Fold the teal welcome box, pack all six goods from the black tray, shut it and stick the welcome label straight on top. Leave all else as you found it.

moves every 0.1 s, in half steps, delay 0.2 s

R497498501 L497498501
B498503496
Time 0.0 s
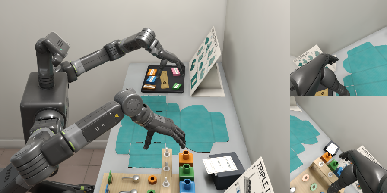C533 R501672442500600500599500516096t515488623i521606624m504606625r487607622l472604602e412643398 L517674565500600500401500483096t515512623i521394624m504394625r487393622l472396602e447660617

B492509485
R495494504 B484518469
B476528455
B470536444
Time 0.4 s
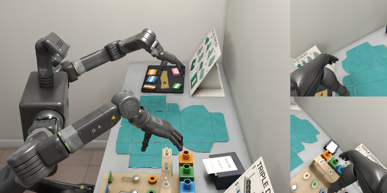C533 R494673439499600500599501512096t515488623i521606624m504606625r487607622l472604602e402643400 L516675561499600500401499488096t515512623i521394624m504394625r487393622l472396602e448660617

L494496508 B466541436
B464544431
B465544430
R503502499 B466543431
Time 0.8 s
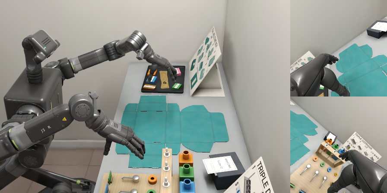C533 R458671434500600500600500493096t515488623i521606624m504606625r487607622l472604602e362642412 L502674550500600500400500507096t515512623i521394624m504394625r487393622l472396602e447660616

B468540436
B471535444
B477527457
B484518470
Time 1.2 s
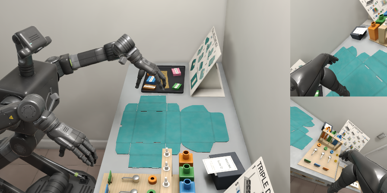C533 R422672434500600500596500473096t515488623i521606624m504606625r487607622l472604602e324643431 L489674539500600500404500526096t515512623i521394624m504394625r487393622l472396602e448660615

B492509485
hold
hold
hold
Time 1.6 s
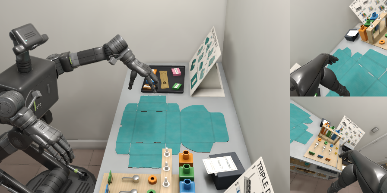C533 R412672436500600500595500468096t515488623i521606624m504606625r487607622l472604602e313643439 L484674537500600500405500532096t515512623i521394624m504394625r487393622l472396602e447660614

hold
hold
R497492505 L497494505
R496482503e496482503 L496482503e499510484
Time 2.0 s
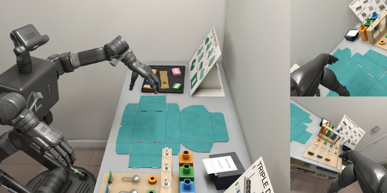C533 R412672435500600500595500468096t515488623i521606624m504606625r487607622l472604602e313643438 L484674536500600500405500532096t515512623i521394624m504394625r487393622l472396602e448660615

R496466503e492458507 L495464502e494512472
R496452503499500497500e492438511 L496450503499500497500e488502467
R496450503e494436511 L498452504e485496468
R499458502500500500500e500440509 L501462503500500500500e485496468
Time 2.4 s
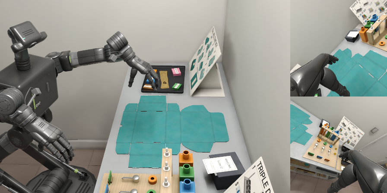C533 R412666435500600500595500468096t515488623i521606624m504606625r487607622l472604602e312635440 L484667536501600500405501532096t515512623i521394624m504394625r487393622l472396602e446661610

R504476502e504456505 L504480502e487506468
R506494501e504482500 L504498500501500503500e492518473
R504500502 Le496516482
R499500502500500500500
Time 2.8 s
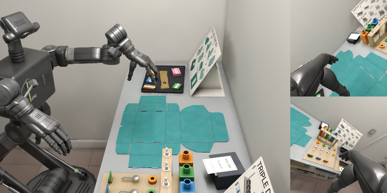C533 R412660435500600500595500468096t515488623i521606624m504606625r487607622l472604602e312626441 L484662536500600500405500532096t515512623i521394624m504394625r487393622l472396602e444662604

hold
hold
Lt501500500i500499500
Lt524485503i501491496m500495499r500499500
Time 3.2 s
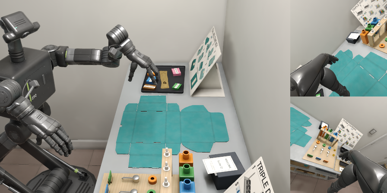C533 R412661435500600500595500468096t515488623i521606624m504606625r487607622l472604602e312626441 L485663536500600500405500532096t515512623i521394624m504394625r487393622l472396602e444663603

Lt552455494i503480490m500483497r499490497l499497498
Lt558426475i505465476m500470490r497479491l496495496
Lt529411456i505468475m500463481r496475486l491488490
Lt494426458i503482483m500476486r496475481l489482483
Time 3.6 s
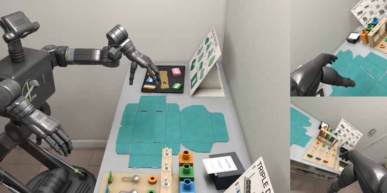C533 R412661435500600500595500468096t515488623i521606624m504606625r487607622l472604602e312626441 L485663536500600500405500532082t567473618i524375614m504376622r486383618l471394601e444663603

R498496504 Lt480457474m500487490r498484486
Lt484483491i500499499m501493494r499495496l497495495
Lt492498502i501503503m500510507r500505505l499498498
Lt492507510i502513511m500563521r502540521l501514511
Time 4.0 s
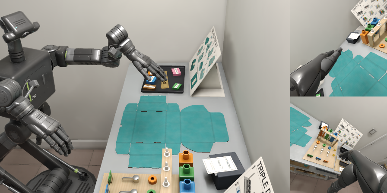C533 R412661435500600500595500468096t515488623i521606624m504606625r487607622l472604602e312626441 L485663536500600500405500532031t562400576i526359601m504350605r483359601l461379588e444663603

Lt486515515i503519515m501604493r506587504l508554515
Lt478519514i502522515m501591449r507595460l516580487
Lt480513507i501516509r504559440l514565456
Lt488508504i500511505r502517456l511526451
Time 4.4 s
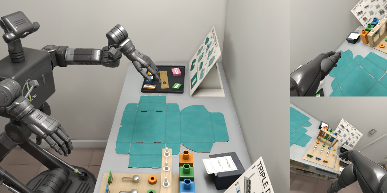C533 R412661435500600500595500468096t515488623i521606624m504606625r487607622l472604602e312626441 L485663536500600500405500532000t546413592i529377615m505452601r488447607l467436604e444663603

Lt495503500i499507503
Lt499503501m500499494r500499494
Rt502501500i500501500 Li500502501r500499495l500500497
Rt524515503i501509496m500505499r500501500
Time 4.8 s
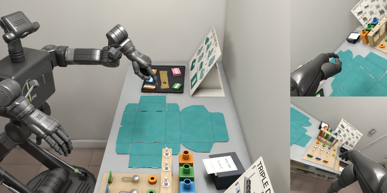C533 R412661435500600500595500468096t515488623i521606624m504606625r487607622l472604602e312626441 L485663536500600500405500532000t533420594i529390621m505460567r490463562l478462556e444663603

Rt552545494i502520490m500517497r499510496l499503498 Lt499501500
Rt557573475i505535476m500530490r498521491l496505496
Rt529588456i505532475m500537481r496525487l491512490
Rt494574458i503518483m501528481r496525482l489518483
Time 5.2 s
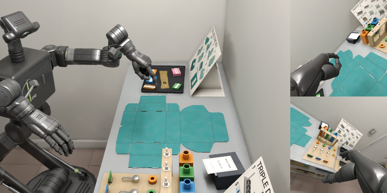C533 R412661435500600500595500468089t554514623i522618619m504618624r487613620l471605602e312626441 L485663536500600500405500532000t533422595i529390621m505459564r490462559l478463554e444663603

Rt481544473m501515488r497516486
Rt485518489i501501499m500504496r499507494l497505495
Rt492503501i501497503m500486511r500497503l499502498
Rt493493510i502487511m500434522r502462521l501486511
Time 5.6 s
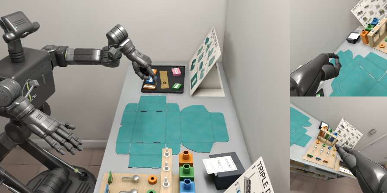C533 R412661435500600500595500468031t562600576i526641601m505652604r483642601l461621588e312626441 L485663536500600500405500532000t532422594i529390621m505459564r490462558l478463554e444663603

Rt486485516i503481515m501396490r505413507l508446515
Rt478480515i502480514m501411452r507404463l516420487
Rt480486509i501485509m501455441r506438438l514435456
Rt487492503i500489505l511474451
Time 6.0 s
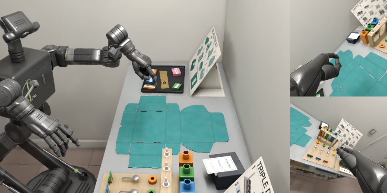C533 R412661435500600500595500468000t546588591i529623615m505548600r488555608l467564604e312626441 L485663536500600500405500532000t532422594i529390621m505459564r490462558l478463554e444663603

Ri499492503
Rt499497502m500500496r500501495
Rt500498501i500498501l500500497
R496498498500502500500t500498500
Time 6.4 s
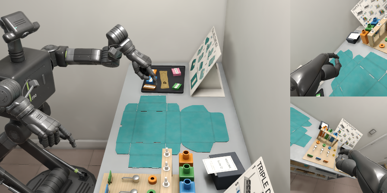C533 R412660435500600500595500468000t533580595i529611621m505540565r490537560l478538556e312626441 L485663536500600500405500532000t532422594i529390621m505459564r490462558l478463554e444663603

R491498491501504498500
R488500480502506496500
R483506468504506493500
R480510460506508492500e476536490
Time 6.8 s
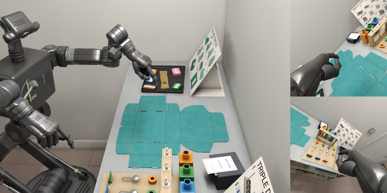C533 R411661432501600501594499466000t533578595i529610621m505540564r490538559l478537554e311628440 L485663536500600500405500532000t532422594i529390621m505459564r490462558l478463554e444663603

R476516456507510490500e473542491
R477524454508512489500e472554488
R479534453511512488500e476566485
R486542457511510488500e483574484
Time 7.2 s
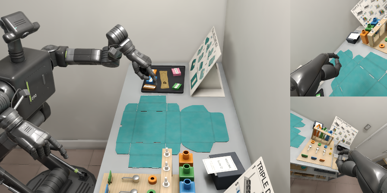C533 R407665423509599507591495459000t533578595i529610621m505540564r490538559l478537554e305638438 L484663536500600500405500532000t532422594i529390621m505459564r490462558l478463554e444663603

R496552464514508487500e495582484
R511560474514506487500e507590483
R527564487515502490500e521592482
R545564505513496489500
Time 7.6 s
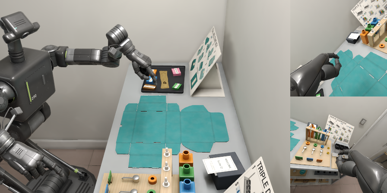C533 R407676415519597516587491452000t533578595i529610621m505540564r490538559l478537554e303655434 L484663536499600500405499532000t532422594i529390621m505459564r490462558l478463554e444663603

R564566524513492489500e553590489
R582558541510488489500e570586491
R600544559506484489500e586574495
R610528578503480490500e597554501
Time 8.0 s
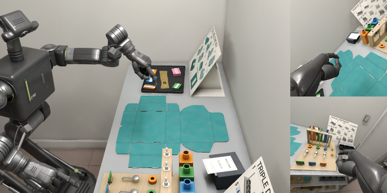C533 R420690419525593527589489456000t533578595i529610621m505540564r490538559l478537554e314674432 L485663536499600500405499532000t532422594i529390621m505459564r490462558l478463554e444664603

R613520595501478494500e605542506
R613510607497476496500e612526511
R611502615492476498500e617512518
R602492619488476501500e612498523
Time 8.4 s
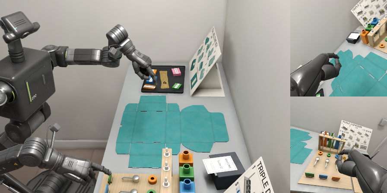C533 R444695438524592532595485471000t533578595i529610621m505540564r490538559l478537554e337683433 L485663536500600500405500532000t532422594i529390621m505459564r490462558l478463554e444663603

R591482620486476502500e612482527
R581474617481478501500e603472531
R569468610478480500500e593464533
R557468602476482499500e582460534
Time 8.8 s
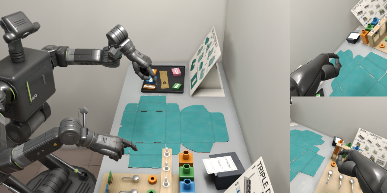C533 R464693462518595525598484490000t533578595i529610621m505540564r490538559l478537554e360680439 L485663536500600500405500532000t532422594i529390621m505459564r490462558l478463554e444663603

R548468590478484500500e572460535
R539468577479488498500e558462535
R529472565481490497500e545464530
R521476551484492496500e534470525
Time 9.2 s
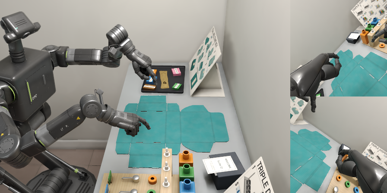C533 R475687481516598511599484504000t533578595i529610621m505540564r490538559l478537554e376672447 L485662536500600500405500532000t532422594i529390621m505459564r490462558l478463554e444663603

R515480537488494498500e526476518
R508486524492496498500
R502492513
R500496504498500499500
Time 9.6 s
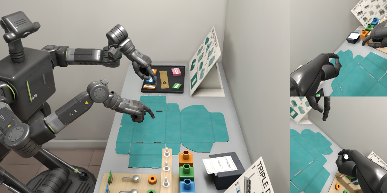C533 R479683489517599502598483511000t533578595i529610621m505540564r490538559l478537554e381666451 L485663536500600500405500532000t532422594i529390621m505459564r490462558l478463554e444663603

R497498501
hold
hold
hold
hold
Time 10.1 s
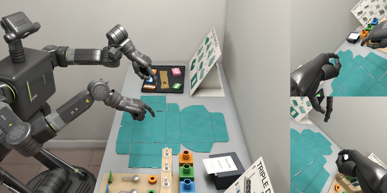C533 R479683489517598502598483511000t533578595i529610621m505540564r490538559l478537554e382666451 L485663536500600500405500532000t532422594i529390621m505459564r490462558l478463554e444663603

R497496501
hold
R498496504
R498496504
hold
R500504500 L500502509
R512538495 L507524533499502497500e506512548
R525576491 L517550563498506495500e508534583
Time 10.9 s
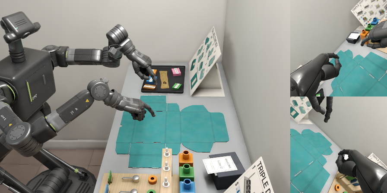C533 R479683490517598502598483511000t533578595i529610621m505540564r490538559l478537554e382666451 L485663536500600500405500532000t532422594i529390621m505459564r490462558l478463554e444663604

R532596490 L524562580497506496500
R533600488 L524566583497506496500
R532596487 L523562577498506495500
R531596484 L523562577498506495500
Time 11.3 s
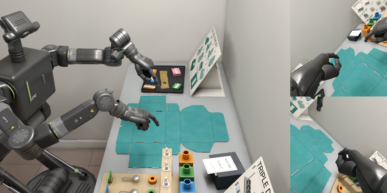C533 R485699487517599502598483511000t533578595i529610621m505540564r490538559l478537554e383675453 L489673549502600499406503535000t532422594i529390621m505459564r490462558l478463554e444673621

R530596486 L521560576497508496500
R530590486e516534526 L522562579497508496500
R518556491 L522562579497506494500
R506518497 L523562577498506495500
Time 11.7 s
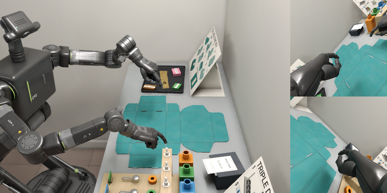C533 R491717484517599502598483511000t533578595i529610621m505540564r490538559l478537554e384682457 L493685563506600498408506539000t532422594i529390621m505459564r490462558l478463554e441681635

L521560576498506495500
L521562576497506496500
L523564577497506496500
L524564576498506495500
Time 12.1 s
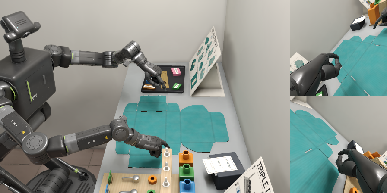C533 R494725483517598502598483511000t533578595i529610621m505540564r490538559l478537554e386684459 L499701582510599495411511544000t532422594i529390621m505459564r490462558l478463554e431691655

L524562576497506494500
L523562577497506494500
L523562577498506495500
L519556571498506495500
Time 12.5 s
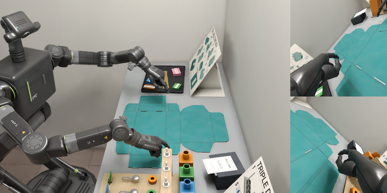C533 R494725483517598502598483511000t533578595i529610621m505540564r490538559l478537554e386684459 L504714598513599493413515548000t532422594i529390621m505459564r490462558l478463554e422695666

L511534544
R496498498 L503512515
hold
hold
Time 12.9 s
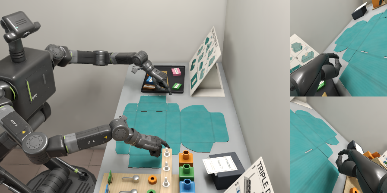C533 R494725484517598502598483511000t533578595i529610621m505540564r490538559l478537554e386684459 L508725610515598491416518551000t532422594i529390621m505459564r490462558l478463554e417695671

hold
hold
L496494498
hold
L496494498
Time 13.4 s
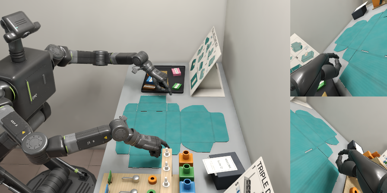C533 R493725483517598502598483511000t533578595i529610621m505540564r490538559l478537554e386684459 L508725610515598491416518550000t532422594i529390621m505459564r490462558l478463554e417695671

hold
hold
hold
R496514503 L494514499
R495530506 L491530500
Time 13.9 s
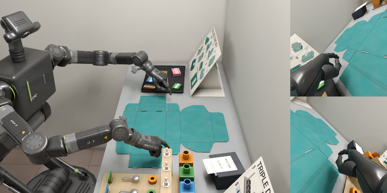C533 R493725483517598502598483511000t533578595i529610621m505540564r490538559l478537554e386684459 L508724610515598491416518550000t532422594i529390621m505459564r490462558l478463554e417695671

R494538508 L490538502
R494534508 L493532501
R492528507 L491528500
R493522505 L492520498
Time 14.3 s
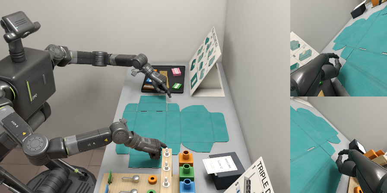C533 R493731485517599502598483511000t533578595i529610621m505540564r490538559l478537554e385688460 L507731610515598491416518550000t532422594i529390621m505459564r490462558l478463554e415697672

R494516503 L493516496
R493512505 L492510494
R487506511 L486504488
R480500517 L478500486
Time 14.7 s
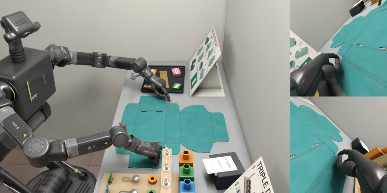C533 R492736486517598502598483511000t533578595i529610621m505540564r490538559l478537554e384690460 L506735610515598491416518550000t532422594i529390621m505459564r490462558l478463554e414699672

R472498515 L469498490
R465498507i500498501 L465496498
R462498503 L462498498500500500500
R462500503i502498501 L462498500
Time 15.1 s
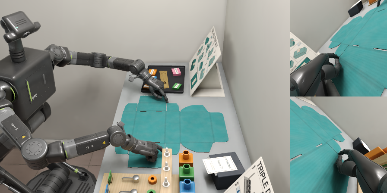C533 R489737489518598502598482511000t533578595i528611621m505540564r490538559l478537554e382691458 L502736608516598491415518550000t532422594i528390621m505459564r490462558l478463554e412699673

R464500504i502498501e477498479 L462498500
R463500506i502497501 L463498501
R461498505 L463498501i502499500
R461500505i503497501 L463498501i503499500
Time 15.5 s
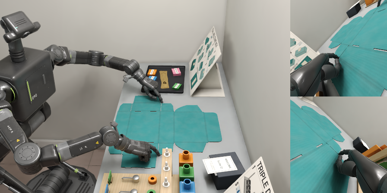C533 R480737489518598502598482510000t533578595i528611621m505540564r490538559l478537554e376692452 L493736609516598491415518550000t532422594i527391621m505459564r490462558l478463554e407697679

R462500503i503497501 L463498501
R462500503 L463498501
R462500503i503497501 L462498500
R461500505i503497501 L462498500i503499499
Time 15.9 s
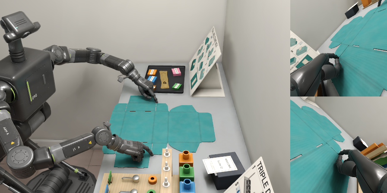C533 R473736490518598502598482510000t533578595i528610621m505540564r490538559l478537554e370693449 L486736609516598491415518550000t532422594i528390622m505459564r490462558l478463554e403694683

R461500505 L463498501i504499499
R464500504 L466498500
R478500504 L478498500
R493500501 L491498500
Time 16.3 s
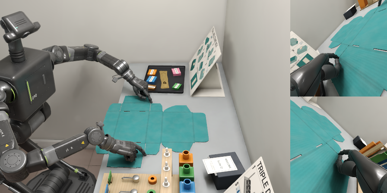C533 R465736490518598502598482510000t533578595i528610621m505540564r490538559l478537554e364693446 L479736610516598491415518550000t532422594i528390621m505459564r490462558l478463554e399690687

R507496490 L508494506
R514488482 L518486514
R515468485 L519466515500502500500
R507450499501498503500i499501500 L517448511498504499500i498500500
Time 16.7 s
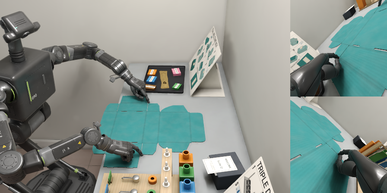C533 R464736490518598502598482510000t533578595i531608622m505540564r490538559l478537554e364693445 L478735611516598491415518550000t532422594i531390621m505459564r490462558l478463554e399688688

R496450534500498504500i498502499e522476505 L515446506493512496500
R484464569499496506500e531484514 L515454501488522494500
R479474593499496506500e538494522 L516462499485528490500
R477476601498496508500 L519464499483530489500
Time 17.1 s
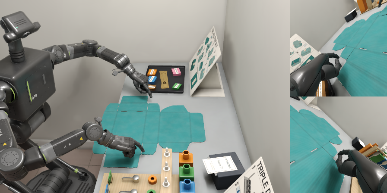C533 R465728493515599502598485512000t533578595i530609622m505540564r490538559l478537554e369688446 L482726613516598487419521555000t532422594i530390621m505459564r490462558l478463554e400683689

R476476602498494508500 L519462499481530490500
R475476600500494509500 L519462499481530490500
R475478600500496509500 L518464496483530489500
R476478593499496506500 L518464496483530489500
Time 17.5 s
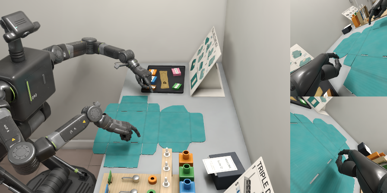C533 R460723514510600501598490516000t533578595i529609621m505540564r490538559l478537554e379688454 L487719612519594471434534567000t532422594i529390621m505459564r490462558l478463554e400683689

R486486558500496504500 L518462496481530490500
R492492520 L519462494481530490500
R496498498 L519462494483530489500
L519462494483530489500
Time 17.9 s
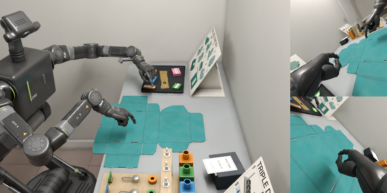C533 R456720530505600501598495518000t533578595i529609621m505540564r490538559l478537554e386688460 L491711611517587454453548574000t532422594i529390621m505459564r490462558l478463554e405692683

L518464496483530489500
L520466497483530489500
L520464497482530491500
L519464494482530491500
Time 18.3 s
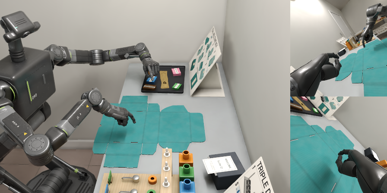C533 R456720530505600501598495518000t533578595i529609621m505540564r490538559l478537554e386688460 L495704610513579441474560575000t532422594i529390621m505459564r490462558l478463554e414697672

L519464494483530489500
L519468494485528490500
L509478496491518495500
L501490498
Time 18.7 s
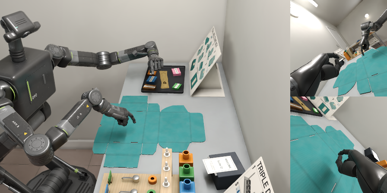C533 R456720530505600501598495518000t533578595i529609621m505540564r490538559l478537554e386688460 L500696609504570429495571570000t532422594i529390621m505459564r490462558l478463554e427694659

hold
hold
hold
hold
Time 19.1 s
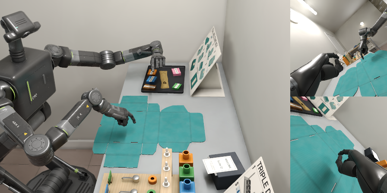C533 R456720530505600501598495518000t533578595i529609621m505540564r490538559l478537554e385688460 L501695609501568427500573568000t532422594i529390621m505459564r490462558l478463554e429693657

R499498497
R497498496
R497498496
hold
hold
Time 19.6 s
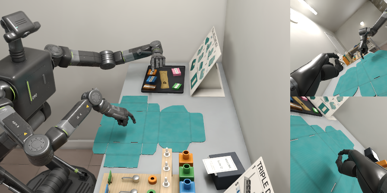C533 R456720530505600501598495518000t533578595i529609621m505540564r490538559l478537554e385688460 L501695609501568427500573568000t532422594i529390621m505459564r490462558l478463554e429693657

Rt500498503i499502500m500500501
Rt500482518i498507496m500502514r500499506l501500501
Rt496442532i495514491m500521540r499506531l501497515 L496496498
Rt487406519i494517488m499560549r497541554l497517545
Rt484409497i494514490m499580531r495582542l493562546
Rt487438482i497507494m499565506r495586513l490586516
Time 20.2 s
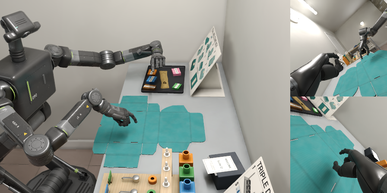C533 R456720530505600501598495518050t529526626i524623613m505559605r489543592l479534574e385688460 L501695609501568427499573568000t532422594i529390621m505459564r490462558l478463554e429693657

Rt493472483m499533493r501556491l492567488
Rt497491492m500516493l498532478
Rt499497496r502506496l501510489
Rl501506493
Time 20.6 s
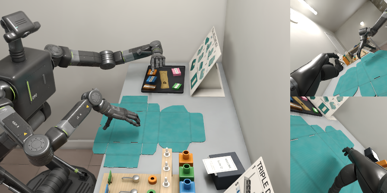C533 R456720530505600501598495518096t516465608i521630607m504625610r487629606l469619591e385688460 L501695609501568427499573568000t532422594i529390621m505459564r490462558l478463554e429693657

Rt500500498
Rt497500499l499503497
R493502514t499504504i500495504m500495504r500495505l501498502e508496506 L497498501
R484506539499500502500t500507505i499495503m500498501 L496500503499502497500
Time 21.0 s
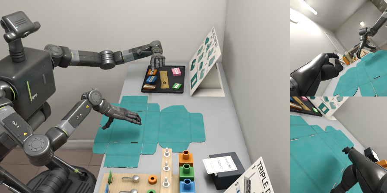C533 R456720530505600501598495518096t515464606i521630607m504630608r487631604l470624585e385688460 L501695609501568427499573568000t532422594i529390621m505459564r490462558l478463554e429693657

R478510559t501501501i500498502m500499502r500499501l500499501 L495500502
R476512564499498502500t501502503i500496504m500496504r500496503l501498503 L496498500500500500500
R474514563499498502500t500507506i500491508m500490509r500491507l501493507
R474512563501498503500t500511507i500489508m500487509r500488509l502492508
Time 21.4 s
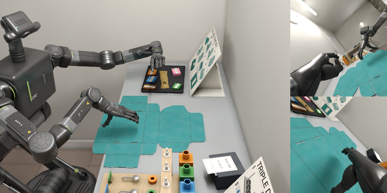C533 R453722538504600501598496518096t515468610i521626610m504628610r487627608l470622587e388688464 L500695609501568427501573568000t532422594i529390621m505459564r490462558l478463554e429693657

R476512564501498503500t500510506i500486509m500487509r500488508l501491508
R476512564498498504500i500493504m500494503r500495503l500491507
R476514564t500503502i500494503m500492504r500493504l500490508
R476514564501498503500t500503502i500494503m500495503r500496503l500495504e522506548
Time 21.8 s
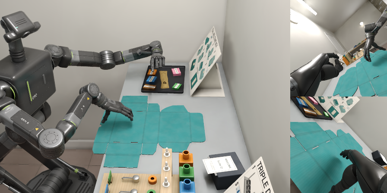C533 R448725552502600501598498520096t515478617i521613621m504614621r488614617l472612596e393692473 L500695609501568427500573568000t532422594i529390621m505459564r490462558l478463554e429693658

R480516546500498504500t500505503l500496503
R491522522499500506500t500508504i500495502m500496502r500495502
R495522504499500502500t500505503i500497501m500496501
R494512499500500491500t500505502
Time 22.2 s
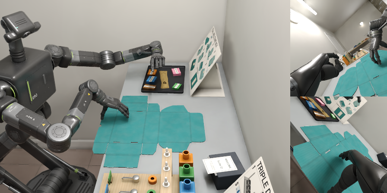C533 R444730564498600499598502521096t515484621i521605624m504607625r488609621l472604602e398694483 L500695609501568427500573568000t532422594i529390621m505459564r490462558l478463554e429693658

R492506498499500479500t500509502i500497501m500497500
R492504498500500475500t500502501i500500501m500499500
R494504499499500477500
R495506497499500477500
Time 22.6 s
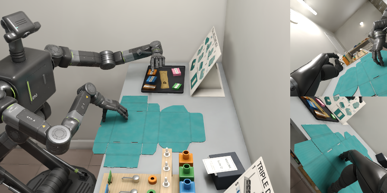C533 R444732564509600499597491521096t515490624i521603625m504604625r488605622l472604603e396696482 L500695609501568427500573568000t532422594i529390621m505459564r490462558l478463554e429693658

R495506497499498477500
R494508499501498476500
R494508499500500473500
R493510496497500467500e487518495
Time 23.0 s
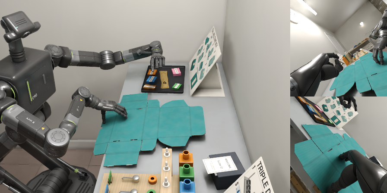C533 R443732564526597499594475522096t515488623i521603625m504604625r488605622l472604603e394699481 L500695609501568427500573568000t532422594i529390621m505459564r490462558l478463554e429693657

R493510496496500464500t501503501i500499500m500499500e486518497
R495510497496500464500t501507502i500497501m500498500e487522500
R495510497496500464500t501512503i500495501m500496500e487524502
R495510497496500464500i500497501m500497501e487524502
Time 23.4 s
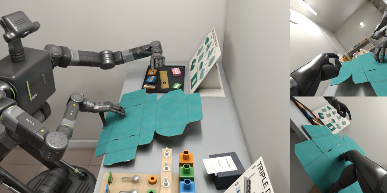C533 R443732564548588498586453522096t514489623i521600626m504604625r488605622l472604603e391703480 L500695609501568427500573568000t532422594i529390621m505459564r490462558l478463554e429693657

R497508496496500464500i500498501e487522504
R499508497495502466500t501507502i501500500m500499501e488520505
R500508496495502466500t501505502i500501500e489520508
R500510496496500464500t501504501i500503499e489518508
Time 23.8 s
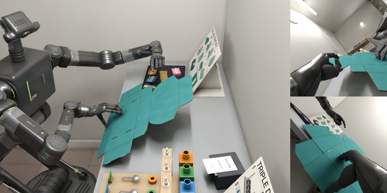C533 R442732564568573496572434524096t514490624i521599626m504603626r488605622l472604603e389707481 L500695609501568427500573568000t532422594i529390621m505459564r490462558l478463554e429693657

R502508496497500471500t501503501m500501500 L499508484
R505506496 L499524459
Rt501502501i500502500 L498538440
Rt501502501 L497542433e497528485
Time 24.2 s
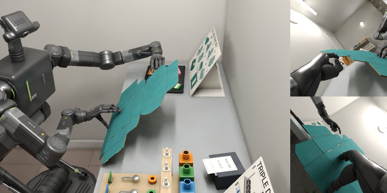C533 R441732564581559495558423525096t514490624i521602625m504603626r488605622l472604603e387710482 L500697606501568427500573568000t532422594i529390621m505459564r490462558l478463554e429695656

Rt501501501 L496542435
L498540436
R509504496500500504500 L497530449
R509502496502500513500 L498510474503500499500
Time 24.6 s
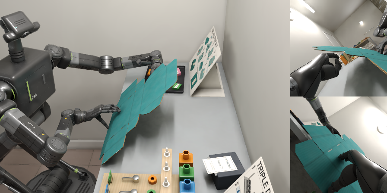C533 R441732564581559495558423525096t514489623i521602626m504603626r488605622l472604603e387710482 L499706592500568427500573568000t532422594i529390621m505459564r490462558l478463554e428700652

R510502494503500520500 L500494496504500500500
R512502495501500523500 L499490502504502500500
R512502495501502523500e511484497 L496494503504502500500i499500500
R512504495501502523500 L497498501507500499500
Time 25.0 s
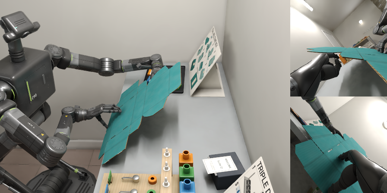C533 R441732564574567496566429524096t514489623i521602626m504604625r488605622l472604603e387710481 L499708589500570428500572570000t532422594i529390621m505459564r490462558l478463554e428701651

R512506495500500525500 L497504501
R514508494501500528500 L498506499504502500500i501500500
R514506494502502530500 L498508499504502500500
R513506493501502537500t501502501 L498508499505502498500i502499500
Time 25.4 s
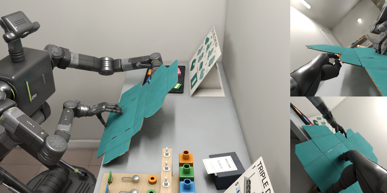C533 R442732564561579497578441523096t514489623i521601626m504603625r488605622l472604603e390706480 L499709590500573431501569573000t532422594i527391622m505459564r490462558l478463554e428700651

R512504495499502540500e518474505 L498510499505502498500
R512504495497504537500e520474508 L496508498t501500500
R509504496497504532500e518478509 L495504497503502499500i503497499
R507504495498502533500t501502501 L494504499
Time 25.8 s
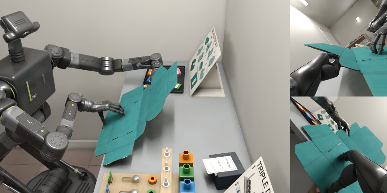C533 R442731564542591496589460522096t514490624i521601626m504603624r488605622l472604603e393702481 L499711590499575434501566575000t532422594i527393623m505459564r490462558l478463554e428700651

R505504496498502533500t501501500 L494502499503500499500i504497499
R503506495498502530500t500499500i500503499m500503501r500501500 L494504499i503497498
R501508494499502529500t500495498i500505498m500505500r500503499l500502499 L492504498501502498500t500499500
R499510493499502529500t500493497i500507497m500506499r500504498l500504497 L492504498502502496500
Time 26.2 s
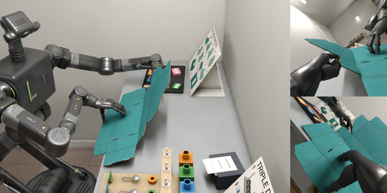C533 R443729565525597495595477521096t515492624i521602626m504603624r488606622l472604603e396698483 L498713590499576435501565576000t533422595i529393623m505459564r490462558l478463554e428701652

R497512492499502529500t500496499i500504499m500504501r500502500l500502499 L490504497504502497500i503494497
R496514491501500528500t500493497i500511495m500508498r500506497l500506496 L488510498504502500500
R493518492502500526500t500495497i500509495m499508498 L485514499504502500500i502493497
R493518492501500528500t500492495i500511493m499513493r500508494l501506495 L481518501505502498500i502495498
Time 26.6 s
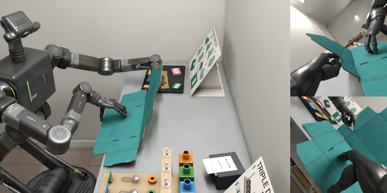C533 R442730564512599495597490521096t515485622i521606624m504609623r488609621l472605602e396697484 L497715591499577437502563577000t533422595i529392622m505459564r490462558l478463554e427701653

R494514495501500523500t497492495i500508495m499512493r500507495l501505496 L484512501t500501500
Rt500494496m499510494l500505496 L489504499
R497506496
Rl499503497
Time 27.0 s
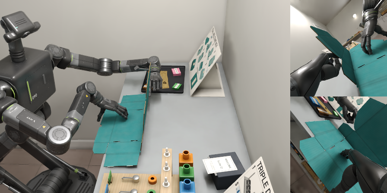C533 R440732563498600497598503521096t514476616i521618617m504622615r487619614l473613596e396697484 L495719591499579439502561579000t533422594i529389621m505459564r490462558l478463554e425703655

Rm500501500
R497504496501502507500t500494497i500505495m500505497r500506496l499505495 L492502498
R494510495502502514500i500506494l499504496 L484512501503502499500i502498500
R489514494502500514500t500494496i500507493m500505496r500506496l499506494 L477514501507502499500
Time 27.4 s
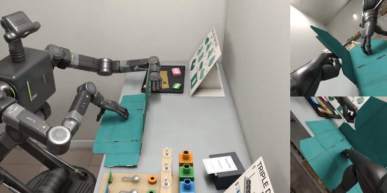C533 R440732563497600497598504521096t515474615i521620616m504625613r487621613l472615594e396697484 L494719591499579439502561579000t533422595i529389621m505459564r490462558l478463554e425703655

R487516495501500507500t500495495i500508493m500506494r500506494l498508491 L470504502507500499500i501499500
R487518495503500495500i500505497 L468494501507498499500i502497499e479498532
R489524494505500482500t500497496i500502499m500503497r500503497 L470492502507498499500e481494533
R496526495505500473500m500500499 L471494503507498499500
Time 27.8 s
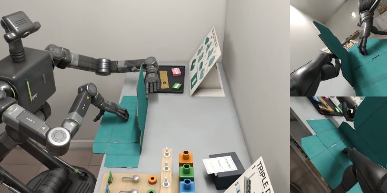C533 R438735563495600499598505521096t515466609i521629607m504633606r487629606l470622587e395699482 L490721592500582443502557582000t533422595i528389622m505459564r490462558l478463554e421704660

R497530496507500470500m500499501e474528480 L473498504504498500500i502500499
R501530498509500466500m500497503e471530482 L474498502504498500500
R501530498507500465500m500497503e467534485 L474500502507498499500i502500499
R501526498505500473500m500497503e472530492 L469502504510498498500
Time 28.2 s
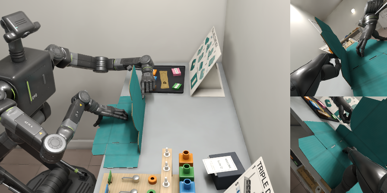C533 R439740563518598504596481521096t515464606i521630607m504633606r487630605l470623586e389705478 L484720593501584446499554584000t533422595i529387620m505459564r490462558l478463554e417703666

R501518498502500488500t500501501i500498501m500496502 L461506505512496499500i502503500
Ri501498502m500496503 L457510505513494500500
Rt499502502m500495503 L455514504513494500500
Ri501498502 L460520504512496499500i501506502
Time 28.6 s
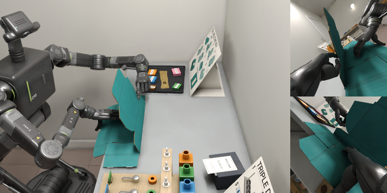C533 R439742563531595507593469520096t516464606i521630607m504632607r487630605l470623585e385709477 L477721594503588453496547588000t533422595i529387619m505459564r490462558l478463554e411702673

Ri501497502m500495503 L464524504509498500500
Rm500494503 L474520502i501505503
L487510500503500499500i501505503
Rl500501499 Li502503502
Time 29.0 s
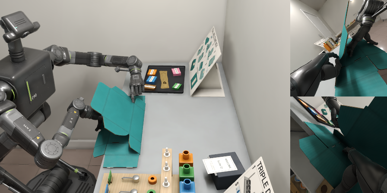C533 R439742563531595507593469520096t515464607i521629608m504631608r487630605l470624585e385709477 L470726595503591459494541591000t533422595i529388620m505459564r490462558l478463554e407700677

L496502498i502506502
Rt499502501m501494503 L496502498502502501500
Li503507502
L498502499
Rt499503502
L508494497500504500500i503507503
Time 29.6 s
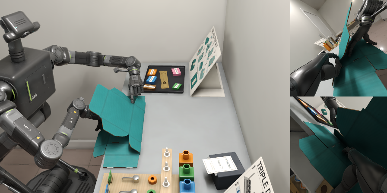C533 R439742563531595507593469520096t515464606i521629608m504630609r487630605l470624584e385709477 L470726595504591459493541591000t533422595i528388620m505459564r490462558l478463554e405700678

Rm500494503 L524480497496506498500i503508503
L542472493492506498500
L552474491485508499500i500504501
Rm500493503 L557482489482510500500i500503501
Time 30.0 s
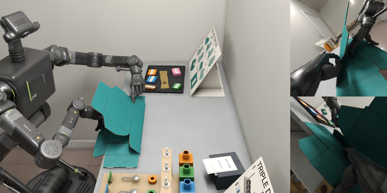C533 R439742563531595507593469520096t515464606i521629608m504630609r487630605l470624584e385709477 L474723595503590456495544590000t533422595i531394623m505459564r490462558l478463554e409701675

Rt499504502 L560488489482510500500
Rt499504503 L563498488483508498500i499500500
L566506487483506498500i499500500
R496498498t500502501i500499501m500498501r500495504l501496504 L557508512487504500500i499499500
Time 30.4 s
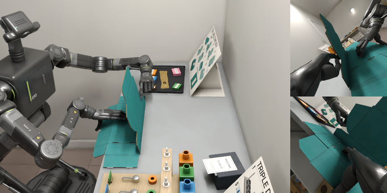C533 R439742563531595507593468520096t515463606i521629608m504630609r487630605l470624584e385709477 L487720592500583444501556583000t533422595i530396624m505459564r490462558l478463554e419704662

R488484498t500505503i500497502r500494505l502495505 L535504559493500501500i499495498
R481476497501502498500 L507496585500498500500i499495498e497476528
R476476494501502494500t500504503 L485488585507496499500
R475482487500504491500t500502502r500499501l500500501 L464480565519494499500i500498499
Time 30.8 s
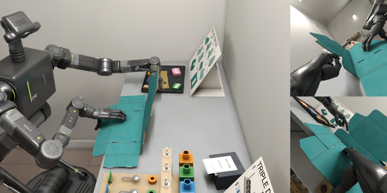C533 R438740563531595507593468519096t515467608i521626610m504628610r487625610l471620589e385709476 L495722602499579439502561579000t533422595i529392622m505459564r490462558l478463554e424702657

R477490479502504488500t500502502i500499501 L442470542527494500500
R479496475503506486500t500502502i500498501m500499501r500499501l500499501 L430464522533494502500
R478496477501506485500t500501502i500497503m500496504r500495504l501497503e482508484 L427466509534492500500
R478498477500506487500t500506505i500492507m500491508r500495504l501496504 L432472496531494501500
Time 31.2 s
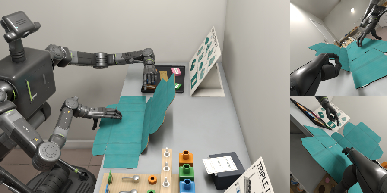C533 R433737559539592507590460516096t515470611i521625611m504628610r487623611l471619590e381711473 L485717613501589454499546589000t533422595i529390621m505459564r490462558l478463554e414697673

R480496478502506488500t500509507i500490508m500489509r500494504 L440480480529496501500
R480498478502506488500t500509506i500488508m500488508r500494504l500493506 L452488459524500501500
R480496478503506486500t500507504i500494504m500495504r500494503l500495504 L464496439521502499500
R480496478501506485500t500504502i500495503m500495503r500495503l500491507 L475504419518504500500
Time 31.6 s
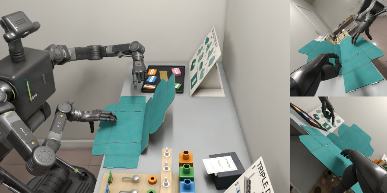C533 R429737555548587506587452512096t515478618i521615619m504616620r488617616l472615595e377713470 L473713610502597474495526596000t533422595i529390621m505459564r490462558l478463554e408689681

R482498479501504485500t500504502i500495503m500495503r500495503l500495503 L482512405515506501500e546518452
R488498480501504485500t500506503i500494503l500495503 L488518397513506500500
R493498483502506488500t500507504i500494503m500495503r500495503l500495503 L491520401512506499500
R497498485502506488500t500509504i500495502m500495502r500495502l500496503 L491526409512508499500
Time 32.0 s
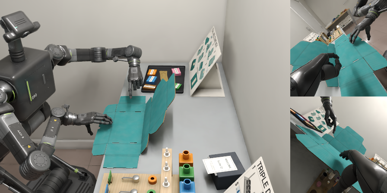C533 R426736551558581505581442508096t515484621i521608623m504610623r488610620l472605602e371715467 L469716591501599486499514599000t533422595i529390621m505459564r490462558l478463554e417693672

R502498488500506487500t500503501m500495501r500495501e495504497 L493530422509510500500
R508498489501506485500t500504501i500492501m500491500r500491500l500497502e498504499 L496536435507510499500
R514496491501506485500t500505500m500495500r500495500l500498501 L498542447505508498500
R518498491500506487500t500507501i500495500m500495500r500495500 L499544459503508499500
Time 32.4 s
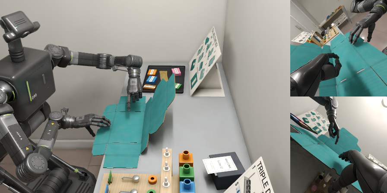C533 R428735548566575503575434504096t515491624i521602625m504603625r488603622l472600605e370716466 L468723575500600493505507600000t533422595i529390621m505459564r490462558l478463554e425698659

R521498495500506487500t500506500i500496500m500495500r500495500l500496502 L498540470501506498500
R523498494501506485500t500505500i500496500m500490500r500495500l500495502 L497538480501504498500
R522496493501506485500t500504500i500496500m500495500r500495500l500495502 L498536490
R516498495499504488500t500505500i500496500m500495500r500495500 L499526497
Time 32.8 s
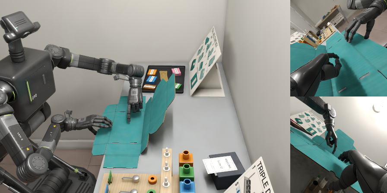C533 R433735546573568500568427500081t515499624i521594626m504595625r488596621l472594607e369718467 L468732568500600495510505599000t533422595i529390621m505459564r490462558l478463554e427702652

R508498497t500506500i500498500m500499500r500495500 L499512502
Rt500517501i500493501m500495500r500494500l500498501 L497510501
Rt501528499i500487501m500493500
Rt501523499i500489501
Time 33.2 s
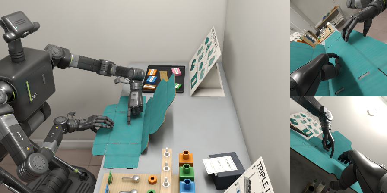C533 R435735546577564499564423499070t515505625i521590626m504590625r488590621l473591609e369718468 L468734568500600493510507599000t533422595i529388620m505459564r490462558l478463554e426703652

Rt500490499i500504499m500502500r500502500l500501500 Li501503502
Rt500479500 L496508500504502500500
Rt500477499 Li502504502
Rt500491499
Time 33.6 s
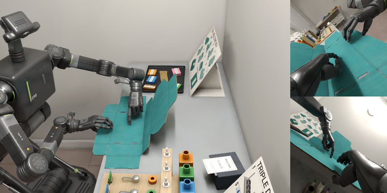C533 R435735546577564499564423499063t515509625i521586626m504588625r488589621l473590609e369718468 L469734568500600492510508599000t533422595i527388621m505459564r490462558l478463554e426703652

R496498498t500502500i500499500m500498500r500498500l500499500
R489488490500498500500t500506501i500498500m500499500 Li502505502
R482478484500494500500t501516501i500492500m500496500r500496500l500498500e493480474 Li502505502
R481474485t500504500i500497500e497480476 Li502506502
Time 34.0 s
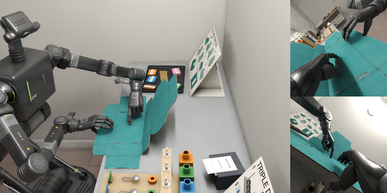C533 R434734545577564499564423499070t515503624i521588625m504588625r488588621l473587610e369718467 L469734567500600492510508599000t533422595i528388621m505459564r490462558l478463554e426704652

R483474493t500499500i500497500m500495500r500495500l499500499 Li502506502
R489474499500500504500t500505500i500497500m500499500r500494500l499498499 Li502506502
R496474500500500509500t501519498i500490499m500496499 Li502507502
R500472500501500512500t502535494i500484498m500493499
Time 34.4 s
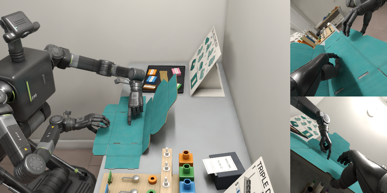C533 R431729543576565501565424501062t515506625i521583625m504584625r488583621l473583611e369715464 L469734567500600492510508599000t533422595i529388621m505459564r490462558l478463554e426703652

R503472499501500512500t503538491i500483497m500491499
R507472499500500513500t501520496i500493499m500496500 Li501508503
R512472499500500513500t499491502i500506502m500500501r500498500l500499500
R514474498500500513500t499486503m500498501r500495500l500495500
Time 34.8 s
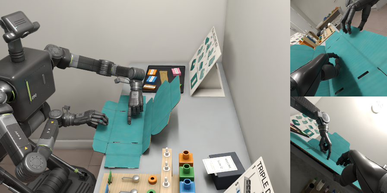C533 R431725543569572501572431501023t516532622i521565623m504576624r488581621l473582610e371713464 L469733567500600491509509599000t533422595i529388620m505459564r490462558l478463554e426703652

R517474498500500513500t500493502i500504502m500499501r500498500l500499500e524476501 Li502509503
R517474498500500513500t500501500m500495500r500495500l500497500e527474500 Li501510504
R517476498502500514500t500510499i500496500m500500499r500492500l500493500e524476501
R520482497502500514500t501525495i500490498m500497499l500492500 Li501511504
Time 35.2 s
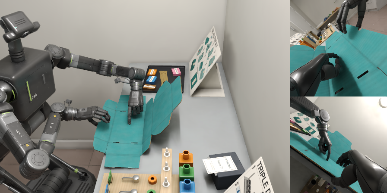C533 R434720543562579501579438501045t515514625i521572626m504575625r488577621l472579610e376708464 L469733567500600491509509599000t533422595i529388620m505459564r490462558l478463554e426703652

R522482496501500516500t503541488i500482495m500493498 Li501510503
R527484496500500518500t505549480i499479492m500490497
R531484496500500518500t504535485i499488495m500493498 Li501510503
R535486498500500518500t499482505i501515504m500502502r500501500 Li501511503
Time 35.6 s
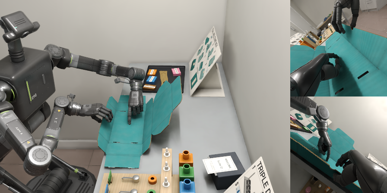C533 R438718543552586501586448501006t516540620i520555621m504567623r488569621l472572610e380704465 L469733567500600490509509599000t533422595i529389621m505459564r490462558l478463554e426703652

R535488498501500516500t499476506i501516504
R536492496500500518500t499474505i502516504
R534496495500500518500t499488501i500504501e521476507 Li501510503
R534504495500500518500t499497500e519478508
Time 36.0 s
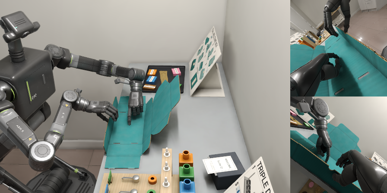C533 R445716543540592501592460502038t516517625i521571625m504569625r488570621l472572610e384700466 L469734567500600491509509599000t533422595i529390621m505459564r490462558l478463554e426704652

R534508495500502518500t499503500i500497499
R535512493499502520500t499509500i500498500
R534516495499500520500t499512500
R532522494500500518500t499515499 Li502509503
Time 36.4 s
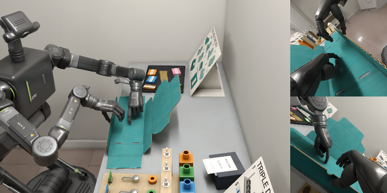C533 R451717543527596500596473502044t515510625i521570625m504569625r488570621l472572610e389696469 L469734567500600492509508599000t533422595i528391621m505459564r490462558l478463554e426703652

R530524495501500516500t499515499
R528524494501500512500t499514499
R523522494499502506500t500513499
R514516494t500513498 Li502509503
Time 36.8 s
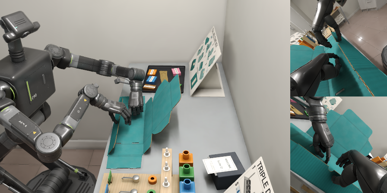C533 R457721542515599501599485502035t515519625i521569626m504569625r488570621l472572610e391695471 L469734567500600492509508599000t533422595i529391621m505459564r490462558l478463554e426703652

Rt500514498
Rt500515497
Rt500516497
Rt500516497
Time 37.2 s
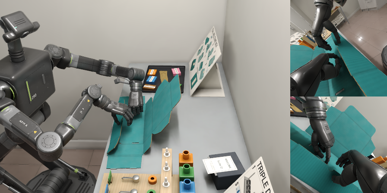C533 R458722542513599500599487501035t515519625i521569626m504569625r488570621l472572610e391695472 L469734567500600492509508599000t533422595i528391622m505459564r490462558l478463554e426703652

Rt500516497
Rt500516496
R505506496t500517496 Li503508503
R493496496500500496500
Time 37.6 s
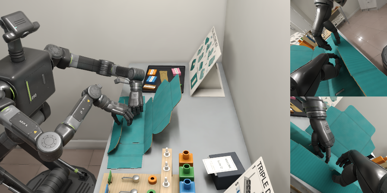C533 R458722542513599500599487501032t514523625i521569626m504569625r488570621l472572610e391695472 L469734567500600492509508599000t533422595i528391622m505459564r490462558l478463554e426703652

R479482498501500489500 Li503507502
R467478498500500482500
R459478501499500477500t501505499e483504480
R454484501500500475500t501502500e480508478
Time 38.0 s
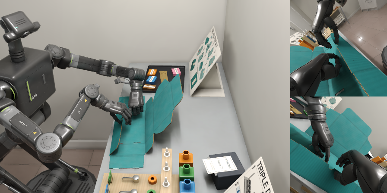C533 R455719542520598501598480502021t514534622i521569626m504569625r488570621l472572610e390696470 L469734567500600492509508599000t533422595i529391622m505459564r490462558l478463554e426703652

R452488502500500473500t501499500
R450496501500500473500t501497501 Li503507502
R450498501500500475500t501495501
R454488498499496484500t501495501 Li503506501
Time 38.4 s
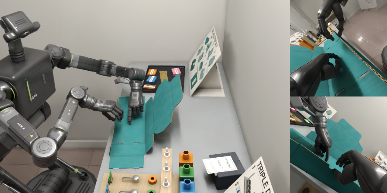C533 R446716543539592501592461502021t515533622i521569626m504569625r488570621l472572610e385699466 L469734567500600492509508599000t533422595i529391622m505459564r490462558l478463554e426703652

R459472497499490493500t500494501
R483462489498484508500t500495501e499462472
R506464485498480521500 Li502507502
R517468480496476525500
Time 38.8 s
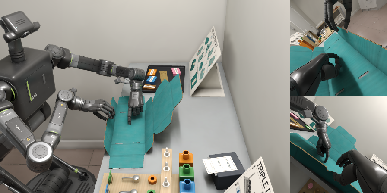C533 R439712542543590503590457508028t515527624i521569626m504569625r488570621l472572610e382697462 L469734567500600492509508599000t533422595i529391621m505459564r490462558l478463554e426703652

R518472478494472524500t500499500 Li501508503
R516478474494470520500
R512486472496468516500 Li501507503
R510494469496466512500 Li501506502
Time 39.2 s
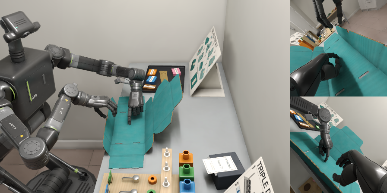C533 R442706538527596506592473527029t515525624i521569626m504569625r488570621l472572610e381686455 L469734567500600492509508599000t533422595i529391621m505459564r490462558l478463554e426703652

R508496468495464506500
R507502465495464504500
R507502465495464506500
R507502465493464505500
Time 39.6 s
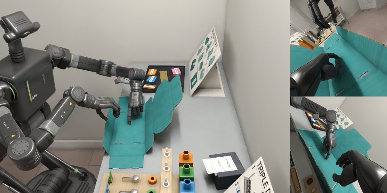C533 R444706531518598508584480551030t515525624i521569626m504569625r488570621l472572610e376682449 L469734567500600492509508599000t533422595i529391622m505459564r490462558l478463554e426703652

R506502467494462503500e489480487 Li501505502
R507502465495462506500
R509502466495464506500
R508502468493464505500
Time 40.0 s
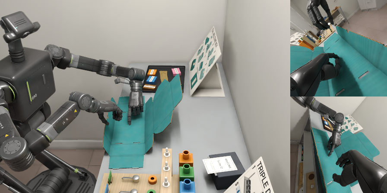C533 R446707524512599507567486573030t515525624i521569626m504569625r488570621l472572610e373678446 L469734567500600492509508599000t533422595i529391622m505459564r490462558l478463554e426704652

R506502467493462505500
R508500468494462503500
R509502466494464503500
R507502465493464505500 Li501505501
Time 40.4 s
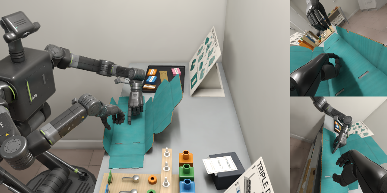C533 R448707517507600505546492588030t515525624i521569626m504569625r488570621l472572610e375678447 L469734567500600492510508599000t533422595i529391622m505459564r490462558l478463554e426704652

R506502467493464505500
R508502468493462505500
R507502470495464506500
R504500479495476504500 Li500505502
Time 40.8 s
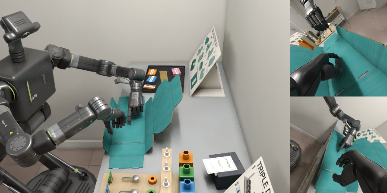C533 R449708510502600502524497597030t515525624i521569626m504569625r488570621l472572610e378677449 L469734567500600492510508599000t533422595i529391621m505459564r490462558l478463554e426704652

hold
hold
hold
Rt503501500i500503500 Li501505502
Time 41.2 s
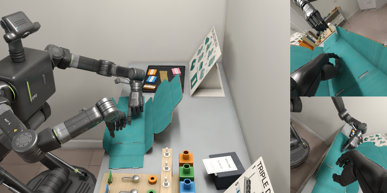C533 R450708507500600500510500599030t515525624i521569626m504569625r488570621l472572610e382676453 L469734567500600492510508599000t533422595i528391621m505459564r490462558l478463554e426704652

Rt525513498i501522500m500511503r499504501l500501500
Rt546533487i503546493m499533504r499517502l498508499 Li501504502
Rt547551470i505563477m500565491r496549495l494521496
Rt524559458i504546477m500563481r496561482l490538486
Rt494551461i502524482m501542479r496553474l490541479
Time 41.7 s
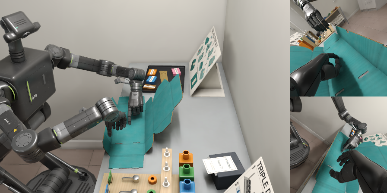C533 R450708507500600500511500599038t552544619i523603623m504592630r487581624l471576609e382676453 L469734567500600492510508599000t533422595i529390622m505459564r490462558l478463554e426704652

Rt485531475i501508493m501517487l495525484
Rt495510491i501505495m500508493r500507494l498510491
Rt497498504i501496504m500484511r501491508l500502497 Li501504501
Rt494489513i502484513m500432517r503453522l501483511
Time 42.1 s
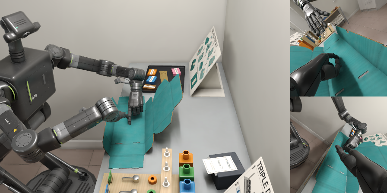C533 R450708507500600500511500599026t558602575i526640601m505646608r482643599l461618590e382676453 L469734567500600492510508599000t533422595i529390622m505459564r490462558l478463554e426704652

Rt484483517i502477516m501397485r506408501l510439511
Rt477481514i502482511m501417447r507408454l516420481
Rt481489506i501490505m501460445r504446439l514441455
Rt490494503i501498500l508478456
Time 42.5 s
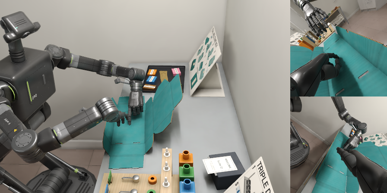C533 R450708507500600500511500599000t552592587i528623616m504579623r486592621l464596602e382676453 L469734567500600492510508599000t533422595i529390621m505459564r490462558l478463554e426704652

Rt497497500i500499500m500499492r500501486l503499479
Rt500497501i501501499m500501494r500500496l501501493
R498498499r500500498 L496508500
R496498495500502500500t500498500 L496508498507502499500 B500499503
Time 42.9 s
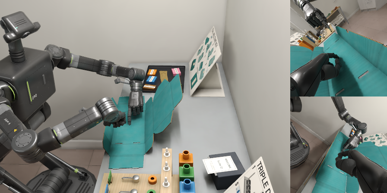C533 R450708507500600500511500599000t533580594i528607624m505539568r490537560l478537556e382676453 L469734567500600492510508599000t533422595i529390621m505459564r490462558l478463554e426704652

R496498491i500504498 L497510492507504499500 B500498506
R494498486501504498500t499500500e489494490 L498508486505506498500 B499498509
R493498483501506498500t499500500 L500508482505506498500i501505502 B498497512
R491498482500506500500 L500510478505506498500 B498496515
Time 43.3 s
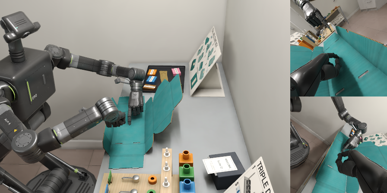C533 R450708507500600500511500599000t533578594i528606624m505540564r490538559l478538554e382676452 L469734567500600492510508599000t533422595i529390621m505459564r490462558l478463554e425703651

R489500478500506500500 L502508474507508499500 B497496517
R488500476500508500500 L502508470506510501500 B497496519
R489498474500508500500 L502510470505510498500 B497495520
R489498474500508500500 L503510468505510498500 B497494521
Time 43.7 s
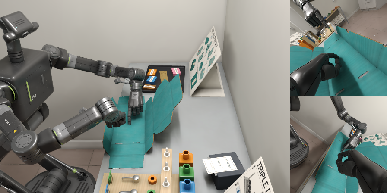C533 R450709507500600500511500599000t533578594i528606624m505540564r490538559l478538554e383676450 L469734567500600493510507599000t533422595i529390621m505459564r490462558l478463554e422703649

R488498471500510500500 L503510468505510498500 B497494522
R488498471500510500500 L504510466507510499500 B497495522
R489498474500508500500 L503510468507510499500 B497495522
R488498476500508500500 L502510470505510498500 B497495521
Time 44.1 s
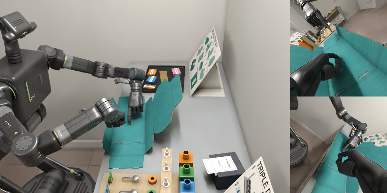C533 R450708507500600500511500599000t533578594i528606624m505540564r490538559l478538554e384676447 L469734567500600492509508599000t533422595i529390621m505459564r490462558l478463554e419703645

R490498477500508500500 L503510472505510498500 B497495519
R490498477500508500500 L502508474505510498500 B498496518
R491498482500506500500 L500510478505508498500 B498496516
R494498486500506500500 L500510482504506500500 B498497513
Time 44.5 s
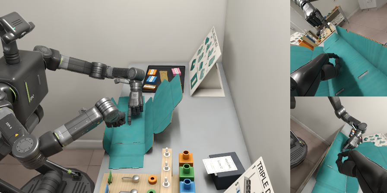C533 R450708507500600500511500599000t533578594i528606624m505540564r490538559l478538554e386676445 L469734567500600492509508599000t533422595i529390621m505459564r490462558l478463554e415702642

R494498490 L500510487506506501500 B499498510
R495498493500502500500 L498508490 B499498507
R497500496
L496510500505502498500i501505502
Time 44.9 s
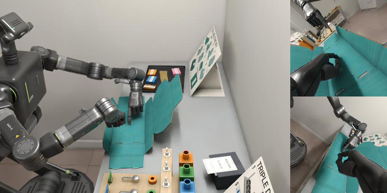C533 R450708507500600500510500599000t533578594i528606624m505540564r490538559l478538554e387676444 L469734567500600492509508599000t533422595i529390621m505459564r490462558l478463554e414701639

L495510502
hold
hold
Li501504501
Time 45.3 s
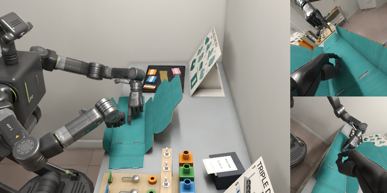C533 R450708507500600500510500599000t533578594i528606624m505540564r490538559l478538554e387676443 L469734567500600492510508599000t533422595i529391622m505459564r490462558l478463554e414701639

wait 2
R509526496500494500500 L499476502500500500500
R516554490500490500500 L495458506
R508570493500492500500 L476464533503496499500i500501500
R496566500 L454488562507492499500i499497499
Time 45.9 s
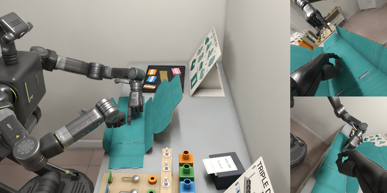C533 R451713506500600500508500600000t533578594i528606624m505540564r490538559l478538554e387679445 L469731567500600491509509599000t533422595i530394622m505459564r490462558l478463554e414700640

R485562503 L443498579509488500500i499496499
R482552504 L441500578509488500500
R479540501 L445504571506490501500
R476526499 L451506555506492501500
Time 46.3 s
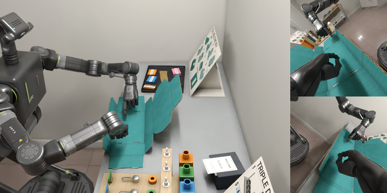C533 R451726506500600500505500600000t533578594i528606624m505540564r490538559l478538554e385685444 L459729580501600497503503600000t533422595i529391622m505459564r490462558l478463554e405702656

R482510500 L460508533
R490502502 L468510515
R480498503500502500500e489492490 L471508508499502502500
R463498506499506502500 L474502507499506502500
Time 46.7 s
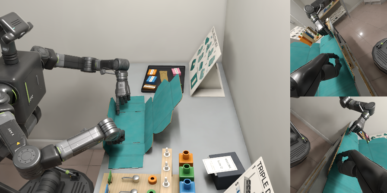C533 R447731505500600500505500600000t533578594i528606624m505540564r490538559l478538554e382686443 L451730589501600500498500600000t533422595i529390622m505459564r490462558l478463554e399702664

R455496508500508500500i501503498 L474498507500508500500
R452498509500506500500i501504498 L474498507500508500500
R453498507500506500500i501503498 L475498505500506500500
R461498509500506500500i501504497 L479496505500506500500
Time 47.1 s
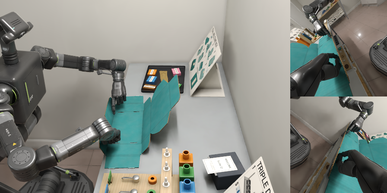C533 R440731507500600500509500600000t533578594i528606624m505540564r490538559l478538554e377685438 L445731591500600500502500600000t533422595i529390622m505459564r490462558l478463554e395702668

R494492512499506502500i501505497 L500484500500502500500
R526486520497506501500i501505497 L521468495497496501500
R542486545492512503500 L530448486491486500500
R542490567487518504500i501504498 L526434480485478499500
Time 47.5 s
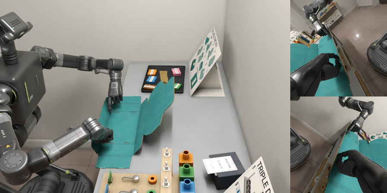C533 R435730509500600499514501599000t533578594i528606624m505540564r490538559l478538554e376685438 L443729591500600500505500600000t533422595i529390622m505459564r490462558l478463554e396701668

R540490579485520503500e575490555 L520426474482472500500
R537490580486520502500e572486560 L517428475482472500500e512484499
R534496572486518502500i500504498 L508454484489484499500
R528502558488514501500
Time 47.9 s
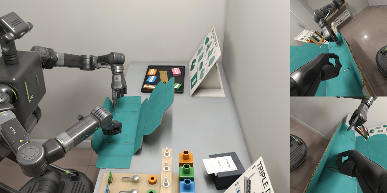C533 R444729522496599490526510596000t533578594i529607624m505540564r490538559l478538554e391683449 L448716587501599489488511599000t533422595i529390622m505459564r490462558l478463554e399699667

R515514535493508501500
R506520514
R499518502500502500500i501503498
Ri500505497
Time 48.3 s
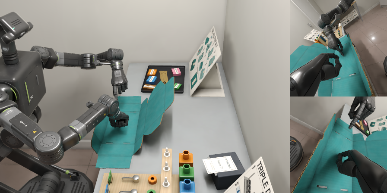C533 R450730533494598484534517592000t533578594i528606624m505540564r490538559l478538554e398683458 L449712585502599486484514598000t533422595i529390622m505459564r490462558l478463554e399698667

Ri500506497
Ri500506496
Ri500507495
L500498500
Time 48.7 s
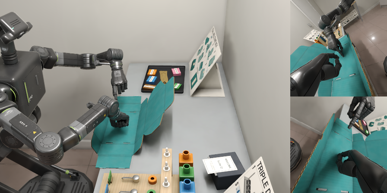C533 R450730533494599486535515593000t533578595i529605625m505540564r490538559l478538554e397684457 L449712585502599486484514598000t533422595i529390622m505459564r490462558l478463554e399698667

Ri499505495 L502498501
L501498503500498500500
hold
Ri499504499
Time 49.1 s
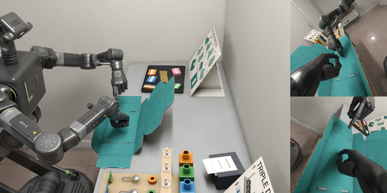C533 R450731533494599486535515593000t533578594i529609619m505540564r490538559l478538554e397684457 L449712585502599486484514598000t533422595i529390622m505459564r490462558l478463554e399698667

Ri499503500
Ri499503501
Ri500502501 L509500523498498499500
L523500564494496499500
Ri500501501 L537502594489492499500
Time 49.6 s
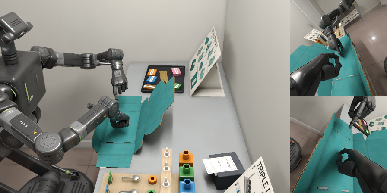C533 R450731533494599486535515593000t533578594i529611619m505540564r490538559l478538554e397684457 L450712586502599486483514598000t533422595i529390622m505459564r490462558l478463554e398698668

L540502600489490499500
L543506590492490503500
Ri499500500 L546510576495488509500
Ri500501500 L552518556498486517500
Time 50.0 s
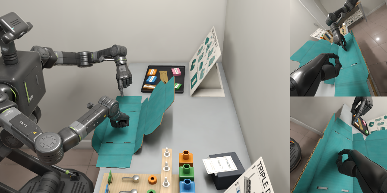C533 R450731533495599486535515593000t533578594i529610621m505540564r490538559l478538554e397684457 L457713604504598480477521595000t533422595i529390622m505459564r490462558l478463554e391697675

L556522540501486523500
L560528527504484527500
L562530519505482530500
L562536515505484530500
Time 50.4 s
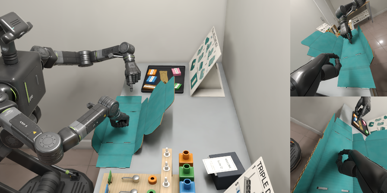C533 R450730533495599486535515593000t533578594i529610621m505540564r490538559l478538554e397684457 L468717616493597478465518592000t533422595i529390622m505459564r490462558l478463554e397696670

L562538512506484528500
L556544497505488521500
Ri499502500 L547552475503494511500
L528546456
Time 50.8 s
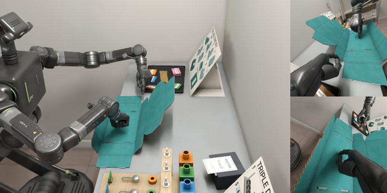C533 R450730533495599486535515593000t533578594i529610621m505540564r490538559l478538554e397684457 L481725619474594478452507587000t533422595i529390622m505459564r490462558l478463554e410692657

L504526445
Ri499503499 L484504458
L472484485501498498500
Ri499503498 L470472505502496496500
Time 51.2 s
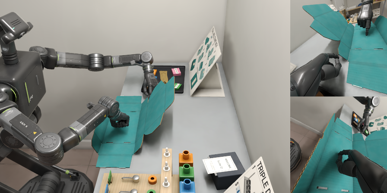C533 R450730533495599486535515593000t533578594i529610622m505540564r490538559l478538554e397684457 L485733609471594479451504587000t533422595i529390622m505459564r490462558l478463554e413694650

Ri500503498 L467470507501496494500e468504549
Ri500501499 L462470498502496488500
R496510498i499499500 L456468488502494479500
Ri499499501 L453472478500494473500
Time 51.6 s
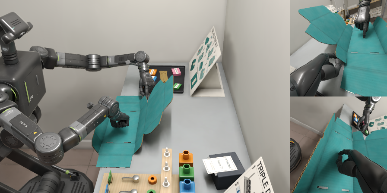C533 R450731533494599486535515593000t533578594i529613620m505540564r490538559l478538554e397684457 L479728609476595480449505586000t533422595i528390622m505459564r490462558l478463554e405696661

L450478470501494471500
Ri500499501 L452486457500492470500i501499499
Ri500498501 L456494450499492472500
L463504445499492477500
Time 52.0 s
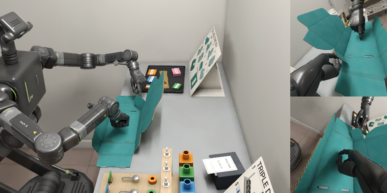C533 R450731533495599486535515593000t533578594i529612621m505540564r490538559l478538554e397684457 L470723604496598481446514583000t533422595i528391622m505459564r490462558l478463554e394699671

Ri500497501 L472510442500492482500
L483516442503492490500
Ri500497501 L495522441504492497500
Ri500496501 L509526444502492501500i501499500
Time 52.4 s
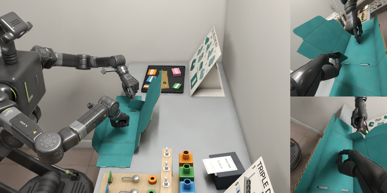C533 R450731533495599486535515593000t533578594i529612621m505540564r490538559l478538554e397684458 L464725593512598482444522579000t533422595i528391621m505459564r490462558l478463554e390703671

L519530451502492501500
Ri499496502 L520524465500492500500
L511512483500496500500
Ri499495502
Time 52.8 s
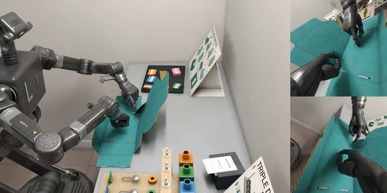C533 R450731533495599486535515593000t533578594i529611620m505540564r490538559l478538554e397684458 L466731582513598484439521576000t533422595i529390621m505459564r490462558l478463554e395708663

hold
hold
Ri499495502
Ri499494502
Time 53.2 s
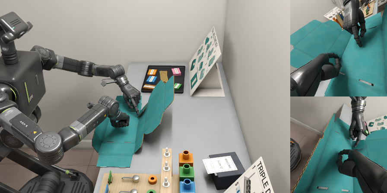C533 R450731534495599486535515593000t533578594i529611621m505540564r490538559l478538554e397684458 L467732581513598484438521576000t533422595i530390621m505459564r490462558l478463554e395708663

Li499501500
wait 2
L491488513500502500500
Ri499493503 L477470540498508499500
L478460563498512499500
L495464574497514501500
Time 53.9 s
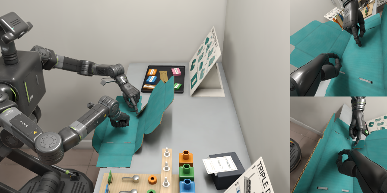C533 R450731534495599486535515593000t533578594i529611621m505540564r490538559l478538554e397684458 L465729585513598483440521577000t533422595i529391621m505459564r490462558l478463554e393706666

L508476574498514508500
L513490570497516514500
Ri500494502 L501506564497520510500
L477520556495528497500
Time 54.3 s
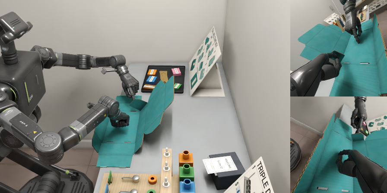C533 R450730534495599486535515593000t533578594i529610622m505540564r490538559l478538554e397684458 L465724600507598480448520583000t533422595i529391621m505459564r490462558l478463554e390700674

L457532552494530490500
L448532552495528488500
L440526554497524489500
L428518555498518495500
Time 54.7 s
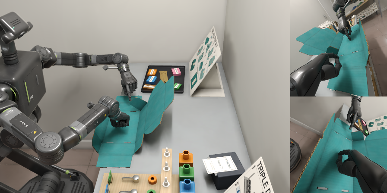C533 R450731534495599486535515593000t533578594i529610622m505540564r490538559l478538554e397684458 L458730612507597475466526590000t533422595i529391621m505459564r490462558l478463554e381700680

L415514550499510497500e424456555
L407514539500506500500e419438555
L410514516e431432545
Ri500494501 L422514486
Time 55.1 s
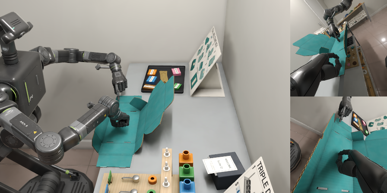C533 R450730534495599486535515593000t533578594i529610622m505540564r490538559l478538554e397684457 L441734623508596473475528593000t533422595i529391621m505459564r490462558l478463554e365692690

L444512473
L473506483
Ri500493502
Ri500492503
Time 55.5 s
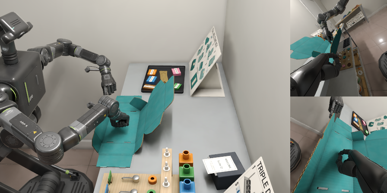C533 R450731534495599486535515592000t533578594i529611620m505540564r490538559l478538554e397684458 L429736620507596474476527593000t533422595i529391621m505459564r490462558l478463554e358683695

Ri500493503
Ri500493503
Ri500492503 L499498497
L500498496
hold
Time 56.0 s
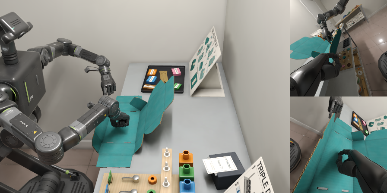C533 R450731534495599486535515592000t533578594i529610621m505540564r490538559l478538554e398684458 L429736620507596473476527593000t533422595i529391621m505459564r490462558l478463554e358683695

hold
hold
L503498477
L509496457
L521490468500502500500
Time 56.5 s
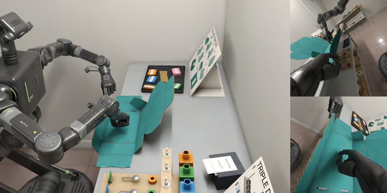C533 R450730534495599486535515592000t533578594i529610621m505540564r490538559l478538554e398684458 L429736619507596473476527593000t533422595i529391621m505459564r490462558l478463554e359685694

L534486491500504500500
L541484499500506500500
L541484494503508499500
L543482486503510499500
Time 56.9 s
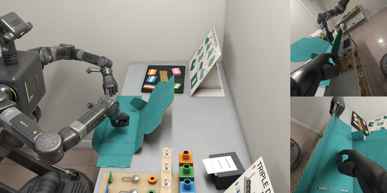C533 R450731534495599486535515592000t533578594i529610621m505540564r490538559l478538554e398684458 L434735614506596473477528593000t533422595i529391621m505459564r490462558l478463554e363691691

L542480479502510501500
L543480470502512501500
L541482461504514500500
L537486451504516500500
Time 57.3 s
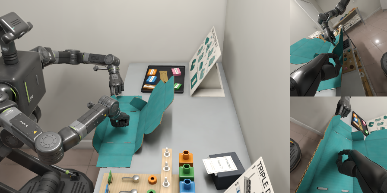C533 R450730534495599486535515592000t533578594i529610621m505540564r490538559l478538554e398684458 L444731612504597474484526595000t533422595i529391621m505459564r490462558l478463554e376699683

L530490443503516499500
L518494440503516499500i499498500
L507498438504518500500
Ri499492502 L493504440504518500500i499497500
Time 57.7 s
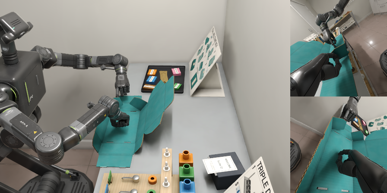C533 R450730534495599486535515592000t533578594i529610621m505540564r490538559l478538554e398684458 L451729601501597476496524597000t533422595i529392622m505459564r490462558l478463554e389703672

L481508441503520499500
L468512449501522498500i500497499
L462514460501522498500i500501500
L472510476
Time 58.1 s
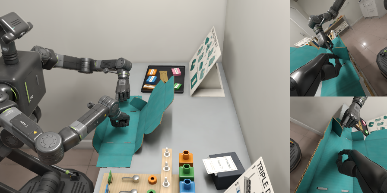C533 R450731534495599486535515593000t533578595i529610621m505540564r490538559l478538554e398684458 L449730589497598479510522597000t533422595i528390622m505459564r490462558l478463554e395706665

Ri499491503 Li501500499
L496500498500500500500
Li502498499
hold
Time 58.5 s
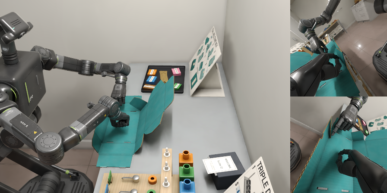C533 R450731534495599486535515593000t533578594i529610621m505540564r490538559l478538554e398684458 L445732585496598479517521596000t533422595i528391622m505459564r490462558l478463554e395707663

hold
hold
hold
Ri499491504
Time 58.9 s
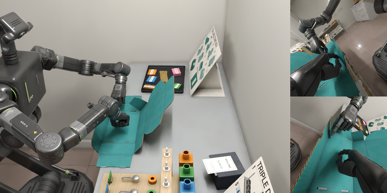C533 R450731534495599486535515593000t533578594i529610621m505540564r490538559l478538554e398684458 L445732585496598479518521596000t533422595i529389621m505459564r490462558l478463554e395707663

L504496502
L519488519500490500500
L534482538500480500500i500501500
Ri499490503 L530482554497476501500e481480535
L519486562496476500500
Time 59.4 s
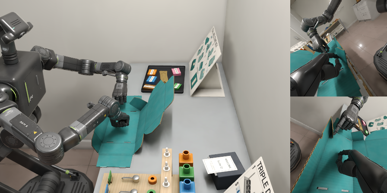C533 R450730534495599486535515593000t533578594i529610622m505540564r490538559l478538554e398684458 L449731589498598479511521597000t533422595i529389621m505459564r490462558l478463554e395706665

L503492567496476500500
Ri499491502 L488498566496478500500
L470506552490474497500
Ri499493502 L456514533483472493500
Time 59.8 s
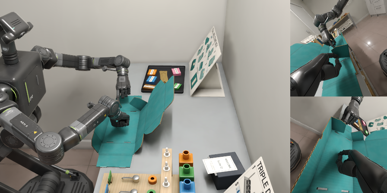C533 R450730534495599487535514593000t533578594i529609622m505540564r490538559l478538554e398684458 L450729603501597475494525597000t533422595i529390621m505459564r490462558l478463554e386702675

L449516525479470493500
L448516522479470493500
Ri500492502 L450518521479470493500
Ri500492502 L451520520479470493500e415456537
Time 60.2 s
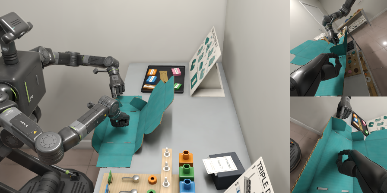C533 R450730534495599486535515593000t533578594i528610622m505540564r490538559l478538554e398684458 L441732609513592464475539589000t533422595i529390621m505459564r490462558l478463554e365699687

L457522518479470493500e418466527
L462522516480470492500e418500507
L468526515481472490500e410538487
L471528512481472488500
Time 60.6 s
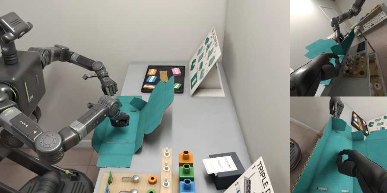C533 R450731534495599486535515592000t533578594i529610621m505540564r490538559l478538554e398684458 L433736613527584454460554574000t533422595i529390621m505459564r490462558l478463554e347693692

L477528510482470486500
L482528509482470484500
L483528507482472484500
L484530505482472484500
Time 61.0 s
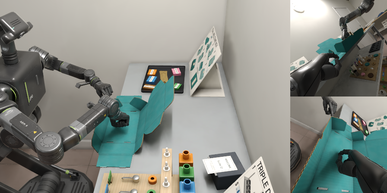C533 R450731534495599486535515592000t533578595i528610621m505540564r490538559l478538554e398684458 L428741616546574451452567556000t533422595i529390621m505459564r490462558l478463554e326709682

L487530504482472484500
L490530502482470482500
L497532496485472481500e457558371
L506536492487472482500e478552373
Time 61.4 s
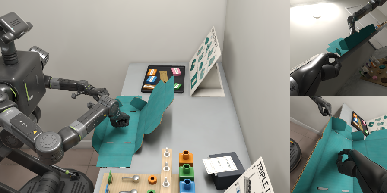C533 R450731534495599486535515592000t533578594i528610621m505540564r490538559l478538554e398684458 L426747617565560453452580536000t533422595i529390621m505459564r490462558l478463554e310726657

Ri501492503 L520532488488476485500e502546393
L533522488490482488500
L543508491497492494500
L548496494
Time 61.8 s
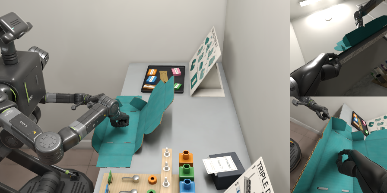C533 R450731534495599486535515592000t533578594i529610621m505540564r490538559l478538554e398684458 L430753615579548461457588521000t533422595i529390621m505459564r490462558l478463554e309735634

Ri500491503 L536472501503506504500
L516452504503514506500
L503460504
hold
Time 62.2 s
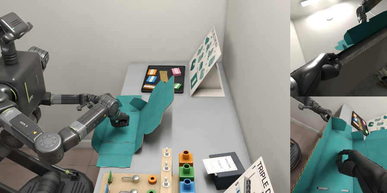C533 R450730534495599486535515592000t533578595i529610621m505540564r490538559l478538554e398684458 L437749615577549459457587523000t533422595i529390621m505459564r490462558l478463554e315736641

hold
Li499499500
L501498498500502500500
hold
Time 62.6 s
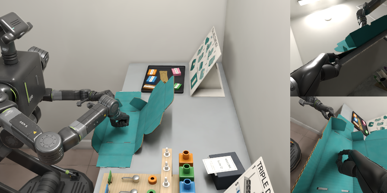C533 R450730534495599486535515592000t533578594i529609622m505540564r490538559l478538554e398684458 L437747615576550458457587524000t533422595i529391621m505459564r490462558l478463554e316735644

L500498500500500500500i500498500
Ri500493502 Le498504483
Li500498499e500514457
Li500500499e503520438
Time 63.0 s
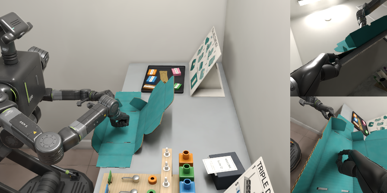C533 R450730534495599486535515592000t533578594i529609622m505540564r490538559l478538554e398684458 L437746615576550457457587525000t533422595i529390622m505459564r490462558l478463554e316735643

Le507522431
Ri500494502 Li500498499e511520427
Li500497499e517518425
L503488499501504503500i500497499e515510463
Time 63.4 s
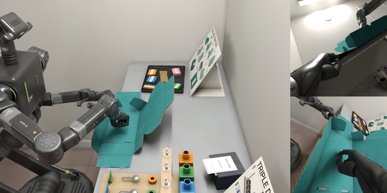C533 R450730534495599486535515592000t533578594i529609622m505540564r490538559l478538554e398684458 L437746615576550457457587525000t533422595i528392622m505459564r490462558l478463554e317740629

L504472497503512506500i500497499e511500526
Ri500494502 L504458497505518507500e510492566
L503456495505520507500e514490573
L502456492505520507500e519490567
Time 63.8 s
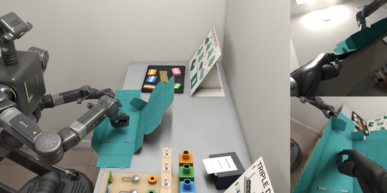C533 R450730534495599486535515592000t533578594i529609622m505540564r490538559l478538554e398684458 L437742615570553453456585530000t533422595i528390621m505459564r490462558l478463554e320740630

L502456488505520507500e525490565
Ri500495501 L504458484507524508500e535486568
L507460483509528509500e546484572
Ri500496501 L508460480509530509500i501497499e556480570
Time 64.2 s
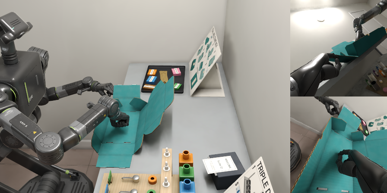C533 R450730534495599486535515592000t533578594i529609622m505540564r490538559l478538554e398684458 L437733612559559445457581540000t533422595i528390621m505459564r490462558l478463554e325738645

Ri500495502 L508464477511530510500
L507468474511530508500
L508472472512530506500
Ri500497501 L510474469512530506500
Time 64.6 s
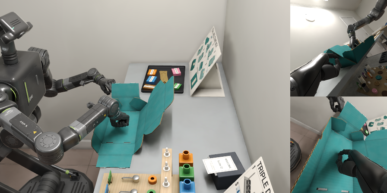C533 R450730534495599486535515592000t533578594i529608622m505540564r490538559l478538554e397684458 L438726608542567439462574555000t533422595i528389621m505459564r490462558l478463554e338733659

L509478466512530506500i502498499
L508484472509522505500
Ri499498501 L503492486i502499499
Ri499498501
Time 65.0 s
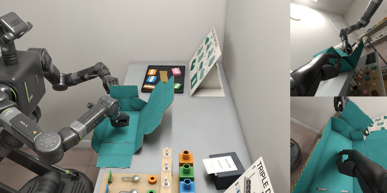C533 R450730534495599486535515593000t533578594i529608622m505540564r490538559l478538554e397684457 L439722602526574438471567568000t533422595i529389621m505459564r490462558l478463554e352729665

hold
Ri499498501 Li501500500
hold
Ri500499501 L499502506496494498500
L493512521491482495500i500501500
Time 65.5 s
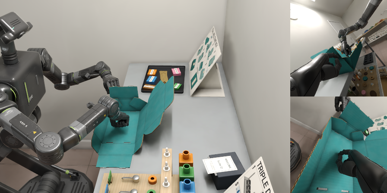C533 R450730534495599486535515593000t533578594i529609622m505540564r490538559l478538554e397684457 L439722601526574438471567568000t533422595i530389621m505459564r490462558l478463554e353729665

L490520533488470494500i499500500
Ri499500500 L490528536486466493500
Ri499498500 L492532532487464491500i499500500
L492536528488464489500
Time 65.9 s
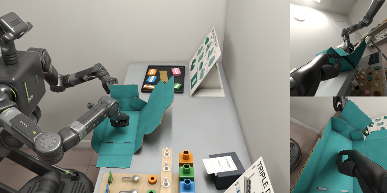C533 R450730533495599486535515593000t533578594i529609622m505540564r490538559l478538554e397684457 L438725606538569438464573558000t533422595i529390621m505459564r490462558l478463554e339733659

Ri500499500 L492540523489466490500
L494542520489466490500
L479536514493474492500
L449522512496486495500
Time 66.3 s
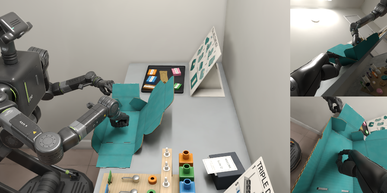C533 R450730533495599486535515593000t533578594i529609621m505540564r490538559l478538554e397684457 L437733612558559444457580541000t533422595i528390621m505459564r490462558l478463554e325738644

L444498511504498502500
Ri499499500 L467472507516510513500
L491454504523518521500
L499450502524520524500
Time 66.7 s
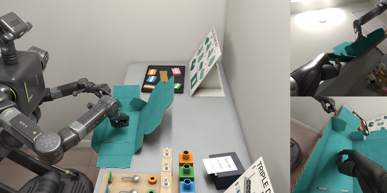C533 R450731533495599486535515593000t533578594i529610621m505540564r490538559l478538554e397684458 L428735615563559449455581538000t533422595i528390621m505459564r490462558l478463554e314735643

Ri500498501 L499448502524518524500
Ri500498501 L499448502524518524500
L501448498525518522500
L505452494525518522500
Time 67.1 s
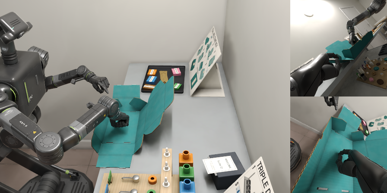C533 R450730533495599486535515593000t533578594i528609621m505540564r490538559l478538554e397684458 L427725616545577454449564557000t533422595i528390621m505459564r490462558l478463554e324724667

R497500496 L513456484524520519500
R497482496 L519460472525520517500
R498460486500500500500 L523466465524520515500
R499442468509502496500i500501500 L525472461522518514500
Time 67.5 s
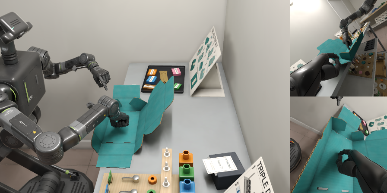C533 R449730533494599485535516592000t533578595i528609621m505540564r490538559l478538554e398683458 L428716614527589464450545574000t533422595i528390621m505459564r490462558l478463554e344710683

R496436453513504493500 L526476459519516510500
R494440447514504494500 L529478457519514508500e607496472
R493446444517506493500 L532478451519516508500e616526443
R495454436519506494500 L538480445520518508500e623520429
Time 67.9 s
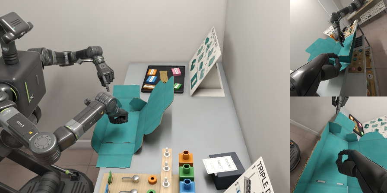C533 R450719527497600491537509592000t533578594i528609622m505540564r490538559l478538554e392680450 L433711607514596477457527586000t533422595i528390621m505459564r490462558l478463554e367701685

R494466420520506492500 L541482435522520509500
R495480407523504490500 L542486429525520509500
R494496395526504489500e415506447 L540498424525520509500
R496504401523504490500 L537514420523516508500
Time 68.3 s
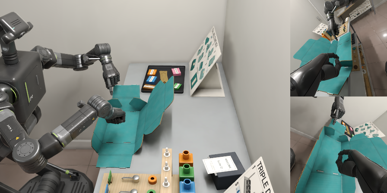C533 R449710513503600505541494591000t533578594i528609622m505540564r490538559l478538554e379680438 L441708595504600491468510594000t533422595i528390621m505459564r490462558l478463554e393702669

R498504440513504493500 L535532419521514504500
L534546418517512502500
R498498504500500500500 L530554421515508501500
L526558428514506503500
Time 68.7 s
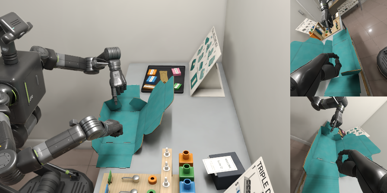C533 R449711496509598519542479588000t533578594i528609622m505540564r490538559l478538554e368681433 L449713579498600508479492597000t533422595i528390621m505459564r490462558l478463554e409701650

L516560452509504500500
L508558477503502499500
L500548496
L499536502
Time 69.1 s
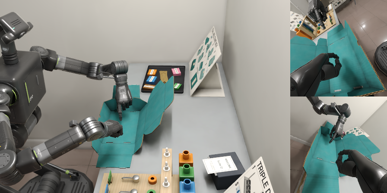C533 R449711497509598519542479588000t533578594i528609622m505540564r490538559l478538554e368681433 L454726566497598518484482597000t533422595i528390621m505459564r490462558l478463554e412703639

R499498502 L498518504
Li500501501
L498514504
L498514504506500501500
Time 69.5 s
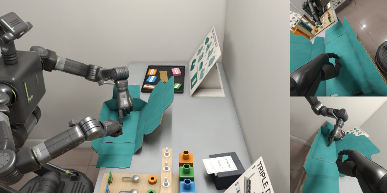C533 R448711497509598519542479588000t533578594i528609622m505540564r490538559l478538554e368681433 L455730566498599515484485597000t533422595i529390621m505459564r490462558l478463554e411705640

Li499500500
hold
R500498504
hold
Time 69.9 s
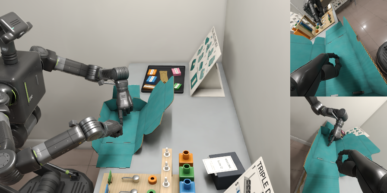C533 R449711497509598519542479588000t533578594i528609622m505540564r490538559l478538554e368681433 L455730566498599514484486598000t533422595i529391621m505459564r490462558l478463554e411705640

R500498504
R499498502
hold
Li500499501
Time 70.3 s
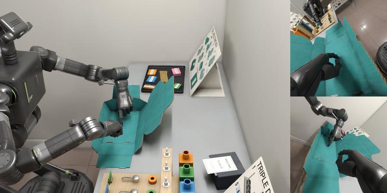C533 R449711498509598519542479588000t533578594i528609622m505540564r490538559l478538554e369681433 L455730566498599514484486598000t533422595i529391621m505459564r490462558l478463554e411705640

R501504476502500501500
R504514437506500501500 Li500499500
R518522426507506508500 Li500498499
R539530443505512521500
R554534465502516530500
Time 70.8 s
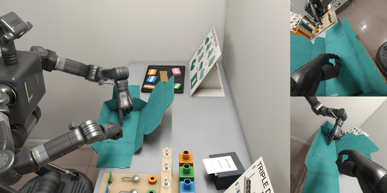C533 R449713489508597521543478587000t533578595i528609622m505540564r490538559l478538554e366682432 L455730566498599514484486598000t533422595i529390622m505459564r490462558l478463554e411705640

R562536472502516535500 Li500498499
R564536473501516532500
R561538473501518532500 Li499498499
R558544488499514524500
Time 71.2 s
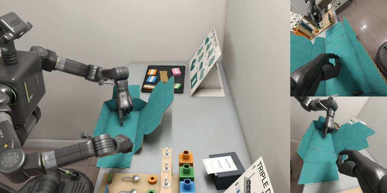C533 R460720481489596524556486582000t533578594i528609622m505540564r490538559l478538554e381684441 L455730566498599514484486598000t533422595i529390622m505459564r490462558l478463554e411705640

R556556509498508512500
R541550535e547508549 Li499499499
R519530555e518510521
R496504547e492508494 Li499499499
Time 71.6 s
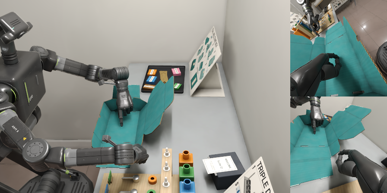C533 R472731481476594526564495576000t533578594i528609622m505540564r490538559l478538554e394685454 L455730566498599514484486598000t533422595i529390622m505459564r490462558l478463554e411705640

R477488522e477502475
R470474502499502497500 Li499500500
R465470502497504496500i501501500
R462468507497506489500 Li499501501
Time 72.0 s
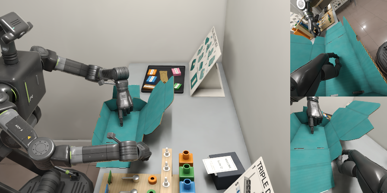C533 R470731488477594525564495576000t532578595i528609622m505540564r490538559l478538554e390685450 L455731566498599514484486598000t533422595i529390621m505459564r490462558l478463554e411706640

R461468518494506481500
R459472531493506474500i501501499
R458476541492508471500 Li499500500
R461484552494508472500 Li499499500
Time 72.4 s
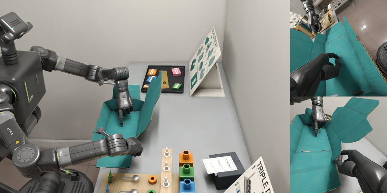C533 R463725490488597522567492574000t532578595i528610622m505540564r490538559l478538554e379684439 L455730566498599514484486598000t533422595i529391621m505459564r490462558l478463554e411705640

R467494559494508472500i501500499
R476504564496508478500 Li499500501
R482512565498506483500i502500500 Li499499500
R496518563497506492500
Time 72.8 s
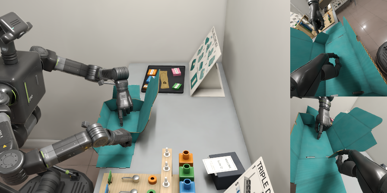C533 R456723501510598517569481570000t532578595i528609621m505540564r490538559l478538554e370684434 L455730566498599514484486598000t533422595i529390621m505459564r490462558l478463554e411705640

R508522558496508498500
R521528550497510501500e538516527
R532530542499510502500
R528524528500508500500i500501500
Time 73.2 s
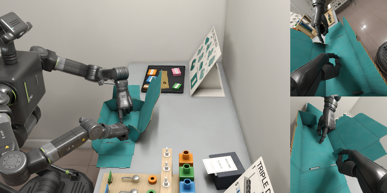C533 R456727513516598514572479566000t532578595i530609621m505540564r490538559l478538554e376687438 L455730566498599514484486598000t533422595i528390621m505459564r490462558l478463554e411706640

hold
R502502501i499501500
Ri499500500
hold
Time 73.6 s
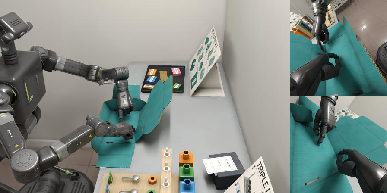C533 R461731518516598514575479563000t532578595i530610621m505540564r490538559l478538554e379689442 L455730566498599514484486598000t533422595i529390621m505459564r490462558l478463554e411706640

hold
Ri499500500
hold
hold
hold
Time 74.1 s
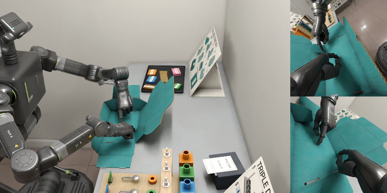C533 R461731518516598514575479563000t532578595i529610621m505540564r490538559l478538554e379689442 L455730566498599514484486598000t533422595i529390621m505459564r490462558l478463554e411706640

R488488485500496500500
R469470461500492500500
R469460439502488501500i499499501
R482464427504486502500 Li499500500
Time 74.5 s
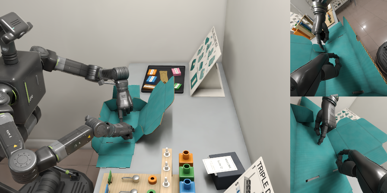C533 R458729515516598514573479565000t532578595i529610621m505540564r490538559l478538554e376687438 L455731566498599514484486598000t533422595i529390621m505459564r490462558l478463554e411706640

R495478423503486506500i500499500
R500492428504484513500i501500499
R489508440505478507500
R467526451505472496500
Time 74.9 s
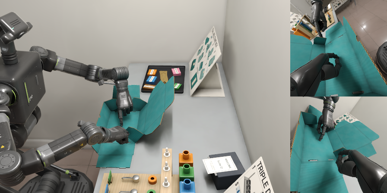C533 R455724499510598518567480572000t532578595i528609622m505540564r490538559l478538554e369683433 L455730566498599514484486598000t533422595i529390621m505459564r490462558l478463554e411706640

R449534455504470488500 Li500500501
R439532457503472486500
R427526458503476490500
R418518459501484494500 Li499500500
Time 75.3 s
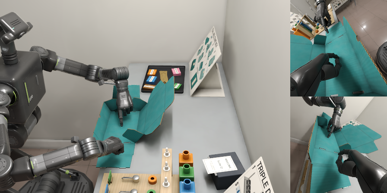C533 R446730489511597523549474583000t532578595i529610621m505540564r490538559l478538554e359685430 L455730566498599514484486598000t533422595i529391622m505459564r490462558l478463554e411706640

R408514468499490497500 Li499501500
R402514480500494500500
R411514506500496500500 Li499500500
R429516533 Li500498499
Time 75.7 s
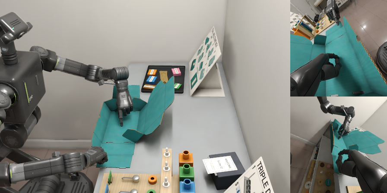C533 R427733482512596525541472587000t532578595i529610621m505540564r490538559l478538554e342678425 L455730566498599514484486598000t533422595i528391622m505459564r490462558l478463554e411706640

R461512549
R497504553
R522494536e529516504
R534488509500498500500e529514504
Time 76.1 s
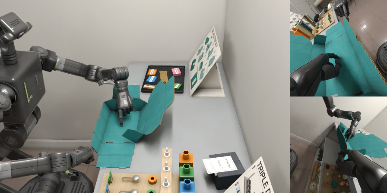C533 R417736490512596525540472587000t532578595i529610621m505540564r490538559l478538554e338675424 L455730566498599514484486598000t533422595i528390621m505459564r490462558l478463554e411706640

R539484494500496500500
R541484494499492502500
R533486497i499499501
hold
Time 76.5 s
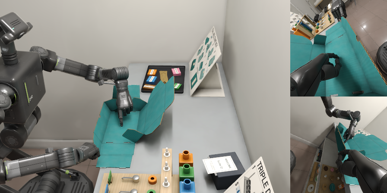C533 R425733491511596525538473589000t532578595i529610621m505540564r490538559l478538554e345679425 L455730566498599514484486598000t533422595i529390621m505459564r490462558l478463554e411706640

R504498500
Ri499501500
hold
R502498501500500500500
hold
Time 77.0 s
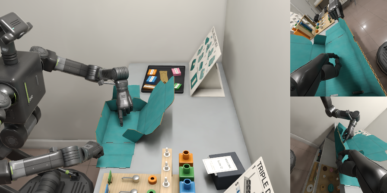C533 R427732491511596525537473589000t532578595i529609622m505540564r490538559l478538554e347680426 L455730566498599514484486598000t533422595i529390621m505459564r490462558l478463554e411706640

R506498501500498500500
R522492505499494502500i499501499
R539484511497490501500 Li501500500
R550482521497488501500
R551484531497486501500i500503499
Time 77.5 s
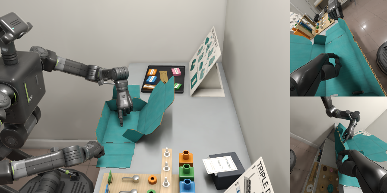C533 R430731491510596524534474590000t532578595i529609622m505540564r490538559l478538554e352683427 L455730566498599514484486598000t533422595i528390621m505459564r490462558l478463554e411706640

R546486542497486501500
R538490549497486501500
R528496555497484501500
R519502559496482503500e558510532
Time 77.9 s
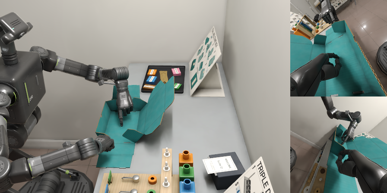C533 R440728498507597523524476594000t532578595i529609621m505540564r490538559l478538554e365688433 L455730566498599514484486598000t533422595i529390621m505459564r490462558l478463554e411706640

R506506562497480501500e550506530 Li499499500
R494510560496478500500
R478514554496478498500
R472516544498480499500
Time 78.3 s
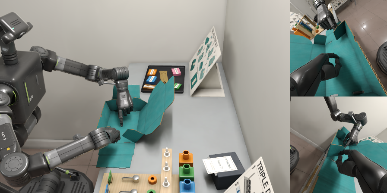C533 R442729511502598522511478597000t532578595i528610621m505540564r490538559l478538554e376690440 L455730566498599514484486598000t533422595i529390621m505459564r490462558l478463554e411705640

R480510526500488500500
Ri501501500
Li499500499
hold
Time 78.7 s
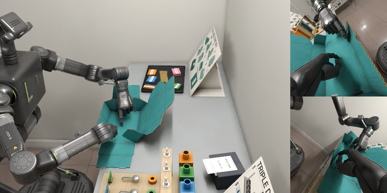C533 R438732518500598521500479598000t532578595i528611621m505540564r490538559l478538554e378691442 L455730566498599514484486598000t533422595i529390621m505459564r490462558l478463554e411706640

hold
hold
Ri501500500 Li499499500
hold
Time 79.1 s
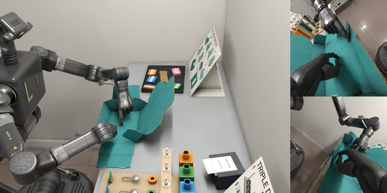C533 R438732518500598521500479598000t532578595i529611621m505540564r490538559l478538554e378691442 L455731566498599514484486598000t533422595i529390620m505459564r490462558l478463554e411706640

hold
R503498495500502500500
R516490474500512500500 Li500499501
R527482453502522501500
R521480439503524499500 Li499502501
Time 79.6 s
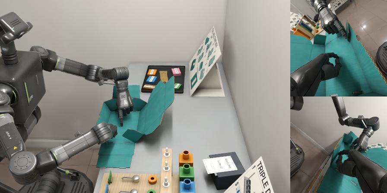C533 R439732517500598521501479598000t532578595i529612621m505540564r490538559l478538554e377691441 L455731566498599514484486598000t533422595i529389620m505459564r490462558l478463554e411706640

R506486433503524499500i500498500 Li499501501
R489492431504522500500
R474500437505522498500
R459508458510524494500 Li499499500
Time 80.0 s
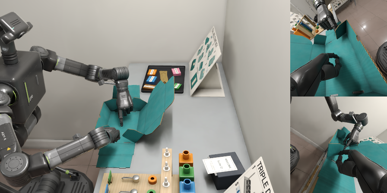C533 R442728504505597522519477596000t532578595i529610621m505540564r490538559l478538554e368688435 L455730566498599514484486598000t533422595i529390622m505459564r490462558l478463554e411705640

R449514476516528490500
R445518485521530491500e407468467 Li499500500
R447520486521532491500e410462473 Li500499499
R448520487521532491500
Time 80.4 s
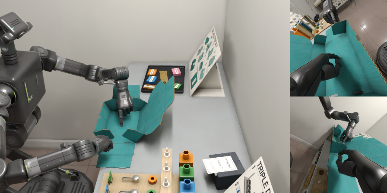C533 R434730496514594530535467588000t532578595i529609621m505540564r490538559l478538554e350684427 L455730566498599514484486598000t533422595i529390622m505459564r490462558l478463554e411706640

R454518489519528490500 Li500499499
R468514492514520491500 Li500500499
R482510495508514493500
R490508497507510495500
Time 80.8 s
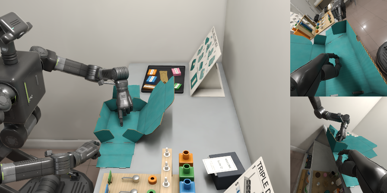C533 R423734494528588538549453573000t532578595i529609621m505540564r490538559l478538554e335676424 L455730566498599514484486598000t533422595i528390621m505459564r490462558l478463554e411706640

R491508500507510495500e479504501
R488508501506510497500e474512502
R487510500505510496500e468522506
R487512500506512492500e456540511
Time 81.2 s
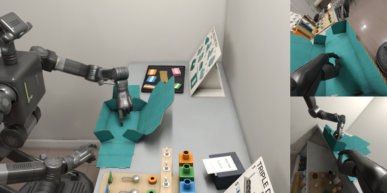C533 R421736493535585540553447566000t532578595i529609621m505540564r490538559l478538554e331677424 L455731566498599514484486598000t533422595i529390620m505459564r490462558l478463554e411706640

R486514497509516491500e443554518
R483516493510518489500
R483518493511520488500 Li500500501
R483524493513526484500e408600567
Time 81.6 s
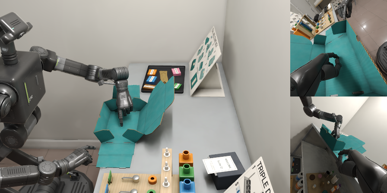C533 R418738493543580541556440557000t532578595i529609621m505540564r490538559l478538554e320687428 L455731566498599514484486598000t533422595i529390620m505459564r490462558l478463554e411706640

R485528494515528481500e400620597 Li500501501
R484530496513530480500e407618618 Li500501501
R486530497513530480500e421610637
R489530499515528481500e438600653
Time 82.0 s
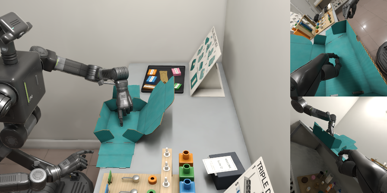C533 R415743491560570539557428540000t532578595i529609621m505540564r490538559l478538554e300709446 L455730566498599514484486598000t533422595i528390621m505459564r490462558l478463554e411706640

R496534503514528478500
R506536505512528477500 Li501500500
R521532507508524481500e515564634
R533526506505518487500
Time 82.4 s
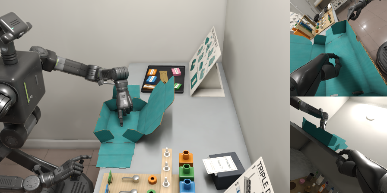C533 R414749490578555530551417521000t532578595i529609621m505540564r490538559l478538554e291728478 L455730566498599514484486598000t533422595i528390622m505459564r490462558l478463554e411706640

R544514503505512491500
R549502496
R539478494501494503500 Li501501500
R520452492498486508500
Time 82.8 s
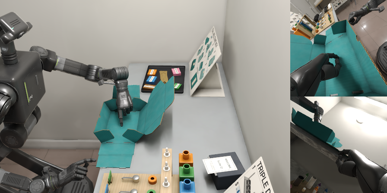C533 R421753491586546523545411512000t532578595i529609621m505540564r490538559l478538554e299737491 L455730566498599514483486598000t533422595i529389621m505459564r490462558l478463554e411706640

R505444494495482509500e497466397
R502448496498482508500i499500500e501460399 Li500502500
R504452502498482508500i499501500
R506454505496480507500
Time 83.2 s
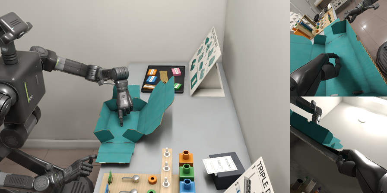C533 R425745490581551530548414518000t532578595i529608622m505540564r490538559l478538554e300731472 L455730566498599514483486598000t533422595i529390621m505459564r490462558l478463554e411706640

R507456508495480509500 Li501503501
R507456513495478509500i500504499
R508458515494476511500i500505498
R510460516494472511500i500506498
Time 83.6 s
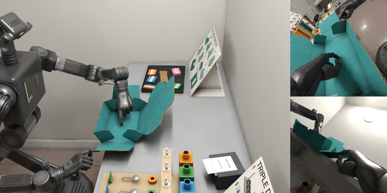C533 R425736491572557540550418528000t532578595i528606623m505540564r490538559l478538554e305721454 L455731566498599514483486598000t533422595i529390620m505459564r490462558l478463554e411706640

R507472513495480509500i501506498 Li500503502
R503488506498490504500
R501498503 Li500503502
Ri502503499 Li500501501
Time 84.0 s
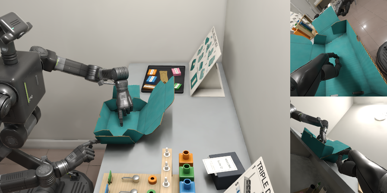C533 R426729494561563548550422539000t532578595i528610621m505540564r490538559l478538554e312712442 L455730566498599514483486598000t533422595i529391621m505459564r490462558l478463554e411706640

R502498501
R504488509496492503500i502502499
R510476519492478507500e547452453
R515470524490470511500e567440445
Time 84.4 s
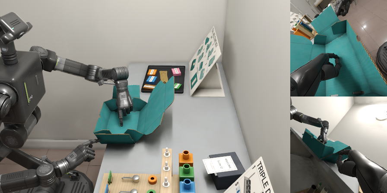C533 R426729494561563549549422539000t532578595i529612621m505540564r490538559l478538554e314711441 L455730566498599514484486598000t533422595i529391622m505459564r490462558l478463554e411706640

R516472526490470511500e572444454 Li501501500
R516476531490470511500i501503498 L498514504
R516478531489472508500
R511484522491480504500i501501499
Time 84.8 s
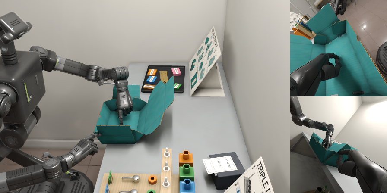C533 R428724500545570555545429554000t532578595i529611621m505540564r490538559l478538554e328700432 L455730566498599514484486598000t533422595i529391622m505459564r490462558l478463554e411706640

hold
Li500500501
R499500502500500500500i501500500
hold
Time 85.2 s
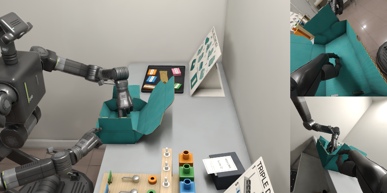C533 R430722503537574556540433562000t532578595i529612620m505540564r490538559l478538554e334698430 L455730566498599514484486598000t533422595i529391621m505459564r490462558l478463554e411706640

Ri500499500 Li500499500
R497506492504510497500i500499501
R490514477508522493500i500499501 Li500498499
R484522469512530490500i500498501e424542528 Li500499499
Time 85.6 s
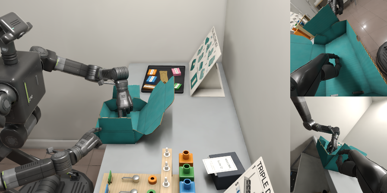C533 R430722503537574556541433562000t532578595i529611620m505540564r490538559l478538554e332698431 L455730566498599514484486598000t533422595i529391622m505459564r490462558l478463554e411706640

R483528468513534489500e417560547
R485534472511536488500e418568561 Li500499499
R488536476511536488500 Li500499499
R491540479509534487500
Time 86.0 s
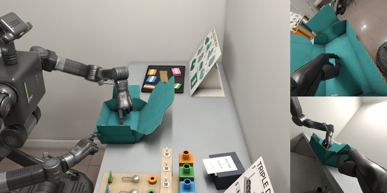C533 R427726496554566552548425545000t532578595i529609622m505540564r490538559l478538554e316709439 L455730566498599514484486598000t533422595i529390622m505459564r490462558l478463554e411706640

R491544482508532489500 Li500500499
R471536491505524491500i500501500
R442520499502514496500 Li500501500
R445492505498500504500e446474508 L498500504
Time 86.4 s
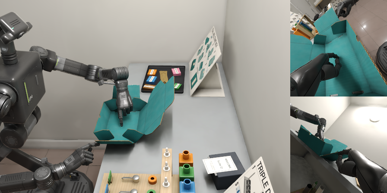C533 R425735492571557541549418528000t532578595i529609621m505540564r490538559l478538554e302723458 L455731566498599514484485598000t533422595i529389620m505459564r490462558l478463554e411706640

R472468506494488508500e486446445 L499482502
R494456503492484511500e514430413 L505482498499490497500i501501501
R495454504491482513500 L513494498488478494500
R494452508491482513500 L513508500481470492500i500500501
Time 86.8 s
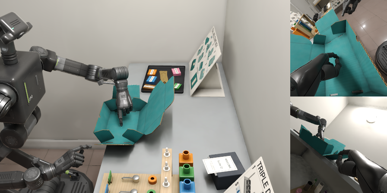C533 R416732492569560541551420531000t532578595i529610621m505540564r490538559l478538554e296714452 L454729566497599516483484597000t533422595i528390620m505459564r490462558l478463554e412705640

R495452509489484512500 L513510500480466492500
R500456509490484511500 L514512498481466490500
R503460508488486510500 L515514497481466490500
R506464510487486507500 L515514497480468492500
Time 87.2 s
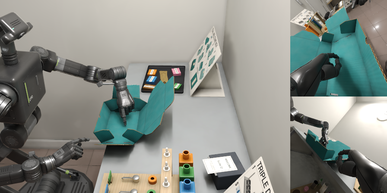C533 R414723493558569543554428543000t532578595i529610621m505540564r490538559l478538554e303697436 L458730565501600503461498592000t533422595i529390621m505459564r490462558l478463554e406711644

R510470512487488504500 L513512498480468492500
R515474515486490502500 L518512496481470490500
R518478516483492498500 L525514495485472490500
R525482517482494495500 L539512494490482493500
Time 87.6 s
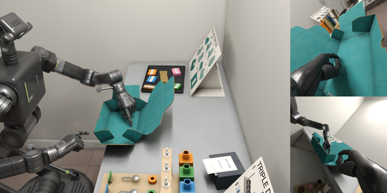C533 R416716495550576542552435555000t532578595i529610621m505540564r490538559l478538554e312683428 L461733563509599490441514579000t533422595i529390622m505459564r490462558l478463554e399717646

R528486515481494492500 L553504494
R528490515483496493500 L556498496498498499500
R528492515484496492500e556444489 L549500496
R524496515484498492500e557442491 L546500499
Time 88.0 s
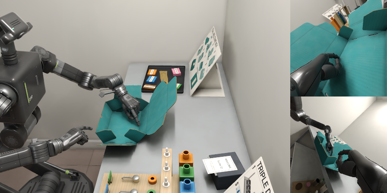C533 R421713498551579534547441565000t532578595i529610621m505540564r490538559l478538554e324672424 L470735561514598485433521572000t533422595i529390622m505459564r490462558l478463554e401718641

R524498510486498493500e547454496 L541500499
R521498511486498493500 L539498498
R522498514488498494500 L537498499
R525494517486498493500 L512480506501506498500
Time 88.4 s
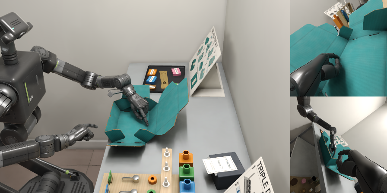C533 R427713500555579527543446572000t532578595i529610621m505540564r490538559l478538554e335662423 L480735561514598484433521572000t533422595i529390621m505459564r490462558l478463554e405715637

R531494518483496489500 L481460519500516500500
R533492519480496487500e558468510 L463434528500526500500
R532494521479496489500e562456515 L461418531500532500500
R533492519479496489500e561450516 L468414531502536496500
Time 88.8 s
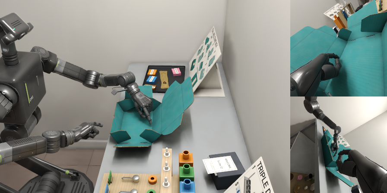C533 R433712503559578519537452579000t532578595i529610621m505540564r490538559l478538554e346657424 L481730563513598484439521576000t533422595i529390622m505459564r490462558l478463554e407711640

R534498518479498489500e563450522 L476426528504534493500
R535494519480498487500e561448525 L491438522506528485500
R534494518480496487500e560448532 L501456519509522478500
R534494518479496489500e561446539 L510470516512518472500
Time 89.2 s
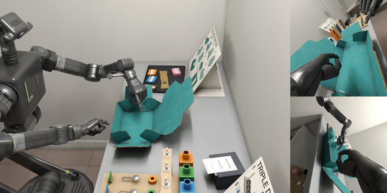C533 R441711506566575509532462587000t532578595i529610621m505540564r490538559l478538554e359647429 L475713568513598483460521589000t533422595i529390622m505459564r490462558l478463554e410704646

R534494518479496489500e562444546 L515478515512516468500
R533496519481496490500e558448548 L518480514511514465500
R534496518481496490500e552456547 L518482514511512465500
R534496518479498489500e549462548 L519484512511512465500
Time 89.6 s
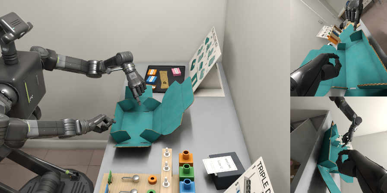C533 R449711509572570500526473593000t532578595i529610621m505540564r490538559l478538554e372635438 L479707572532594488477520595000t533422595i529390622m505459564r490462558l478463554e410701648

R534494518480498487500 L519484512512514464500
R533496519479496489500 L518486514514514464500
R534496518479496489500e539480545 L519484515514512464500
R534496518481496490500 L519484515511512465500
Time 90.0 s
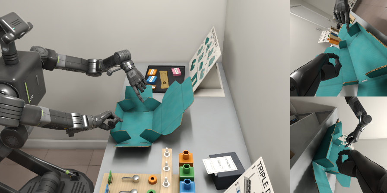C533 R457710513577563492522485596000t532578595i529610621m505540564r490538559l478538554e382628448 L484704574554584492491515598000t533422595i529390622m505459564r490462558l478463554e409700651

R533498515481496490500e533490540 L519484512511514465500
R535496516479496489500e528500528 L519486515511514465500
R534496518480496487500e524520510 L519484515513514466500
R523496512487498491500e515522501 L513490509509508475500
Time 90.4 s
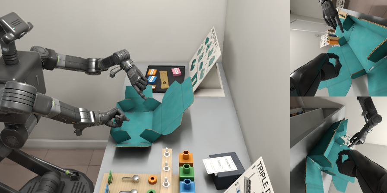C533 R464709516582555485519498598000t532578595i529610621m505540564r490538559l478538554e388626456 L489700577573568494503506600000t533422595i529390622m505459564r490462558l478463554e408700654

Re505510498 L505494503504504488500
R498498499498500499500
hold
hold
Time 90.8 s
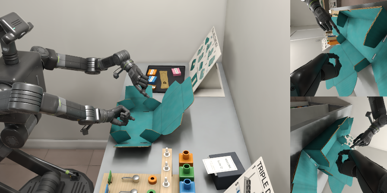C533 R469709518585550482518505598000t532578595i529610621m505540564r490538559l478538554e390628457 L492698579582557493509500600000t533422595i529390622m505459564r490462558l478463554e407700655

hold
hold
L497496501
hold
hold
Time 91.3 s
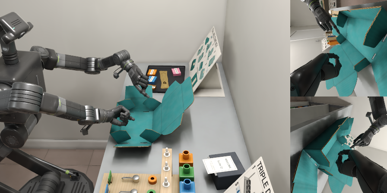C533 R469709518585550482518505598000t532578595i529610621m505540564r490538559l478538554e390628457 L492698579581558493509500600000t533422595i529390622m505459564r490462558l478463554e407700655

L497498501
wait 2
Lt499509511i498501501m500502507r500501502
Lt495536528i496502502m500497531r500504517l502505507
Lt490565531i494504503m500474554r498485551l501500533
Lt487575518i494504502m499441552r497451560l497472552
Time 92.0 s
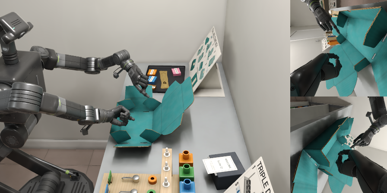C533 R469709518585550482518505598000t532578595i529610621m505540564r490538559l478538554e390628457 L492698579582557493509500600000t532433607i527390622m505462574r490465563l478464556e407700655

Lt487552504m499445530r497433542l491434540
Lt491532495r499445513l493439517
Lm500481499r500472500l498460496
Lt498507498m500489499r500489499l500485494
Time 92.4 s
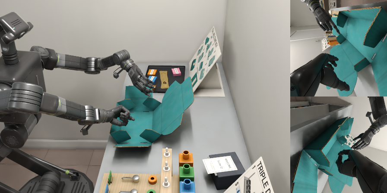C533 R469709518585550482518505598000t532578595i529610621m505540564r490538559l478538554e390628457 L492698579581558493509500600091t517505625i521394624m504405626r487405623l472411608e407700655

hold
hold
Rt500500501 Ll500498499
Rt500491511i498499501m500499507r500499502
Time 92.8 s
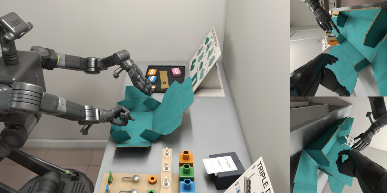C533 R469709518585550482518505598000t532578595i529610621m505540564r490538559l478538554e390628457 L492698579581557493509500600096t515512623i521394624m504394625r487394622l472396602e407700655

Rt496468526i495498502m500504532r500496517l501496507
Rt489432530i493496502m499527553r498516551l501500533 Ll500501501
Rt487430520i494496502m499559551r496548561l497528552
Rt486442503m499555529r497571542l492567540 Ll500501500
Rt491468495m500536507r499556513l493565515
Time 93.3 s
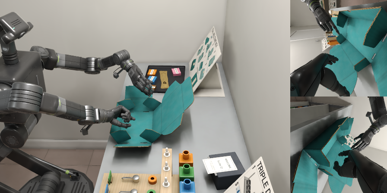C533 R469709518585550482518505598032t526533625i523607624m505552608r490539595l481533576e390628457 L492698579581557493509500600096t515512623i521394624m504394625r487394622l472395602e407700655

Rm500518500l498535497
Rr501509498l500511495
Rr500503499l500507496
Rt500499500
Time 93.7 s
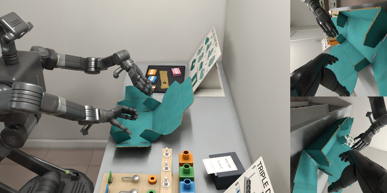C533 R469709518585550482518505598096t515489623i521606624m504603626r487605622l472597606e390628457 L492698579581557493509500600096t515512623i521394624m504394625r487394622l472399604e407700655

hold
hold
hold
R498496499
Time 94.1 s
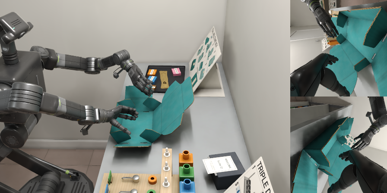C533 R469709518585550482518505598096t515488623i521606624m504606626r487607621l473602604e390628457 L492698579581557493509500600096t515512623i521394624m504394625r487394622l472399604e407700655

R498494495
R499490488499500497500
R499484479
R500478470497502496500
R501472464496502495500e477478492
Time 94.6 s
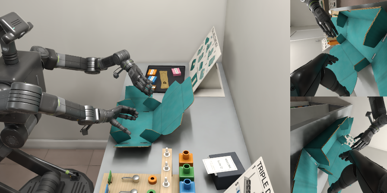C533 R469708517585549482518505598096t515488623i521606624m504606626r487607621l473602604e389628456 L492698579581557493509500600096t515512623i521394624m504394625r487394622l472399604e407700655

R501468460496502495500e472476490
R497464453496502495500e464476483
R495458445494504495500e458476480
R493456440495504493500e454474480
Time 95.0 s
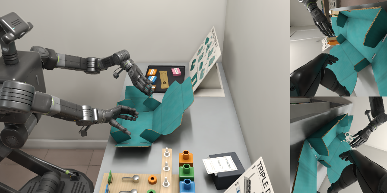C533 R469702508586546480519508598096t515488623i521606624m504606626r487607621l473602604e382623452 L492698579581558493509500600096t515512623i521394624m504394625r487394622l472399604e407700655

R490454434495504493500e448476479
R486452432496506495500e441478478
R481450429496506495500e435480477
R475452426496506495500e432484475
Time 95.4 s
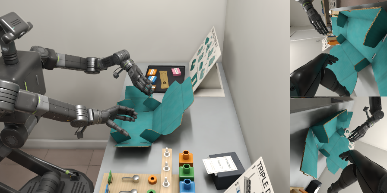C533 R468693495588541476522510597096t515488623i521606624m504606626r487607621l473602604e371618447 L492698579581558493509500600096t515512623i521394624m504394625r487394622l472399604e407700655

R472454424496508495500e429488476
R466458426497508496500e425496474
R462464430499508497500e424502476
R458466433502508496500e424508476
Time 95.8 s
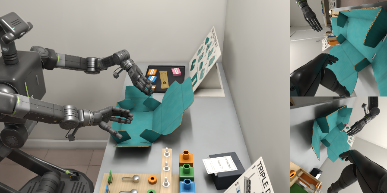C533 R463683479588537470527512596096t515488623i521606624m504606626r487607621l473602604e355616441 L492698579582557493509500600096t515512623i521394624m504394625r487394622l472399604e407700655

R456472437502508496500e424516476
R456480441503508499500e426524477
R457490448504506500500e432532478
R460494456506506501500e437538478
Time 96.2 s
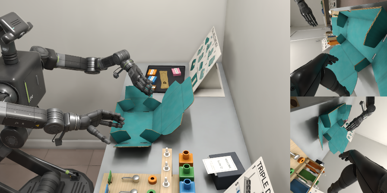C533 R454677464587536466532510594096t515488623i521606624m504606626r487607621l473602604e338620435 L492698579582557493509500600096t515512623i521394624m504394625r487394622l472399604e407700655

R461500462509508500500
R466506471511506501500
R471510478512504502500
R479514489514504503500e469560482
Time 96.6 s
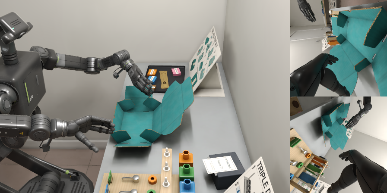C533 R446677455585538465536505593096t515488623i521606624m504606626r487607621l473602604e325631430 L492698579582557493509500600096t515512623i521394624m504394625r487394622l472399604e407700655

R486516497514502503500e479560484
R490518506513500505500e488560485
R496518516512498504500e494558486
R502516526510496503500e505558487
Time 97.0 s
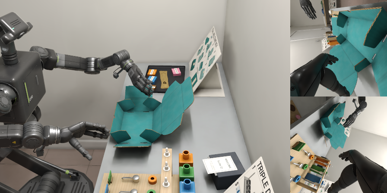C533 R442681453584543468538496593096t515488623i521606624m504606626r487607621l473602604e320644426 L492698579581558493509500600096t515512623i521394624m504394625r487394622l472399604e407700655

R507518535509494505500e517558489
R511514540507492504500e525554491
R514510543504492505500e531546492
R514506546503490504500e535536493
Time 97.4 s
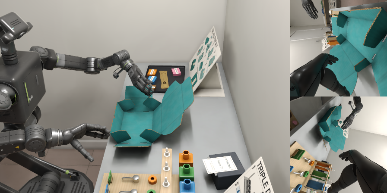C533 R443685458584548474535490593096t515488623i521606624m504606626r487607621l473602604e323656424 L492698579581557493509500600096t515512623i521394624m504394625r487394622l472399604e407700655

R515504549501490503500
R515500549498490504500
R515496549498492504500e542522497
R516494547496492503500e543512500 Le499496502
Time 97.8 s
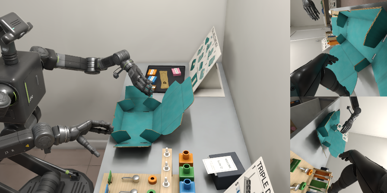C533 R447687468584551480528490595096t515488623i521606624m504606626r487607621l473602604e331663423 L492698579581558493509500600096t515512623i521394624m504394625r487394622l472399604e407700655

R515492544493492501500e543504500
R514490541492492503500e542504502
R512488538493494501500e538496502
R510490532491494500500
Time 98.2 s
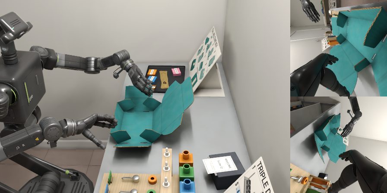C533 R450687477584552483523494597096t515488623i521606624m504606626r487607621l473602604e340665423 L492698579581558493509500600096t515512623i521394624m504394625r487394622l472399604e407700655

R509488530491496500500
R507488526493496501500e528492503
R505488521494496499500e522488505
R504488518494498499500e519490503
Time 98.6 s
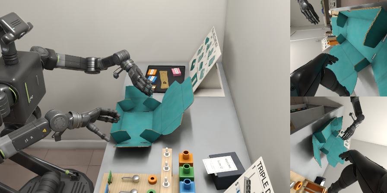C533 R453685484584551483520500598096t515488623i521606624m504606626r487607621l473602604e346664424 L492698579581557493509500600096t515512623i521394624m504394625r487394622l472399604e407700655

R504492513494500499500e515492501
R503494511
R502494510496498500500
R499494506
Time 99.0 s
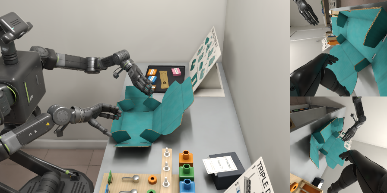C533 R454684487585550482518504598096t515488623i521606624m504606626r487607621l473602604e350663424 L492698579581558493509500600096t515512623i521394624m504394625r487394622l472399604e407700655

hold
hold
hold
R506512519t500503501i500498501m500498500r500497500l499501500 L497502501t500498501i500502501m500502500r500502500l500498499
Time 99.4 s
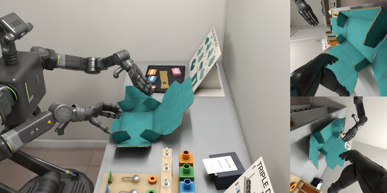C533 R454683488585550482517506598096t515488623i521606624m504606626r487607621l473602604e351662425 L492698579582557493509500600096t515512623i521394624m504394625r487394622l472399604e407700656

R515526537t500509503m500499500r500494500l500499501 L497506501t500495501m500501500r500505500l500501500
R521532547t500520504i500492502m500496500r500495500 L496506503500498500500t500484504i500508503m500505501r500505499
R520532544501500498500t500505501i500497501m500496500r500497500l500497502 L498506504t500496501i500503500m500504500r500502499l500503502
R518532543i500495500m500496500r500497500l500498501 L497506501t500497500i500503500m500504500r500504500
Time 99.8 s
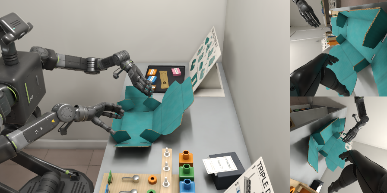C533 R457687493585550482518506598092t515497625i521602625m504604626r487601621l472601604e357664426 L492699579581558493508500600095t515507624i521398625m504396625r487399622l473402606e407701656

R518530543t500496498i500497500m500496500r500495500l500496502 L496506500499500497500i500502499m500506499r500506500l499502501
R518528543m500496500r500495500l500497501 L496504500t500499499i500504500
R518530543t500502500i500497500m500496500r500495500 L496504503t500497500i500505500m500505500r500505500
R520532544t500504500m500496500r500495500l500497501 L497504501500498500500t500496500i500505500m500506500r500505500l500503501
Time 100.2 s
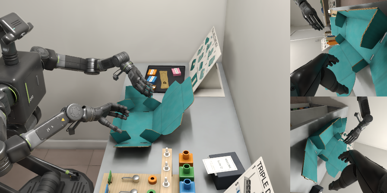C533 R462695502585550482517505598085t515498625i521597626m504599626r488597621l472596606e366667430 L491701579582557493508500600085t515503625i521403625m504403625r487404621l472404607e406702656

R520530544i500497500m500495500r500495500l500497501 L497506501t500494500i500504500r500505500l500503501
R518530543i500497500m500495500r500495500 L497506501t500496500i500505500m500505500r500505500
R518532539t500503500i500495500m500495500r500495500l499498500 L497506501t500495500i500505500m500505500r500505500l500506501
R515534532t500503500i500492500m500495500r500496500 L496506500i500505500m500505500r500505500l500506501
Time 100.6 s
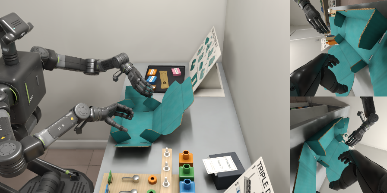C533 R466702511585550482518505598076t515502625i521593626m504593625r488591621l473589609e375673435 L491703579582557494507500600073t515497625i521409625m504409625r487410621l472408608e405702656

R515536524t500506500i500496500m500495500r500495500l499498500e522520518 L496506500t500494500i500505500m500505500r500505500l500508501
R513538514500498500500t500503500i500497500m500495500r500495500l499500499 L497506501499498497500t500491500i500505500m500505500r500505500
R511542506t500505500i500495500m500495500r500495500l499502499 L497504501t500495500i500505500m500505500r500505500l500506500
R508544502500496500500i500492500m500495500r500495500l499503498 L497506501t500497500i500505500m500505500r500505500
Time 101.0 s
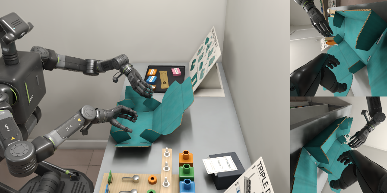C533 R470710517585550483517505598065t515507625i521587626m504587626r488585621l473583611e380677439 L491704579583556494507500600060t515491625i521416625m504415625r488416621l472416609e404703656

R507542499i500497500m500495500r500497500l499508498 L497506501t500497500i500505500m500505500r500505500l500505500
R504540497t500503500i500497500m500496500 L497512501i500505500m500505500r500505500
R501538498t500504500 L497518501t500494500i500505500m500505500r500505500l500505500
R500532500 L497520501t500496500i500505500m500505500r500505500
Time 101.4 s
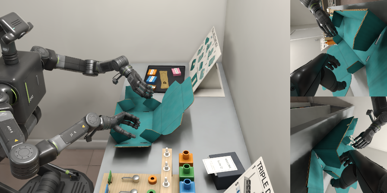C533 R472719517585550484516505599056t515510625i521581626m504581626r488580621l472588610e380682440 L491706579583556495506500600050t515486625i521422625m504421625r488423621l472422609e403704656

R500524500t500501500m500499500 L497522501t500496500i500505500m500505500r500505500l501504500
R508514502t500508499i500495499m500497499 L497522501t500495500i500505500m500505500r500504500
R518508500t501514498i500492499m500496499 L498522499t500495500i500505500m500505500r500505500l500504500
R523504499t500501500i500501500m499500500l500496501 L500520500t500495500i500504500m500505500r500503500
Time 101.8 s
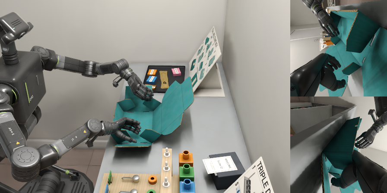C533 R473725517585550484516505599050t515514625i521579626m505579625r488580621l472590609e380686441 L490711579583556495506500600038t515481625i521428625m504428625r488429621l473427609e402707657

R523506499t500495500l500494500 L500522500t500495500i500505500m500505500r500504500l500505500
R522510500t499491501 L497522501t500494500
R521510499t499494500m500501500 L497520501t500495499m500501500
R513508498t500496500l500498500 L497510501t501486496i500507498m500503499
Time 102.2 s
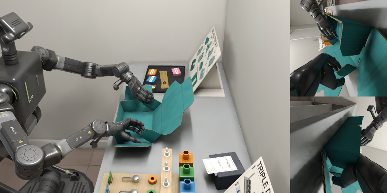C533 R478726517585550484515505599049t515515624i521579626m504579625r488580621l472584609e383686443 L491716579583556495506500600026t515475625i521434626m505434625r488433621l472432609e400708656

L498502499t500499500i501500500m499501500
Rt500499500
Lt499504502i500500501m500501501r500503500l500503500
Rt500501500 Lt500497500i500504500m500504500r500505500l500505500
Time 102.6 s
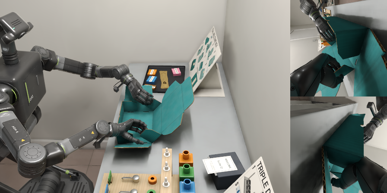C533 R480727517585551484515505599053t515512624i521579626m504579625r488580621l472582609e385685444 L491718579583556495506500600019t515470624i521436625m504435625r488434621l473432609e400709656

Lt500495500i500505500m500505500l500505500
Rt500502500 Lt500495500i500505500m500505500r500505500l500505500
Lt500496500i500505500m500505500r500505500l500505500
Rt500502500 Lt500496500i500505500m500505500r500505500l500505500
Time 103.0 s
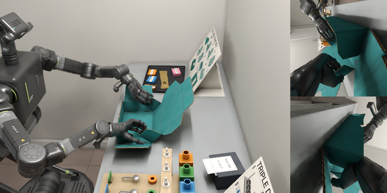C533 R480727517585551484515505599052t515512624i521579626m504579625r488580621l472582609e385685444 L491718579583556495506500600012t515467624i521440626m504440625r488439622l472438609e400709656

Lt500495500i500506500m500505500r500505500l500505500
Lt500495500i500506500m500505500r500505500l500505500
Lt500495500m500505500r500505500l500504500
Lt500494498i499504498m500501499r500506500l500506500
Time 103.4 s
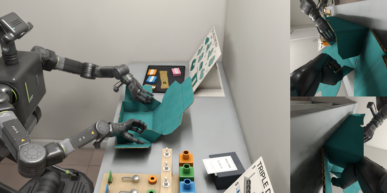C533 R480727517585551484515505599050t515514624i521579626m504579625r488580621l472582609e385685444 L491718579583556495506500600001t515462625i521446626m504446626r488445622l472444609e400709656

Lt502481492i499510495m501504497r500505500
Lt504469484i498516492m501507495
Rt500501501 L497498501t504467482i498518491m501508495r501505497
L488500501t504468483i500519491m500509495r501507497
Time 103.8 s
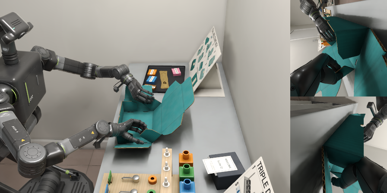C533 R480727517585551484515505599050t515514624i521579626m504579625r488580621l472582609e385685444 L491718579583556495506500600000t516460624i520447625m504447625r487450622l472450609e400709656

L481500501
L477504501501500507500r501504498
Rt501500499 L478506502501500516500i499520491
L478508502501500523500
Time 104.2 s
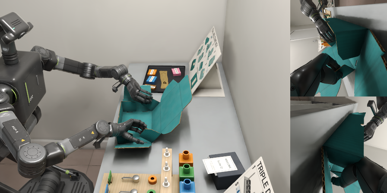C533 R480727517585551484515505599049t515515625i521579626m504579625r488580621l472582609e385685444 L488718579582557495507500600000t516459624i520447625m504447625r487453621l472450609e399709658

Rt500501499i500497500m500497500r500497500l500498500 L481514501504500527500
Rt500505500i500498500m500499500r500494500l500494500 L481518501504500531500t503470484m501509496r501501500
Rt500513498i500494499m500498499 L479524501503500533500
Rt501522496i500490498m500496499 L480530503503500533500
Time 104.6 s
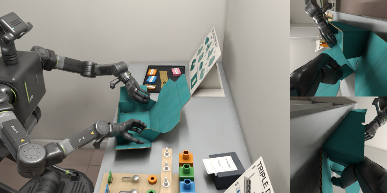C533 R480727516585551484515505599046t515516624i521578626m504577625r488577621l472580609e385685444 L484718579573568495507500600000t517458623i521446626m504447624r487453620l472450609e401706657

Rt502522495i500489498m500495499 L482536504505500534500
Rt502520494i500489498m500494499 L484544505504498536500
Rt502514494i500492498 L486548506504498536500t501469483i498520490
Rt501512496i500489498m500490499r500498500l500498500 L492548507505498530500r500497503
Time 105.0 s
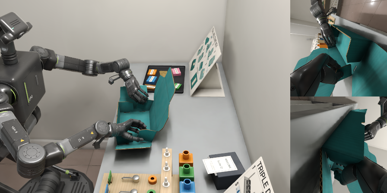C533 R479727516585550484515505599014t517540620i521566624m504573624r488574621l472576609e385685444 L481718579561579495507501600000t520459624i521447626m504448624r488455617l472450609e404704656

Rt497478507i500506503m500498502r500495500l500496500 L497548510
R504504502499500497500t496471509i500509503r500496500 L502544510502498514500
Rt497469506i500510502
Rt499481502i500503500
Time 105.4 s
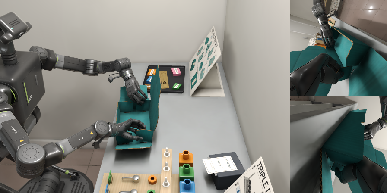C533 R479727516585550484515505599022t515530624i521567625m504568625r488570621l472573609e385685444 L478720578554584496507500600000t521459624i522447626m504449624r489460613l472450609e405703655

hold
R504504502t500497500
Rt500502500
Rt501504499i500498500m500496500r500498500l500497500 Lt499470484i498518491m501506497r499490507
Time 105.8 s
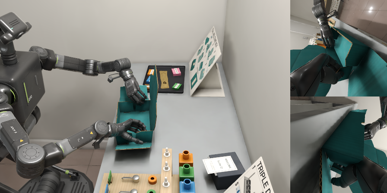C533 R479727516585550484516505599042t514512626i521570625m504569626r488570621l472573609e385686444 L478720578554584496507500600000t521459624i522447626m504449624r489460613l472450609e405703655

Rt501505499i500495500m500494500r500495500l500495500 Lt498473487i498516493m501505498
Rt501504499l500495500 Lt498475488i499515493r498489508
Rt500503500i500495500m500494500r500495500l501495500 Lt498477489i499515494m500505498r498488508
Ri500495500m500494500r500495500l501494500 Lt497478490i497514494m500504498
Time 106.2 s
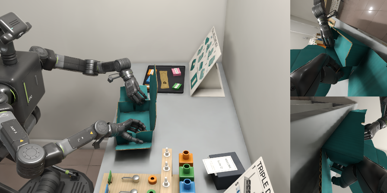C533 R479727516585550484515505599033t515517625i521566625m504564626r488566621l472568609e385686444 L478720578554584496507500600000t521459624i523447626m505448624r490460612l472450609e405703655

Rt500501500i500495500m500494500r500495500l500494500 Lt497479491i498514494
Ri500495500m500494500r500495500l500495500 Lt497480491r498488509
Ri500495500m500494500r500495500l500495500 Li498514494r498487509
Ri500495500m500494500r500495500l500494500
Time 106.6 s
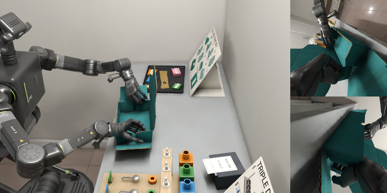C533 R479727516585550484515505599025t515519625i521560625m504557626r488560621l472561609e385686444 L478720579554584496507501600000t521459624i520446626m504448624r489459612l472450609e405703655

Ri500495500r500495500l500494500 Lt497481491i500513494
Ri500495500r500495500l500495500 Lt497481492
Rt500505500i500497500m500498499r500494500l500496500
Rt501513498i500497498m500497498r500493500l500495500 Li499513495
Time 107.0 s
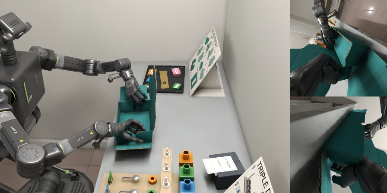C533 R479727516585550484515505599019t515519625i521554626m504551626r488554622l472554609e385686444 L478720579553584496507501600000t521458624i521446626m504448624r489459612l472450609e405703655

Rt501520496i500494497m501495498
Rt502522494i499492496m501495497
Rr500497498
Rt501515496i499493498m500492497r501495497
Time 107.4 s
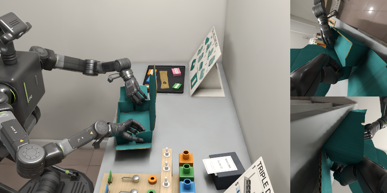C533 R479727517585550484515505599001t516533623i521548623m504548625r487549622l472550610e385686444 L478720579553584496507501600000t521458624i521446626m504448624r489459612l472450609e405703655

Rm500491497
Rt501515496i500492498
Rt502516495r501496498
Rt502517494r501497499
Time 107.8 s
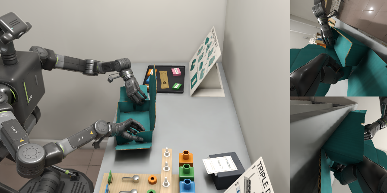C533 R479727517585550484515505599000t515532623i520546623m503547625r487548621l472549609e385686444 L478720579553584496507501600000t521459624i521446626m504448624r489459612l472450609e405703655

Ri499495497 Lt498486494i499510496m500503499r499492505
Lt499495499i500503499m500501500r500497502
Lt500501500i500499500m500499500r500499500l500499500
Lt500501500m500499500l500498500
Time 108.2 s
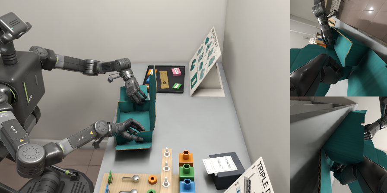C533 R479727517585550485515505599000t515533623i520546623m503547625r488548622l472549609e385686444 L478720579553585496507501600000t521459624i522446626m504447624r489459611l472450609e405703655

Lt500501499i500497500m500498500r500497503l500497500
Lt500499499i500496500m500497500r499496504l500497500
Lt499502499i500493500m500494500r499492505l501494500
Lt496507500i500490500m500490501r498476513l500485500
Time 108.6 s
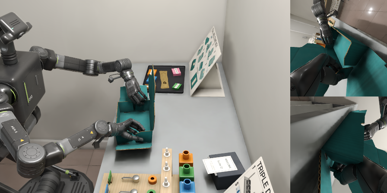C533 R479727517585551485515505599000t516533623i520546623m503547625r488548622l472549609e385685444 L479721579552585496507500600005t521465625i522444626m504445624r490461607l472448609e405703655

Rt501517494i500494497m502492495r500498499 Lt494508499i500493500r497473515l500487500
Lm500494501r498471516l500490500
Lt498502500r499470514
Lr499470512
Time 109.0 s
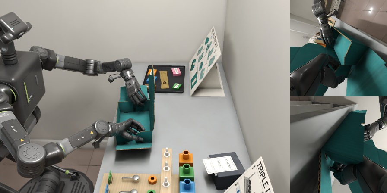C533 R479727517585551484515505599000t516533623i520546623m503547625r488548621l472549609e385685444 L479721579553585496506501600022t516472624i522434626m504436625r488449611l472433609e405703655

Li499503499r499467511
Li499505498r499465511
Li499507498r499464510
Li499510498r499464509
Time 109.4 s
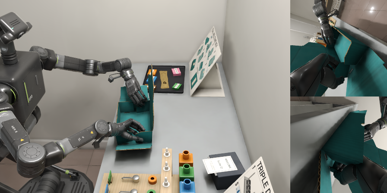C533 R479727517585551484515506599000t516533623i520546623m503547625r488547621l472549609e385685444 L479720580553584495506502600027t516472624i521428627m504433626r488445614l472432609e405703655

Li500511497m500503498r499464509
Li500513497m500504498r499463509
Rt500517494m502491495r500499500 L501532498m500504498r499461508l500499500
L501514498i499514497
L501490498t499502500m500503498r498458507l500498500
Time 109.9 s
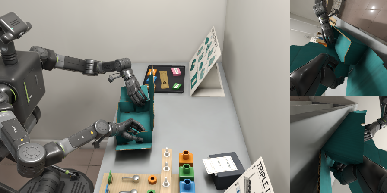C533 R479727517585551484515506599000t516533623i520546623m503547625r488547621l472549609e385685444 L479720580554584495505502600027t516472624i521428626m504432626r488444614l472432609e405703655

Ri500492497r501498499 L504466497503502504500i499512496
L504440502497500496500t500503500i500498500m500498500r500501501l500497500
L494442511494498508500t500502500i501491502m500496501r501522501
L488456519489496526500t500502500i501490502m500496501r501523500l500498500
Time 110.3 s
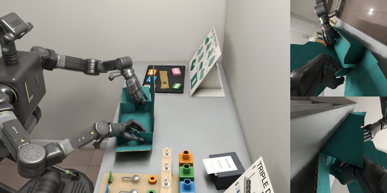C533 R480727516585550484515505599000t515534623i520547624m503546625r488547621l472549609e384685444 L480716580552585496506502600021t515474624i520442623m504435624r487403621l472430609e407700655

L487464520485496533500t500502500i501493501m500497501l500498500
L487468520484496535500t500503500i500495500m500497500r500504499l500497500
L487466520484494535500t500503500m500497500
L487468520484494535500t500503500i500497500m500497500r500499500l500498500
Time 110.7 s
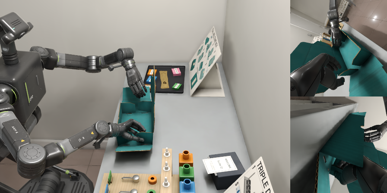C533 R480727516585550484515505599000t515534623i520547624m503546625r488546621l472549609e384686444 L477707583537592489502511599031t515476624i521431625m504430625r488427622l472427609e409696655

L489474526482494529500r500498500l500498500
Rt499515495r499500500 L491480534483494525500t500502500i500497500m500498500r500498500l500498500
L494490546480494517500
L497498557476494508500t500502500m500498500r500499500l500498500
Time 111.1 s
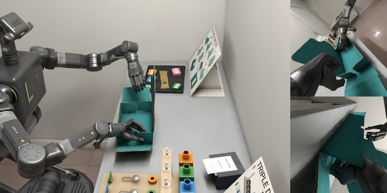C533 R480727516585550484515505599000t515534623i520547624m503546625r488546621l472549609e384686444 L474701588516596478494523597037t515479624i521427625m504427625r488426622l472424609e409695657

Rm503491495r501498499 L500510570474492498500r500499500
L504518579472492490500r500499500
L506524587470492484500
L507528590469490482500t500501500i500499500r500499500
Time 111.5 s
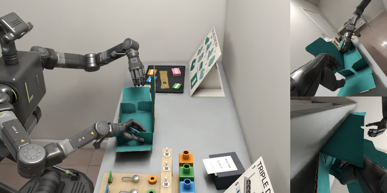C533 R480727516585550484515505599000t515533623i520546624m503546625r488546621l472549609e384686444 L474701600514591462488540591041t515481624i521425625m504425625r488425622l472422609e400700664

L506528591470490480500
L507528585472490481500
L505518555484494487500
Ri499491496r499500500 L501506516496498495500
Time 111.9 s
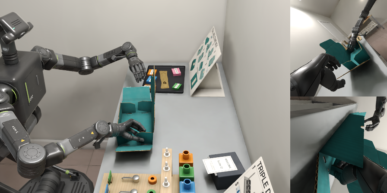C533 R480727516585550484515505599000t515533623i520546624m503545625r488546621l472549609e384685444 L476707619529578444490561579042t515482624i521424625m504425625r488424622l472422609e389708669

hold
hold
hold
Rr501498499
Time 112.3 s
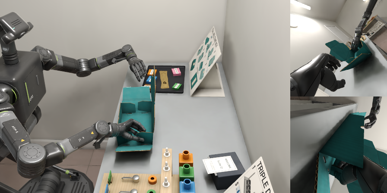C533 R480727516585550484515505599000t515533623i519546624m503546625r487546621l472549609e384686444 L477708623533574441490565575042t515482624i521424625m504425625r488424622l472422609e388709669

hold
L499496497
hold
hold
Rm503491494r500499500
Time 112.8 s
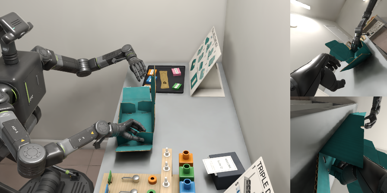C533 R480727517585550484515505599000t515533623i519546624m503545625r488546621l472549609e384686444 L477708623533574441490565576042t515482624i521424625m504425625r488424622l472422609e389709669

hold
L490512493500498500500i500501500
L476538485500494500500
L474554482500492500500
L482554484
L491546486500498500500
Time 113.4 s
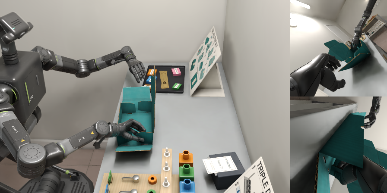C533 R480727517585550484515505599000t515533623i519546624m503545625r487546621l472549609e384685444 L475712621534574442489565576042t515482624i521425625m504425625r488424622l472422609e385711669

L496546487
Ri501490495r500501500 L496528487
L498498483
L499472477501508498500t500505500i500494500m500495500r500495500l500495500
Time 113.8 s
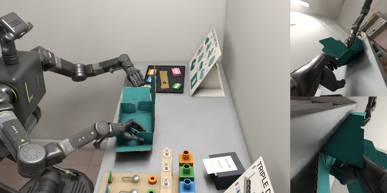C533 R480727516585550484515505599000t515533623i519546624m503545625r487546621l472549609e384686444 L473724618536574443487565575042t515482624i521425625m504425625r488424622l472422609e380718666

Rt498516495i498493497r501498499 L503460468497520496500
L506458463495526497500t500505500m500495500r500495500l501495500
L507458456498528499500t501504500i500497500m500496500r500497500l501497500
Ri500491496r500499500 L505460451504526500500e555468477
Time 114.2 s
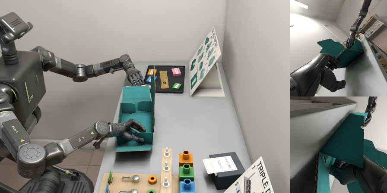C533 R480727516585550484515505599000t515533623i521546624m503545625r488546621l472549609e384686444 L473719614533573440493565575049t514485624i521421625m504421625r488420622l472418609e384716665

L504464450505522498500l500499500
L503470447504518500500
L502476445503514499500m500498500
L501480442503510499500
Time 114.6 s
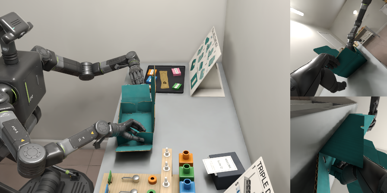C533 R480727516585550484515505599000t515533623i522546624m503545624r488546621l472549609e384686444 L474711602520574435509564576055t515489624i521418625m504418625r487418622l473415609e398710658

L499484441502508501500
L499488441
L498496440500502500500
L497502444
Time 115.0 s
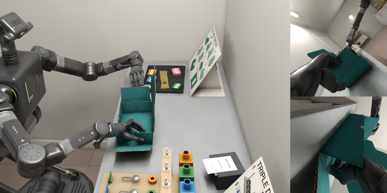C533 R480727516585550484515505599000t515532624i522545624m503545624r488545621l472549609e384686444 L474708590515575436514563576056t515489624i521418625m504417625r487418622l473415609e403709652

L496510451
L496518460501500498500m500501500
Rt500516494 L496524464504500500500i500497501
L496528469509498500500i500496501
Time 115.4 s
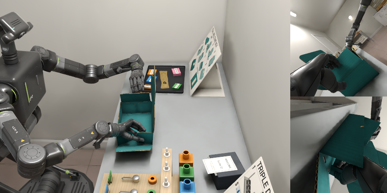C533 R480727516585550484515505599000t515532624i522545624m503545624r488545621l472549609e384686444 L474709579515575435514563576055t515489624i521421625m504417625r487418622l473415609e404711647

L497534471513496500500i500496501
L496534478519496499500t500499500e501496503
L496526487526494498500i500498500e505488512
L496518495530494498500t500497500i500501500r500504500l500504500
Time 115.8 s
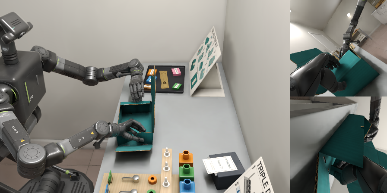C533 R480727516585550484515505599000t515532623i522545624m503545624r488545621l472549609e384686444 L474715573516579441513557581057t515489624i521417626m504418625r487418622l473415609e404712645

L497518496530494500500t500492500i500504500m500502500r500505500l500505500
Rt500516495i497491495m502491494r500501500 L496516498525494500500
L496512498519496499500t500493500i500505500m500503500r500503500l500503500
Rm502492495 L498510499514498498500i500505500m500503500r500503500l500503500
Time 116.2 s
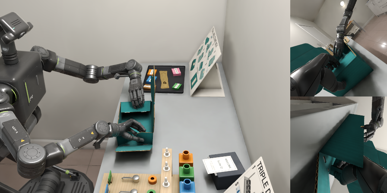C533 R480727516585550484515505599000t515532623i522545624m503545624r488545621l472549609e384686444 L474720572518589459510540591052t515485624i521418626m504418625r487421622l473420609e406709647

Rt499516495m500494497r500499499 L498510499512498499500t501495500i500506500m500503500r500503500
L497510501511498501500t501495499i500506499r500503500l500503500
Rm501493496 L497512501511498501500t501495499i500506499m500503500r500503500l500503500
L497510501512498499500t501495499r500503500l500503500
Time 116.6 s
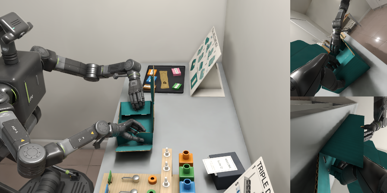C533 R479727516585551484515505599000t515533623i519546623m504545625r488546621l472549609e384685444 L474722573520593469508530595045t515481624i521421626m504422625r488425622l473423609e407707648

Rm502492495r500500501 L497510501512498499500i500505500m500503500
Rm502491494 L497508501511498501500t501496500r500502500l500502500
Rr500499500 L497508501509498500500t501496500i500504500m500502500
Rm501493496 L497506501507498499500t501496500m500502500r500502500l500502500
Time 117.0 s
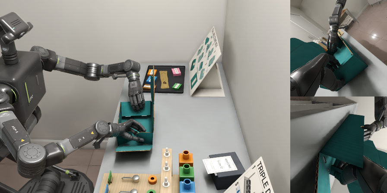C533 R479727516585551484515505599000t515533623i518546623m503545625r488546621l472549609e384685444 L473724573520595477506522597038t515478624i521424625m504425625r488428622l473426609e408706647

Rm499495497 L497506501507498499500t501495500i500504500m500502500r500502500l500502500
L497504501507498499500t501494500i500504500m500502500r500502500l500502500
Rm502492495 L497506501506498501500t501493499i500505500m500503500r500502500l500502500
L497506501508500502500t502491498i500506499m500503499r500502500l500502500
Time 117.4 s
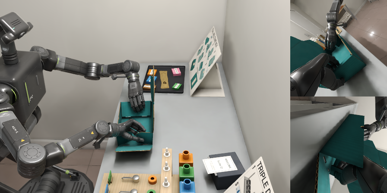C533 R479727516585551484515505599000t515533623i518546623m503545625r488546621l472549609e384685444 L473725574521596483505517598034t515476624i521427625m504427625r488430622l472428609e408705648

L497506501509500500500t502490498i500507499m500504499r500503500l500503500
L497506501507498499500t502490498i500506499
L497506501506498501500t502490498i500506499m500503500
L497504501504500500500t502489497i500506499m500503500r500501500l500502500
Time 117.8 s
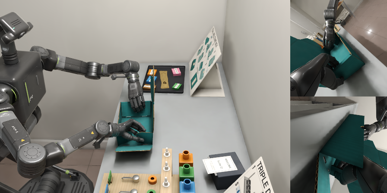C533 R479728516585551484515505599000t515533623i518546623m503545624r488546621l472549609e384685444 L473726574521597489504511599026t515472623i521431625m504431624r488433622l472431609e409704647

Lt503489497i500506499m500503500r500502500
L498502499t503488497i500507499m500503499l500502500
Ri501490495r500501500 L498502499497502501500t503487497m500503499
L497502501t503486496i500508498m500503499r500501500l500501500
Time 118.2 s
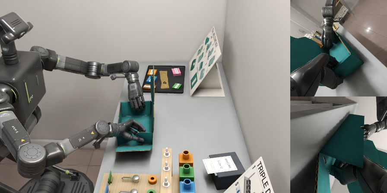C533 R479728516585551484515505599000t515533623i518546623m503545624r488546621l472549609e384685444 L473726575521597492503508600019t515468623i521434624m504434624r488435622l472433609e409704647

Rt498515495r501499499 L497502501497500501500t503485496i500509498m500504499r500502500l500502500
L497502501497500501500t503484495i499510497m500505499
Lt503483495r500504499
L496504503497500501500t504482494i499512497m500506498r500504498l500501500
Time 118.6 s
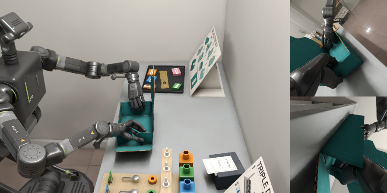C533 R479728516585551484515505599000t515533623i519546623m503545624r488546621l472549609e384685444 L473726575521597490503509599018t515467623i521434625m504435624r488436622l472435609e409704648

Rt499516495r500501500 Lt504481493r500504498
L498502504496502500500t504480493i500512497m501506498
L498502504493502501500t504478492i500513496m501507498l500501500
L497502505490502502500
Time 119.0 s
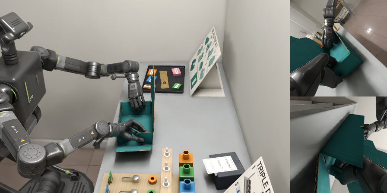C533 R479727516585551484516505599000t514533623i519546623m503545624r488546621l472549609e384685444 L473726576521597489504511599016t515466623i520435625m504435624r487437621l472436609e408704648

L497502505491502500500t504477491i500515495m500508497
L497502505491502500500t505476491i500516495m500509497l501501500
L498502504490502502500
L498502504490502502500t505476489i499517494m500510496r501505499l500501500
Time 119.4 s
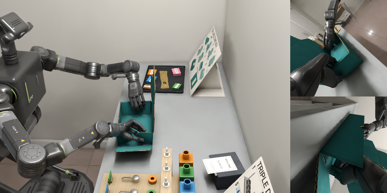C533 R480727516585551484516505599000t514533623i519546623m503545624r488546621l472549609e384685444 L473726576521596484505516599014t515464623i521435625m504436625r487437621l472437609e407705649

L498502504488502501500t504476489i499517494l500503499
L497502505486502502500t505474488i499517494m500510496r501505499
L497500505486502502500
L498500504484502501500t505475488m501508497r500505498l501504499
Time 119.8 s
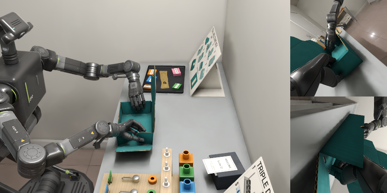C533 R480727516585550484515505599000t514533623i519546623m503545624r488546621l472549609e384685444 L473727577520595476507523597006t515461622i521440624m504439624r488439621l472438609e405707650

L500498504484502501500t505474487i499515494m501508497
L500498504488502501500t505473487i499516494m501509497
Lt505473486i499517493m500509496
hold
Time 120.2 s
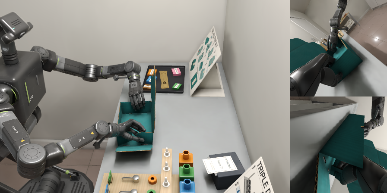C533 R480727516585550484515505599000t514533623i519546623m503545624r488546621l472549609e384685444 L473727577519592466509533594004t516460622i521441624m504441624r488440621l472437609e404709650

Lt505471485i498518492m500510495r501506498
hold
Lt506470484i498519492
Lt506469482i499519491m501511494
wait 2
L499500497510494498500
L500502496523492499500
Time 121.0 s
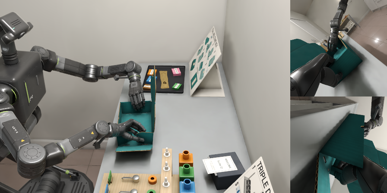C533 R480727516585550484516505599000t514532623i519546623m503545624r488546621l472549609e384685444 L473727577518592466510533594003t515459621i519441624m503441624r488440621l472437609e404709650

L499504493530492500500
L497508492530492500500
Rm502493496 L497510492530492500500
L497512492530492500500
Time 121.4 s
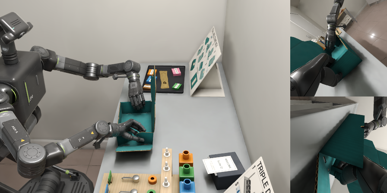C533 R480727516585550484516505599000t514532623i519546623m503545624r488546621l472549609e384685444 L473727577520596482506517598003t515460622i519442624m503441623r488441621l472439609e407705649

L498512495521494499500
Lt505474487i501513495m501507497r500503499l500501500
L497510501497500494500t502490497i500504499m500502500r500501500l499500500
L497506501491502486500t500500499i500499500m500499500r500499500l500499500
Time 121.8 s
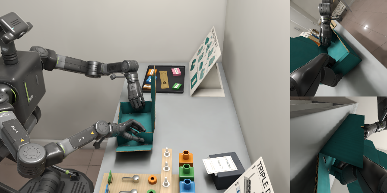C533 R480727516585550484515505599000t514533623i519546623m503545625r488546621l472549609e384685444 L473727577522598499502501600003t515461622i519443623m504442623r488442620l473441608e410702647

L495504502489502483500t500501499i499498500m500498500r500498500l500498500
L497500501489502483500i499498500m500498500r500498500l500497500
L497498501492502489500t500501500i500498500m500497500r500497500l500496500
L498498499497500494500t500506501i500494501m500495501r500494500l500493500
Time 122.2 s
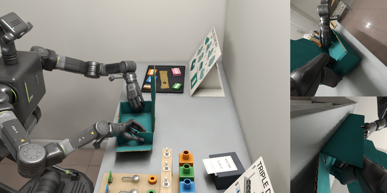C533 R480727516585550484515505599000t514533623i519546623m503545625r488546621l472549609e384685444 L473727577530595494504505600007t515463622i519441624m504441623r488441620l473440608e407705650

L505498498499500484500t500510502i501493501m500494501r500494501l500493501
L513498500500500470500t500509502i501494501m500496502l500494501
L518498500498500465500i501498501r500497501
L518498500498500465500i501500501m500499501
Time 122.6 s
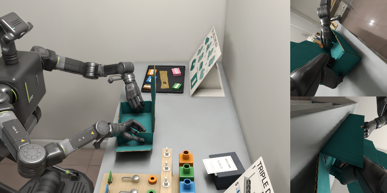C533 R480727516585550484515505599000t514533623i519546623m503545625r488546621l472549609e384685444 L475727576541591491505508600021t515470623i519434625m504435624r488434621l472432609e403708653

L516502499499500468500
L513506500500500470500i501500500
L509512500500500478500
L504518500501500485500
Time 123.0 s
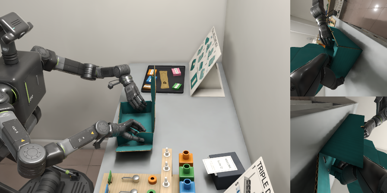C533 R480727516585550484516505599000t514533623i519546623m503545625r488546621l472549609e384685444 L479727576561578490507507599025t515474624i521433626m504433625r488432622l472430609e399711655

L500522500500500491500
L499526502499500493500
L499528502
L498528504
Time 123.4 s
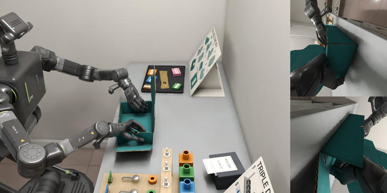C533 R479727516585550484516505599000t514533623i519546623m503545625r488546621l472549609e384685444 L481728576569571490507507599026t515474624i521433625m504433625r488432622l472430609e397713655

hold
hold
hold
hold
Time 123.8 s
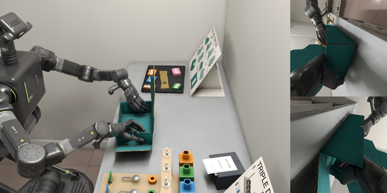C533 R479727516585551484516505599000t514533623i519546623m503545625r488546621l472549609e384685444 L481729576569572489507508599026t515474624i521433625m504433625r488432622l472430609e397713655

hold
Rt499508498i500495498m501496498 L501522503t500496500i500504500m500504500r499504500l500504500
Rt500499500i500499500m500499500 L501518503i500505500m500505500r499505500l500505500
Ri500501500m500501500r500501500l500501500 L501516503t500496500i500505500r500505500l500506500
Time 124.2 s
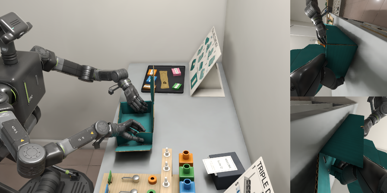C533 R479727516585551484516505599000t514533623i519546623m503545625r488546621l472549609e385685444 L481729576568572490507508599026t515474624i521433625m504433625r488432622l472430609e397713655

Rt500499500i500502500m500502500r500502500l500502500 L501514503t500496500i500505500m500505500r500505500l500506500
Rt500499500i500503500m500503500r500503500l500503500 L501512503i500505500m500505500r500505500l500506500
Rt500498500i500503500m499503500r500504500l500504500 L501510503t500497500i500505500m500505500r500505500l500506500
Rt500492500i500513501m499512500r499512501l500510500 Lt500496500i500505500m500505500r500505500l500506500
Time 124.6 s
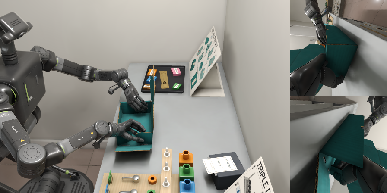C533 R479727516585550484516505599002t515530624i519548624m503547625r488548621l472551609e384686444 L481729576569572490507507599014t515469624i521439626m504440625r487439622l472438609e397713655

R499498502t500486500i501519501m500519500r499516501l500519500 Li500505500m500505500r500505500l500506500
R500478500t501485500i501517501m500515500l500516500 Lt500501500i500506500m501500500r500506500l501503500
R499452497t501495501i501505501m502506501r500506500l501506500 Lt500492498i499505498m501502499r500502499l501502499
R493426487t501496500i501504500m502506500r500507500l501504500 Lt503474489i499512494m501507496r501504498l501503499
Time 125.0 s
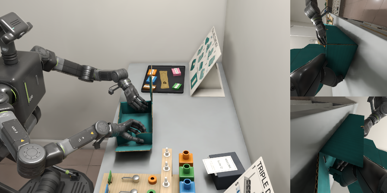C533 R479727516585550484515505599020t514523624i519559624m502558625r487559621l472561610e384686444 L481729576569571490508507599007t515466624i521444626m503444626r487444622l472444610e397713655

R488416476t500499500i501505500m501507500r500507500l500505500 Lt505459478i498520489m500511494r501506497
R486420461504498502500i501508500m500508500r500509500l500507500 Lt506456474i498522488m500512494
R487430455510498507500t500501500m500505500 Lt506457475i498523488m501512494l501504499
R489458456514496512500t500503500
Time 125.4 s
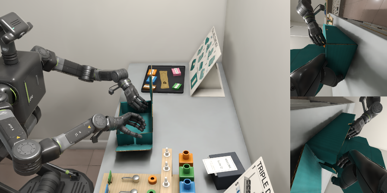C533 R478712512585550484515505599040t515515624i521570625m504570625r487570622l472573610e381674439 L481729576569571490508507599003t515464624i522446625m504446625r487446622l472445610e397713655

R491482461517496516500t500504500
R494494459520496517500t500502500
R495496461521496516500t500506500i500497500m500499500r500499500e476494485
R497500462521496516500t500501500i499500500m500501500e477526488 Le495502506
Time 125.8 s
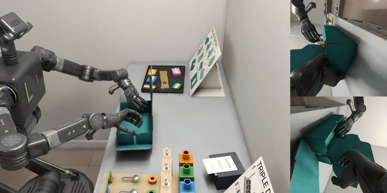C533 R476705504581558492512496599041t515518624i521574625m504574625r487575621l472576610e376663434 L481729576569571490508506599003t515464624i520446625m505446625r487446622l472445610e397713655

R494504463522496518500t500505500i500498500m500499500
R494502456526494520500t499500500i500501500m500500501
R492504451529492522500t500501500i500499500m501500500
R492504446531492523500t500499500i500501500m501500500
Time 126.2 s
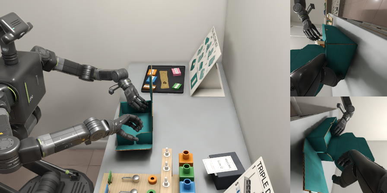C533 R475706495573568505511481598037t516521624i521572625m504573625r487574621l472576610e371669432 L481729576569571490508506599003t515464624i520446625m505446625r487446622l472445610e397712656

R494504447531492523500m500499500l500499500
R494504447531494523500
R493504449531494523500t500501500i500499500r500499500
R493504449531492523500t500500501i500499500e518528514
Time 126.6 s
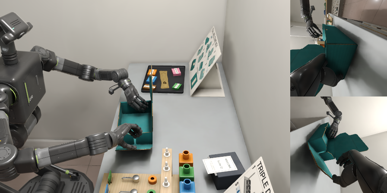C533 R473707484560576525510462592037t515521624i521573625m504573625r487574621l472575610e370676432 L481729576569571490508506599003t515464624i520446625m505446625r487446622l472445610e397712656

R494504447530492525500t500501500m500499500e525536522
R494506447530492525500e531538527
R495506457525494522500e532528526
R496504478e519516515
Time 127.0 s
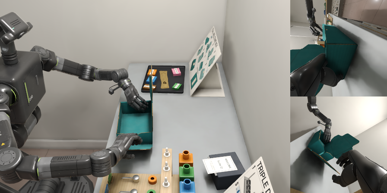C533 R471708473544577546514444582036t515522624i521572625m504572625r487573621l472575610e374682436 L481729576569571490508506599003t515464624i520446625m505446625r487446622l472446610e397712656

R498500495503500504500t500499500m500501500e506504505
R499498502e500498500
hold
hold
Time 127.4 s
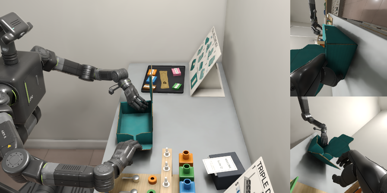C533 R470709469537576553517438576036t515522624i521572625m504572625r487573621l472575610e377684438 L481729576569571490508506599003t515464624i520446625m505446625r487446622l472446610e397712656

R506526514497498501500t500504500i500496500m500495500r500496500l500497500e507520513
R508556527495498502500r500495500l500496500
R508570529t500504500i500496500
R503554520497500501500t500504500l500497500
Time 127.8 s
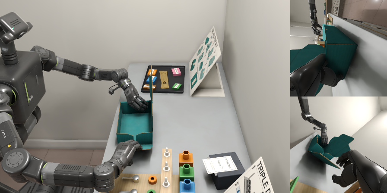C533 R471713471537577553517439577032t515523624i521570625m504570626r487571621l472573610e378688440 L481729576569571490508506599003t515464624i520446625m505446625r487446622l472446610e397712656

R500522518t501511498i500494499m500497499e498522508
R499488520500498500500t501515496i500493498m500496498e498510504
R502468526504488497500t500507498i500497499m500499499r500501500l500501500
R504460531509476496500t499495501i500503501m500503501
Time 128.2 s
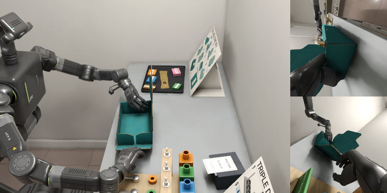C533 R471722475536578552517440578019t516531623i521565625m504566625r487568621l472570610e379692442 L481729576569571490508506599003t515464624i520446625m505446625r487446622l472446610e397712656

R508460540510470494500t499482503i500513502m500511502r500507500l500508500
R508464545506468497500t499488502i500506501m500504501r500502500l500502500
R508468549501472498500t500489501i500508500m500507500r500506500l500506499 Lt505458475r501507497l501504499
R506472553497478501500t500489501i500509500m500511500r500509500l500508499
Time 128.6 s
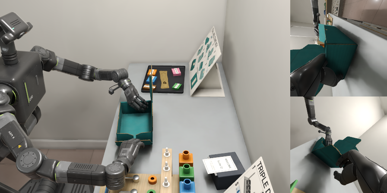C533 R472714482529573562502435576029t515526624i521570625m504571626r487572622l472574610e389689450 L481729576569571490508506599003t515464624i520446625m505446625r487446622l472446610e397712656

R505476555497484501500t500489500i500511500m500515499r500510500l501508500
R503480556497488501500t500492500m500513499l501505500
R503482556498492499500l500503500
R502488557498494499500
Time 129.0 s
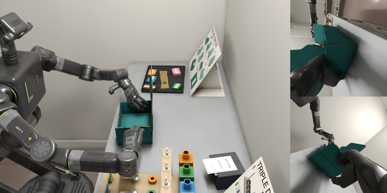C533 R473709493519574565490436576053t515514625i521581625m504583625r487581622l473582609e396687457 L481729576569571490508506599003t515464624i520446625m505446625r487446622l472446610e397712656

R502494557e503502506
R500498556500498500500m500500501
R499506549m500499501
R499516545500500500500m500498501
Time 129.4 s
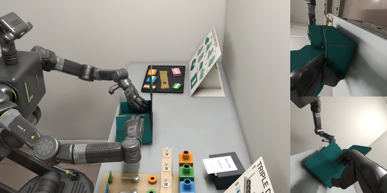C533 R474707505517575564487437577058t515511624i521582625m504587624r487582621l472584609e397687458 L481729576569571489508507599003t515464624i520446625m505446625r487447621l472447610e397712656

R501522541497500501500m500497500
R500528538493502501500i500505500m500496500
R498534533489504499500
R498534526485504499500i501503500 Li499522489l502504499
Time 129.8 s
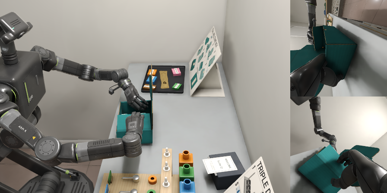C533 R474710514516575564487438577056t515511624i521580625m504585625r487582621l472584609e397690460 L481729576569571490508506599003t515464624i520446625m505446625r487447621l472447610e397712656

R498528517478504500500
R496524512470506500500r500499500l500499500
R497520510469506499500t501508500i500496501m500498500r500495500l500495500e496478482
R496518507470506500500t501509500i500495501
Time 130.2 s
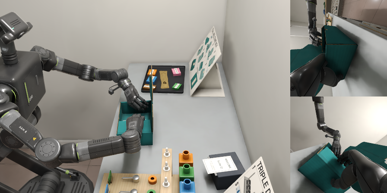C533 R474716517518581555489446583059t515509624i521584625m504582625r487582621l472584609e396691459 L481729576570571491507505600003t515465624i521447625m505447625r487446621l472446610e397712656

R497514505478506500500i500495500
R498512504484504501500
R498510504488502501500t502507500i500496500m500499500r500498500l500498500
R498510504490502502500t502507500i499496500m500497500
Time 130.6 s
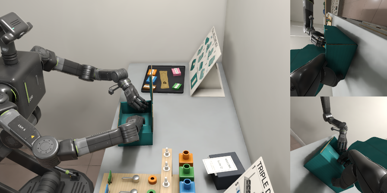C533 R473721518521591535493465594053t514513624i521581626m504581625r487578622l472580609e396686456 L481729576570571491507505600003t515465624i521447625m505446625r487446622l472446610e397712656

R497510501490502502500r500498500l500498500
R497512501488502501500
R499512502489502499500t502507499i500495499m500498499r500498500l500498500 Li498520489l502506498
R499510502489502499500t502507499r500497500l500497500
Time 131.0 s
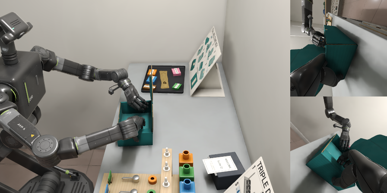C533 R473722517520594528495473596049t514515624i521579626m504578625r487576622l472578609e396685456 L481729576570571491507505600003t515465624i521447625m505446625r487446622l472446610e398712656

R499510502490502502500i500496500m500498500
R497508501492502503500t502506500 Li497519490
R497508501493502501500
R498506499493502501500
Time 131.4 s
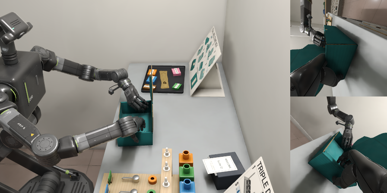C533 R473724517521596521496480598044t514517624i521576625m504576625r487573622l472575609e396684456 L481729576570571491507505600003t516465624i523447625m505447625r487446622l472447610e397712656

R498506499491502500500t502508500i500496500m500497500r500497500l500497500
R499506502491502500500t502508499
R497508501493502501500t502508499i500495500m500497500r500497500
R498508499493502501500t502510498i500494499m500497499r500498500l501498500
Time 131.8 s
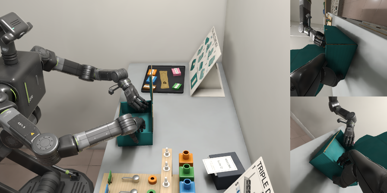C533 R473725517521597515498485599039t514520624i521574625m504574625r487571622l472573609e396683455 L481729576570571491507505600003t515465624i522447625m505447625r487446622l472447610e398712656

R498506499493502501500t502511498i500494499m500497499r500498500l501498500
R500506500493500501500t502512498i500494499m500497499r500498500l500497500
Rt502512498i500494499m500497500 Ll503505498
R497504501t502513498i500494499r500498500
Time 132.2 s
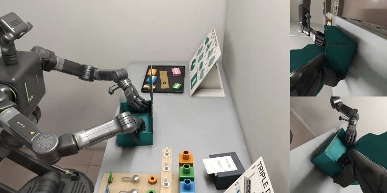C533 R473726516521597510499490600033t514523623i521571625m504570624r487568621l473571609e397682456 L481729576570571491507505600003t515465624i522447625m505447625r487446622l472447610e398712656

R497502501502500501500t502514498i500493499m500498500l500499500
R498502499t503515497i500492499m500497500r500498500l500498500
Rt503516496i500491498m500496499r500498500
R499502502502500501500t503517496i500490498m500496499r500498500l500497500
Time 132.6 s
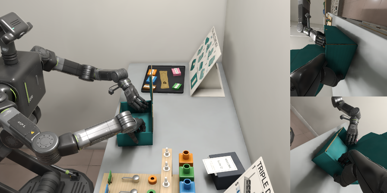C533 R473726515521597509499491600027t514526624i521568625m504568624r487566621l472569609e397682455 L481729576570571491507505600003t515465624i522447625m505447625r487446622l472446610e397712656

R499502502504500500500t503517495i500490497m500496499r500498500
Rt503518495r500498500
R499502502t503519495i499491498m500497500r500498500l501498500
R499502502502498501500t504519494i499490497
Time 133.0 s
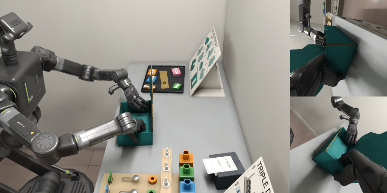C533 R473726515521597510499490599020t514530623i521564624m504564624r487564621l472566609e396682455 L481729576570571491507505600003t515465624i522447625m505447625r487446622l472446610e397712656

R497502501506498501500t504520494m500496499
R497502501509498500500t504520493i500488496m500495498r500496499
R498502499509498500500t504521493
R500502500509498500500t504522492i500487496
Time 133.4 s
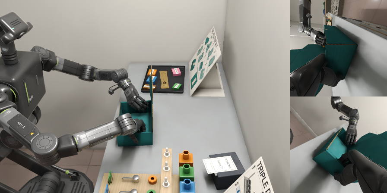C533 R473726514521597512498488599019t514531623i521565625m504564624r487563622l473564609e396683455 L481729576570571491507505600003t515465624i522447625m505446625r487446622l472446610e397712656

R500500500509498500500t504522492i499487496m500494498r501496499
R498500499509498500500t504523492i499486496
R498500499511496501500t504524491i499485495
R499500497513496500500m501493497r500495498
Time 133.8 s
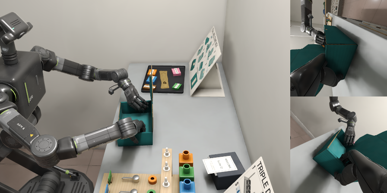C533 R473726514521596518497482598017t514532623i521564625m504564624r487562622l473564609e395685455 L481729576570571491507505600003t515465624i522447625m505447625r487446622l472446610e397712656

R499500497515498501500t505525490i500483493
R499500497515498501500m501492496e497508501 Li498519491m499510495r502508497l503506497
R499500497515498501500
R499500497513498500500t505526489i499482493m500491496r501493498
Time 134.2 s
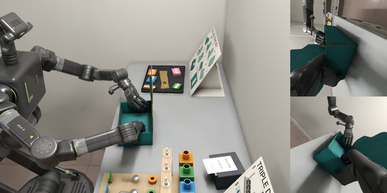C533 R473726514520594528495473596016t514533622i521565625m504564625r487563622l473564609e395687455 L481729576570571491507505600003t515465624i522447625m505446625r487446622l472446610e397712656

R498500499510498498500 Li500520490m501508496l503505498
R499498502l500498500
Rt505527488i498482493m500490496r501494498
Rt505528488i498482493r500494498l500497499
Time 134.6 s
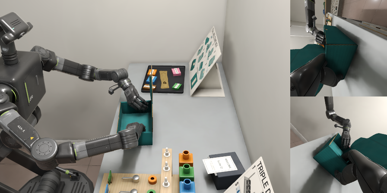C533 R473727513521592535493466594009t515537621i522560624m504561623r488561621l473564609e394689455 L481729576569572491508505600003t515465624i520447625m503446625r488446622l472446609e398712656

Rt505529487i499482493m500491497r500494498l500497499 L497510501
Rt505529486m500491497l501496499
Rt506530485i499483493r501494498l501497500
Rt505531484i497483492m501491496 Ll502505498
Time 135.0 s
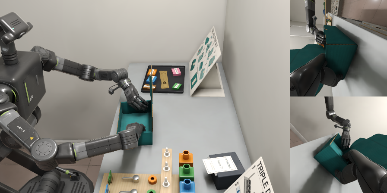C533 R473727513521592535493466594004t515538622i521557623m504558623r487559621l472563609e394689455 L481729576569571491507505600003t515465624i520447625m503446625r488446622l472446609e397712656

Rt506533483i497482492r501494498l501497499
hold
R500498504500502500500
R501500507488504501500
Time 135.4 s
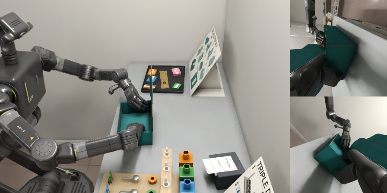C533 R473727513520592535493466594004t514538622i518557624m505557623r488558621l473562609e394688455 L481729576569572491507505600003t515465624i520447625m503446625r488446622l472446609e397712656

R499502511477506501500
R498504512470508500500
R498506512469508499500
R498508512468508501500
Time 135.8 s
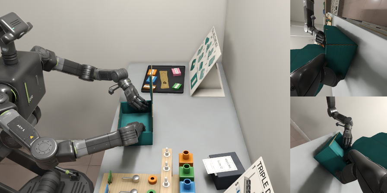C533 R473727513521595523495477597004t514538622i517556624m505557623r488558621l473561608e395685455 L481729576569572491507505600003t515465624i520447625m503446625r488446622l472446609e397712656

R498510512470506502500t507534482i503483492m500492496r500495498l499501501
R499510511481504501500
R499510506494502499500t505527488i502487494m500495498r500497499l499500500
R495508504504500493500t501510497i499496499m500499500r500499500l501499499
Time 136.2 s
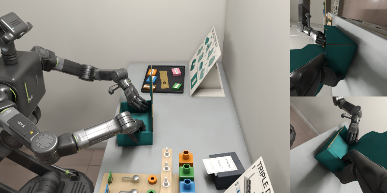C533 R473727513522598501500499600003t514537623i519555623m504556622r488556620l473560609e397680455 L481729576569572491507505600003t515465624i520447625m503446625r488446622l472446609e398712656

R494506503509498487500t499500499i498501500m500501500r500501500e482506479
R495502502511496483500t499500499i498502500m500502500r500502500l501501500
R496498503511496483500t500500499i499503500m500503500r500503500l500502500
R499496502506498488500t501500499i499503500m500503500r500503500l500503500
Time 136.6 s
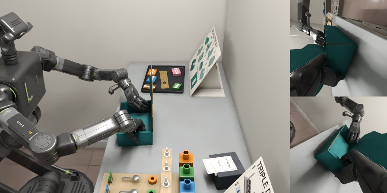C533 R473727514527596503500496600006t514535623i519555623m504556622r488556620l473560608e395680453 L481729576569572491507505600003t515465624i520447625m503446625r488446622l472446609e398712656

Rt501496500i499506501m500506501r500507500l500506500
R508498502501500485500t501494501i501507501m500506502r500508501l500507501
R515500501500500470500t502493502i501506501m500506502r500507501 Lt506458476i499519491m502509496l501505498
R519498499499500463500t501496502i502504502m500504502l499504501
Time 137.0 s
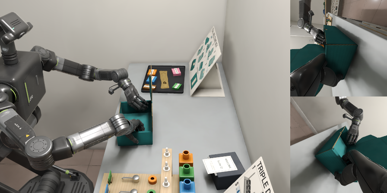C533 R473726514536593509497492600015t514531622i517561624m504561623r488562620l473564608e391683450 L481729577569571491507505600003t515464624i520447625m503446625r488447622l472447609e397712656

R519496499501500464500t501499501i502503501
R516502499501500469500 Li497518492m500510495r500507496
R514508498499500472500m500501500r500501500
R512512499499500477500i501501500
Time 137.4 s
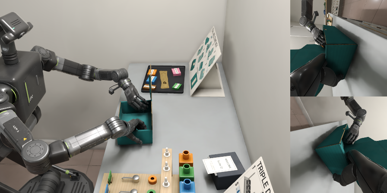C533 R478726514558581509496492600026t515526624i520566625m504566625r488567621l472570609e387687447 L481729577570571490508506600003t516465624i523447625m505446625r488447622l471447609e397712656

R504518500499500484500
R500522500501500489500
R500524500499500493500 Lt505458476i496516492m502509496l502505498
R498524499
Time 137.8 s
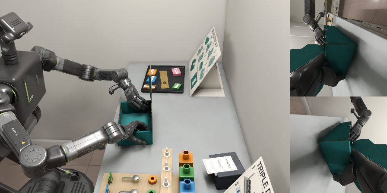C533 R480729514569572509495493600026t515526624i521567625m504567625r488568621l472570609e385690447 L481729576570571491508505600003t516465624i523447625m503447625r487447621l471447609e397712656

hold
hold
hold
Lt504458476i496517492m500510495l503505498
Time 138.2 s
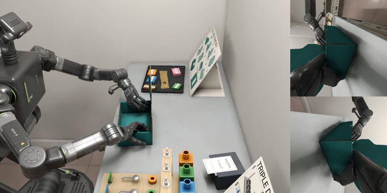C533 R480729514570571508495493600026t515526624i521567625m504567625r488568621l472570609e385690447 L481729576570571491507505600003t516465624i523447625m504447625r487447621l472446609e397712656

hold
Rt500498500i500502500m500502500r500502500l500502500 Lt502467485i496514494m500508496r501505498l501504499
Lt500487496i494504498m501502499r500502499l500501500
Lt500500499i496499500m501499500r500499500l499499500
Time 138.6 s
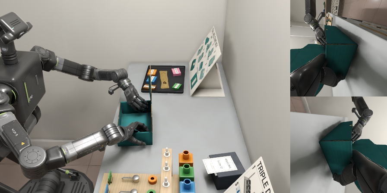C533 R480729514569572508495493600027t515526624i521568625m504568625r488568621l472570609e385690447 L481729576570571491507506600003t516466624i528448625m503447625r487447621l472446609e397712656

Lt500501500i498498500m500498500r500498500l500498500
Li499498500m500498500r500498500l500498500
Lt500501500i500497500m500497500r500497500l500497500
Lt501503499i500493500m501493500r500493500l500495499
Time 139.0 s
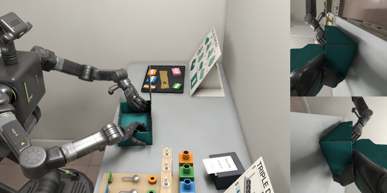C533 R480729514569572508495493600030t515524624i521569625m504569625r488570621l472571609e385690447 L481729576570571490507506600008t515468624i524445625m504445625r487445621l472444609e397712656

Lt500509500i499488500m500488500r500488500l500490500
Lt500510500i499488500m500488500r501490500l500487500
Lt500505500i498492500r501492500
Lm500497500l500494500
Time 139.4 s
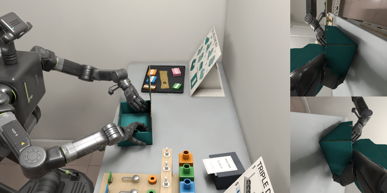C533 R480729514569572508495493600030t515524624i521569625m504569625r488570621l472571609e385690447 L481729576570571490507507600027t515476624i523434625m504434625r487434621l472434609e397712656

Lt500498500r500498500
R500516500 L501508503i499500500
R500498500 L499492506
R500478500 L498474508501498498500
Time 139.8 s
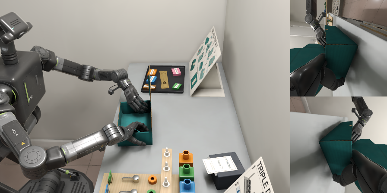C533 R480729514569572508495493600030t515524624i521569625m504569625r488570621l472571609e385690447 L481729576570571490507507600030t515476624i522431625m504431625r488430621l472429609e397712656

R500462500 L497462505
R497454501e498478490 L496458503
R496456500e499480493 L496460500
R496462500501500498500e502482496 L497464501
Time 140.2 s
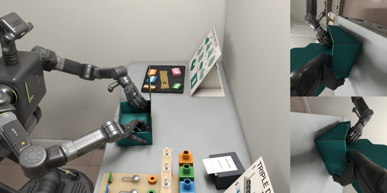C533 R481723514570571508494494600030t515524624i521569625m504569625r488570621l472571609e385687445 L481722577570571491506506600030t515475624i521431625m504431625r488430621l472429609e398710657

R497462501 L498464499
R499464502 L498464499
R500462500 L498466499
R498462499 L499466502
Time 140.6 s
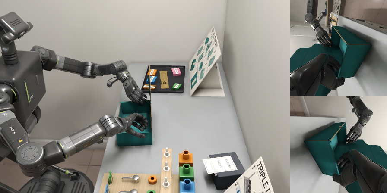C533 R481715514571570508494494600030t515524624i521569625m504569625r488570621l472571609e385684444 L481715577570571491506506600030t515475624i521431625m504431625r488430621l472429609e400707657

R498462499 L499464502
R496464498502502501500 L497466505500498500500
R482472486506510510500 L492474519495486504500
R469480473510520516500 L488484536488472510500
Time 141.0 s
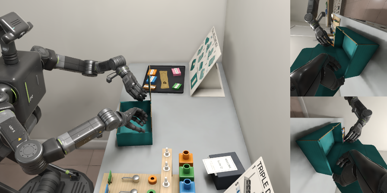C533 R481709514571570508495494600030t515524624i521569625m504569625r488570621l472571609e386681444 L481709577570571491506506600030t515475624i521431625m504431625r488430621l472429609e402705657

R464484465512524520500 L485490546487466511500
R462484464514526521500 L486490549487464511500
R462484464513526523500 L486490549487464511500
R465486464511526522500e468476474 L488490548487464511500
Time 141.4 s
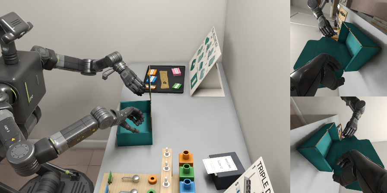C533 R473704507562579504513485598030t515524624i521569625m504569625r488570621l472572609e379677438 L478706587566575500483514597030t515475624i521431625m504431625r488430621l472429609e398705662

R465486464512526520500 L488490548487466511500
R465484464514526521500 L487490547486466513500
R463484463513524523500 L486488549486464513500
R465484464511524522500 L487488547487464511500
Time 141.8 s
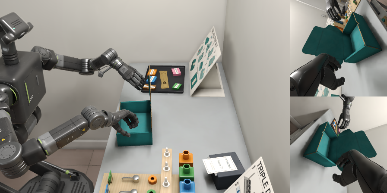C533 R466702499549587501534480592030t515524624i521569625m504569625r488570621l472572609e372673433 L475704597557581508457521588030t515475624i521431625m504431625r488430621l472429609e394706666

R465484464512526520500 L488490548489466512500
R465484464512526520500 L487492550489466512500
R463486463513526523500 L487490550487464511500
R463486463513526523500 L486490549487464511500
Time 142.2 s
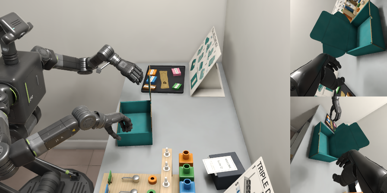C533 R458699491535594501553479582030t515524624i521569625m504569625r488570621l472572609e365670429 L472702608547587514434524571030t515475624i521431625m504431625r488430621l472429609e391706669

R465484464512524520500 L487490550487466511500
R466484462512524520500 L487488550487466511500
R464486461511526522500 L487488550488466514500
R465488464511524522500 L487490550488464514500
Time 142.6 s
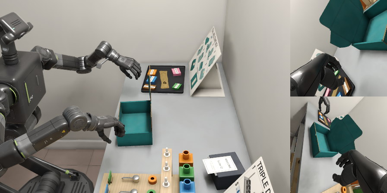C533 R450697483521598505571482568030t515524624i521569625m504569625r488570621l472572609e357668426 L469700618536592516417524550030t515475624i521431625m504431625r488430621l472429609e389705671

R477490479507514513500 L489490551487464511500
L489490551487466511500
R499498502500500500500 L487490552487466511500
L487490550489466512500e502496501
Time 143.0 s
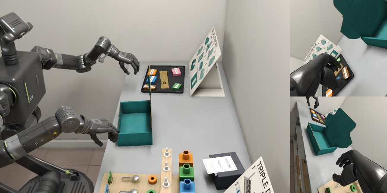C533 R445695478512599509580486559030t515524624i521569625m504569625r488570621l472572609e353667425 L466699629523596514405519524030t515475624i521431625m504431625r488430621l472429609e389704673

L487490550489464512500
L487488550486464513500
L488488553487464511500
L488490553487466511500e495478518
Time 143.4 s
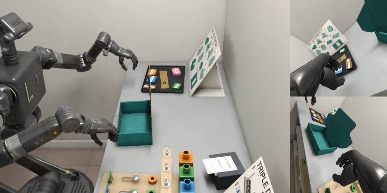C533 R445695478512599509579485559030t515524624i521569625m504569625r488570621l472572609e353666425 L463697639511599509401511497030t515475624i521431625m504431625r488430621l472429609e389702673

L487490552487466511500e488462532
L487492547489468512500e487454534
L490494531494480508500e491468522
L496496512498492504500
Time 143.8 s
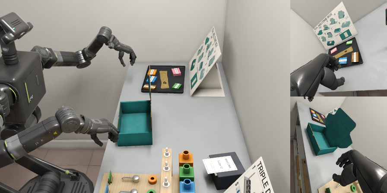C533 R445695478512599509579485559030t515524624i521569625m504569625r488570621l472572609e353666425 L461695649501600501404502472030t515475624i521431625m504431625r488430621l472429609e387696679

hold
R498498499
B501501499
L497498501 B505507492
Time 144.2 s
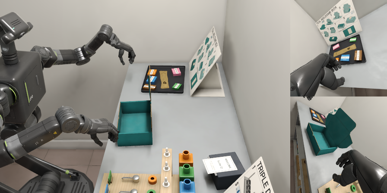C533 R445695478512599509579485559030t515524624i521569625m504569625r488570621l472572609e353666425 L460695651500600500405500468030t515475624i521431625m504431625r488430621l472429609e386694680

B512519480
B520532467
B527541459
B530545455
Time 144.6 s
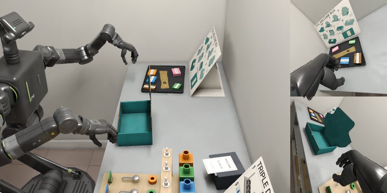C533 R445695477513599508583485554030t515524624i521569625m504569625r488570621l472572609e351666431 L469694649500600501404501474030t515475624i521431625m504431625r488430621l472429609e398694684

B528543457
B523535463
B516524474
B507511488
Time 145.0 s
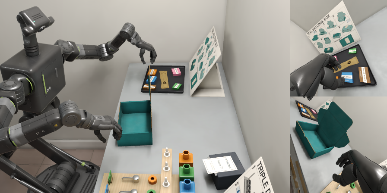C533 R450695482513599506589486543030t515524624i521569625m504569625r488570621l472572609e348666446 L496696649499600500401499486030t515475624i521431625m504431625r488430621l472429609e428694690

hold
hold
hold
hold
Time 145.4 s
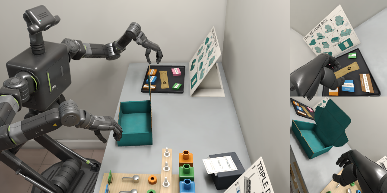C533 R448695480513599506590485541030t515524624i521569625m504569625r488570621l472572609e347666448 L498694647500600500401500489030t515475624i521431625m504431625r488430621l472429609e433694691

hold
hold
hold
hold
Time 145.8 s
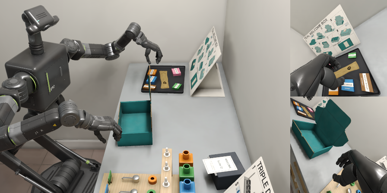C533 R449695481513599506590486541030t515524624i521569625m504569625r488570621l472572609e348666448 L499695648500600500401500488030t515475624i521431625m504431625r488430621l472429609e432694691

Lt500501500i500499500
Lt499507502i500491502m500496501r500503499l501500500
Lt499519502i501481502m500485502r501517489l503510497
Lt500529500i502471500m501472501r502528470l505525485
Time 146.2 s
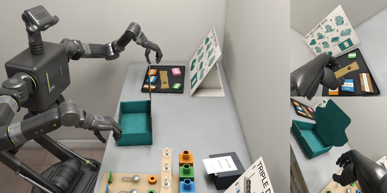C533 R449695481513599506590485541030t515524624i521569625m504569625r488570621l472572609e348666449 L499695647500600500401500488033t515477625i521428626m504430625r488431621l472428609e433694691

Lt500529497i502473497m502469499r502525452l507532463
Lm502478498r502512462l504521456
Lt500509498i501493498r501501477
Lr500499492l500499486
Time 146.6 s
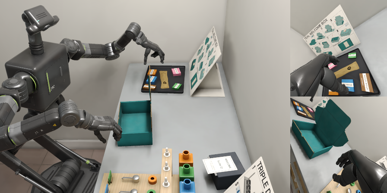C533 R449695481513599506590485541030t515524624i521569625m504569625r488570621l472572609e348666449 L499695647500600500401500488096t515509624i523396625m506397626r490461575l479462574e433694691

Lr500499496l500499497
Lr500500498l500500499
L509504509t500497501i500504501m500504500l500500499
L535518532t500492502r500500498l500500498
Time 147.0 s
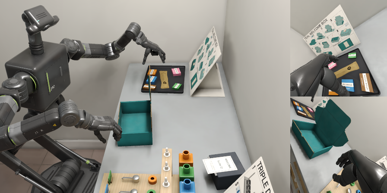C533 R449695481513599506590485541030t515524624i521569625m504569625r488570621l472572609e348666449 L499695647500600500401500488096t515512623i524394624m506394625r490460567l479461561e433694691

L557530555501502498500t500499500i500502501m500501500r500500499l500500499
L568536565499504497500t500496500i500504500m500504500
L569536563t500496500i500505500m500505500
L568536560500502496500t500494500
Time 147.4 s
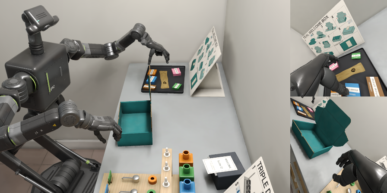C533 R449695481513599506590485541030t515524624i521569625m504569625r488570621l472572609e348666449 L509701657500600500400500490094t515508624i524399626m506397625r490460566l479461559e431694693

L568536560t500494500i500504500m500505500
L565536561500502496500t500495500i500505500m500505500
L568534560500504496500t500494500i500509500m500509500
L568534560t500494500i500504500m500505500
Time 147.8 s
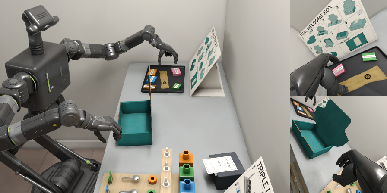C533 R449695481513599506590485541030t515524624i521569625m504569625r488570621l472572609e348666449 L524709670502600500400502492080t515500624i523406626m506405625r490460566l479461559e432695691

L557528550502502496500t500494500i500505500m500505500
L531514527i500502500m500502500
Lt501486500i500508500m500507499r500500499l500499499
L497496501t500499500i500502500m500503500r500500501l500499500
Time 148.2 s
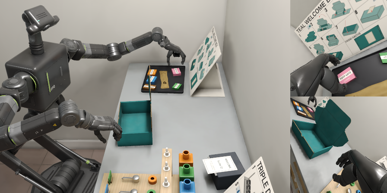C533 R449695481513599506590486541030t515524624i521569625m504569625r488570621l472572609e348666449 L535715680503600500400503493066t515493624i523412625m506411625r490460566l479461559e437694687

Ll500500501
hold
L498500499
L497522501
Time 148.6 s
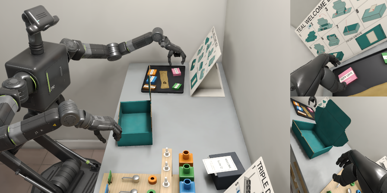C533 R449695481513599506590485541030t515524624i521569625m504569625r488570621l472572609e348666449 L535715680503600501400503493062t515491624i523415625m506414625r490460566l478461560e436694687

L498550504
L497558505
L498550504
L497540501
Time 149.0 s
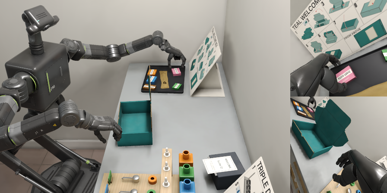C533 R449695481513599506590486541030t515524624i521569625m504569625r488570621l472572609e348666449 L535724680503600501400503493063t515492624i523414625m506414625r490460566l478461560e434697687

L498534499
L498520499
hold
Lt500495500i500504500m500504500
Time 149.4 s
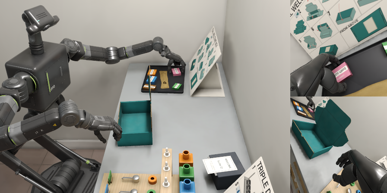C533 R449695481513599506590485541030t515524624i521569625m504569625r488570621l472572609e348666449 L535731681504600500400504493063t515492624i523414625m506414625r490460566l478461560e433700687

Lt500490500i500510500m500510500
Lt500487500i500512500m500512500
Li500512500m500512500
Lt501493500i500510500m500510500
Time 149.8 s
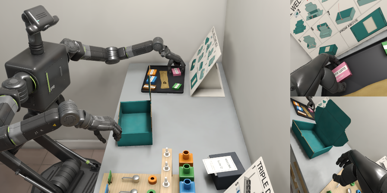C533 R449695481513599506590485541030t515524624i521569625m504569625r488570621l472572609e348666449 L535731680503600500400503493049t514487624i523423626m506423625r490460566l478461560e433700687

Lt501497499i500501499m500500499r500500499l501500499
Lt501492499i500501499m500501498r500500497l501500498
Lt501487499i499502499m500502498l501500497
Lr500500497
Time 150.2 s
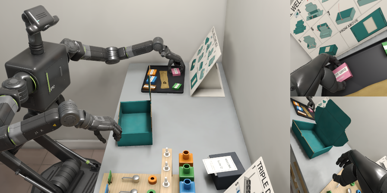C533 R449695481513599506590485541030t515524624i521569625m504569625r488570621l472572609e348666449 L535731680503600500400503493047t515487624i524425625m506425625r490460565l479461559e433700687

Lt501487499i499506499m500505499r500500497l501500497
Lt501487499m500506499r500500497
Li500507499r500500497l501500498
Lr500500497l500500498
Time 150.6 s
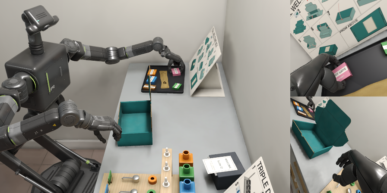C533 R449695481513599506590485541030t515524624i521569625m504569625r488570621l472572609e348666449 L535731680503600500400503493045t515486624i523425625m506425625r491460562l479461556e433700687

hold
Lr500499497l500500498
hold
L499498502
L499488502r499499499l500499499
L499466502
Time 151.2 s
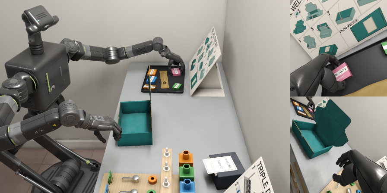C533 R449695481513599506590485541030t515524624i521569625m504569625r488570621l472572609e348666449 L535731680503600500400503493045t515486624i524426625m506425625r491459557l479461553e433699687

L498428499
L498416499r500499499l500499499
L497446501
L497484501
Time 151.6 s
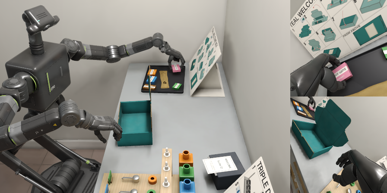C533 R449695481513599506590486541030t515524624i521569625m504569625r488570621l472572609e348666449 L535721681504600500400504493045t515485625i524425625m506425625r490459557l479460552e434697687

hold
hold
hold
L469492464
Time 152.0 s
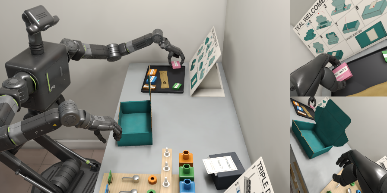C533 R449695481513599506590486541030t515524624i521569625m504569625r488570621l472572609e348666449 L535718681503600501400503493045t515485625i524425625m506425625r490458556l478459551e436695687

L440488426
L426488409500502500500
L427488410
L429490411499502502500e482512509
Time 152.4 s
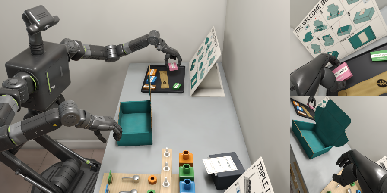C533 R449695481513599506590486541030t515524624i521569625m504569625r488570621l472572609e348666449 L526716668504600501400504494045t515485625i524425625m506425625r490458556l478459551e431698690

L427490410499502502500
L427488410
L427490410499502502500
L427488410
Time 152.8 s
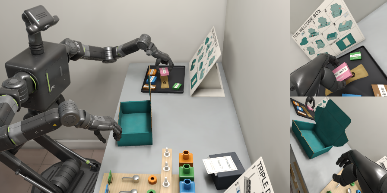C533 R449695481513599506590485541030t515524624i521569625m504569625r488570621l472572609e348666449 L511714649504600501400504495045t515485625i524425625m506425625r490458556l478459551e428701691

L429488411500502500500
L429488411500502500500
L429490411
L429490411499502502500e531514449
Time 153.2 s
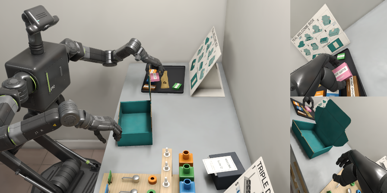C533 R449695481513599506590486541030t515524624i521569625m504569625r488570621l472572609e348666449 L496712630504600501400504496045t515485625i524425625m506425625r490458556l478459551e431706685

L429488411e538494457
L429488411499502502500e545474461
L432488415e551460459
L438490411500504500500e561436457
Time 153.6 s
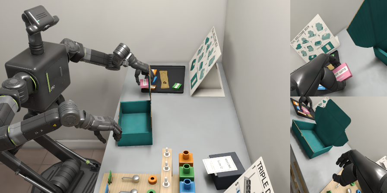C533 R449695481513599506590485541030t515524624i521569625m504569625r488570621l472572609e348666449 L481710611504600500400504497045t515485625i524425625m506425625r490458556l478459551e438705675

L445490406e568414452
L458492404e564414434
L471494401e554428418
L482496396499502502500e545436406
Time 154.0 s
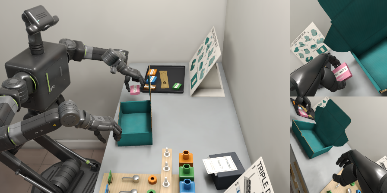C533 R449695481513599506590485541030t515524624i521569625m504569625r488570621l472572609e348666449 L470709591505600501400505499045t515485625i524425625m506425625r490458556l478459551e452690664

L490496393e535436403
L498496391499502502500e526432403
L501496390e516428400
L501496390498502499500e506426402
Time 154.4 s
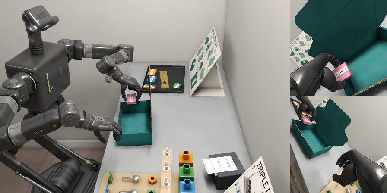C533 R449695481513599506590485541030t515524624i521569625m504569625r488570621l472572609e348666449 L468709568504600501400504500045t515485625i524425625m506425625r490458556l478459551e460676643

L503496391e496442401
L505498392498502499500e487470400
L503504395t502487498r499499500l500499500e480496404
L503522411497502501500e478512416
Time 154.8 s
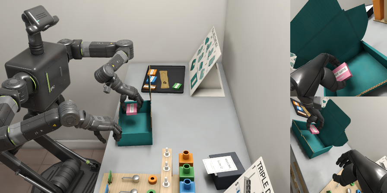C533 R449695481513599506590485541030t515524624i521569625m504569625r488570621l472572609e348666449 L469709544504600501400504500045t515485625i524425625m506425625r490458556l478459551e459664621

L503546429
L504572457498502499500
L504588475
L503582490
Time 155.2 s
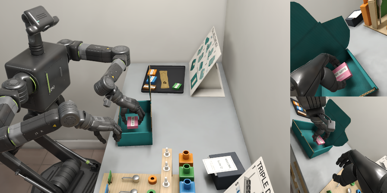C533 R449695481513599506590485541030t515524624i521569625m504569625r488570621l472572609e348667448 L470718528503600501400503501045t515485624i524425625m506425625r489457556l478458551e455668607

L501560498t500490499i499505499m500504499
L499530502t500497500i500502500m500501500
L499508502t500501500i500499500m500499500
Lt500501500i500499500m500499500
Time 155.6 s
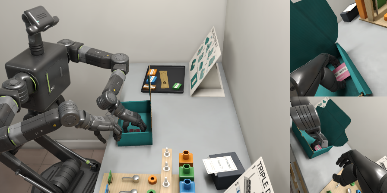C533 R449695481513599506590485541030t515524624i521569625m504569625r488570621l472572609e348667449 L471731526504600500400504502046t515486624i524425625m506425625r489457556l478458551e454676606

Lt500502500i500498500m500498500
Lt501502500i500498500m500498500
Lt501506500i500493500m500493500r500501501l500501501
Lt501507500i500493500m500493500r500501504l500500503
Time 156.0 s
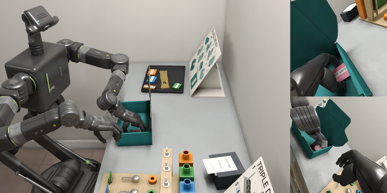C533 R449695481513599506590485541030t515524624i521569625m504569625r488570621l472572609e348667449 L471731526504600500400504502050t515488624i524423625m506423625r489457556l478458551e454676606

Lt500508500i500494500l501502505
Lr500501507l501501503
Lt500507500m500499500l501502505
Lr500501505
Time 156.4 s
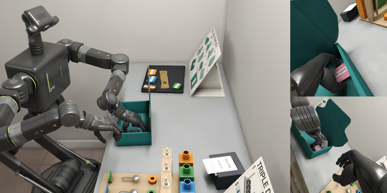C533 R449695481513599506590485541030t515524624i521569625m504569625r488570621l472572609e348667449 L471731526504600500400504502061t515492624i524415626m506416625r490459561l478460555e454676606

Lr500500502
Lt500503500r500500501
Lt500502500l500500501
Lt500501500
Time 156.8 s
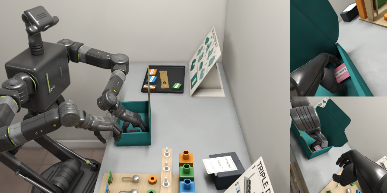C533 R449695481513599506590485541030t515524624i521569625m504569625r488570621l472572609e348667448 L471731526504600500400504502065t515496624i524415626m506415625r490460565l479461559e454676606

L498498504t500499500
L497474505
L496446507t501498500
L494418512500498500500t500496500
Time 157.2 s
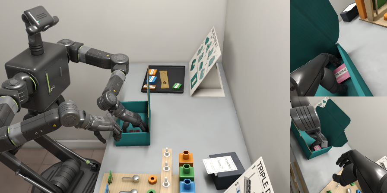C533 R449695481513599506590485541030t515524624i521569625m504569625r488570621l472572609e348667448 L471729527503600500400503502065t515496624i524415626m506415625r490460566l478461560e454676606

L491410525500496500500t500498500
L493430553500490500500t500498500m500499500e515464532
L493458578500484500500i500499500m500498500e519454550
L495478597500478500500e519438564
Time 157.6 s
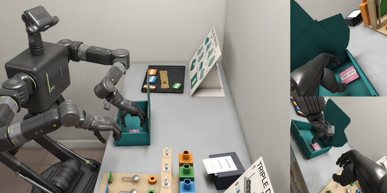C533 R449695481513599506590485541030t515524624i521569625m504569625r488570621l472572609e348667448 L470715530504600500400504499063t515493624i524415626m506415625r490460566l478461560e455670608

L494488610500476500500t500501500i500498500e516432574
L494492614502474501500e511442574
L496494615502474501500m500499500e504438574
L497494614502474501500e496430572
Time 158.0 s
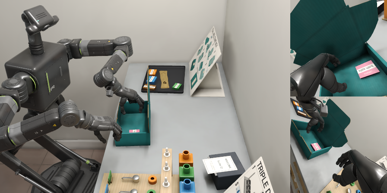C533 R449695481513599506590485541030t515524624i521569625m504569625r488570621l472572609e348666449 L469710553504600500402504482065t515493624i524413626m507414625r490460566l478461560e460655625

L499492614502474501500t500501500i500499500m500499500e489428573
L506496609501474503500m500499500e489456573
L517496601499474502500t500501500i500499500e490482579
L532500594500474500500e492502572
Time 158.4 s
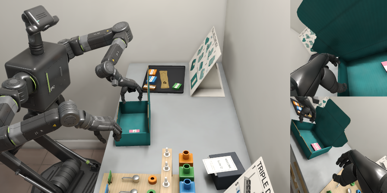C533 R449695481513599506590485541030t515524624i521569625m504569625r488570621l472572609e348666449 L469709577504600501407504464066t515494624i524413626m507413625r490460566l478461560e458643642

L549500587500474500500e490502567
L565504579502474501500
L575506573502474501500
L582506568500474500500
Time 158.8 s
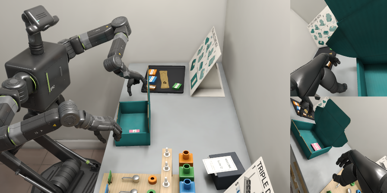C533 R449695481513599506590485541030t515524624i521569625m504569625r488570621l472572609e348667449 L478710595503600502415503447067t515494624i524412626m507412625r490460566l478461560e456643657

L586508568500476500500
L589506567501476498500e495512522
L590506565501476498500e497510514
L586508563501476498500e501508503
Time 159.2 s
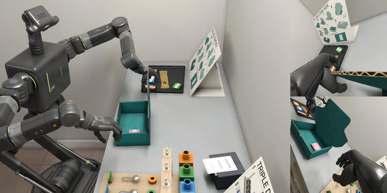C533 R449695481513599506590485541030t515524624i521569625m504569625r488570621l472572609e348666449 L497711609502600502427503432067t515494624i524412626m507412625r490460566l478461560e454647664

L587508566499474497500
L588506564499474497500
L590506565501476498500
L586508563500476500500
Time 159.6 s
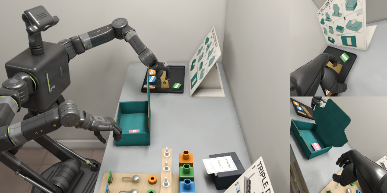C533 R449695481513599506590485541030t515524624i521569625m504569625r488570621l472572609e348667449 L516713623502600503441503420067t515494624i524412626m507412625r490460566l478461560e455649665

L582506559499476497500
L550502538499486497500e509508473
L517498511501496498500
hold
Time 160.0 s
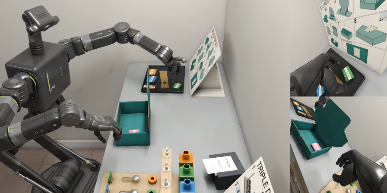C533 R449695481513599506590485541030t515524624i521569625m504569625r488570621l472572609e348666449 L532715635501600503454503411067t515494624i524412626m507412625r490460566l478461560e457653659

L496498498
hold
L499500502
L501500503
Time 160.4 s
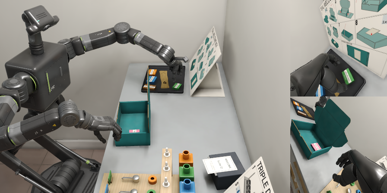C533 R449695481513599506590485541030t515524624i521569625m504569625r488570621l472572609e348666449 L532715634502600503454504411067t515494624i524412626m507412625r490460566l478461560e457653658

L500500504
hold
hold
hold
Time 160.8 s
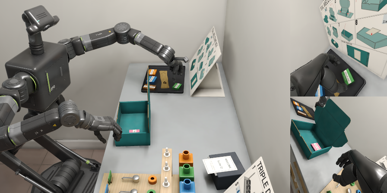C533 R449695481513599506590485541030t515524624i521569625m504569625r488570621l472572609e348666449 L532715635502600503454504412067t515494624i524412626m507412625r490460566l478461560e457653659

L499528502
L499558502
L498562504
L499548502
L497538501
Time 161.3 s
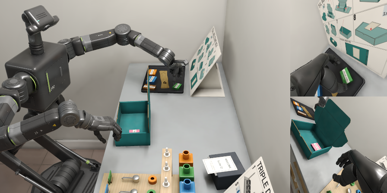C533 R449695481513599506590485541030t515524624i521569625m504569625r488570621l472572609e348666449 L532723635502600503454504412067t515494624i524412626m507412625r490460566l478461560e458658658

L497532501
L499518502
hold
hold
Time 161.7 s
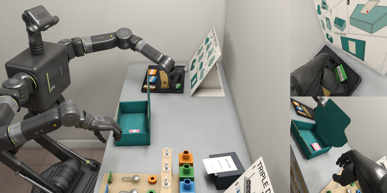C533 R449695481513599506590485541030t515524624i521569625m504569625r488570621l472572609e348666449 L532731635502600503454504411067t515495624i524412626m507412625r490460566l478461560e458661657

L497506501t500496500i500502500m500503500
Lt500491500i500508500m500508500
Lt501487500i500511500m500512500
Lt501487500i500512500m500512500
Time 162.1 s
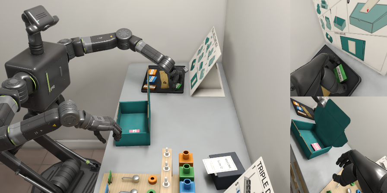C533 R449695481513599506590485541030t515524624i521569625m504569625r488570621l472572609e348666449 L532731635502600503454503411065t514494624i524413626m507414625r490460566l478461560e458661657

Lt501487500i500512500m500511500
Lt501499500i500501499m500501499
Lt501494500i499501499m500501499l501500499
Lt501489499i499502499m499503498r500500497l501500497
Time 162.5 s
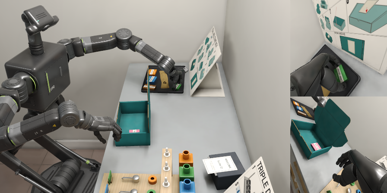C533 R449695481513599506590485541030t515524624i521569625m504569625r488570621l472572609e348666449 L532731635502600502454503411051t514490624i524424626m507425626r490460566l478461560e458661657

Lt501486499i499504500
Lt501487499m500504499r500500497
Lt501486499i500506499m500506499r500500497l501499497
hold
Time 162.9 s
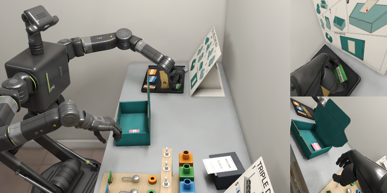C533 R449695481513599506590485541030t515524624i521569625m504569625r488570621l472572609e348666449 L532731635502600502454503411051t515489624i524423625m506424625r490460563l479461557e458661657

Lr500500497
Lr500499497l500500498
hold
Lr500499497l500500498
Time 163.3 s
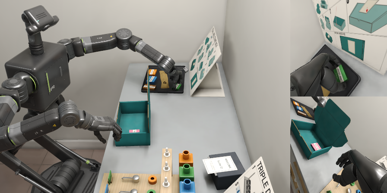C533 R449695481513599506590485541030t515524624i521569625m504569625r488570621l472572609e348666449 L532731635502600502454503411050t515489624i524424625m506424625r490460560l479460554e458661657

L497502505
L497492505
L498476504t500486499r500499499l500499499e501484498
L499442502e496464503
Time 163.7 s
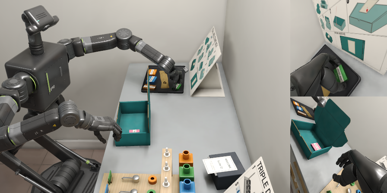C533 R449695481513599506590485541030t515524624i521569625m504569625r488570621l472572609e348666449 L532731635501600503454503411050t515489624i524424625m506424625r490459557l479460552e458661657

L497418501
L496436503
hold
L499498502
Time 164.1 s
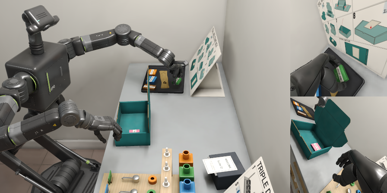C533 R449695481513599506590485541030t515524624i521569625m504569625r488570621l472572609e348666449 L532718635502600503454504412050t514489624i524424625m506424625r490458556l478459551e457654659

L500500500
hold
hold
L497496501
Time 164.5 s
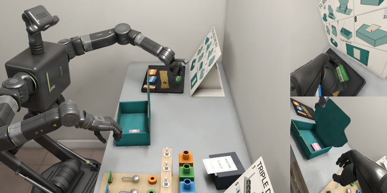C533 R449695481513599506590485541030t515524624i521569625m504569625r488570621l472572609e348666449 L532718635502600503454504412050t514489624i524424625m506424625r490458556l478459551e457654659

L496496503
hold
hold
hold
L460492477500512500500
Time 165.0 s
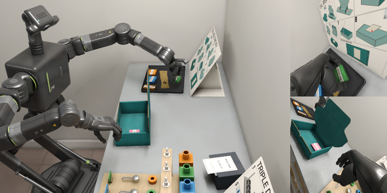C533 R449695481513599506590485541030t515524624i521569625m504569625r488570621l472572609e348666449 L532717635502600503454504412050t514489624i524424625m506424625r490458556l478459551e457654659

L419488451500522500500
L402484442500528500500
L402484442500528500500e486474527
L403484440499528502500
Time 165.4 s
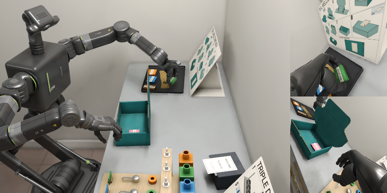C533 R449695481513599506590485541030t515524624i521569625m504569625r488570621l472572609e348666449 L519716627503600503442504418050t514489624i524424625m506424625r490458556l478459551e455651665

L403486440499528502500
L404486441499530502500
L404486443499530502500
L402486442499528502500e502482488
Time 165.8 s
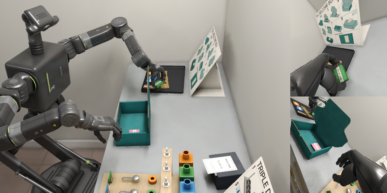C533 R449695481513599506590485541030t515524624i521569625m504569625r488570621l472572609e348666449 L499713614503600503427504432050t514489624i524424625m506424625r490458556l478459551e453647668

L403486440499528502500e506480471
L411486438501528503500e507482461
L420488433499528502500e512488452
L433490425499530502500e514490444
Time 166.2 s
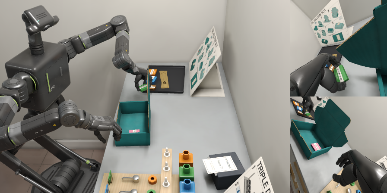C533 R449695481513599506590485541030t515524624i521569625m504569625r488570621l472572609e348666449 L479710601504600502414504449050t514489624i524424625m506424625r490458556l478459551e454644663

L448492419500530500500e514490430
L464494409500530500500e513492423
L479496401499530502500e510492421
L491496396499530502500
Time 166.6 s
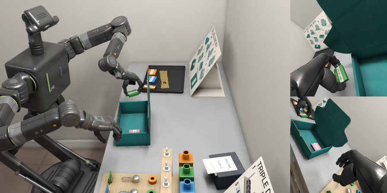C533 R449695481513599506590485541030t515524624i521569625m504569625r488570621l472572609e348667449 L468709583504600502405504469050t514489624i524424625m506424625r490458556l478459551e457641649

L499498394498530499500
L502500393498530499500
L503504395498528499500e497510424
L503522411498524499500e495514432
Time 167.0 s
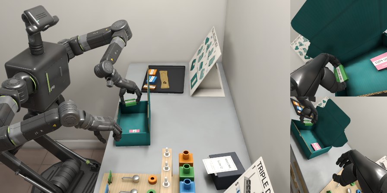C533 R449695481513599506590485541030t515524624i521569625m504569625r488570621l472572609e348666449 L467709560504600501401504490050t514489624i524424625m506424625r490458556l478459551e458642632

L506546433498518499500
L506572458
L507590479
L506582489498502499500
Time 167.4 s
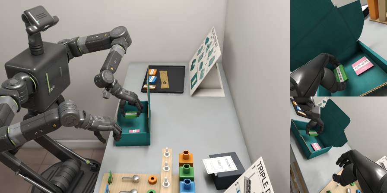C533 R449695481513599506590485541030t515524624i521569625m504569625r488570621l472572609e348666449 L468715545504600500400504503050t514489624i524424625m506424625r490458556l478459551e457645622

L502558496t500490499i499504500m500505499r500499499l500499500e499532484
L499528502500500500500t500497500i500501500m500502500r500499500
Lt500501500i500499500m500499500r500501500l500501500
L498502504t500501500i500499500m500499500r500501500l500501500
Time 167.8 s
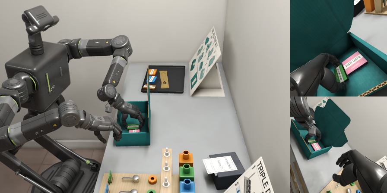C533 R449695481513599506590485541030t515524624i521569625m504569625r488570621l472572609e348666449 L469731542504600500400504504050t514489624i524423625m506424625r490457556l478458551e458656616

Lt500502500i500498500m500498500
Lt500503500i500498500m500498500
Lt501506500i500493500m500493500r500500502l501500501
Lt501508500i500492500m500491500r500501504l501502503
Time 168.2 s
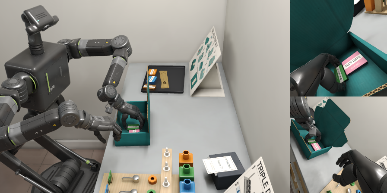C533 R449695481513599506590485541030t515524624i521569625m504569625r488570621l472572609e348666449 L469731542503600500400503504055t514491624i524421625m506421626r490458556l478459551e458656616

Ll501501505
Lt501507500r500501506
Lt501506500l500500502
Lr500500504l500500502
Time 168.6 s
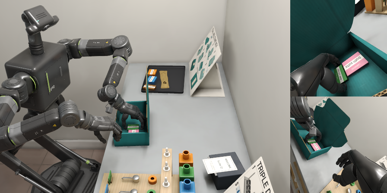C533 R449695481513599506590485541030t515524624i521569625m504569625r488570621l472572609e348666449 L469731542503600500400503504067t514495624i524413625m506413626r490459561l479461555e458656616

Lt501504500
Lr500500502l500500502
L496496503
L495472504t501502500l500500502
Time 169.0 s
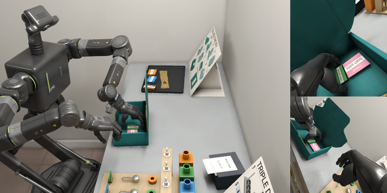C533 R449695481513599506590485541030t515524624i521569625m504569625r488570621l472572609e348666449 L469731542503600500400503504070t515498624i524413625m506412626r490460565l478461558e458656616

L496442507t500498500
L496416516498498499500t500495500i499501500m500502499l501500501
L493410530500494500500t500493500i499502500m500503499r500500499l501500499e497446528
L493430557500484500500t500496500i500501500m500501499l501500499e499454540
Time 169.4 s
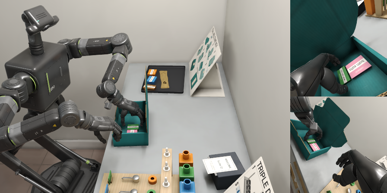C533 R449695481513599506590485541030t515524624i521569625m504569625r488570621l472572609e348666449 L469721543504600500400504504069t516497624i524413625m506413625r490460566l478461559e458651619

L493458582500476500500t499500500i500498500m500497500r499500500l501500500e502468553
L495478604500470500500t499505500i500494500m500494501r500500501l500500501e504484565
L495486613500466500500t499502500i500497500m500497501r500500501e503490572
L497492618502464501500t500505500i500494500m500495500e501496575
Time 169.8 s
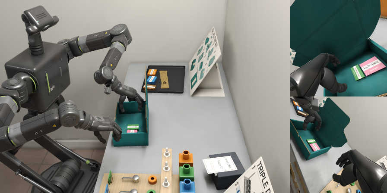C533 R449695481513599506590485541030t515524624i521569625m504569625r488570621l472572609e348666449 L467710559504600500401504488068t515495624i524412625m506411625r490460566l479461559e458643630

L500494617502464501500t500502500i500498500m500498500e497498575
L506496614500464500500t500505500i500495500m500495500e493496578
L513498613500464500500t500502500i500498500m500498500
L522502613502464501500t500503500i500497500m500497500
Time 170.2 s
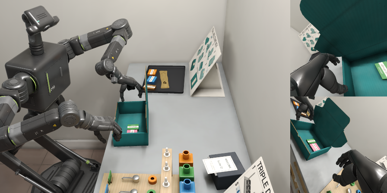C533 R449695481513599506590485541030t515524624i521569625m504569625r488570621l472572609e348667449 L467709583504600501407504463077t515499624i524407625m506407625r490460566l479461560e457642648

L530504611502466501500
L536506609502466501500e475510582
L541508607500466500500e471510582
L542508605500466500500e469514572
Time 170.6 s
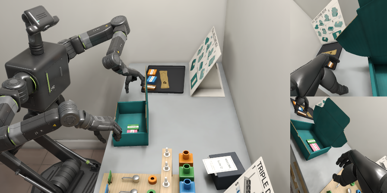C533 R449695481513599506590485541030t515524624i521569625m504569625r488570621l472572609e348666449 L473710606503600502420503440083t515502624i524404625m507404625r490460566l479461560e453644666

L542508605500466500500e467514568
L542506605501466498500
L543508608501466498500
L543508608502466501500
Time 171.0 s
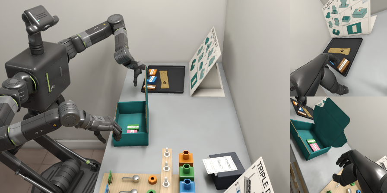C533 R449695481513599506590485541030t515524624i521569625m504569625r488570621l472572609e348667449 L483712628502600502437503422083t515502624i524404625m507404625r490460566l479461560e446647682

L541508607502466501500
L542508605501466498500e474510536
L539508597501468498500
L524502562501480498500
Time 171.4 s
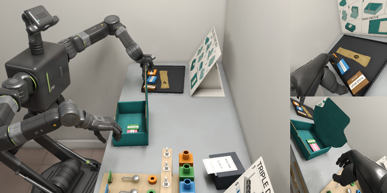C533 R449695481513599506590485541030t515524624i521569625m504569625r488570621l472572609e348666449 L492714651501600503458503409083t515502624i524404625m507404625r490460566l479461560e439651692

L509500523
L500498500
hold
hold
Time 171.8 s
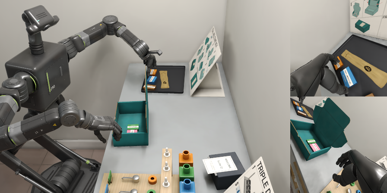C533 R449695481513599506590485541030t515524624i521569625m504569625r488570621l472572609e348666449 L495715659501600503467503406083t515502624i524404625m507404625r490460566l479461560e437652694

hold
hold
L500498500
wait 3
L498528499
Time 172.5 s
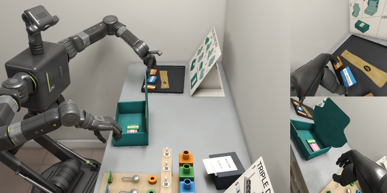C533 R449695481513599506590485541030t515524624i521569625m504569625r488570621l472572609e348666449 L495715659501600504467504406083t515502624i524404625m507404625r490460566l479461560e437652693

L498556499500498500500
L497562501
L499550502
L499538502e509510491
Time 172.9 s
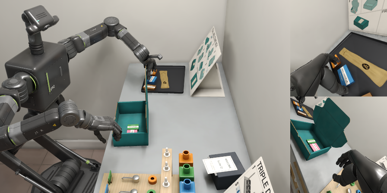C533 R449695481513599506590485541030t515524624i521569625m504569625r488570621l472572609e348666449 L495724659501600504467504406083t515502624i524404625m507404625r490460566l479461560e439655692

L497530501e505502494
L497518501
hold
hold
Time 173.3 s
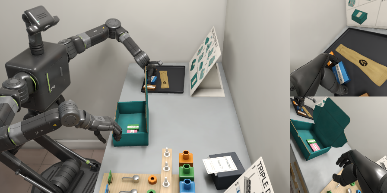C533 R449695481513599506590485541030t515524624i521569625m504569625r488570621l472572609e348666449 L495731659501600504467504406083t514503624i524404625m507404625r490460566l479461560e440657691

Lt500497500i500502500m500503500
Lt500491500i500508500m500508500
Lt500487500i500512500m500512500
Lt500486501i500511500m500512500
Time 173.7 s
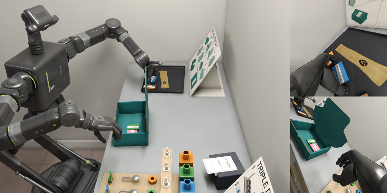C533 R449695481513599506590485541030t515524624i521569625m504569625r488570621l472572609e348666449 L495731659501600503467503406080t515502624i524407626m507407625r490460566l479461560e440657691

Lt500486501i500511500m500511500
Lt501497501i500499500m500500499
Lt501492500i500501500m500501499r500500499l500500499
Lt501487500i500502500m500503499r500500497l500500497
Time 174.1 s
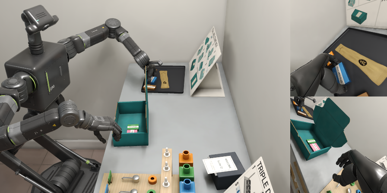C533 R449695481513599506590485541030t515524624i521569625m504569625r488570621l472572609e348666449 L495731659501600503467503406066t514498624i524416626m507416626r490460566l479461560e440657691

Lt501485500i500505500m500505500l501500497
Lr500500497
Lt501486500i499506500m499506499r500500497l501499498
Ll500500498
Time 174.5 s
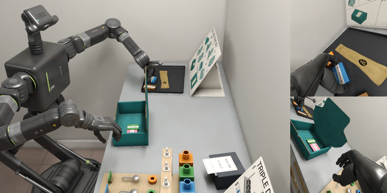C533 R449695481513599506590485541030t515524624i521569625m504569625r488570621l472572609e348666449 L495731659501600503467503406066t515496624i524416626m507416625r490460563l479461557e440657691

Lr500500497l500500498
Lr500500497l500500498
hold
Lr500499497l500499498
L499500502
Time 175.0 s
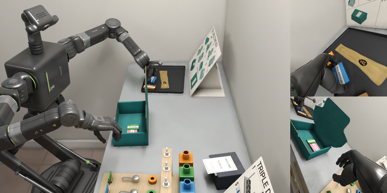C533 R449695481513599506590485541030t515524624i521569625m504569625r488570621l472572609e348666449 L495731659501600503467503406065t515496624i523416626m506416625r491460559l479460553e440657691

L499492502
L499474502t500486500r499499499l500499499
L499440502
L497418501
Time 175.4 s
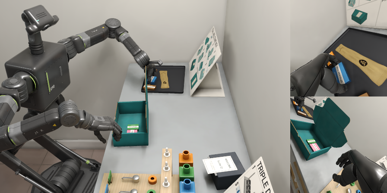C533 R449695481513599506590486541030t515524624i521569625m504569625r488570621l472572609e348666449 L495729659501600503467503406065t515496624i523416626m506416625r490459557l479459552e440656692

L497440501m501506500r500498499
L497476501
hold
hold
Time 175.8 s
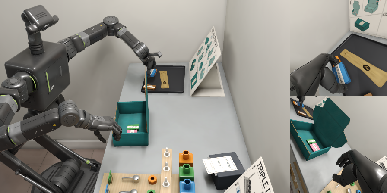C533 R449695481513599506590485541030t515524624i521569625m504569625r488570621l472572609e348666449 L495718659501600503467504406065t514496624i523416626m507416626r490457556l478459551e438653693

hold
hold
L478492459500514500500
L459486420500528500500e517484480
L451484400500536500500e522478471
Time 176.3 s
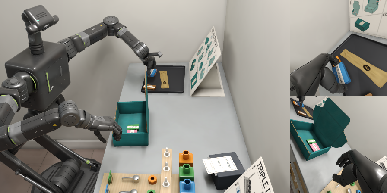C533 R449695481513599506590485541030t515524624i521569625m504569625r488570621l472572609e348666449 L495718658501600504467504406065t514496624i523416626m507416626r490457556l478459551e438653693

L450484402500536500500
L452484402500536500500
L451488404499536502500
L451486404499536502500e531482449
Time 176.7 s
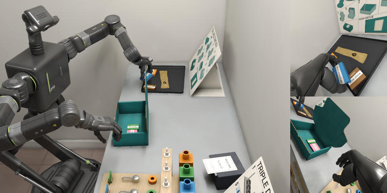C533 R449695481513599506590485541030t515524624i521569625m504569625r488570621l472572609e348667449 L485714638503600504444504417065t514496624i523416626m507416626r490457556l478459551e443649685

L451484404499534502500e530476439
L452484402498536499500e530476434
L453486403500536500500
L458486404499536502500
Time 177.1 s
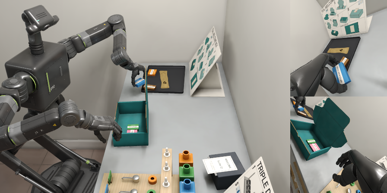C533 R449695481513599506590485541030t515524624i521569625m504569625r488570621l472572609e348666449 L475712617503600503424504435065t514496624i523416626m507416626r490457556l478459551e450645673

L461488403499536502500
L468490402497536501500e518486422
L478492400498536499500e516486422
L488494399500538500500e512490425
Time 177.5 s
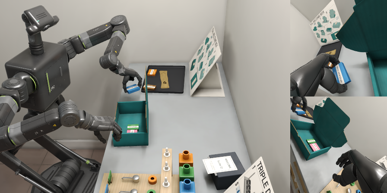C533 R449695481513599506590485541030t515524624i521569625m504569625r488570621l472572609e348667449 L466709595503600502410504457065t514496624i523416626m507416626r490457556l478459551e456642656

L494496400500538500500e509494430
L500500401497536501500e505502435
L503504404497534501500e505510439
L503524420498528499500e505520444
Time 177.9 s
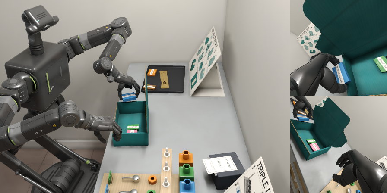C533 R449695481513599506590485541030t515524624i521569625m504569625r488570621l472572609e348666449 L464709573504600502401504484065t514496624i523416626m507416626r490457556l478459551e458641640

L504544437498522499500e505530451
L505570460498512499500e507544461
L507588479e508554468
L505578491e505544478
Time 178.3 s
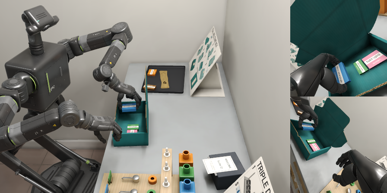C533 R449695481513599506590485541030t515524624i521569625m504569625r488570621l472572609e348667449 L465715557504600501400504502065t514496624i523416626m507416626r490457556l478459551e459647630

L501556498498500499500t500490500i500504500m499505499
L499528502t500497500i500501500m500502500
Lt500501500i500499500m500499500
Lt500501500i500499500
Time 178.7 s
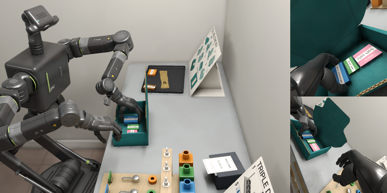C533 R449695481513599506590485541030t515524624i521569625m504569625r488570621l472572609e348666449 L466731554504600500400504503065t514496624i524416626m506416626r490457556l478459551e460655626

Lt500501500i500498500m500498500
Lt500502500i500497500m500497500
Lt500505500i500493500m500493500r500501501l500501501
Lt500505500i500492500m500492500r500501502l500501504
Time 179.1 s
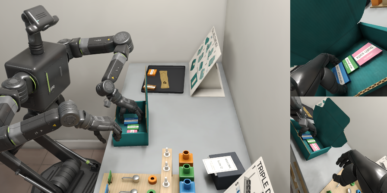C533 R449695481513599506590485541030t515524624i521569625m504569625r488570621l472572609e348666449 L466731554504600500400504503069t514498624i524414626m507414626r490457556l478459551e460655626

Lt501502500r500502506l500501503
Lr500501504l501501506
Lr500501507
Lt500499500r500501505l501501504
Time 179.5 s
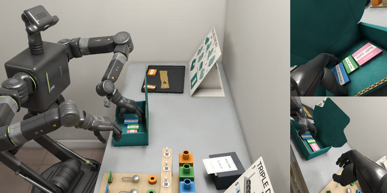C533 R449695481513599506590485541030t515524624i521569625m504569625r488570621l472572609e348666449 L466731554504600500400504503082t515502624i524406626m507406626r490459560l478460555e460655626

Lr500501503
Lr500500501
L499494502r500500501
L498470504
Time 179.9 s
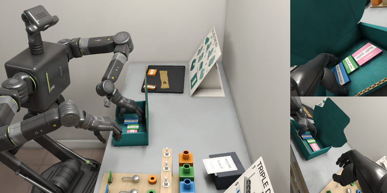C533 R449695481513599506590485541030t515524624i521569625m504569625r488570621l472572609e348666449 L466731554504600500400504503081t515501624i524405626m507405626r490460565l479461559e460655626

L496440507
L493418517500498500500
L491412529500494500500e493446530
L493432557500484500500e493452544
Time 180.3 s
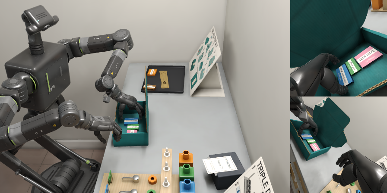C533 R449695481513599506590485541030t515524624i521569625m504569625r488570621l472572609e348666449 L466720555504600500400504503081t515501624i524405626m507405626r490460566l479461559e459649629

L494458585500476500500t500501500m500499499
L494476605500470500500
L497488614502466501500i500499500
L506492614502466501500e491496581
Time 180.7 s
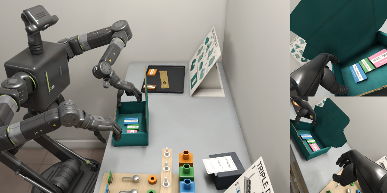C533 R449695481513599506590485541030t515524624i521569625m504569625r488570621l472572609e348666449 L464710571504600500401504487082t515502624i524405626m507405625r490460566l479461559e458642642

L511496612500466500500e483498584
L519500611500466500500e480504586
L526504611502466501500e476510589
L533504610502466501500e471512586
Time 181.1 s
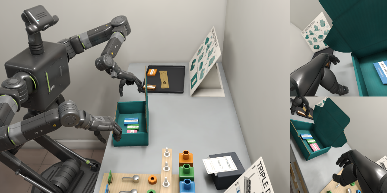C533 R449695481513599506590485541030t515524624i521569625m504569625r488570621l472572609e348666449 L467709595504600501407504463083t515502624i524404626m507404625r490460566l479461559e455642660

L535504611500466500500e464516585
L536504609500468500500e460518585
L537506610500468500500e456520579
L536506607501466498500e458520568
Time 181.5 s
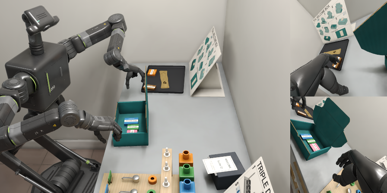C533 R449695481513599506590485541030t515524624i521569625m504569625r488570621l472572609e348666449 L474711618503600502419503441083t515502624i524404626m507404625r490460566l479461559e447646679

L536506607503466499500e458522564
L538506608502466501500e456522558
L536506607500468500500e456518549
L536506609501468498500e459518544
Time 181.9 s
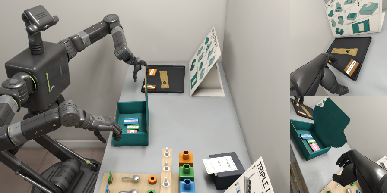C533 R449695481513599506590485541030t515524624i521569625m504569625r488570621l472572609e348666449 L481712638502600503434503425083t515502624i524404626m507404625r490460566l479461559e440649690

L536504607501468498500e464516535
L536504607501466498500
L536506607501466498500
L536506607500468500500
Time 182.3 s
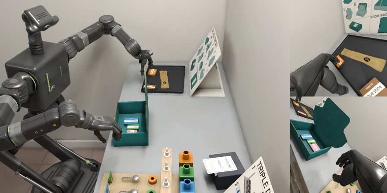C533 R449695481513599506590485541030t515524624i521569625m504569625r488570621l472572609e348666449 L490714664502600503456503410083t515502624i524404626m507404625r490460566l479461559e429654701

L534506599500470500500
L521502563501480498500
hold
hold
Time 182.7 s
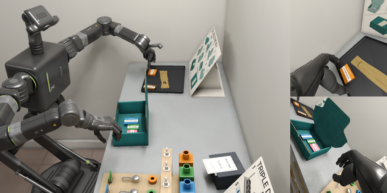C533 R449695481513599506590485541030t515524624i521569625m504569625r488570621l472572609e348666449 L496715683501600503475503403083t515502624i524404626m507404625r490460566l479461559e426657704

hold
hold
L499528502502498501500
L497558505e510504494
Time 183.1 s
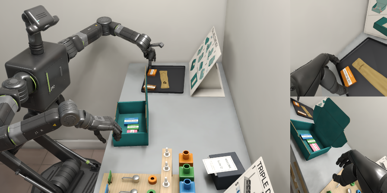C533 R449695481513599506590485541030t515524624i521569625m504569625r488570621l472572609e348666449 L496715683501600503476503403083t515502624i524404626m507404625r490460566l479461559e426657704

L497562505500498500500
L499548502498498499500
L497540501
L498532499
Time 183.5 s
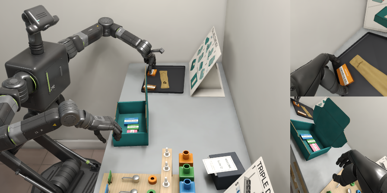C533 R449695481513599506590485541030t515524624i521569625m504569625r488570621l472572609e348666449 L496727684501600503477503403083t515502624i524404626m507404625r490460566l479461559e428658702

L500516500
L500504500
hold
Lt501495500i500501499m500503500
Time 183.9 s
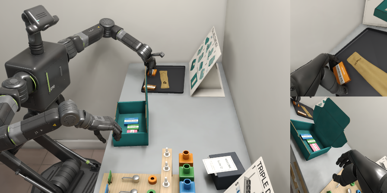C533 R449695481513599506590485541030t515524624i521569625m504569625r488570621l472572609e348666449 L496731684501600503478503403083t515503624i524404626m507404625r490460566l479461559e429659702

Lt500490500i500507499m500509500
Lt500486501i500511500m500513501
Lt500485500i500513500m500512500
Lt501486500i500512500m500511500
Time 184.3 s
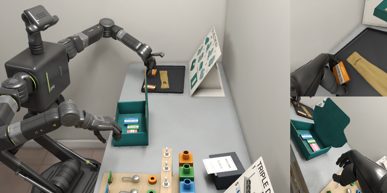C533 R449695481513599506590485541030t515524624i521569625m504569625r488570621l472572609e348666449 L496731684501600502478503403072t514498624i524411625m507412625r490460566l479461559e429659702

Lt501496500i500499500m499500499
Lt501492501i499500500m499501499r500500498l500500499
Lt501486501i499502500m499503499r500500497l500500497
Li500504500l501500497
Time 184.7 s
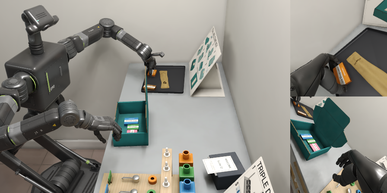C533 R449695481513599506590485541030t515524624i521569625m504569625r488570621l472572609e348666449 L496731684501600502478503403067t514497624i524415625m506415625r490460566l479461559e429659702

Lt501486500i500505500m500506500r500500497
Li500506500r500500497l501499497
hold
Lr500500497l500500498
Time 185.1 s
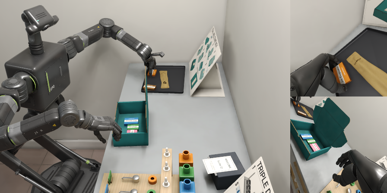C533 R449695481513599506590485541030t515524624i521569625m504569625r488570621l472572609e348666449 L496731684501600502478503403065t515496624i524415625m506416625r490460562l479461556e429659702

Li500505500r500500497l500500498
hold
hold
L499500502t500486500r499499498l500499499
L499490502
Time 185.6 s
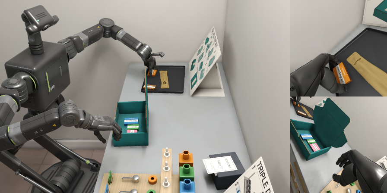C533 R449695481513599506590485541030t515524624i521569625m504569625r488570621l472572609e348666449 L496731684501600502478503403065t515496624i524415625m506416625r491460558l479460553e429659702

L497474501
L498440499r500498499l500499499
L497418501
L497438501
hold
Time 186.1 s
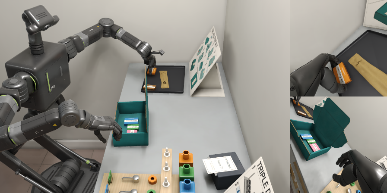C533 R449695481513599506590486541030t515524624i521569625m504569625r488570621l472572609e348666449 L496723684501600503478503403065t514495624i524415625m506416626r490458556l478459551e427657703

hold
hold
L500498500
L497496492500502500500
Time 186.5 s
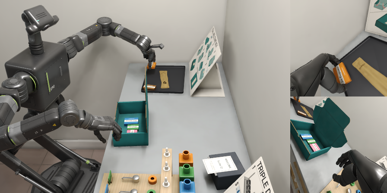C533 R449695481513599506590485541030t515524624i521569625m504569625r488570621l472572609e348666449 L496718684501600503478503403065t514495624i524415625m506416626r490458556l478458551e426657703

L483492455500512500500e506490497
L468490415500522500500e513486493
L460488395500526500500e517486484
L458488395500528500500e525488479
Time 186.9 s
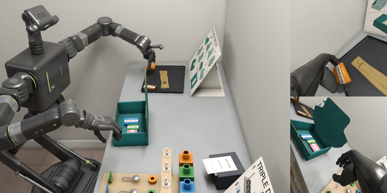C533 R449695481513599506590486541030t515524624i521569625m504569625r488570621l472572609e348666449 L494717678501600503472503404065t514495624i524415625m506416626r490458556l478458551e428655702

L461486394500530500500e528484472
L460488395500528500500e536484465
L460488395500528500500e540482458
L460488395499528502500e542482454
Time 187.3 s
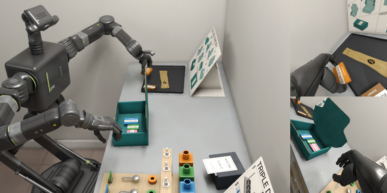C533 R449695481513599506590486541030t515524624i521569625m504569625r488570621l472572609e348666449 L486715655502600503453504412065t514495624i524415625m506416626r490458556l478458551e434652697

L460488395499528502500e545480444
L460488395499528502500e546476434
L462488396499528502500e545476427
L462488396500528500500e544482424
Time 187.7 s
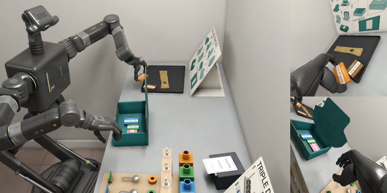C533 R449695481513599506590486541030t515524624i521569625m504569625r488570621l472572609e348666449 L478712633503600503436504424065t514495624i524415625m506416626r490458556l478458551e444648685

L462488396498530499500e536468417
L462490396497530501500e529458409
L464488396499528502500e526464403
L470490394500528500500e524482402
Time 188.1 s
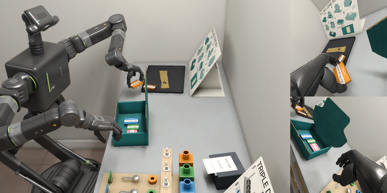C533 R449695481513599506590486541030t515524624i521569625m504569625r488570621l472572609e348667448 L470710610503600502421504439065t514495624i524415625m506416626r490458556l478458551e452641667

L479492394500528500500e519490404
L485496395499530502500e512494412
L491496392497530501500e508496416
L495498393498530499500
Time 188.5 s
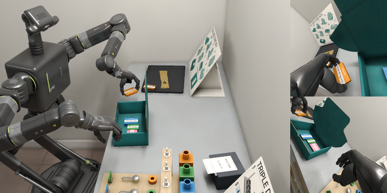C533 R449695481513599506590485541030t515524624i521569625m504569625r488570621l472572609e348666449 L465709587503600503410504457065t514495624i524415625m506416626r490458556l478458551e456638646

L498496391498530499500
L499496389498530499500
L499498389498530499500
L500500392498530499500
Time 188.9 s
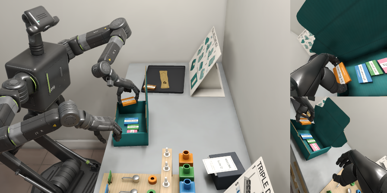C533 R449695481513599506590485541030t515524624i521569625m504569625r488570621l472572609e348667448 L464709563503600502403504478065t514495624i524415625m506416626r490458556l478458551e457639628

L502510402498528499500
L504524414498522499500
L506554437498514499500
L505578464498506499500
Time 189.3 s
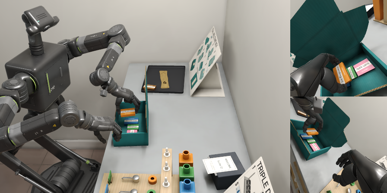C533 R449695481513599506590485541030t515524624i521569625m504569625r488570621l472572609e348667448 L464710541504600501400504498065t514495624i524415625m506416626r490458556l478458551e455644613

L506576485e498542474
L504556497t500490500i499504500m501504499e498530486
L502528501t500497500i500501500m500502500
L498510504t500501500i500499500m500499500
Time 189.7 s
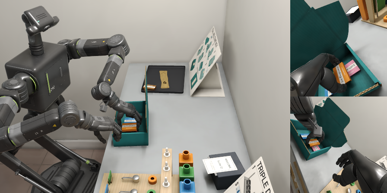C533 R449695481513599506590485541030t515524624i521569625m504569625r488570621l472572609e348666449 L466725533504600500400504503065t514495624i524415625m506416626r490458556l478458551e454653607

L498500504500502500500t500501500i500499500
Lt500502500i500498500m500498500
Lt500502500i500498500m500498500
Lt501505500i500493500m500493500r500501501l500501501
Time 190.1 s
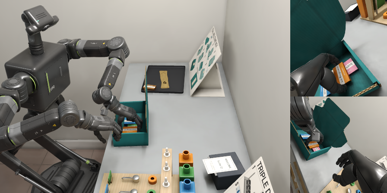C533 R449695481513599506590485541030t515524624i521569625m504569625r488570621l472572609e348666449 L466727533504600500400504503068t514497624i524414625m506414626r490458556l478458551e455654607

Lt501505500i500493500m500492500r500503503l501502503
Lt501502500r500501506l501502505
Li500498500r500501505
hold
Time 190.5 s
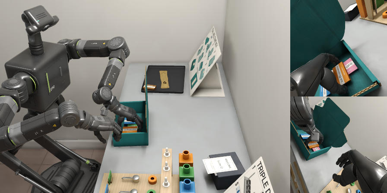C533 R449695481513599506590485541030t515524624i521569625m504569625r488570621l472572609e348666449 L465728533504600500400504504081t514502624i524407626m507407626r490460558l478460553e455654607

Lr500500502l500500502
Lr500500502
Lr500500502l500500502
L499492502r500500502l500500502
L498468504r500500502
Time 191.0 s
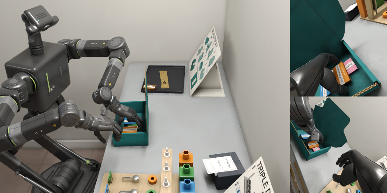C533 R449695481513599506590485541030t515524624i521569625m504569625r488570621l472572609e348666449 L466727533504600500400504503081t515502624i524405626m507405626r490460564l478461558e455654607

L496442507500498500500t500498500
L493426521500494500500t500499500m500501500
L491426543500490500500t500497500i500502500m500502500e501450532
L494450571500482500500t500496501i500501500m500501500
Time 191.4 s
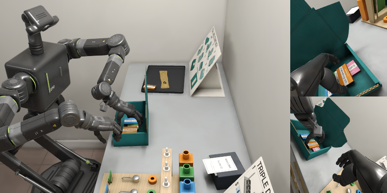C533 R449695481513599506590485541030t515524624i521569625m504569625r488570621l472572609e348666449 L465720534504600500400504502080t515501624i524405626m507405626r490460566l478461559e455651608

L496474597500472500500t500491501i500504501m500503500r500500498l501500499
L496490611499468502500t500497500i500504500m500504500r500500501l501500501
L499492614500466500500i500501500m500501500r500500501l501500500e510488571
L499492614502466501500t500496500i500502500m500503500r500500499l500500499e506486571
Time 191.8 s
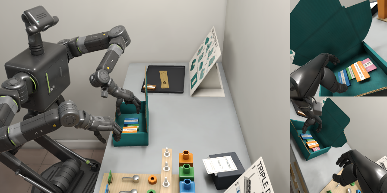C533 R449695481513599506590485541030t515524624i521569625m504569625r488570621l472572609e348667449 L464711553504600500401504484070t515494625i524409626m506408626r490460565l479461559e457643623

L498492612502466501500t500498500i500502500m500504500r499500500l500500501e504486574
L504496613502466501500t500497500m500505500r500500501l500500501e493470573
L511498612500464500500t500498500i500503500m500505500r500500501l500500501e490476571
L520500608500462500500i500503500e491492577
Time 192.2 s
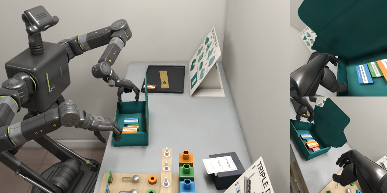C533 R449695481513599506590485541030t515524624i521569625m504569625r488570621l472572609e348667449 L464709576503600501408504461065t515492625i524412626m506413626r490460566l479461560e457639638

L528502605502462501500i500503500e491504577
L537508601502464501500i500503500e489508573
L544508597500462500500t500499500i500499500m500502500
L550510594500462500500t500494499i500501499m500504499r500500498l500500498
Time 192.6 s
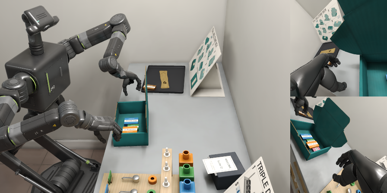C533 R449695481513599506590485541030t515524624i521569625m504569625r488570621l472572609e348667449 L470710598503600502422503437060t515491625i524415626m506416626r490460566l479461560e455638655

L552512595502462501500t500501500i500499500m500501500r500499500l501500500
L554512596503460499500t500496500i500503500m500501500r500500499l500500499
L555512594501460498500t500503500i500501500m500498500r500500501l500500501e482514552
L555512594501462498500e482510543
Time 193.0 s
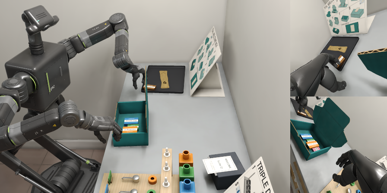C533 R449695481513599506590485541030t515524624i521569625m504569625r488570621l472572609e348666449 L481713618502600503443503418057t515489625i524415626m506418625r490460566l479461559e451643669

L549508587501466498500
L529504556500478500500t500501500
L509500521
L499498502501498498500
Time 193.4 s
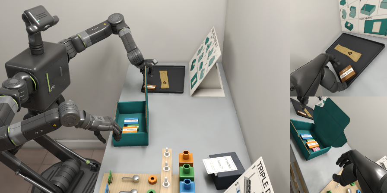C533 R449695481513599506590485541030t515524624i521569625m504569625r488570621l472572609e348666449 L490715634501600503463504407058t515490624i524416625m506417625r490460566l478461560e448645676

hold
hold
L496534507500504500500
L494566512
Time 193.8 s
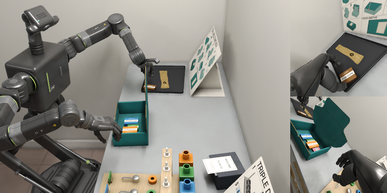C533 R449695481513599506590485541030t515524624i521569625m504569625r488570621l472572609e348666449 L491715635501600504465504406059t515490624i524416625m506417625r490460566l478461560e448645677

L494570511500504500500
L497550505498502499500e505520498
L499528506e502508501
Re500496500 L499514511e497502501
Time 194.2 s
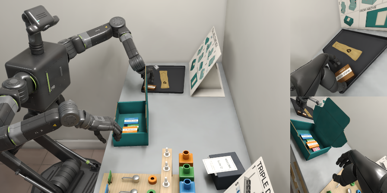C533 R449695481513599506590485541030t515524624i521569625m504569625r488570621l472572609e348667448 L490728637502600503462504407059t514490624i524416625m506417625r490460566l478461560e449651677

L502518514e500504500
L503520515e501510503
Re500502500 L501522516t502497500e502512501
L502524514t501494500i500503500m500503500
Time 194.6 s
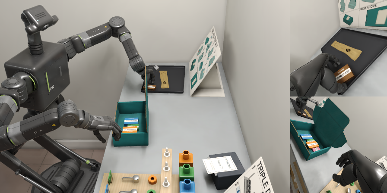C533 R448695481513599506590485541030t515524624i521569625m504569625r488570621l472572609e348667448 L491728638502600501462502407063t514495624i524416625m506417625r490460566l478461560e448651679

Lt500488501i500508500m500508500
Lt501485501i500512500m500512500
Li500512500m500512500
Li500512500m500512500
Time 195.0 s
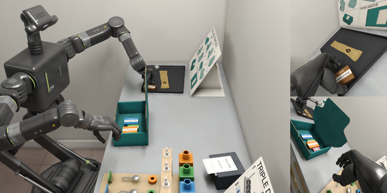C533 R448695481513599506590485541030t515524624i521569625m504569625r488570621l472572609e348666449 L491728638502600500462500407058t514497624i524424625m506424625r490460566l478461560e448651680

Lt501486500i500505500m500505500
Lt501498500i500505500m500504500
Lt502492500i500501499m500501499r500500499
Lt502487500i500504499m500504499r500500497l501500498
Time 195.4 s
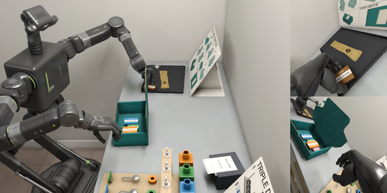C533 R448695481513599506590485541030t515524624i521569625m504569625r488570621l472572609e348666449 L491728639502600499462500407048t514497624i524434625m506434625r490460566l478461560e447651680

Lt502482500i499504499m500505498l501500497
Lm500504499r500500497
Li499503499r500500497l501500497
Lt502483500m500502500r500500497
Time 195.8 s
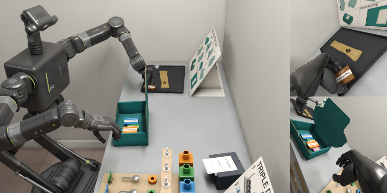C533 R448695481513599506590485541030t515524624i521569625m504569625r488570621l472572609e348666449 L491728638502600499462500407043t514496624i523438624m506438624r490460563l479461557e447651680

Lr500500497l500500498
Lt502482500i500502500r500500497l500500498
Ll500500498
Lr500499498l500499498
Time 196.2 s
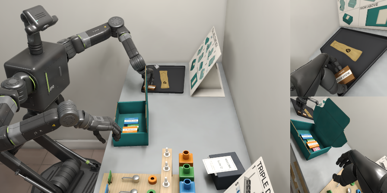C533 R448695481513599506590485541030t515524624i521569625m504569625r488570621l472572609e348666449 L491728638502600499462500407042t514496624i523439624m506439624r490460559l479461554e447651680

Lm500502499l500499498
Lr499499498
Lr499499499l500499499
L500520509
L500510509r500498499l500499499
L498494508
L499456506i500504499m499503499
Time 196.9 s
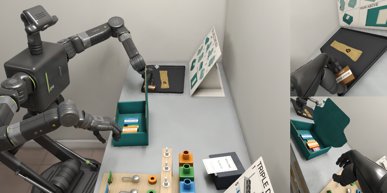C533 R448695481513599506590485541030t515524624i521569625m504569625r488570621l472572609e348666449 L491728639501600499462500407042t514496624i523439624m507440624r490459557l478459551e447651680

L499422502t500486499i500506498m499505498
L497436501
L496474500i499507498m500506498
Lt501487499i499505499m500510497
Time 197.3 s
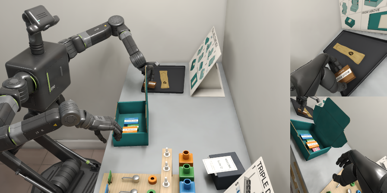C533 R449695481513599506590485541030t515524624i521569625m504569625r488570621l472572609e348666449 L491718640502600503463503407038t515491625i524437625m506437625r490457556l478458551e446647681

hold
hold
hold
L498500504
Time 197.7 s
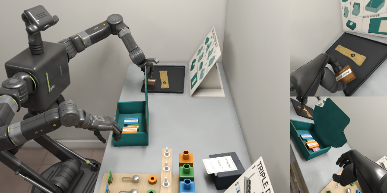C533 R449695481513599506590485541030t515524624i521569625m504569625r488570621l472572609e348666449 L491717640502600503462503407035t514489624i523440625m506438626r490457556l478458551e446647681

hold
hold
hold
L500508513
L502516526e493504514
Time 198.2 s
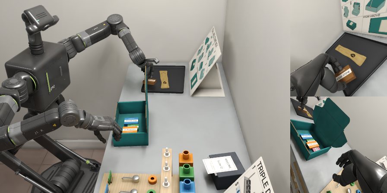C533 R449695481513599506590485541030t515524624i521569625m504569625r488570621l472572609e348666449 L491718640502600503462504407035t514489624i523440625m506438626r490457556l478458551e446647681

L504522531t500487499m499510495e492506516
L505520530e492508516
L504520527e494510512
L504518522
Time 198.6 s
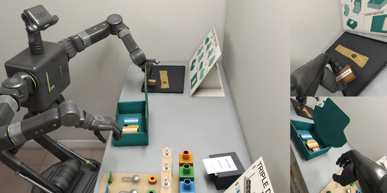C533 R449695481513599506590485541030t515524624i521569625m504569625r488570621l472572609e348667449 L492721645501600503462504407035t514489624i523440625m506438626r490457556l478458551e444649684

L502518514
L499516506t501490500i500503500m500508497
L497510501t500497500i500501500m500503499
L497502501t500501500i500499500m500499500
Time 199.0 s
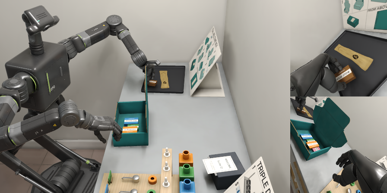C533 R449695481513599506590485541030t515524624i521569625m504569625r488570621l472572609e348667449 L493726648501600503462503407035t514489624i523440625m506438625r490457556l478458551e444651686

Lt500501500i500498500m500498500
Lt500502500i500497500m500498500
Lt500503500i500497500m500497500
Lt501505500i500487500m500488500r500502503l500501501
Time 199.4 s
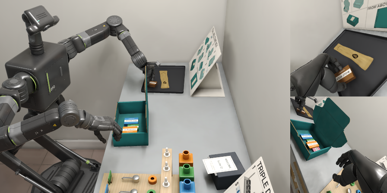C533 R449695481513599506590485541030t515524624i521569625m504569625r488570621l472572609e348667449 L493727649501600503462504407038t514491624i523439625m506436626r490457556l478458551e444651686

Lt501507500i500480501m500481500r500502507l501502505
Lt501503500l500501504
Lt501499500i500490500r500500503l500501503
Lt501496500r500500502l500500502
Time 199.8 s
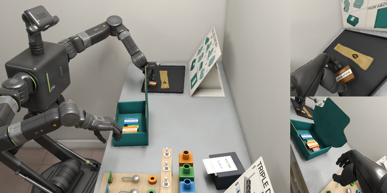C533 R449695481513599506590485541030t515524624i521569625m504569625r488570621l472572609e348667449 L493727649502600503462504407060t514497625i523422626m506422626r490459561l478460554e444651686

L498488499t500495500r500500502
L499478497t500495500m501500500l501500502
L499478488r500500502
L500488482l500500502
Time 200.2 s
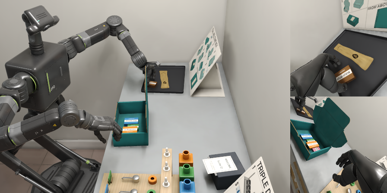C533 R449695481513599506590485541030t515524624i521569625m504569625r488570621l472572609e348667449 L493725648502600503462504407061t515493625i523417626m506417626r490459564l478460556e443650686

L500494487r500500502l500500502
hold
hold
L497498501
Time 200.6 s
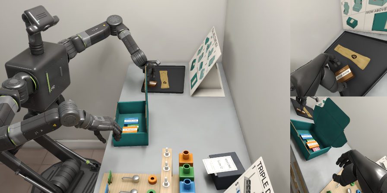C533 R449695481513599506590485541030t515524624i521569625m504569625r488570621l472572609e348667449 L493723646501600503462504407059t515490625i523417626m507417626r490459566l478461559e445650684

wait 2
L498516504500502500500
L497534505
L497540505
L498534504
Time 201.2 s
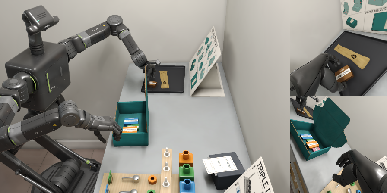C533 R449695481513599506590485541030t515524624i521569625m504569625r488570621l472572609e348667449 L493725646501600503462504408059t515490625i523417626m507417626r490459566l478461559e445651684

L499520502e505504494
Re500498500 Le503496495
Lt501495500i500505500m500506500
Lt500490500i500511500m500512500
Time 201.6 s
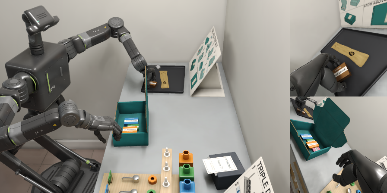C533 R449695481513599506590486541030t515524624i521569625m504569625r488570621l472572609e348667448 L493731646502600503462503408058t514490624i523417626m507417626r490459566l478461559e446652683

Lt500488500i500512500m500513500
Li500512500m500513500
Lt501489500i500506500m500506500
Lt501498500i500501500m499502499
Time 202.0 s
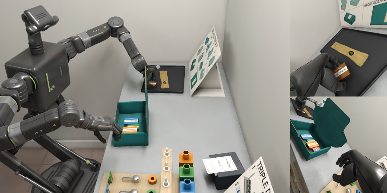C533 R449695481513599506590485541030t515524624i521569625m504569625r488570621l472572609e348666449 L493731646502600502462503408043t514486625i523427626m507428626r490459566l478461559e446652683

Lt501493499i500502499m499503498r500500498l500500499
Lt501489498i499504498m499505497r500500497l501500497
Lt501487498
Lt501486498i500506499m500506498r500500497
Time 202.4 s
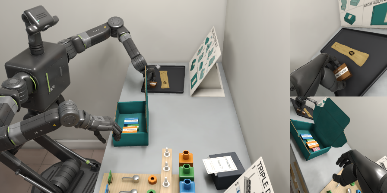C533 R449695481513599506590485541030t515524624i521569625m504569625r488570621l472572609e348666449 L493731646502600502462503408041t515486624i524429625m506430625r490459565l479461558e446652683

Lr500500497l500500498
Ll500500498
L498504504i499505499r500500497l500499498
hold
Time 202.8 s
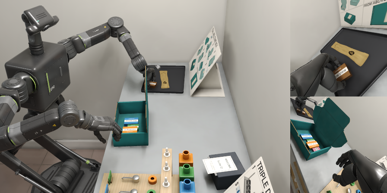C533 R449695481513599506590485541030t515524624i521569625m504569625r488570621l472572609e348666449 L493731646502600502462503408040t514486624i524430625m506431625r490459561l479460555e446652683

Lr500500497l500499498
hold
L498498504
L498486504r500499498l500499498
L499460502
L499424502
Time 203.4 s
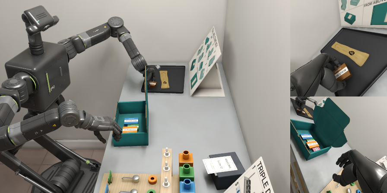C533 R449695481513599506590485541030t515524624i521569625m504569625r488570621l472572609e348666449 L493730646501600503462503408040t515485624i523430625m506430625r490459558l478459552e445652683

L497424501t501486498r499499499
L497458501
hold
hold
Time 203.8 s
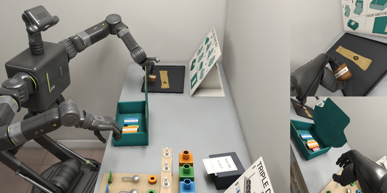C533 R449695481513599506590485541030t515524624i521569625m504569625r488570621l472572609e348666449 L493718646502600503462503408040t515485624i523430625m506430625r490458556l478458551e443648686

hold
L475492462500516500500e506490488
L452484423500530500500e514482473
L443480402500536500500e520476461
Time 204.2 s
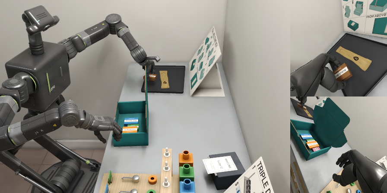C533 R449695481513599506590486541030t515524624i521569625m504569625r488570621l472572609e348666449 L491717643501600503458503409040t515485624i523430625m506430625r490458556l478458551e443647685

L445484403500536500500e523482456
L446482404500538500500e523480451
L446482409500536500500e523476444
L445480406500536500500t500487499m500506499r500499500
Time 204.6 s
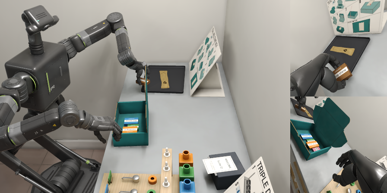C533 R449695481513599506590485541030t515524624i521569625m504569625r488570621l472572609e348666449 L481714625503600503438504422040t515485624i523430625m506430625r490458556l478458551e447644678

L445482406499536502500
L453484405499536502500
L460488404499538502500e517482425
L470490403499538502500e513482423
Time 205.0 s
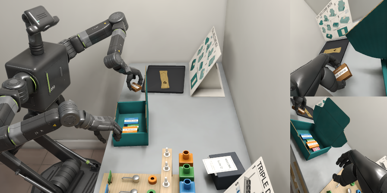C533 R449695481513599506590485541030t515524624i521569625m504569625r488570621l472572609e348667448 L469710602503600503418504444040t514485624i523430625m506430626r490457556l478458551e453639661

L479490401498536499500e510488424
L488494399498536499500e510498429
L495496398498538499500e507502431
L501498399499538502500e503504434
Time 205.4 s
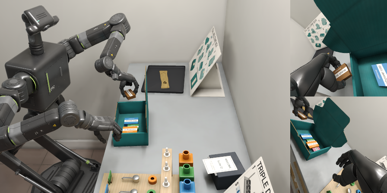C533 R449695481513599506590485541030t515524624i521569625m504569625r488570621l472572609e348666449 L465709580504600502405504468040t514485625i523430625m506430626r490457556l478458551e456636644

L504500398499538502500e500504435
L505510408498534499500
L506526420498528499500
L506556445498518499500
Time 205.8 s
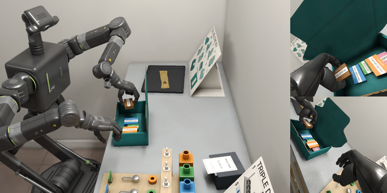C533 R449695481513599506590485541030t515524624i521569625m504569625r488570621l472572609e348666449 L465710558504600501400504495040t514485625i523430625m506430626r490457556l478458551e456638630

L509576466498508499500e507550461
L506574488e505540473
L502554496t501490499i500504500m500505499
L500528500t500497500i500501500m500502500
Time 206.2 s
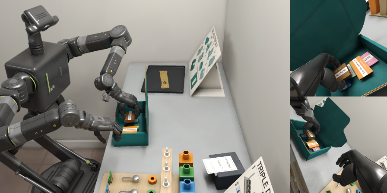C533 R449695481513599506590485541030t515524624i521569625m504569625r488570621l472572609e348666449 L467724549503600501400503503040t514485625i523430625m506430626r490457556l478458551e458646622

Lt500501500i500499500m500499500
Lt500502500
Lt500502500i500498500m500498500
Lt501503500i500498500m500498500
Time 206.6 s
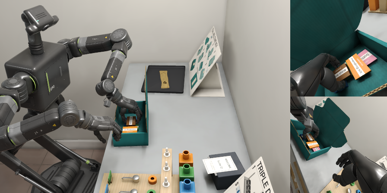C533 R449695481513599506590485541030t515524624i521569625m504569625r488570621l472572609e348666449 L467727549504600500400504503043t514486624i524428626m507428626r490457556l478458551e458649621

Lt501506500i500493500m500493499r500501501l500501501
Lt501509500i500491500m500490499r500502504
Lt501509500r500501503l501502505
Lt501507500m500496500r500501507l501501504
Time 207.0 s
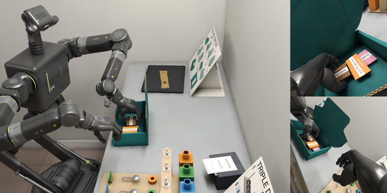C533 R449695481513599506590485541030t515524624i521569625m504569625r488570621l472572609e348666449 L467727549503600500400503503049t514487624i524423626m507424626r490458557l478459551e458649621

Ll501502504
Lt502502500l501502503
Lt502500500r500500502l501501503
Lr500500502l500500502
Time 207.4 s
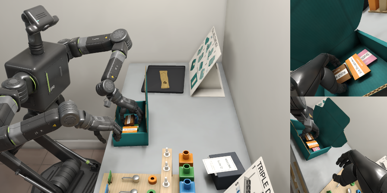C533 R449695481513599506590485541030t515524624i521569625m504569625r488570621l472572609e348666449 L467727549503600500400503503062t515495624i524418626m507417625r490460564l479462557e458649621

L498496504t501499500
L497476505t501499500l500499501
L496450507
L491426513498502499500t499497500
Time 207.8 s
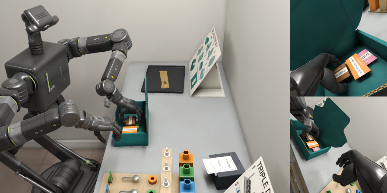C533 R449695481513599506590485541030t515524624i521569625m504569625r488570621l472572609e348666449 L467726549503600500400503503061t516494624i524418626m507417626r490460566l479462559e458648621

L483418525499506497500t499496500i500501500m500501500e494448533
L471428546498514495500m500502500e491448552
L460442563497524492500t500493500i500504499m500504499r500500498l500500499e492454575
L454452575498528490500t500499500i500500499m500501500r500501500l500500501
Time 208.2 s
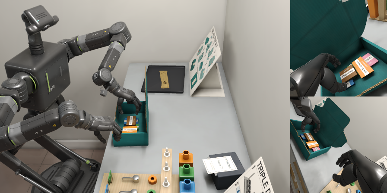C533 R449695481513599506590485541030t515524624i521569625m504569625r488570621l472572609e348666449 L464710554506600499401506508057t515491624i524418626m507418626r490460566l479461559e456638629

L451452581498530487500t500495500i500502500m500502500r500500499l501500500
L451458581499530488500t500498500i500500501m499500500r500500501l500500501
L454460575498528490500t500496500i500502500m500502500
L470474548499518493500t499500500i500501500m499500500e482488560
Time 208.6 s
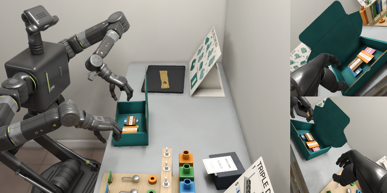C533 R449695481513599506590485541030t515524624i521569625m504569625r488570621l472572609e348666449 L454701570514599495405515529050t515486624i524421625m506421625r490460565l479461559e453631649

Li500500499m500499500e492490520
L499500502t500501500i500499500m500499500
hold
hold
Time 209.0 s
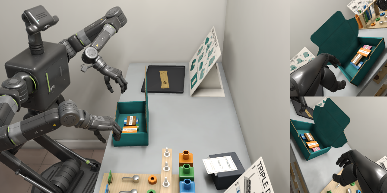C533 R449695481513599506590485541030t515524624i521569625m504569625r488570621l472572609e348666449 L450698576517598494409518537050t515486624i524421625m506420625r490460566l478461560e451630656

Lt500503501i499496501m500505498
Lt500511501i497490501m499518489
Lt500516501i494481500m499530471
Lt501518500i494481499m500529458
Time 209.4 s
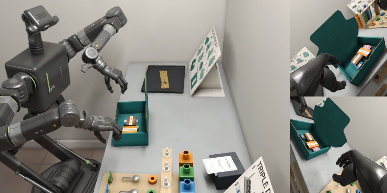C533 R449695481513599506590485541030t515524624i521569625m504569625r488570621l472572609e348666449 L450698576517598494409518536053t515490625i523416626m506428622r490460566l478461560e451630656

L499498502t500516498i494488499m501515465
Lt500510497i497493498m501506479
Lm500501492
Lm500501496
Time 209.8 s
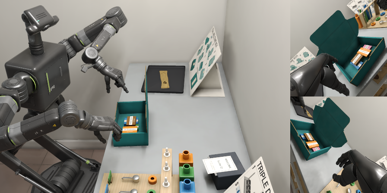C533 R449695481513599506590485541030t515524624i521569625m504569625r488570621l472572609e348666449 L450698576517598494409518536068t515510624i515398625m506455578r490460566l478461560e451630656

hold
Lt500501500
hold
hold
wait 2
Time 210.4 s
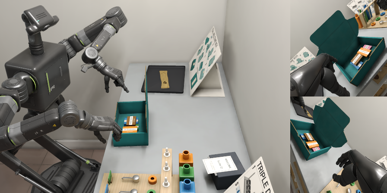C533 R449695481513599506590485541030t515524624i521569625m504569625r488570621l472572609e348666449 L450698576517598494409518536071t515512623i515396624m506456574r490460566l478461560e451630656

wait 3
L527508539501496503500t500497501i500501500
L555518576500492504500t500494502i500503501
L569522597499488506500t500492502e466546622
L567522596500488504500t500489502i500505501m500500498r500500498l501500498e457540608
L565520591500488504500t500496500i500503500m501500500r500499500l501500500e452542597
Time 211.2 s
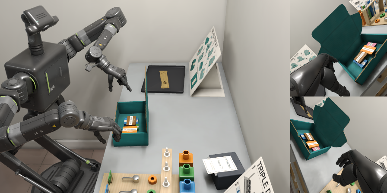C533 R449695481513599506590485541030t515524624i521569625m504569625r488570621l472572609e348666448 L458700586514599495407515533066t515509624i515399625m506456574r490460566l478461560e447636674

L565522588502490505500t500499500r500500499e448544590
L566524589502490505500t500503499i500495498m500500501r500500501l500500501e447544580
L568522590503488504500t500498499i500499498e451540564
L567522592501488503500i500502498e451536555
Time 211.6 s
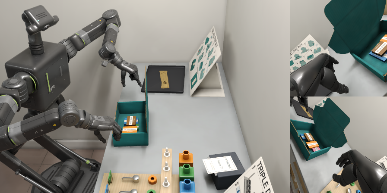C533 R449695481513599506590485541030t515524624i521569625m504569625r488570621l472572609e348666449 L472706605511599496404511525056t515503625i516407627m507456574r490460565l479461560e436645693

L565522591500488504500t500496500i500505499e456534545
L566520589502488505500t500495499i500502499e464532535
L566522589502488505500t500494497i500505495e472534528
L566524589502490505500t500494495i500505494e475528521
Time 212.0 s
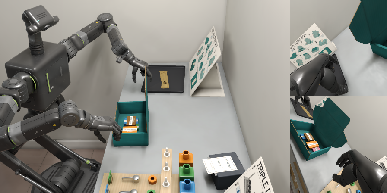C533 R449695481513599506590485541030t515524624i521569625m504569625r488570621l472572609e348666449 L486710624507600498402508517052t515500624i516409626m506456574r490460566l479461560e427652703

L568520590501490503500t499495493i499505492e482516513
L566522589501488503500t499497494i499504492e490508506
L565522591503488504500t500495491i500504493e499504502
L566520589503488504500t501495491i501504492
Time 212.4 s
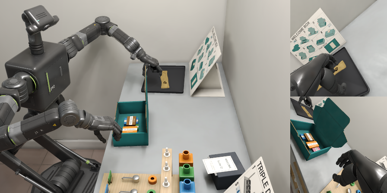C533 R449695481513599506590485541030t515524624i521569625m504569625r488570621l472572609e348666449 L500716643503600499400503509040t515492618i515416618m506456574r490460566l479461560e423657706

L563520583501488503500t500497498i500502500l500500499
L538510552t500498497i500501497l500500499
L513500518500498500500t500498500i500502500
Lt500495499i501505498m500500498r500500498l500500498
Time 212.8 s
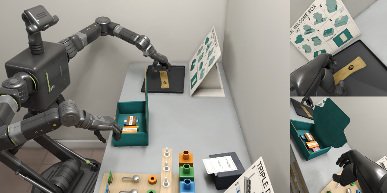C533 R449695481513599506590485541030t515524624i521569625m504569625r488570621l472572609e348666449 L513721662500600500400500501033t515487611i515420612m506456574r490460566l479461559e424657705

Lt500500501i500500499m500500501r499500500l500500501
Lt500499500i500501499m500500499r500500499l501500500
L498498499t500502500i500498500m500500501r500500501l500500501
Lt500501498i500498500
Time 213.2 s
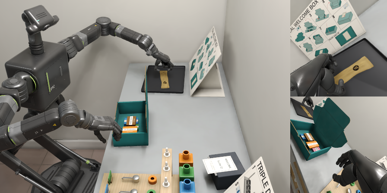C533 R449695481513599506590485541030t515524624i521569625m504569625r488570621l472572609e348666449 L514721662500600500400500501029t515484610i516423610m506456574r490460565l478461559e424657705

L497498496
hold
hold
hold
L501528503
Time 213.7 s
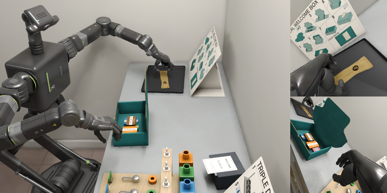C533 R449695481513599506590485541030t515524624i521569625m504569625r488570621l472572609e348666449 L514721662500600500400500501032t516485608i516421609m506456574r490460566l478461559e424657705

L502556505500502500500
L500562504
L501548503
L499540502
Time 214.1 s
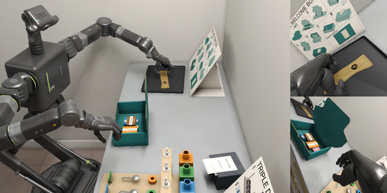C533 R449695481513599506590485541030t515524624i521569625m504569625r488570621l472572609e348666449 L514728663500600500400500501032t516485608i516420609m506456574r490460566l478461559e426659704

L497532501
L498516499
L496512500t501498499i501503499
L497512501t501493499i501508499
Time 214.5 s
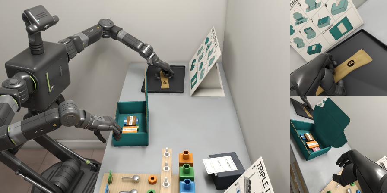C533 R449695481513599506590485541030t515524624i521569625m504569625r488570621l472572609e348666449 L515735663501600500400501501031t515485608i516421609m506456574r490460566l478461559e427660703

Lt502492500i501506500
Lt501496499i500503499m500500499r500500499
Lt501495499i501504499m500500497r500500497l501500498
Lt501495499i501506499
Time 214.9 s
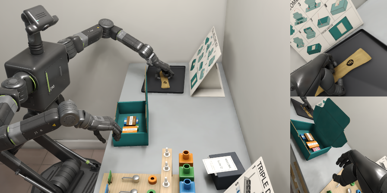C533 R449695481513599506590485541030t515524624i521569625m504569625r488570621l472572609e348666449 L515735662501600500400501501023t516480607i517426607m506456574r490460566l478461559e427660703

Lm500500497r500500497l501499497
Lt501495499i500504499m500500497r500500497
Lt501495500i500504500m500500497l501500498
Lt501495500i500504500m500500497r500500497l500500498
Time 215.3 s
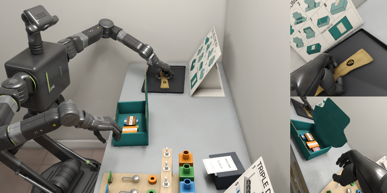C533 R449695481513599506590485541030t515524624i521569625m504569625r488570621l472572609e348666449 L515736662501600500400501501019t516477605i517430606m506456571r490460563l479461557e427660703

Lt501496500m500500497l500500498
Lt501496500i501504500m500500497r500499497l500500498
Lt501496500m500500497r500499497l500499498
Lt501496500i501504500m500500497l500499498
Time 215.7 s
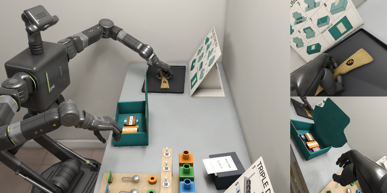C533 R449695481513599506590485541030t515524624i521569625m504569625r488570621l472572609e348666449 L515736662501600500400501501013t517472605i518433606m506456567r490460559l479460554e427660703

Li500503500m500499498r500499498
Lt500498501l500499499
Lt500500501i499501501m500499500r500498500
Lm500500502r500499502l500500501
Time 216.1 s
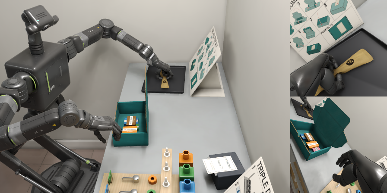C533 R449695481513599506590485541030t515524624i521569625m504569625r488570621l472572609e348666449 L515736662501600500400501501008t517469605i518436606m506456563r490459557l478459552e427660703

L498502504i500500501m500501503r500500503l501501502
L496492503m500501504r500501503l501501503
L496476503i500500501m500501504r500501503l501501503
L500442500m500500504r500501503l500501503
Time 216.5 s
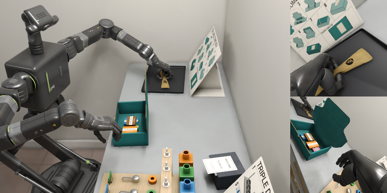C533 R449695481513599506590485541030t515524624i521569625m504569625r488570621l472572609e348666449 L515736663501600500400501502008t517469605i518436606m506456566r490458559l479459553e427660703

L500418500m500500503
L496438498m500500502r500501502l500500502
L496474498m500500502
Li500501500r500500502
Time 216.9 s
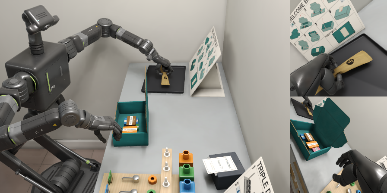C533 R449695481513599506590485541030t515524624i521569625m504569625r488570621l472572609e348666449 L515724663501600500400501501009t518470606i518435608m506456570r490459562l478460556e424659705

hold
Lm500500501l500501501
hold
hold
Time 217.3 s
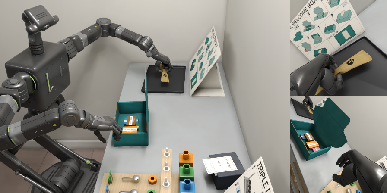C533 R449695481513599506590486541030t515524624i521569625m504569625r488570621l472572609e348666449 L514723663500600500400500501009t518470606i518435608m506456572r491459564l479460557e424659705

hold
hold
hold
hold
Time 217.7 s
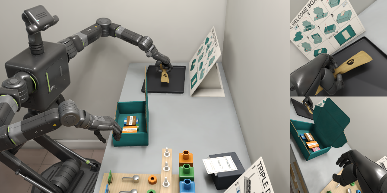C533 R449695481513599506590485541030t515524624i521569625m504569625r488570621l472572609e348666449 L514723663500600500400500501009t518470606i518435608m506457572r491459564l478461558e424659705

hold
hold
hold
hold
Lm500500501
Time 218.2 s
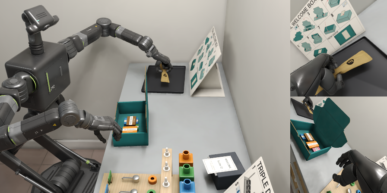C533 R449695481513599506590485541030t515524624i521569625m504569625r488570621l472572609e348666449 L514723663500600500400500501009t518470606i518435608m506457572r491459564l478461558e424659705

hold
hold
hold
hold
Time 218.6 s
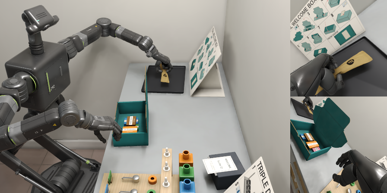C533 R449695481513599506590485541030t515524624i521569625m504569625r488570621l472572609e348666449 L514723663500600500400500501009t517470606i518435608m506457573r491459564l478461558e424659705

hold
hold
hold
hold
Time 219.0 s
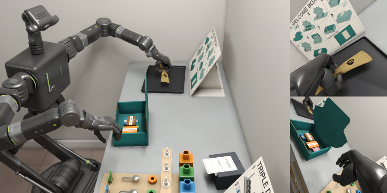C533 R449695481513599506590485541030t515524624i521569625m504569625r488570621l472572609e348666449 L514723663500600500400500501009t517470606i518435608m506457573r491459564l478461558e424659705

hold
hold
hold
hold
hold
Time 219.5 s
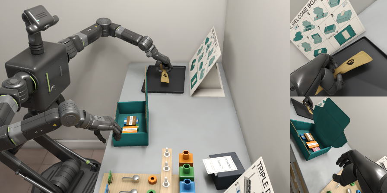C533 R449695481513599506590485541030t515524624i521569625m504569625r488570621l472572609e348666449 L514723663500600500400500501009t517470606i518435608m506457573r491459564l478461558e424659705

L468486470
L437476440
L422468425
L420470424
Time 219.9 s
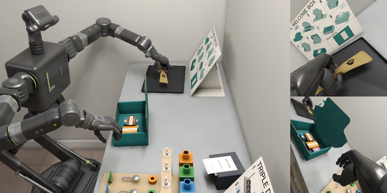C533 R449695481513599506590486541030t515524624i521569625m504569625r488570621l472572609e348666449 L508721656500600500400500501009t517470606i518435608m506457573r491459564l478461558e423659706

L422472425
L424472426e510486494
L424472426e520482488
L424472426e524480481
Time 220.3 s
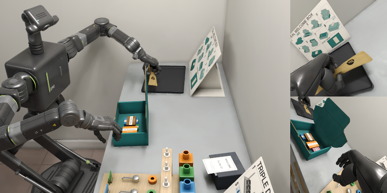C533 R449695481513599506590485541030t515524624i521569625m504569625r488570621l472572609e348666449 L492715641501600500400501501009t517470606i518435608m506457573r491459564l478461558e422658706

L422474425501502503500e532478474
L424472424e541472465
L433474422e551466454
L442476418e561460435
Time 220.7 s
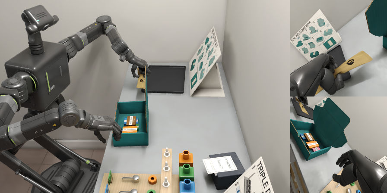C533 R449695481513599506590486541030t515524624i521569625m504569625r488570621l472572609e348666449 L476709624501600500400501502009t517470606i518435608m506457573r491459564l478461558e429653701

L453482412e567456420
L464488409e567458406
L477490402e565462394
L487494396e560474385
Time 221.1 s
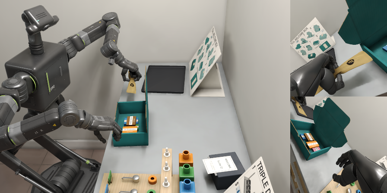C533 R449695481513599506590486541030t515524624i521569625m504569625r488570621l472572609e348666449 L466706606500600500400500502009t517470606i518435608m506457573r491459564l478461558e443644685

L495498393e550478382
L499498394
L501496394498502499500
L499500394
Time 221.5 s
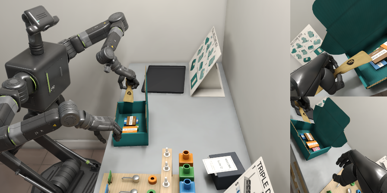C533 R449695481513599506590485541030t515524624i521569625m504569625r488570621l472572609e348666449 L465705583500600501400500502009t517470606i518435608m506457573r491459564l478461558e454639660

L499498394e511494388
L500500396
L500506405
L501518421
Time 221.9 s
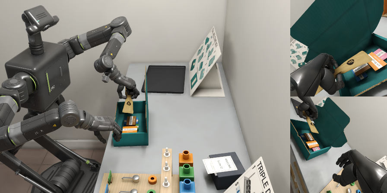C533 R449695481513599506590486541030t515524624i521569625m504569625r488570621l472572609e348666449 L465705560500600500400500503009t517470606i518435608m506457573r491459564l478461558e457639636

L503534443
L503550463
L505564482e502534470
L505568496
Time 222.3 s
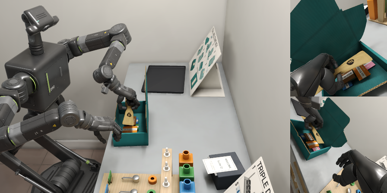C533 R449695481513599506590485541030t515524624i521569625m504569625r488570621l472572609e348666449 L466713546500600500400500503009t517470606i518435608m506457573r491459564l478461558e457645622

L502560501
L501548503t500500501
L499524502t499504502i499497501r500500501
L499506502t498511503i498490502m500500501l501500501
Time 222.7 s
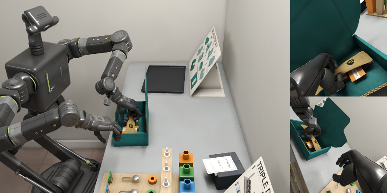C533 R449695481513599506590485541030t515524624i521569625m504569625r488570621l472572609e348666449 L467726545500600500400500503009t517470606i518435608m506457573r491459564l478461558e458652619

Lt498514502i498486502r500500502
Lt498513502i498488501m500500501
Lt499508500l500500501
Lt500503500
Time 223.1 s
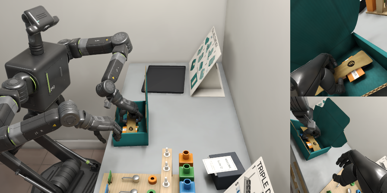C533 R449695481513599506590485541030t515524624i521569625m504569625r488570621l472572609e348666449 L467727545500600500400500503030t515484609i515422610m506457574r491459566l479461559e458652619

hold
Lt500499500
Li500501500
hold
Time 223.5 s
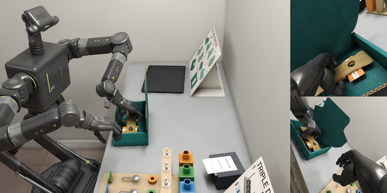C533 R449695481513599506590485541030t515524624i521569625m504569625r488570621l472572609e348666449 L467727545500600500400500503034t515487609i515419610m506457574r491459566l479461560e458652619

hold
hold
hold
hold
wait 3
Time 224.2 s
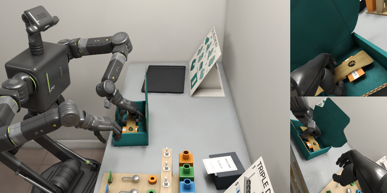C533 R449695481513599506590485541030t515524624i521569625m504569625r488570621l472572609e348666449 L467727545500600500400500503033t515487609i515420610m506457574r491459566l479461560e458652619

hold
hold
L498494504
L497470505
L496444507e495462509
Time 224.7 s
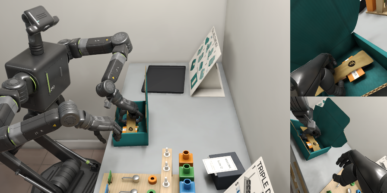C533 R449695481513599506590485541030t515524624i521569625m504569625r488570621l472572609e348666449 L466726545500600500400500503033t515487609i515420610m506457574r491459566l479461560e458652619

L492420511501502498500
L483412523499506497500
L473424547499514493500
L463442571498522490500t500499499i500500499
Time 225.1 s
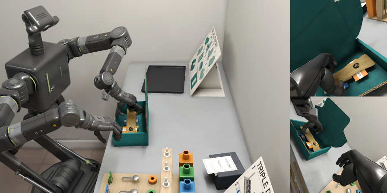C533 R449695481513599506590485541030t515524624i521569625m504569625r488570621l472572609e348666449 L465712547501600500400501505033t515487609i515420610m506457574r491459566l479461560e457643623

L455456587498528487500
L451464594497530485500e490468601
L451466594497532485500i500501500e481470605
L454468589498530487500
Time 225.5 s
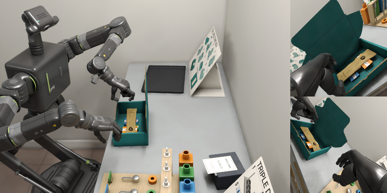C533 R449695481513599506590485541030t515524624i521569625m504569625r488570621l472572609e348666449 L456702564511599496403511523032t515486608i515420609m506457574r491459566l479461560e456636642

L470482557499518493500
Li500500499
hold
L501498498
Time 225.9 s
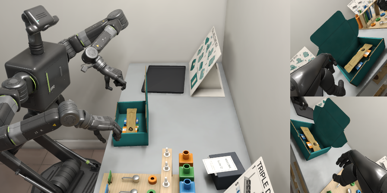C533 R449695481513599506590485541030t515524624i521569625m504569625r488570621l472572609e348666449 L450698576517598493409518536032t515486608i515421610m506457574r491459566l479461560e453633657

hold
hold
Lt501502503i500497505m500500504
Lt502508511i502488513m499496521
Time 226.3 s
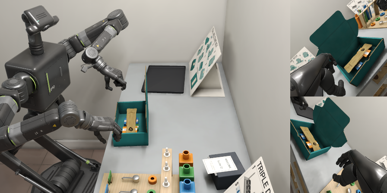C533 R449695481513599506590485541030t515524624i521569625m504569625r488570621l472572609e348666449 L450698575516598494408517536032t515486608i516421609m506457574r491459566l479461560e452633657

Lt500517515i505479515m499473543
Lt500522511i506479509m500448545
Lt497517504i506486502m501448528
Lt500510500i504496500m501466508
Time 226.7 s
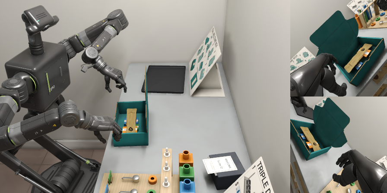C533 R449695481513599506590485541030t515524624i521569625m504569625r488570621l472572609e348666449 L450698575516598494408517536071t516502623i520399624m505433617r491459566l479461560e452633657

Lt500504499m501482500
Li501501500
hold
hold
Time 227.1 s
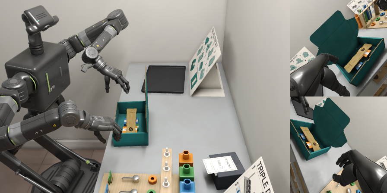C533 R449695481513599506590485541030t515524624i521569625m504569625r488570621l472572609e348666449 L450698575516598494408517536096t515512623i524395624m506395626r491459566l479461560e452633657

B495494505
Li500501501 B488484515
B479473525
Li500499500 B472464532
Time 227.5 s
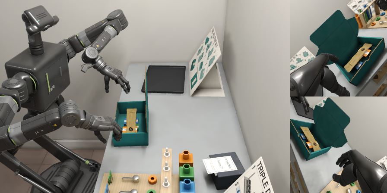C533 R449695482513599506589486543030t515524624i521569625m504569625r488570621l472572609e347666446 L448698576516599494408517534096t515512623i524394624m506394625r491459566l479461560e448633657

Li500499500 B468456537
B465452541
B464452543
B466454542
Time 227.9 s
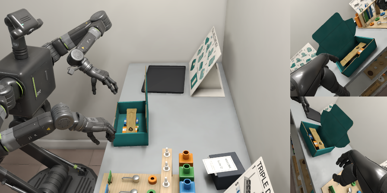C533 R440695478513599508584485553030t515524624i521569625m504569625r488570621l472572609e344666433 L429697572517598496405518524096t515512623i524394624m506394625r491459566l479461560e421633653

B470458538
B475466531
B481476522
B490487512
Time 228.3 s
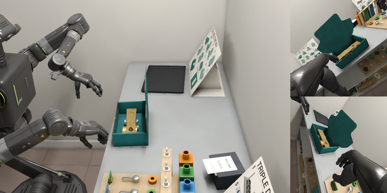C533 R434695474512599509577485562030t515524624i521569625m504569625r488570621l472572609e345666419 L412697566517598498402518513096t515512623i524394624m506394625r491459566l479461560e395633647

hold
hold
hold
hold
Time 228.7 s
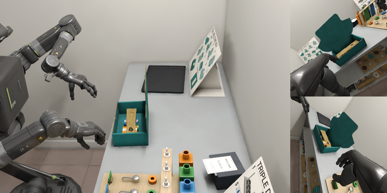C533 R433695475511599509576486564030t515524624i521569625m504569625r488570621l472572609e345666417 L410698566517598498402517511096t515512623i524394624m506394625r491459566l479461560e390634646

hold
hold
hold
hold
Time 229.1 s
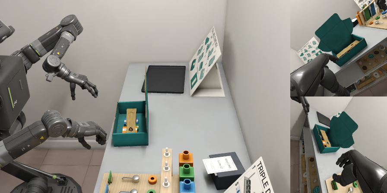C533 R433695474511599510576485564030t515524624i521569625m504569625r488570621l472572609e345666416 L410697566517598498402517511096t515512623i524394624m506394625r491459566l479461560e390633645

hold
hold
hold
hold
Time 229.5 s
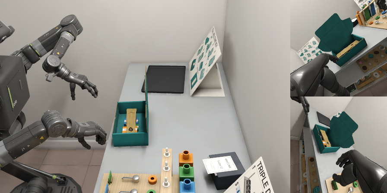C533 R434695474511599509576485564030t515524624i521569625m504569625r488570621l472572609e345666416 L410698566517598498402517511096t515512623i524394624m506394625r491459566l479461560e390633645

hold
hold
hold
hold
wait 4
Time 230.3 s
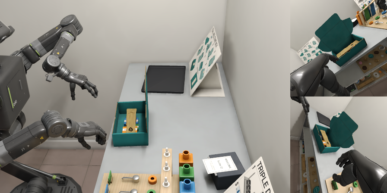C533 R433695474511599509576485564030t515524624i521569625m504569625r488570621l472572609e345666416 L410698566517598498402517511096t515512623i524394624m506394625r491459566l479461560e390633645

R519484510509510505500 L525486517492498503500t500496501i500504501m500504500
R540472519517520511500 L551476531485496503500t500492502i500506501m500502500
R550466526520526513500 L564472542481496506500i500507501m500505500
R548466525520526513500 L562474541481496506500t500493501i500506500m500505500
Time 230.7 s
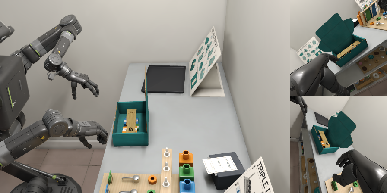C533 R437693476508599515580485557030t515524624i521569625m504569625r488570621l472572609e349666418 L415695568516599494402516508096t515509624i524398625m506396625r491459566l479461560e387636652

R545466521520524513500 L561472539481496506500t500495500i500505500e461520554
R546466520520524513500 L562470537482496504500i500505500m500506500e464514542
R548468521520526513500 L562470537482496504500t500497500i500505500
R547468522520526513500 L561472539482496504500t500496500i500505500m500507500
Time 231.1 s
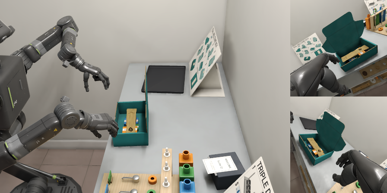C533 R448686481502596529591486539030t515524624i521569625m504569625r488570621l472572609e359666422 L428690576512597481401513504082t515501625i524405625m506402625r491459566l479461560e378640664

R546470524520526513500 L561474539479496505500t500495500i500505500m500510500
R545468521520524513500 L561472539479496505500t500494500i500505500m500507500
R545468521520524513500 L561472539482496504500t500490500i500505500m500505500
R545468521520526513500 L560472536482496504500t500494500i500507500m500507500
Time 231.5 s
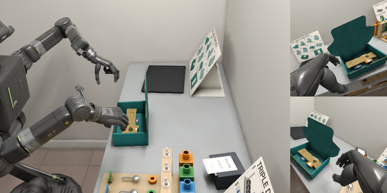C533 R458680486499590543598492520030t515524624i521569625m504569625r488570621l472572609e368664428 L442684584508594467400509499069t515496625i523412625m506412625r491459566l479461560e374644669

R545468521520526513500 L560472536482496504500t500491500i500505500m500505500e500502500
R542470520519524512500 L562472537481496506500t500495500i500507500m500507500
R525480513511514506500 L560472536481496506500t500491500m500505500
R507492504504506502500 L557474537482494504500t500495500i500507500m500507500
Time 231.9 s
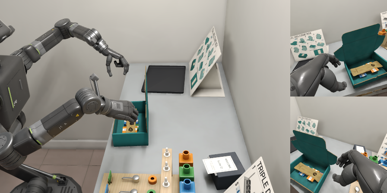C533 R468673491499583556600500501030t515524624i521569625m504569625r488570621l472572609e376661435 L455678591506589455400504496053t515487625i523419625m506418625r491459566l479461560e374645670

L558472535482494504500t500491500m500505500
L557474534484496505500t500497500i500505500m500505500
L535484520490498502500t500496500i500505500m500505500
L511494508t500500499i500501500m500501500
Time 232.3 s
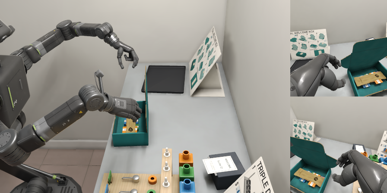C533 R469672492500582557600501498030t515524624i521569625m504569625r488570621l472572609e377661435 L468673599504583444400499492038t515479625i523426625m506426625r491459566l479461560e377647668

Lt500494499i500502500m500503499r499500499l500500499
Lt500498500i500502500m500503500r499500500l500499500
Lt500498500m500502500
Lt500495499i500504499m500504499r500500498l500500498
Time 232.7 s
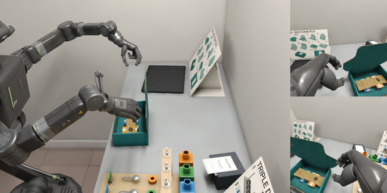C533 R469672492500582557600501499030t515524624i521569625m504569625r488570621l472572609e377661435 L470673600504582443400499492032t516476624i523429625m506429625r490459566l479461559e377648667

Lt499501500i500501500m500501500r500501500l500501500
hold
R521498504501498498500 L520496492m500499501r500500501
R563498508501496498500e548488550 L559498479m500499500e547494453
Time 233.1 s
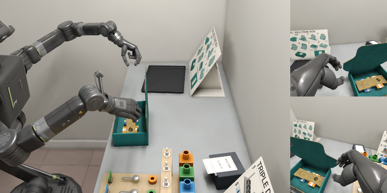C533 R469672492500582557600501499030t515524624i521569625m504569625r488570621l472572609e377661435 L470673600504582443400500492028t515475624i523431625m506432625r490460566l478461559e377648667

R586506513i500499500r500499500 L579506469t500499500e561498435
R577516520498498499500 L574520466t500499500e556504437
R549530528t500502500r500498500l500499500 L547532466t500498500i500501500m500501500
R519540533t500507499i500498500m500499500 L517540464t501494499i500503499m500504499r500500499l501499499
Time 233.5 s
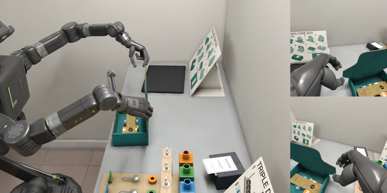C533 R484674495498582557600501501030t515524624i521569625m504569625r488569621l472572609e388659448 L484675594503582443400499492029t515475624i523431625m506431625r490460566l478461560e388648656

R500552534501500498500t500501500i500501500m499500500r500498500l500497500 L502550462t501500500i500501500m500500501r501500500l501499500
R496556538t500504499i500497500m500498500 L498556461t500496500i500502500m500502500r500500499
R498546530t500499500i500498500 L501544469t500501501r500500501
R499522515t500503500i500498500m500499500 L501522485t500497500m500503499r499500500
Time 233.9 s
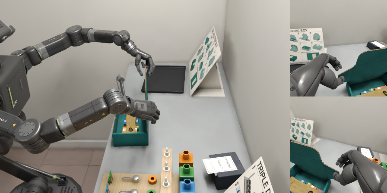C533 R487685502499582557600500502025t515528624i521568625m504568625r488567621l472569609e390665451 L487685587504582443400499492025t516473624i524433625m506432625r490460566l479461559e392652652

R498502504t501508498i500497499m500498499 Lt500501500m500501500r500500501
Rt500499500i500501500m500499500
Rt500501501i500496501m500496501r500496500l500494500 Lt499496500i500504500m500504500
Ri500497501m500496501 Lt500496500
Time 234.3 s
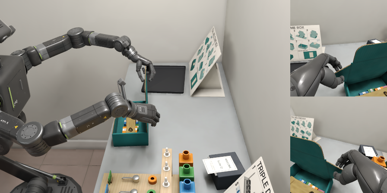C533 R487688504499582557600500501018t516533623i521565625m504566625r488567621l472569609e390666451 L487688585504582443400500492023t515472624i523434625m506434625r490460566l479461560e393653651

Rt500502501i500495500m500495500r500496500l500494500 Lt500496500i500504500m500505500
Rt500504500i500493499m500494499r500496500l500494500 Lt500496500i500505500m500504500
Rt500505500i500494500m500494500r500496500l500494500 Lm500504500
Rt500505500i500495500m500495500r500496500l501494500 Lt500496500i500505500m500505500
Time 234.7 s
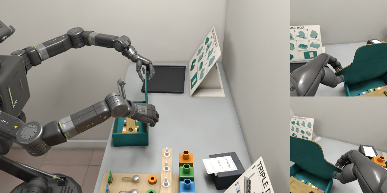C533 R487688504499582558600500501013t515533625i521560625m504561625r488562621l472561610e390666451 L487688585504582443400500492013t515467624i524439625m506440625r490460566l479461560e393653651

Rt500505500i500495500m500495500r500496500l501494500 Lt500496500i500505500m500504500
Rt500505500i500494500m500495500r500496500 Lt500496500i500505500m500505500
Rt500505500m500495500r500496500 Lt500496500i500505500m500505500
Rt500504499i500498499m500500499r500493500l500497500 Lt500496500i500505500m500505500
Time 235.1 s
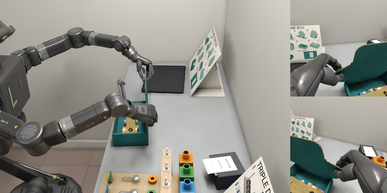C533 R487688504499582558600500501001t515538625i521554626m504554625r488557621l473554610e390666451 L487688585504582443400500492002t515463624i524445626m506445625r490460566l479461560e393653651

Rt500509496i499496497m500500498r500493500 Lt500497499i500502499m500501499r500500499
Rt501515494i499493496m500499498 Lt501491497i499503498m500502498r500500498l500500498
R497498501t501515494m500497499r500498499 Lt501486495i498505497m499504497r500500497
Ri500492497r501497499 Lt501486495i498507497m499505497r500500497l500500497
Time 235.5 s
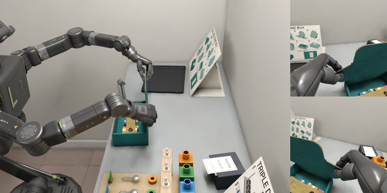C533 R487688504499582557600500502000t515539624i521553625m504554624r487551622l472551610e390666451 L487688585504582443400500492000t515462625i524447626m506447625r490460566l479460559e393653651

Li498508497m499507497r500500497
Lr500500497l501499498
R493496501500508500500 L494496499500492500500r500500497l501499498
R487496500500524500500 L488498498500480500500r500500497l501499498
R481496501500534500500 L483498498500470500500e487466507
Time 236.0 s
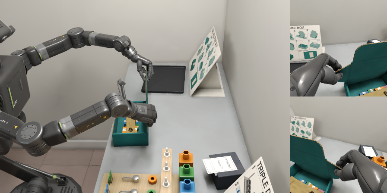C533 R487688504500582557600500500000t516540624i521553625m504553625r488551622l472551610e389666450 L487688585505582443401499490000t515460624i524447625m506447625r490460561l479460555e392652651

R480496503500538500500 L481498497500466500500r500499497l500500498
R482498504500538500500 L484498496499468502500
R483498507502538501500e492482489 L487498495498470504500t502487495l500500498
R485498508503536504500 L486498493496470507500
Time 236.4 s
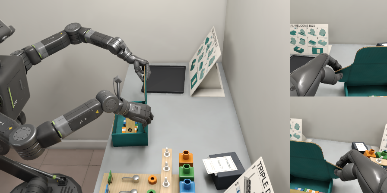C533 R484688504515582555597500474000t515539624i521552625m504553625r487553623l472551610e385664444 L485688584518582446405499468000t514460624i523448625m506447625r490459558l479459553e390646652

R485498508503534506500i499494498r501495497 L486498493495472509500i499506498m500508496r499499499l500499499
R485498510506532510500 L487498491495472509500
R485498512506532510500 L486498488495472506500
R486498513507532508500 L484498487495472506500r500498499l500500499e508486480
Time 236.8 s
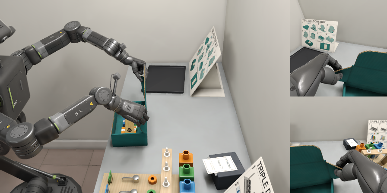C533 R481688505525582551587504451000t515539624i521552625m504553625r488553622l472551610e385661444 L483688584525582448414494449000t514460624i524448625m507446626r490459557l478459552e391643650

R485498515507532508500t502514495r500496498 L487498486494472508500e511486474
R487498516509532509500 L488498485494474508500e511488474
R487500516510532507500 L488500485492474507500t504487496m499510495e511490474
R489500517508530506500 L488498485493474505500e510492476
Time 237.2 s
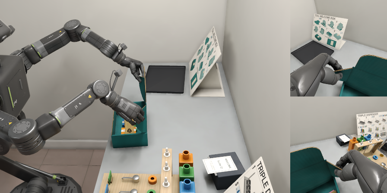C533 R479688507533581548572511432000t515540624i521553626m504553625r487551621l472551610e387659447 L481688582532581451427488433000t514460624i524449625m507445626r490457556l478459551e392641646

R489500517508530506500i499492497m501497499r501499499 L489498483493472505500
R490500519510530507500 L490498481490472506500
R490500519511530506500 L491500482490472506500
R491500518509528505500t502513495r500501500 L492500485491476504500
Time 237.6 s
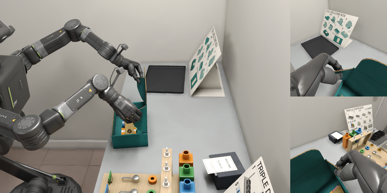C533 R478688509541580544554518418000t516540624i521554626m504553625r488551621l472551610e390659452 L479688580539580454443482420000t514460624i524449625m507445625r490457556l478459551e394639642

R493500517507522504500 L492500485494480503500t505487495m498511495
R494500515505516503500 L493500487495482502500
R494500515505514503500 L493500487495484502500
R494500515508516502500 L495500488492484503500
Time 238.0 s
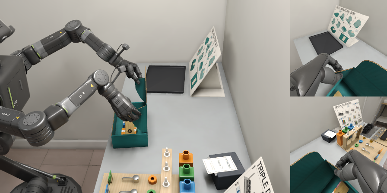C533 R477688511547579540539522411000t516540624i520554626m504553625r488552621l472551610e393658456 L478688578545579457457477413000t515461624i524449625m506446625r490457556l478459551e396639637

R494500515508516502500 L495500488492484503500
R495500513508516502500 L495500488495484502500t504485495i498505498m500508496e509496475
R495500513506516501500 L495498488495484502500e506492476
R495500513506516501500e509494521 L496498487493484501500
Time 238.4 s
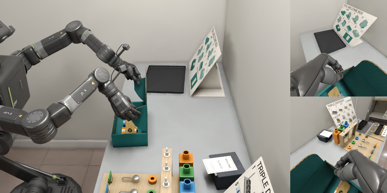C533 R476688512551577537527526408000t516539624i520554626m504554625r488553621l472551610e394659459 L478688577549577460468474409000t515461624i524448625m506447625r490457556l478459551e398638634

R497500514506514501500 L497500489493484501500
R497500514508514502500 L498498487493484501500
R497502514508512502500t501513496m500495498 L496500487495486502500
R491504513505510496500 L490502488496490495500
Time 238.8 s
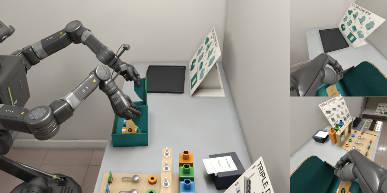C533 R476688514556576533516529406000t516539624i520554626m505554625r488553621l472551610e396658463 L478688575554576464479470407000t515461624i523448625m507446625r490457556l478459551e399637630

R479508509503504486500 L480508492495496484500
R471514508503500477500 L471514496496500478500e499526531
R469518508502498474500 L465518493497504476500e509580539
R469520507500498473500 L468518492498504474500e514626539
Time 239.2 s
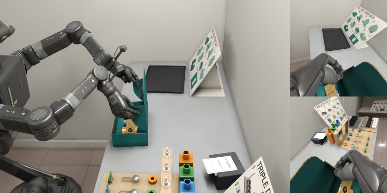C533 R474688514563571531513529405000t515539624i520554626m504554625r488553621l472551610e396659463 L476689575562571466482470406000t516461624i523447625m507446625r490457556l478459551e399637630

R471520508500496473500 L472520497496502473500e507636533
R474522507501496476500e488542480 L474522498496502473500e499624524
R474524507501498476500e490554485 L475522496498502474500e493608514
R474526507501498476500e488566489 L475524496497502476500e487598507
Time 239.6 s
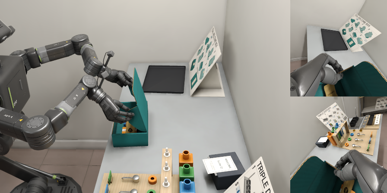C533 R468692514577555531520525405001t516539625i520554626m504554625r488553621l472551610e392666455 L469692575575555465475474407000t516461624i523447626m507446625r490457556l478459551e400664639

R476528508500496478500e484576492 L477526497497502476500e484588505
R478530507500496478500e480580494 L477528497499502477500e481580506
R479530505500496478500e478576495 L479530498500504478500e477574506
R480532503498496478500e474568493 L480530499502506479500e475566509
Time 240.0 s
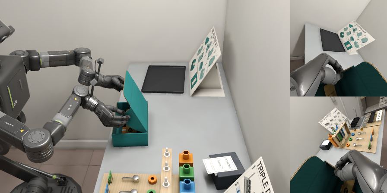C533 R463696515586541531525521405001t516539625i521554626m504554625r488553621l472551610e389680453 L465696575584541465471479407000t516461624i523447626m507446625r490457556l478459551e397682641

R481532501495494479500e471560491 L481530501504506479500e473558513
R484532501492492480500m500494497e470556489 L483532502505508478500e472552515
R485534499491490479500e467554490 L486532502508508477500e469552516
R488528501492492485500e472542492 L487526502507506483500e474540511
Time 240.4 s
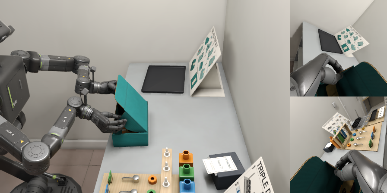C533 R460701514591527533530513406000t515539624i521554626m504554625r488553621l472551610e384693451 L461701575589527463465487407000t516461624i523447626m507446625r490457556l478459551e391694643

R494518503495496493500 L493516501504504493500e486520506
R498508504498498499500
R500506504 L499506502
hold
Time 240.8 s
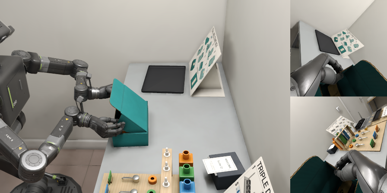C533 R458703514592520534533506406000t515539624i521554626m504554625r488553621l472551610e380698450 L460703575590520462462493408000t516461625i523447626m507446625r490457556l478459551e388699644

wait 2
Rt501506498i500496499m500497499r500499500
Rt500501500i500499500m500499500r500499500
Rt500499500i500501500m500501500r500501500l500501500
Rt500499500i500502500m500502500r500502500l500502500
Rt500498500i500502500m500503500r500503500l500503500
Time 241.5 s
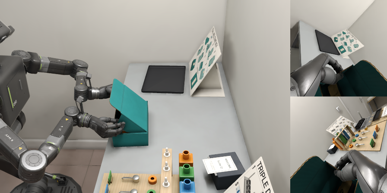C533 R458703514592520534534507406003t515537625i521555626m504555625r488553621l472551610e380698450 L460703575590520462462493408000t516461625i523447626m507446625r490457556l478459551e388699644

Rt500497500i500502500m500503500r500504500l500504500
Rt500492500i500509499m500509500r500509500l500512500
Rt500491500i500513499m500512500r500510500l500515500
Ri500511498m500511500r500508500
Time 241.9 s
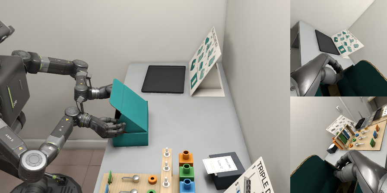C533 R458704514591521535534507406011t515534625i521560626m504560625r488559621l472557610e380698450 L460703576590520462462493408000t516461625i523447626m507446625r490457556l478459551e388699644

Ri500503500m500503500
Ri500498500m500498500
Lt502485494i499506498
R485496499m500499500r500501500l500501500e492510498
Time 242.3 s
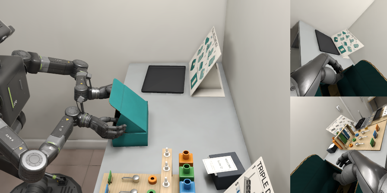C533 R458704515591521535534507406026t515527625i521568625m504568625r488566621l472569610e380698450 L460703576590520461462493408000t516461625i523447626m507446625r490457556l478459551e388699644

R458492498e478530495
R438488497m500501500e467544494
R434488497e461550497
R447488477t500499499i500501500r500501500l500501500e449544485
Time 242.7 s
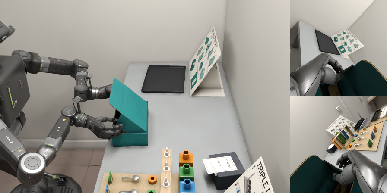C533 R451703514591522535534507406025t515527625i521567625m504567625r488567621l472569610e376703449 L460703576590520461462493408000t516461624i524447626m507446625r490457556l478459551e388699644

R464488440497498501500e427532458
R482482427493494505500t500497500i500503500m500502500r500503500l500503500e429510445
R498470447484486510500e457486453
R513458471477480513500t500496500i500504500m500504500r500504500l500504500e485468463
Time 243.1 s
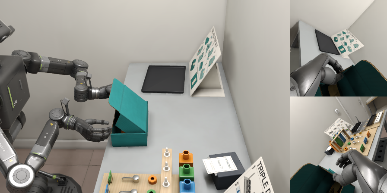C533 R443701504590524536536505407027t515526624i521568625m504568625r488569621l472571610e363710442 L460703575590520461462493408000t516461624i524447626m507447625r490457556l478459551e388699644

R519454485476478517500e503452468 L499504502
R520452488476478517500t500495500i500504500m500505500r500504500l500505500e510442469
R520452488474478516500i500503500r500503500
R520454488473476517500t500495500i500505500m500505500r500505500l500505500
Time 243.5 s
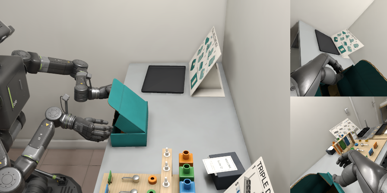C533 R446692500580541544550495413036t515522624i521572625m504572625r488573621l472575610e362700435 L460703575590520461462493408000t516461624i524447626m507447625r490457556l478459551e388699644

R520452488473476517500
R519452490473478517500t500496500i500504500m500504500r500504500l500504500
R519454490475478518500t500497500i500503500m500503500r500503500
R521452491475476518500t500495500i500504500m500504500r500504500l500504500
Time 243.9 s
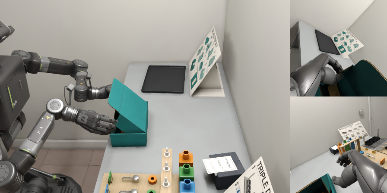C533 R450685497568557546563487424045t515517624i521577625m504577625r488577621l472580610e364691431 L460703575590520461462493408000t516461624i524447626m507447625r490457556l478459551e388699644

R521452491474476516500i500504500m500504500r500504500
R521454491474478516500t500496500i500504500m500504500r500504500l500504499
R518456491473478517500t500496500i500504500m500503500r500504500l500503499
R520454492473476517500t500496500i500504500m500504500r500504500l500504500
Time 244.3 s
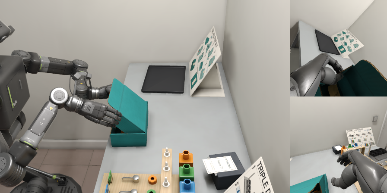C533 R455675494550575543578482440055t515512624i521582625m504582625r488583621l472584610e370679431 L460703575590520461462493408000t516461624i524447626m507447625r490457556l478459551e388699644

R520454492473476517500t500496500i500504500m500504500r500504500l501501501
R514464494480482512500l501500500e522460514
R506480497490492506500i500501500l501501500
R500494500497498501500
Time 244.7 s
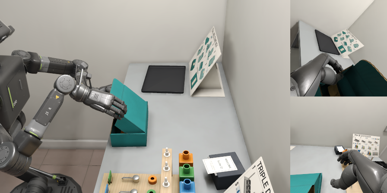C533 R458667492534587535589483457064t515508624i521587625m504587625r487587621l473587610e375670434 L460703575590520461462493408000t516461624i524447626m507447625r490457556l478459551e388699644

hold
hold
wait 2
R514502534489492508500t500497500i500502500m500502500r500502500l500502499
R528506567479484514500 Lt501485495i499504498m498507497
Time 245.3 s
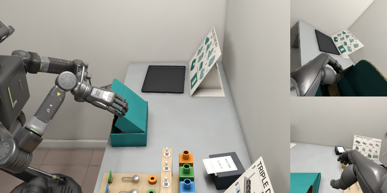C533 R459666492533588535589483458065t515507624i521587625m504587625r487587621l473589609e376669434 L460703575590520461462493408000t516461624i524447626m507447625r490457556l478459551e388699644

R537506585473478517500t500496500i500504500m500504500r500504500l500504499
R536506582473478517500t500498500i500502500m500502500r500502500l500501500
R534506581474480516500t500496500i500505500m500505500r500504500l500503499
R534508581474480516500t500498500i500502500m500502500r500502500
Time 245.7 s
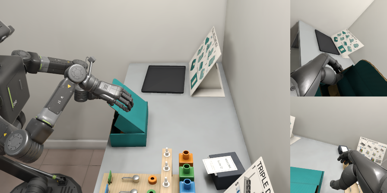C533 R464668505520595524595487472071t515504624i521590625m504590625r487591621l473593608e389664449 L460703575590520461462493408000t516461624i524447625m506447625r490457556l478459551e388699644

R531508579476482515500t500495500i500505500m500505500r500505500l500504498
R527508577479482514500t501497500i500502500m500502500r500502500l499503499e532468585
R517510572483486511500t501496500i500504500m500504500r500504500l499505498e526472579
R508512567487490507500l499504498e520484569
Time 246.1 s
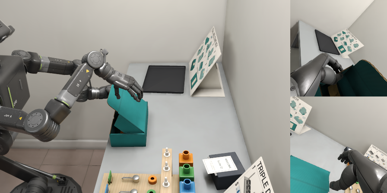C533 R471671521506599508599495487080t514500624i521594625m504594625r487595621l473594607e398657468 L460704575590520461462493408000t516461624i524447625m506447625r490457556l478459551e388699644

R496516563492494503500t500497500i500503500m500503500r500503500l500503498e513496552
R488518557497496501500r500502500l500502499e508502536
R482518552t500498500i500502500m501502500r500502500l500501500
R480520546500500500500
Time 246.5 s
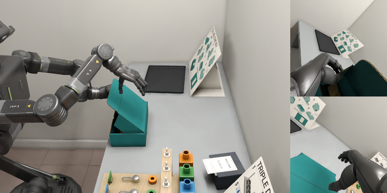C533 R472674535500600500600500495087t515496624i521598625m503597625r487598622l472598605e401655480 L460704575590520461462493408000t516461624i524447625m506447625r490457556l478459551e388699644

R477520531l501500500
R476520517l500501500 Lt501489496i499503499m500505498
R483512502 Lt500496499i500501500m500502500
Lt500501500i500499500m500499500
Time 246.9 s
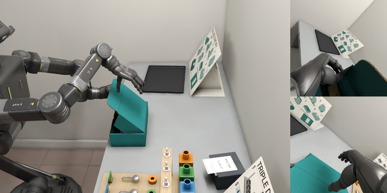C533 R468678544500600500600500495090t515494624i521599625m504599625r487599622l472599605e402658482 L460704576590520461462493408000t516461624i524447625m506447625r490457556l478459551e388699644

Lt500501500i500499500m500499500
Lt500501500i500498500m500498500
Lt500502500i500497500m500497500
Rt499499500 Lt500505500i500493500m500494500r500501501l500501501
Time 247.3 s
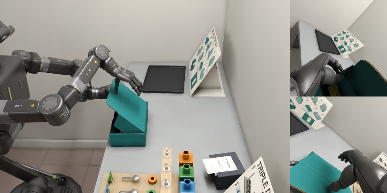C533 R466680544500600500600500495089t515495624i521599625m504599625r487599622l472598606e401658482 L460704576590521461462493408003t516464625i524446625m506445625r490457556l478459551e388699644

Lt500510500i500489500m500490500r500500503
Lt500507500r500501505l500501504
Lr500503505
Lm500498500r500502506l501501506
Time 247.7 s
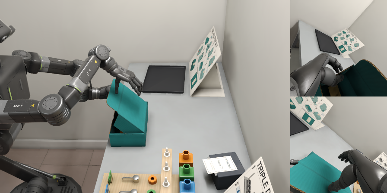C533 R466680544500600500600500495089t515495625i521599625m504599625r487599622l472598606e401658482 L460704576590521461462493408018t516470625i524437625m506437625r490457558l478459552e388699644

Lr500500503
L494496499t500501500m500499500r500499503l501501504
L472494501r500500502e487522504
L447490506i500499500m500499500e472542506
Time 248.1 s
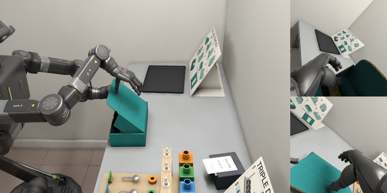C533 R466680544500600500600500495089t515495625i521599625m504599625r487599622l472598606e401658482 L460704576590521461462493408023t516472625i524434625m506434625r490459564l479461558e388699644

L435488509r500501501e463550506
L438486515e458548507
L457490543501502498500e440542532
R498500499 L478492572505504498500i500501500e426530560
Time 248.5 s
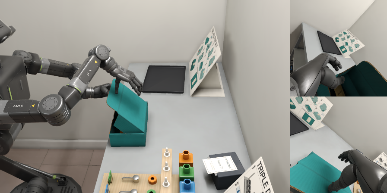C533 R466680544500600500600500495090t515495625i521599625m504599625r487599622l472598606e401658482 L449703577589522461461493408025t515473625i524433625m506433625r490460566l479461559e381708646

Rt499498499 L496492563514510494500e434510561
R496500500 L506488537522516489500t500499500i499500500e454494548
R485508499500500496500 L513486514527518487500i500501500m500501500e472480540
R473520500500500491500t501499500 L515486506530520486500t500498500i500502500m500502500e484468539
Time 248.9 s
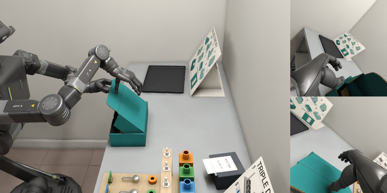C533 R466680544500600500600500495090t514494624i521599625m504599625r487599622l472598606e402658482 L446701589588522458456500410025t515473625i524434625m506433625r490460566l479461559e368711658

R467526498499500488500 L513486505532522487500t500495499
R467528498498500490500 L514488507531522489500t499498500m500502500
R470526502498500490500t501500500 L515486506532520487500t500497499i500501499
R470530500499500488500 L515486506530520486500t499500500i500501500m500502500
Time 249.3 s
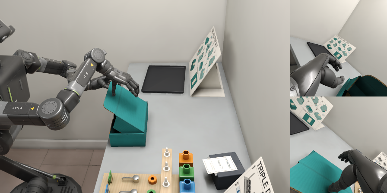C533 R462684544506600500600494495090t515494624i521599625m504599625r487599622l472598606e401663477 L449699591583525450445524420020t516470624i524435625m506435625r490460566l479461559e364704666

R473530500499500488500 L515486506529522488500t500497499i500502500m500502499
R474530498501500489500 L515486506531522489500t500500501i500500501m500502500
R475532500500500491500 L513486505532522487500t500499500
R478534500498500490500 L513486505530522486500t500495499i500502499m500503499r500500498l500500499
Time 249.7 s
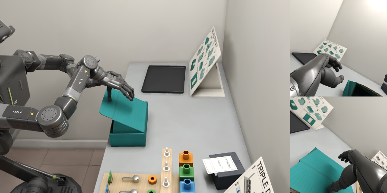C533 R456690544514599499599486495089t515495624i521599625m504599625r487599622l472598606e400668473 L452697592577530443436545437016t515468624i524437625m506437625r490460566l479461559e361697672

R479534501499500488500e495518488 L515484506530522486500t500499500i500502500m501500500r499500500l500500501e492464519
R482534500499500488500 L515484506532520487500i500503500m500501500r500500501
R482534500499500488500 L515484506531520489500t500499500i500501500r500500501l501500500
R483536498498500490500t501498500 L514486503531522489500t500500501i500502500
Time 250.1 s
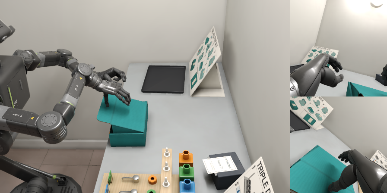C533 R452697545522598499597478495089t515495624i521599625m504599625r487599622l472598606e398672470 L456694593571536439433563460012t515466624i524438625m506439625r490460565l479461559e359690676

R486536497500500491500 L515486501530522486500t500498500l500500499
R489534499500500491500t500498500 L516486499530520486500t501494498i499504499m500503499r500500498l500499498
R492522498499500493500 L516490495531520489500t500500499i500501500m500502500r500499500l500500501
L518492487531522489500t500501500r500500501l500500501
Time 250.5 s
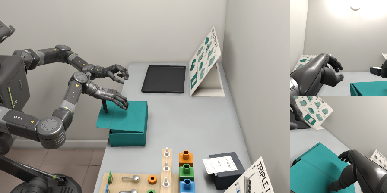C533 R450705545528596498596471495090t516495625i521599625m504599625r487599622l472598606e397678469 L459692594565544438435575486010t515465624i524440625m506439625r490460566l479461559e359686677

L518496478530522486500t499500500i501500500m500499500r500500501l500500501
L519498472530522486500t500501501i500501500m500501500
Rt499499499 L520502465532522487500t500499500
L522504462531520489500t501495498i499503499m500503499r500500498l500500498
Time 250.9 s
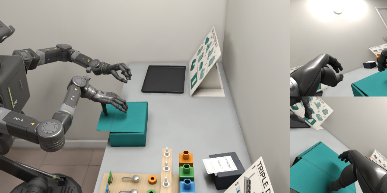C533 R449707545531595498595469495090t516494625i521599625m504599625r487599622l472598606e397678469 L463692591559553439442581514008t515464624i524442625m506441625r490460566l479461560e364685675

R498498499 L522504457529520488500t500500501i500501500m500499500r499500500l501500500
L522504457530522486500t500497500i500502500m500501500r500500499l501500500
Rt499500500 L521504459532522487500t499503501i500499501m500500501r500500501l500500501
L521504459532520487500t500498499i500501500m500501500e544500464
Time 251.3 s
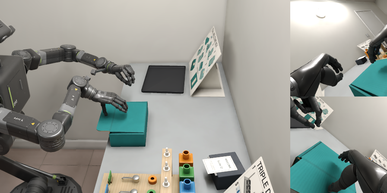C533 R449707545531595498595469495091t515493624i521599625m504599625r487599622l472598606e397678469 L468694583555561443453579540004t515462624i523443625m506442624r490460565l479461559e373685669

Rt500501501 L522504457532520487500t500494498i500503499m500503499r500500498l500500499e544500460
L522506457531520489500t500500501i500501500m500501501r500500501l501500500e546498456
L522502457529522488500t500499500i500501500m500501500r500500501e544490455
Rt500501500 L521506459530522486500t500503502i500499501m500500501l500500501e543488452
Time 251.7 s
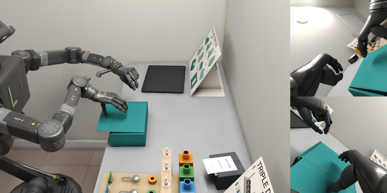C533 R449707545531595498595469495091t515494624i521599625m504599625r487599622l472598606e397678469 L473696575552569450468570564000t515459623i524445625m506444624r490460565l479461559e382684661

L521506459532522487500e542484450
L520506457532520487500t500499500i500502500m500502500
L520506457532520487500t500495500i500505500m500505500
L522506457532520487500t500496500i500504500m500503500
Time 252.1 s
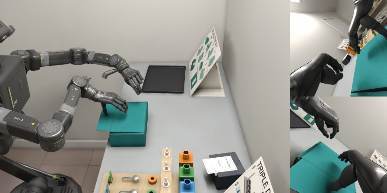C533 R449707545531595498595469495090t515494625i521599625m504599625r487599622l472598606e397678469 L478698567551575457486556582002t515462625i524444626m506444625r490460566l479461560e391681651

L521506459529520488500t500495499i500503499m500502499r500500499
L520508461529520488500t501489496i499505497m500504497r500500497l501500498
L521518468523516490500t501484494i498507497m500507497l501500497
L522532475517512493500t501494498i499503499m500503499r500500497
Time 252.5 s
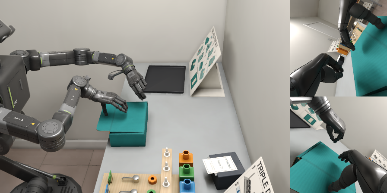C533 R449707545530595498595469495090t515494624i521599625m504599625r487599622l472598606e397678469 L484700559552579467503537593000t515458624i524448626m506448625r490460566l478461560e399676638

L523546487t500497499i499502500m500501500r500500497l501500497
L523550494503502499500r500500497
L514534498r500499498l500499498
L503512499
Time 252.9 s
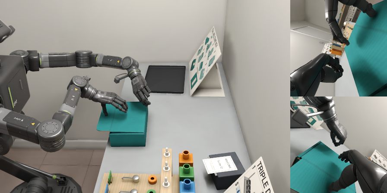C533 R449707544531595498595469495090t515494624i521599625m504599625r487599622l472598606e397678469 L489708555553580471512527596000t515456624i524448626m506448625r490460562l479461556e402678628

hold
hold
L498496499
hold
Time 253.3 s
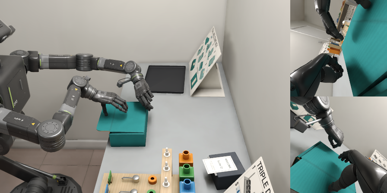C533 R449707544531595498595469495090t515494624i521599625m504599625r487599622l472598606e397678469 L490711555553580471512527596000t515457624i524448626m506448625r490459560l479460554e402679627

R498498499501500498500 L496504498
R497500501500500496500 L496518498501502498500
R495502502500502496500 L494524499501504498500
R494504503500504496500 L489518499
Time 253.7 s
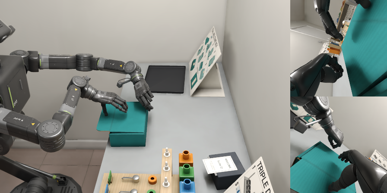C533 R449707545532595498595468495090t515494624i521599625m504599625r487599622l472598606e397678469 L490713555553580471512526596000t515457624i524448626m506448625r490459560l479460554e402680627

R489512503498502490500 L489510499
R481528501498500478500t501499500
R477540501497500471500t502499500e493530496
R478548500498500470500e493532501
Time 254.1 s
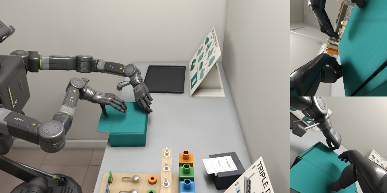C533 R448709545540592497592460494088t514496625i521599625m504599625r487599622l472598605e396681469 L489716554553579470514526595000t515457624i523448626m506448625r490459560l479460554e402682627

R484542501500500475500t502495499
R493524501
R491502500498500499500t501495499
R482484500499500511500
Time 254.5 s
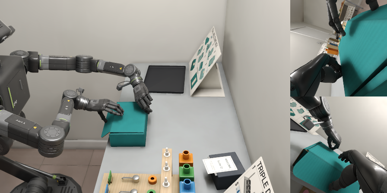C533 R445715545554584497584446494088t515497625i521599625m504599625r487599622l472598605e395686469 L489716554553580470514526595000t515457624i523448626m506448625r490459560l479460554e402682627

R475476500501500516500t501496499
R465476502501500516500t501497499 L496498500
R468474501502500514500
R478466502502500514500t499500500
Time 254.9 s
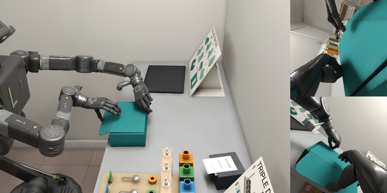C533 R440712546545589497589455494092t516493624i521599625m504599625r487599622l472598605e396684469 L489716554553580470514526595000t515457624i523448626m506448625r490459560l479460554e402682628

R488468501501500512500t499502501
hold
R498494499
Re502492501
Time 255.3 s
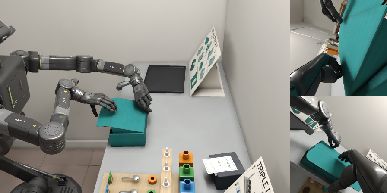C533 R437707546538593497592462494091t515493624i521599625m504599625r487599622l472598605e397682470 L489716554553580470514526595000t515457624i523448626m506448625r490459560l479460554e402682628

R498496499t500501500
hold
hold
R514496498499500493500
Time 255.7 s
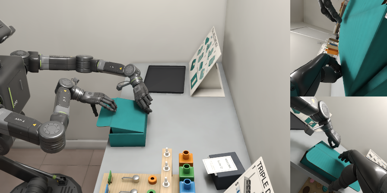C533 R437707546538593497592462494090t515495625i521599625m504599625r487599622l472598605e397681470 L489716554553580470514526595000t515457624i523448626m506448625r490459560l479460554e402682628

R531494496498502486500
R539496495499502488500
R538498497
R539500495500500496500
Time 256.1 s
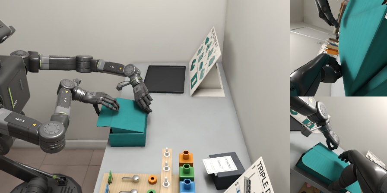C533 R442706546544590496590456494093t515492624i521599625m504599625r487599622l472598605e397681470 L489716554553580470514526595000t515457624i523448626m506448625r490459560l479460554e402682628

R541500494t501507502e500494496 Li500502499
R544502494500500496500t501511503e499494497
R546500495t502513503e500496500 Lt501496498
R543500495500500496500t502514503e501498503
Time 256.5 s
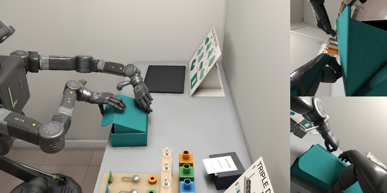C533 R450707545545589497589455494096t514486622i521599625m504599625r487599622l472598605e397680469 L490716555553579471513526596000t515457624i523449625m506448625r490459560l479460554e402682627

R543498495t502512503 Lt500497499i500501500
R543496495t502510502
R539496495t501506502i500502500m500503500r500503500l500503499
R526496498t501503501
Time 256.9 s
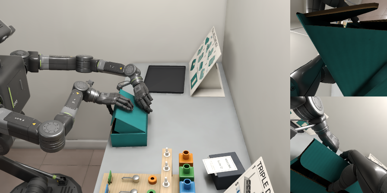C533 R459707544546589496588454494088t515496625i521599625m504599625r487599622l472598605e397679470 L489716555553579471513526596000t515458624i523449625m506448625r490459560l479460554e402682627

R514494498t501501501
Rt501501501
R498494499t501500500i500502500m500502500r500502500l500502499
R482488500t501499500i500503500m500503500r500503500l500502499
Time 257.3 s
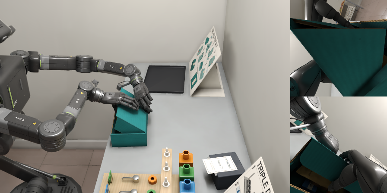C533 R463707544546589497588453494093t515494625i521602625m504602625r487602622l472601604e397679470 L489716555553580471513526596000t515458624i523449626m506448625r490459560l479460554e402682628

R467480503
R458476503501502498500t500497499i500502499m500503500r500503500l500502499e502488496
R455474504
R457474505500500496500t500498499
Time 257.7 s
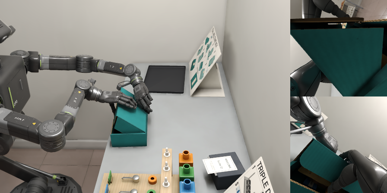C533 R458704544547588497588453494096t515490624i521603625m504605625r487605622l472603603e397678469 L489716554553580470514526595000t515458624i523449625m506448625r490459560l479460554e402682628

R458474503498500495500
R461472502499500497500i500504499
R467470503501500503500
R478468502502500514500
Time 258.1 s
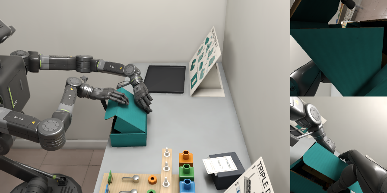C533 R450698545550587496587450494096t515488623i521602625m504606625r487607622l472604602e398676469 L489716554553580470514526595000t515458624i523449626m506448625r490459560l479460554e402682628

R488466501501500523500
R496476500500500518500
hold
R498498499 Li500501499
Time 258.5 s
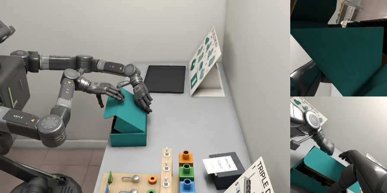C533 R447693545539592497592461494096t515488623i521606624m504606625r487607622l472604602e398673470 L489716554553580470514526595000t515458624i523449626m506448625r490459560l479460554e402682628

hold
hold
Lt501496499
hold
hold
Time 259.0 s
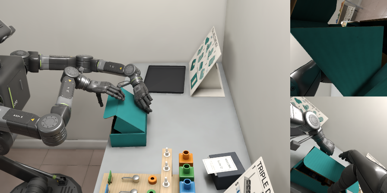C533 R447693545539592497592461494096t515488623i521606624m504606625r487607622l472604602e399673471 L489716555553580470514526595000t515457624i524449625m506448625r490459560l479460554e402682628

hold
hold
hold
hold
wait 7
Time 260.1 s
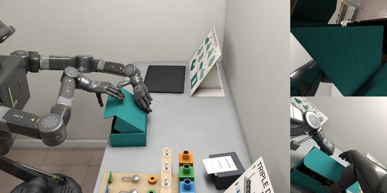C533 R447693545539592497592461494096t515488623i521606624m504606625r487607622l472604602e399673471 L489716555553580470514526595000t515457624i524449625m506448625r490459560l479460554e402682628

hold
hold
hold
hold
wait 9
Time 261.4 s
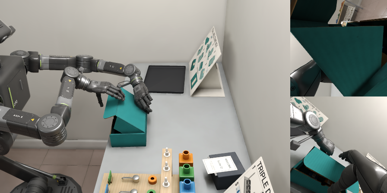C533 R447693545539592497592461494096t515488623i521606624m504606625r487607622l472604602e399673471 L489716555553580470514526595000t515457624i524449625m506448625r490459560l479460554e402682628

hold
Lt500497498
hold
hold
R511492497502500510500e501488498
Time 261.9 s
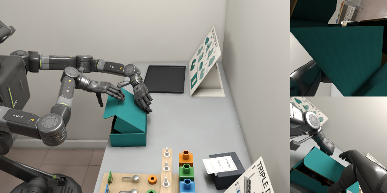C533 R447693545539592497592461494096t515488623i521606624m504606625r487607622l472604602e399673471 L489716555553580470514526595000t515457624i524449625m506448625r490459560l479460554e402682628

R535482493503498524500e503476504
R547478493503496533500
R547482493502496535500t500503501i500497501m500497500r500497500l500498501
R534498495502498530500t500500501i500499500m500499500r500499500l500499500
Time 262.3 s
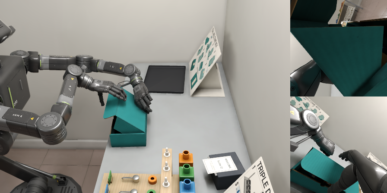C533 R451691545528596498596472494096t515488623i521606624m504606625r487607622l472604602e399669471 L489716555553580470514526595000t515458623i524449625m506448625r490459560l479460554e402682628

R524516497502500526500t500502501i500497501m500497500r500497500l500498501 Lt500496499
R513532498502500522500t500501500i499500500m500499500r500499500
R507536499502500514500t499500500i500499501l500501499
R505538498501500512500t500502501i500498501m500498500r500499500l500499501
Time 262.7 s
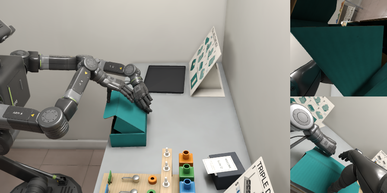C533 R457692544508600499600492495096t515489623i521604625m504604625r487605622l472603603e400668475 L489716554553580470514527595000t515458623i524449625m506448625r490459560l479460554e402682628

R504540497500500509500t500505501i500499500m500499500l500502499
R501534498500500500500t500501500i500497500m500495500r500495500l500498501
R498526499499500488500i500496500m500495500l500497502
R498520499499500479500i500495500m500495500r500495500l500495502
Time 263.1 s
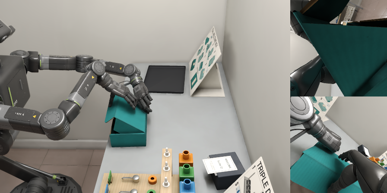C533 R458701544497600500600503495096t515489623i521601626m504602625r487603622l472603603e400673476 L489716555553580470514526595000t515457624i524449625m506448625r490459560l479460554e402682628

R498516499499500477500i500496500m500495500r500495500l500495502
R496516498499500477500i500496500m500495500r500495500l500498501e492514480
R494516499500500475500t500506502i500499500m499500500r500495500l500497501e492514480
R492518498500500475500t500514504i500499500m500501500r500496500l500497502
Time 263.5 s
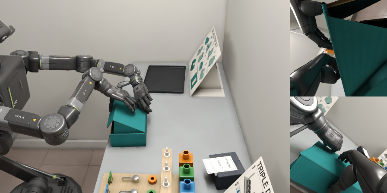C533 R459705544511599499599489495096t515485622i521595626m504595625r487596622l472596606e399676473 L489716554553580470514526595000t515457624i524449625m506448625r490459560l479460554e402682628

R492520498499500477500t500517504i500498500m500501500
R494514499499500484500m500499500
Rr500499500
Rm500499500
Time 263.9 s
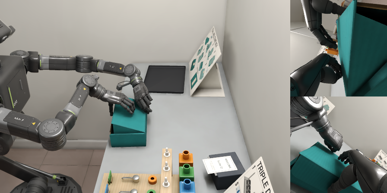C533 R457709544527596499596473496089t514490623i521593626m504595625r487591622l472593608e397680470 L489716555553580470514526595000t515457624i524449625m506448625r490459560l479460554e402682628

Rt501511502m500499500
hold
R502502496499500497500
hold
hold
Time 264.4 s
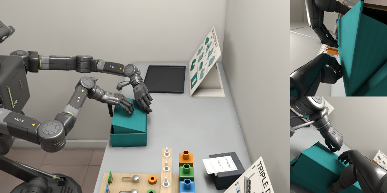C533 R457709544528596499596472496087t514491623i521592626m504594625r487591622l472593608e397680470 L489716555553580470514526595000t515457624i524449625m506448625r490459560l479460554e402682627

hold
hold
hold
hold
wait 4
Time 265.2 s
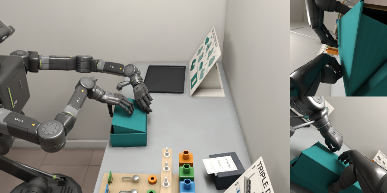C533 R457709544528596499596472496087t514491623i521592626m504594625r487591622l472593608e397680470 L489716555553580470514526595000t515457624i524449625m506448625r490459560l479460554e402682627

hold
hold
hold
hold
hold
Lt501496499
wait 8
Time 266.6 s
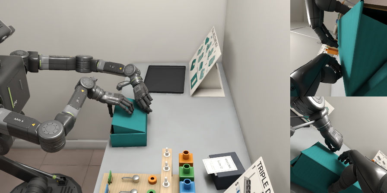C533 R457709544528596499596472496087t514491623i521592626m504594625r487591622l472593608e397680470 L489716555553580470514526595000t515457624i524449625m506448625r490459560l479460554e402682627

hold
hold
hold
hold
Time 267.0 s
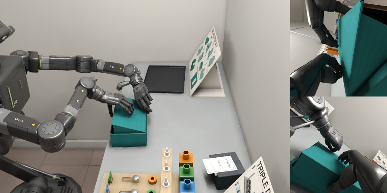C533 R457709544528596499596472496087t514491623i521592626m504594625r487591622l472593608e397680470 L489716555553580470514526595000t515457624i524449625m506448625r490459560l479460554e402682627

Lt500496499
R501500498500500500500t501510502r500501500
R498498499501500507500t501508502i500503500m500502500r500504500l500503499
R498494499501500512500t501504501i500505500m500504500r500507500l500506498
R501488498501500512500t500502501i500506500m500505500r500507500l500506497
R503484499501500512500t501502500i500503500m500503500l500503499
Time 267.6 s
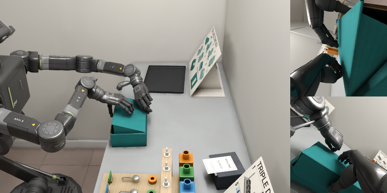C533 R457709544524597499597476496086t515493624i521594626m504595625r487593622l472595607e397679470 L489716554553580470514526595000t515457624i524449625m506448625r490459560l479460554e402682627

R504482500500500513500t500504501m500501500
R507484499500500513500m500499500r500496500l500498501
R507488499501500512500t500509502i500497500m500498500r500494500
R505490498502500510500t500510502r500495500
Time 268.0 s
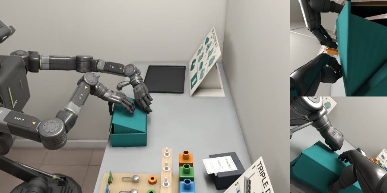C533 R457707544515599499599485496092t515491624i521598626m504598625r487599622l472598606e398677472 L489716554553580470514526595000t515457624i524449625m506448625r490459560l479460554e402682628

R505490498500500509500t501511502i500497500m500498500l500498501
R508492497i500498501m500498500r500499500
R507494499r500499500
R505498498i500499500l500499500
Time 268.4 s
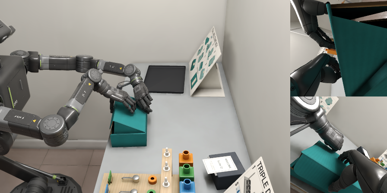C533 R458705544507600499600493497086t515494624i521595626m504596625r487593622l472594607e399675474 L489716554553580470514526595000t515457624i524449625m506448625r490459560l479460554e402682628

Rr500499500
R503498499t500509501i500499500
Rt500511501i500498500m500498500r500499500
R501498498t500512501r500499500
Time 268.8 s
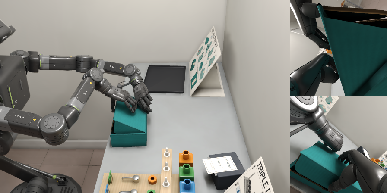C533 R459705544507600499600493496084t515495624i521593626m504595625r487592622l472593608e399675474 L489716554553580470514526595000t515457624i524449625m506448625r490459560l479460554e402682628

Rt501512501i500497500m500497500r500499500l500499501
Rt501513501i500496500m500497500r500498500l500498501
Rt501514501i500496500m500497500r500497500
Rt501514500i500496500m500497500r500497500l500497501
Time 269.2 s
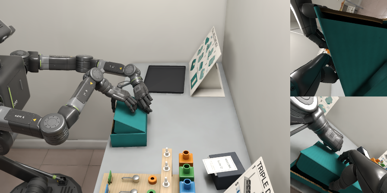C533 R460705544507600499600493496077t515500625i521591626m504593625r487591622l472593608e399675474 L489716555553580470514526595000t515457624i524449625m506448625r490459560l479460554e402682628

Rt500513500i500496500m500497500
Rt500512500i500495500m500497500r500498500l500498501
Rt500511500i500493500m500496500r500497500l500497500
Ri500493500r500496500l500497500
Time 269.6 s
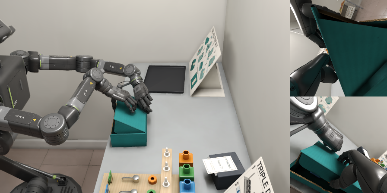C533 R460705544507600499600493496067t515506625i521588626m504589625r488588622l472590609e399675474 L489716555553580470514526595000t515457624i524449625m506448625r490459560l479460554e402682628

Rt501511499m500496499l500497500
Rt501509499r500498500
Rt500506500i500497500m500497500
Rt500502500i500499500m500499501
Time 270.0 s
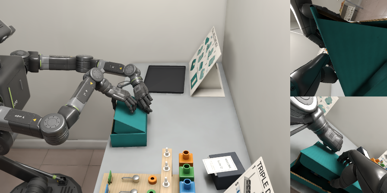C533 R460705544508600499600492496063t515509625i521586626m504587625r488584622l472586609e399675474 L489716554553580470514526595000t515457624i524449625m506448625r490459560l479460554e402682628

Rt500501500m500499500
R496506500500502496500t500502500i500499500m500499500
R495512502501502489500t500502500i500499500m500500499r500501500l500501500
R493516501499500484500i500501500m500501500
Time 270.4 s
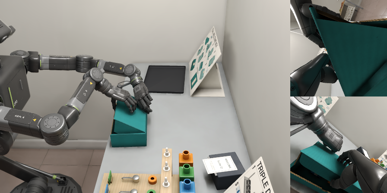C533 R460705544508600499600492496067t515505625i521587626m504587625r488584622l472586609e399675474 L489716555553580470514526595000t515457624i524449625m506448625r490459560l479460554e402682628

R491516500500500482500t501503500m500502500r500502500l500502500e494512486
R491516500499500484500t501503500
R494514499500500487500t501502500i500502500m500502500r500502500l500501500
R494510499500500491500t501504501l500501500
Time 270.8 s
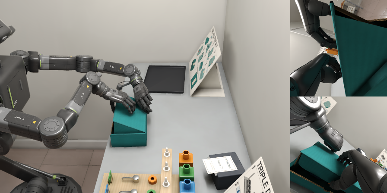C533 R459708544520598499598480496070t514503624i521588626m504588625r488585622l472587609e398678471 L489716554553580470514526595000t515457624i524449625m506448625r490459560l479460554e402682628

R494508499t502503501i500504500m500503500r500503500
R494506499500500504500t502501501i500506500m500503500r500507500l500505498
R491506500500500513500t502500500i500507499m500503500r500507500l500506498
R491508500501500521500t502500500i500507499m500503500r500506500l500506498
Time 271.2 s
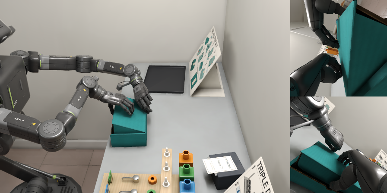C533 R458710544524597499597476496075t514501624i521591626m504591625r487588622l472589609e397680470 L489716554553580470514526595000t515457624i524449625m506448625r490459560l479460554e402682628

R494510499501500523500t501501500i500506499m500502501
R496508500502500526500i500501500l501502499
R496508500502500526500t499499500i500496500
R498510499500500525500
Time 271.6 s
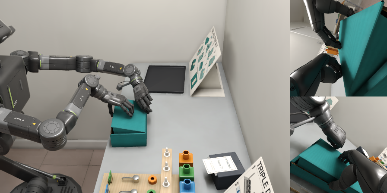C533 R456711544513599499599487496082t516500624i521599625m504595624r487595622l472595607e398679472 L489716554553580470514526595000t515457624i524449625m506448625r490459560l479460554e402682628

R498510499500500525500 L498498499
R498506499501500519500 L504490500500498500500
R496502500t500498500i500502500m500500501r500502500l499502499 L509480500500496500500
R496488498500500500500 L508464502500496500500
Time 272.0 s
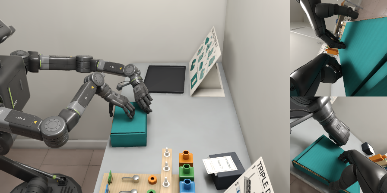C533 R455713544494600500600506496082t515499624i521595625m504597625r487595622l473595607e399678475 L489716555553580470514526595000t515457624i524449625m506448625r490459560l479460554e402682627

R496468498498500495500t500501500i500499500m501497501r500499500l499501500e502480496 L504456502
R496444500499500484500t500505501i500496501m500499500e502472492 L499466502
R493434501500500475500t500510501i500493501m500498500r500499500e499472488
R494454499501500480500t500501500i500499500m500501499
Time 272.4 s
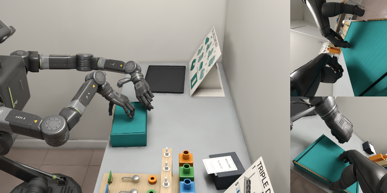C533 R455708544496600500600504496083t515498624i521595625m504596626r487596622l472595607e399675474 L491709555553580471512527596000t515457624i524449625m506448625r490459560l479460554e403678627

Rt500503500i500499500m500499500 L498496499
R500498500500500500500t500495499i500503500m500499500
R500498500i500502500
hold
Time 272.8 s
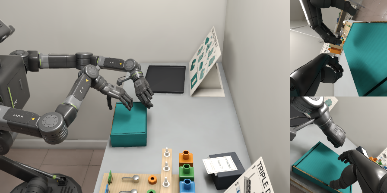C533 R455701544507600500600493496076t515503625i521592626m504596625r487595622l472596607e399673473 L491709555553580472512526596000t515457624i524449625m506448625r490459560l479460554e403678627

hold
hold
R496496498 L496496500
hold
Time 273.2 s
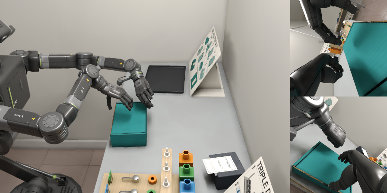C533 R455701544507600500600493496080t515499624i521594626m504595626r487595622l472596607e399672473 L491709555553580472512527596000t515457624i524449625m506448625r490459560l479460554e403678627

R498498499
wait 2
R498494499e500506504 L498492499
R496478500e495514513 L498478499e498482495
R496460500499500497500e490514519 L496458498e496464491
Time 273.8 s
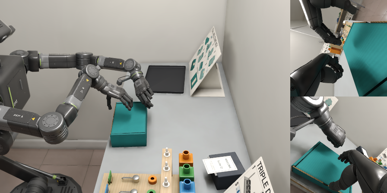C533 R455701544507600500600493496080t515499624i521594626m504595626r487595622l472596607e399673473 L491708555553580472511526596000t515457624i524449625m506448625r490459560l479460554e403677628

R496448500e486506527 L496444500501498498500e493452487
R496448498e484496526 L496446500e491450482
R498452499e485488524 L496452500500500500500e493452478
R500460500e486484522 L498460499e493454478
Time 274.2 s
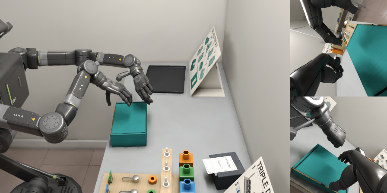C533 R455692544508600500600492496080t515499624i521594626m504595626r487595622l472596607e397674478 L491699555554579472511526596000t515457624i524449625m506448625r490459560l479460554e401668626

R500462500e486486522 L498464499e495456479
R499464497e485490524 L498466499e495458479
R498470499e483494525 L498470499e495460479
R498486499500500500500e485508524 Le496474482
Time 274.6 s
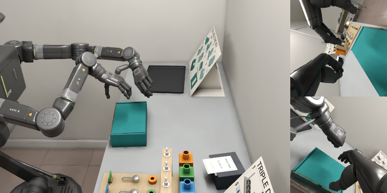C533 R455683544507600499600493496080t515499624i521594626m504595626r487595622l472596607e394671482 L491691555554580472511526596000t515457624i524449625m506448625r490459560l479460554e400658622

Re492514516
R498502499
hold
R498494499500500500500 L497494501500500500500
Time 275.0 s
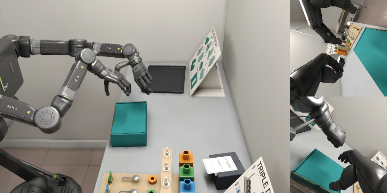C533 R455681544507600500600493496080t515499624i521594626m504595626r487595622l472596607e391673485 L491689555554580472511526596000t515457624i524449625m506448625r490459560l479460554e399656621

R495494497
R477490470501492498500e495494454 Lt500499500i499500500m500499500r500500501l500500501
R455486436500482496500e480498408 Lt500501500i500499500r500500502l500501502
R441484410500478496500e465508389 Lt500508500i500493500m500493500r500500504l501502503
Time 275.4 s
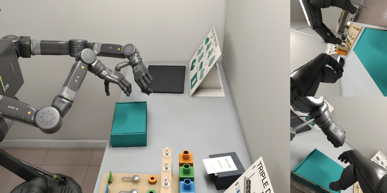C533 R454681544507600500600493497080t515499624i521594626m504595626r487595622l472596607e391672482 L491689555553580472511526596000t515457624i524449625m506448625r490459560l479460554e399655621

R438484407502476496500 Lt500514500i501487500m500488500l501502503
R437484408502476496500 Lt500516500i500485500m500486500l500500502
R438482411502476496500 Lr500500502l500500501
R440482412500474496500 Ll500499501
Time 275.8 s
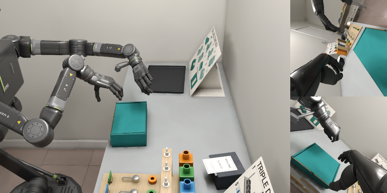C533 R443678526511599502599489512080t515499624i521594626m504595626r487595622l472596607e382675460 L491689555553580472511526596012t515466624i524439625m506439625r490459564l479462558e399655621

R441484415500476496500
R458488442501484498500
R481494476 Ll500500501
hold
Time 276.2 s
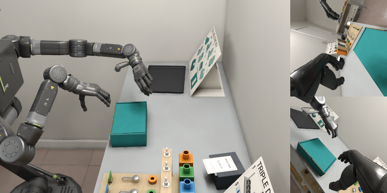C533 R432675508514599504595486529080t515499624i521594626m504595626r487595622l472596607e369675442 L491688555553580472511526596027t515474624i524432625m506432625r490459566l479461559e399655621

R500498504
hold
hold
hold
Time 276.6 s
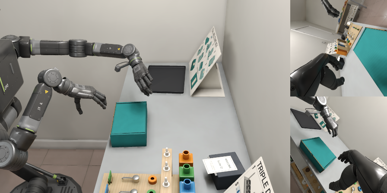C533 R431675507513599505594486530080t515499624i521594626m504595626r487595622l472596607e368675441 L491689555553580472511526596028t515475624i524432625m506432625r490459566l479461560e399655621

L497494501
L496492500496502498500
L496490500494502499500
L494488499492504498500e498500504
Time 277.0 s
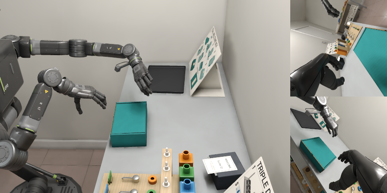C533 R431675506513599505594486530080t515499624i521594626m504595626r487595622l472596607e368675441 L491688555554580472511527596028t515475624i524432625m506432625r490459566l479461560e399655621

L492482498489504494500e501496512
L491478500485506494500e497498514
L490474502483506493500e496500516
L490472502483504493500e497498519
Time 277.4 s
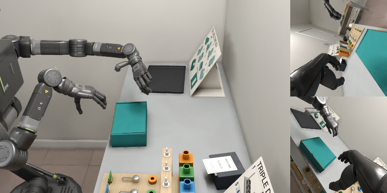C533 R431675506513599505594486530080t515499624i521594626m504595626r487595622l472596607e368675441 L490685554555576465515533593028t515475624i524432625m506432625r490459566l479461560e399655623

L489470503480504494500e496500521
L488466505477504492500e495502522
L489462508475504491500e491500525
L491460513473502491500e493500526
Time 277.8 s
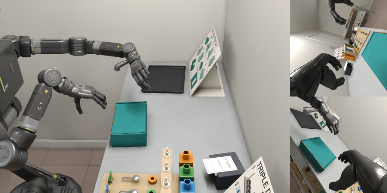C533 R431675507513599505594486530080t515499624i521594626m504595626r487595622l472596607e368675441 L488679554556568453520544587028t515475624i524432625m506432625r490459566l479461560e398655628

L492460519472498492500e491500529
L493460521471496494500e489500530
L495460527470494493500e489500530
L497464532470492493500e488500532
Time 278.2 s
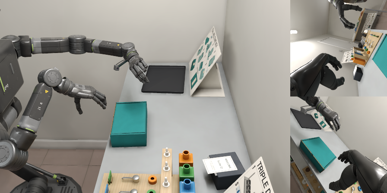C533 R431675507513599505594486530080t515499624i521594626m504595626r487595622l472596607e368675441 L487671556560554441523559577028t515475624i524432625m506432625r490459566l479461560e395655635

L499464540471488496500e487500534
L504466545471484499500e484500535
L505472550472482501500e484498535
L507480556474480502500e481500535
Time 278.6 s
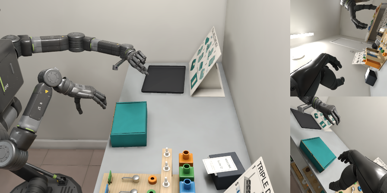C533 R431675507513599505594486530080t515499624i521594626m504595626r487595622l472596607e368675441 L487663563567538436520573565028t515475624i524432625m506432625r490459566l479461560e392655643

L509486561475478505500e482498534
L511494565476476508500e481498533
L512502567479474509500e482498531
L511510569482474513500e479498532
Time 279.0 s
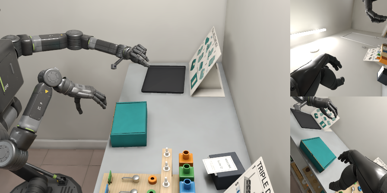C533 R431675507513599505594486530080t515499624i521594626m504595626r487595622l472596607e368675441 L490659576575529441509585552028t515475624i524432625m506432625r490459566l479461560e388654650

L509516570483474516500e476498533
L507524569484474517500e478498529
L505530568486474518500e479498527
L501534566488474519500e480498526
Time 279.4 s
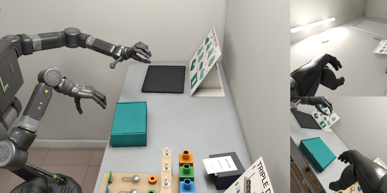C533 R431675507513599505594486530080t515499624i521594626m504595626r487595622l472596607e368675441 L492662591583529452491591541028t515475624i524432625m506432625r490459566l479461560e383654657

L499538563492476520500e481498524
L495540561493478521500e478498525
L492542554493480521500e483498520
L490542549494482520500e481498519
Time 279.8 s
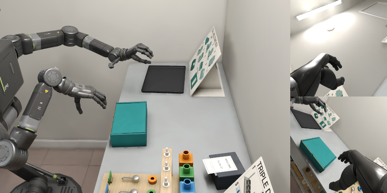C533 R431675507513599505594486530080t515499624i521594626m504595626r487595622l472596607e368675441 L493671605586538465472591530028t515475624i524432625m506432625r490459566l479461560e378653663

L488536544495484518500e484498517
L487536538495488518500e485498515
L486532531496490516500e486498513
L489526526497490514500e488498510
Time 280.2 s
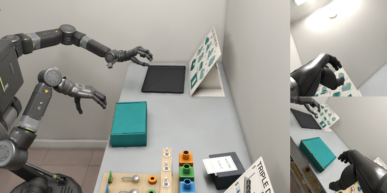C533 R431675507513599505594486530080t515499624i521594626m504595626r487595622l472596607e368675441 L491681616583549473456587522028t515475624i524432625m506432625r490459566l479461560e374653667

L489522521499492511500e488500510
L490516515498494508500e492498507
L493514510499496506500
L495502504
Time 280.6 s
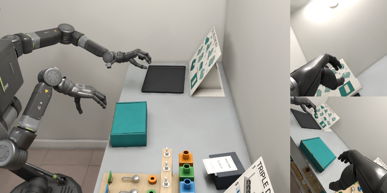C533 R431675507513599505594486530080t515499624i521594626m504595626r487595622l472596607e368675441 L489687622580556477447583517028t515475624i524432625m506432625r490459566l479461560e372653669

hold
hold
hold
B502499496
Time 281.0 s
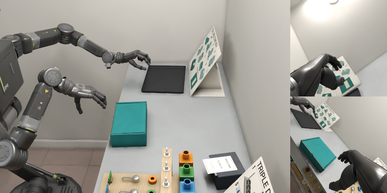C533 R431675507513599505594486530080t515499624i521594626m504595626r487595622l472596607e368675441 L488688623579557478445582516028t515475624i524432625m506432625r490459566l479461560e372652669

B508495486
B516490472
L504500493 B523485459
B529481448
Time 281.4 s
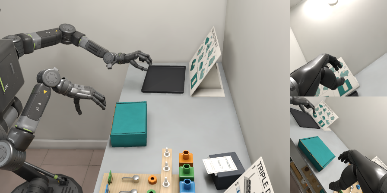C533 R431674501514599504596486526080t515499624i521594626m504595626r487595622l472596607e367675437 L493688614578557474446582518028t515475624i524432625m506432625r490459566l479461560e380652664

B534477439
B537474432
B539473428
B539473428
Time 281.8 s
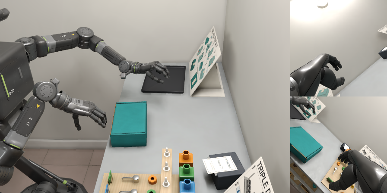C533 R434675468514599501599486508080t515499624i521594626m504595626r487595622l472596607e359675418 L516688568572557461450582527028t515475624i524432625m506432625r490459566l479461560e413652639

B538473429
B536474433
B533477439
B528481448
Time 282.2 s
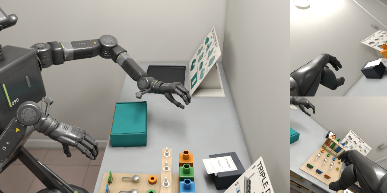C533 R430675431514599499598486487080t515499624i521594626m504595626r487595622l472596607e345675398 L531688511562557446457582538028t515475624i524432625m506432625r490459566l479461560e446652603

B522486460
B515490472
B507495486
hold
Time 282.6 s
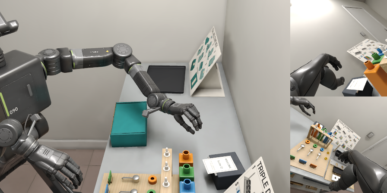C533 R423675409513599497596486474080t515499624i521594626m504595626r487595622l472596607e335675388 L534688475554558439462582543028t515475624i524432625m506432625r490459566l479461560e461652578

hold
hold
hold
hold
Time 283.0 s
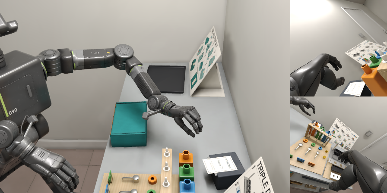C533 R422674409514599497595486474080t515499624i521594626m504595626r487595622l472596607e334675388 L533688475554557438463582543028t515475624i524432625m506432625r490459566l479461560e462652577

hold
hold
hold
hold
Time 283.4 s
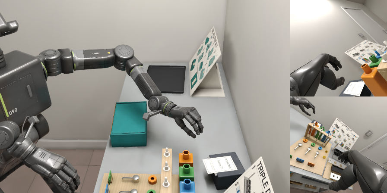C533 R422675408513599497595486473080t515499624i521594626m504595626r487595622l472596607e334675388 L534688474554557438462582543028t515475624i524432625m506432625r490459566l479461560e462652576

hold
L500544496495500502500
L501588489491500504500
L503608486491502504500
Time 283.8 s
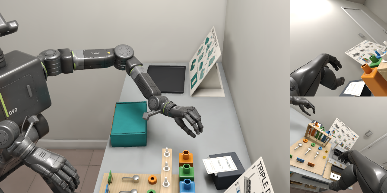C533 R422675408513599497595486473080t515499624i521594626m504595626r487595622l472596607e334675388 L534691474554556438462583542028t515475624i524432625m506432625r490459566l479461560e462654575

L506594485492500503500e498552443
L508576484495500502500e499542441
L510554481
L506528488
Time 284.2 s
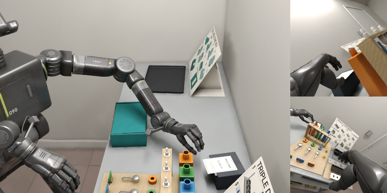C533 R422675408513599497595486473080t515499624i521594626m504595626r487595622l472596607e334675388 L535712470552554434460584537028t515475624i524432625m506432625r490459566l479461560e462666564

hold
hold
hold
L507498490
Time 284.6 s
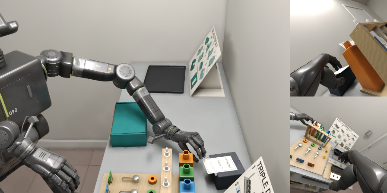C533 R422675408513599497595486473080t515499624i521594626m504595626r487595622l472596607e334675388 L536716469552554434460584537028t515475624i524432625m506432625r490459566l479461560e461668560

L517498480
L518498474
L517496475
L519496476
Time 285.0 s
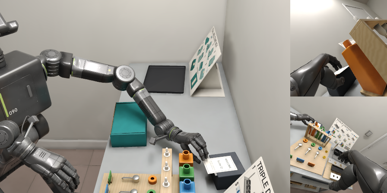C533 R422675408513599497595486473080t515499624i521594626m504595626r487595622l472596607e334675388 L540716465552554434460584538028t515475624i524432625m506432625r490459566l479461560e461669554

L517496480
L509496487
hold
hold
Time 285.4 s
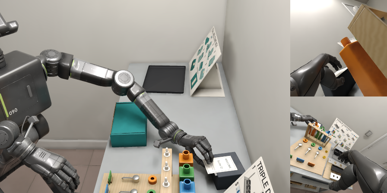C533 R422675408513599497595486473080t515499624i521594626m504595626r487595622l472596607e334675388 L543716461552554434460584538028t515475624i524432625m506432625r490459566l479461560e461671547

Lt500498500i500502500m500502500
Lt500496500i500504500m500504500
Li500504500m500504500
Lt500496500i500505500m500504500
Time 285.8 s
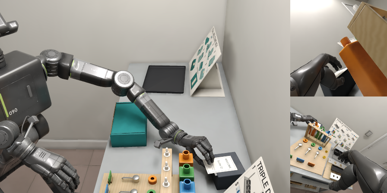C533 R422675408513599497595486473080t515499624i521594626m504595626r487595622l472596607e334675388 L543715461552554434460584537026t515474624i524433625m506433625r490459566l479461560e461671547

Lt500497500i500505500m500504500
Lt500497500i500505500m500504500
Lt500497500i500505500m500505500
Lt500497500i500505500m500505500
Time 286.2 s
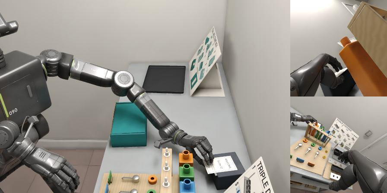C533 R422675408513599497595486473080t515499624i521594626m504595626r487595622l472596607e334675388 L543716461552554434460584537015t515469624i524439625m506439625r490459566l479461560e461671547

Lt500497500i500505500m500505500
Lt500497500i500505500m500505500
Lt500496500i500505500m500505500
Lt500496500i500504500m500505500
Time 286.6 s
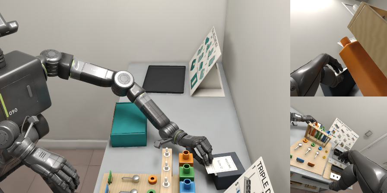C533 R422675408513599497595486473080t515499624i521594626m504595626r487595622l472596607e334675388 L543716461552554434460584537005t515465624i524445626m506445625r490459566l479461560e461671547

Lm500500499
Lt500498499i499502499m500502498
Lt501494498i499503499m499504498r500500498l500500498
Lt501490497i498505498m499506498r500500497l501500497
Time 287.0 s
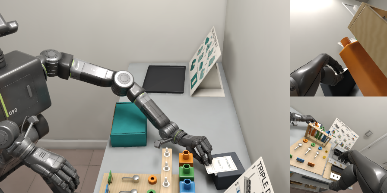C533 R422675408513599497595486473080t515499624i521594626m504595626r487595622l472596607e334675388 L543715461552554434460584537001t515463624i524448626m507446625r490459566l479461560e461671547

L499496502497500501500t501490497
L501488503492498503500i499505498r500500497l501499497
L503478504484496505500m500506497r500500497
L504468505477496509500t501490497i499506498l500500498
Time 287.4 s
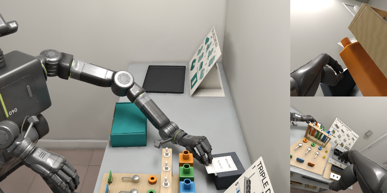C533 R422675408513599497595486473080t515499624i521594626m504595626r487595622l472596607e334675388 L543715461552553433459584535000t515462624i523449625m506448625r490459563l479461557e461671547

L504464505472494510500m500503499r500500497l500500498
L507464504471492512500l500500498
L507464504470490514500i498506498r499500497l500499498e499500497
L507460504469488511500l500499498e499500497
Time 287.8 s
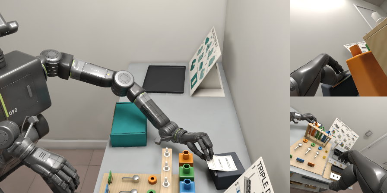C533 R422675408513599497595486473080t515499624i521594626m504595626r487595622l472596607e334675388 L545708461551544426452586517000t516460623i524450625m506450624r491460559l479460554e460672548

L504456502472486506500t500492497r500499498e498502499
L496450498479488501500l500499499
L491438500488494494500l500499499
L484434501494496490500r499499499
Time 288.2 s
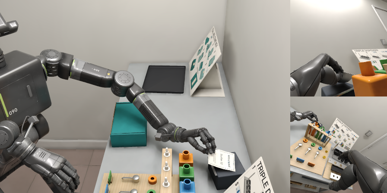C533 R422675408513599497595486473080t515499624i521594626m504595626r487595622l472596607e334675388 L546699461556531424447585496000t515460623i523451625m506449625r490459557l478459552e460672549

L479430501498498487500
L470428498499500484500e509474530
L463430497500500482500e508474529
L472454497500500487500
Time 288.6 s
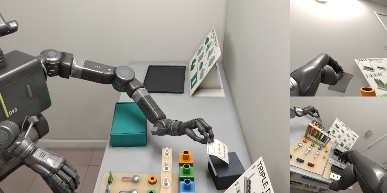C533 R422675408513599497595486473080t515499624i521594626m504595626r487595622l472596607e334675388 L543686461560525424453588493000t515460623i523451625m506449625r490458556l478458551e461669554

L488482501
L497496501
hold
B499500501
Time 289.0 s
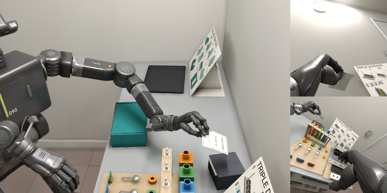C533 R422675408513599497595486473080t515499624i521594626m504595626r487595622l472596607e334675388 L539679461561521424460591493000t515460623i523451625m506449625r490458556l478458551e462665558

B495502508
B487506521
B478509537
B469512550
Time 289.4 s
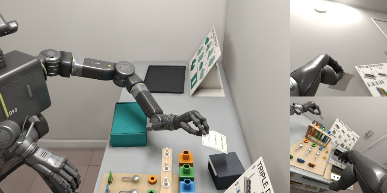C533 R424675412513599498596486476080t515499624i521594626m504595626r487595622l472596607e336675390 L539679467563521426460591492000t515460623i523451625m506449625r490458556l478458551e460665563

B463514560
B459515566
B456516570
B457516569
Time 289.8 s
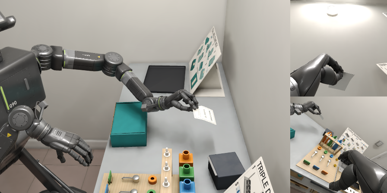C533 R429674441514599499599486493080t515499624i521594626m504595626r487595622l472596607e348675403 L533678517576521438462591485000t515460623i523450625m506449625r490458556l478458551e439665596

Lt499492497i499504498r500499499 B459515566
B464513559
B471511547
B479508534
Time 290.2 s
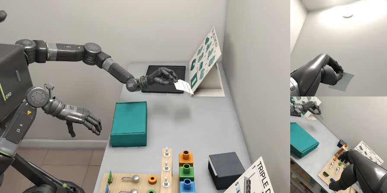C533 R430674475514599502598486513080t515499624i521594626m504595626r487595622l472596607e358675420 L516678569586521454466591478000t515460623i523450625m506449625r490457556l478458551e408665627

B488505521
hold
hold
hold
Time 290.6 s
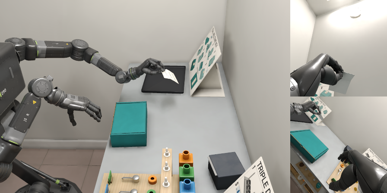C533 R428674486514599503597486520080t515499624i521594626m504595626r487595622l472596607e360675427 L508678586589521460468591475000t515460623i523450625m506449625r490457556l478458551e396665637

hold
hold
hold
hold
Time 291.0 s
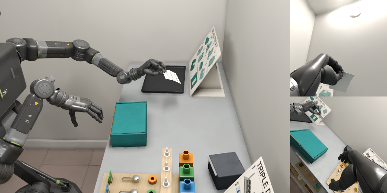C533 R429675485513599503597486520080t515499624i521594626m504595626r487595622l472596607e361675427 L509679585589521460468591476000t515460623i523450625m506449625r490457556l478458551e397665636

hold
hold
hold
R531506523502494496500t500502500i500499500m500499500r500499500 L461498475492508498500
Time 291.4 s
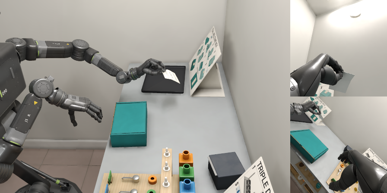C533 R429675485513599503597486520080t515499624i521594626m504595626r487595622l472596607e360675427 L509679585589521460468591476000t515460623i523450625m506449625r490457556l478458551e397665636

R564514547503486490500t500505501r500496500l501497501 L425498449486518497500
R578520559504484488500t500510501i500496501m500498500 L410502439484522496500
R579518560504484488500t500503500i500496500m500496500r500496500l500498501 L408500438482522495500e484510518
R580518558504484488500t500501500i500499500m500499500l500498501 L407502436481522497500
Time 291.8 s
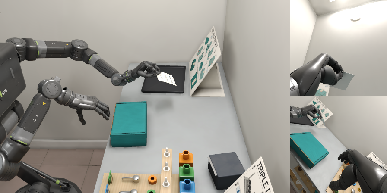C533 R440677493518598506594481527074t515504625i521593626m504594626r487592622l473594607e366678433 L497679577585516451467590472000t515460623i523450625m506449625r490457556l478458551e393667641

R580518558504482488500t500504500i500497500m500498500r500497500l500497501 L409500437481522497500
R580520558505482487500t500501500i500498500m500496500 L410502435482522495500
R580520558505484487500i500500499m500499500r500497500l500497501 L412502436482522495500
R579518555505484487500t500504500i500498500m500498500 L418508441486520497500e497518492
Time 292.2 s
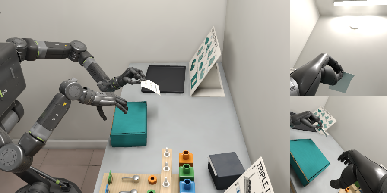C533 R458682506524596512589474538067t515508625i521589626m504590626r488589622l473590609e374679444 L478679563577507436464587465000t515460623i523450625m506449625r490457556l478458551e390671643

R580518558504484488500t500502500i500498500m500496500r500497500l500497500 L426514448488518496500e500518487
R579518557506484489500t500500499i500498500m500499500 L442528460490512497500e499524484
R574518552506484489500t500504500i500496500m500498500 L454544471494508499500
R547510531503490490500t500500499i500497500m500497500 L467552481
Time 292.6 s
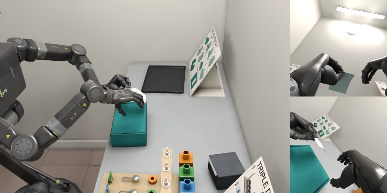C533 R473686517528594517582467546063t515510625i521587626m504587626r488586622l473587609e380679454 L464681552569499428462584462000t515460623i523450625m506449625r490457556l478458551e390674641

Rt500505500m500497500 L475554487
R498496499t500498500 L484534492
hold
L499498497
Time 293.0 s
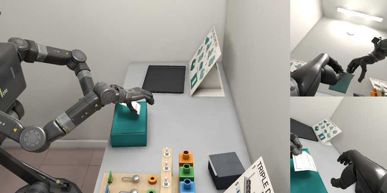C533 R481688523531593520578463551057t515512624i521584626m504585626r488585622l473587609e384677462 L457693549568498426461583461000t515460623i523450625m506449625r490457556l478458551e388682637

hold
hold
R498498499
R498498499
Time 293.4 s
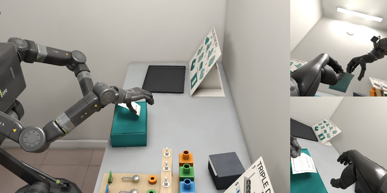C533 R481688523532593520578462551060t515510625i521584626m504584626r488585622l473587609e384677462 L457693549568498426461584461000t515460623i523450625m506449625r490457556l478458551e388682637

L498498499
Lt498493497m499504498
hold
hold
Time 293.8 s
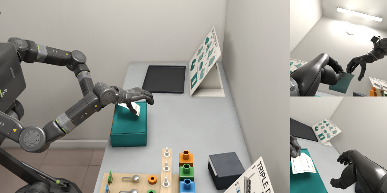C533 R481688523532593520578462551060t515510625i521584626m504584626r488585622l473587609e384677462 L457693549568498426461584461000t515460623i523450625m506449625r490457556l478458551e388682637

R499516536 L504510497498496504500
R499536572 L509520496496494507500
R498548589 L511524497495494509500
R499542583 L510522498495494509500
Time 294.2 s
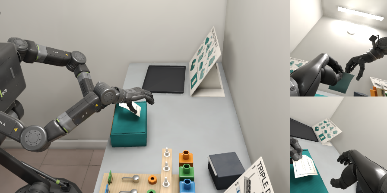C533 R481692530531593521578462551060t515509625i521584626m504584626r488585622l473587609e385678467 L459695548569499428460582460000t514460623i523450625m505450625r490457556l478458551e388683635

R497526553 L505520498
L499514497501498503500e503504490
L492510498501498503500e501500498
L486508497500498504500
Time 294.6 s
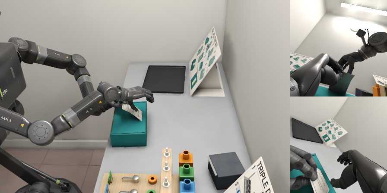C533 R481698542531593520578463551060t515509625i521584626m504584626r488585622l473587609e386680475 L460700548571500430457579457000t514460623i523450625m505450625r490457556l478458551e388686633

L485508499501500507500
L487506500501500507500
L488508501501500507500
L489508499
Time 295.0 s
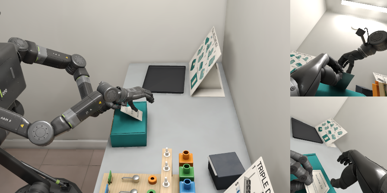C533 R481698542532593520578462551060t515509625i521584626m504584626r488585622l473587609e386680475 L458702548572503430454577456000t514460623i523450625m505450625r490457556l478458551e387686634

L492502498501500503500
hold
hold
hold
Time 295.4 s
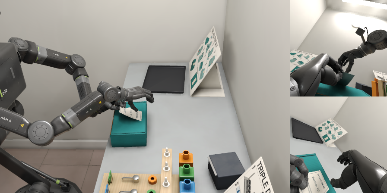C533 R481698542532593520578462551060t515509625i521584626m504584626r488585622l473587609e386680475 L457704548572506430452576457000t514460623i523450625m505450625r490457556l478458551e387686635

R497506505 L496502498500500504500
R498516512 L494506499501500512500
R498520517 L494506499502500514500
R498520517 L494506499500500513500
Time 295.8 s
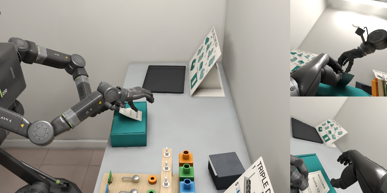C533 R481700543532593520578462551060t515509625i521584626m504584626r488585622l473587609e385681476 L456705548571509430449574457000t514460623i523450625m505450625r490457556l478458551e386686635

R498520517 L496508498500500513500
R498520512 L496508498502500514500
R497518510 L496506498502500514500
R498518508 L496506498502500514500
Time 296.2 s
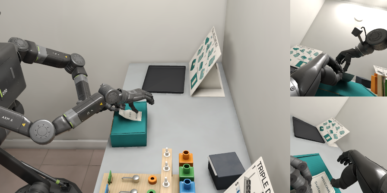C533 R482704547531593520578463551060t515509625i521584626m504584626r488585622l473587609e385682479 L456707548570516430442569457000t514460623i523450625m505450625r490457556l478458551e385686637

R498514504 L498508499501500516500e503488506
R498512499 L498508499501500516500
R498512499 L498508499501500519500
R498512499 L501510498501500519500
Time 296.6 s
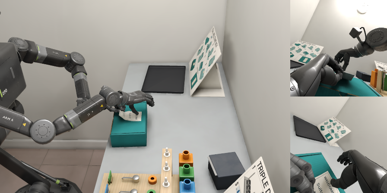C533 R482708548532593520578462551060t515509625i521584626m504584626r488585622l473587609e385683481 L456709548568524431434562457000t514460623i523450625m505449625r490457556l478458551e386684638

R498510499 L501508498502500513500
R499512497 L498508499t499494498
Lm500505498
R499508497
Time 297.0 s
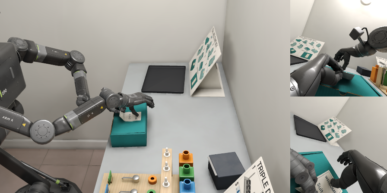C533 R481710548532593521578462551060t515510624i521584626m504584626r488585622l473587609e384684481 L456710548565530431429556457000t514460623i523450625m506448625r490457556l478458551e386683639

R501496498t499499500
R496486498
R473482500t499498500
R450488501t500499500 L498500499500500500500m500506497
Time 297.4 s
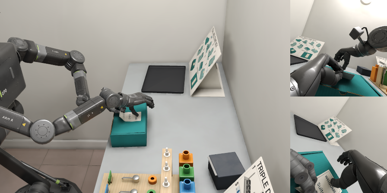C533 R481709548531593520578463551059t515510624i521584626m504584626r488585622l473587609e384684481 L456710548565530431429556458000t514460623i523450625m506448625r490457556l478458551e386683639

R458500498
R482510500
R496514500
R500512500 L498500499
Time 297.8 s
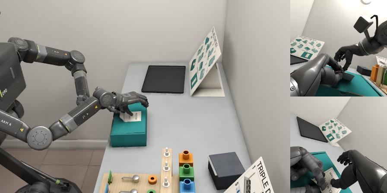C533 R475709548532593520578462550060t515509624i521584626m504584626r488585622l473587609e381688477 L456710548565530431429556458000t514460623i523450625m506448625r490457556l478458551e386683639

R498510499
hold
hold
R501510498
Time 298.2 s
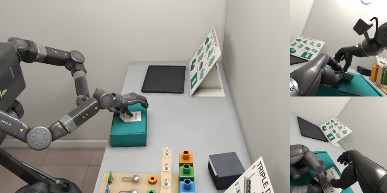C533 R474710548532593520578463551059t514510624i521584626m504584626r488585622l473587609e381689478 L456710548565530431429556458000t514460623i523450625m506448625r490457556l478458551e386683639

L498500499
hold
hold
hold
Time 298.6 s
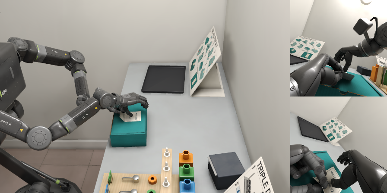C533 R474710548531593520578463551060t515510624i521584626m504584626r488585622l473587609e381688478 L456710548565530431429556458000t514460623i523450625m506448625r490457556l478458551e386683639

hold
Lt500495499i500503499m499505498
Rt501499501 Lt500498500i500501500m500502500
Lt500501500i500499500m500499500
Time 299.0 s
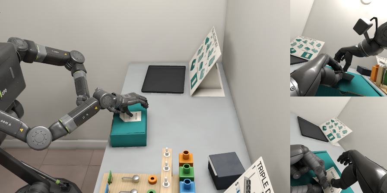C533 R474710548531593520578463551060t515510624i521584626m504584626r488585622l473587609e381688478 L456710548565530431429556458000t514460623i523450625m506448625r490457556l478458551e386683639

Lt500502500
Rt501498500 Lt500503499i500498499m500498499
Lt500504500i500497500m500498500
Lt500508501i500492500m500493500r500501501l500501501
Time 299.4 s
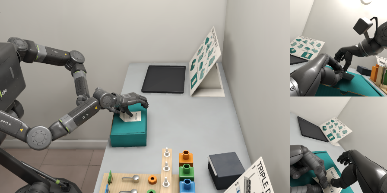C533 R474709548531593520578463551059t515510625i521584626m504584626r488585622l473587609e381688478 L456711548565530431429556458000t514461623i523449625m506446625r490457556l478458551e386683639

Lt500511502i500490501m500492500r500503503l500500503
Lt501512502r500500505l500501503
Lt501512502r500501504l501502506
Rt502498500 L498498495t502512501i500497500m500497500r500500506
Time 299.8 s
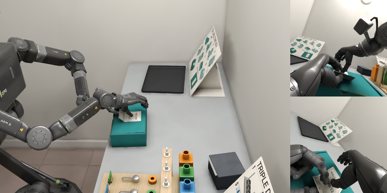C533 R474710548531593520578463551060t514509624i521584626m504584626r488585622l473587609e381688478 L456711549565530431429556457014t513467623i523439626m507438625r490459559l478459553e385683640

L492492498t503512501i500497500l500500503
L484484501t504512501i500497500m500497500r500500504l500500502
L475482505t505510501i500497500m500497500
L469484508t506509500i500496500m500496500
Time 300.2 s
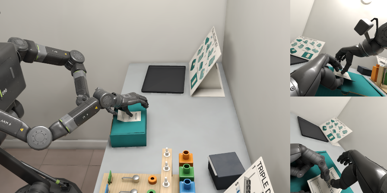C533 R475709548531593520578463551062t517508624i521584626m504584626r488585622l473587609e381688478 L455710549565531431429556458027t512478624i524436626m507435625r490460565l478460558e385682641

Rt498501500 L468484510t507507500i500496500m500496500l501500501
Rt496501500 L470486509t507504500
Rt495501500 L478488504t507501500
L488492501t503496500
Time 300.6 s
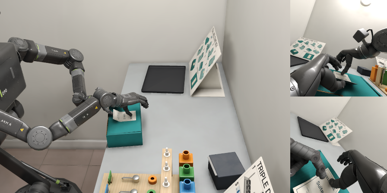C533 R474710548531593520578463551061t519508624i521584626m504584626r488585622l473587609e381688478 L449708552566531431429556457040t515486624i524431626m507431625r490460566l479461559e383682644

Rt494501500 Lt497492500
Lt496491500
Rt494500500 Lt497493500
Rt494500500
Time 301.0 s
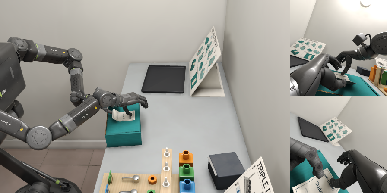C533 R474710549531593520578463551060t517510624i521584626m504584626r488585622l473587609e381688478 L448707552565530431429556457034t516479624i524431626m507431625r490460566l479461560e382681645

hold
Rt495499500 L502500496
hold
Rt496498500
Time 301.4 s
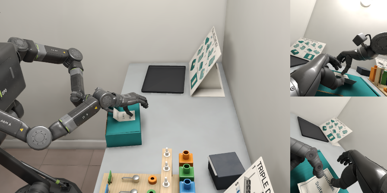C533 R474710549531593520578463551058t514511624i521584626m504584626r488585622l473587609e381689478 L448707552565530431429556458030t515476624i524431626m507431625r490460566l479461560e382682645

Rt497497500
hold
Rt499496500
hold
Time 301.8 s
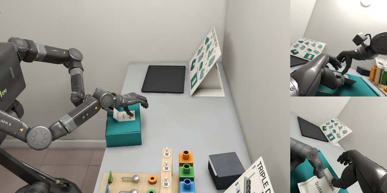C533 R474710549531593520578463551058t512511624i521584626m504584626r488585622l473587609e381689478 L448707552565530431429556458030t515476624i524431626m507431625r490460566l479461560e382682645

Rt500495501
Rt501495501
Rt501495500
Rt502494500
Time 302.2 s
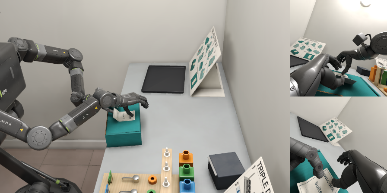C533 R475710548531593520578463551058t512511625i521584626m504584626r488585622l473587609e381688478 L448707552565530431429556458030t515476624i524431626m507431625r490460566l479461560e382682645

hold
Rt503494500
hold
Rt503493500
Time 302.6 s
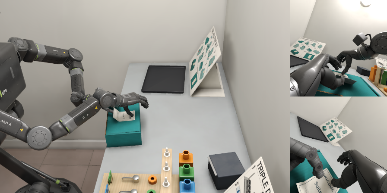C533 R475710548532593520578462551059t513511625i521584626m504584626r488585622l473587609e381688478 L448707552565530431429556458030t515476624i524431626m507431625r490460566l479461560e382682645

Rt503493500
Rt504493500
hold
Rt504492500 L497498501
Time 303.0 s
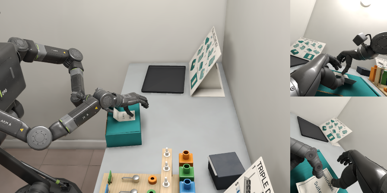C533 R475710548532593520578462551059t514511624i521584626m504584626r488585622l473587609e381688478 L448707552565530431429556458030t515476624i524431626m507431625r490460566l479461560e382682645

L498496508
L500496513t500501500i500499500m500499500
L499494515
Rt504492499 L499494515i500499500
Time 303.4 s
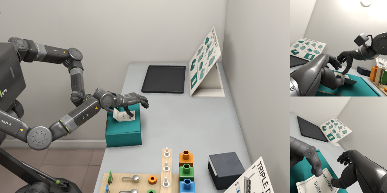C533 R475710548532593520578462551059t514510624i521584626m504584626r488585622l473587609e381688478 L448707553565530431429556458030t515476624i524431626m507430625r490460566l479461560e381681646

Rt505492499 L499494515
L499494515t500501500i500499500
Rt505492500 L499494515e498486512
Re500500496 L501496516m500499500
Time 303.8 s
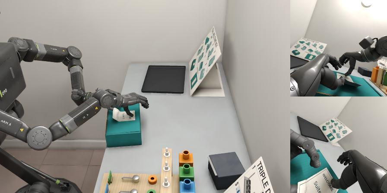C533 R475710548532593520578462551060t515510624i521584626m504584626r488585622l473587609e381688478 L449706556565530431429556458032t515477624i524430626m507430625r490460566l479461560e380680648

L501494516
L500496513
L499496506
Rt503494501
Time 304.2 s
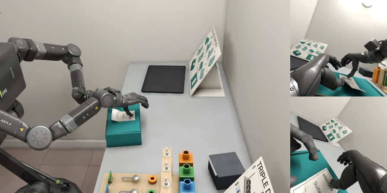C533 R475710548532593520577462551061t516508624i521584626m504584626r488585622l473587609e381688477 L449705561565530431429556458033t515477624i524429626m507429625r490460566l479461560e379677651

hold
hold
Rt502495500
hold
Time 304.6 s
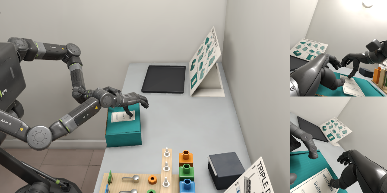C533 R475709548532593520577462551061t516508625i521584626m504584626r488585622l473587609e381688477 L449705561565530431429556458033t515477624i524429626m507429625r490460566l479461560e379677651

L496498498
hold
Rt501495500
hold
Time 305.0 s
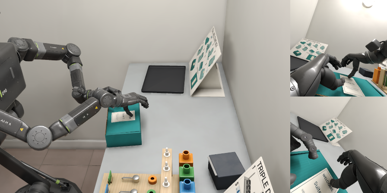C533 R475709548532593520578462551061t516509624i521584626m504584626r488585622l473587609e381688477 L448705561565530431429556458033t515477624i524429626m507429625r490460566l479461560e379677651

hold
Rt501496500
R496504500500498500500 L495494509
R489484503500494500500 L488486536
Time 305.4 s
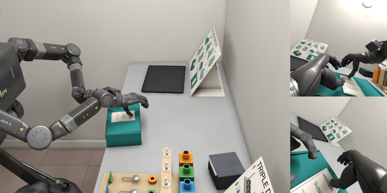C533 R475709548532593520578462551061t516509624i521584626m504584626r488585622l473587609e381688477 L448705561565530431429556458033t515477624i524429626m507429625r490460566l479461560e379677651

R476468508503492499500t501496500 L482480560
R453464512504496497500t499500500 L476476571
R434476513502504496500t499503500 L471474573
R423486514502508496500t499504500 L469474572
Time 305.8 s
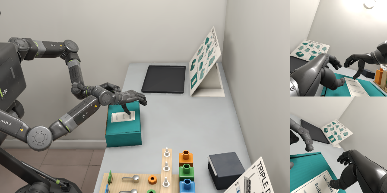C533 R470705550531593522575462553064t516505624i521584626m504584626r488585622l473587609e381688475 L446702572565531431429556457033t515477624i524429626m507429625r490460566l479461560e372671660

R421490513502512496500 L469474572
R421496513502514496500 L468474574
R425500515502514496500 L467474575
R430508513503514495500 L466476573
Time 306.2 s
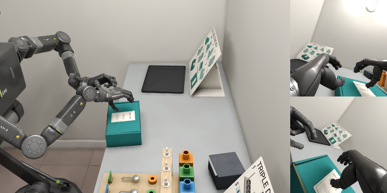C533 R454703553535591521578459547060t515509624i521584626m504584626r488585622l473587609e373698473 L439697588565531431429556458033t515477624i524429626m507429625r490460566l479461560e360661670

R441516510503514495500 L471478559
R454526505502512496500 L484488530
R471532503502508496500 L496496507
R490538502e480516499
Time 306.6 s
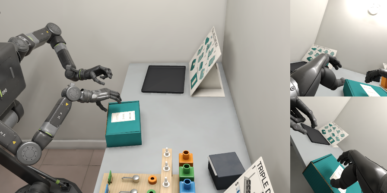C533 R441706555541589518581455538060t515509624i521584626m504584626r488585622l473587609e363707476 L433693600565530431429556458033t515477624i524429626m507429625r490460566l479461560e349651675

R507536499
R520526497
R523514499
R529504497
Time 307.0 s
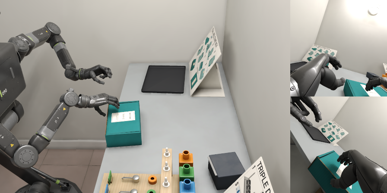C533 R442714556542589518581454536060t515509624i521584626m504584626r488585622l473587609e361709476 L433693600565530431429556458033t515477624i524429626m507429625r490460566l479461560e349652675

R530500495
R532500494t499501500
R533500493
R533500493t498501500
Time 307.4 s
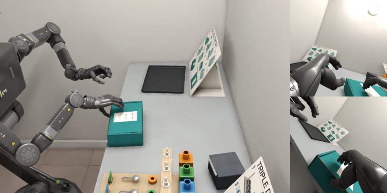C533 R448714556542589518581455536061t516508624i521584626m504584626r488585622l473587609e364707477 L433693600565530431429556458033t515477624i524429626m507429625r490460566l479461560e349652675

R532500494t498502500
R532498494
R527498496t498502500
R515498497
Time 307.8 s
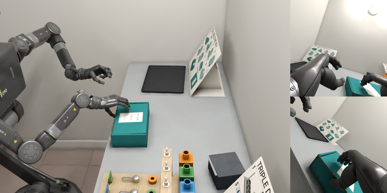C533 R455715555542589518581455536061t516509625i521584626m504584626r488585622l473587609e367704478 L433693600565530431429556458033t515477624i524429626m507429625r490460566l479461560e349652675

R499492497t498502500
R483478498500498500500
R479462496498496504500t500501500
R490448493498490508500t501499500
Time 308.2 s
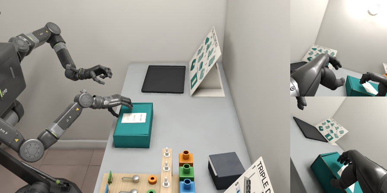C533 R455713554542589518581455537059t514510625i521584626m504584626r488585622l473587609e368704477 L434693600565530431429556458033t515477624i524429626m507429625r490460566l479461560e349652675

R500448491498488508500
R502468492497492505500
hold
hold
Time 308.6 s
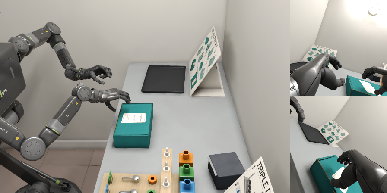C533 R454704553536591519581459543060t515510624i521584626m504584626r488585622l473587609e373698475 L434693600565530431429556458033t515477624i524429626m507429625r490460566l479461560e349652675

hold
hold
hold
R501500498
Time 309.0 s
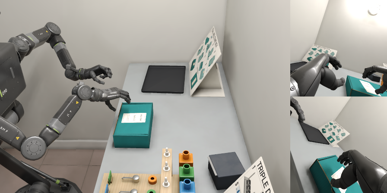C533 R454704553536591519581459543060t515510624i521584626m504584626r488585622l473587609e373698475 L434693600565530431429556458033t515477624i524429626m507429625r490460566l479461560e349652675

hold
hold
hold
hold
hold
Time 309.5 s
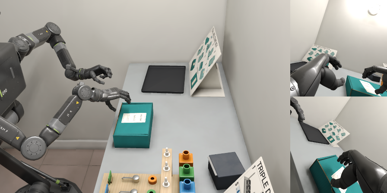C533 R454704553536591519581459543060t515510624i521584626m504584626r488585622l473587609e373698475 L434693600565530431429556458033t515477624i524429626m507429625r490460566l479461560e349652675

hold
R518502487
R540506476499500502500e518478491
R552506471498500504500
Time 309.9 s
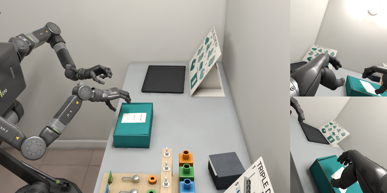C533 R454704553536591519581459543060t515510624i521584626m504584626r488585622l473587609e373698475 L434693600565530431429556458033t515477624i524429626m507429625r490460566l479461560e349652675

R550506474498498504500
R538514479
R525520486
R513522493500500500500
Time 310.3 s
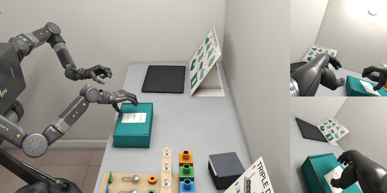C533 R465706548533593518581462544060t515510624i521584626m504584626r488585622l473587609e377693473 L434693600565530431429556458033t515477624i524429626m507429625r490460566l479461560e349652675

R504518497
R498512499
R497504496
R499494497
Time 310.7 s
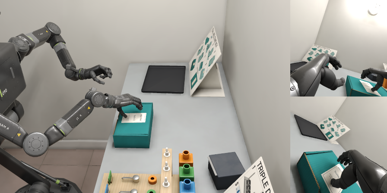C533 R468710547533593518581462544060t515510624i521584626m504584626r488585622l473587609e377693474 L434693600565530431429556458033t515477624i524429626m507429625r490460566l479461560e349652675

R499480497
R495458488
R488444476
R477440458
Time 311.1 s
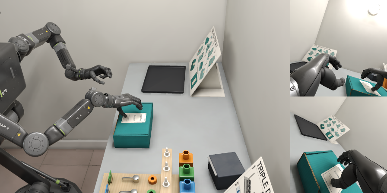C533 R468708547533593518581462544060t515510624i521584626m504584626r488585622l473587609e378692473 L434693600565530431429556458033t515477624i524429626m507429625r490460566l479461560e349652675

R468440440
R463442433
R464442431
R465442432
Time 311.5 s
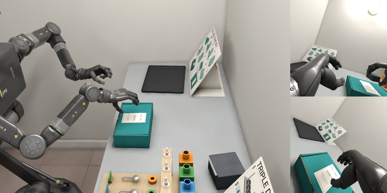C533 R464697539533593518581462544060t515510624i521584626m504584626r488585622l473587609e377690466 L434693600565530431429556458033t515477624i524429626m507429625r490460566l479461560e349652675

R465440432
R464442431
R465446434
R477466458
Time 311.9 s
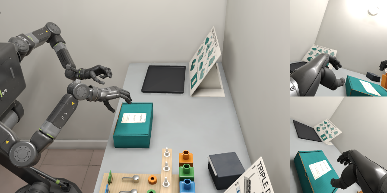C533 R455684523534592518581462544060t515510624i521584626m504584626r488585622l473587609e373686450 L434693600565530431429556458033t515477624i524429626m507429625r490460566l479461560e349652675

R492486485
hold
hold
hold
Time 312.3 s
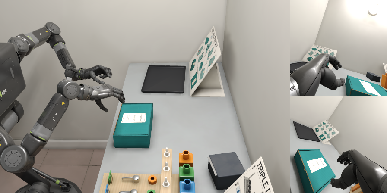C533 R452678516533593518581462544060t515510624i521584626m504584626r488585622l473587609e372684446 L433693600565530431429556458033t515477624i524429626m507429625r490460566l479461560e349651675

hold
hold
hold
hold
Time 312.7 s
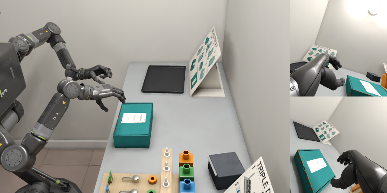C533 R452678516533593518581462544060t515510624i521584626m504584626r488585622l473587609e372684446 L434693600565530431429556458033t515477624i524429626m507429625r490460566l479461560e349652675

hold
hold
hold
hold
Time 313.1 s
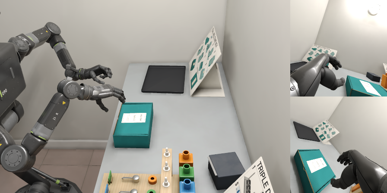C533 R452678516533593518581462544060t515510624i521584626m504584626r488585622l473587609e372684446 L434693600565530431429556458033t515477624i524429626m507429625r490460566l479461560e349652675

hold
hold
hold
hold
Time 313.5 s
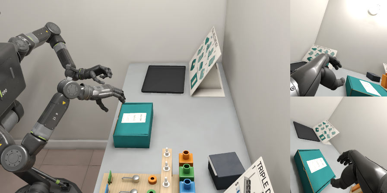C533 R452678516533593518581462544060t515510624i521584626m504584626r488585622l473587609e372684446 L434693600565530431429556458033t515477624i524429626m507429625r490460566l479461560e349652675

hold
hold
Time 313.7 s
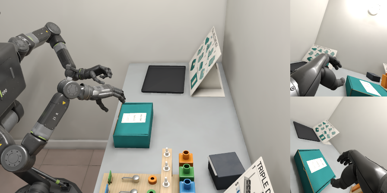C533 R452678516533593518581462544060t515510624i521584626m504584626r488585622l473587609e372684446 L434693600565530431429556458033t515477624i524429626m507429625r490460566l479461560e349652675

hold
hold
hold
hold
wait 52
done
